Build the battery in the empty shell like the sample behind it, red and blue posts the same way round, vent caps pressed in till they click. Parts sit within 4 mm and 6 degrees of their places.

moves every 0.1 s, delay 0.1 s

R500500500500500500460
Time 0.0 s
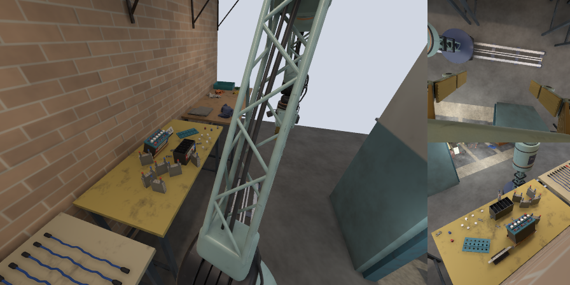C534 R586630424500600500530500595176e543464350

R495502502500502500460
R488504506500506500460
R475507514500513500460
R460508521500521500460
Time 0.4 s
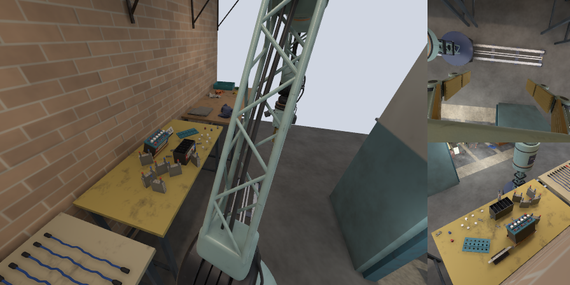C534 R582631426500600500537500593153e542464351

R449510526500525500460
R446511527500526500460
R448512527501527501469
R447513527501527501500
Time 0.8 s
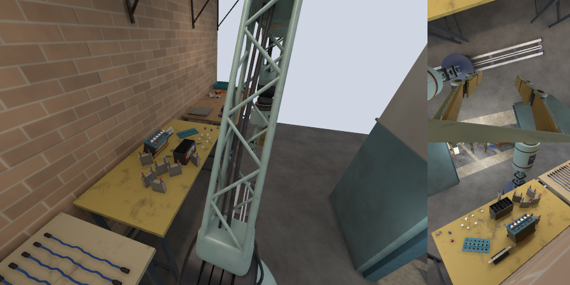C534 R561636437501600499569500573095e533466359

R447513526501526501500
R447514527501526502500
R447514527502527502500
R447514527502527502500
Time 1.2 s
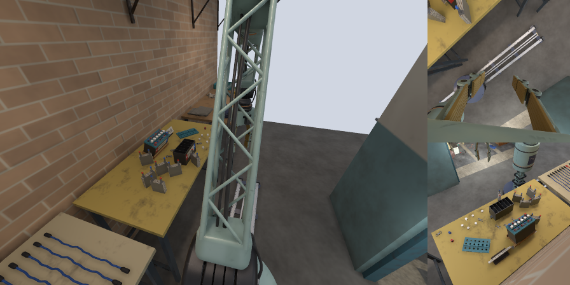C534 R538642448502600499592499539086e522470369

R446514527502527502500
R448514527501527502500
R448514527501526502500
R447515527502526502500
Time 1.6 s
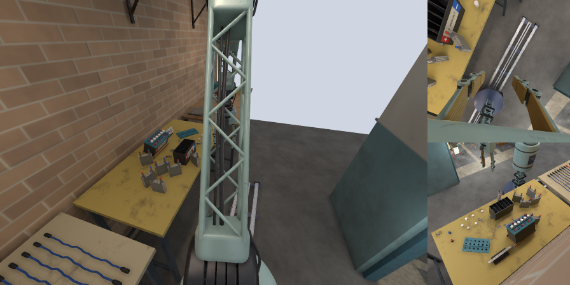C534 R515648460502600499600498498086e511476379

R447514527502527502500
R447513527502527502500
R448514527501526502500
R448513527501526502500
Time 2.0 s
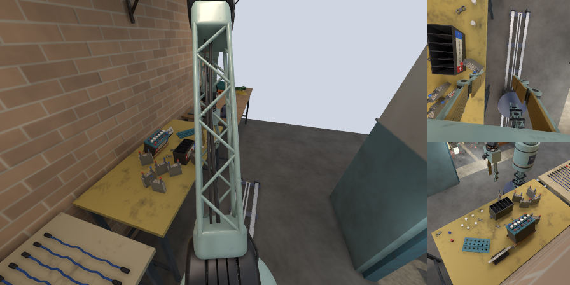C534 R492654472502600499591498459086e498484389

R450512526502525502500
R453511523502524501500
R465510518502518501500
R479509512502510502500
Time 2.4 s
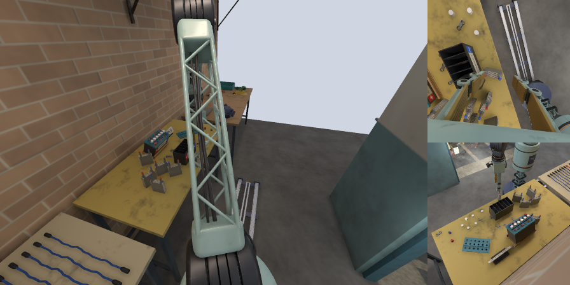C534 R471659483502600499570498428086e485493397

R492507505502505502500
R498504502
R500503501
hold
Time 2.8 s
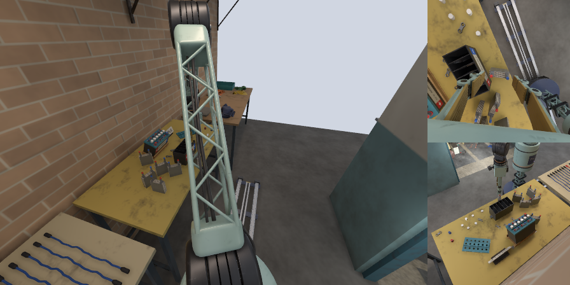C534 R467661485501600500565499424086e482496400

hold
hold
hold
R500501499
R499502497
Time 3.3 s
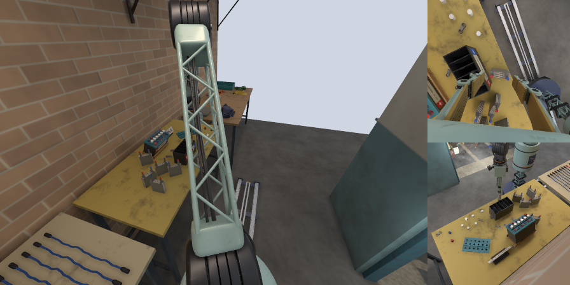C534 R467662485500600500565500424086e482496400

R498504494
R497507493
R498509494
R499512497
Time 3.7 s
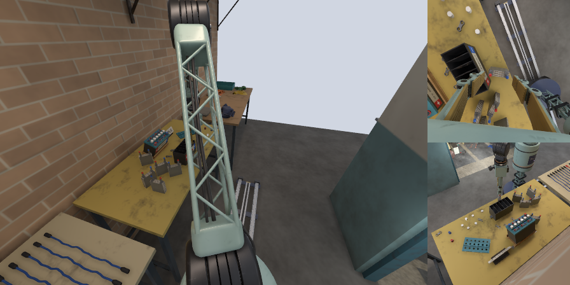C534 R466663483500600500565500424086e482496400

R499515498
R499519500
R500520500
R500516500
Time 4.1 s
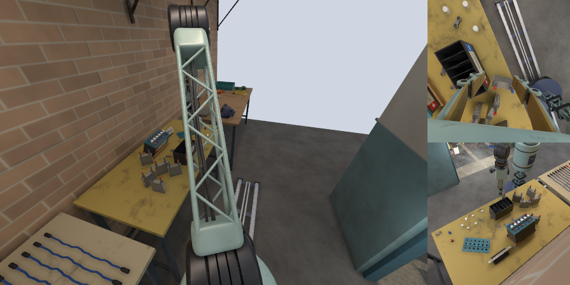C534 R466670482500600500565500424086e481499402

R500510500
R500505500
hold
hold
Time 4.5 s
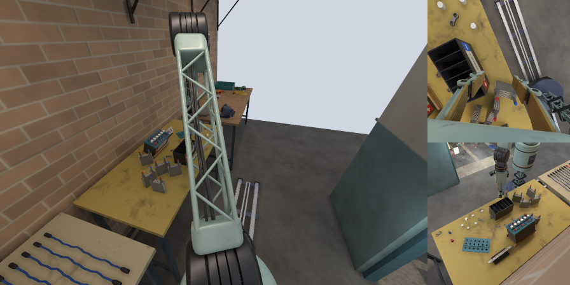C534 R466675482500600500565500424086e480502404

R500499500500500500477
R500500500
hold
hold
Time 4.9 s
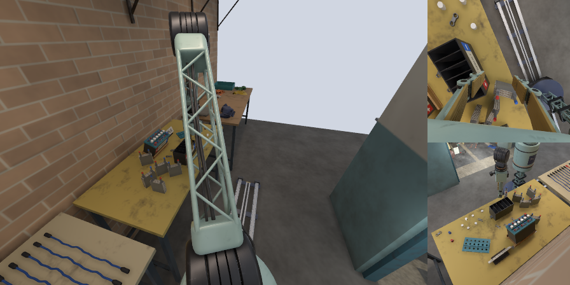C534 R466675482500600500565500424086e480502404

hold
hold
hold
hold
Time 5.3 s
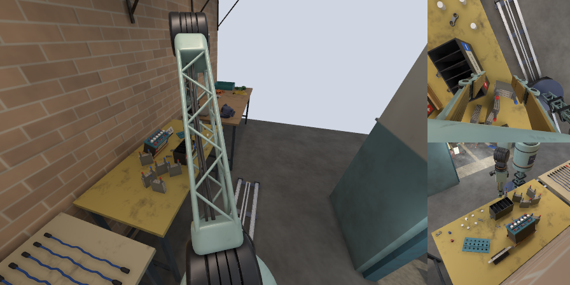C534 R466675482500600500565500424075e480502405

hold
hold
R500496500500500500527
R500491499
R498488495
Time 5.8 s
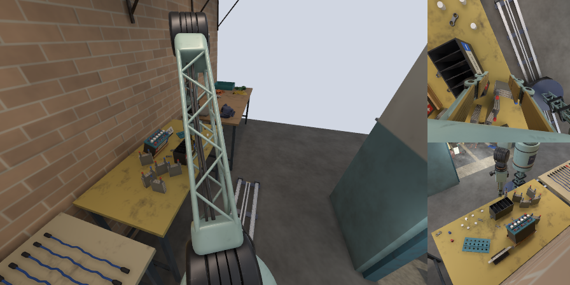C534 R466674482500600500565500424063e481502404

R496487490500502500500
R492486480500505500500
R489487471499507500500
R488490469499507500500
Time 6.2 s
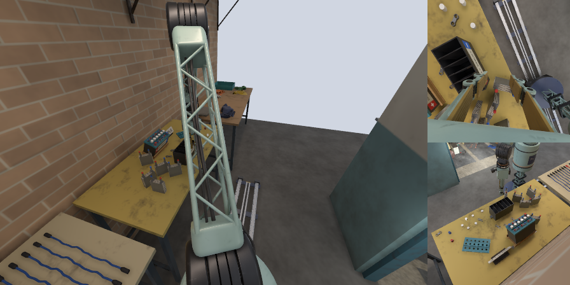C534 R464669477500600501562500422075e480496399

R490493472499506500500
R493498481499504500500
R496503489499503500500
R498507497
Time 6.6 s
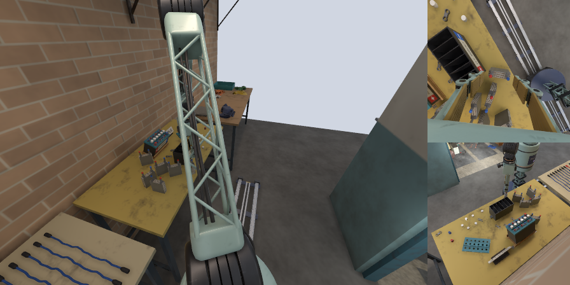C534 R460666466500600501555501416090e477490392

R500506499
hold
hold
R500500500
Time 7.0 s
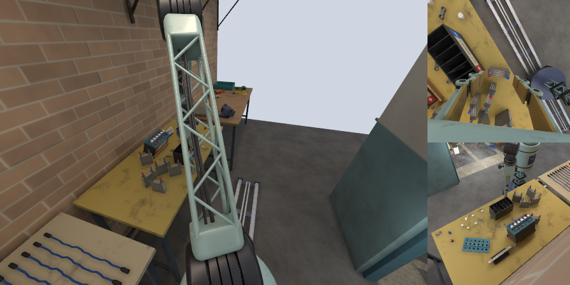C534 R459668464500600500554500416090e477491393

R500501500
hold
hold
R500506500
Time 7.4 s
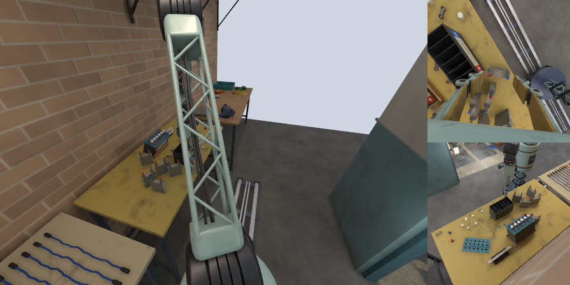C534 R459668465500600500554500416090e477491393

R500513500
R500517500
R500515499
R500511500
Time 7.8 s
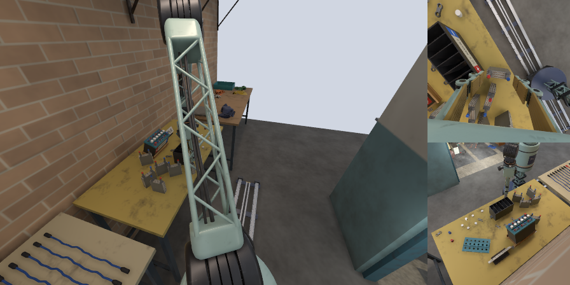C534 R459673464500600500554500416090e476493396

R500508500
R500504500
hold
hold
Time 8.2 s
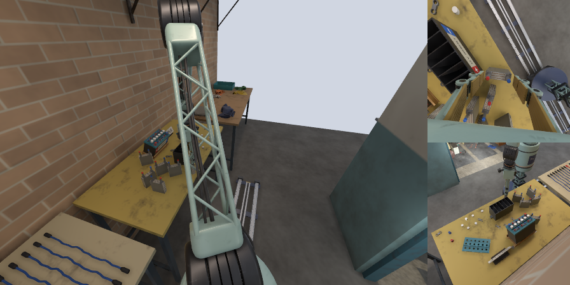C534 R459676464500600500554500416090e475496398

R500500500500499500473
hold
hold
hold
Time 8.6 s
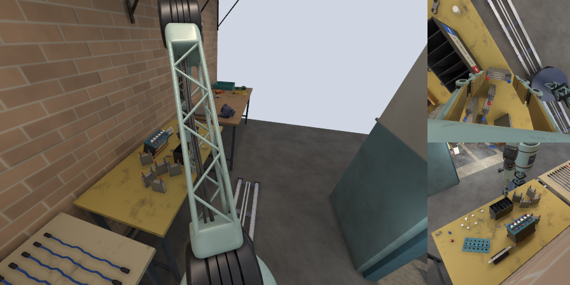C534 R459676464500600500554500416085e475496398

hold
hold
hold
hold
R500489500
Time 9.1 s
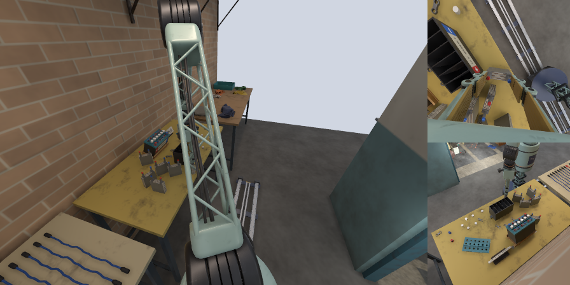C534 R459676464500600500554500416072e475496398

R500477500
R500465500
R500460500
R500457500
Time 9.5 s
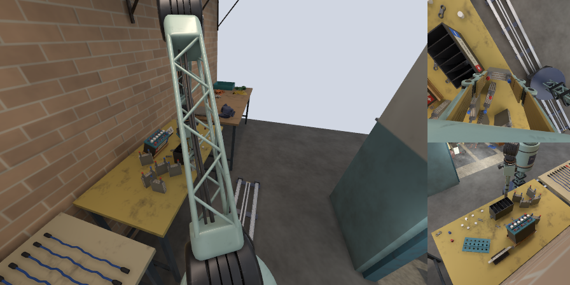C534 R459666464500600500554500416072e477491393

R500458501
R499462507500498500500
R498466516500495500500
R495474532500490500500
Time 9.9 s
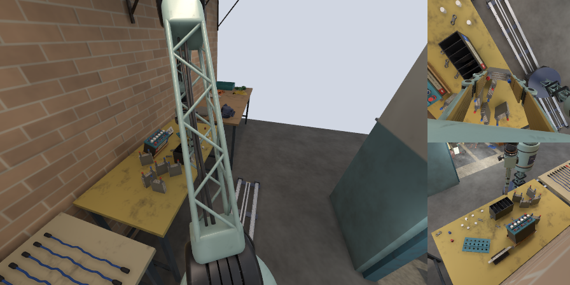C534 R459649466500600500556499417072e479483385

R492482545501485501500
R491491552501483501500
R492495552502483501500
R492498551503483501500
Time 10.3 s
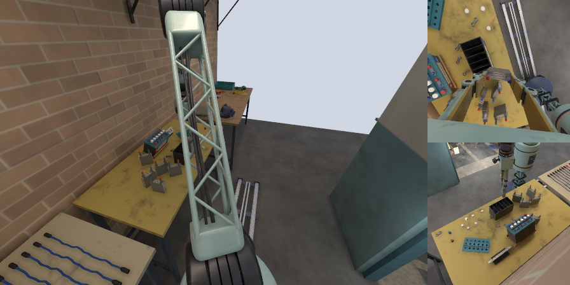C534 R456642485500600497573497432072e478489391

R491501550504483501500
R491503551504483501500
R491504551503483500500
R492505547503484500500
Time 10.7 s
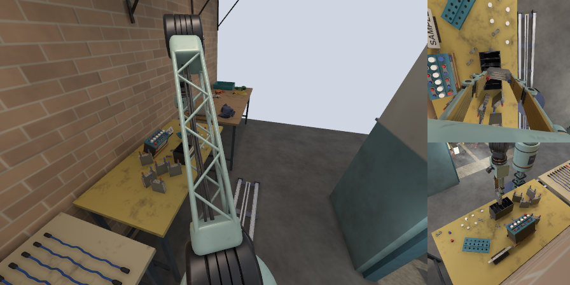C534 R453643507500600497588498453072e476503405

R492506542503486501500
R495505528503490501500
R497505516503494501500
R499504506
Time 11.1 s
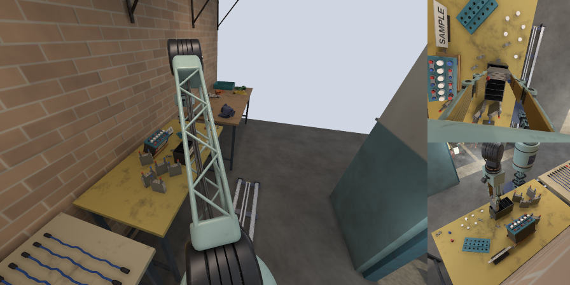C534 R450646522500600498596499471072e474519416

R500501502
R500500500
hold
hold
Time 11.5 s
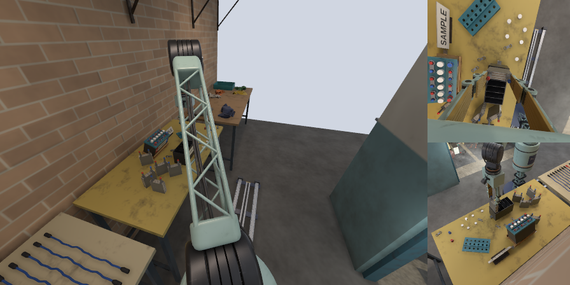C534 R450647524500600500596500471072e474520416

hold
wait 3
R499498499500499500500
R498499499
R499500499500499500500
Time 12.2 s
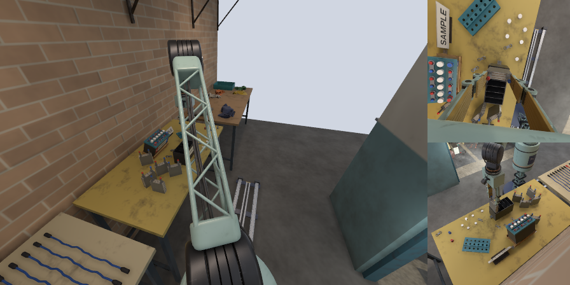C534 R450647524500600500596500472072e474520416

R500501499
R500503500
R500505500
hold
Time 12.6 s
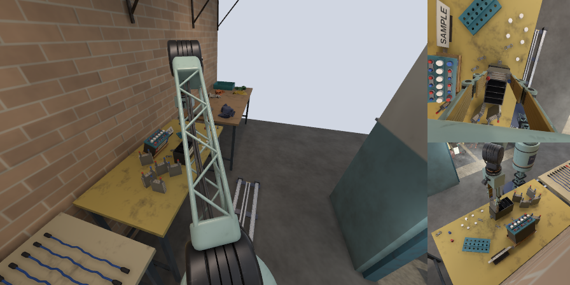C534 R450649524500600500596500473072e474520417

R500500499
hold
hold
R500508500
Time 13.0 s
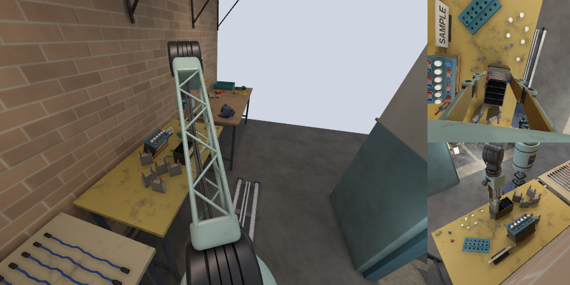C534 R450650523500600500596500473072e474521417

R500520500
R500531500
R500533500
R500531500
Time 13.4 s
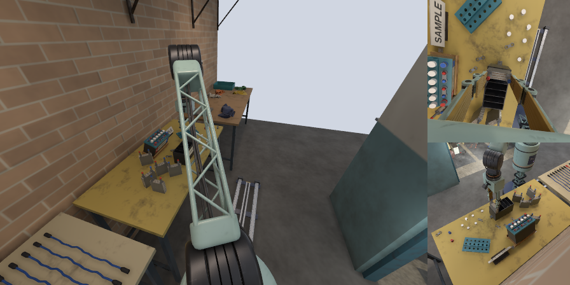C534 R450659523500600499596500473072e473524419

R500528499
R500521499
R500515500
R500508500
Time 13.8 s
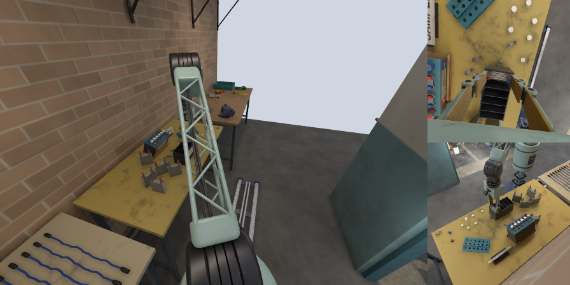C534 R450672523500600500596500473072e472531422

R500505500
hold
hold
R500500500500500500510
R500500500500500500509
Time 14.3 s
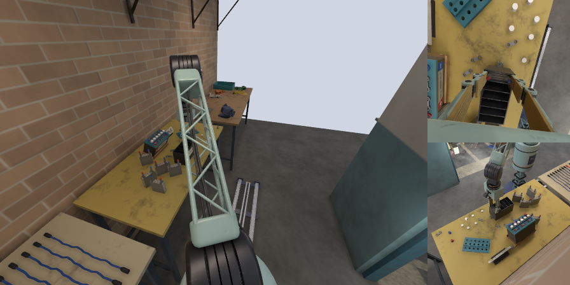C534 R449675523500600500596500473072e472532423

hold
hold
hold
hold
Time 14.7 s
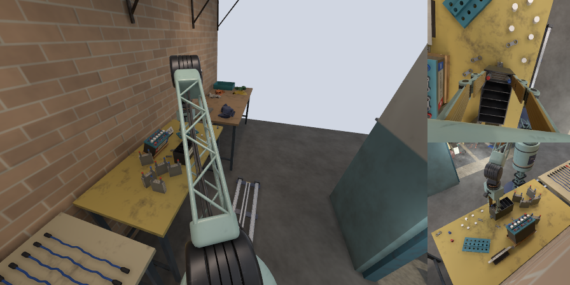C534 R449675524500600500596500473081e472532423

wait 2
R500486500500500500509
R500472498500501500500
R496469492500504500500
R491479485500509500500
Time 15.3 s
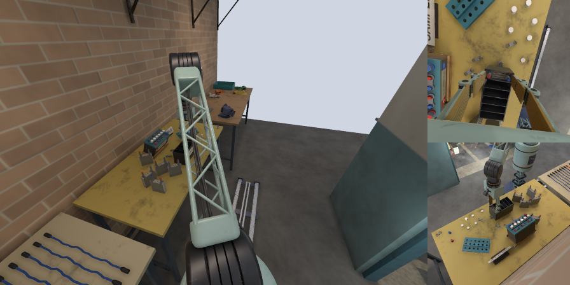C534 R449669523500600500596500472086e472529422

R482488471500517500500
R474490458500525500500
R470492451499529499500
R470496451498529500500
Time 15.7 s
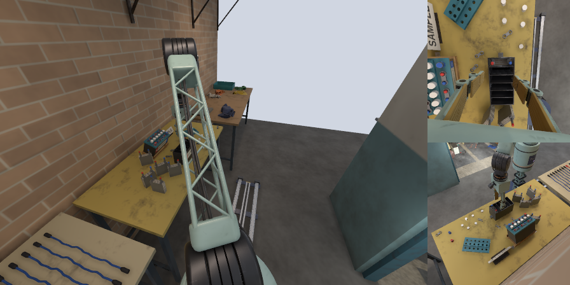C534 R442662511499600501586501449090e469516413

R471498452498529500500
R471499451498530500500
R469501451498529500500
R470502451498529500500
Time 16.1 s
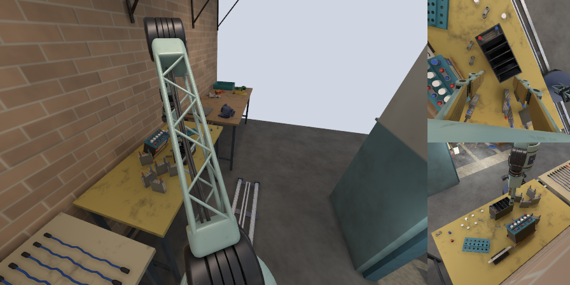C534 R429661490500600502555501417090e461504401

R470502451498529501500
R470503450498529501500
R471504451498529500500
R470505452498529500500
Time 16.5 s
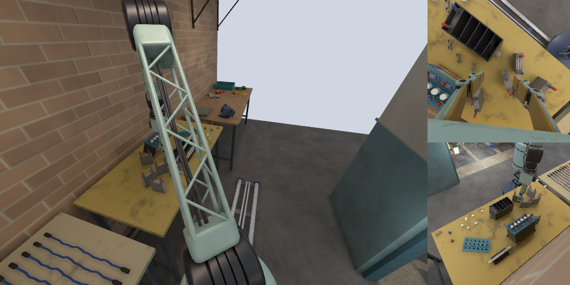C534 R416662468500600502513502401090e452496390

R470505451498529501500
R471505452498528501500
R472505455498527501500
R475505460498524500500
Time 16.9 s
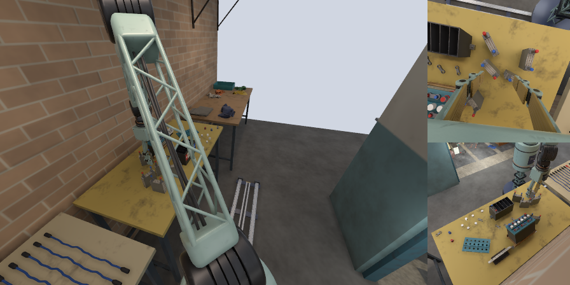C534 R403664447500600502469502405090e444491379

R483506473498516500500
R491507486498508501500
R497507495498503501500
R499505499
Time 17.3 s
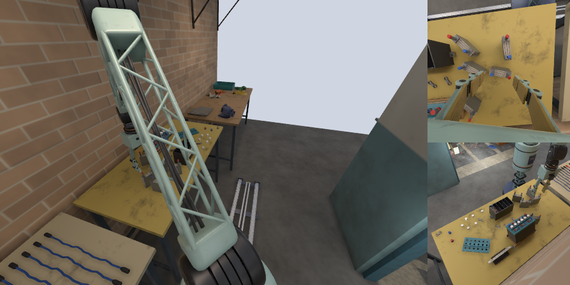C534 R395666435501600501446501416090e438490374

R499503500499500501500
hold
hold
hold
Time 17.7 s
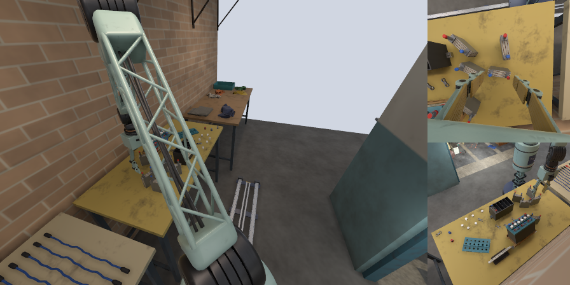C534 R395668434500600500445500416090e437491375

R501506500500501500500
R500513499500502500500
R500517499
R500515499
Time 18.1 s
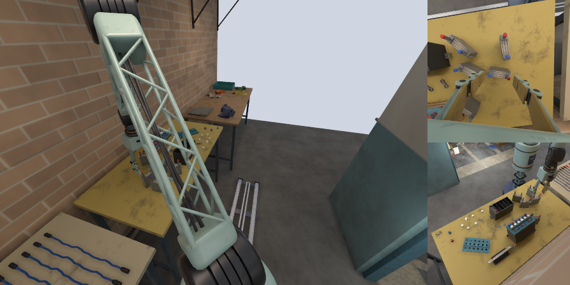C534 R395671434500600500444500417090e436492376

R500511500
R500508500
R500504500
hold
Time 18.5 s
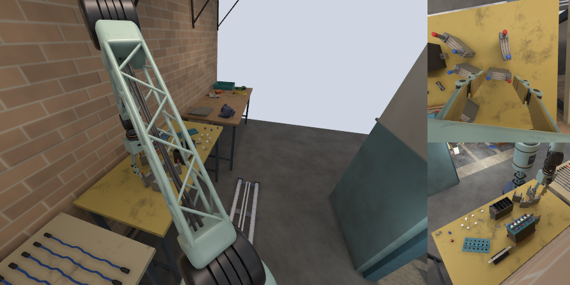C534 R395676434500600500444500417090e435495378

hold
R500500500500500500473
hold
hold
hold
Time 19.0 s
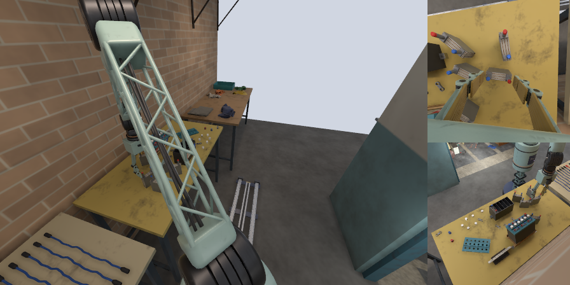C534 R395676434500600500444500417088e435495379

hold
hold
hold
hold
R500490500
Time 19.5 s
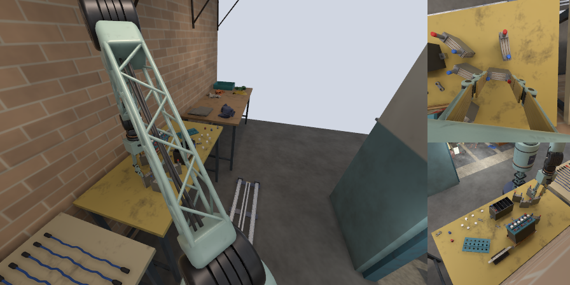C534 R395676434500600500444500417072e435495379

R500479500
R500468500
R500462500
R500458500
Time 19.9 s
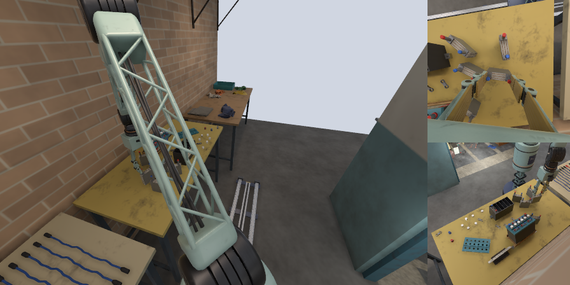C534 R395667434500600500444500417072e437491375

R500458500
R500460500
R500460501
R504463507500496500500
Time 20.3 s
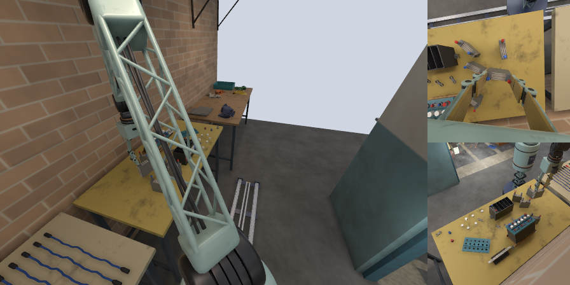C534 R395650434500600500444500417072e443482367

R509468515500491500500
R517477528500482500500
R525483539500475500500
R529491546501472501500
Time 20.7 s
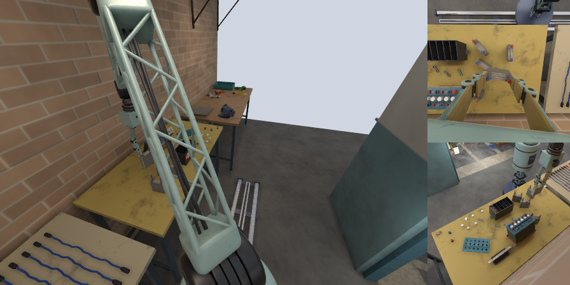C534 R400637443500600499462499408072e449478365

R529495546501471501500
R529498545502470500500
R528502546503471499500
R528504545503471500500
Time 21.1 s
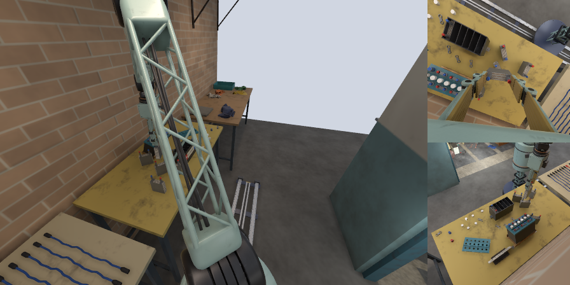C534 R413636462499600498506498400072e456483376

R529505545502471500500
R529505546502471500500
R528507545502471500500
R529508545502471500500
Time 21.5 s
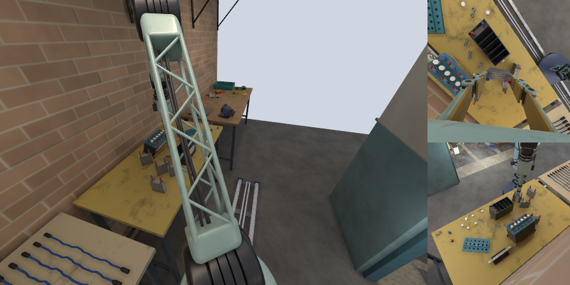C534 R426639482499600498548499412072e462491388

R529508546503471500500
R529507545502471500500
R528507544502471500500
R526507542503473500500
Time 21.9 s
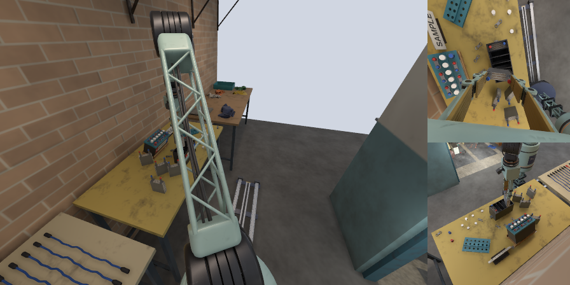C534 R439642502500600498582499442072e468502401

R523507537503476500500
R516505525503484500500
R508505514502491499500
R503503505
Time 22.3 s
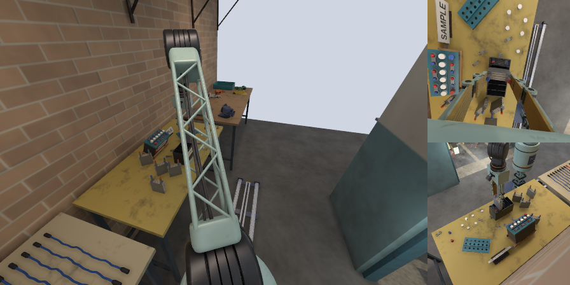C534 R447646515499600499595501469072e473512411

R500502500
R499501498
R499499499
hold
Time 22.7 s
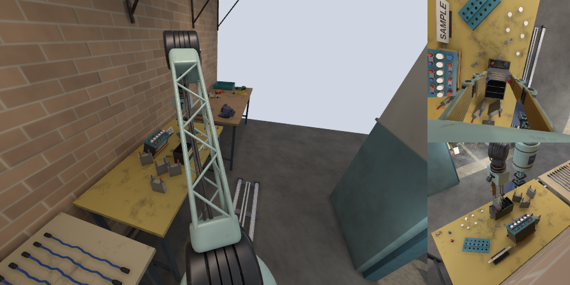C534 R448647516500600500596500471072e472513412

hold
hold
R500498500
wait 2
R499498500
R499499500
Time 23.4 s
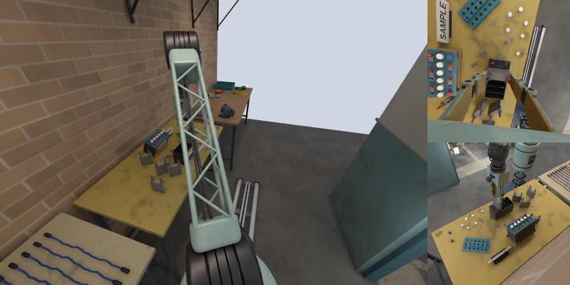C534 R448647516500600500596500471072e472513412

R499500500
R500501500
R500503500
R500507500
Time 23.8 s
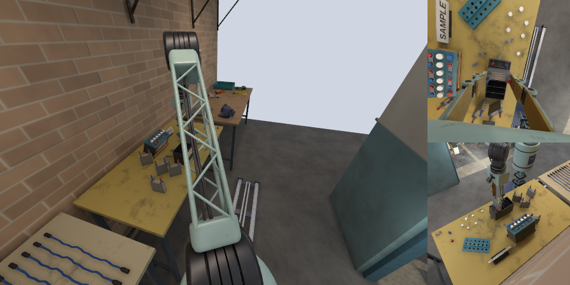C534 R447648516500600500596500471072e472514412

R500514500
R500521500
R500528500
R500532500
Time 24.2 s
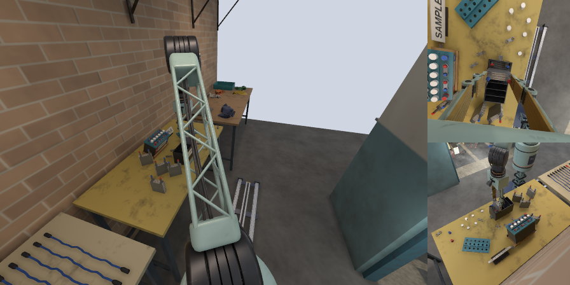C534 R447657516500600500596500471072e472517414

R500532499
R500527499
R500520500
R500515500
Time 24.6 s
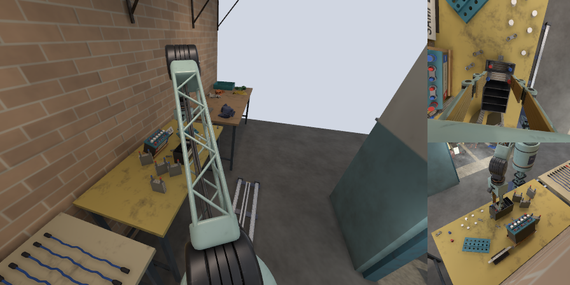C534 R447670516500600500596500471072e471523418

R500509500
R500504500
hold
hold
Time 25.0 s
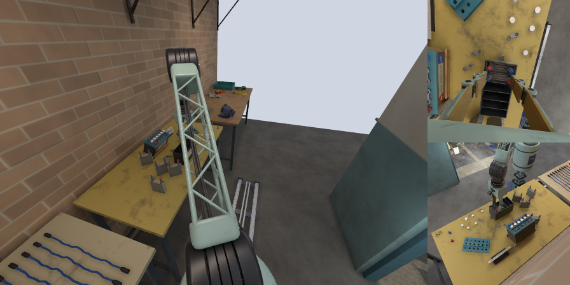C534 R447675516500600500596500471072e470526420

R500498499
hold
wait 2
R500500500500501500510
R500500500500501500509
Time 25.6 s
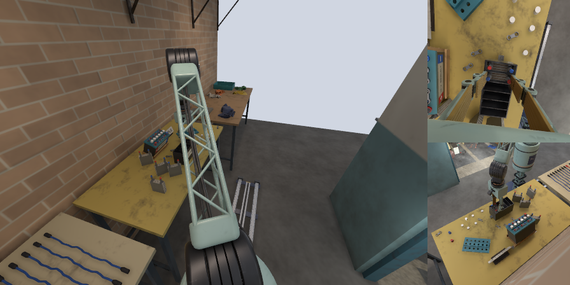C534 R447675516500600500596500471072e470526420

hold
hold
hold
hold
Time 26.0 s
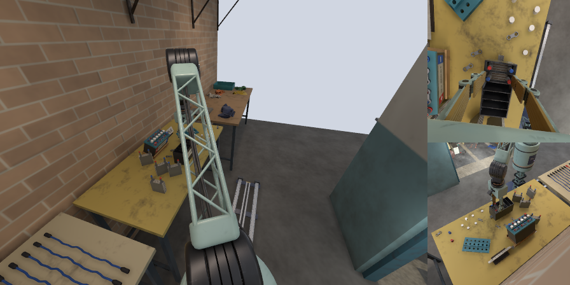C534 R447675516500600500595500470081e470526420

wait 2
R500493500500500500509
R500487500
R500482500
R500482499500499500500
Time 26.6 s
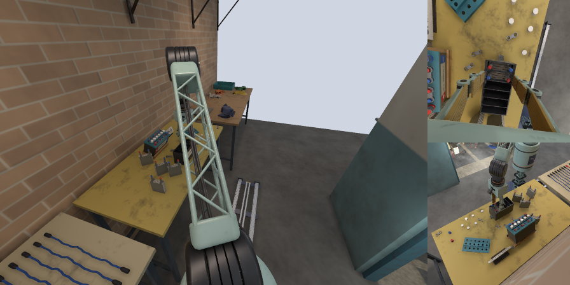C534 R447671516500600500595500470090e470525419

R496485493500496500500
R490489485499493500500
R479493470499487500500
R471494457500481500500
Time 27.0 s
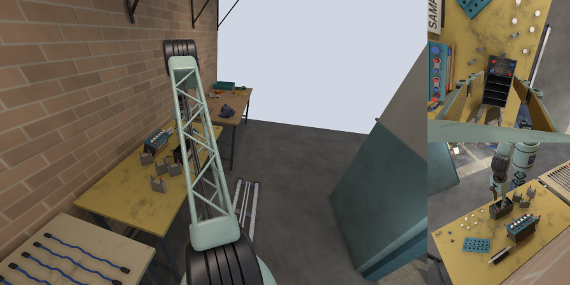C534 R444666512500600500598500478090e470520415

R467495449500478500500
R467497450499477500500
R467499450498477500500
R467500450498477500500
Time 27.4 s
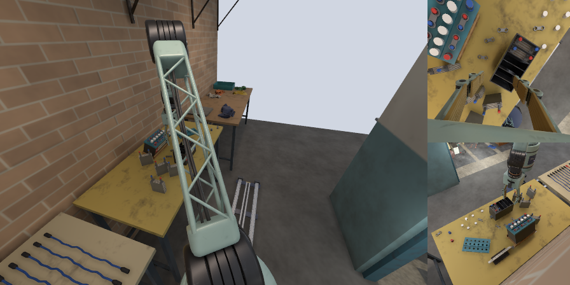C534 R430664490500600502599500512090e462507404

R467501450498478500500
R468502451498478500500
R470503453498479500500
R473504459498482500500
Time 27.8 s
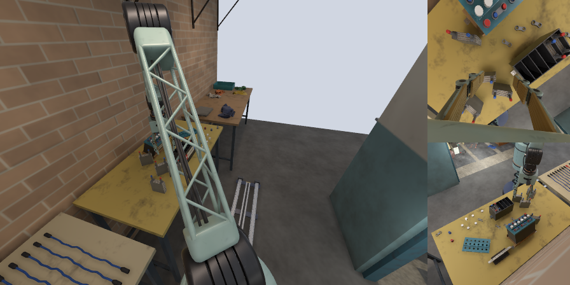C534 R416665469500600502590499544090e453498392

R482505472498488500500
R490506485498493500500
R497506495498497501500
R499506499
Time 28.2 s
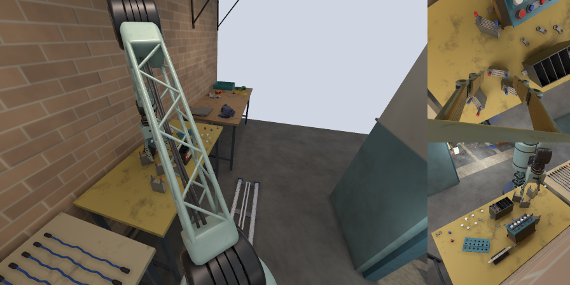C534 R409667458501600501581499559090e447496386

hold
hold
hold
hold
R500507501
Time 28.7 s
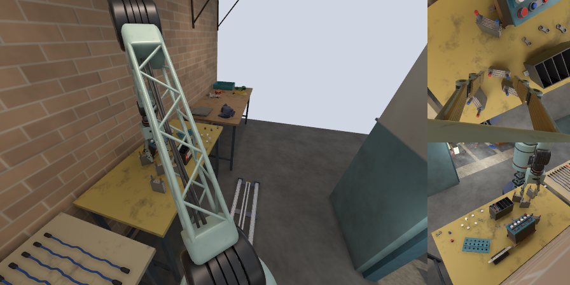C534 R409668458500600500581500559090e447497388

R500514501
R500517501
R500516500
R500512500
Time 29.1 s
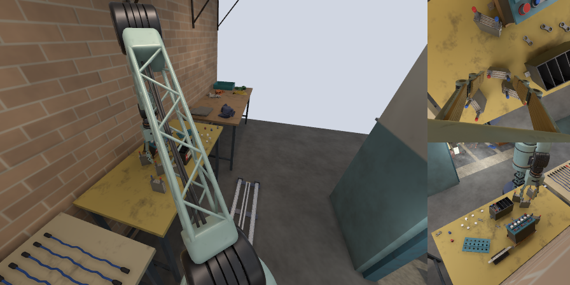C534 R409673458500600500581500558090e446499390

R500508500
hold
hold
hold
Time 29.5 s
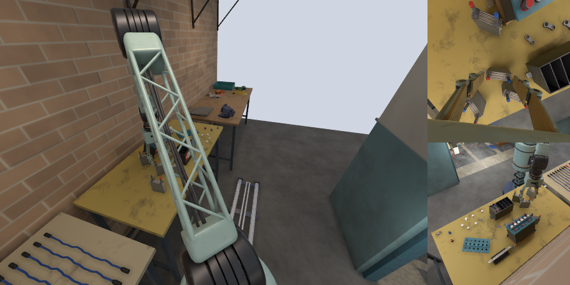C534 R409676458500600500581500558090e445502391

R500500500500500500473
hold
hold
hold
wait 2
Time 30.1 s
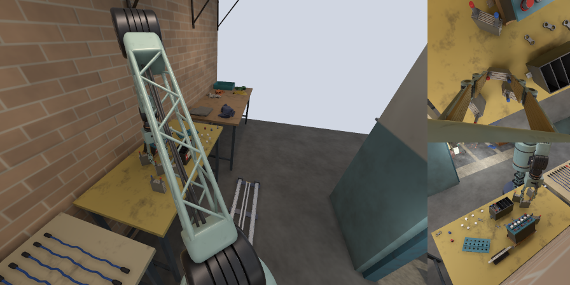C534 R409676458500600500581500558072e445501391

hold
hold
R500489500
R500477500
R500465500
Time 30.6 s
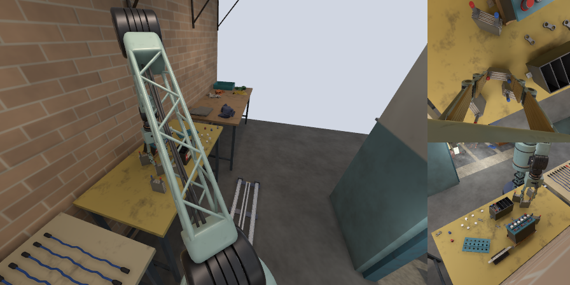C534 R409675458500600500581500558072e445501391

R501459501
R504457506500503500500
R509458514500507500500
R518462527500514500500
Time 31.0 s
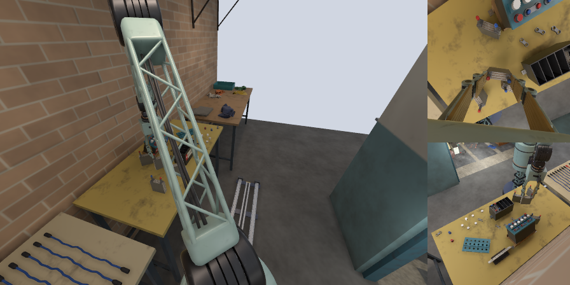C534 R409659459500600500582500557072e449492385

R527466538500520500500
R531474543500522500500
R531484544501522500500
R531492544502523500500
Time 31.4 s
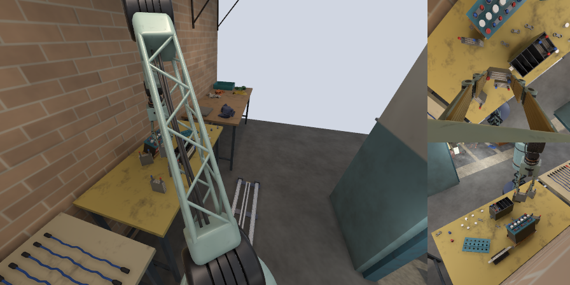C534 R420645474500600498594501533072e458491387

R531495543502523499500
R531499543502523499500
R530502542502522500500
R529504539502520500500
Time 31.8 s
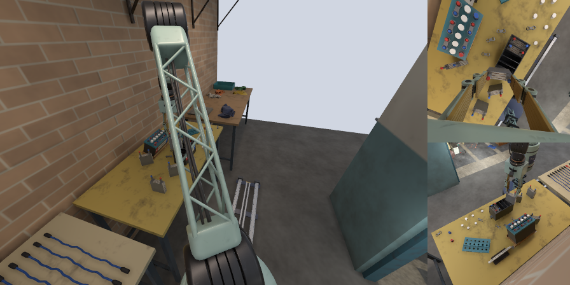C534 R433643492500600498600500498072e465499397

R525504535502518500500
R516505524502513499500
R509504513502507499500
R503503505
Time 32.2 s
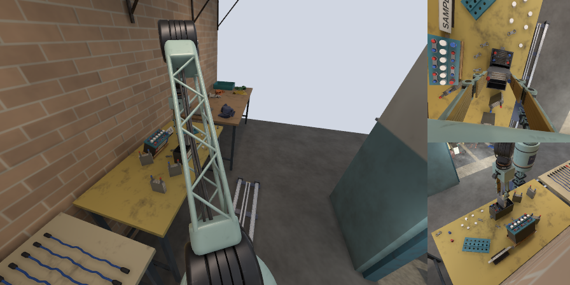C534 R444645507499600498596500472072e471507406

R500502501
R499501499501500500500
hold
hold
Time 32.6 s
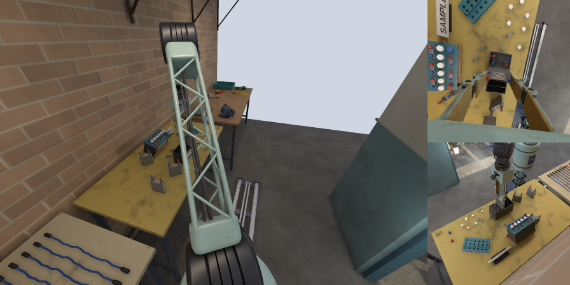C534 R445647508500600500595500470072e471508407

hold
hold
hold
hold
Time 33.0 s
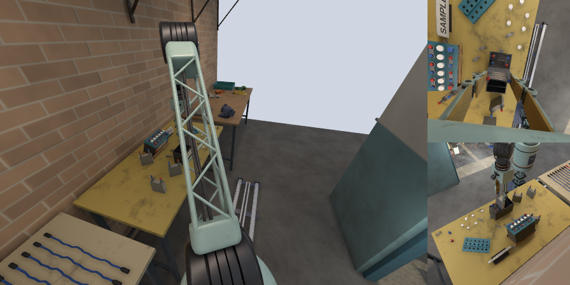C534 R445647508500600500595500470072e471508407

R500498499
R500499498
R499500499
R499500500
R500503500
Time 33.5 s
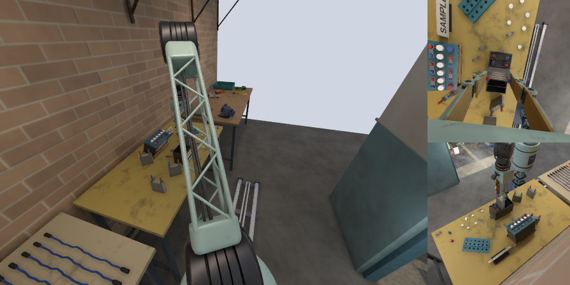C534 R445648508500600500595500470072e471507407

R501507500
R500514500
R500521500499500500500
R500529500
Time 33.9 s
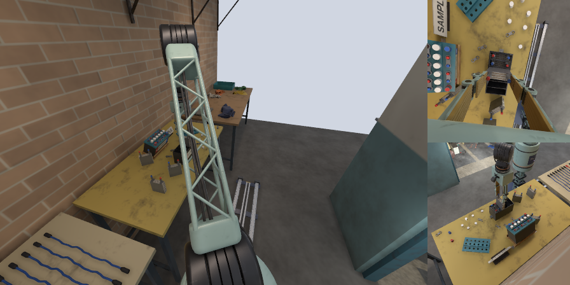C534 R445653508500600500595500470072e471509408

R500534501499500500500
R500531500
R501528500
R501520499
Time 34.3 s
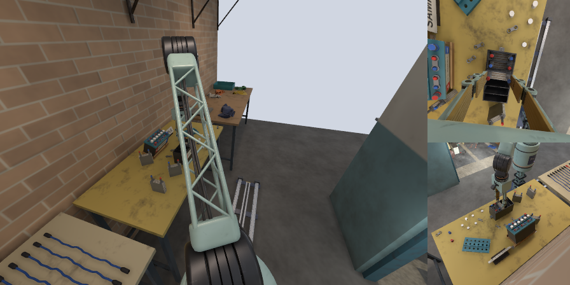C534 R445668508500600499595500470072e470517413

R500515499
R500509500
R500504500
R500501500
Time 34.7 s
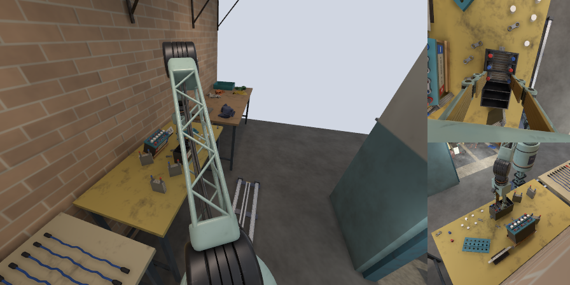C534 R445675508500600499595500470072e469521416

hold
hold
R500500500500500500510
R500500500500500500509
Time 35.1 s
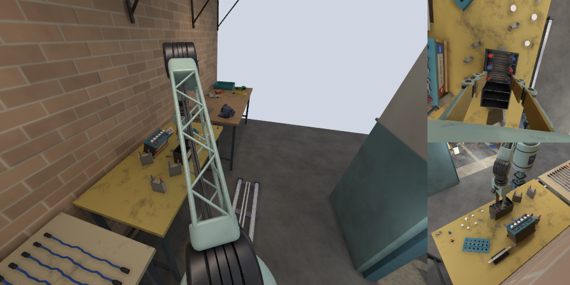C534 R445675508500600499595500470072e469522416

hold
hold
hold
hold
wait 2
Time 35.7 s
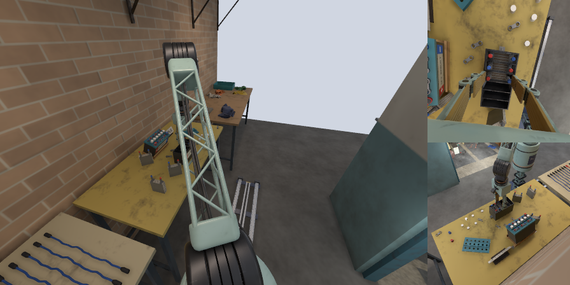C534 R445675508500600499595500470081e469522416

R500486500501500500509
R500473499
R498471491501498500500
R496482482500494499500
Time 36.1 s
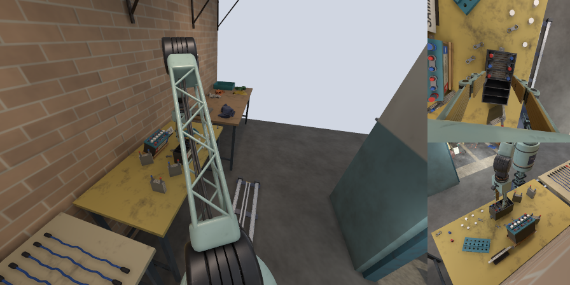C534 R445667508499600500595501470081e470518414

R492490465500487499500
R489493451500482500500
R488496443499480500500
R487499443498479499500
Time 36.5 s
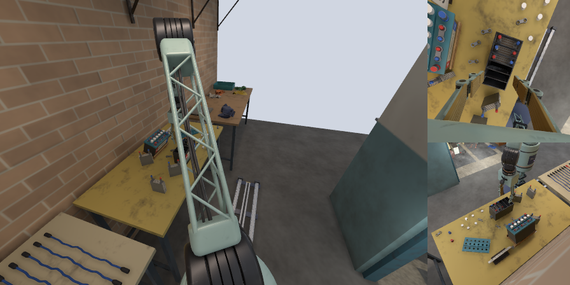C534 R441663491499600502600501491090e468505405

R487502443498479499500
R487504443498480500500
R489505446498482500500
R490506453497483500500
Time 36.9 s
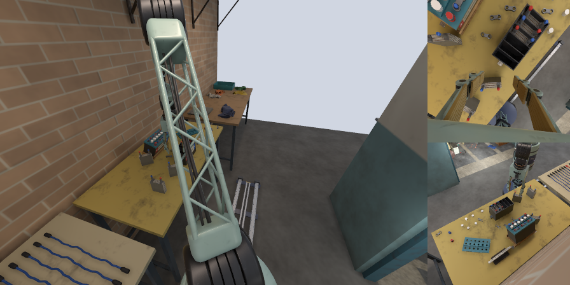C534 R435664467500600502598500522090e464493392

R493506468497488500500
R496507483498494500500
R498507493
R499505499498499500500
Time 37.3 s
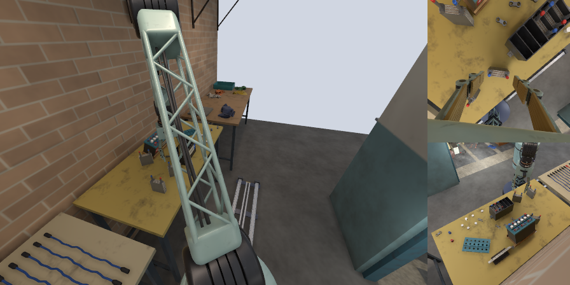C534 R433667454500600502593500536090e461489386

R500503501
hold
hold
hold
R501507500
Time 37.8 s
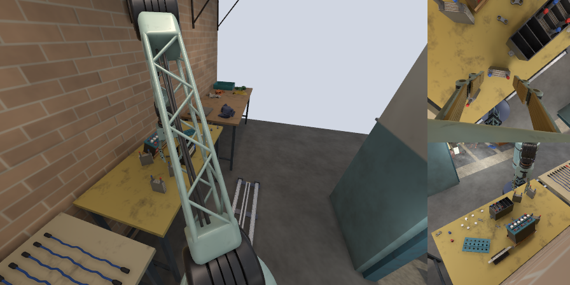C534 R432668454500600500593500537090e460490387

R501514500
R500518501
R500515501
R500511500
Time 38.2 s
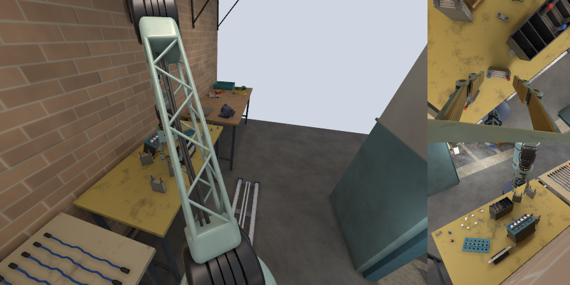C534 R433673454500600500593500537090e459493390

R500508499
hold
hold
hold
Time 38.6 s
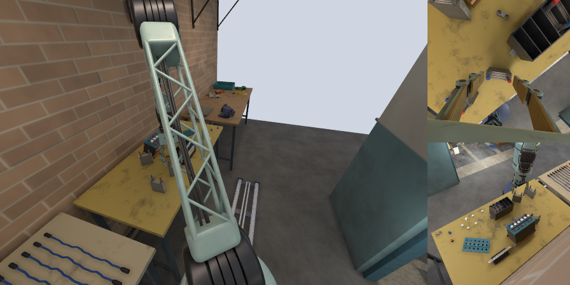C534 R433677454500600500593500537090e459495392

R500500501500501500473
hold
R500500500
hold
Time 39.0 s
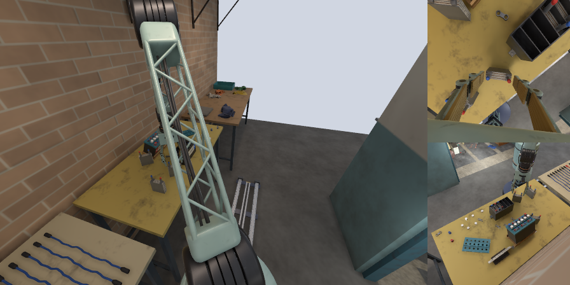C534 R433676455500600500593500536086e459495392

hold
hold
hold
hold
R500489500
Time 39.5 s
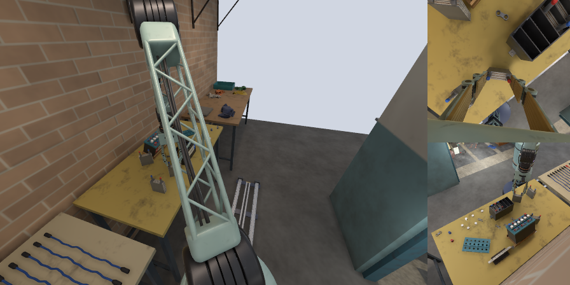C534 R433676454500600500593500536072e459495392

R500477500
R500465500
R500459501
R502457506500502500500
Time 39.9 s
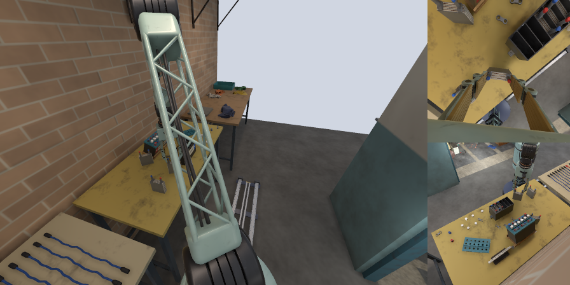C534 R433666454500600500593500536072e461490387

R503458515500506500500
R506463530500513500500
R508467543500518500500
R510476550500520500500
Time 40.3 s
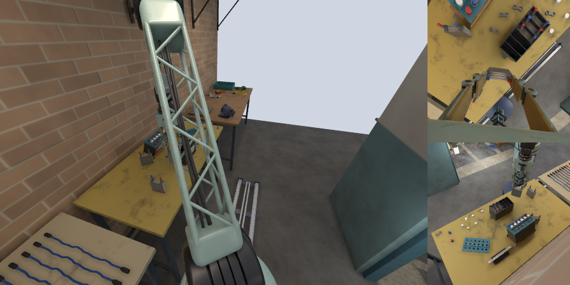C534 R435649464500600500597500522072e465484382

R510485550501520500500
R510494549502521500500
R510498549503521500500
R509502546503519500500
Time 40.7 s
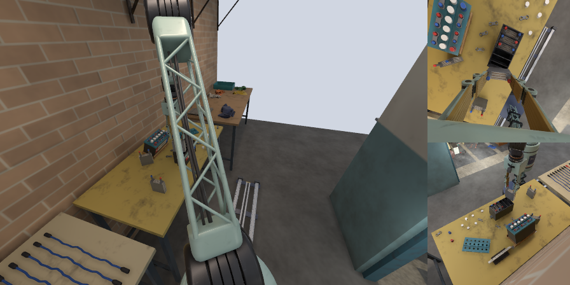C534 R439644485501600497600499491072e468492392

R508504540503516500500
R506505527503511500500
R503505515503506500500
R501503505
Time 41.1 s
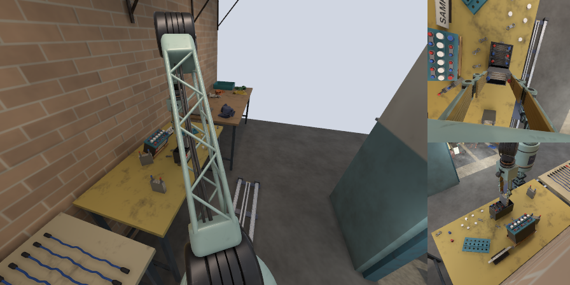C534 R442646500500600498595499470072e470502402

R500502501
R500500499500500500500
R500500499
hold
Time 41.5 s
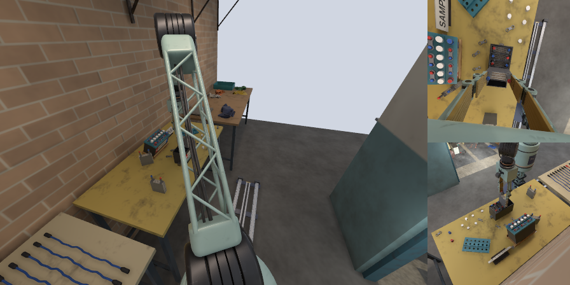C534 R443647501500600500595500469072e470503403

hold
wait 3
R499499499
R499501499
R499504499
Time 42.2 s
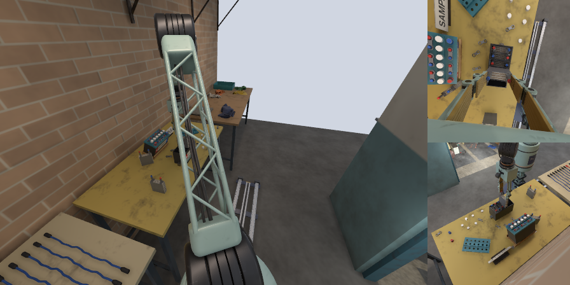C534 R442648501500600500595500469072e470503403

R500507500
R500514500
R501521500500500501500
R501529500
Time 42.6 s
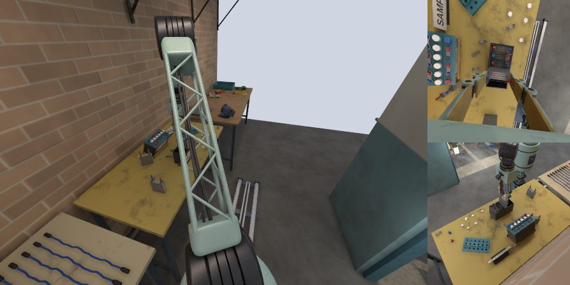C534 R442652501500600500595500469072e469505404

R501532500
R500531500
R500527500
R500521500
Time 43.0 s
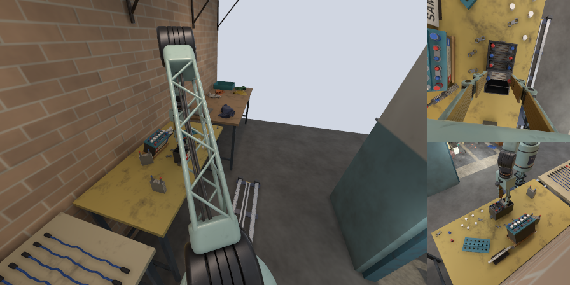C534 R442666501499600500595500469072e468511409

R500515500
R500509499
R500504499
R500500500
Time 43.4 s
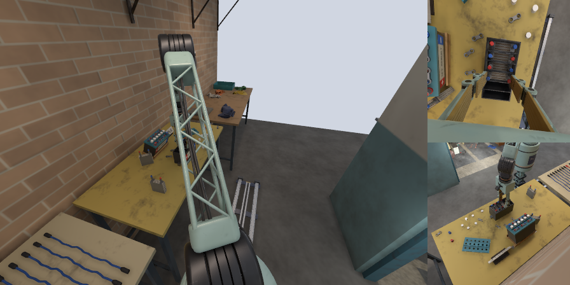C534 R442674501499600500595500469072e468516412

hold
hold
hold
R500500499500500500510
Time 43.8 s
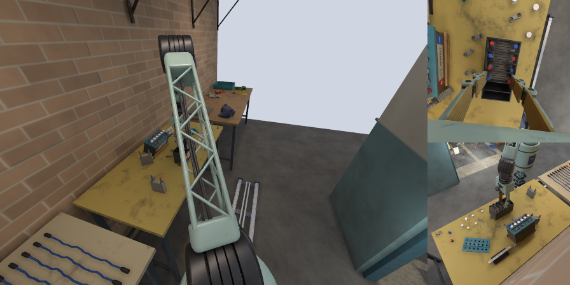C534 R442675501500600499595500469072e467516412

R500500500500500500509
hold
hold
hold
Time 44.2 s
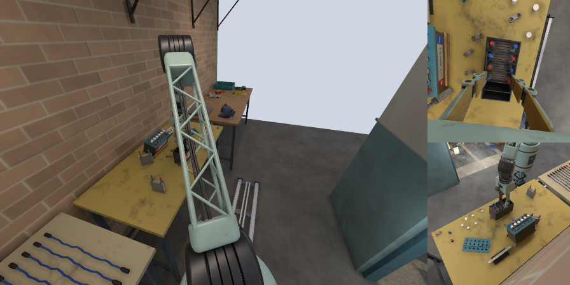C534 R442675501500600500595500469072e467516412

hold
hold
hold
R500485500500500500505
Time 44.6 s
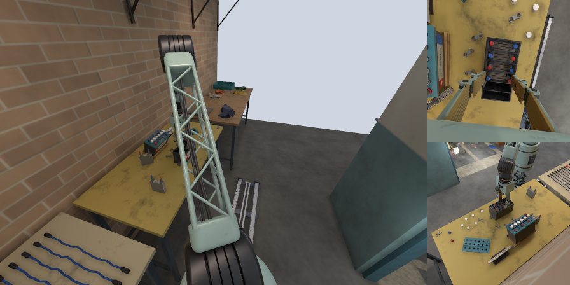C534 R442675501500600500595500469081e467516412

R499472499
R494469497500498500500
R485478496500495499500
R469484493500491499500
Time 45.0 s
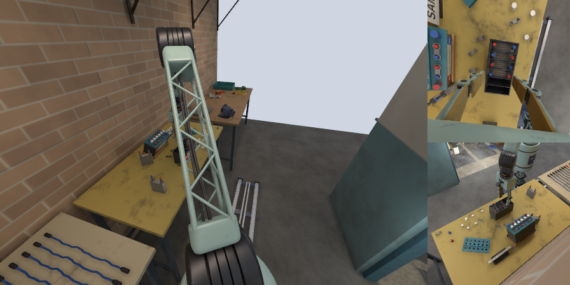C534 R440665500499600500596501471086e468511409

R455486489500487500500
R449491488500486500500
R449493488499486500500
R449494487499485500500
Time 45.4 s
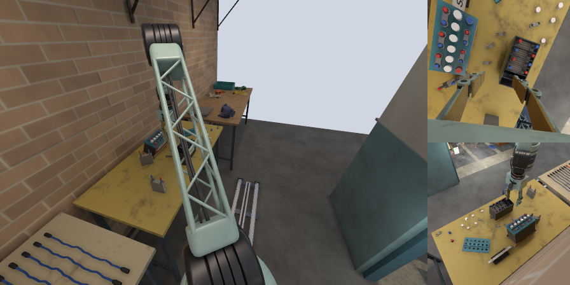C534 R422659496500600500599500490086e458509404

R449496487500485500500
R450499488500485501500
R450500488500485501500
R450502488500486501500
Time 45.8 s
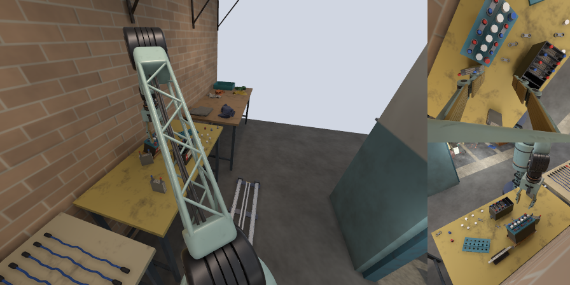C534 R399658490501600500599499513086e446511401

R450503487500486501500
R453506489500487502500
R459510491500488502500
R472514493500492501500
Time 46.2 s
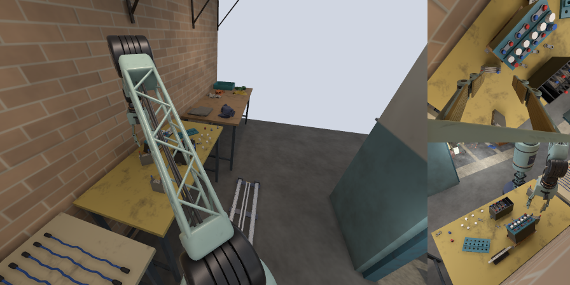C534 R378660485501600500594499533086e433517398

R485517496500496501500
R494518499
R500515500
R501509500
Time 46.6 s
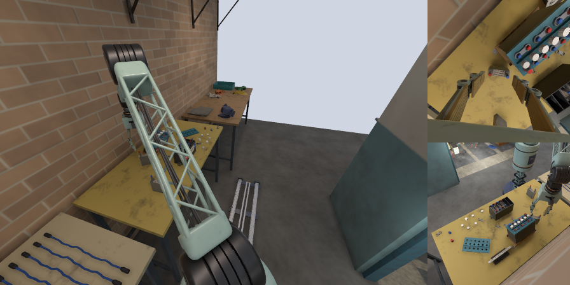C534 R372666484501600500592499539086e427522398

R501503500500500501500
R500499500
hold
hold
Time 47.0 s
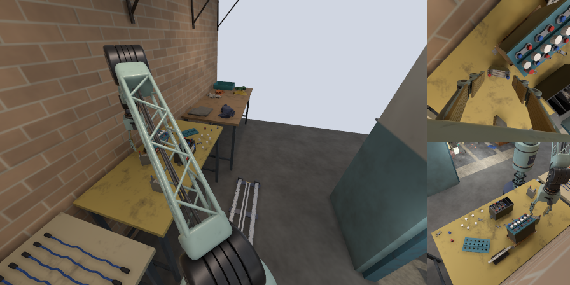C534 R372668484500600500592500539086e428523399

hold
R500505500500499500500
R500511501
R500514501
R500512500
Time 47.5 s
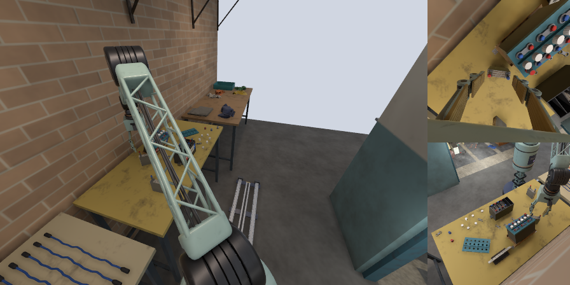C534 R372670484500600500592500539086e427524400

R500509500
R500506500
R500503500
hold
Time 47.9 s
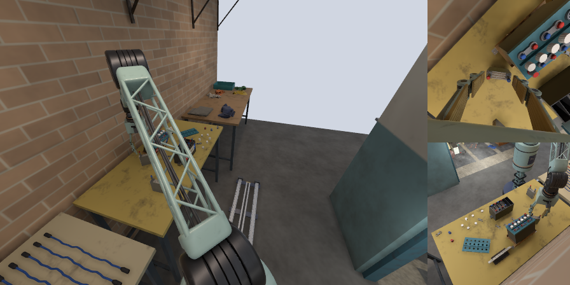C534 R372675484500600500592500539086e427526401

R500500500500500500477
hold
hold
hold
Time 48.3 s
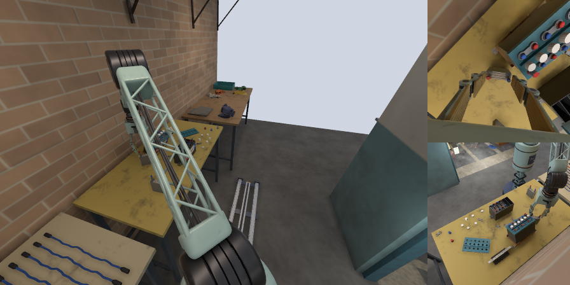C534 R372675484500600500592500539073e426526401

hold
hold
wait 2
R500485500
R500467500
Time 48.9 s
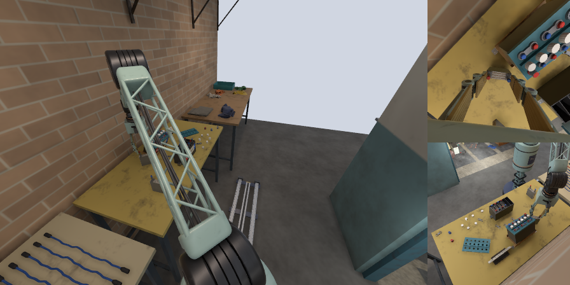C534 R372674484500600500592500539072e427526401

R500449500
R501441501
R506440501500502500500
R513440502500504500500
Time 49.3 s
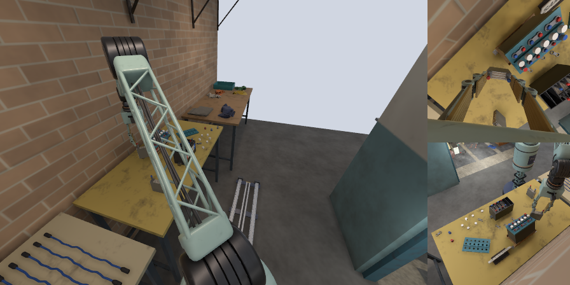C534 R373653484500600500592500539072e430517396

R525445504500508500500
R536452505499511500500
R542465506499512500500
R543478506500512500500
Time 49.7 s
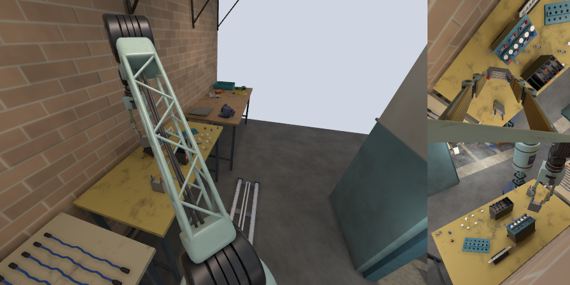C534 R385632486500600500596500527072e439505391

R543491506500513499500
R543497506499513499500
R542503507499513499500
R542508506499512499500
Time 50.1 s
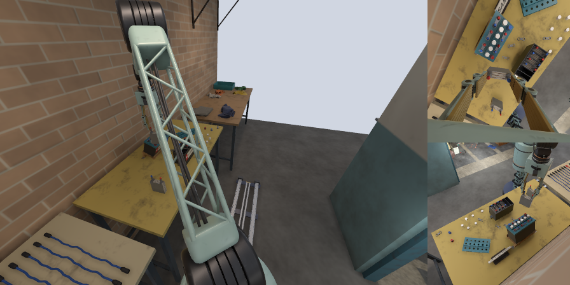C534 R404629488499600500600501507072e450498390

R542511505500512499500
R542513505500513499500
R542514505500513499500
R542514506500512499500
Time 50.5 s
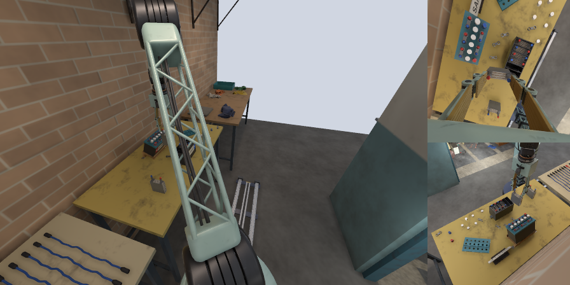C534 R422635491499600500599501488072e460496393

R539514506500511499500
R534513504499510499500
R524511503500507499500
R513509501500504499500
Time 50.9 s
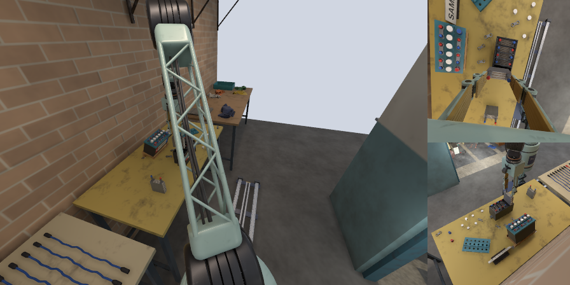C534 R438642493499600500596501472072e468496396

R504507500
R500505500
R499502500
R500499500
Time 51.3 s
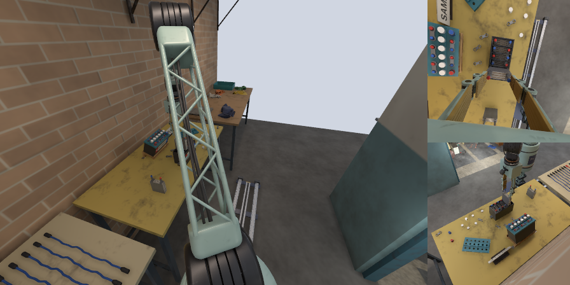C534 R440645493500600500595500470072e469497397

hold
hold
hold
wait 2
R500500499
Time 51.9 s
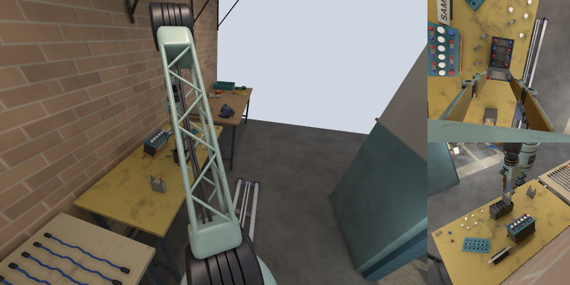C534 R440646493500600500595500470072e469498398

R500502499
R500504500
R500507500
R500514500
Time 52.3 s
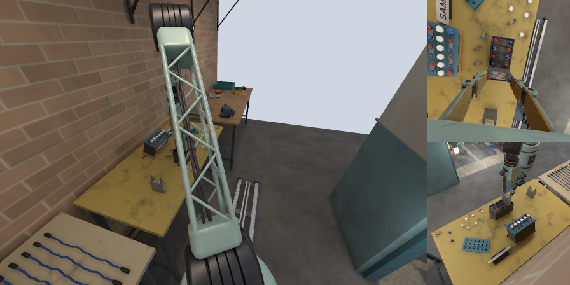C534 R440648493500600500595500470072e469498398

R500521500
R500528500
R500533499
R500532499
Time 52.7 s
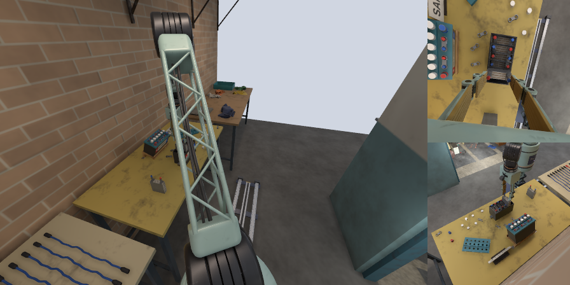C534 R440659493500600500595500470072e468502402

R500527500
R500521500
R500516500
R501508499
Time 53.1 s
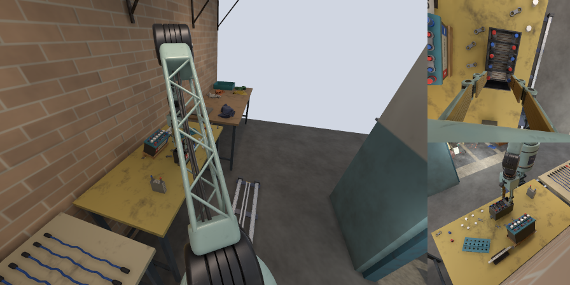C534 R440671493500600500595500470072e466509407

R500504500
R500501500
hold
hold
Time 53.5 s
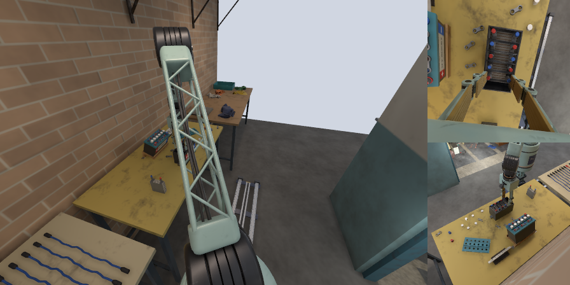C534 R440673493500600500595500470072e466511408

R500501499500500500510
R500501499500500500509
hold
R500500500
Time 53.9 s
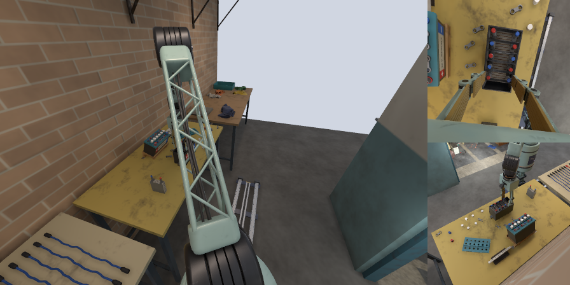C534 R440673493500600500595500470081e466511408

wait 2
R500489500500500500509
R500478499
R498477492
R494485484
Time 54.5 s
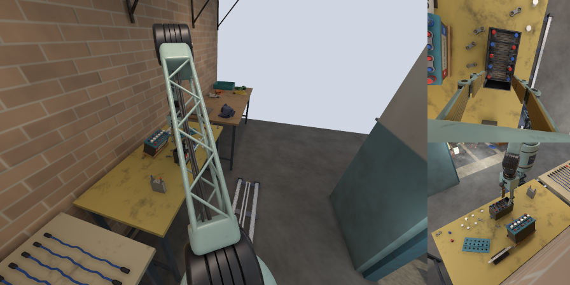C534 R440668493500600500595500470090e466508406

R488490468
R484492453
R481494446
R480497445
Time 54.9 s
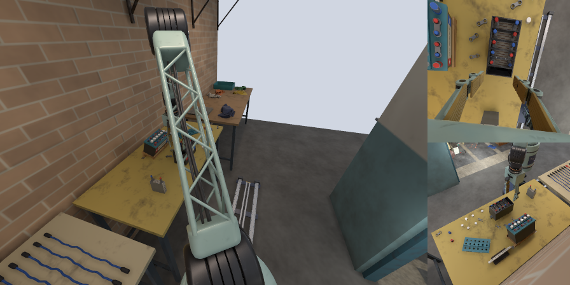C534 R435663480500600501595501470090e464499397

R481499446498499500500
R481501445
R481502446
R481502446498499500500
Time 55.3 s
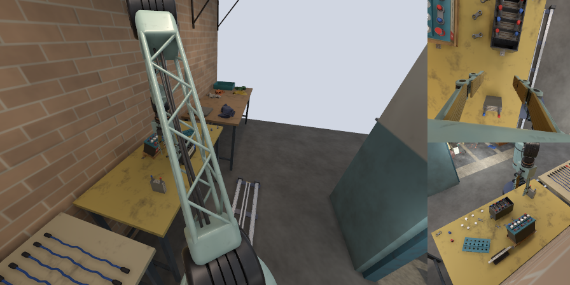C534 R427663456500600502596501470090e458489384

R481503446
R482504447
R483505450
R485505456
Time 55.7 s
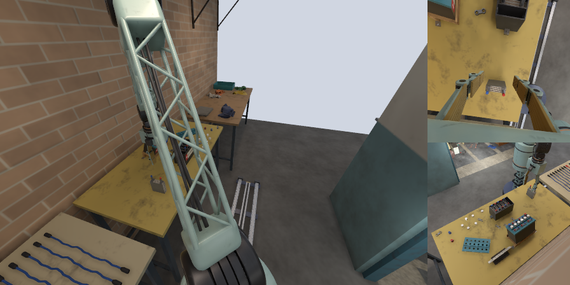C534 R419664433500600502596501471090e452482373

R489506470
R493507484
R498506494
R499505499
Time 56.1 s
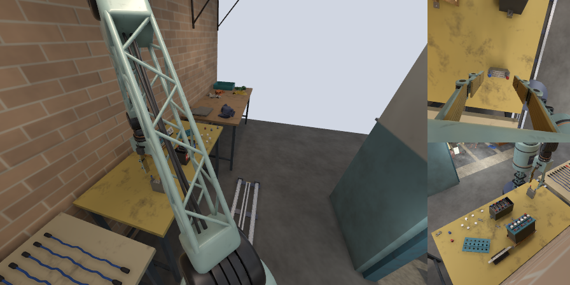C534 R414667419500600502596500471090e447480367

R500503501
R500502501499499500500
hold
hold
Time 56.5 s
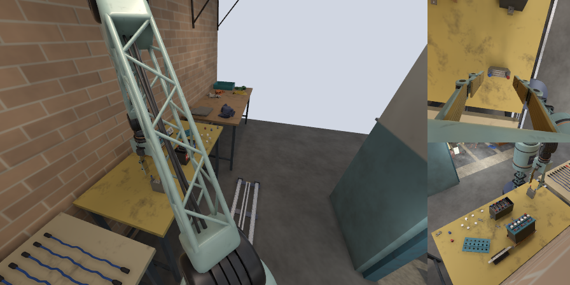C534 R414668418500600500596500472090e446481369

R501506500
R501512500
R500516500
R500515500
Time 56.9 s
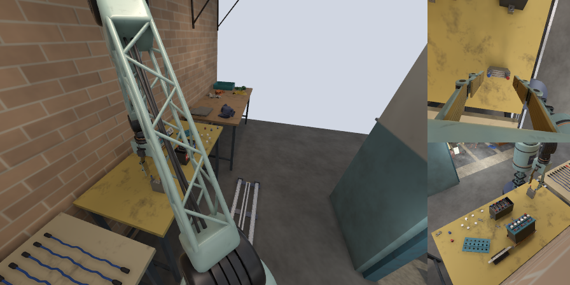C534 R414671418500600500596500472090e446483370

R501512500
R500508500
R500503500
hold
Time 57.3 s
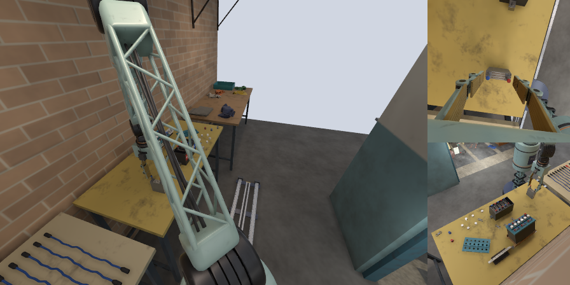C534 R414676418500600500596500472090e443486374

hold
R500500500500500500473
hold
hold
hold
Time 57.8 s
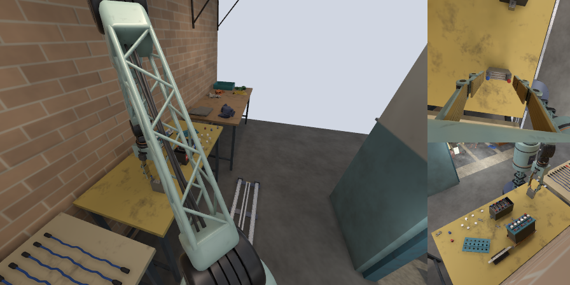C534 R414676418500600500596500472084e443486374

hold
hold
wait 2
R500492500
R500484501
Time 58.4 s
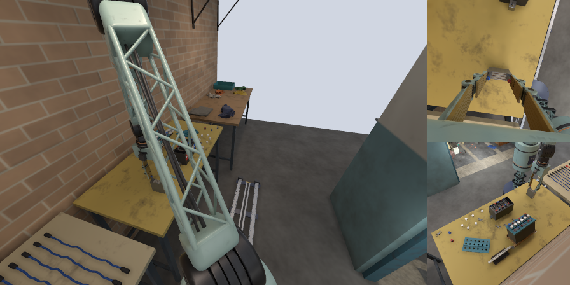C534 R414676418500600500596500472072e443486374

R502478507
R505475515
R510475529
R515475542
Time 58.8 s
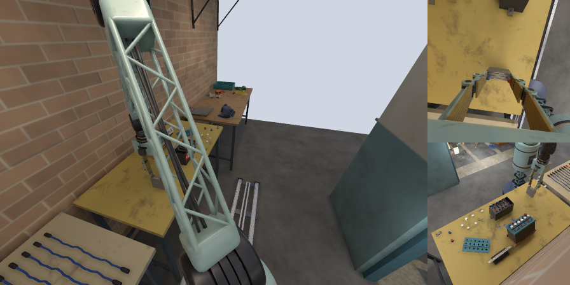C534 R415668422500600500596500472072e447482371

R517476549501501500500
R517477549
R516477549
R517478549503501500500
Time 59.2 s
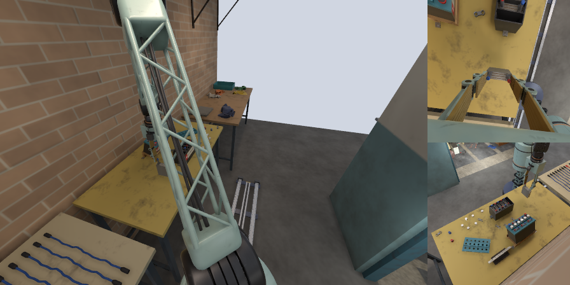C534 R422658441500600498596499471072e456483376

R517479549
R517481548
R517483548
R517486548502501500500
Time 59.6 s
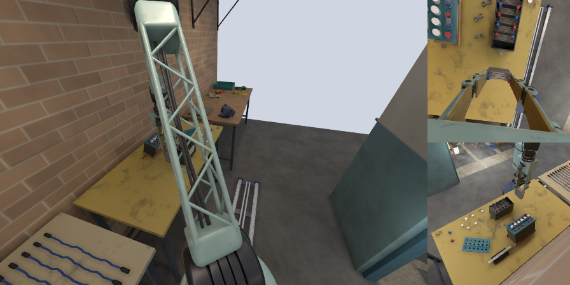C534 R429650462500600498596499471072e462486383

R515491545
R513495540
R509499527
R505501515
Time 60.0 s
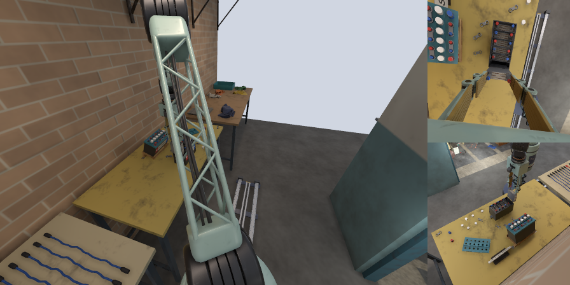C534 R436645481500600497595499470072e467493392

R501502505
R499502500
hold
R500499499
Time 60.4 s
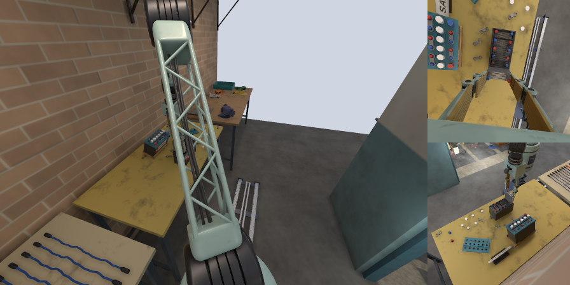C534 R438647486500600500595500470072e467494394

hold
hold
hold
hold
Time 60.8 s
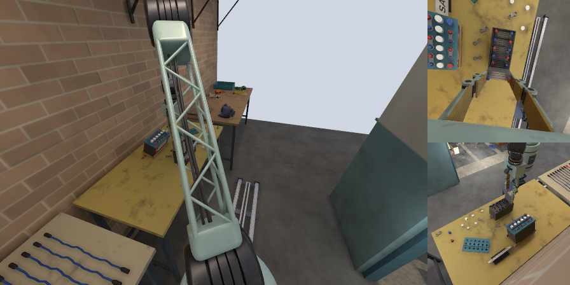C534 R438647486500600500595500470072e467494394

hold
R499500500
R499502500500501500500
R499504500
R500507499
R500514499
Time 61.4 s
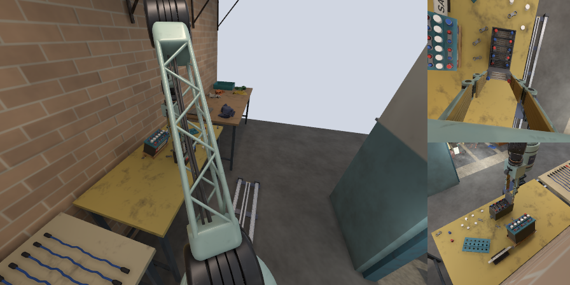C534 R437649486500600500595499469072e467495395

R500521500
R500528500
R500532500
R500532500
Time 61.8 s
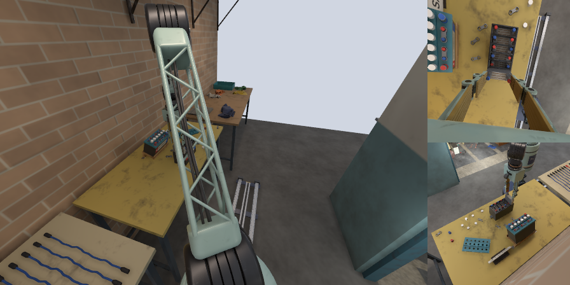C534 R437658485500600500595500469072e466499398

R500527499
R500521499
R500515499
R501509500
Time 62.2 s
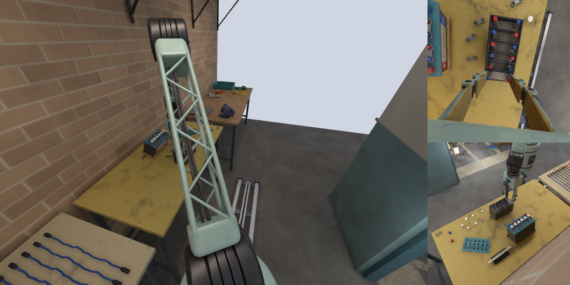C534 R437671485500600500595500469072e464506404

R500505500
hold
R500499500
hold
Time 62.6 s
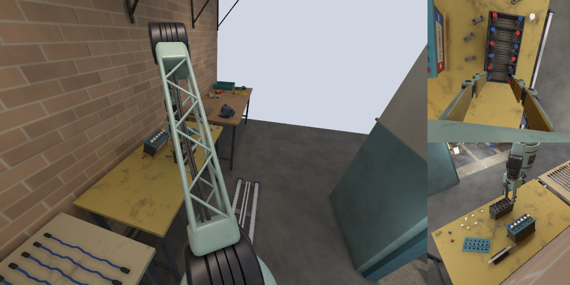C534 R437675485500600500595500469072e463508405

hold
R500501500500500500510
R500501500500500500509
hold
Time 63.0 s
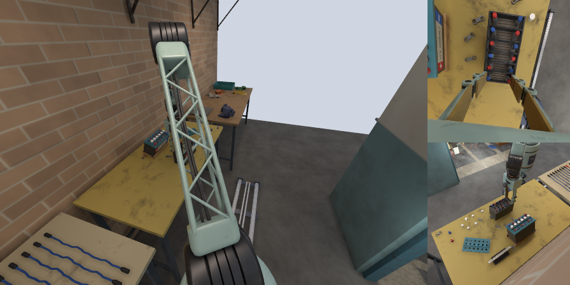C534 R437675486500600500595500469072e464508405

hold
hold
hold
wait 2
R500493500
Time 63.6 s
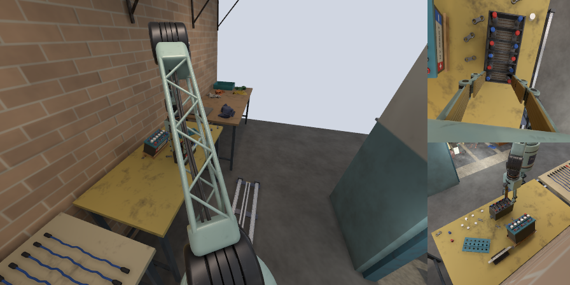C534 R437675485500600500595500469081e464508405

R500485500
R500474500
R500468500
R500474500
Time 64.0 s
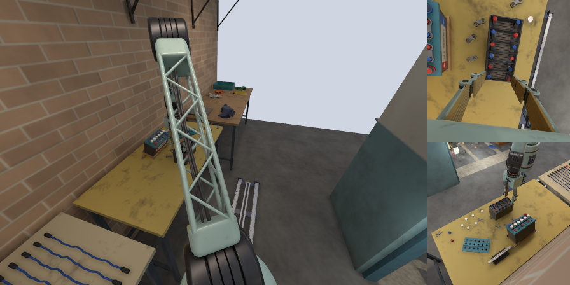C534 R437669485500600500595500469081e464504402

R500485499
R500496500
R500499500
hold
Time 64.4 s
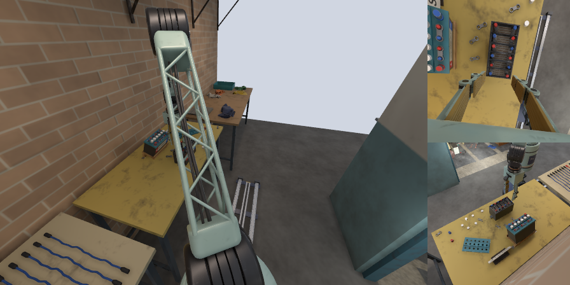C534 R437661485500600500595500469081e466500399

hold
hold
hold
B500496500
B500489500
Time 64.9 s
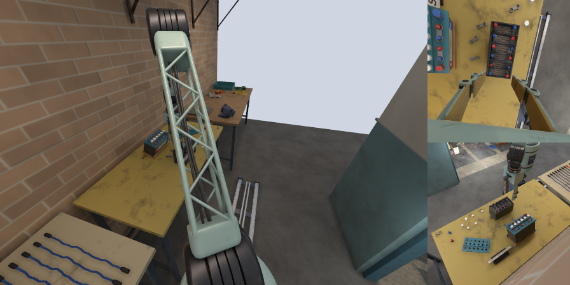C534 R437661485500600500595500469081e465501399

B500480500
B500472500
B500464500
B500457500
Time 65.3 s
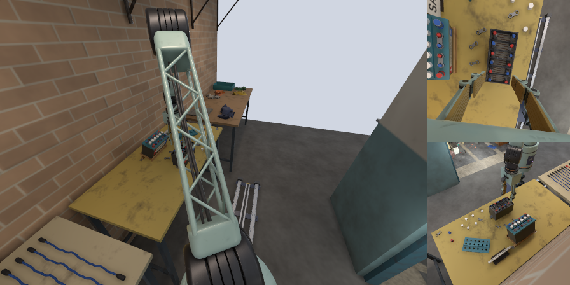C534 R437661486500600500595500469081e465500399

B500452500
B500447501
B500442501
B499438500
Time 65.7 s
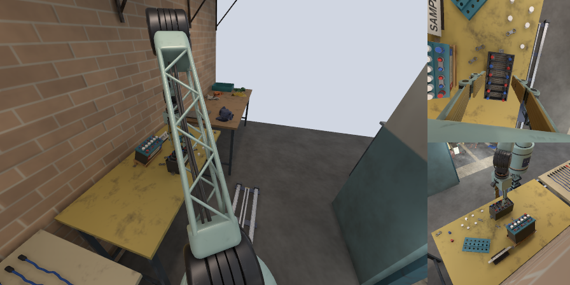C534 R437661486500600500595500469081e465500400

B499436500
B500434500
B500433500
B500434500
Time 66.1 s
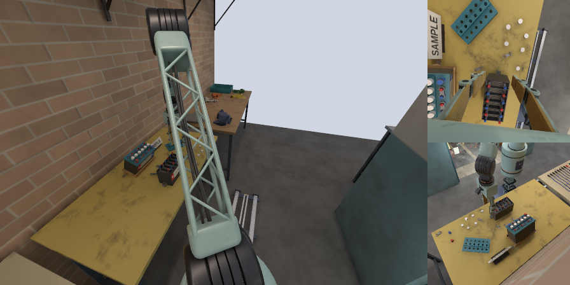C534 R437661485500600500595500469081e466500399

B500436501
B500438501
B499441500
B499446500
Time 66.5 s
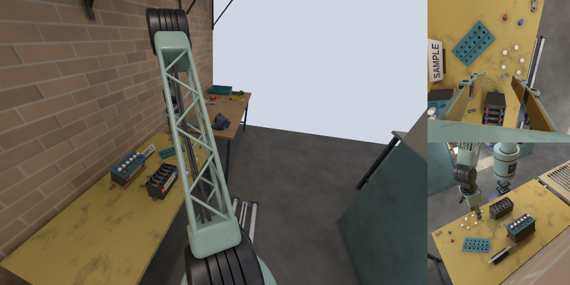C534 R437661485500600500595500469081e465501399

B500451500
B500457500
B500464500
B500471500
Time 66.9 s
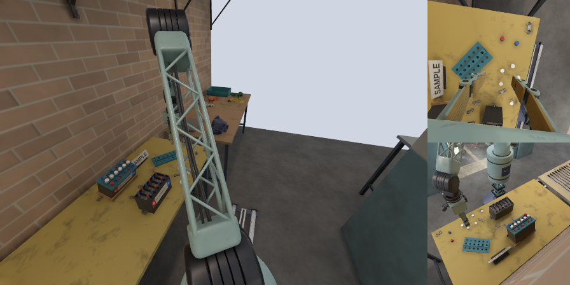C534 R437661485500600499595500469081e465501399

B500479500
B500487500
hold
hold
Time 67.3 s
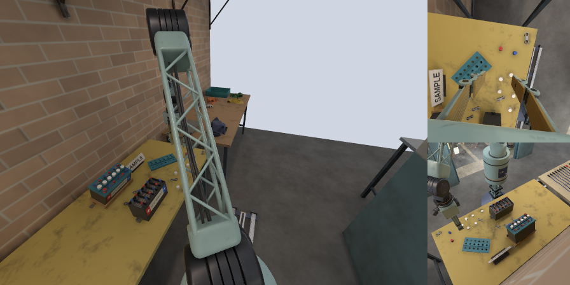C534 R437661485500600499595500469081e465501399

hold
hold
hold
hold
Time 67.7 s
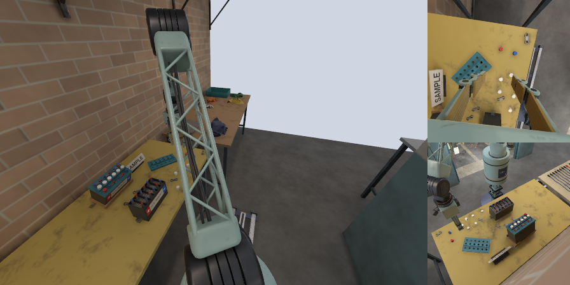C534 R437661485500600500595500469081e465501399

R493509500500504500540
R484519501500509500540
R468527502500516500540
R456530502500523500533
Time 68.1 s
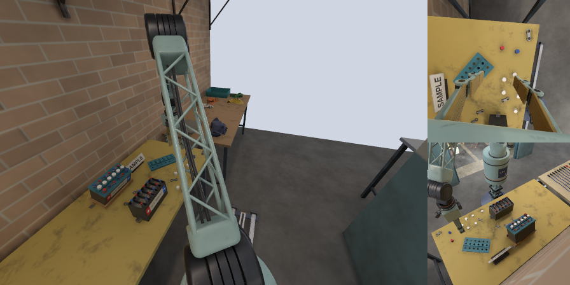C534 R433666486500600499592500460100e463503401

R450533502501526500500
R450535502501526500500
R453533502501525501500
R458532502502522501500
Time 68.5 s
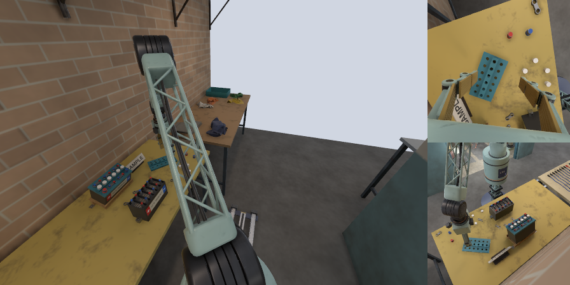C534 R412680487501600499570498428126e449517406

R472529501502515501500
R484524500501508502500
R494518501501503502500
R499514501
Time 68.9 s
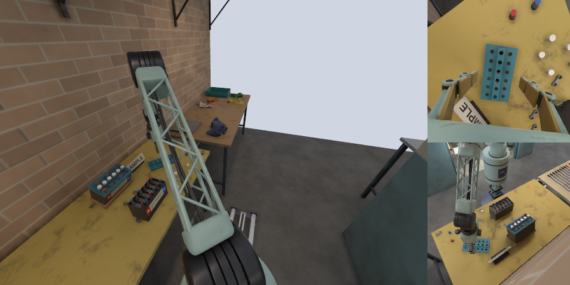C534 R400692487501600499554498416126e439528409

R500508500
hold
hold
hold
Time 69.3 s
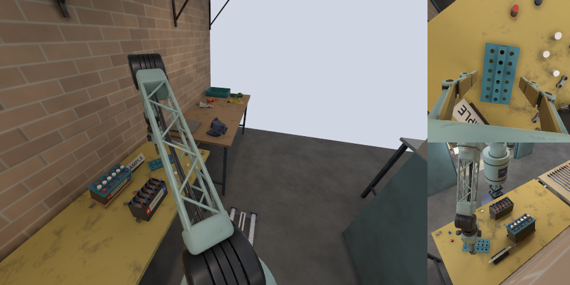C534 R400695487500600500554500416126e439530410

hold
hold
R500507499
R500513499
R500517499
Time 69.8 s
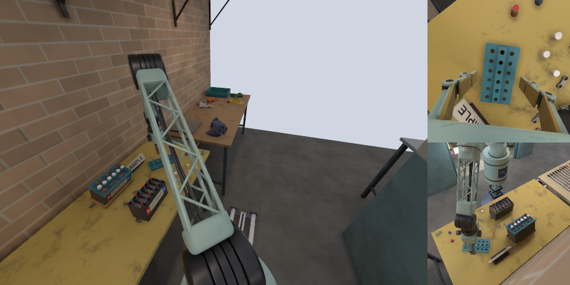C534 R400696487500600500554500416125e439531411

R500516500
R500512500
R500508500
R500503500
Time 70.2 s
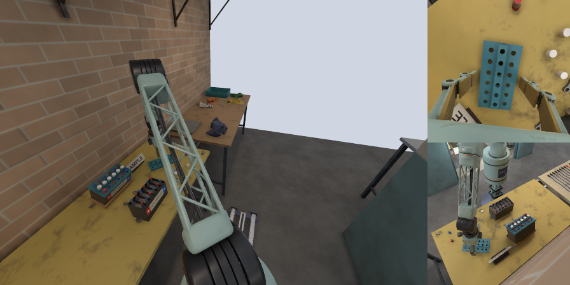C534 R401703487500600499554499416126e438535412

hold
hold
R500500500500500500473
hold
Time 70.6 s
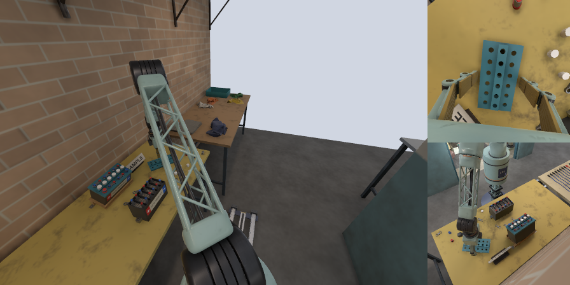C534 R400704487500600500554500416126e438535413

hold
hold
hold
hold
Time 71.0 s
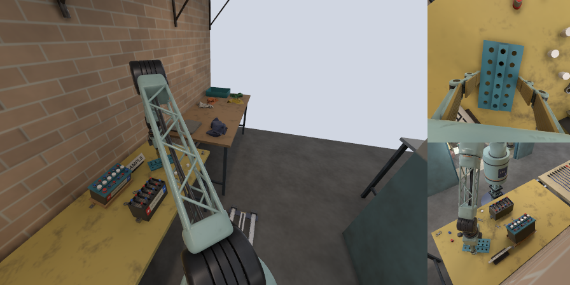C534 R400704487500600500554500416107e438536413

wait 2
R500492500
R500484499
R501476493500499500500
R501472484500497500500
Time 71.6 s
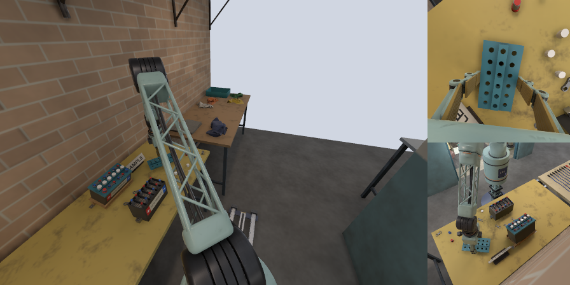C534 R400699486500600500554500416107e438533412

R503469468500493500500
R504467456499490499500
R505466450499489499500
R505466449498489499500
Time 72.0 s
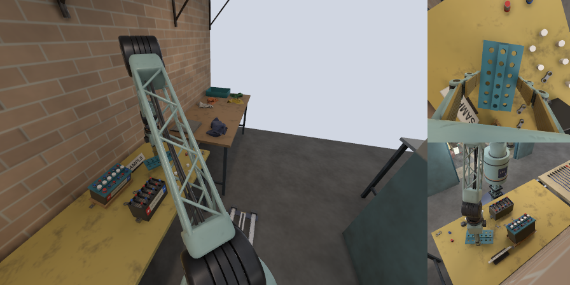C534 R402686472499600502563502423107e440517402

R505467449497489499500
R504469449496490498500
R505473449496490498500
R505476449497489499500
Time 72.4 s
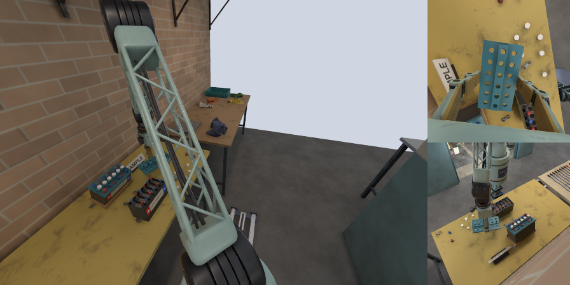C534 R404672449499600502575502434107e442498386

R505482449498489499500
R505488449498489499500
R504493449497489499500
R505496450497489499500
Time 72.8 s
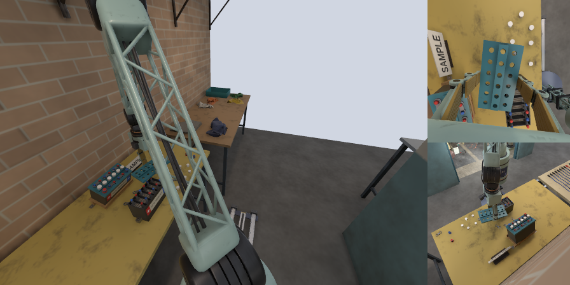C534 R406666427499600502585502447107e444485372

R505500450498489499500
R505502450498489499500
R504503452498490499500
R504503459497492499500
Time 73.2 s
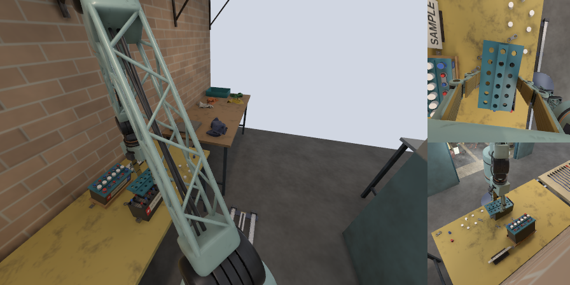C534 R408666405500600502593501462107e443478361

R503505471497494499500
R501505485498496500500
R500505494
R501504499
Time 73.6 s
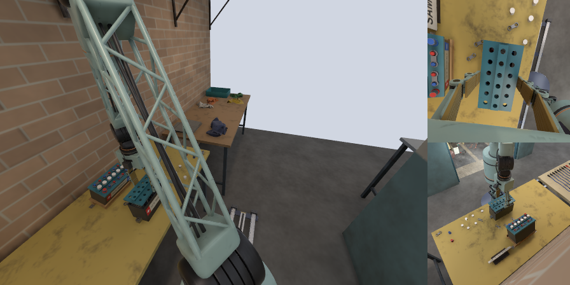C534 R409668394500600501595500470107e441476356

R500503501
R500501500
hold
hold
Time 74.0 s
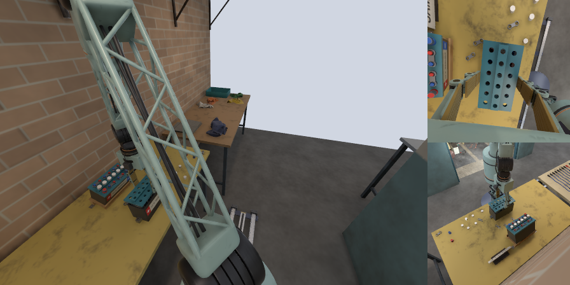C534 R409669394500600500595500470107e440477357

hold
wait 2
R500501501
R500504501
R500506500
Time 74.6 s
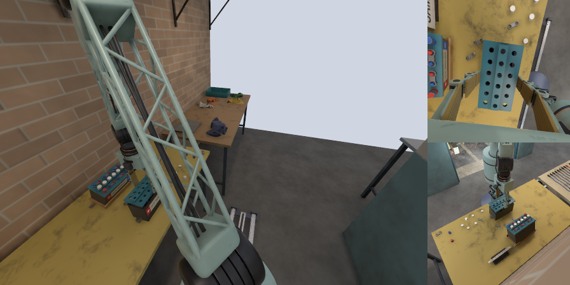C534 R409669394500600500595500470107e440477357

R500508500
R500510500
R500511500
R500510500
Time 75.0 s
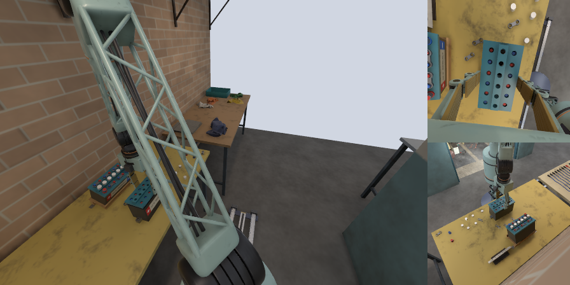C534 R409673394500600500595500470107e438479360

R500508500
R500506500
R500503500
R500501500
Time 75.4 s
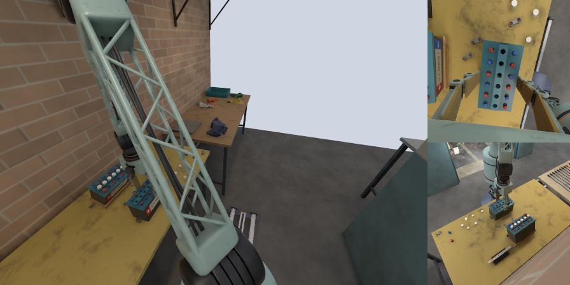C534 R409677394500600500595500470107e436482362

hold
hold
R500501500500500500510
hold
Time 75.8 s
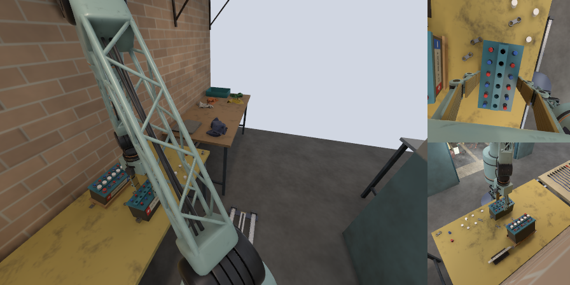C534 R409677394500600500595500470107e436482362

hold
hold
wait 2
R500490500
R500481500
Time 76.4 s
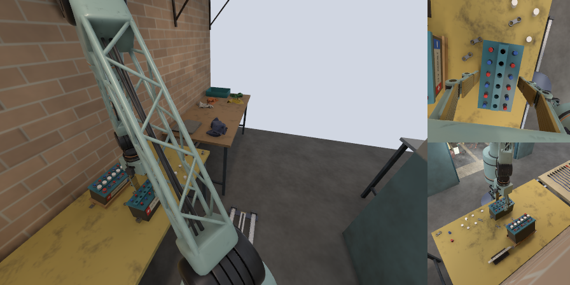C534 R409678394500600500595500470117e436483362

R500475499
R500477501500500500460
R504480507500498500460
R508485515500495500460
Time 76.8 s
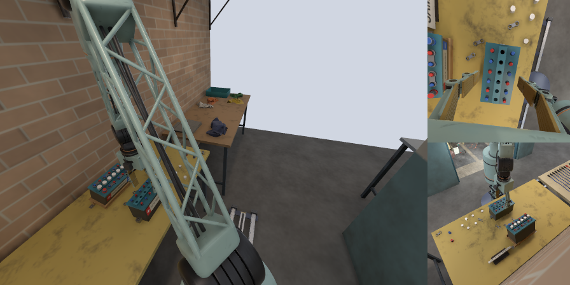C534 R409668394500600500595500470117e441476356

R515491530499490500460
R521495543499486500464
R525500549500484500500
R525504549501483499500
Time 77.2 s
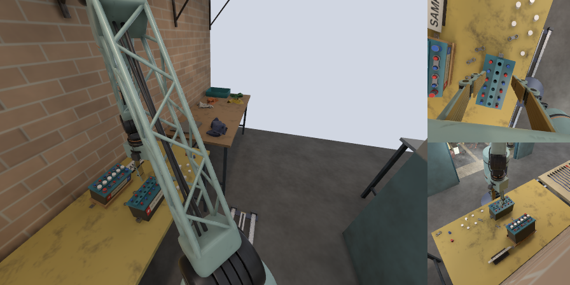C534 R415663406499600499599500484073e448475360

R525508548501483499500
R525514548501484499500
R524521546502485499500
R521527540503487499500
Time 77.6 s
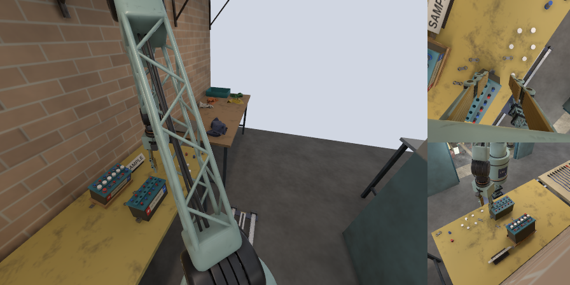C534 R426666427499600498600501509066e455482374

R514532528503491500500
R507534515502495500500
R503534506502498499500
R501533501
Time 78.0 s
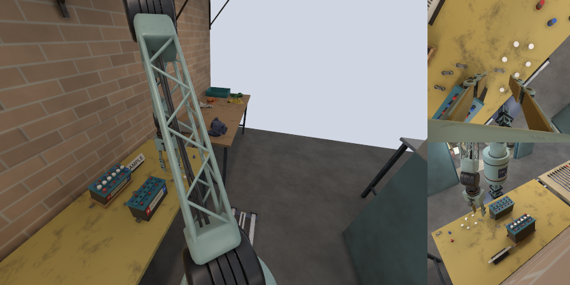C534 R433679440499600498597501524066e457492388

R499529498
R499524499
R500520500
R500515500
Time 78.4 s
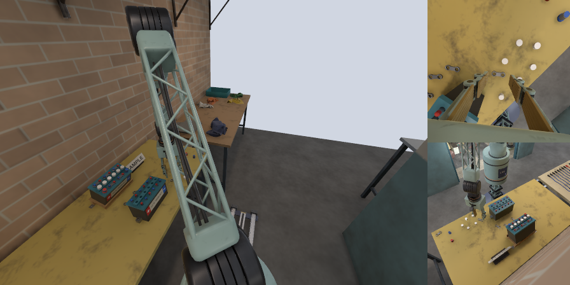C534 R433692440500600499597500524066e453501395

R500509500
hold
hold
hold
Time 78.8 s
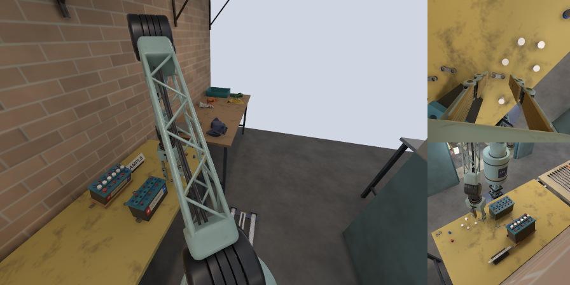C534 R433697440500600499597500524066e452504397

R499504500
R499509499500499500500
R499512500
R500511500
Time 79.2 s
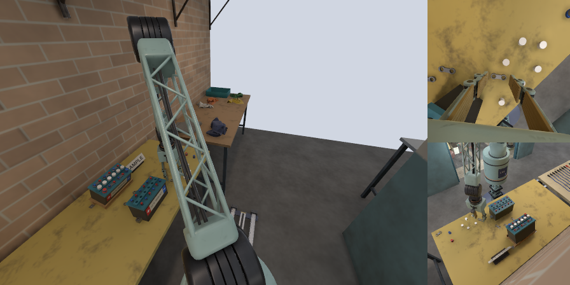C534 R433699440500600499597500525066e452505398

R500508500
R500505500
R500502500
hold
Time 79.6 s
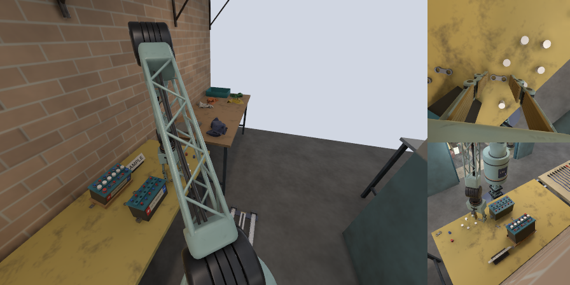C534 R433702440500600499597500525066e451508400

hold
R500500500501500500476
hold
R500500500500500500500
hold
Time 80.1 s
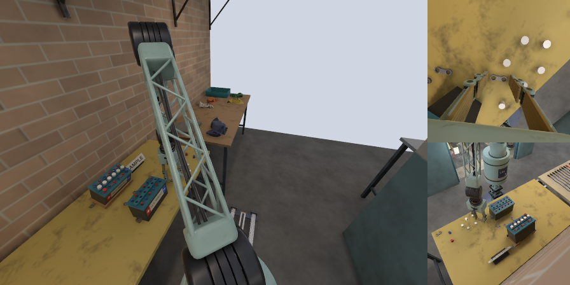C534 R433702440500600500597500525066e450508400

hold
hold
hold
hold
R500487500
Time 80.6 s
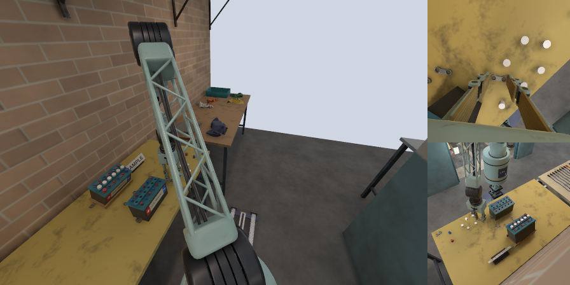C534 R433702440500600500597500525050e450508400

R500474500
R500462499
R500459499
R497455494499497500500
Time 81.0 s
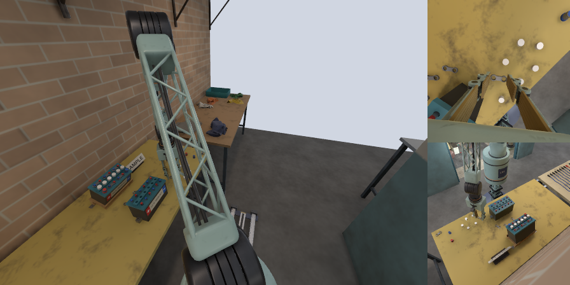C534 R432693440500600501597500525050e453501395

R492455488499492500500
R483458477499485499500
R476462468499479499500
R473471463499477499500
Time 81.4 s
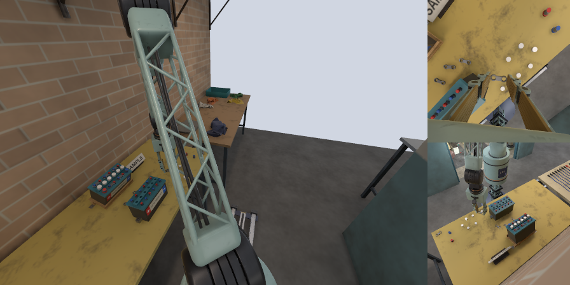C534 R429673435500600501593500537050e455487381

R473481461498476500500
R472490462498475501500
R473495461498475500500
R473499462498476500500
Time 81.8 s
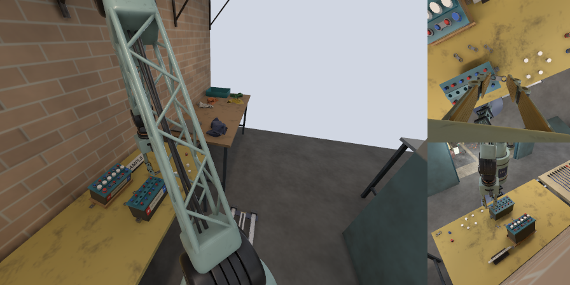C534 R417664419501600501574499567050e450478366

R473502462498476501500
R475504465498478501500
R478506469498480501500
R484507479499486501500
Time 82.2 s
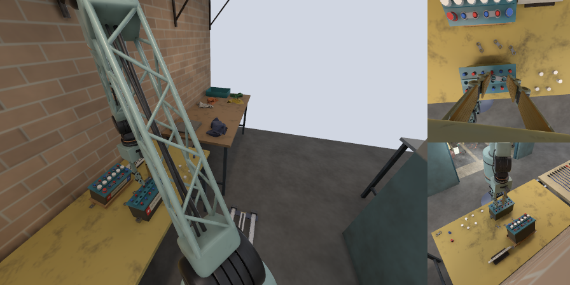C534 R406664403501600501546499589050e442476357

R492507488499493501500
R497506495498497501500
R499506499
R500504500
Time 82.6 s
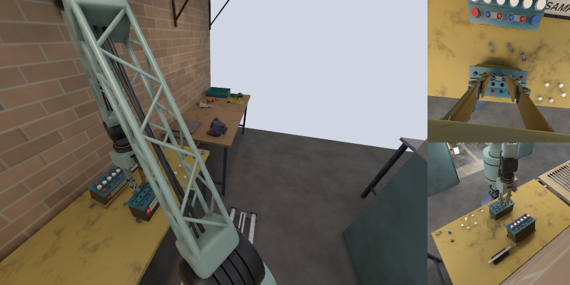C534 R401666397500600500533500594050e438477356

hold
hold
hold
hold
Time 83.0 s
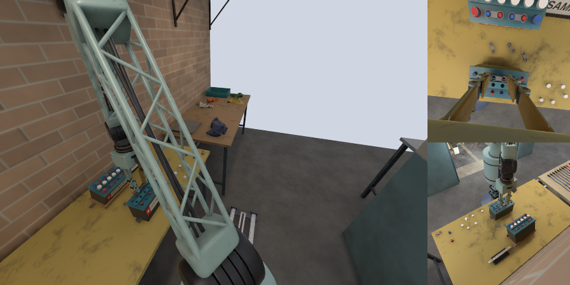C534 R401667397500600500533500594050e437478356

R500502500500499500500
R499504500
R499506500500499500500
R500506500
R500507500
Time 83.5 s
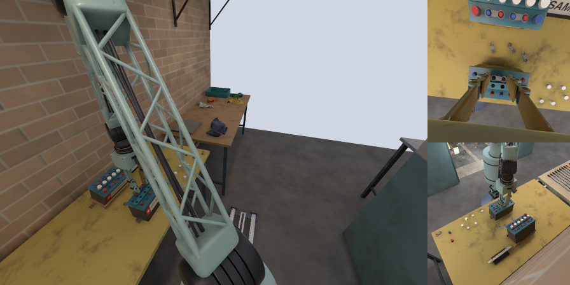C534 R401669397500600499532501595050e436479357

R501508500
R500507500
R500506500
hold
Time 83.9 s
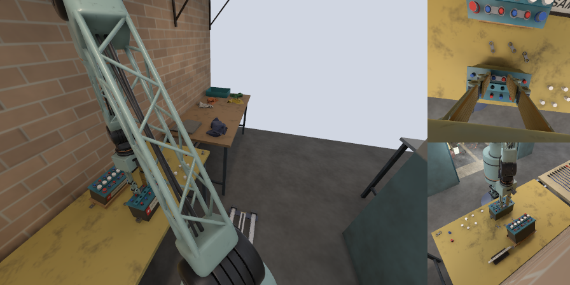C534 R401672397500600499532501595050e435481359

hold
R500501500500500500500
hold
R500501500500500500510
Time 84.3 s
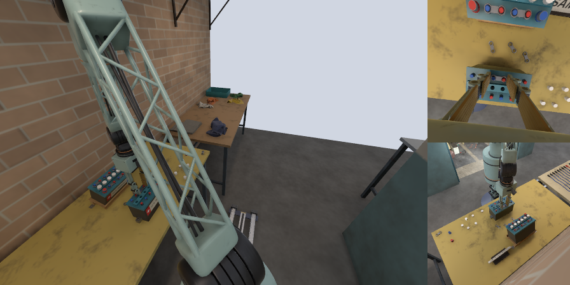C534 R401673397500600500532500595050e434481360

R500501500500500500504
hold
hold
hold
hold
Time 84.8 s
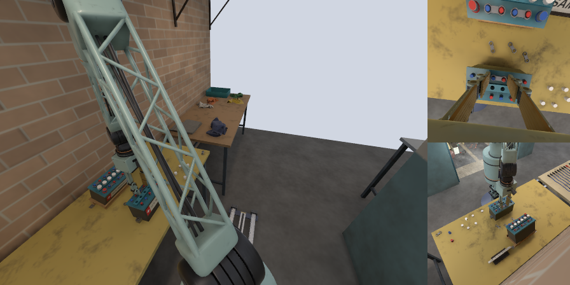C534 R401673397500600500532500595054e434481359

R500489500
R500478501500501500511
R499477504500505500500
R497486511500510500500
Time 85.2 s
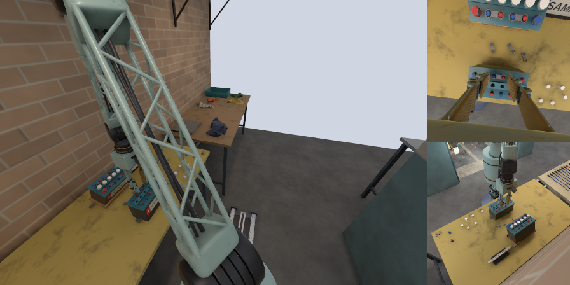C534 R401667397500600500533500594058e437478357

R493494522500519500500
R491496530500527500500
R490501535500531500500
R490504536500532500500
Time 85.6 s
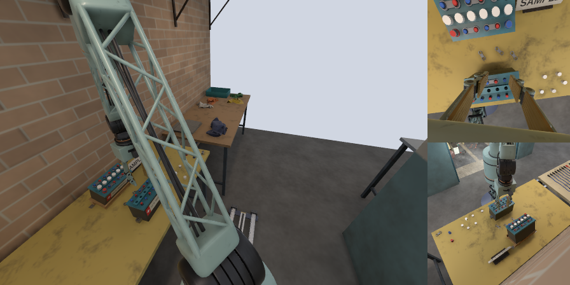C534 R398664407500600500561500579065e439478358

R490507535500532500500
R490511534501531500500
R491515533502529500500
R492517529502525500500
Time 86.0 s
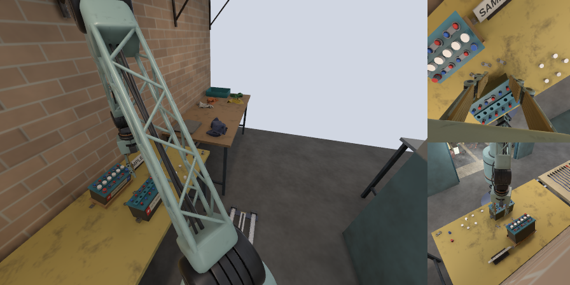C534 R394667422501600498591500541065e436486368

R495522519502517501500
R497526510502510501500
R499528504
R500529501
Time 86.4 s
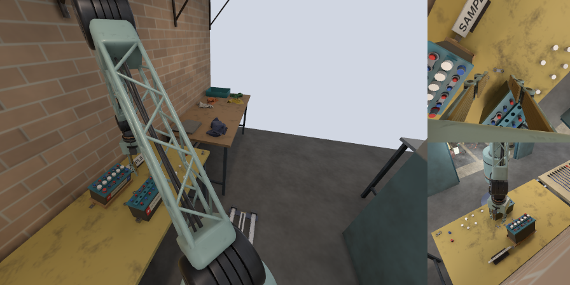C534 R392677430501600499598500519065e432495376

R500529500
R500527499
R500524500
R501520500
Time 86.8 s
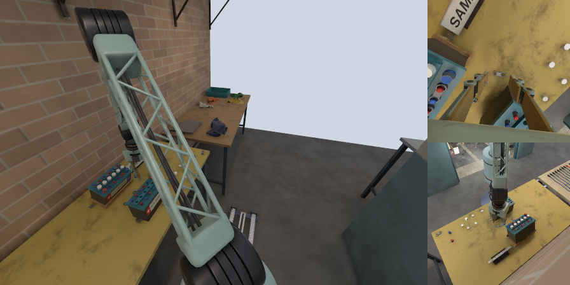C534 R392690430501600499598500519065e428503382

R500516500
R500513499
hold
R500502500
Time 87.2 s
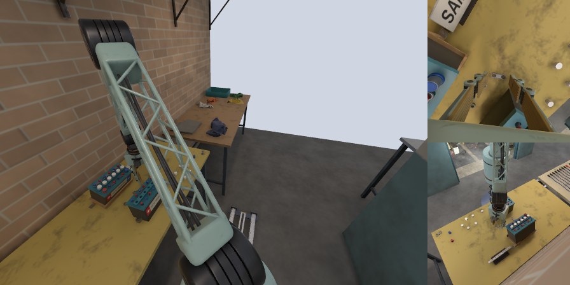C534 R392696430500600500598500519065e426508385

hold
hold
hold
hold
R500504500
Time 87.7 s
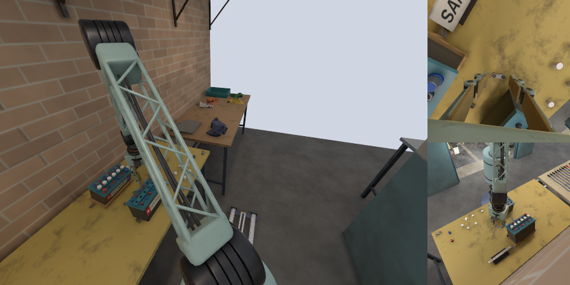C534 R392697430500600500598500519065e425508385

R500509500
R500512500
R500511500
R500508500
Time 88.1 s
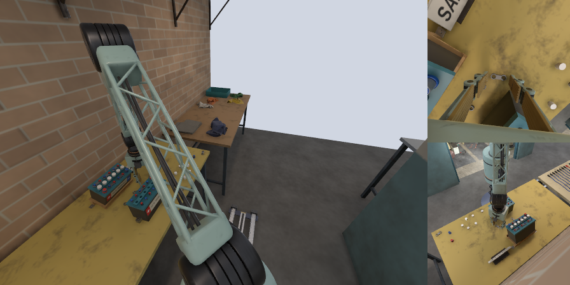C534 R392700430500600500598500519065e425510386

R500505500
R501502500
hold
R500500500
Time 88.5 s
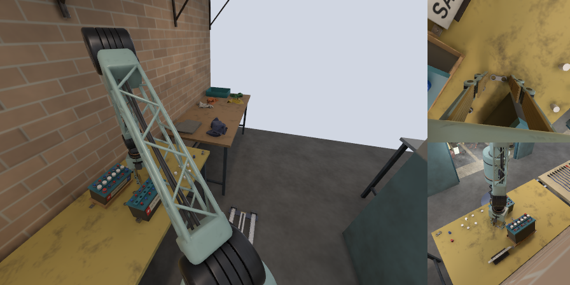C534 R392702430500600500598500519065e424512388

R499500500500500500477
hold
hold
hold
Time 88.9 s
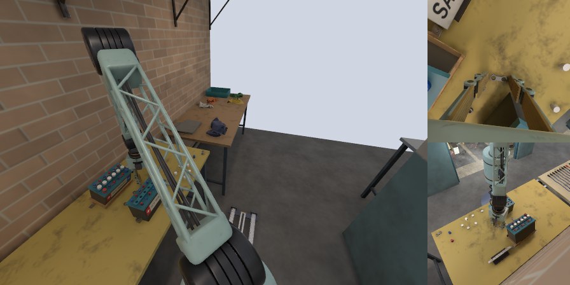C534 R392702430500600500598500519060e424512388

hold
hold
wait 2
R501489500
R501476500
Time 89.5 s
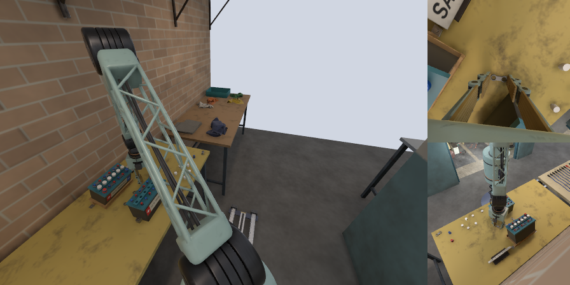C534 R392702430500600500598500519050e424512388

R500465500
R499462500
R500459500
R500457499
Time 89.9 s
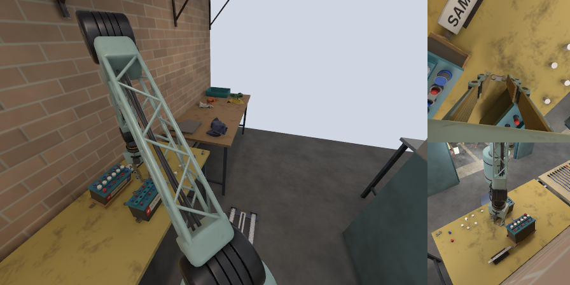C534 R392689430500600501598500519050e428502382

R500460494499496500500
R501464485499490499500
R503472469499481499500
R504480455500473499500
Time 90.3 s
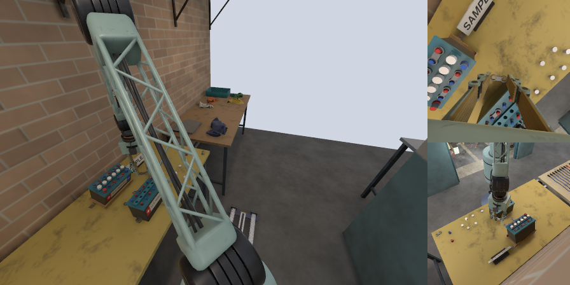C534 R392672427500600500596500526050e434490372

R504487449500469500500
R505491448499468499500
R505496449497469499500
R505499449497469499500
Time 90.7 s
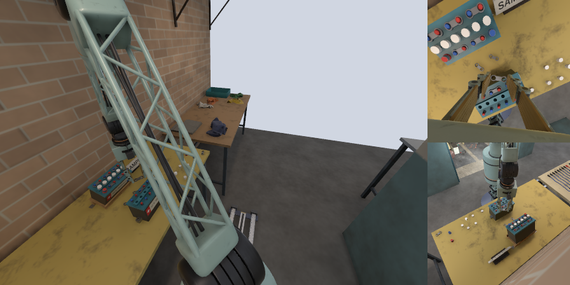C534 R394665406499600503576499565050e436480358

R505502453498471499500
R504503458498474499500
R502504471498482499500
R502505484498490500500
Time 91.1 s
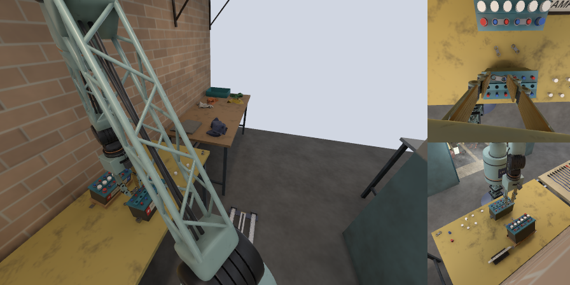C534 R396665386500600502541498591050e435475348

R501506494
R500506498
R500503500
hold
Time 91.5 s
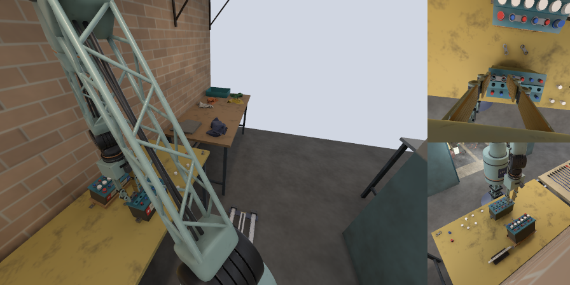C534 R396667381500600500532500595050e433475347

R500500500
hold
hold
hold
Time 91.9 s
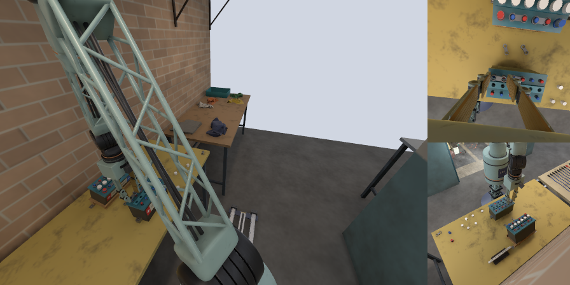C534 R396668381500600500533500594050e433476348

R500501501500499500500
R500503501500498500500
R500506500
R500507500
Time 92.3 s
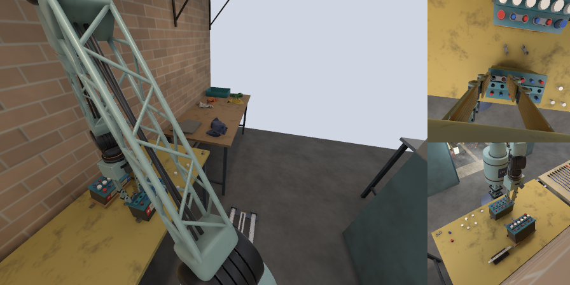C534 R396668381500600500531500595050e432476348

R500508500
R500508500
R500507500
R500505500
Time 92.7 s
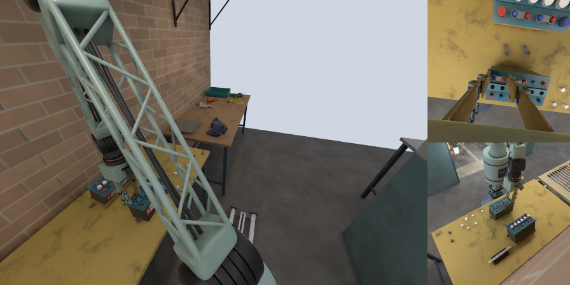C534 R396672381500600500531500595050e430478350

hold
hold
R500500500500500500510
R500500500500500500504
hold
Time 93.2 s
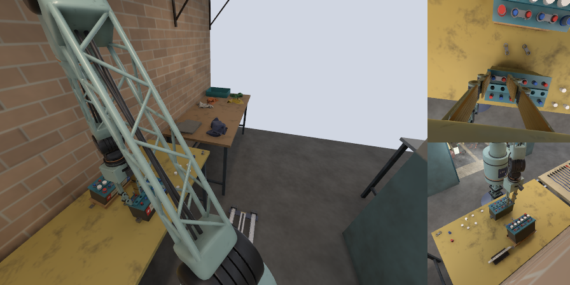C534 R396673381500600500531500595050e430479351

hold
hold
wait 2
R500489500
R499479501500499500473
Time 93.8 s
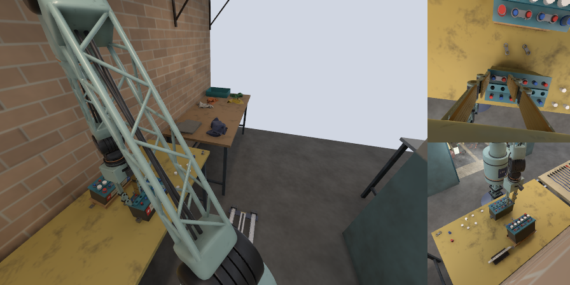C534 R396673381500600500531500595054e430479351

R494479503500497500500
R486490508500494499500
R473500515499488499500
R463507521500482500500
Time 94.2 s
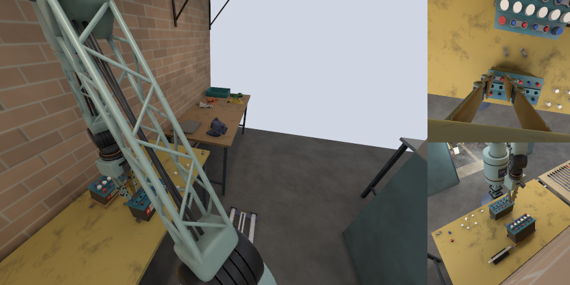C534 R393666383500600500526500596027e433475347

R460517523500481500500
R464525520500484500500
R475531514501489501500
R486534507501493502500
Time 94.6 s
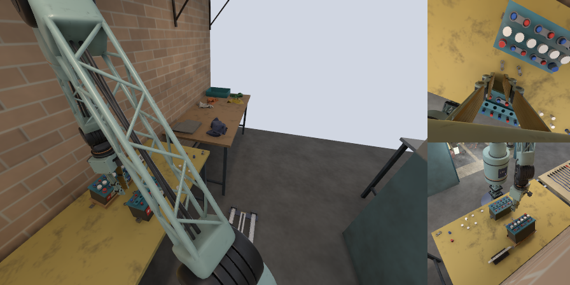C534 R378672392502600499501501600027e422486353

R495534502
R499534501
R501531500
R501526500
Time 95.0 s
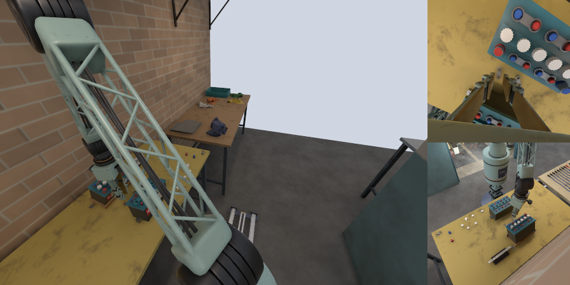C534 R374686394501600499494501600027e413496360

R501521499
R500516500
R500509500
R500503500
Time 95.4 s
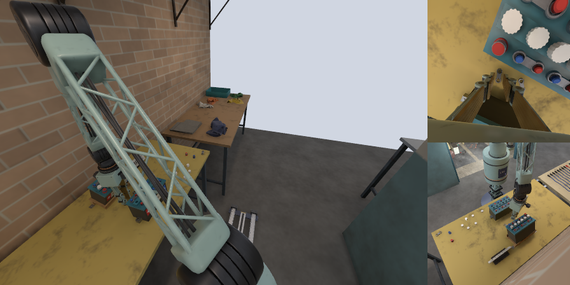C534 R374696394500600499495501600027e409503364

hold
hold
hold
R500504500
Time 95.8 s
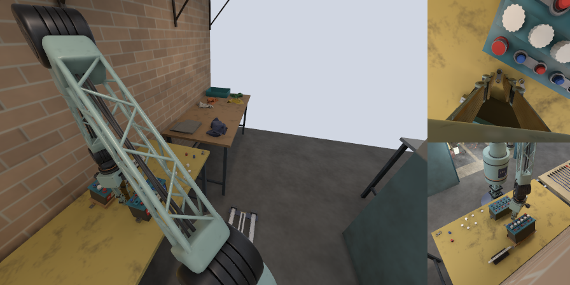C534 R374697394500600500495500600027e409503364

R501509500500499500500
R500512500
R500511499
R500508499
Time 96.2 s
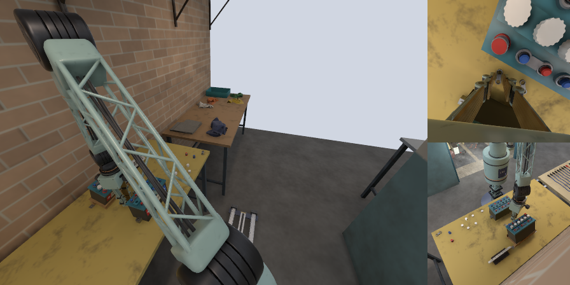C534 R374700394500600500494500600027e407506366

R500506500
hold
hold
hold
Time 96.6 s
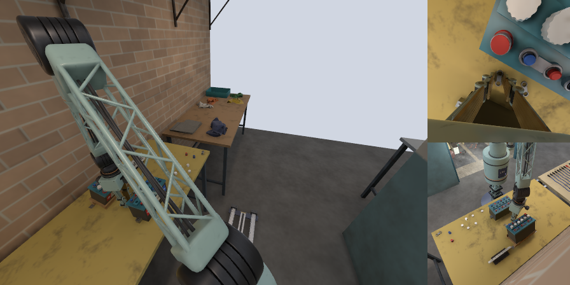C534 R374703394500600500494500600027e406508366

R500500500500500500482
R500500500
hold
hold
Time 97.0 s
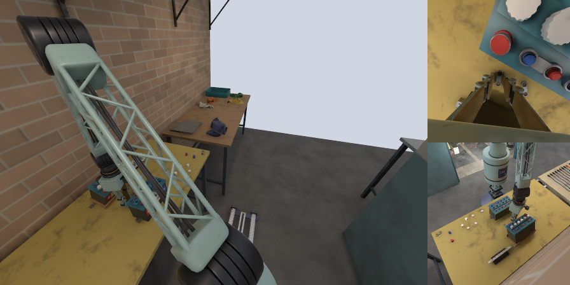C534 R374703394500600500494500600022e406508367

hold
hold
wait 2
R500483500
R501464501500499500500
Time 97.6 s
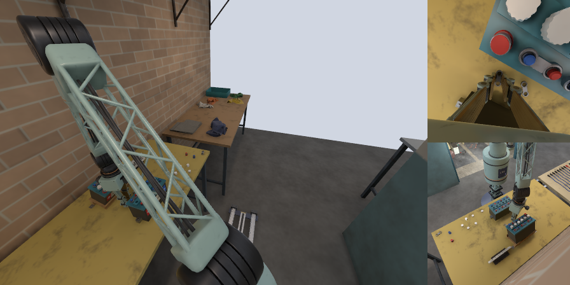C534 R374703394500600500494500600018e406508366

R506450502500495500500
R510448506500489500500
R519448511499480499500
R528452515499471499500
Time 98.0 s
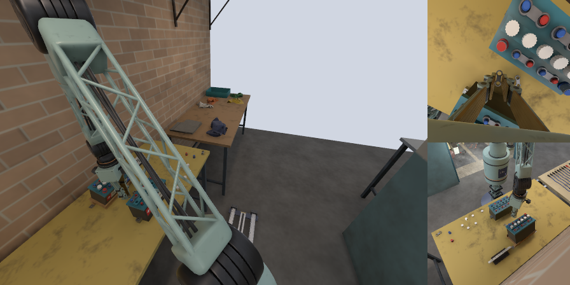C534 R376684395499600501485499599018e417493360

R532464519499467499500
R533474519500466498500
R532485519500466498500
R532492518500466498500
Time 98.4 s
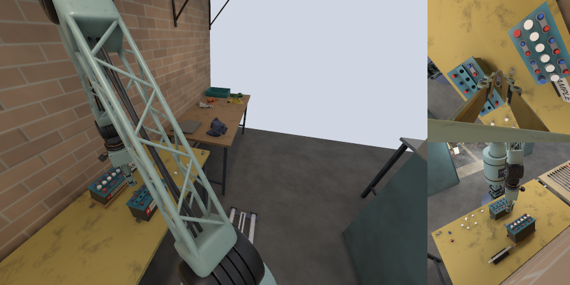C534 R389667402499600500442499582018e432481358

R532498518500468499500
R529502516501470499500
R522504512501478499500
R513505507501487499500
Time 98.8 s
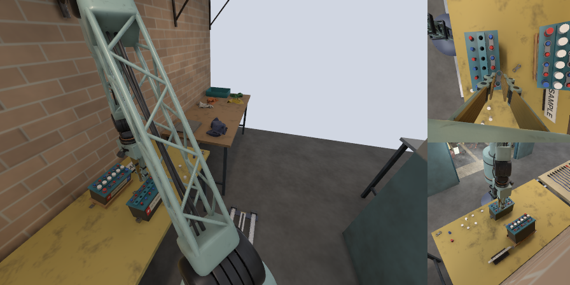C534 R402665410499600499410500544018e441480362

R506506504501494499500
R502506501
R500504500
hold
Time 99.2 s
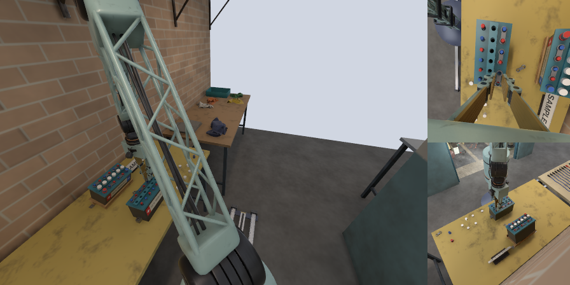C534 R406667412500600500406500533018e442481364

hold
hold
hold
R500502500
R499504500
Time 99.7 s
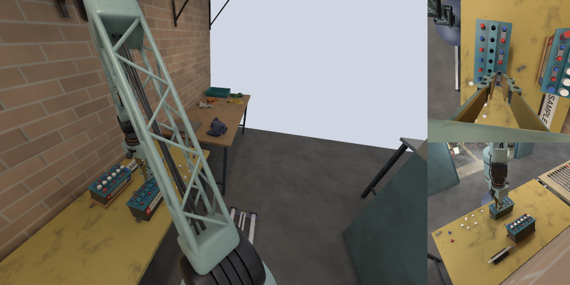C534 R406668412500600500406500533018e442481365

R499506500
R500506500
hold
R500501500
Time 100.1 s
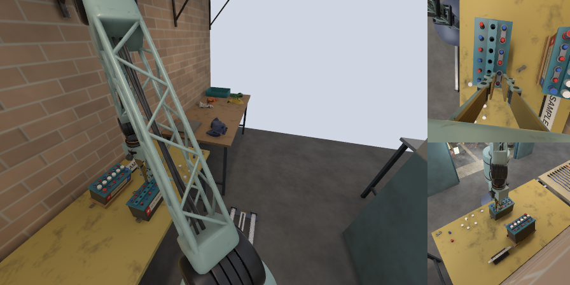C534 R406670412500600500406500533018e441482366

R500502500
R500504500
R500503500
hold
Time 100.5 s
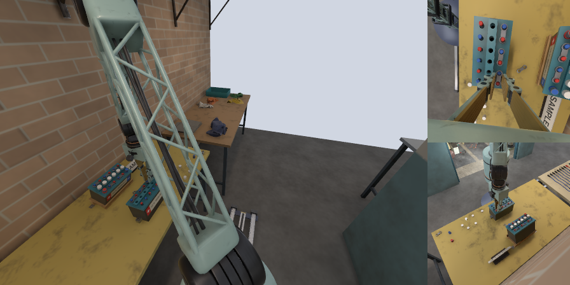C534 R406671412500600500406500533018e440483366

hold
R500501500500500500510
R500500500500500500505
hold
hold
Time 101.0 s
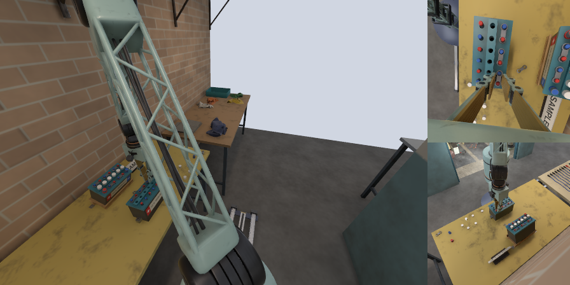C534 R406671412500600500406500533027e440483367

hold
hold
hold
hold
R501492500
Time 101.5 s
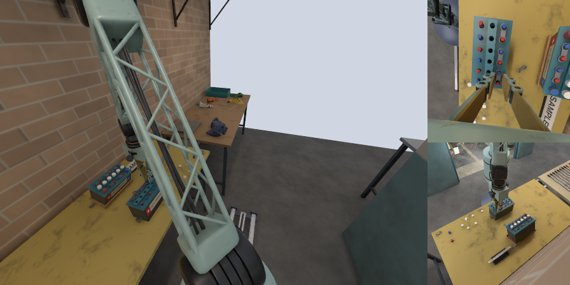C534 R406671412500600500406500533023e440483367

R501485501500500500540
R505486506500502500540
R509493515500506500540
R519500529499511500540
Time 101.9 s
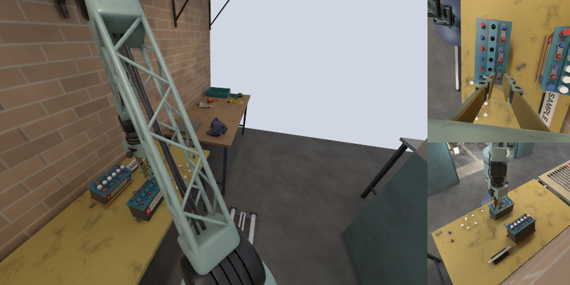C534 R407666414500600501406499535029e443480365

R527503540499515500531
R531507546500516500500
R532508547501517499500
R532510547501517499500
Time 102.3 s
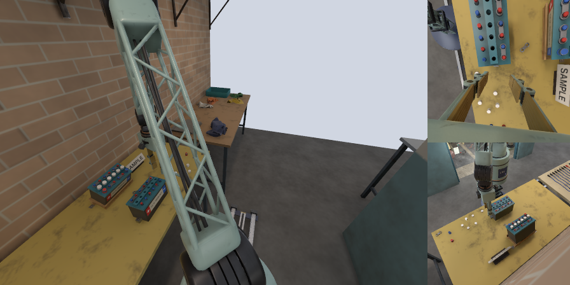C534 R419668431499600499416500555066e450484374

R531512547501517499500
R531514546502517499500
R531515547502517499500
R532515547502517499500
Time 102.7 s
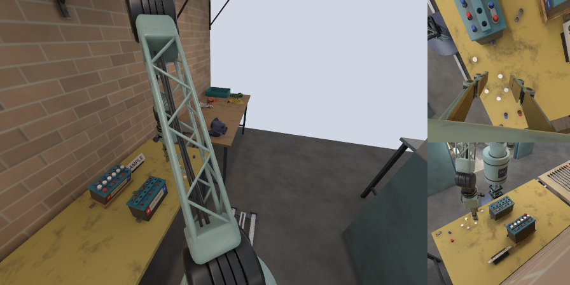C534 R433673451499600498433501575066e458491388

R532515547502517499500
R532515546502517499500
R532517547503517499500
R532517547503517499500
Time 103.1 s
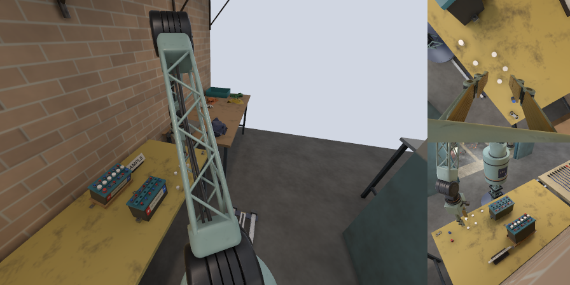C534 R447680472499600498455502589066e467502401

R531515546502517499500
R531515547502517499500
R531516547503517499500
R532515547503517499500
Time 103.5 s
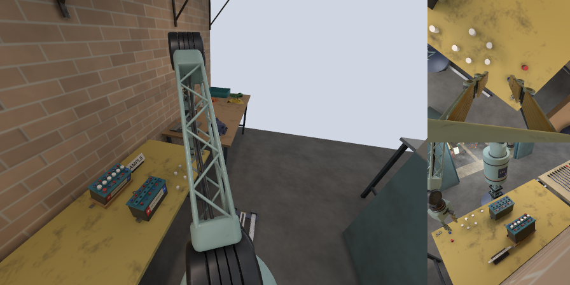C534 R461687492499600498480502598066e476514413

R531514547502517499500
R529514544502516499500
R525513538503513499500
R518510527503509499500
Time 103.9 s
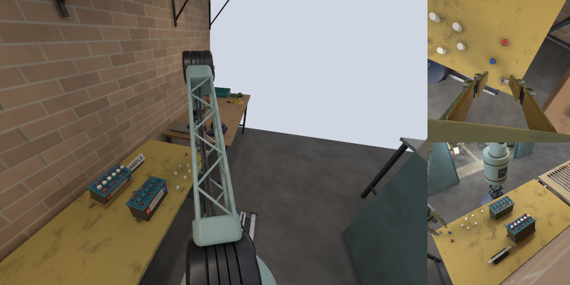C534 R474693511500600497504503600066e485529424

R509508515503505499500
R503507506503502499500
R500505502
R499503500
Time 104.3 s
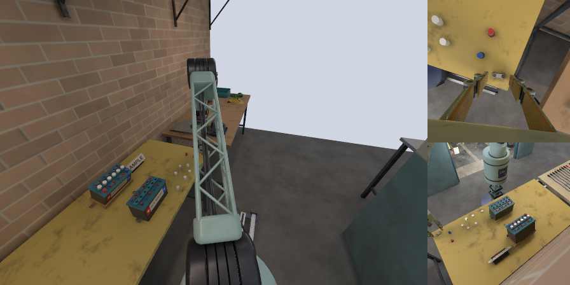C534 R478696517500600499511501599066e488535428

hold
hold
hold
hold
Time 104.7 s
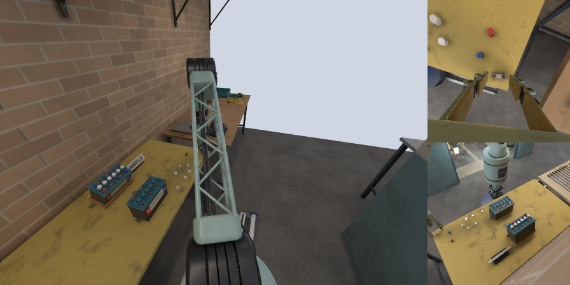C534 R478697516500600500511500599066e487535427

R500505500
R499509500
R499512501
R500511500
R500509500
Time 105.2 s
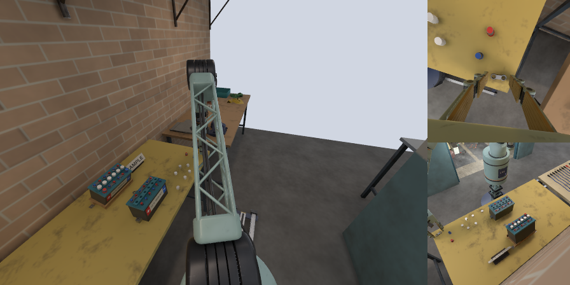C534 R478700517500600500511500599066e487537428

R500505500
R500502500
R500501500500500500476
hold
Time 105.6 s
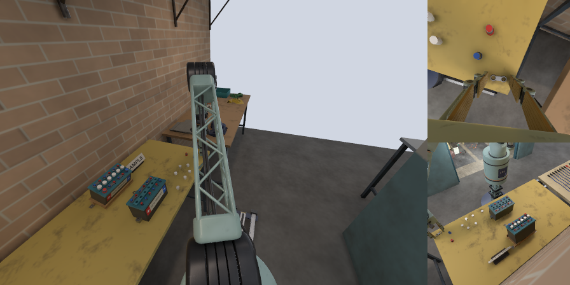C534 R478702517500600500511500599066e487539429

hold
hold
hold
hold
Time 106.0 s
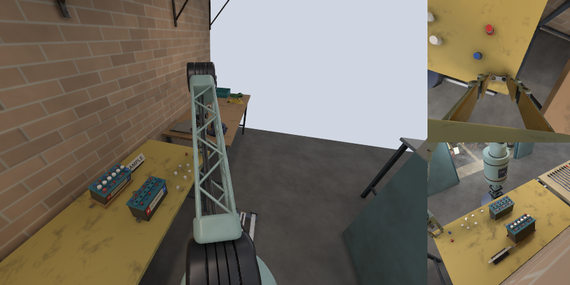C534 R477703517500600500511500599050e487539429

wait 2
R500492500
R500485498
R497480492
R492482484
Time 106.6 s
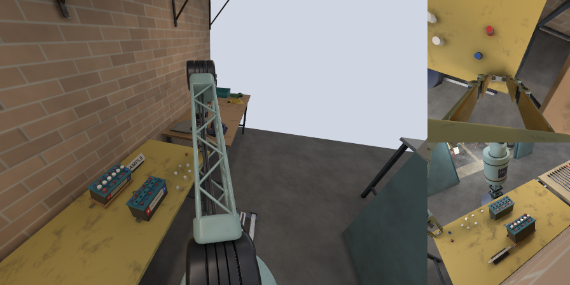C534 R477699516500600500511500599050e487537428

R484482468499501500500
R477481454499502500500
R474481447499503500500
R474481446498503500500
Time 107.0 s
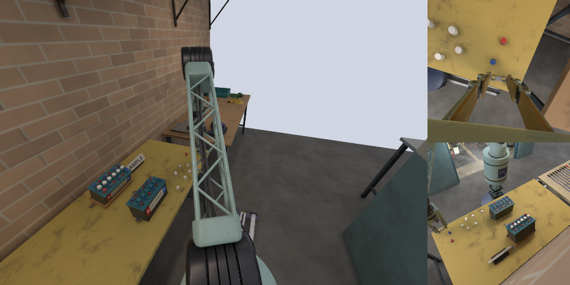C534 R471692503500600502513498599050e483523420

R474482446497502500500
R474482446496502500500
R474482447497502500500
R474482447497503500500
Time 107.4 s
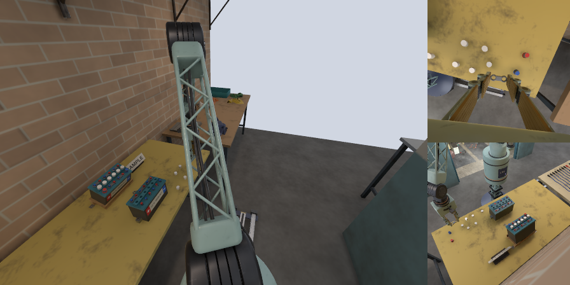C534 R460684480500600502516498599050e476506407

R474482446497503500500
R474483446497502501500
R474484447497502501500
R474485447497503500500
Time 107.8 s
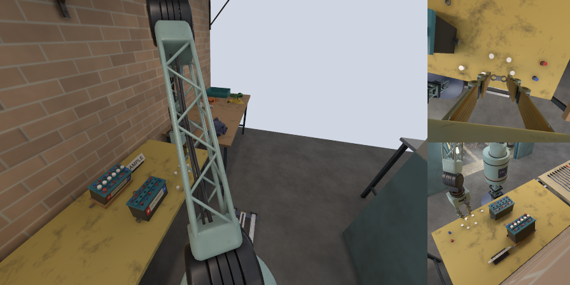C534 R448676457500600502520498598050e468493393

R474485447497503500500
R474486447
R474487446497502501500
R473490446497503501500
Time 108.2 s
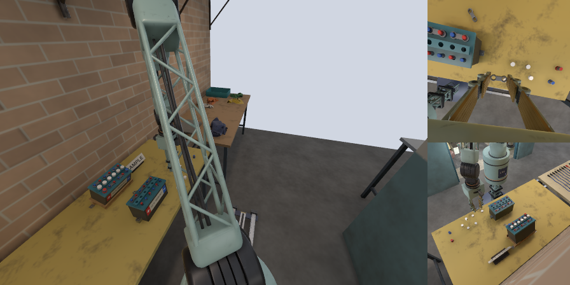C534 R437669433501600502524498597050e461482378

R474492446498503500500
R474495447498502500500
R474497447497502501500
R474499448497502501500
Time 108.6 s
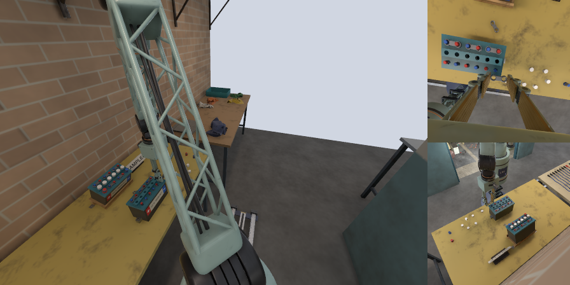C534 R426666410501600502528498596050e453475364

R476500450497502501500
R478502456498502501500
R485503470
R491504483498501501500
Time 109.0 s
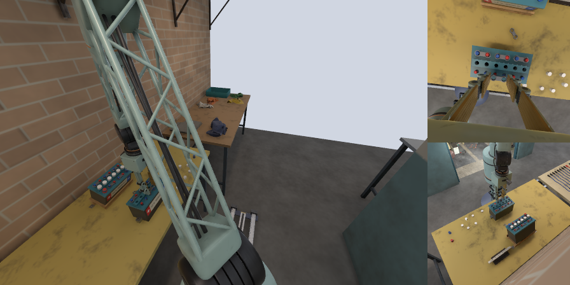C534 R416665389501600502531498595050e445472352

R496505494
R499505499
R500503501
hold
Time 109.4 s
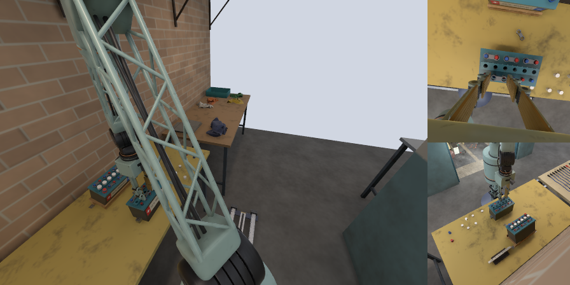C534 R414667384500600500532500595050e442473351

R499500500
hold
hold
hold
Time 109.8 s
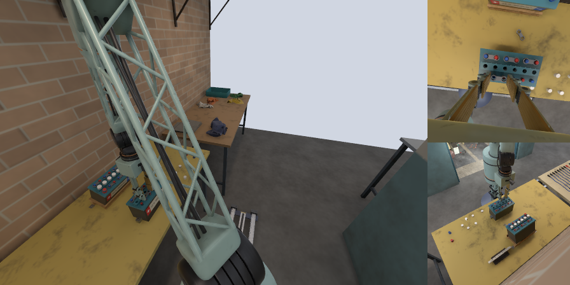C534 R413668384500600500532500595050e442473352

R499502500
R499504501
R499506501
R500507500
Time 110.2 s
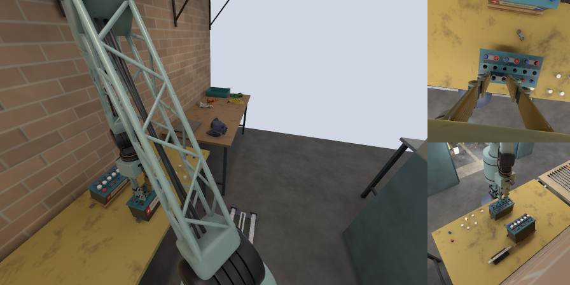C534 R413669384500600500532500595050e441474352

R500508500
R500508500
R499507500
R499505500
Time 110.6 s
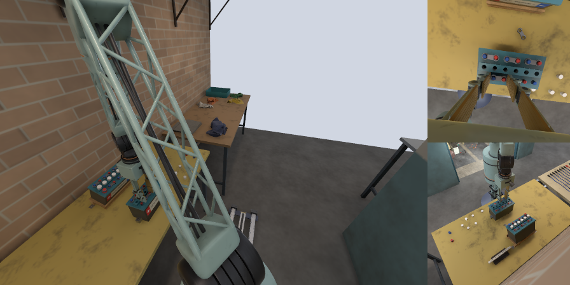C534 R413672384500600500532500595050e439476355

R499503501
hold
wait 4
R500501500500499500510
R500501500500499500504
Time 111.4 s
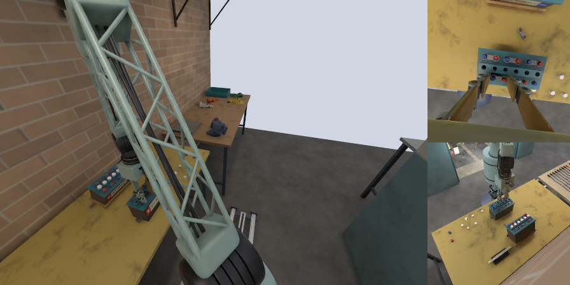C534 R413673384500600500531500595050e439477356

R500501500500500500500
hold
hold
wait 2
R500489500
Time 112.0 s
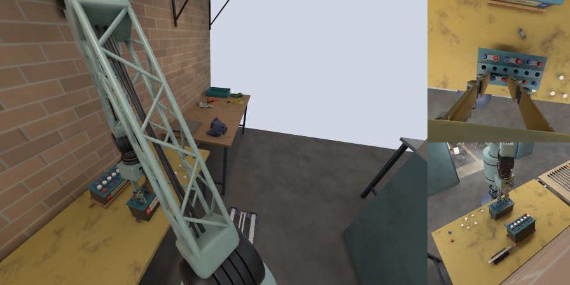C534 R413673384500600500531500595054e439477355

R499478501500500500473
R496476504500497500500
R489483511500493500500
R479489522499487500500
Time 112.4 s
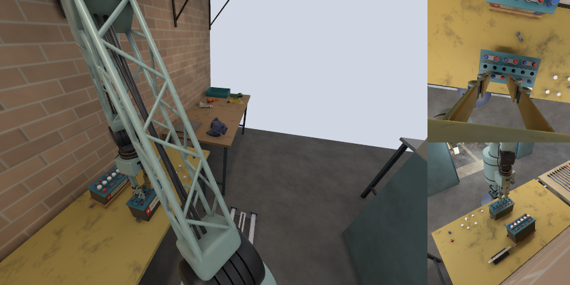C534 R412665386500600501528500596046e443472351

R472492529499481499500
R467497535500479500500
R465500535501478500500
R467502534501478501500
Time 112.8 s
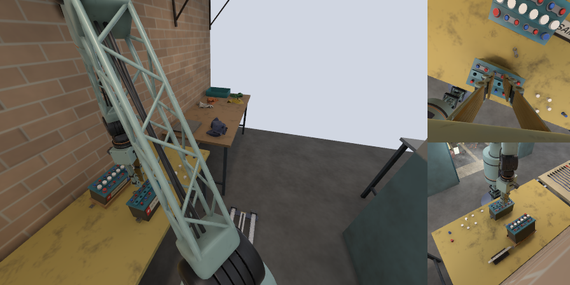C534 R400662399501600499500501600027e440475354

R466504534501479501500
R470507533501481501500
R473509528501483502500
R481513520501488502500
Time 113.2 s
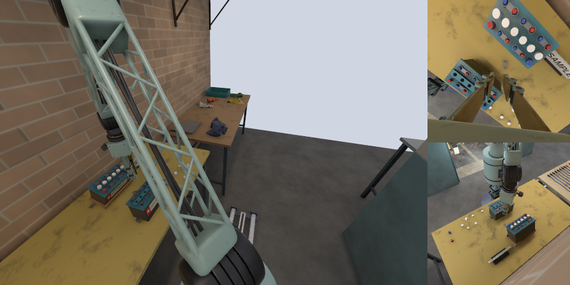C534 R386664413501600498470502595027e433483361

R490517511502493502500
R496522504
R499527501
R501531500
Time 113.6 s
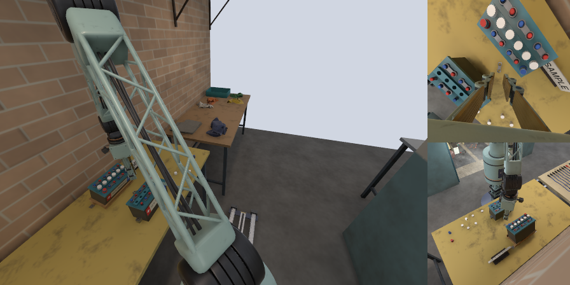C534 R381672417501600499461501592027e427490367

R501532500
R500532500
R500531500
R500527499
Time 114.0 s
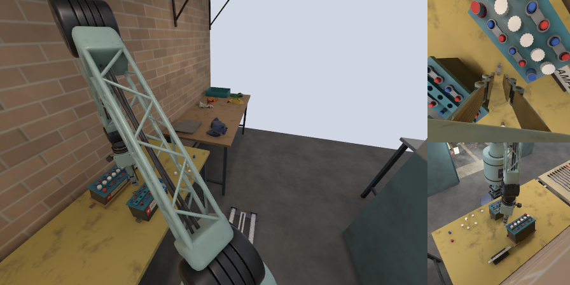C534 R381686417500600499461501592027e422499373

R500522499
R500518500
R501514500
R501508500
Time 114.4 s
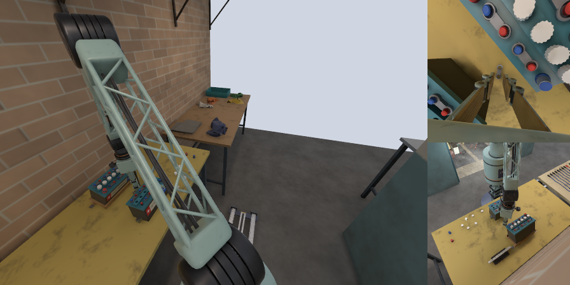C534 R382696417500600500461500592027e418506377

hold
hold
hold
hold
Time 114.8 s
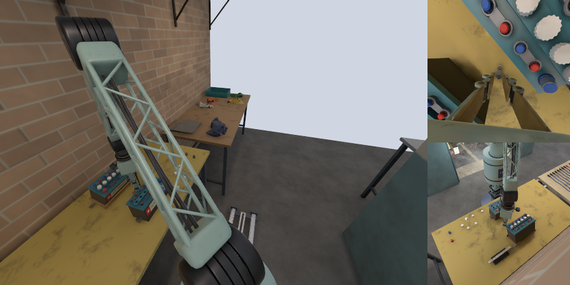C534 R382697417500600500461500592027e418507378

R500505500
R500509500
R500511500
R500510499
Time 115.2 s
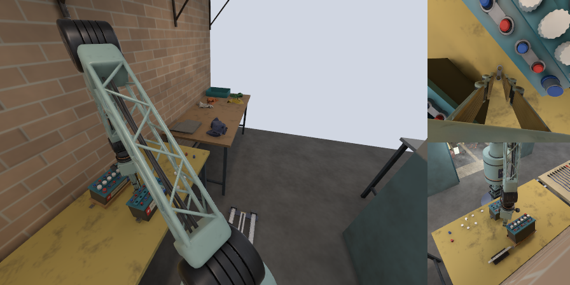C534 R382699417500600500461500592027e417508378

R500508500
R500506500
hold
R500501500
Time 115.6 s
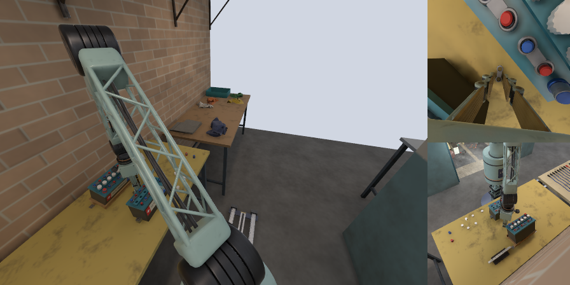C534 R382702417500600500461500592027e415511380

hold
R500500500500500500483
hold
hold
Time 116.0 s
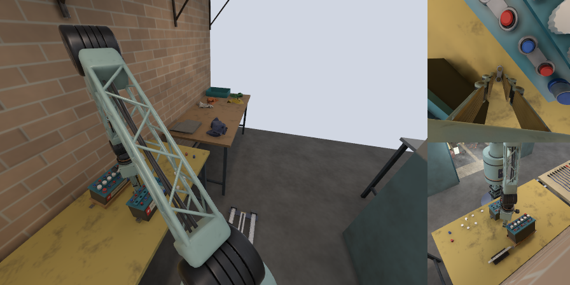C534 R382703417500600500461500592025e415511380

hold
hold
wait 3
R500487500
R500472500
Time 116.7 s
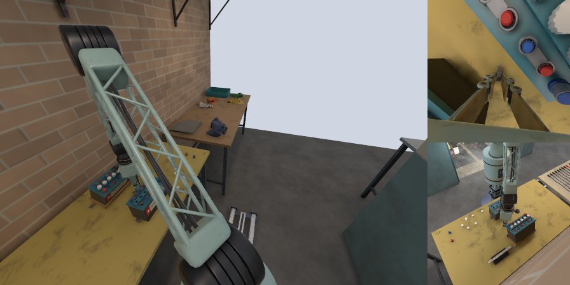C534 R382703417500600500461500592018e415511380

R501460499
R501456500500499499500
R505453498499496499500
R512452496499492499500
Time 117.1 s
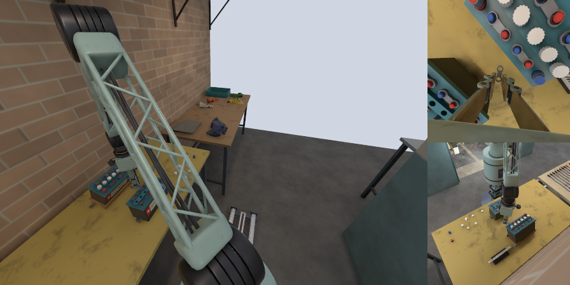C534 R382687417499600501460499592018e421500373

R524456491499484499500
R534462487499477499500
R539472485499474499500
R540483485499473499500
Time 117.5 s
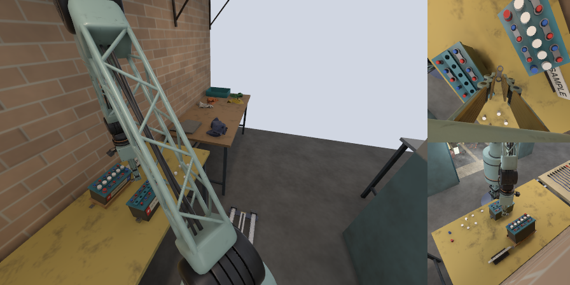C534 R391668413499600501441499580018e434484364

R539494485499473498500
R540499485499474498500
R537503486499475498500
R533506488499478498500
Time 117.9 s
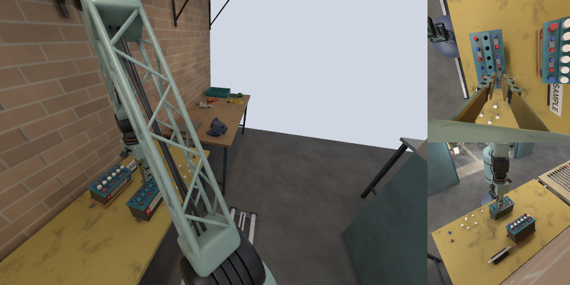C534 R409663407499600501414498550018e445476360

R522507492499485498500
R512507495499492499500
R505507498
R502506500500499499500
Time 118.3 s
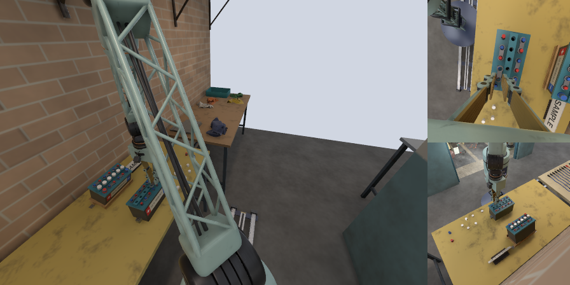C534 R419666403499600500404499528018e449475361

R500503500
hold
R500500500
hold
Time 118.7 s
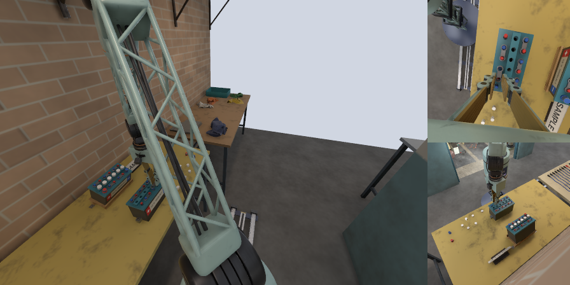C534 R419668403500600500404500527018e448476362

hold
hold
R500502500500499500500
R500504501500498500500
R500505501
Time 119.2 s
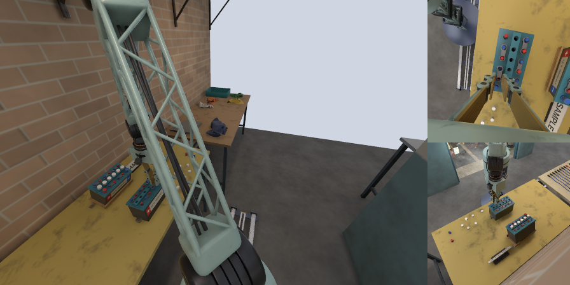C534 R419668403500600500404500527018e448476362

R500506500
hold
R500502500
R500502500
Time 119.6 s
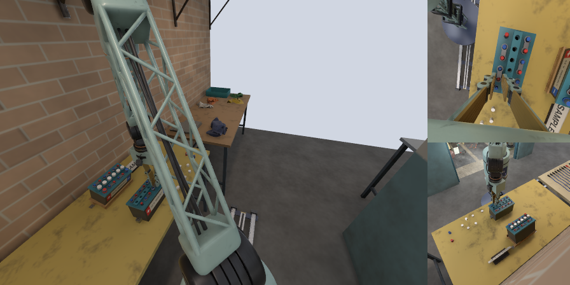C534 R419670403500600500403500526018e447478363

R500504500
R500503500
hold
hold
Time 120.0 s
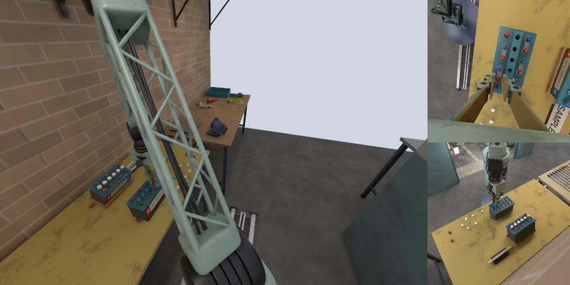C534 R419671403500600500403500526018e446478364

R500501500500500500510
R500501500500500500505
hold
hold
hold
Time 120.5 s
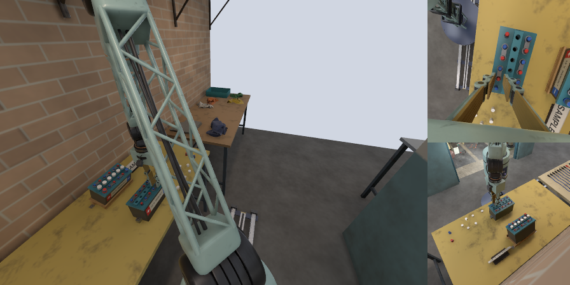C534 R419671403500600500403500526027e446478364

hold
hold
hold
R500492500
R501485501500500500512
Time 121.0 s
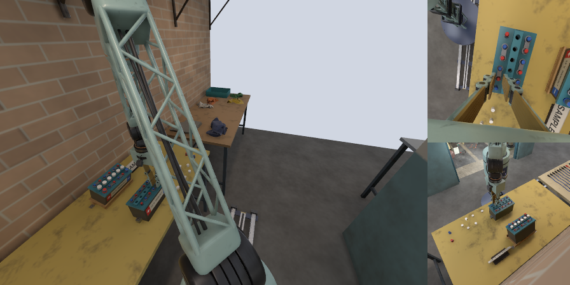C534 R419671403500600500403500526024e446478364

R506485505
R514493511500501500500
R527500522499502500500
R539504531500503500500
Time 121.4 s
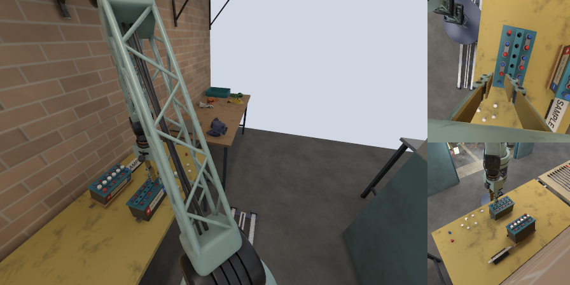C534 R424666406500600500404500527036e451475362

R542511535500503499500
R538516530500502499500
R527522520501501499500
R515525512502501499500
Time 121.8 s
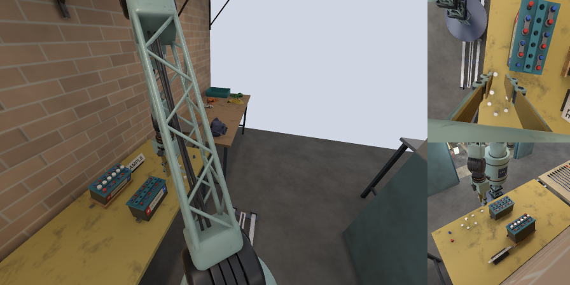C534 R440671419499600498405499530036e461479373

R505527504
R501527501
R500527499
R499525499
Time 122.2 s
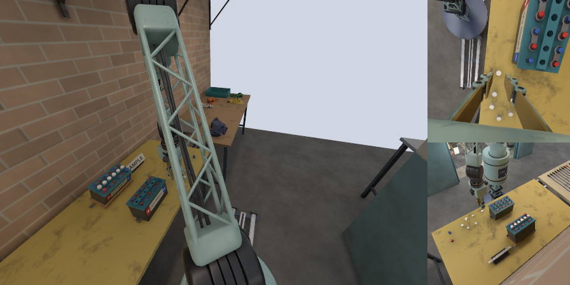C534 R443683422500600499405500531036e460487383

R500522500
R500518500
R500514500
R500511499
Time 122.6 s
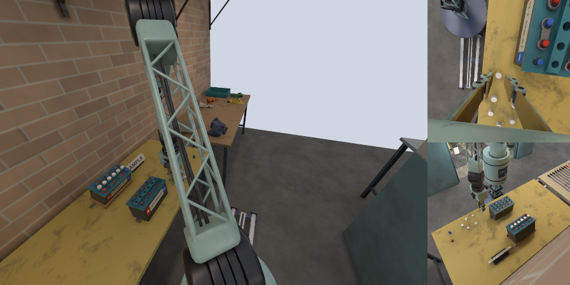C534 R443692421500600500405500531036e457494390

R500506500500500500500
R500502500
hold
hold
hold
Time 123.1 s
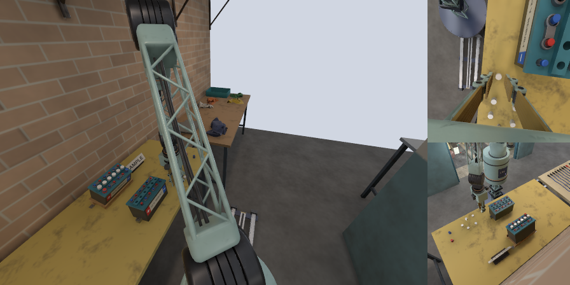C534 R443695421500600500405500531036e456496392

R500504500
R501509500
R501511500
R500510500
R499507500
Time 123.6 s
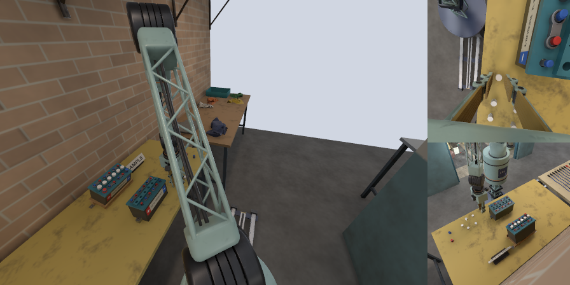C534 R443698421500600500405500531036e455499394

R500505500
hold
R500501500
hold
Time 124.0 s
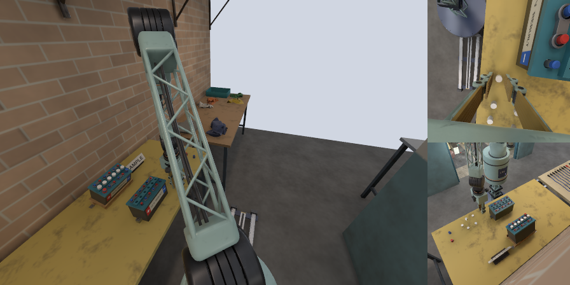C534 R443700421500600500405500531036e454501395

R500500500500500500475
hold
hold
hold
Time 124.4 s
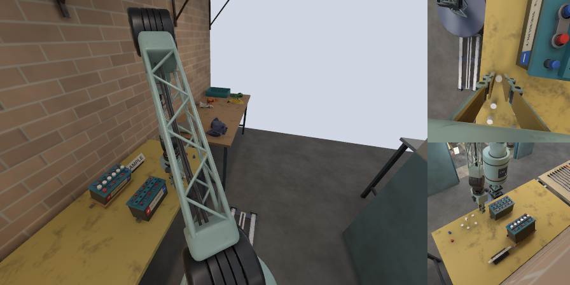C534 R443700421500600500405500531020e454501395

hold
hold
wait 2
R500490500
R500479500
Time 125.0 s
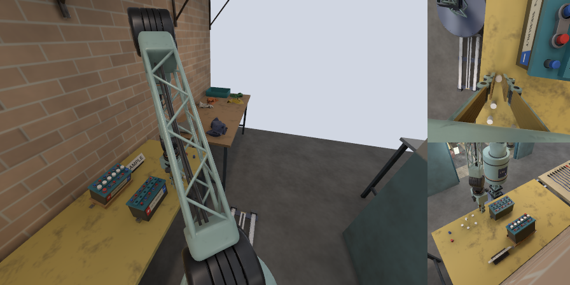C534 R443700421500600500405500531019e454501395

R500469499
R500467500
R500464500
R499463499
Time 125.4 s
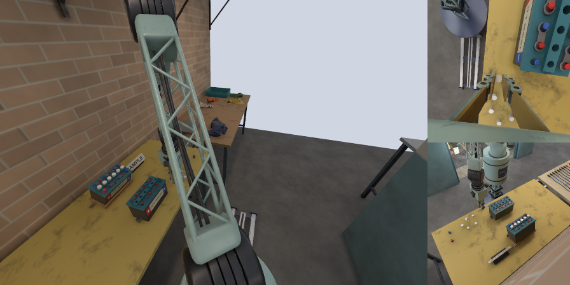C534 R443686421500600500405500531019e458491387

R495464495
R489467488
R479474476
R470480466
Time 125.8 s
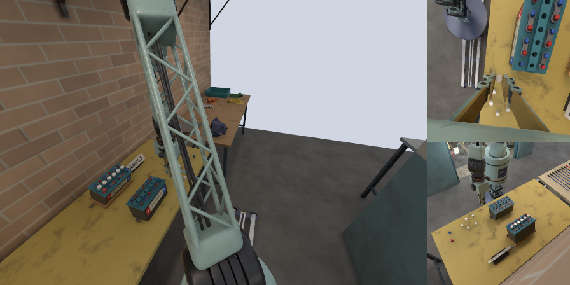C534 R440671417500600500405500531019e461480375

R465486461
R465491460
R465494461
R465497460
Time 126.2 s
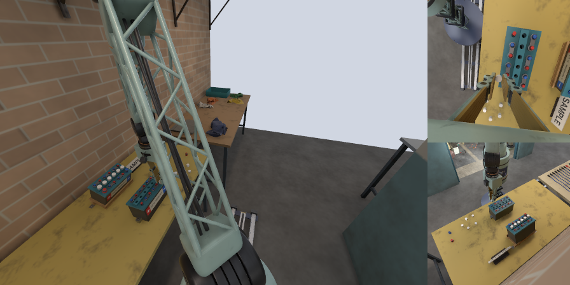C534 R425665401501600502405501531019e453474361

R465499460
R465500460
R467501463
R471503467
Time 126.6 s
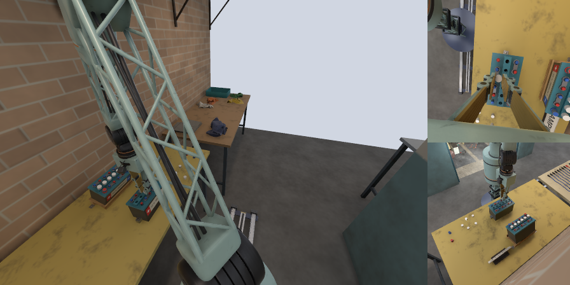C534 R410664384501600502405501531019e443472349

R480504477
R489505487
R496504495
R499504499
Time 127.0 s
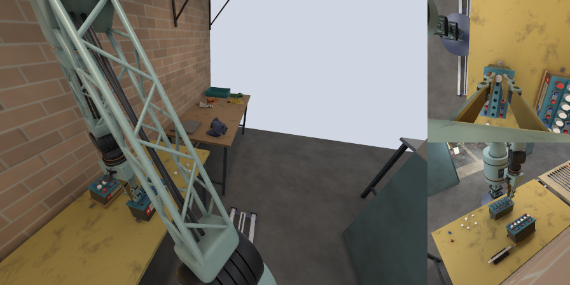C534 R402666375501600501405500531019e436472344

hold
R500501501
hold
hold
R500502500
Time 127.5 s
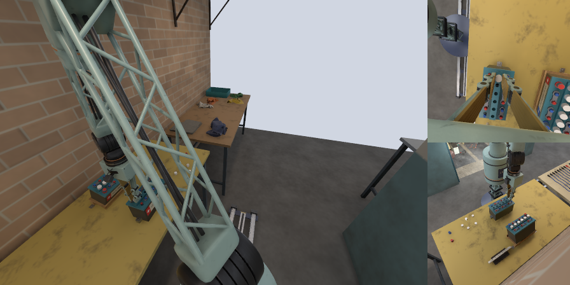C534 R402667375500600500405500531019e436473345

R500504500
R500505500
R500506500
R500507500
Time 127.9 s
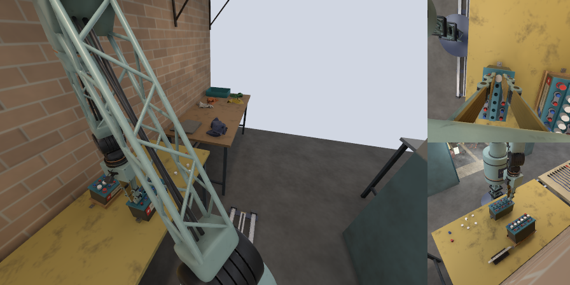C534 R402668375500600500405500531019e435474346

R500510500
R500512500
R500512500
R500513500
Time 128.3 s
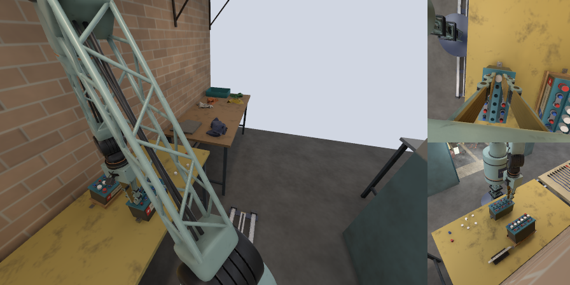C534 R402670376500600500405500531019e433475347

hold
hold
hold
hold
R500503500
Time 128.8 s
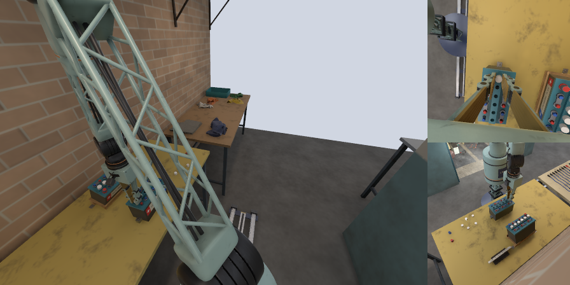C534 R402671375500600500405500531019e432476348

R500497500
R500496500
hold
hold
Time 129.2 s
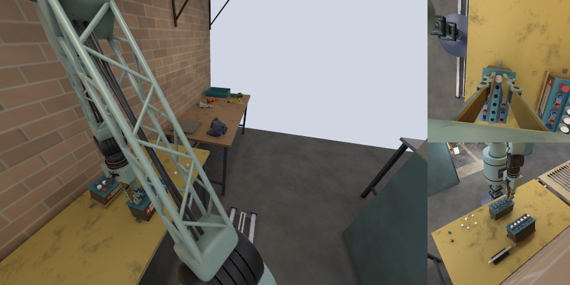C534 R402670375500600500405500531019e433475347

hold
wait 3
R500501500
R500503500500500500510
R500503500500500500506
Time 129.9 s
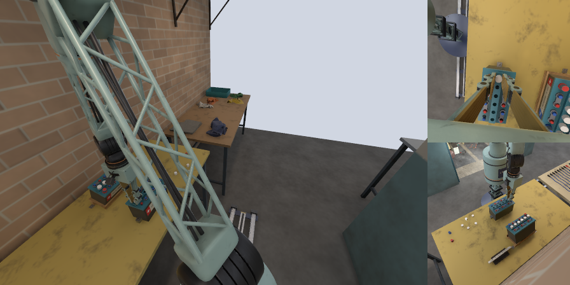C534 R402670375500600500405500531019e433475347

hold
hold
hold
hold
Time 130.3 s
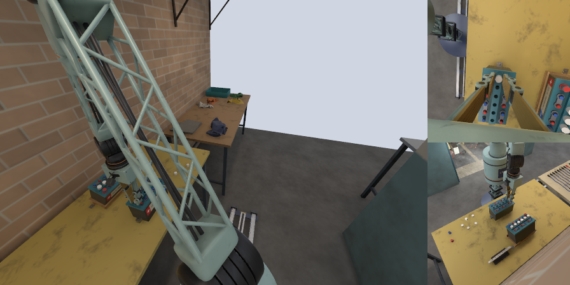C534 R402671375500600500405500531025e433476348

hold
hold
R500489500
R500478501500500500510
R505477506
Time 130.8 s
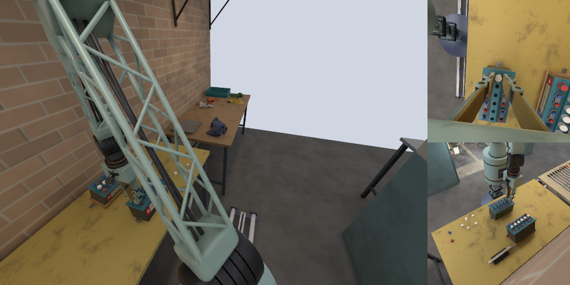C534 R402668375500600500405500531025e434475346

R509486514
R518493526
R527496537
R531499543
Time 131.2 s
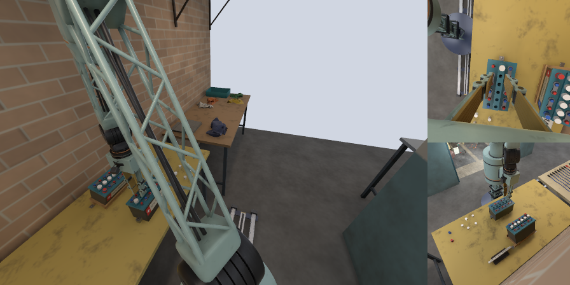C534 R408662384500600499405500531035e442470346

R530502543
R530505542
R531508543
R531511543
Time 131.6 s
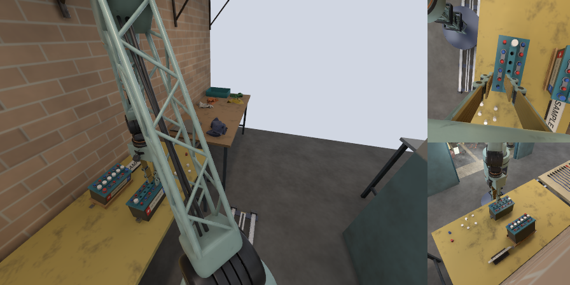C534 R421663402499600498405499531035e451473358

R530513543
R530517543
R530520543
R531526542
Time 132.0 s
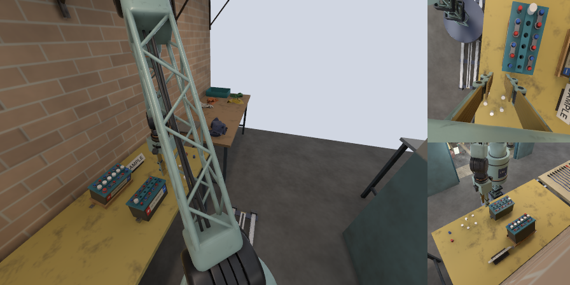C534 R435669421499600498405500531035e458479372

R530531542
R528533540
R525533535
R518531524
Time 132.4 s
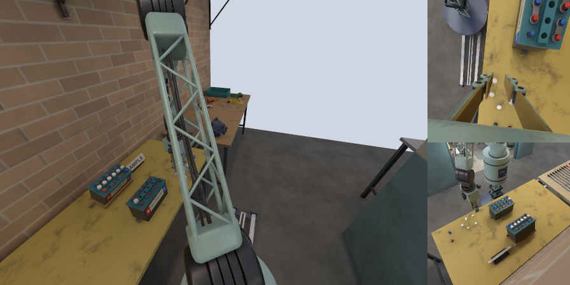C534 R447682438499600497405500531035e465490389

R510527513
R503522505
R500517501
R500510500502500499500
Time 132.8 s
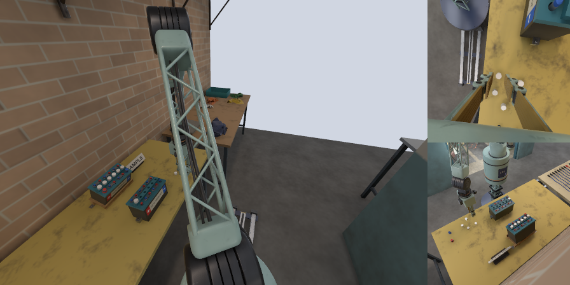C534 R451693444499600498405500531035e466500399

R500503500
hold
hold
hold
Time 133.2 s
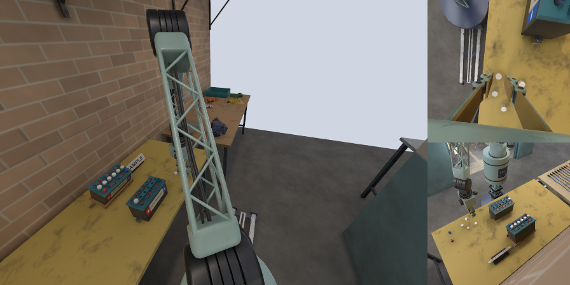C534 R451695444500600500405500531035e465501400

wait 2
R500504499
R500509499
R499511499
R499510500
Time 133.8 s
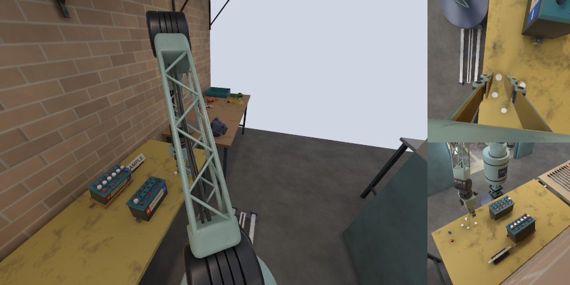C534 R451696443500600500405500531035e465502401

R500507500
R500505500
hold
R500501500
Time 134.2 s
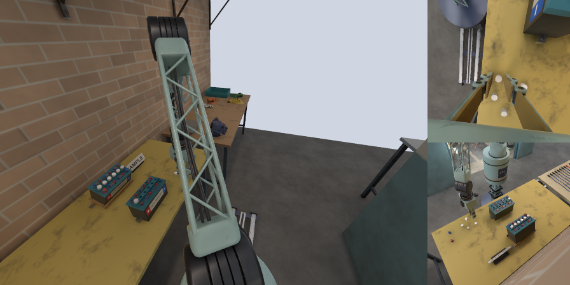C534 R451700443500600500405500531035e464505403

R500500500500500500475
hold
R500500500
hold
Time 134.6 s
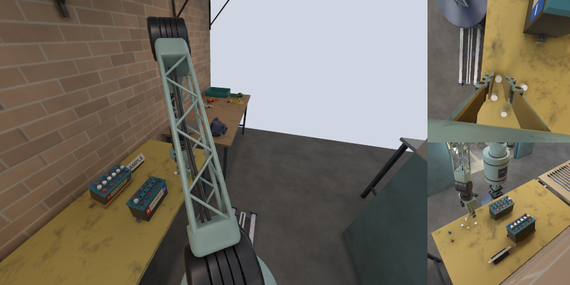C534 R451700443500600500405500531020e464505403

hold
hold
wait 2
R500490500
R500478499
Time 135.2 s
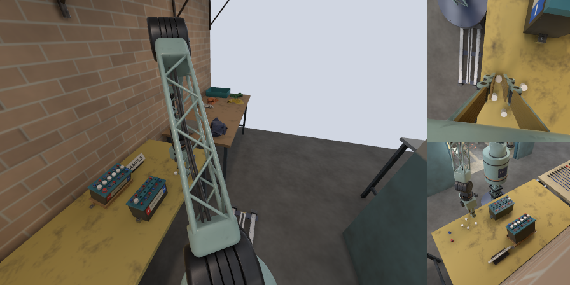C534 R451700443500600500405500531019e464505403

R496468494
R491464489
R482461477
R475460467
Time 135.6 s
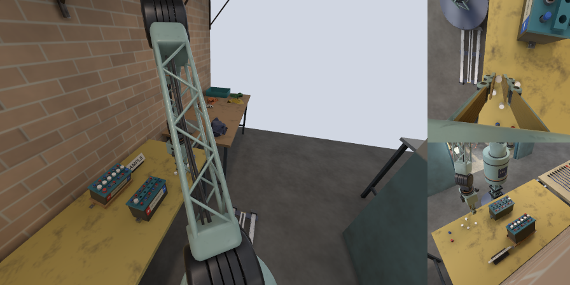C534 R448685440500600501405500531019e465495394

R471463462
R471466462
R471473462
R471480462
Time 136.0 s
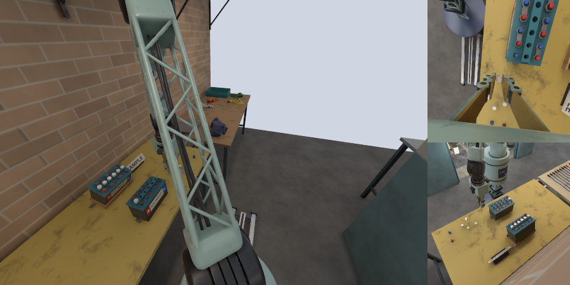C534 R436670424501600502405500531019e460481376

R471487462
R472492461
R471496462
R471498462
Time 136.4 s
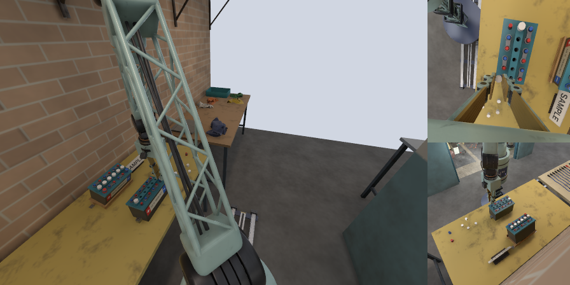C534 R423664407501600501405501531019e453475362

R471500462
R471502462
R473504465
R476504469
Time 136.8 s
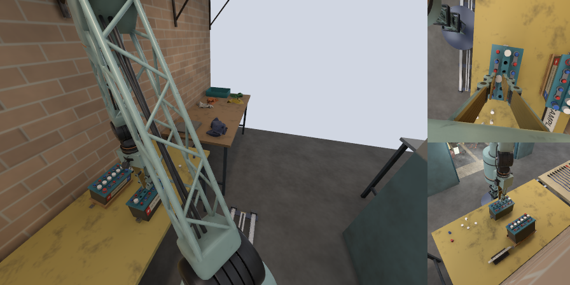C534 R411664391501600501405501531019e444473353

R484504478
R491504488
R496505496
R498504499
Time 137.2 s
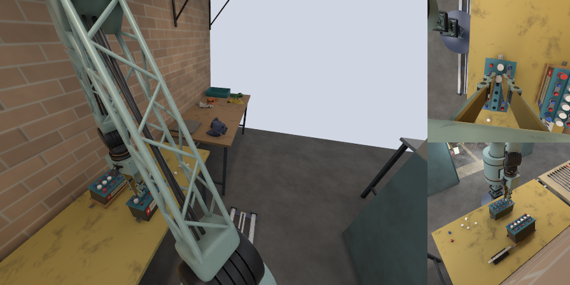C534 R405666382501600501405501531019e438473348

R500502500
hold
R500501500
hold
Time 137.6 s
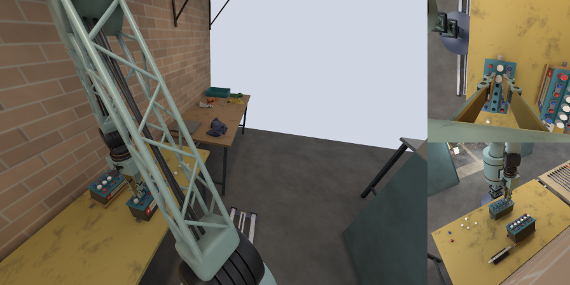C534 R405666382500600500405500531019e438474349

hold
hold
R500502501
R500504501
R500505501
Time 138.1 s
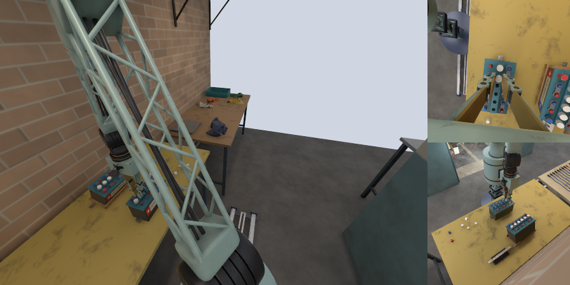C534 R405667383500600500405500531019e437474349

R500506500
R500507500
R500510500
R500513500
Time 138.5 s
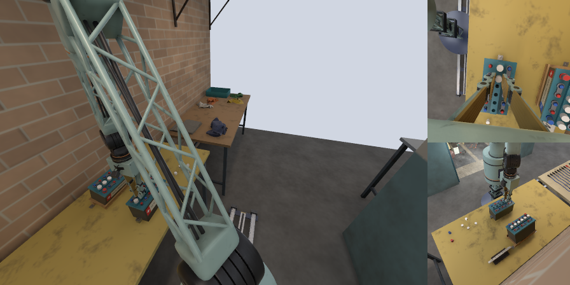C534 R405668383500600500405500531019e436475350

R500510500
R500510500
hold
hold
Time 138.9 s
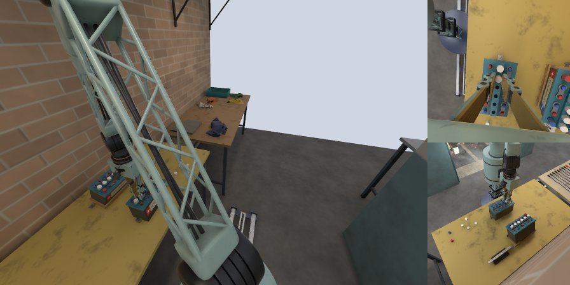C534 R405670383500600500405500531019e435476351

R500503501
R500497501
R500495500
hold
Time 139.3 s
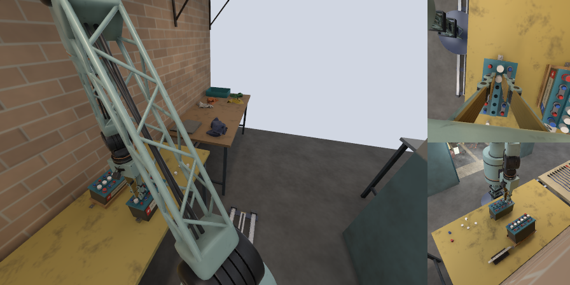C534 R405670383500600500405500531019e436476351

hold
hold
hold
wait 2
R499501500
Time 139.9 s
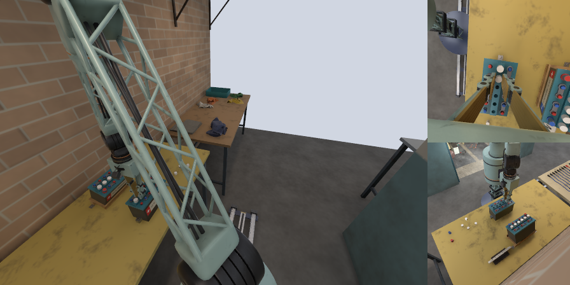C534 R405669383500600499405500531019e436476351

R499504500500500500510
R500503500500500500506
hold
R500500500
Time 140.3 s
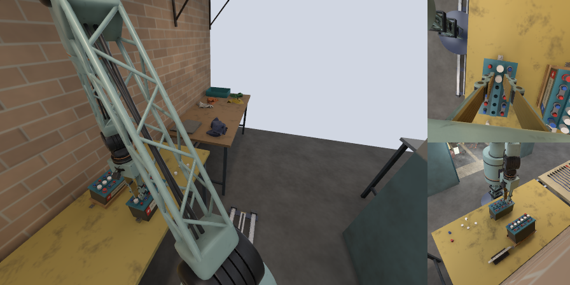C534 R405670383500600500405501531029e435476351

hold
hold
hold
hold
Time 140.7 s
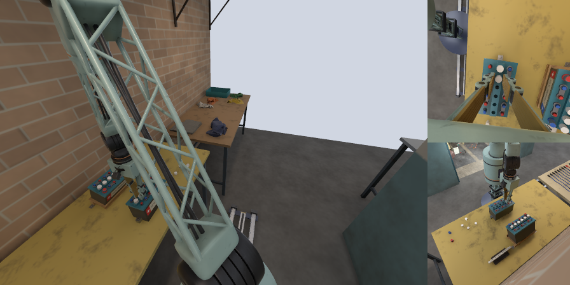C534 R405670383500600500405500531025e435476352

hold
R500489500
R501480501500500500510
R505481506
R510489515
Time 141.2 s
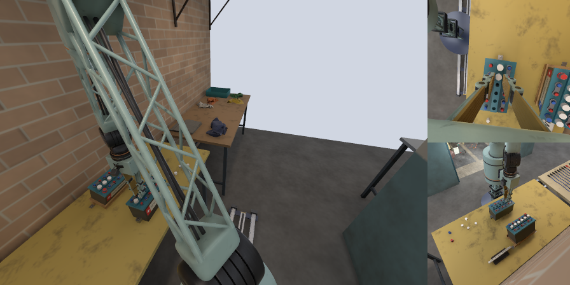C534 R405665383500600500405500531025e438473349

R519496529500500500500
R529499540
R532503547
R533506549
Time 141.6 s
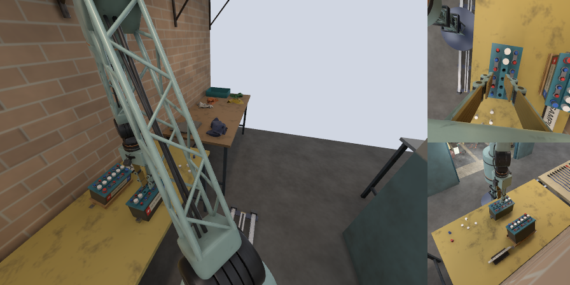C534 R415663397499600499405500531035e446473354

R533509547
R533512548
R533515548
R533518547
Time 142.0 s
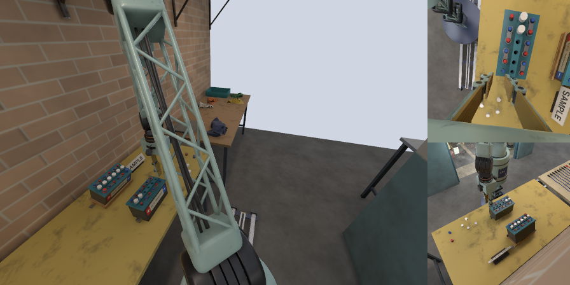C534 R429667418499600498405499531035e455477368

R533523547
R533525547
R533527548
R532528547
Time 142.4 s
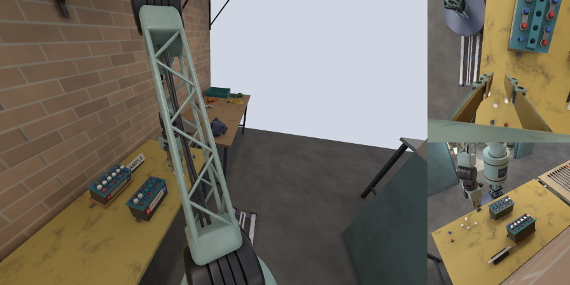C534 R443677438499600498405500531035e463487385

R530528544
R527526539
R519523527
R510520515
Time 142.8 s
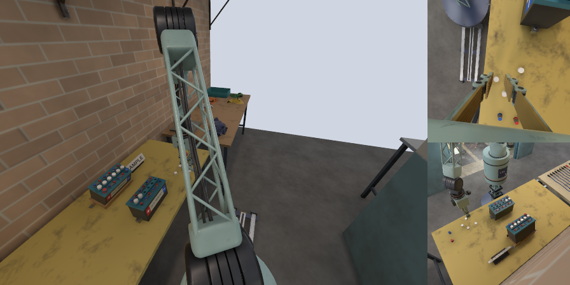C534 R455688456499600498405500531035e471500400

R504515505
R501512501
R499506500
R499503499
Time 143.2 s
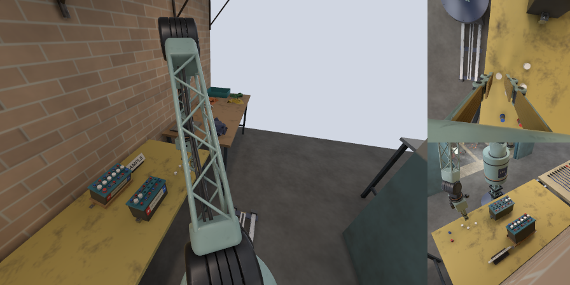C534 R457694458500600499405500531035e472505405

hold
hold
hold
R500504500
R500508500
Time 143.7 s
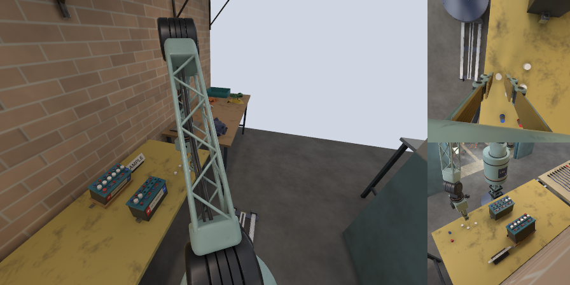C534 R457695458500600500405500531035e471505405

R500511500
R500510499
R500507500
R500504500
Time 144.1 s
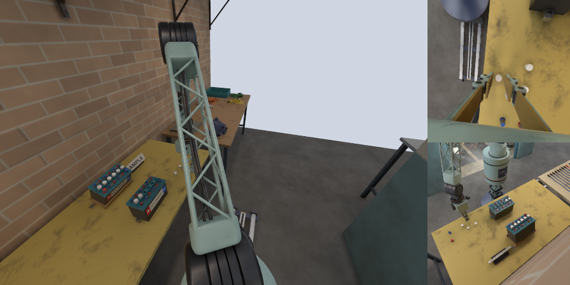C534 R457699458500600500405500531035e471508407

R500502500
R500501500500500500475
hold
hold
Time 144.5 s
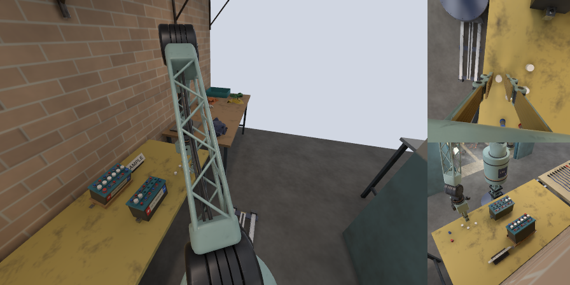C534 R457700458500600500405500531035e470509408

hold
hold
hold
hold
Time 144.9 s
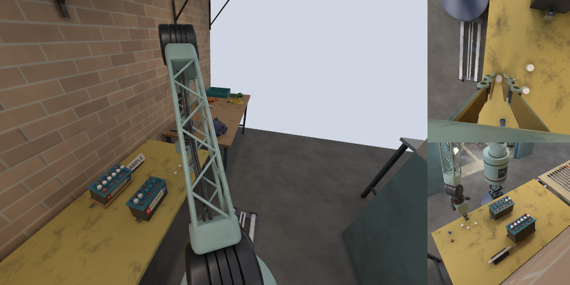C534 R457700458500600500405500531019e470509408

hold
R500493500
R499485499
R496478494
R490475487
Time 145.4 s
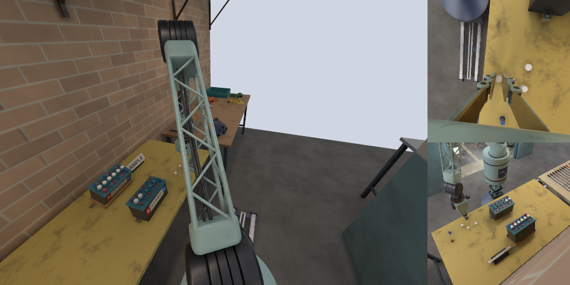C534 R457696458500600500405500531019e471507406

R481472474
R473470463
R469469458
R469469458
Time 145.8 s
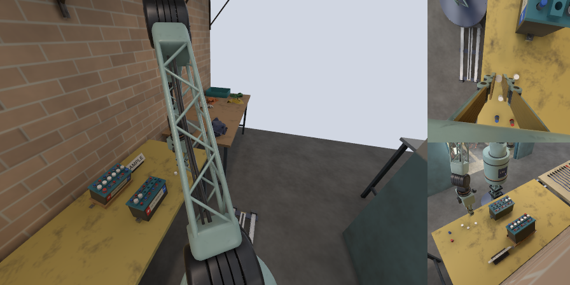C534 R448683445500600502405500531019e466495395

R469470458
R469472458
R469475457
R470478457
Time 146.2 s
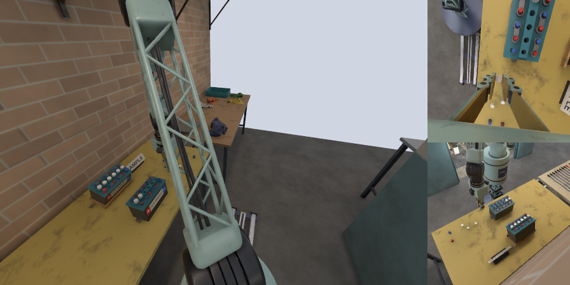C534 R434670427501600502405500531019e459483377

R469484458
R469489458
R468495457
R469498458
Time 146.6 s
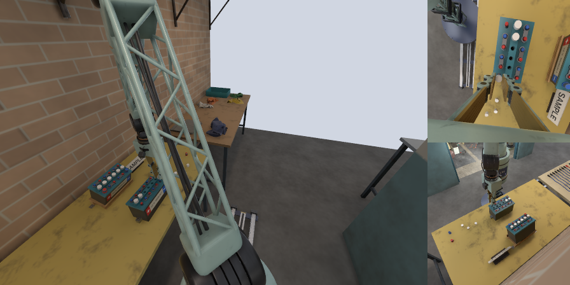C534 R421664408501600502405500531019e452475363

R471501460
R475503465
R482504476
R490506487
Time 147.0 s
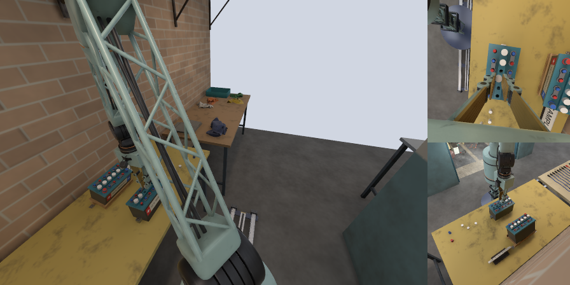C534 R409664392501600502405501531019e443473353

R496506496
R499506500
R500504501
hold
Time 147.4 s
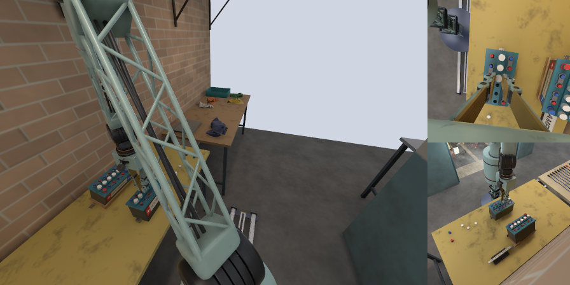C534 R407666390500600500405500531019e440475353

hold
hold
R499502500
R499504500
R500505500
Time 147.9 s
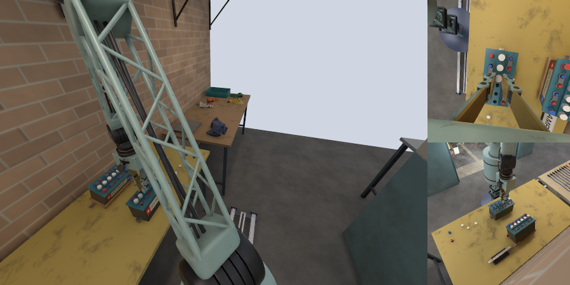C534 R407667390500600500405500531019e440475354

R500506500
R500507500
R500508500
R500508500
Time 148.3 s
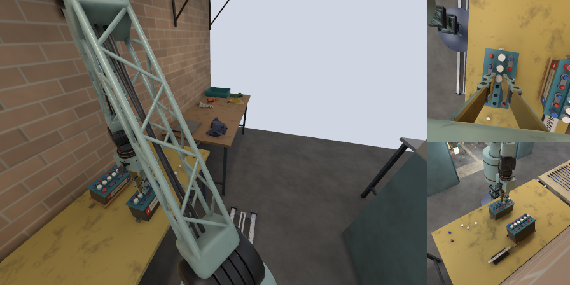C534 R407670390500600500405500531019e439477355

R500510500
R499511500
hold
hold
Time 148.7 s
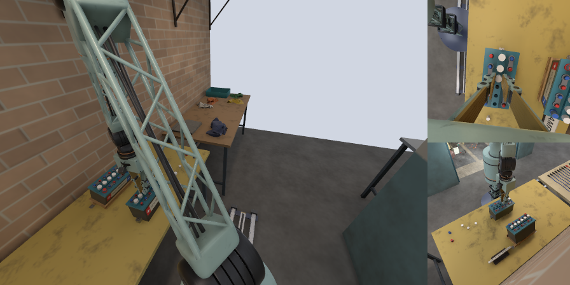C534 R407670390500600500405500531019e438477356

R500503500
R500497500
R500496500
hold
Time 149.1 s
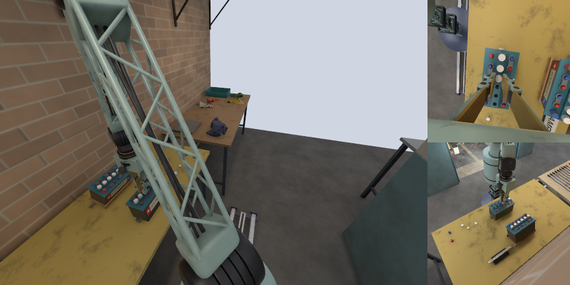C534 R407670390500600500405500531019e439477355

hold
hold
hold
R500498500
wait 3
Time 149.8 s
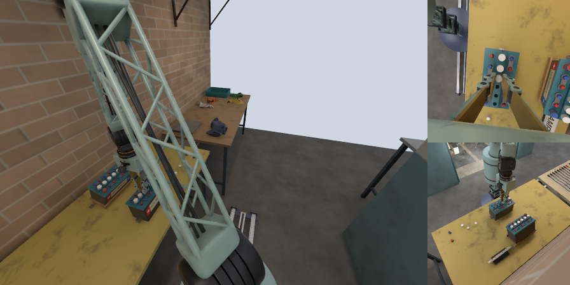C534 R407669390500600500405500531019e439476355

R500501500
R500503500500500500510
R500503500500500500506
hold
hold
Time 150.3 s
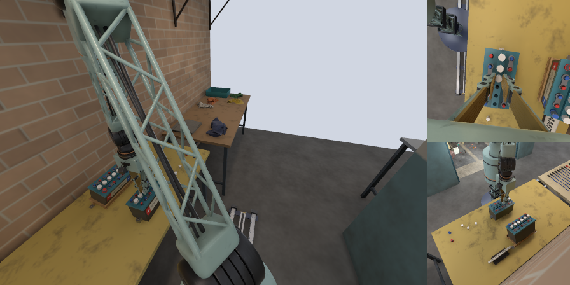C534 R407670390500600500405500531020e438477356

R500500500
hold
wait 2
R500491500
R500482501500500500511
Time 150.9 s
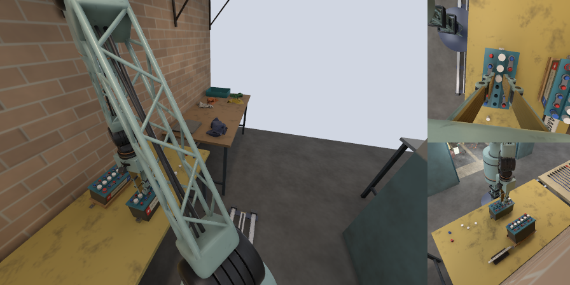C534 R407670390500600500405500531025e438477356

R503482506
R506488514
R511495528
R516497540
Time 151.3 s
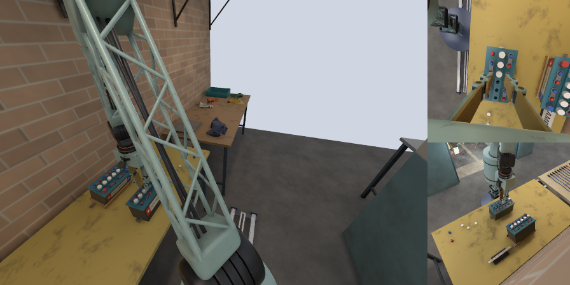C534 R408663393500600500405500531036e443473353

R518502547
R518506546
R518510545
R519514546
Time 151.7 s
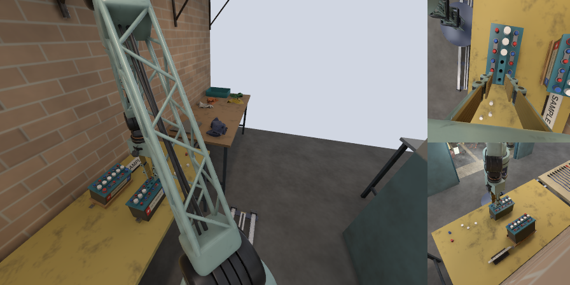C534 R416664412499600498405500531036e449477364

R519521546
R519526546
R518530546
R518532546
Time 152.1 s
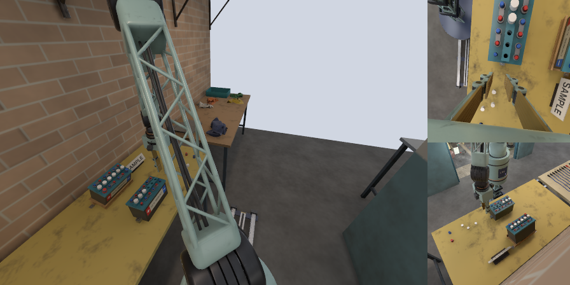C534 R424672432500600498405500531036e453486379

R517532543
R515531538
R511527526
R506523514
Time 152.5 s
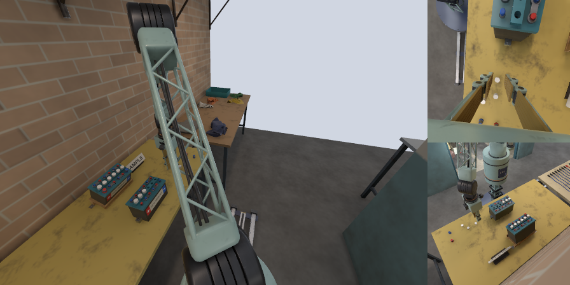C534 R431685450500600497405501531036e456500395

R502519505
R500515501
R499509500
hold
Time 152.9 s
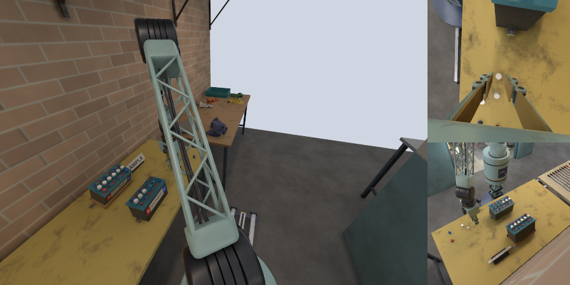C534 R433694454500600499405500531036e455507401

hold
hold
hold
R500504499
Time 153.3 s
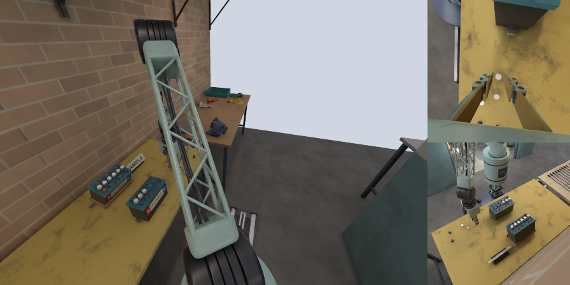C534 R433695454500600500405500531036e455507401

R500508499
R500511500
R501510500
R501508500
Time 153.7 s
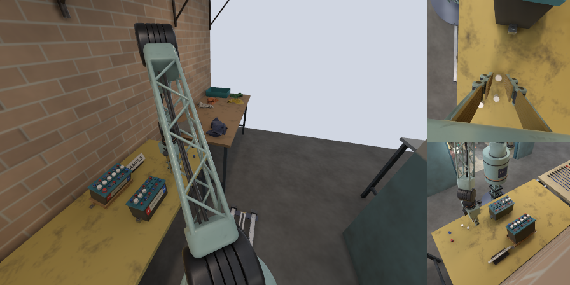C534 R433698454500600500405500531036e454509402

R500505500
hold
hold
R500500500500500500474
hold
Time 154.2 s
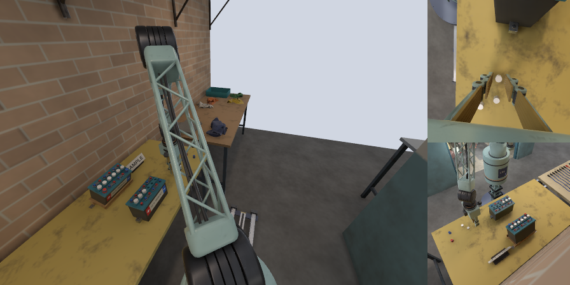C534 R433700454500600500405500531036e454511403

hold
hold
hold
hold
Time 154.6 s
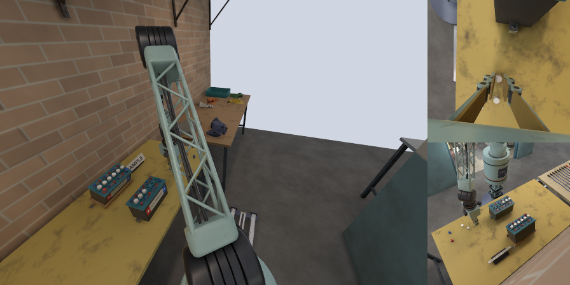C534 R433700454500600500405500531019e454511404

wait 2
R500489500
R500476499
R498466493
R494463485
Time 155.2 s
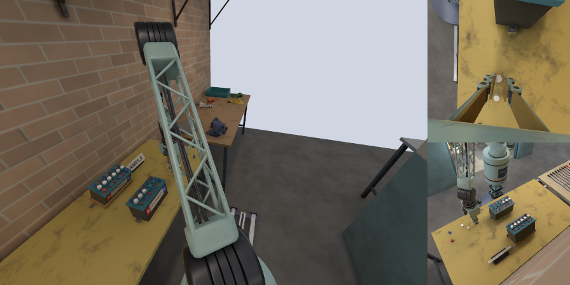C534 R433695454500600500405500531019e455507401

R487460471
R482459458
R480462452
R480466451
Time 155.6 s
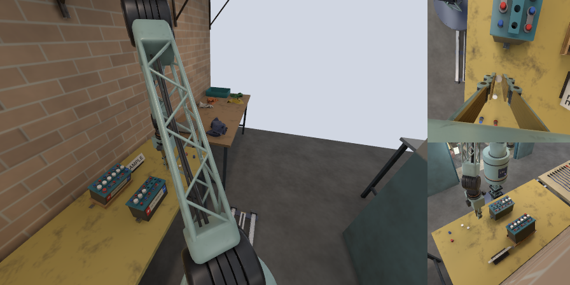C534 R428678442500600501405499531019e454492386

R480474452
R480483452
R480491453
R480495453
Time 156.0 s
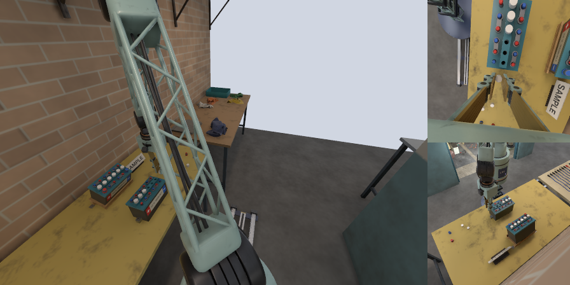C534 R419666421500600502405500531019e450480369

R481499455
R484502460
R489503473
R494504485
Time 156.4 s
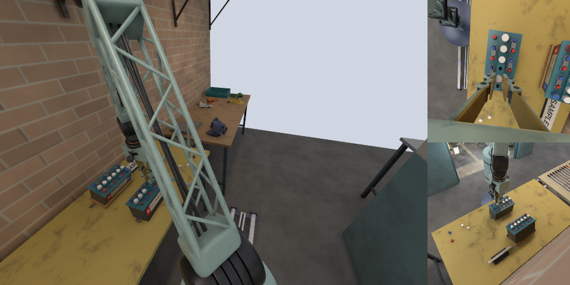C534 R411665402501600502405500531019e444475358

R497504494
R499504499
hold
R500501500
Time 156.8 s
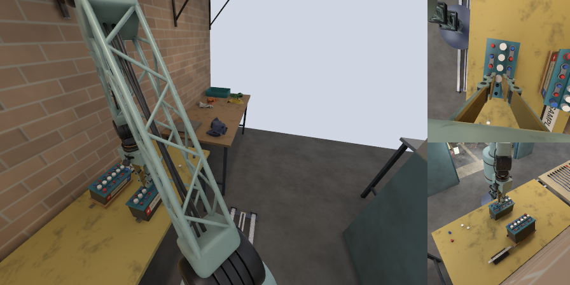C534 R410666398500600500405500531019e443476357

hold
R500501500
hold
hold
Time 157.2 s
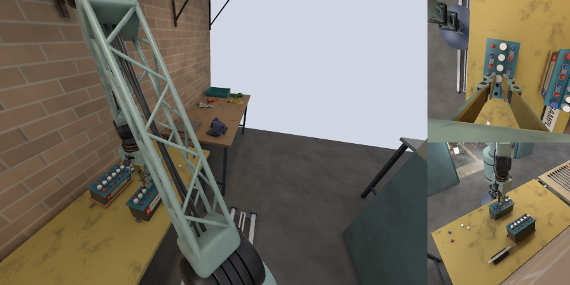C534 R410667398500600500405500531019e442476358

R500501500
R500503501
R500505501
R500506500
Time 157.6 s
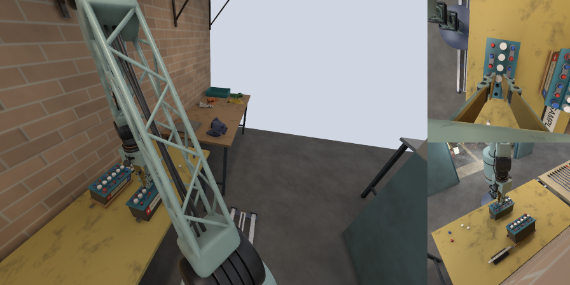C534 R410668398500600500405500531019e442477358

R500507500
R500508500
R500509500
R500510500
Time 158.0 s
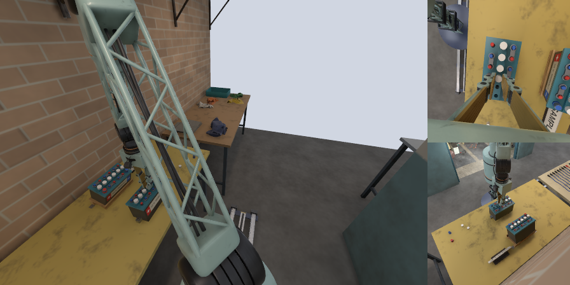C534 R410670398500600500405500531019e441478360

hold
R500510500
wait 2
R500503500
R500497500
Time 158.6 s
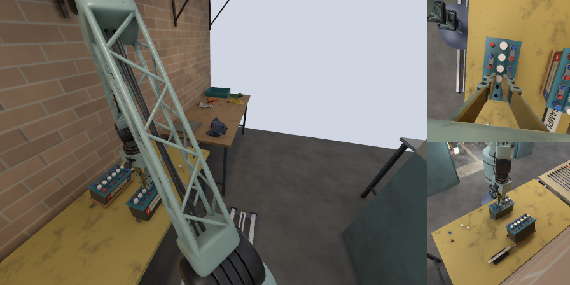C534 R409670398500600500405500531019e441478360

R500496500
R500496500
hold
hold
hold
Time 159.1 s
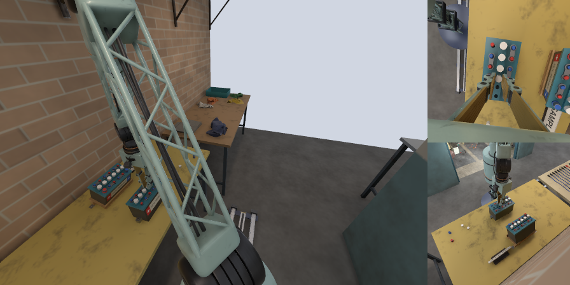C534 R410669398500600500405500531019e441478359

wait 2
R500501500
R500503500500500500510
R500503500500500500506
hold
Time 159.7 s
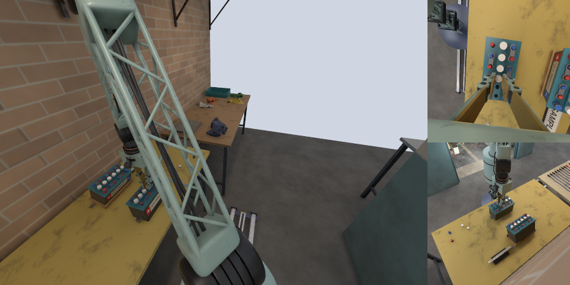C534 R410670398500600500405500531020e441478360

hold
hold
hold
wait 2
R500490500
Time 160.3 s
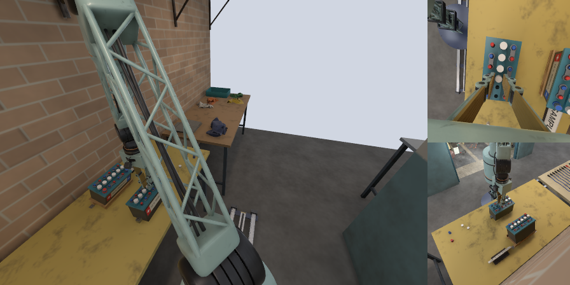C534 R410670398500600500405500531025e441478360

R500481501500500500511
R503482507
R506492517
R512499533
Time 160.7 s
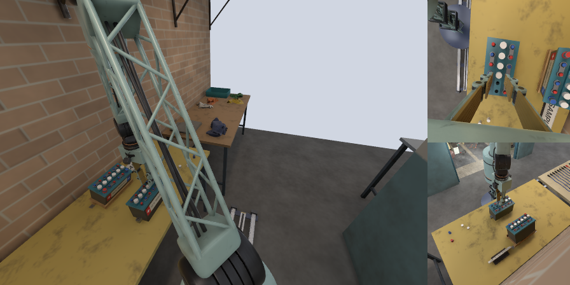C534 R410664400500600500405500531036e444475357

R517502546
R520508553
R521512553
R520517553
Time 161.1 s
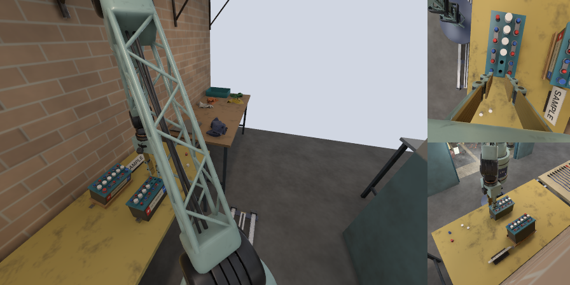C534 R418666420500600498405500531036e449479367

R520521553
R520525554
R521526553
R521527553
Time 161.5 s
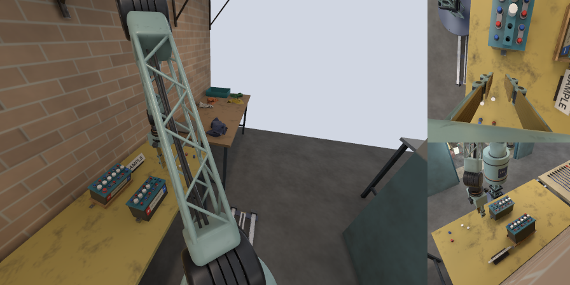C534 R427675443500600497405501531036e454490384

R520527553
R518526549
R516525544
R511522531
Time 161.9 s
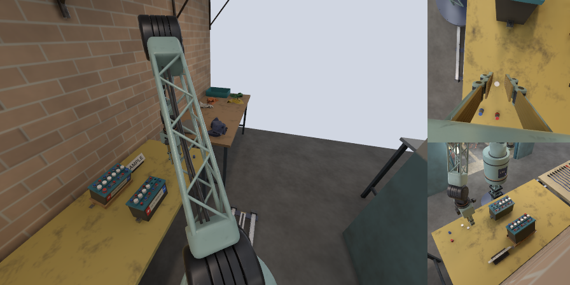C534 R435686465500600497405501531036e459504400

R506518516
R502514506
R500511502
R500506500
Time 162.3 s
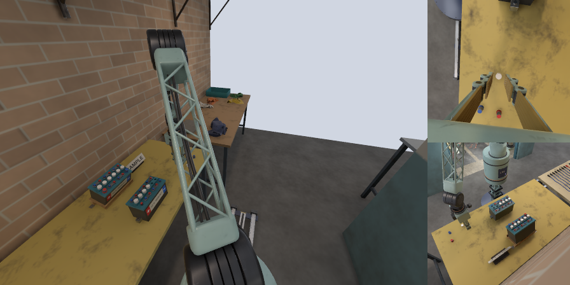C534 R438694471500600498405500531036e460513408

R500502499
hold
hold
hold
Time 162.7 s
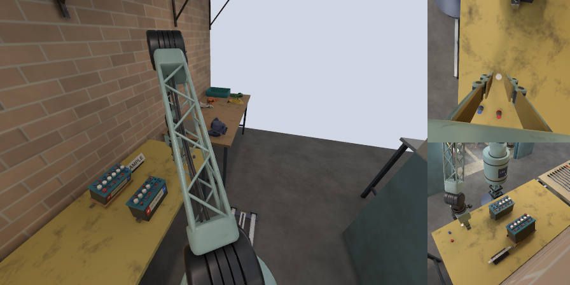C534 R438694471500600500405500531036e460513408

R499505500
R499509499
R500511499
R500510500
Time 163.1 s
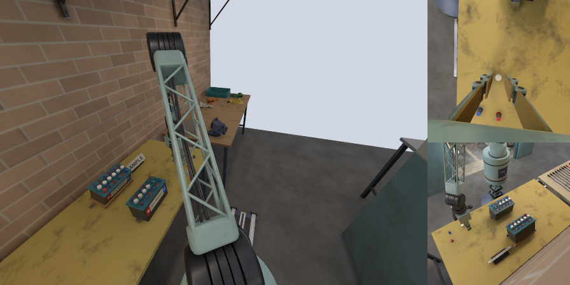C534 R438697471500600500405500531036e460514408

R500508500
R500505500
hold
hold
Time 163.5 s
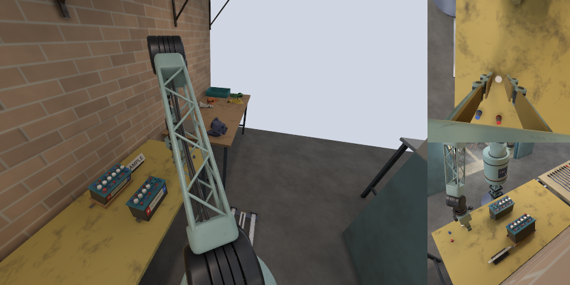C534 R438700471500600500405500531036e459517410

R500500500500500500474
hold
hold
hold
hold
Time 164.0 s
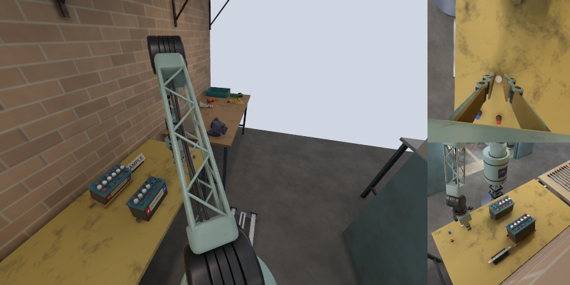C534 R438700471500600500405500531020e459517410

hold
hold
hold
R500493500
R499486499
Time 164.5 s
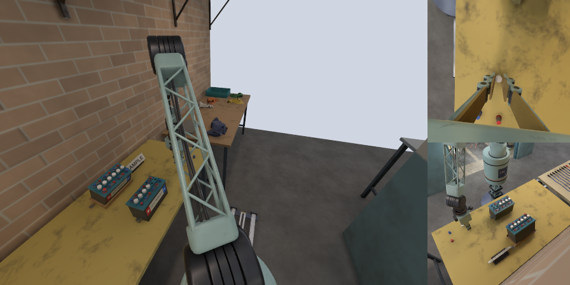C534 R438700471500600500405500531019e459517410

R497479493
R494477486
R489474472
R484471458
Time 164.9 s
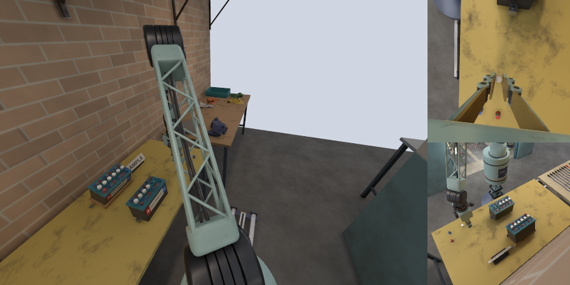C534 R436691467500600500405500531019e459510405

R482470452
R482470452
R482472453
R481473453
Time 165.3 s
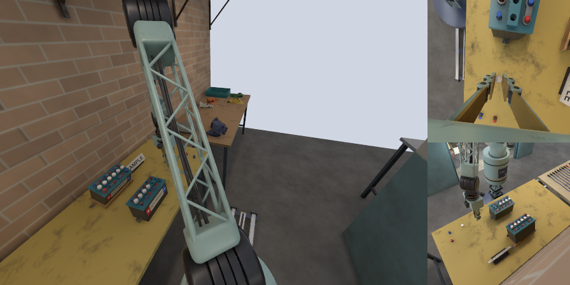C534 R428678446500600502405499531019e455495390

R481475453
R482478452
R482483452
R482489453
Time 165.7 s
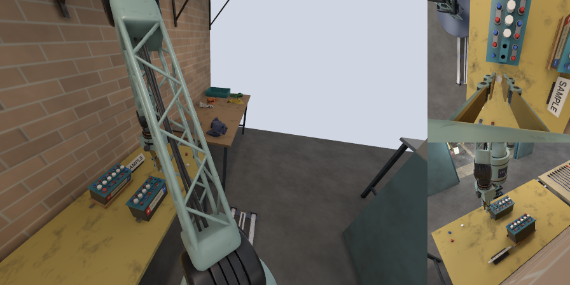C534 R420667426500600502405500531019e451483374

R483494456
R485497461
R489500473
R494503485
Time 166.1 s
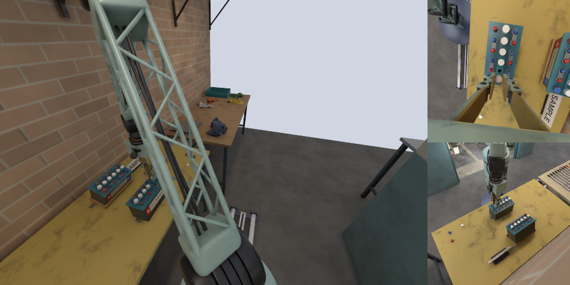C534 R413664408501600501405500531019e447477362

R497506495
R499506500
R500504501
R500502500
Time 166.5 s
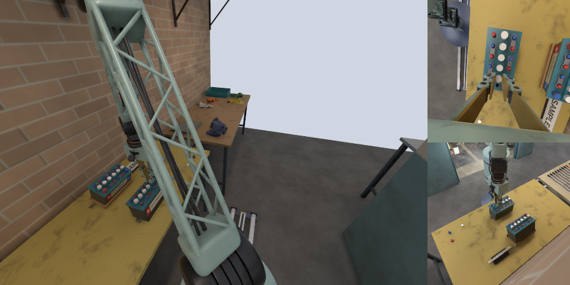C534 R412666405500600499405500531019e445477361

hold
hold
hold
R500501500
R500503501
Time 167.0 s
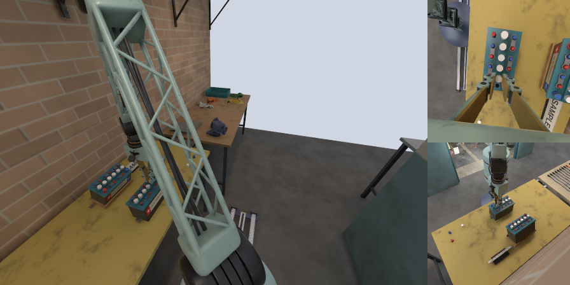C534 R412667405500600500405500531019e444478362

R500505501
R500506500
R500507500
R500509500
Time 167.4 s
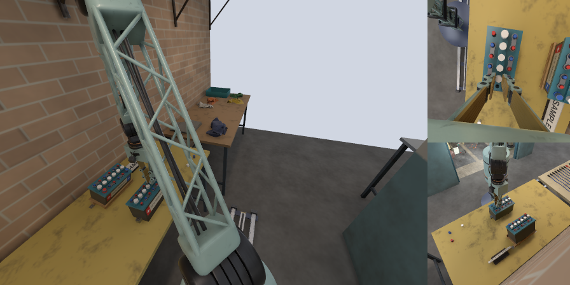C534 R412668406500600499405500531019e444479363

R500509500
R500510500
R500511500
R499511500500500500500
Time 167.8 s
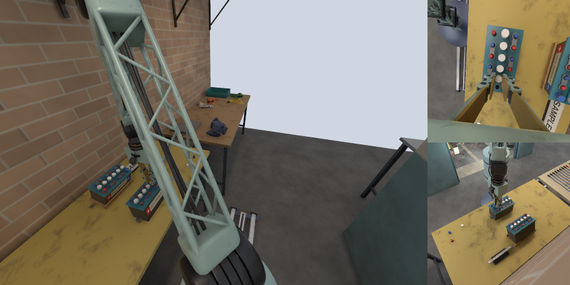C534 R412670406500600500405500531019e443480364

hold
hold
R500503500
R500497500
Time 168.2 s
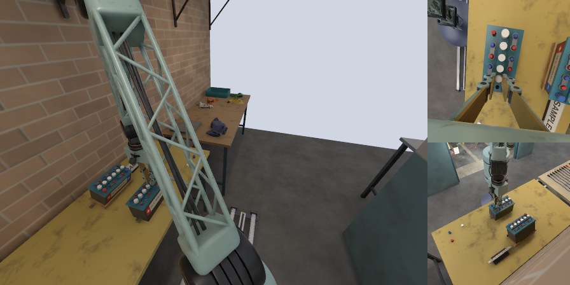C534 R412670406500600500405500531019e443480364

R500496500
R499496500
hold
hold
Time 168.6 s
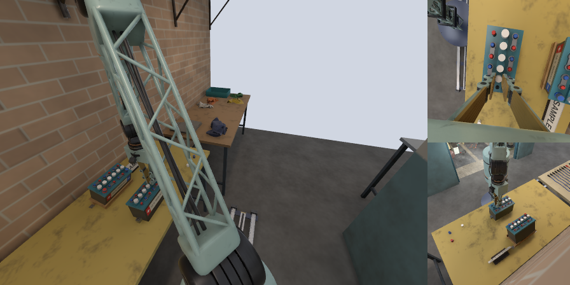C534 R412669405500600500405500531019e443479363

hold
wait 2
R500500500
R500503500500500500510
R500503500500500500506
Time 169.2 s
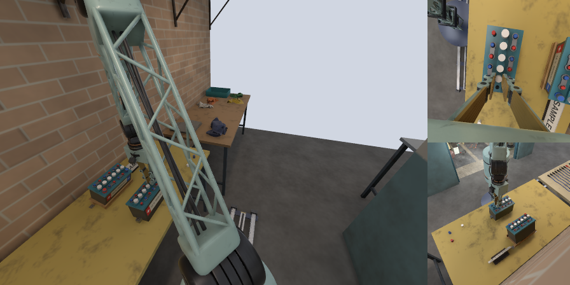C534 R412669405500600500405500531019e443479363

hold
hold
hold
hold
R500490500
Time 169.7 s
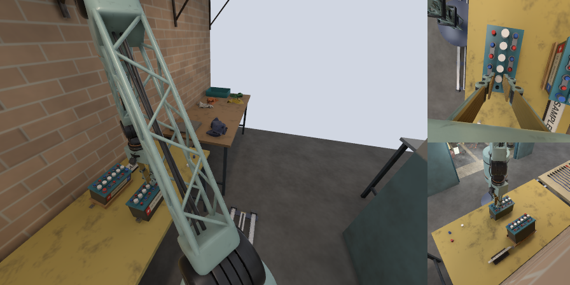C534 R412670405500600500405500531025e443480364

R500482502500500500511
R504485507
R509496516
R517504531
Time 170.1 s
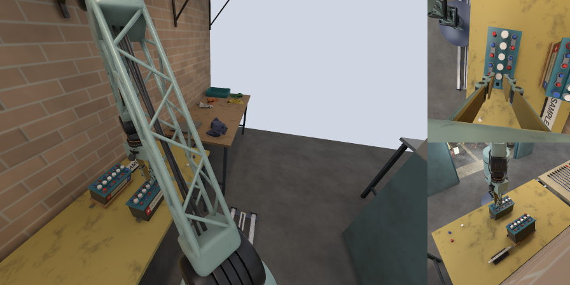C534 R412665407500600501405500531031e446477361

R525508543
R528514550
R528518550
R529520550
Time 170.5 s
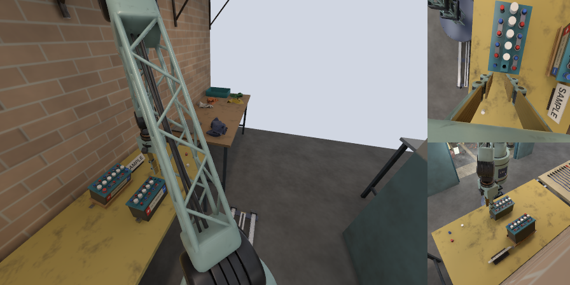C534 R422668423500600499405500531036e452482372

R529521550
R529522551
R529523550
R529524550
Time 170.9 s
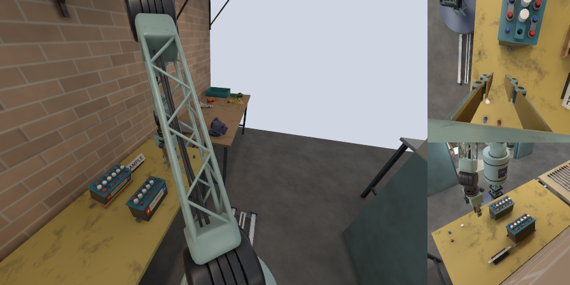C534 R435677445500600498405500531036e459492389

R529523550
R527521546
R523520541
R516517529
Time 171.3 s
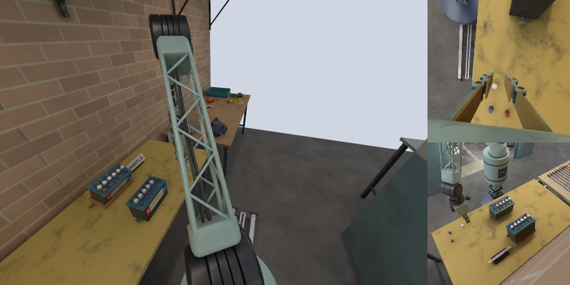C534 R447687466500600498405500531036e467505404

R508514516
R503510506
R500508502
R499505500
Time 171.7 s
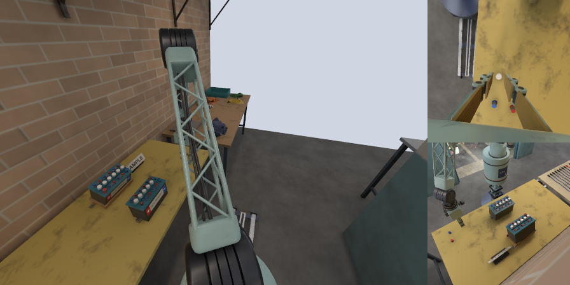C534 R452693475500600499405500531036e470512410

hold
R500500500
hold
hold
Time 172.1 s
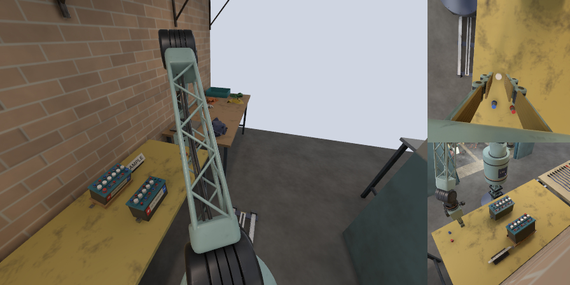C534 R452695475500600500405500531036e469513410

hold
R500504500
R500508499
R500511500
R500510500
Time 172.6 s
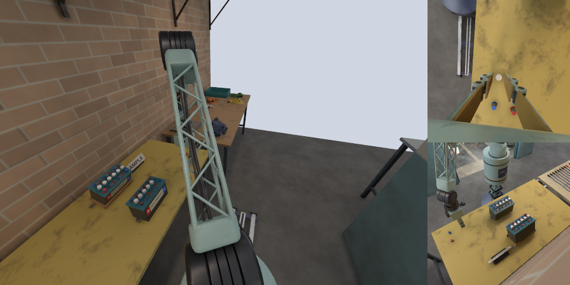C534 R452697474500600500405500531036e469514411

R500508500
R500505500
hold
hold
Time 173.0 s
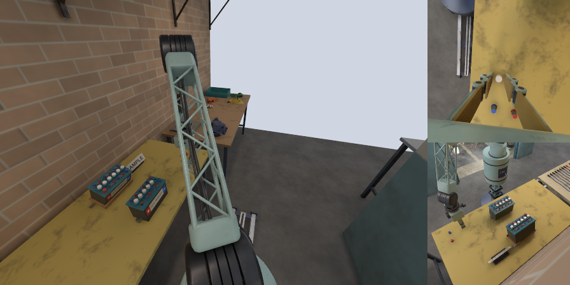C534 R452700475500600500405500531036e468516413

R500500500500500500474
hold
hold
hold
hold
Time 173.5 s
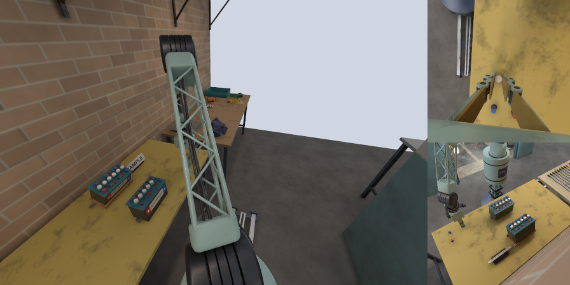C534 R452700475500600500405500531020e468516413

hold
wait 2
R500494500
R499488499
R496483494
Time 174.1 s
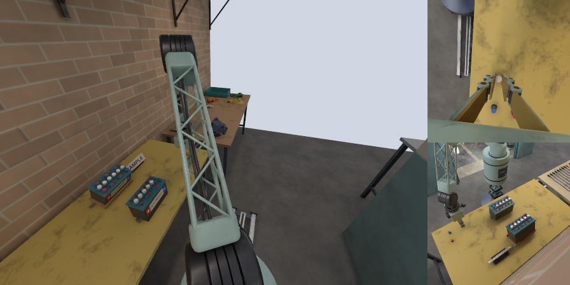C534 R452699474500600500405500531019e469516412

R492482486
R484479472
R477476461
R473475456
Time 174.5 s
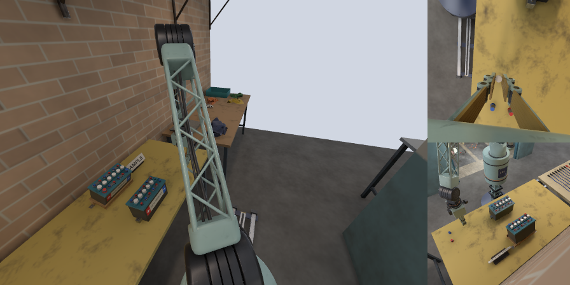C534 R448691468500600501405500531019e467508406

R473475456
R473475455
R473475455
R473476455
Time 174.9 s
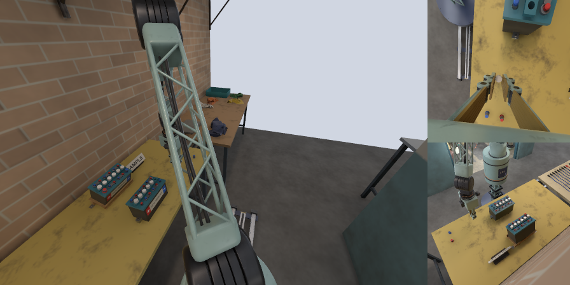C534 R436680449501600502405500531019e459494391

R473477455
R473479456
R473482456
R474486459
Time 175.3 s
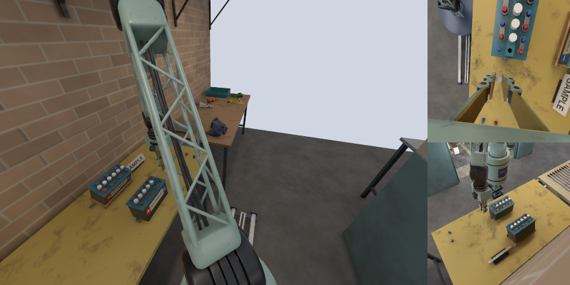C534 R425670430501600502405500531019e453483375

R478490464
R485496475
R491501487
R496504496
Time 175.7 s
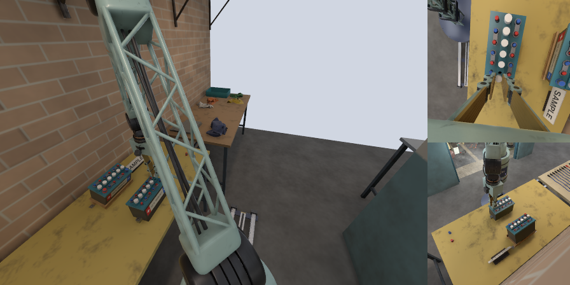C534 R415665415501600502405501531019e447478365

R499504499
hold
hold
hold
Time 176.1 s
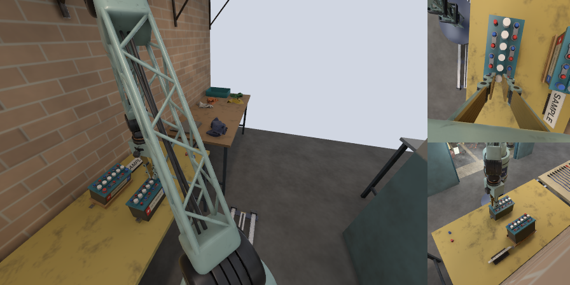C534 R414667413500600500405500531019e447479365

R500502501
R500504500
R499506500
R499507500
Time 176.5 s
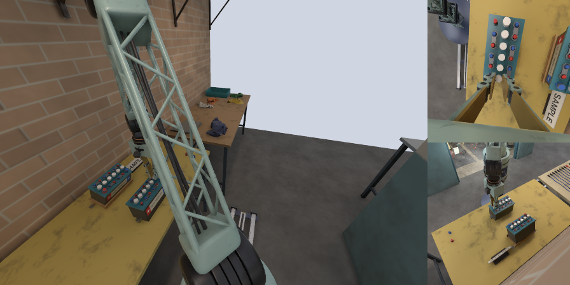C534 R414667413500600500405500531019e446480366

R500508500
R500509500
R500509500
R499510500
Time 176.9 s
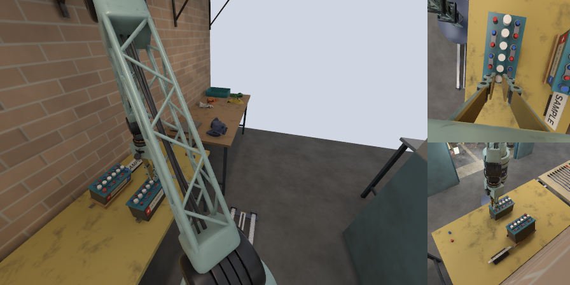C534 R414670413500600500405500531019e445481368

R499511500
hold
hold
R500504500
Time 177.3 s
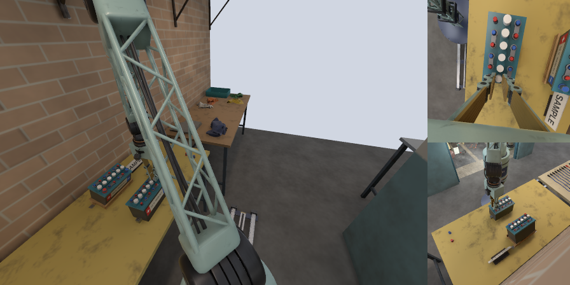C534 R414670413500600500405500531019e445481368

R500497500
R499496500
R499496500
hold
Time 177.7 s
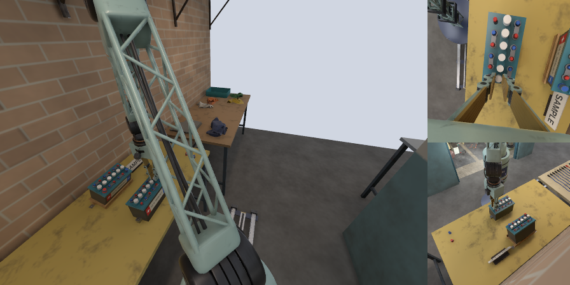C534 R414669413501600500405500531019e445481367

hold
R500498500500500501500
hold
hold
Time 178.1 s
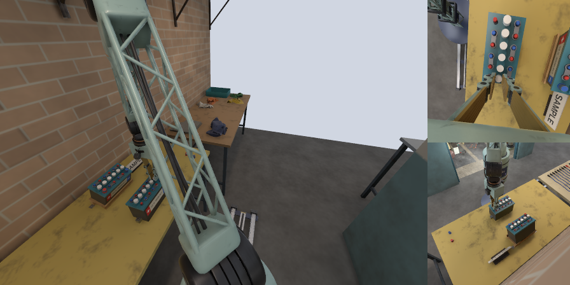C534 R415669413500600500405500531019e446481367

hold
hold
R500502500
R499504501500500500510
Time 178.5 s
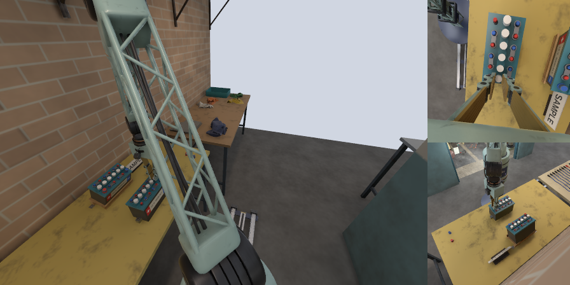C534 R414669413500600500405500531019e446480367

R499503501500500500506
hold
R500501500
hold
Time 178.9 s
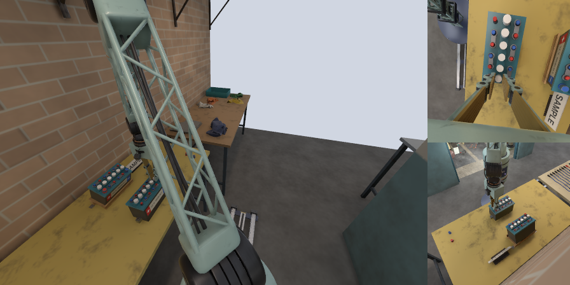C534 R414670413500600500405500531025e445481368

R500500500
hold
hold
hold
R500490500
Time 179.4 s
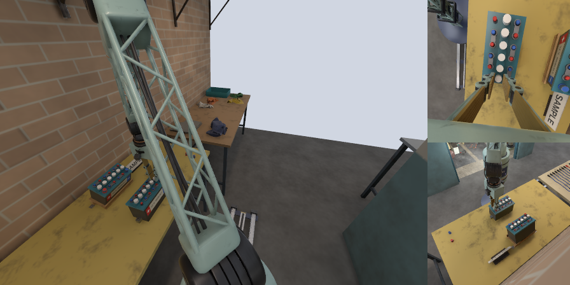C534 R414670413500600500405500531025e445481368

R501481501500501500511
R503482507500503500500
R505492517499507500500
R509501533499515500500
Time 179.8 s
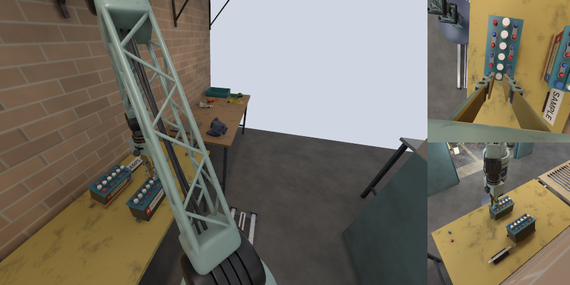C534 R415664415500600501405500533026e448478365

R514505546500522500500
R516509552500524500500
R517512553500525500500
R517514554501525500500
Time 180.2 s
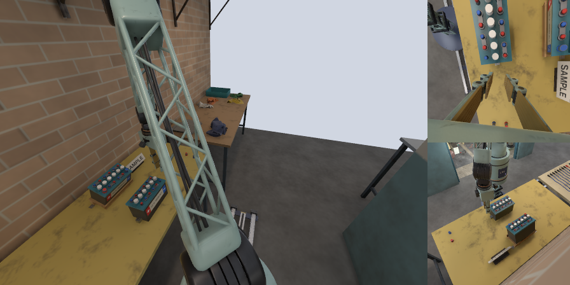C534 R420666432500600499419501558036e452484375

R516516554502524499500
R516518554502524499500
R516519553503525500500
R517520553503525500500
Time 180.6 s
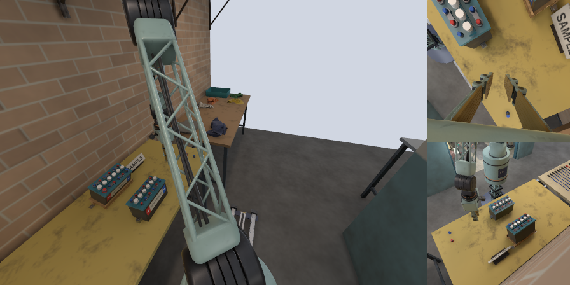C534 R427672455500600497446502584036e457495391

R517520554503525499500
R516520554503524499500
R516519553503524500500
R516519553503525500500
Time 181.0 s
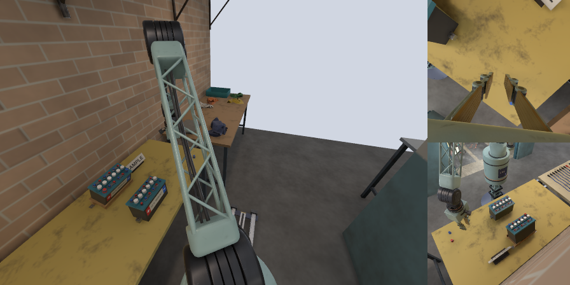C534 R435681479500600498480502598036e461509405

R516519553503524500500
R515518550503523499500
R514516544503520500500
R509514531503514500500
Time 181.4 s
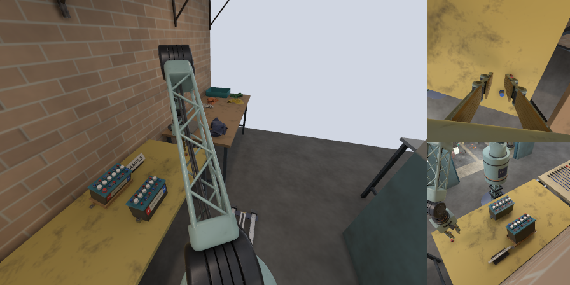C534 R442688501500600497517502599036e465526418

R506511518503508500500
R501509507
R499507501
hold
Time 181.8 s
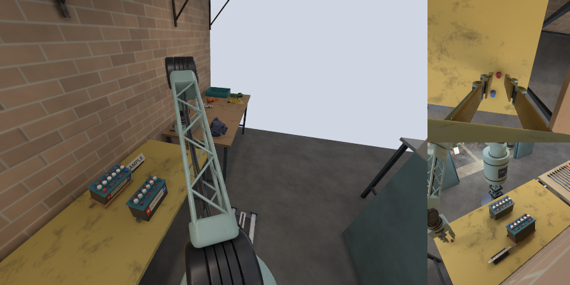C534 R445693510500600498531502595036e467534423

R500501500
hold
hold
hold
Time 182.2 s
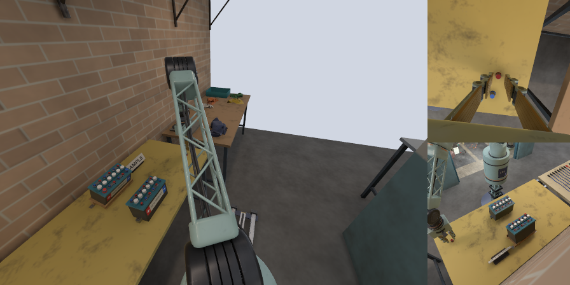C534 R445694510500600500531500595036e467534423

R499504499
R499510499
R499513500
R500511500
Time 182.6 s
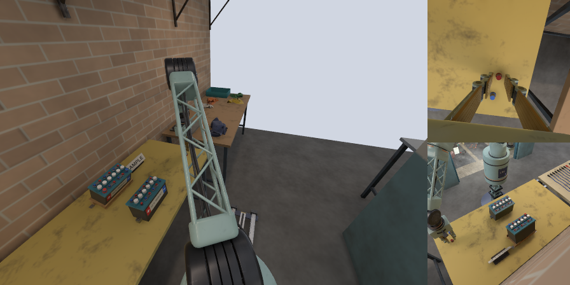C534 R444697510500600500530500595036e467535423

R500508500
R500506500
hold
R500501500
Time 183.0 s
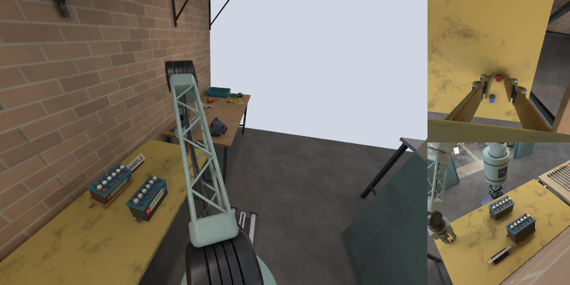C534 R444701510500600500530500595036e467537424

R500500500500500500473
hold
hold
hold
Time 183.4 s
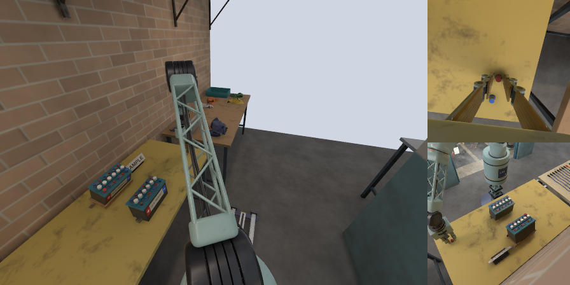C534 R444701510500600500530500595025e467537425

hold
hold
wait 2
R500492500
R500484498
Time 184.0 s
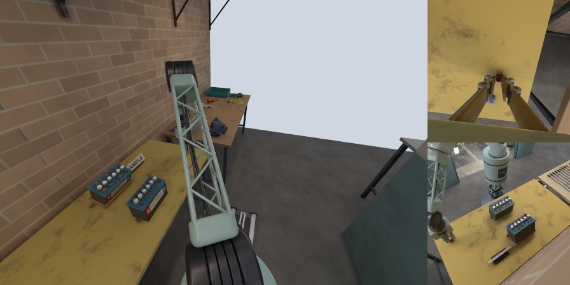C534 R444701510500600500530500595017e467537425

R498480492
R496481483
R492479467
R488477452
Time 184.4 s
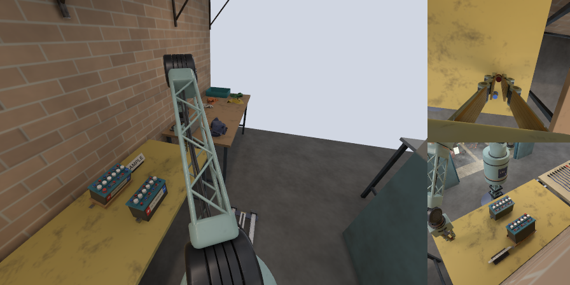C534 R443693506500600501531500595017e467530420

R486478445
R486479444
R487478444
R487478444
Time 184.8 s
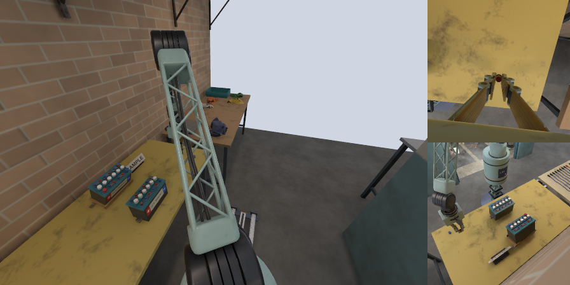C534 R438684484500600503531497595017e463511407

R486479444
R486479445
R486479445
R487480444
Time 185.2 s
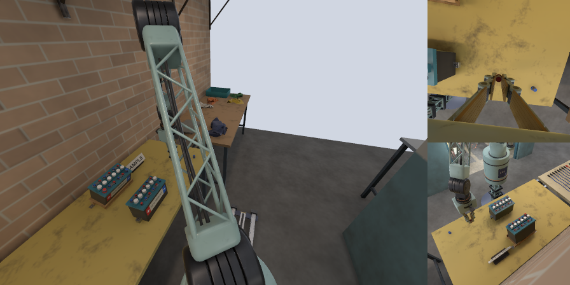C534 R432674460500600503531498595017e459495392

R486482445
R486483445
R486485445
R486487444
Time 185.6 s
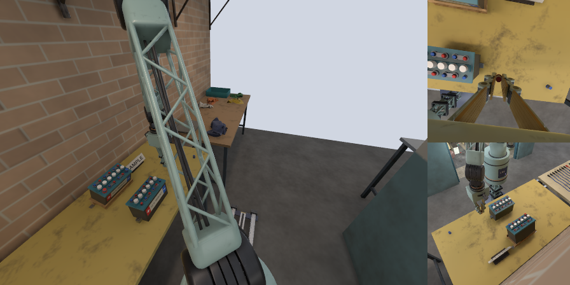C534 R426666436500600503531498595017e455483376

R486490444
R486493445
R486496445
R486498444
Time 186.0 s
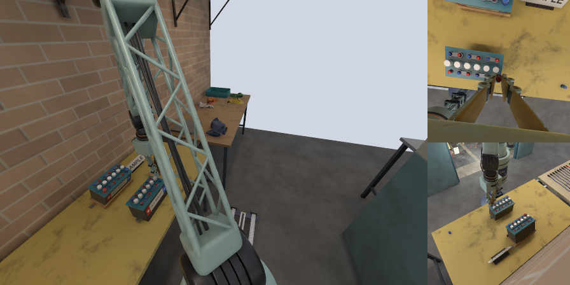C534 R419662411500600502531498595017e452474361

R486501445
R487502445
R487504449
R488505455
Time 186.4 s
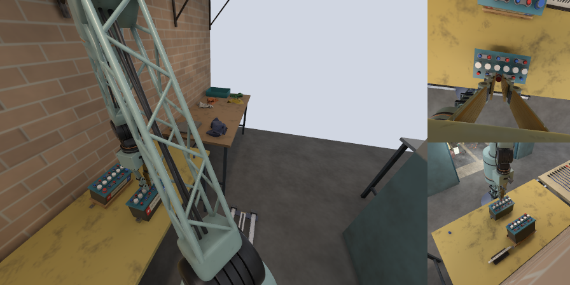C534 R414661387500600502531498595017e446470348

R492507469
R496508483
R499508494
R499506499
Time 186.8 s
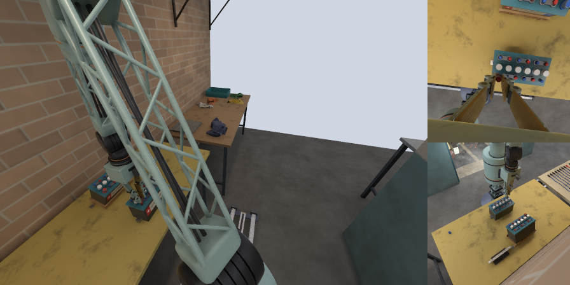C534 R410664373500600501530499595017e441469342

R499504501
hold
hold
hold
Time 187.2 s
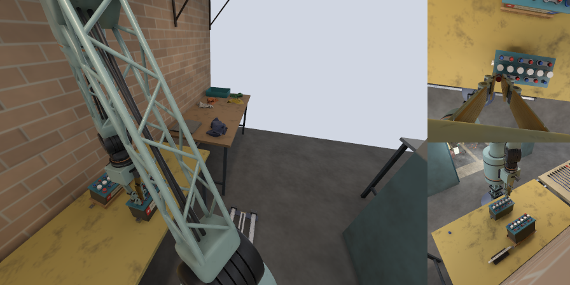C534 R410666373500600500531500595017e439471344

R500502500
R500504500
R500505500
R500506500
R500507500
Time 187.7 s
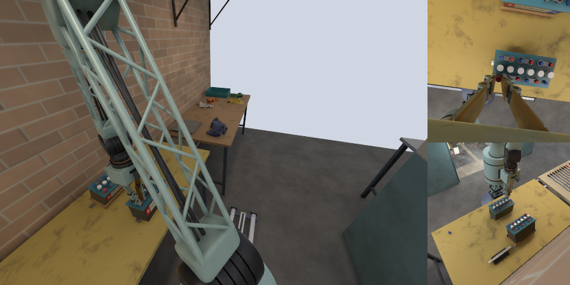C534 R410667373500600500530500595017e438472345

R500508500
R500507500
R500505500
hold
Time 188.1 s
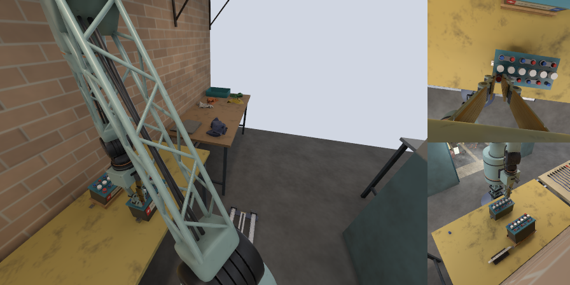C534 R410671373500600500530500595017e436474347

R500501500
hold
hold
R500501500500500500510
R500501500500500500508
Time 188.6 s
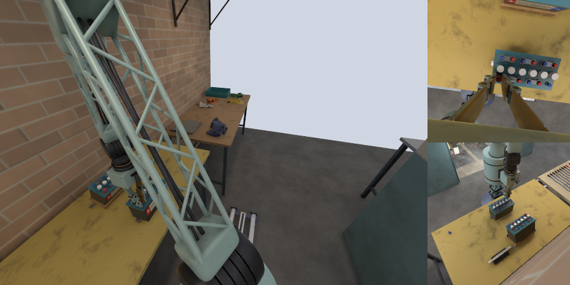C534 R410671373500600500530500595017e436474348

hold
hold
hold
hold
R500487500
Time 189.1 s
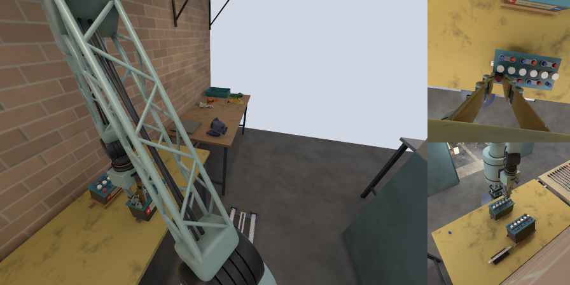C534 R410671373500600500530500595025e436474348

R501477501500500500511
R504477507
R506487517
R511494532
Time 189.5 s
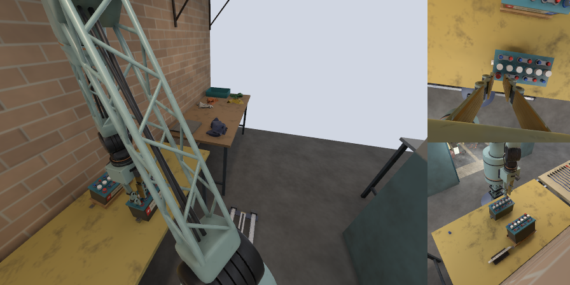C534 R410664374500600500530500595034e441470344

R518496545
R520501552
R521504553
R521506552
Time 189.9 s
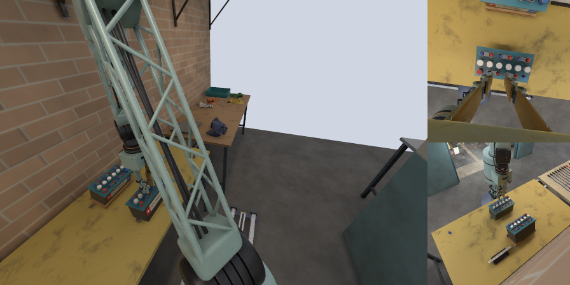C534 R417662391499600499530501595036e449471353

R521508553
R521510552
R521511552
R521513553
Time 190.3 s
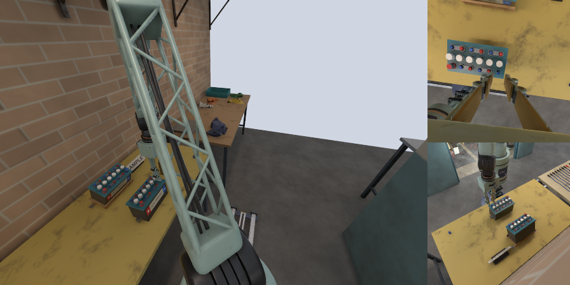C534 R426665414499600498530502595036e455477367

R521515553
R521516552
R520516552
R520517552
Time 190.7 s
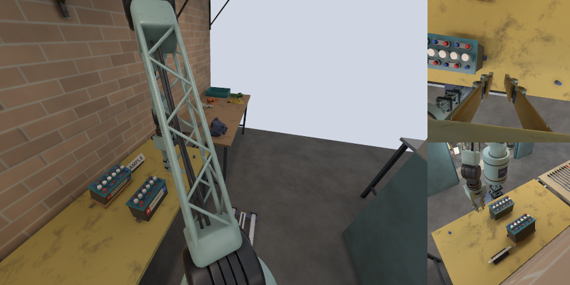C534 R435671437499600498530502595036e460486382

R520519553
R521519553
R520518552
R520518553
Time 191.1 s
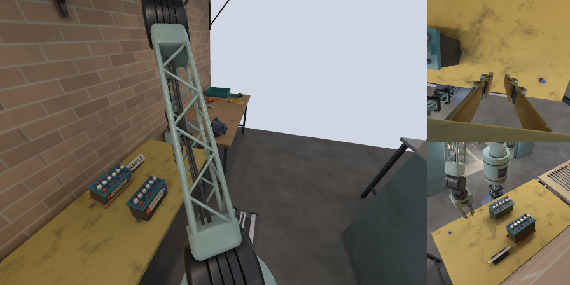C534 R444679459499600497530503595036e466498397

R520518553
R520517553
R520517552
R519516549
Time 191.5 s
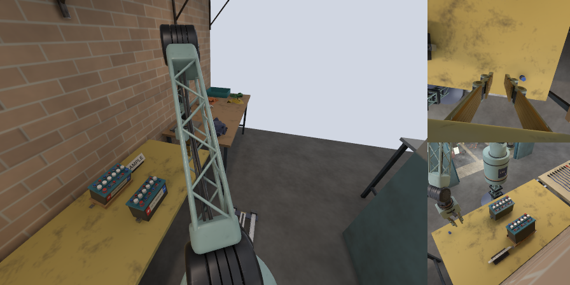C534 R453686482500600497530503595036e472511410

R516515543
R511512530
R506510517
R502508506
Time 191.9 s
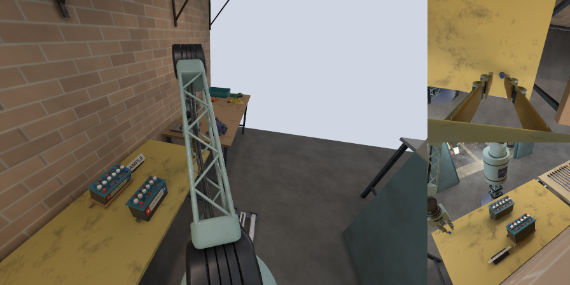C534 R461692500499600497530503595036e477524419

R499506502
hold
hold
R500500499
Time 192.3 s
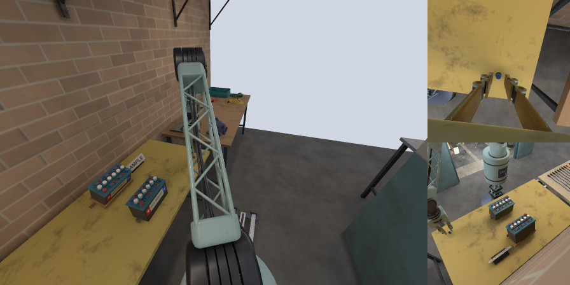C534 R461694502500600499530501595036e477526421

hold
hold
hold
R500505500
R500510500
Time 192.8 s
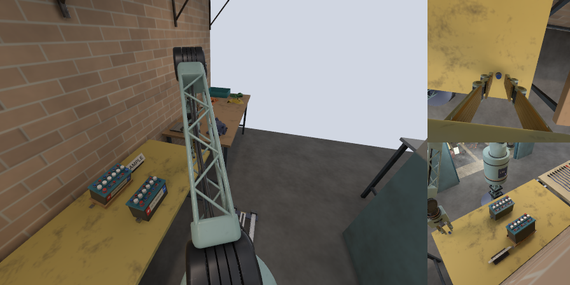C534 R461694502500600500530500595036e477525420

R500513500
R500512500
R500509500
R500505500
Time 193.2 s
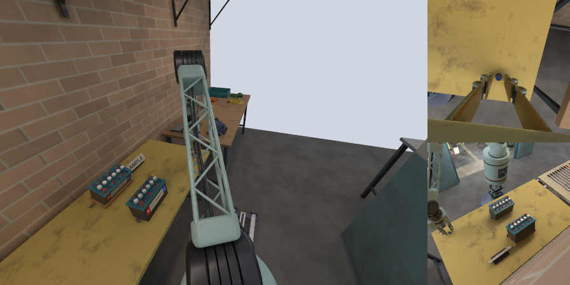C534 R461699502500600500530500595036e477529422

R500502500
hold
R500500500500500500473
hold
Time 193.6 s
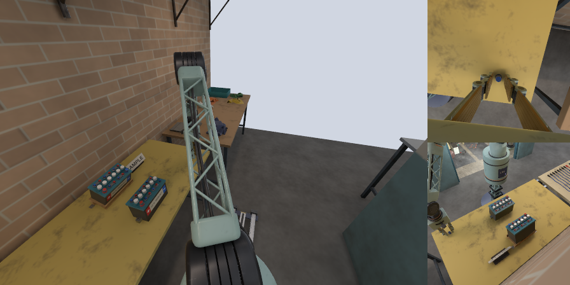C534 R461701502500600500530500595036e476530423

hold
hold
hold
hold
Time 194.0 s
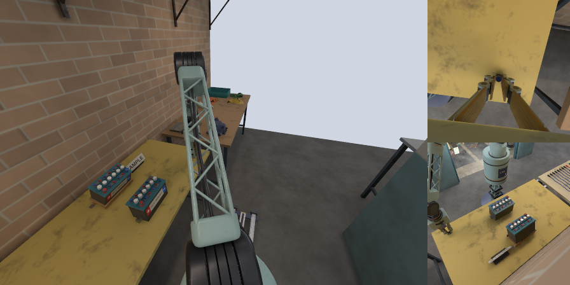C534 R461701502500600500530500595017e476529423

hold
hold
R500492500
R499484498
R497479492
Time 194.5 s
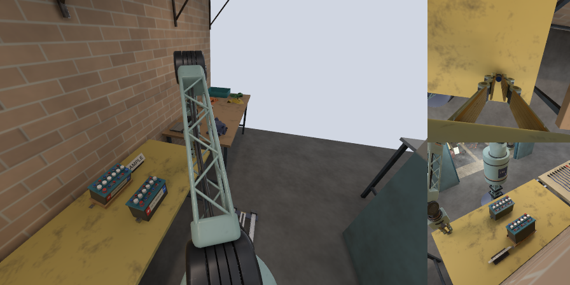C534 R461698501500600500530500595016e477529422

R493480483
R485479466
R479477451
R476476444
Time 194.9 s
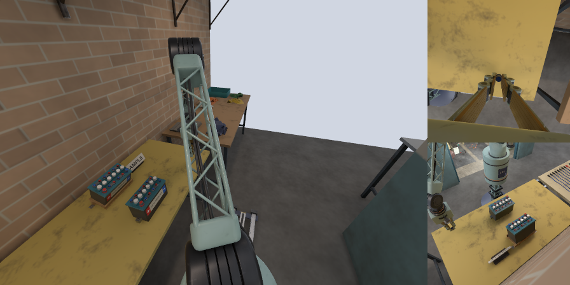C534 R456689491500600501530499595016e475518415

R476476443
R476477443
R476478443
R476478443
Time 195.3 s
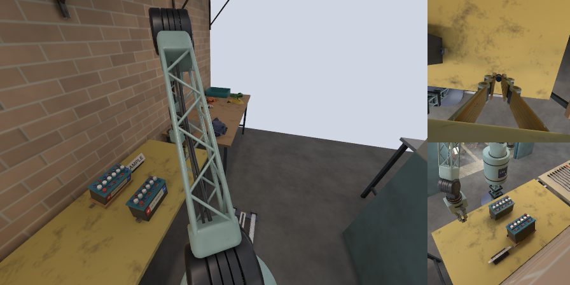C534 R446679466500600503531497595016e468500400

R476479444
R477480444
R476482444
R476483443
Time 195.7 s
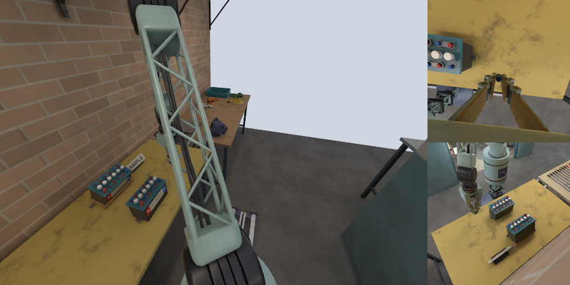C534 R435670441500600502530498595016e461487384

R476486444
R478490448
R480494454
R486498469
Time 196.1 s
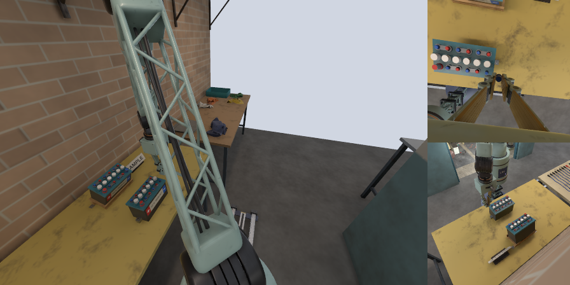C534 R425664418500600502530498595016e455477368

R492501483
R497504494
R499505499
hold
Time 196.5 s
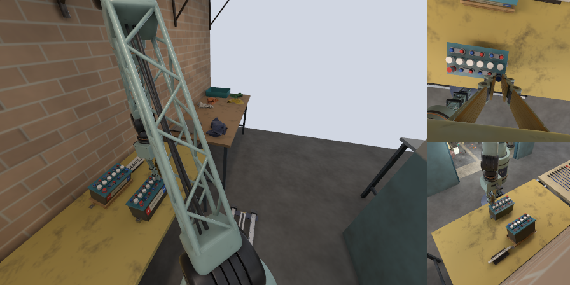C534 R422665411500600500530500595016e452476364

R500501501
hold
hold
R500502500
R499504500
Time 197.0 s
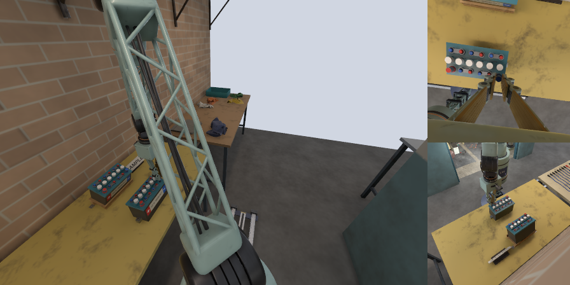C534 R422666411500600500530500595016e452477365

R499506501
R500507500
R500508500
R500508500
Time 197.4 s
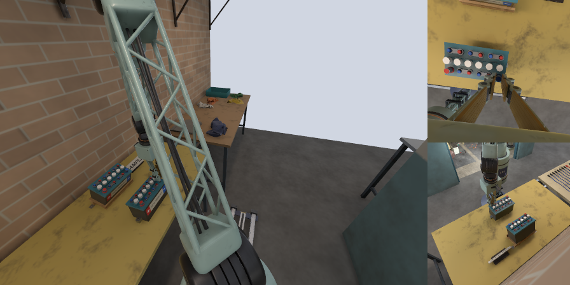C534 R422668411500600500530500595016e450478366

R500507500
R500505500
R500503500
hold
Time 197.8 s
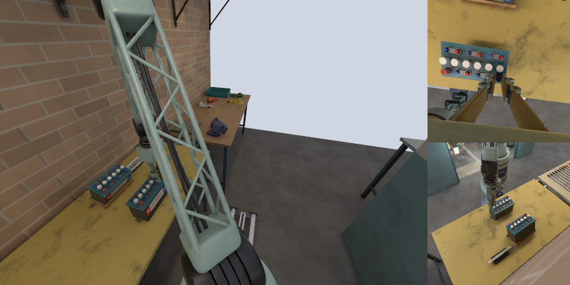C534 R422671411500600500530500595016e449480368

hold
R500501500500500500510
R500501500500500500508
hold
hold
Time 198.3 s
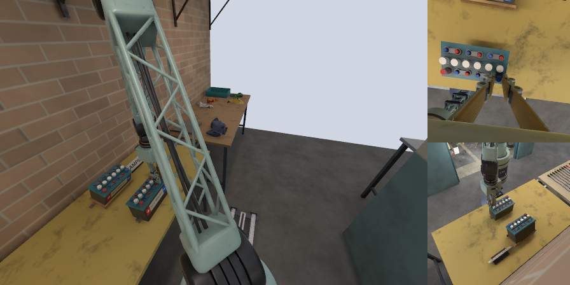C534 R422671411500600500530500595027e449480368

hold
hold
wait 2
R500495500
R500487500
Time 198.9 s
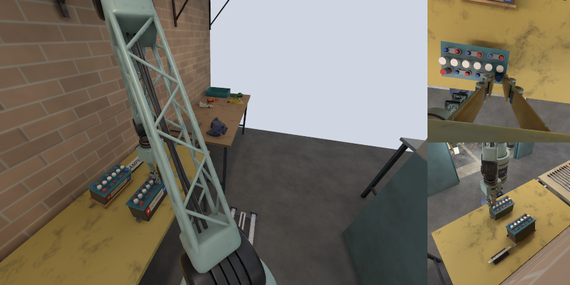C534 R422671411500600500530500595025e449480368

R500473499
R502463497500500500540
R508458488500500500540
R514458480500500500540
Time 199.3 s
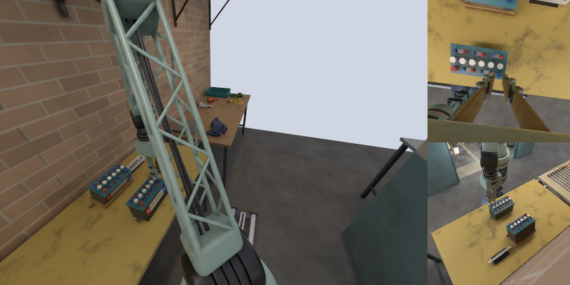C534 R423658410500600500530500595025e454473361

R517458476499500499540
R517460475499500499530
R515468477
R514477479
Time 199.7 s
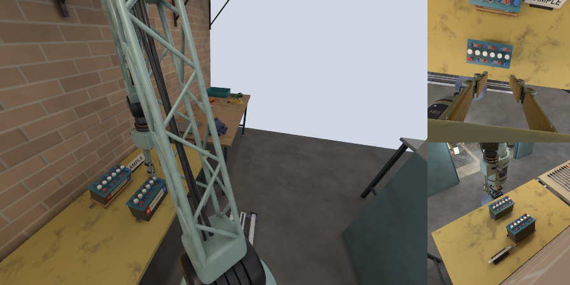C534 R430641400499600501530499595070e465461343

R509489487
R505497493
R502501497
hold
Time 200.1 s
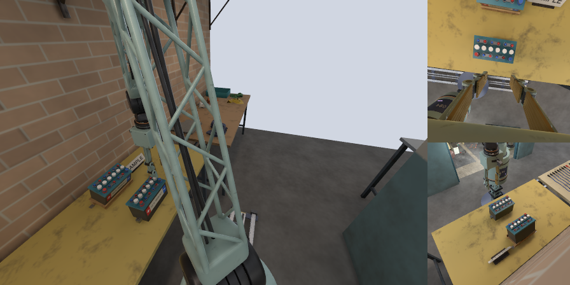C534 R433636395500600501530499595070e471456335

hold
hold
hold
hold
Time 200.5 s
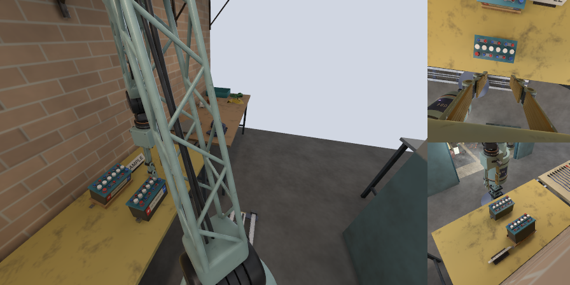C534 R433636394500600500530500595070e470457335

hold
hold
hold
hold
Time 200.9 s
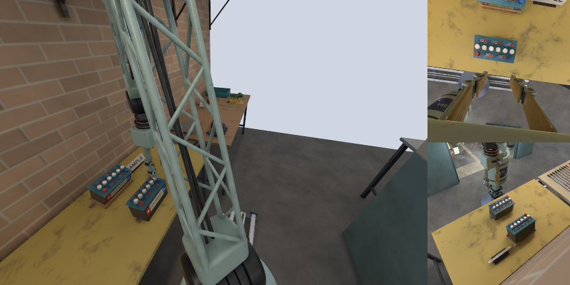C534 R433636394500600500530500595070e470457335

hold
hold
hold
hold
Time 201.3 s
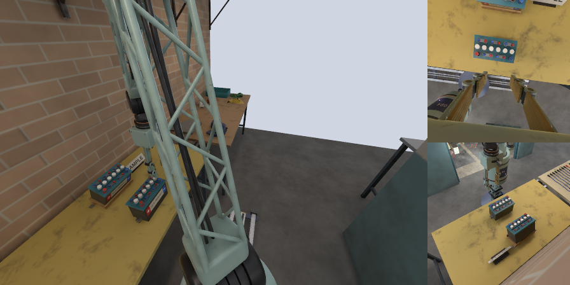C534 R433636394500600500530500595070e470457335

done
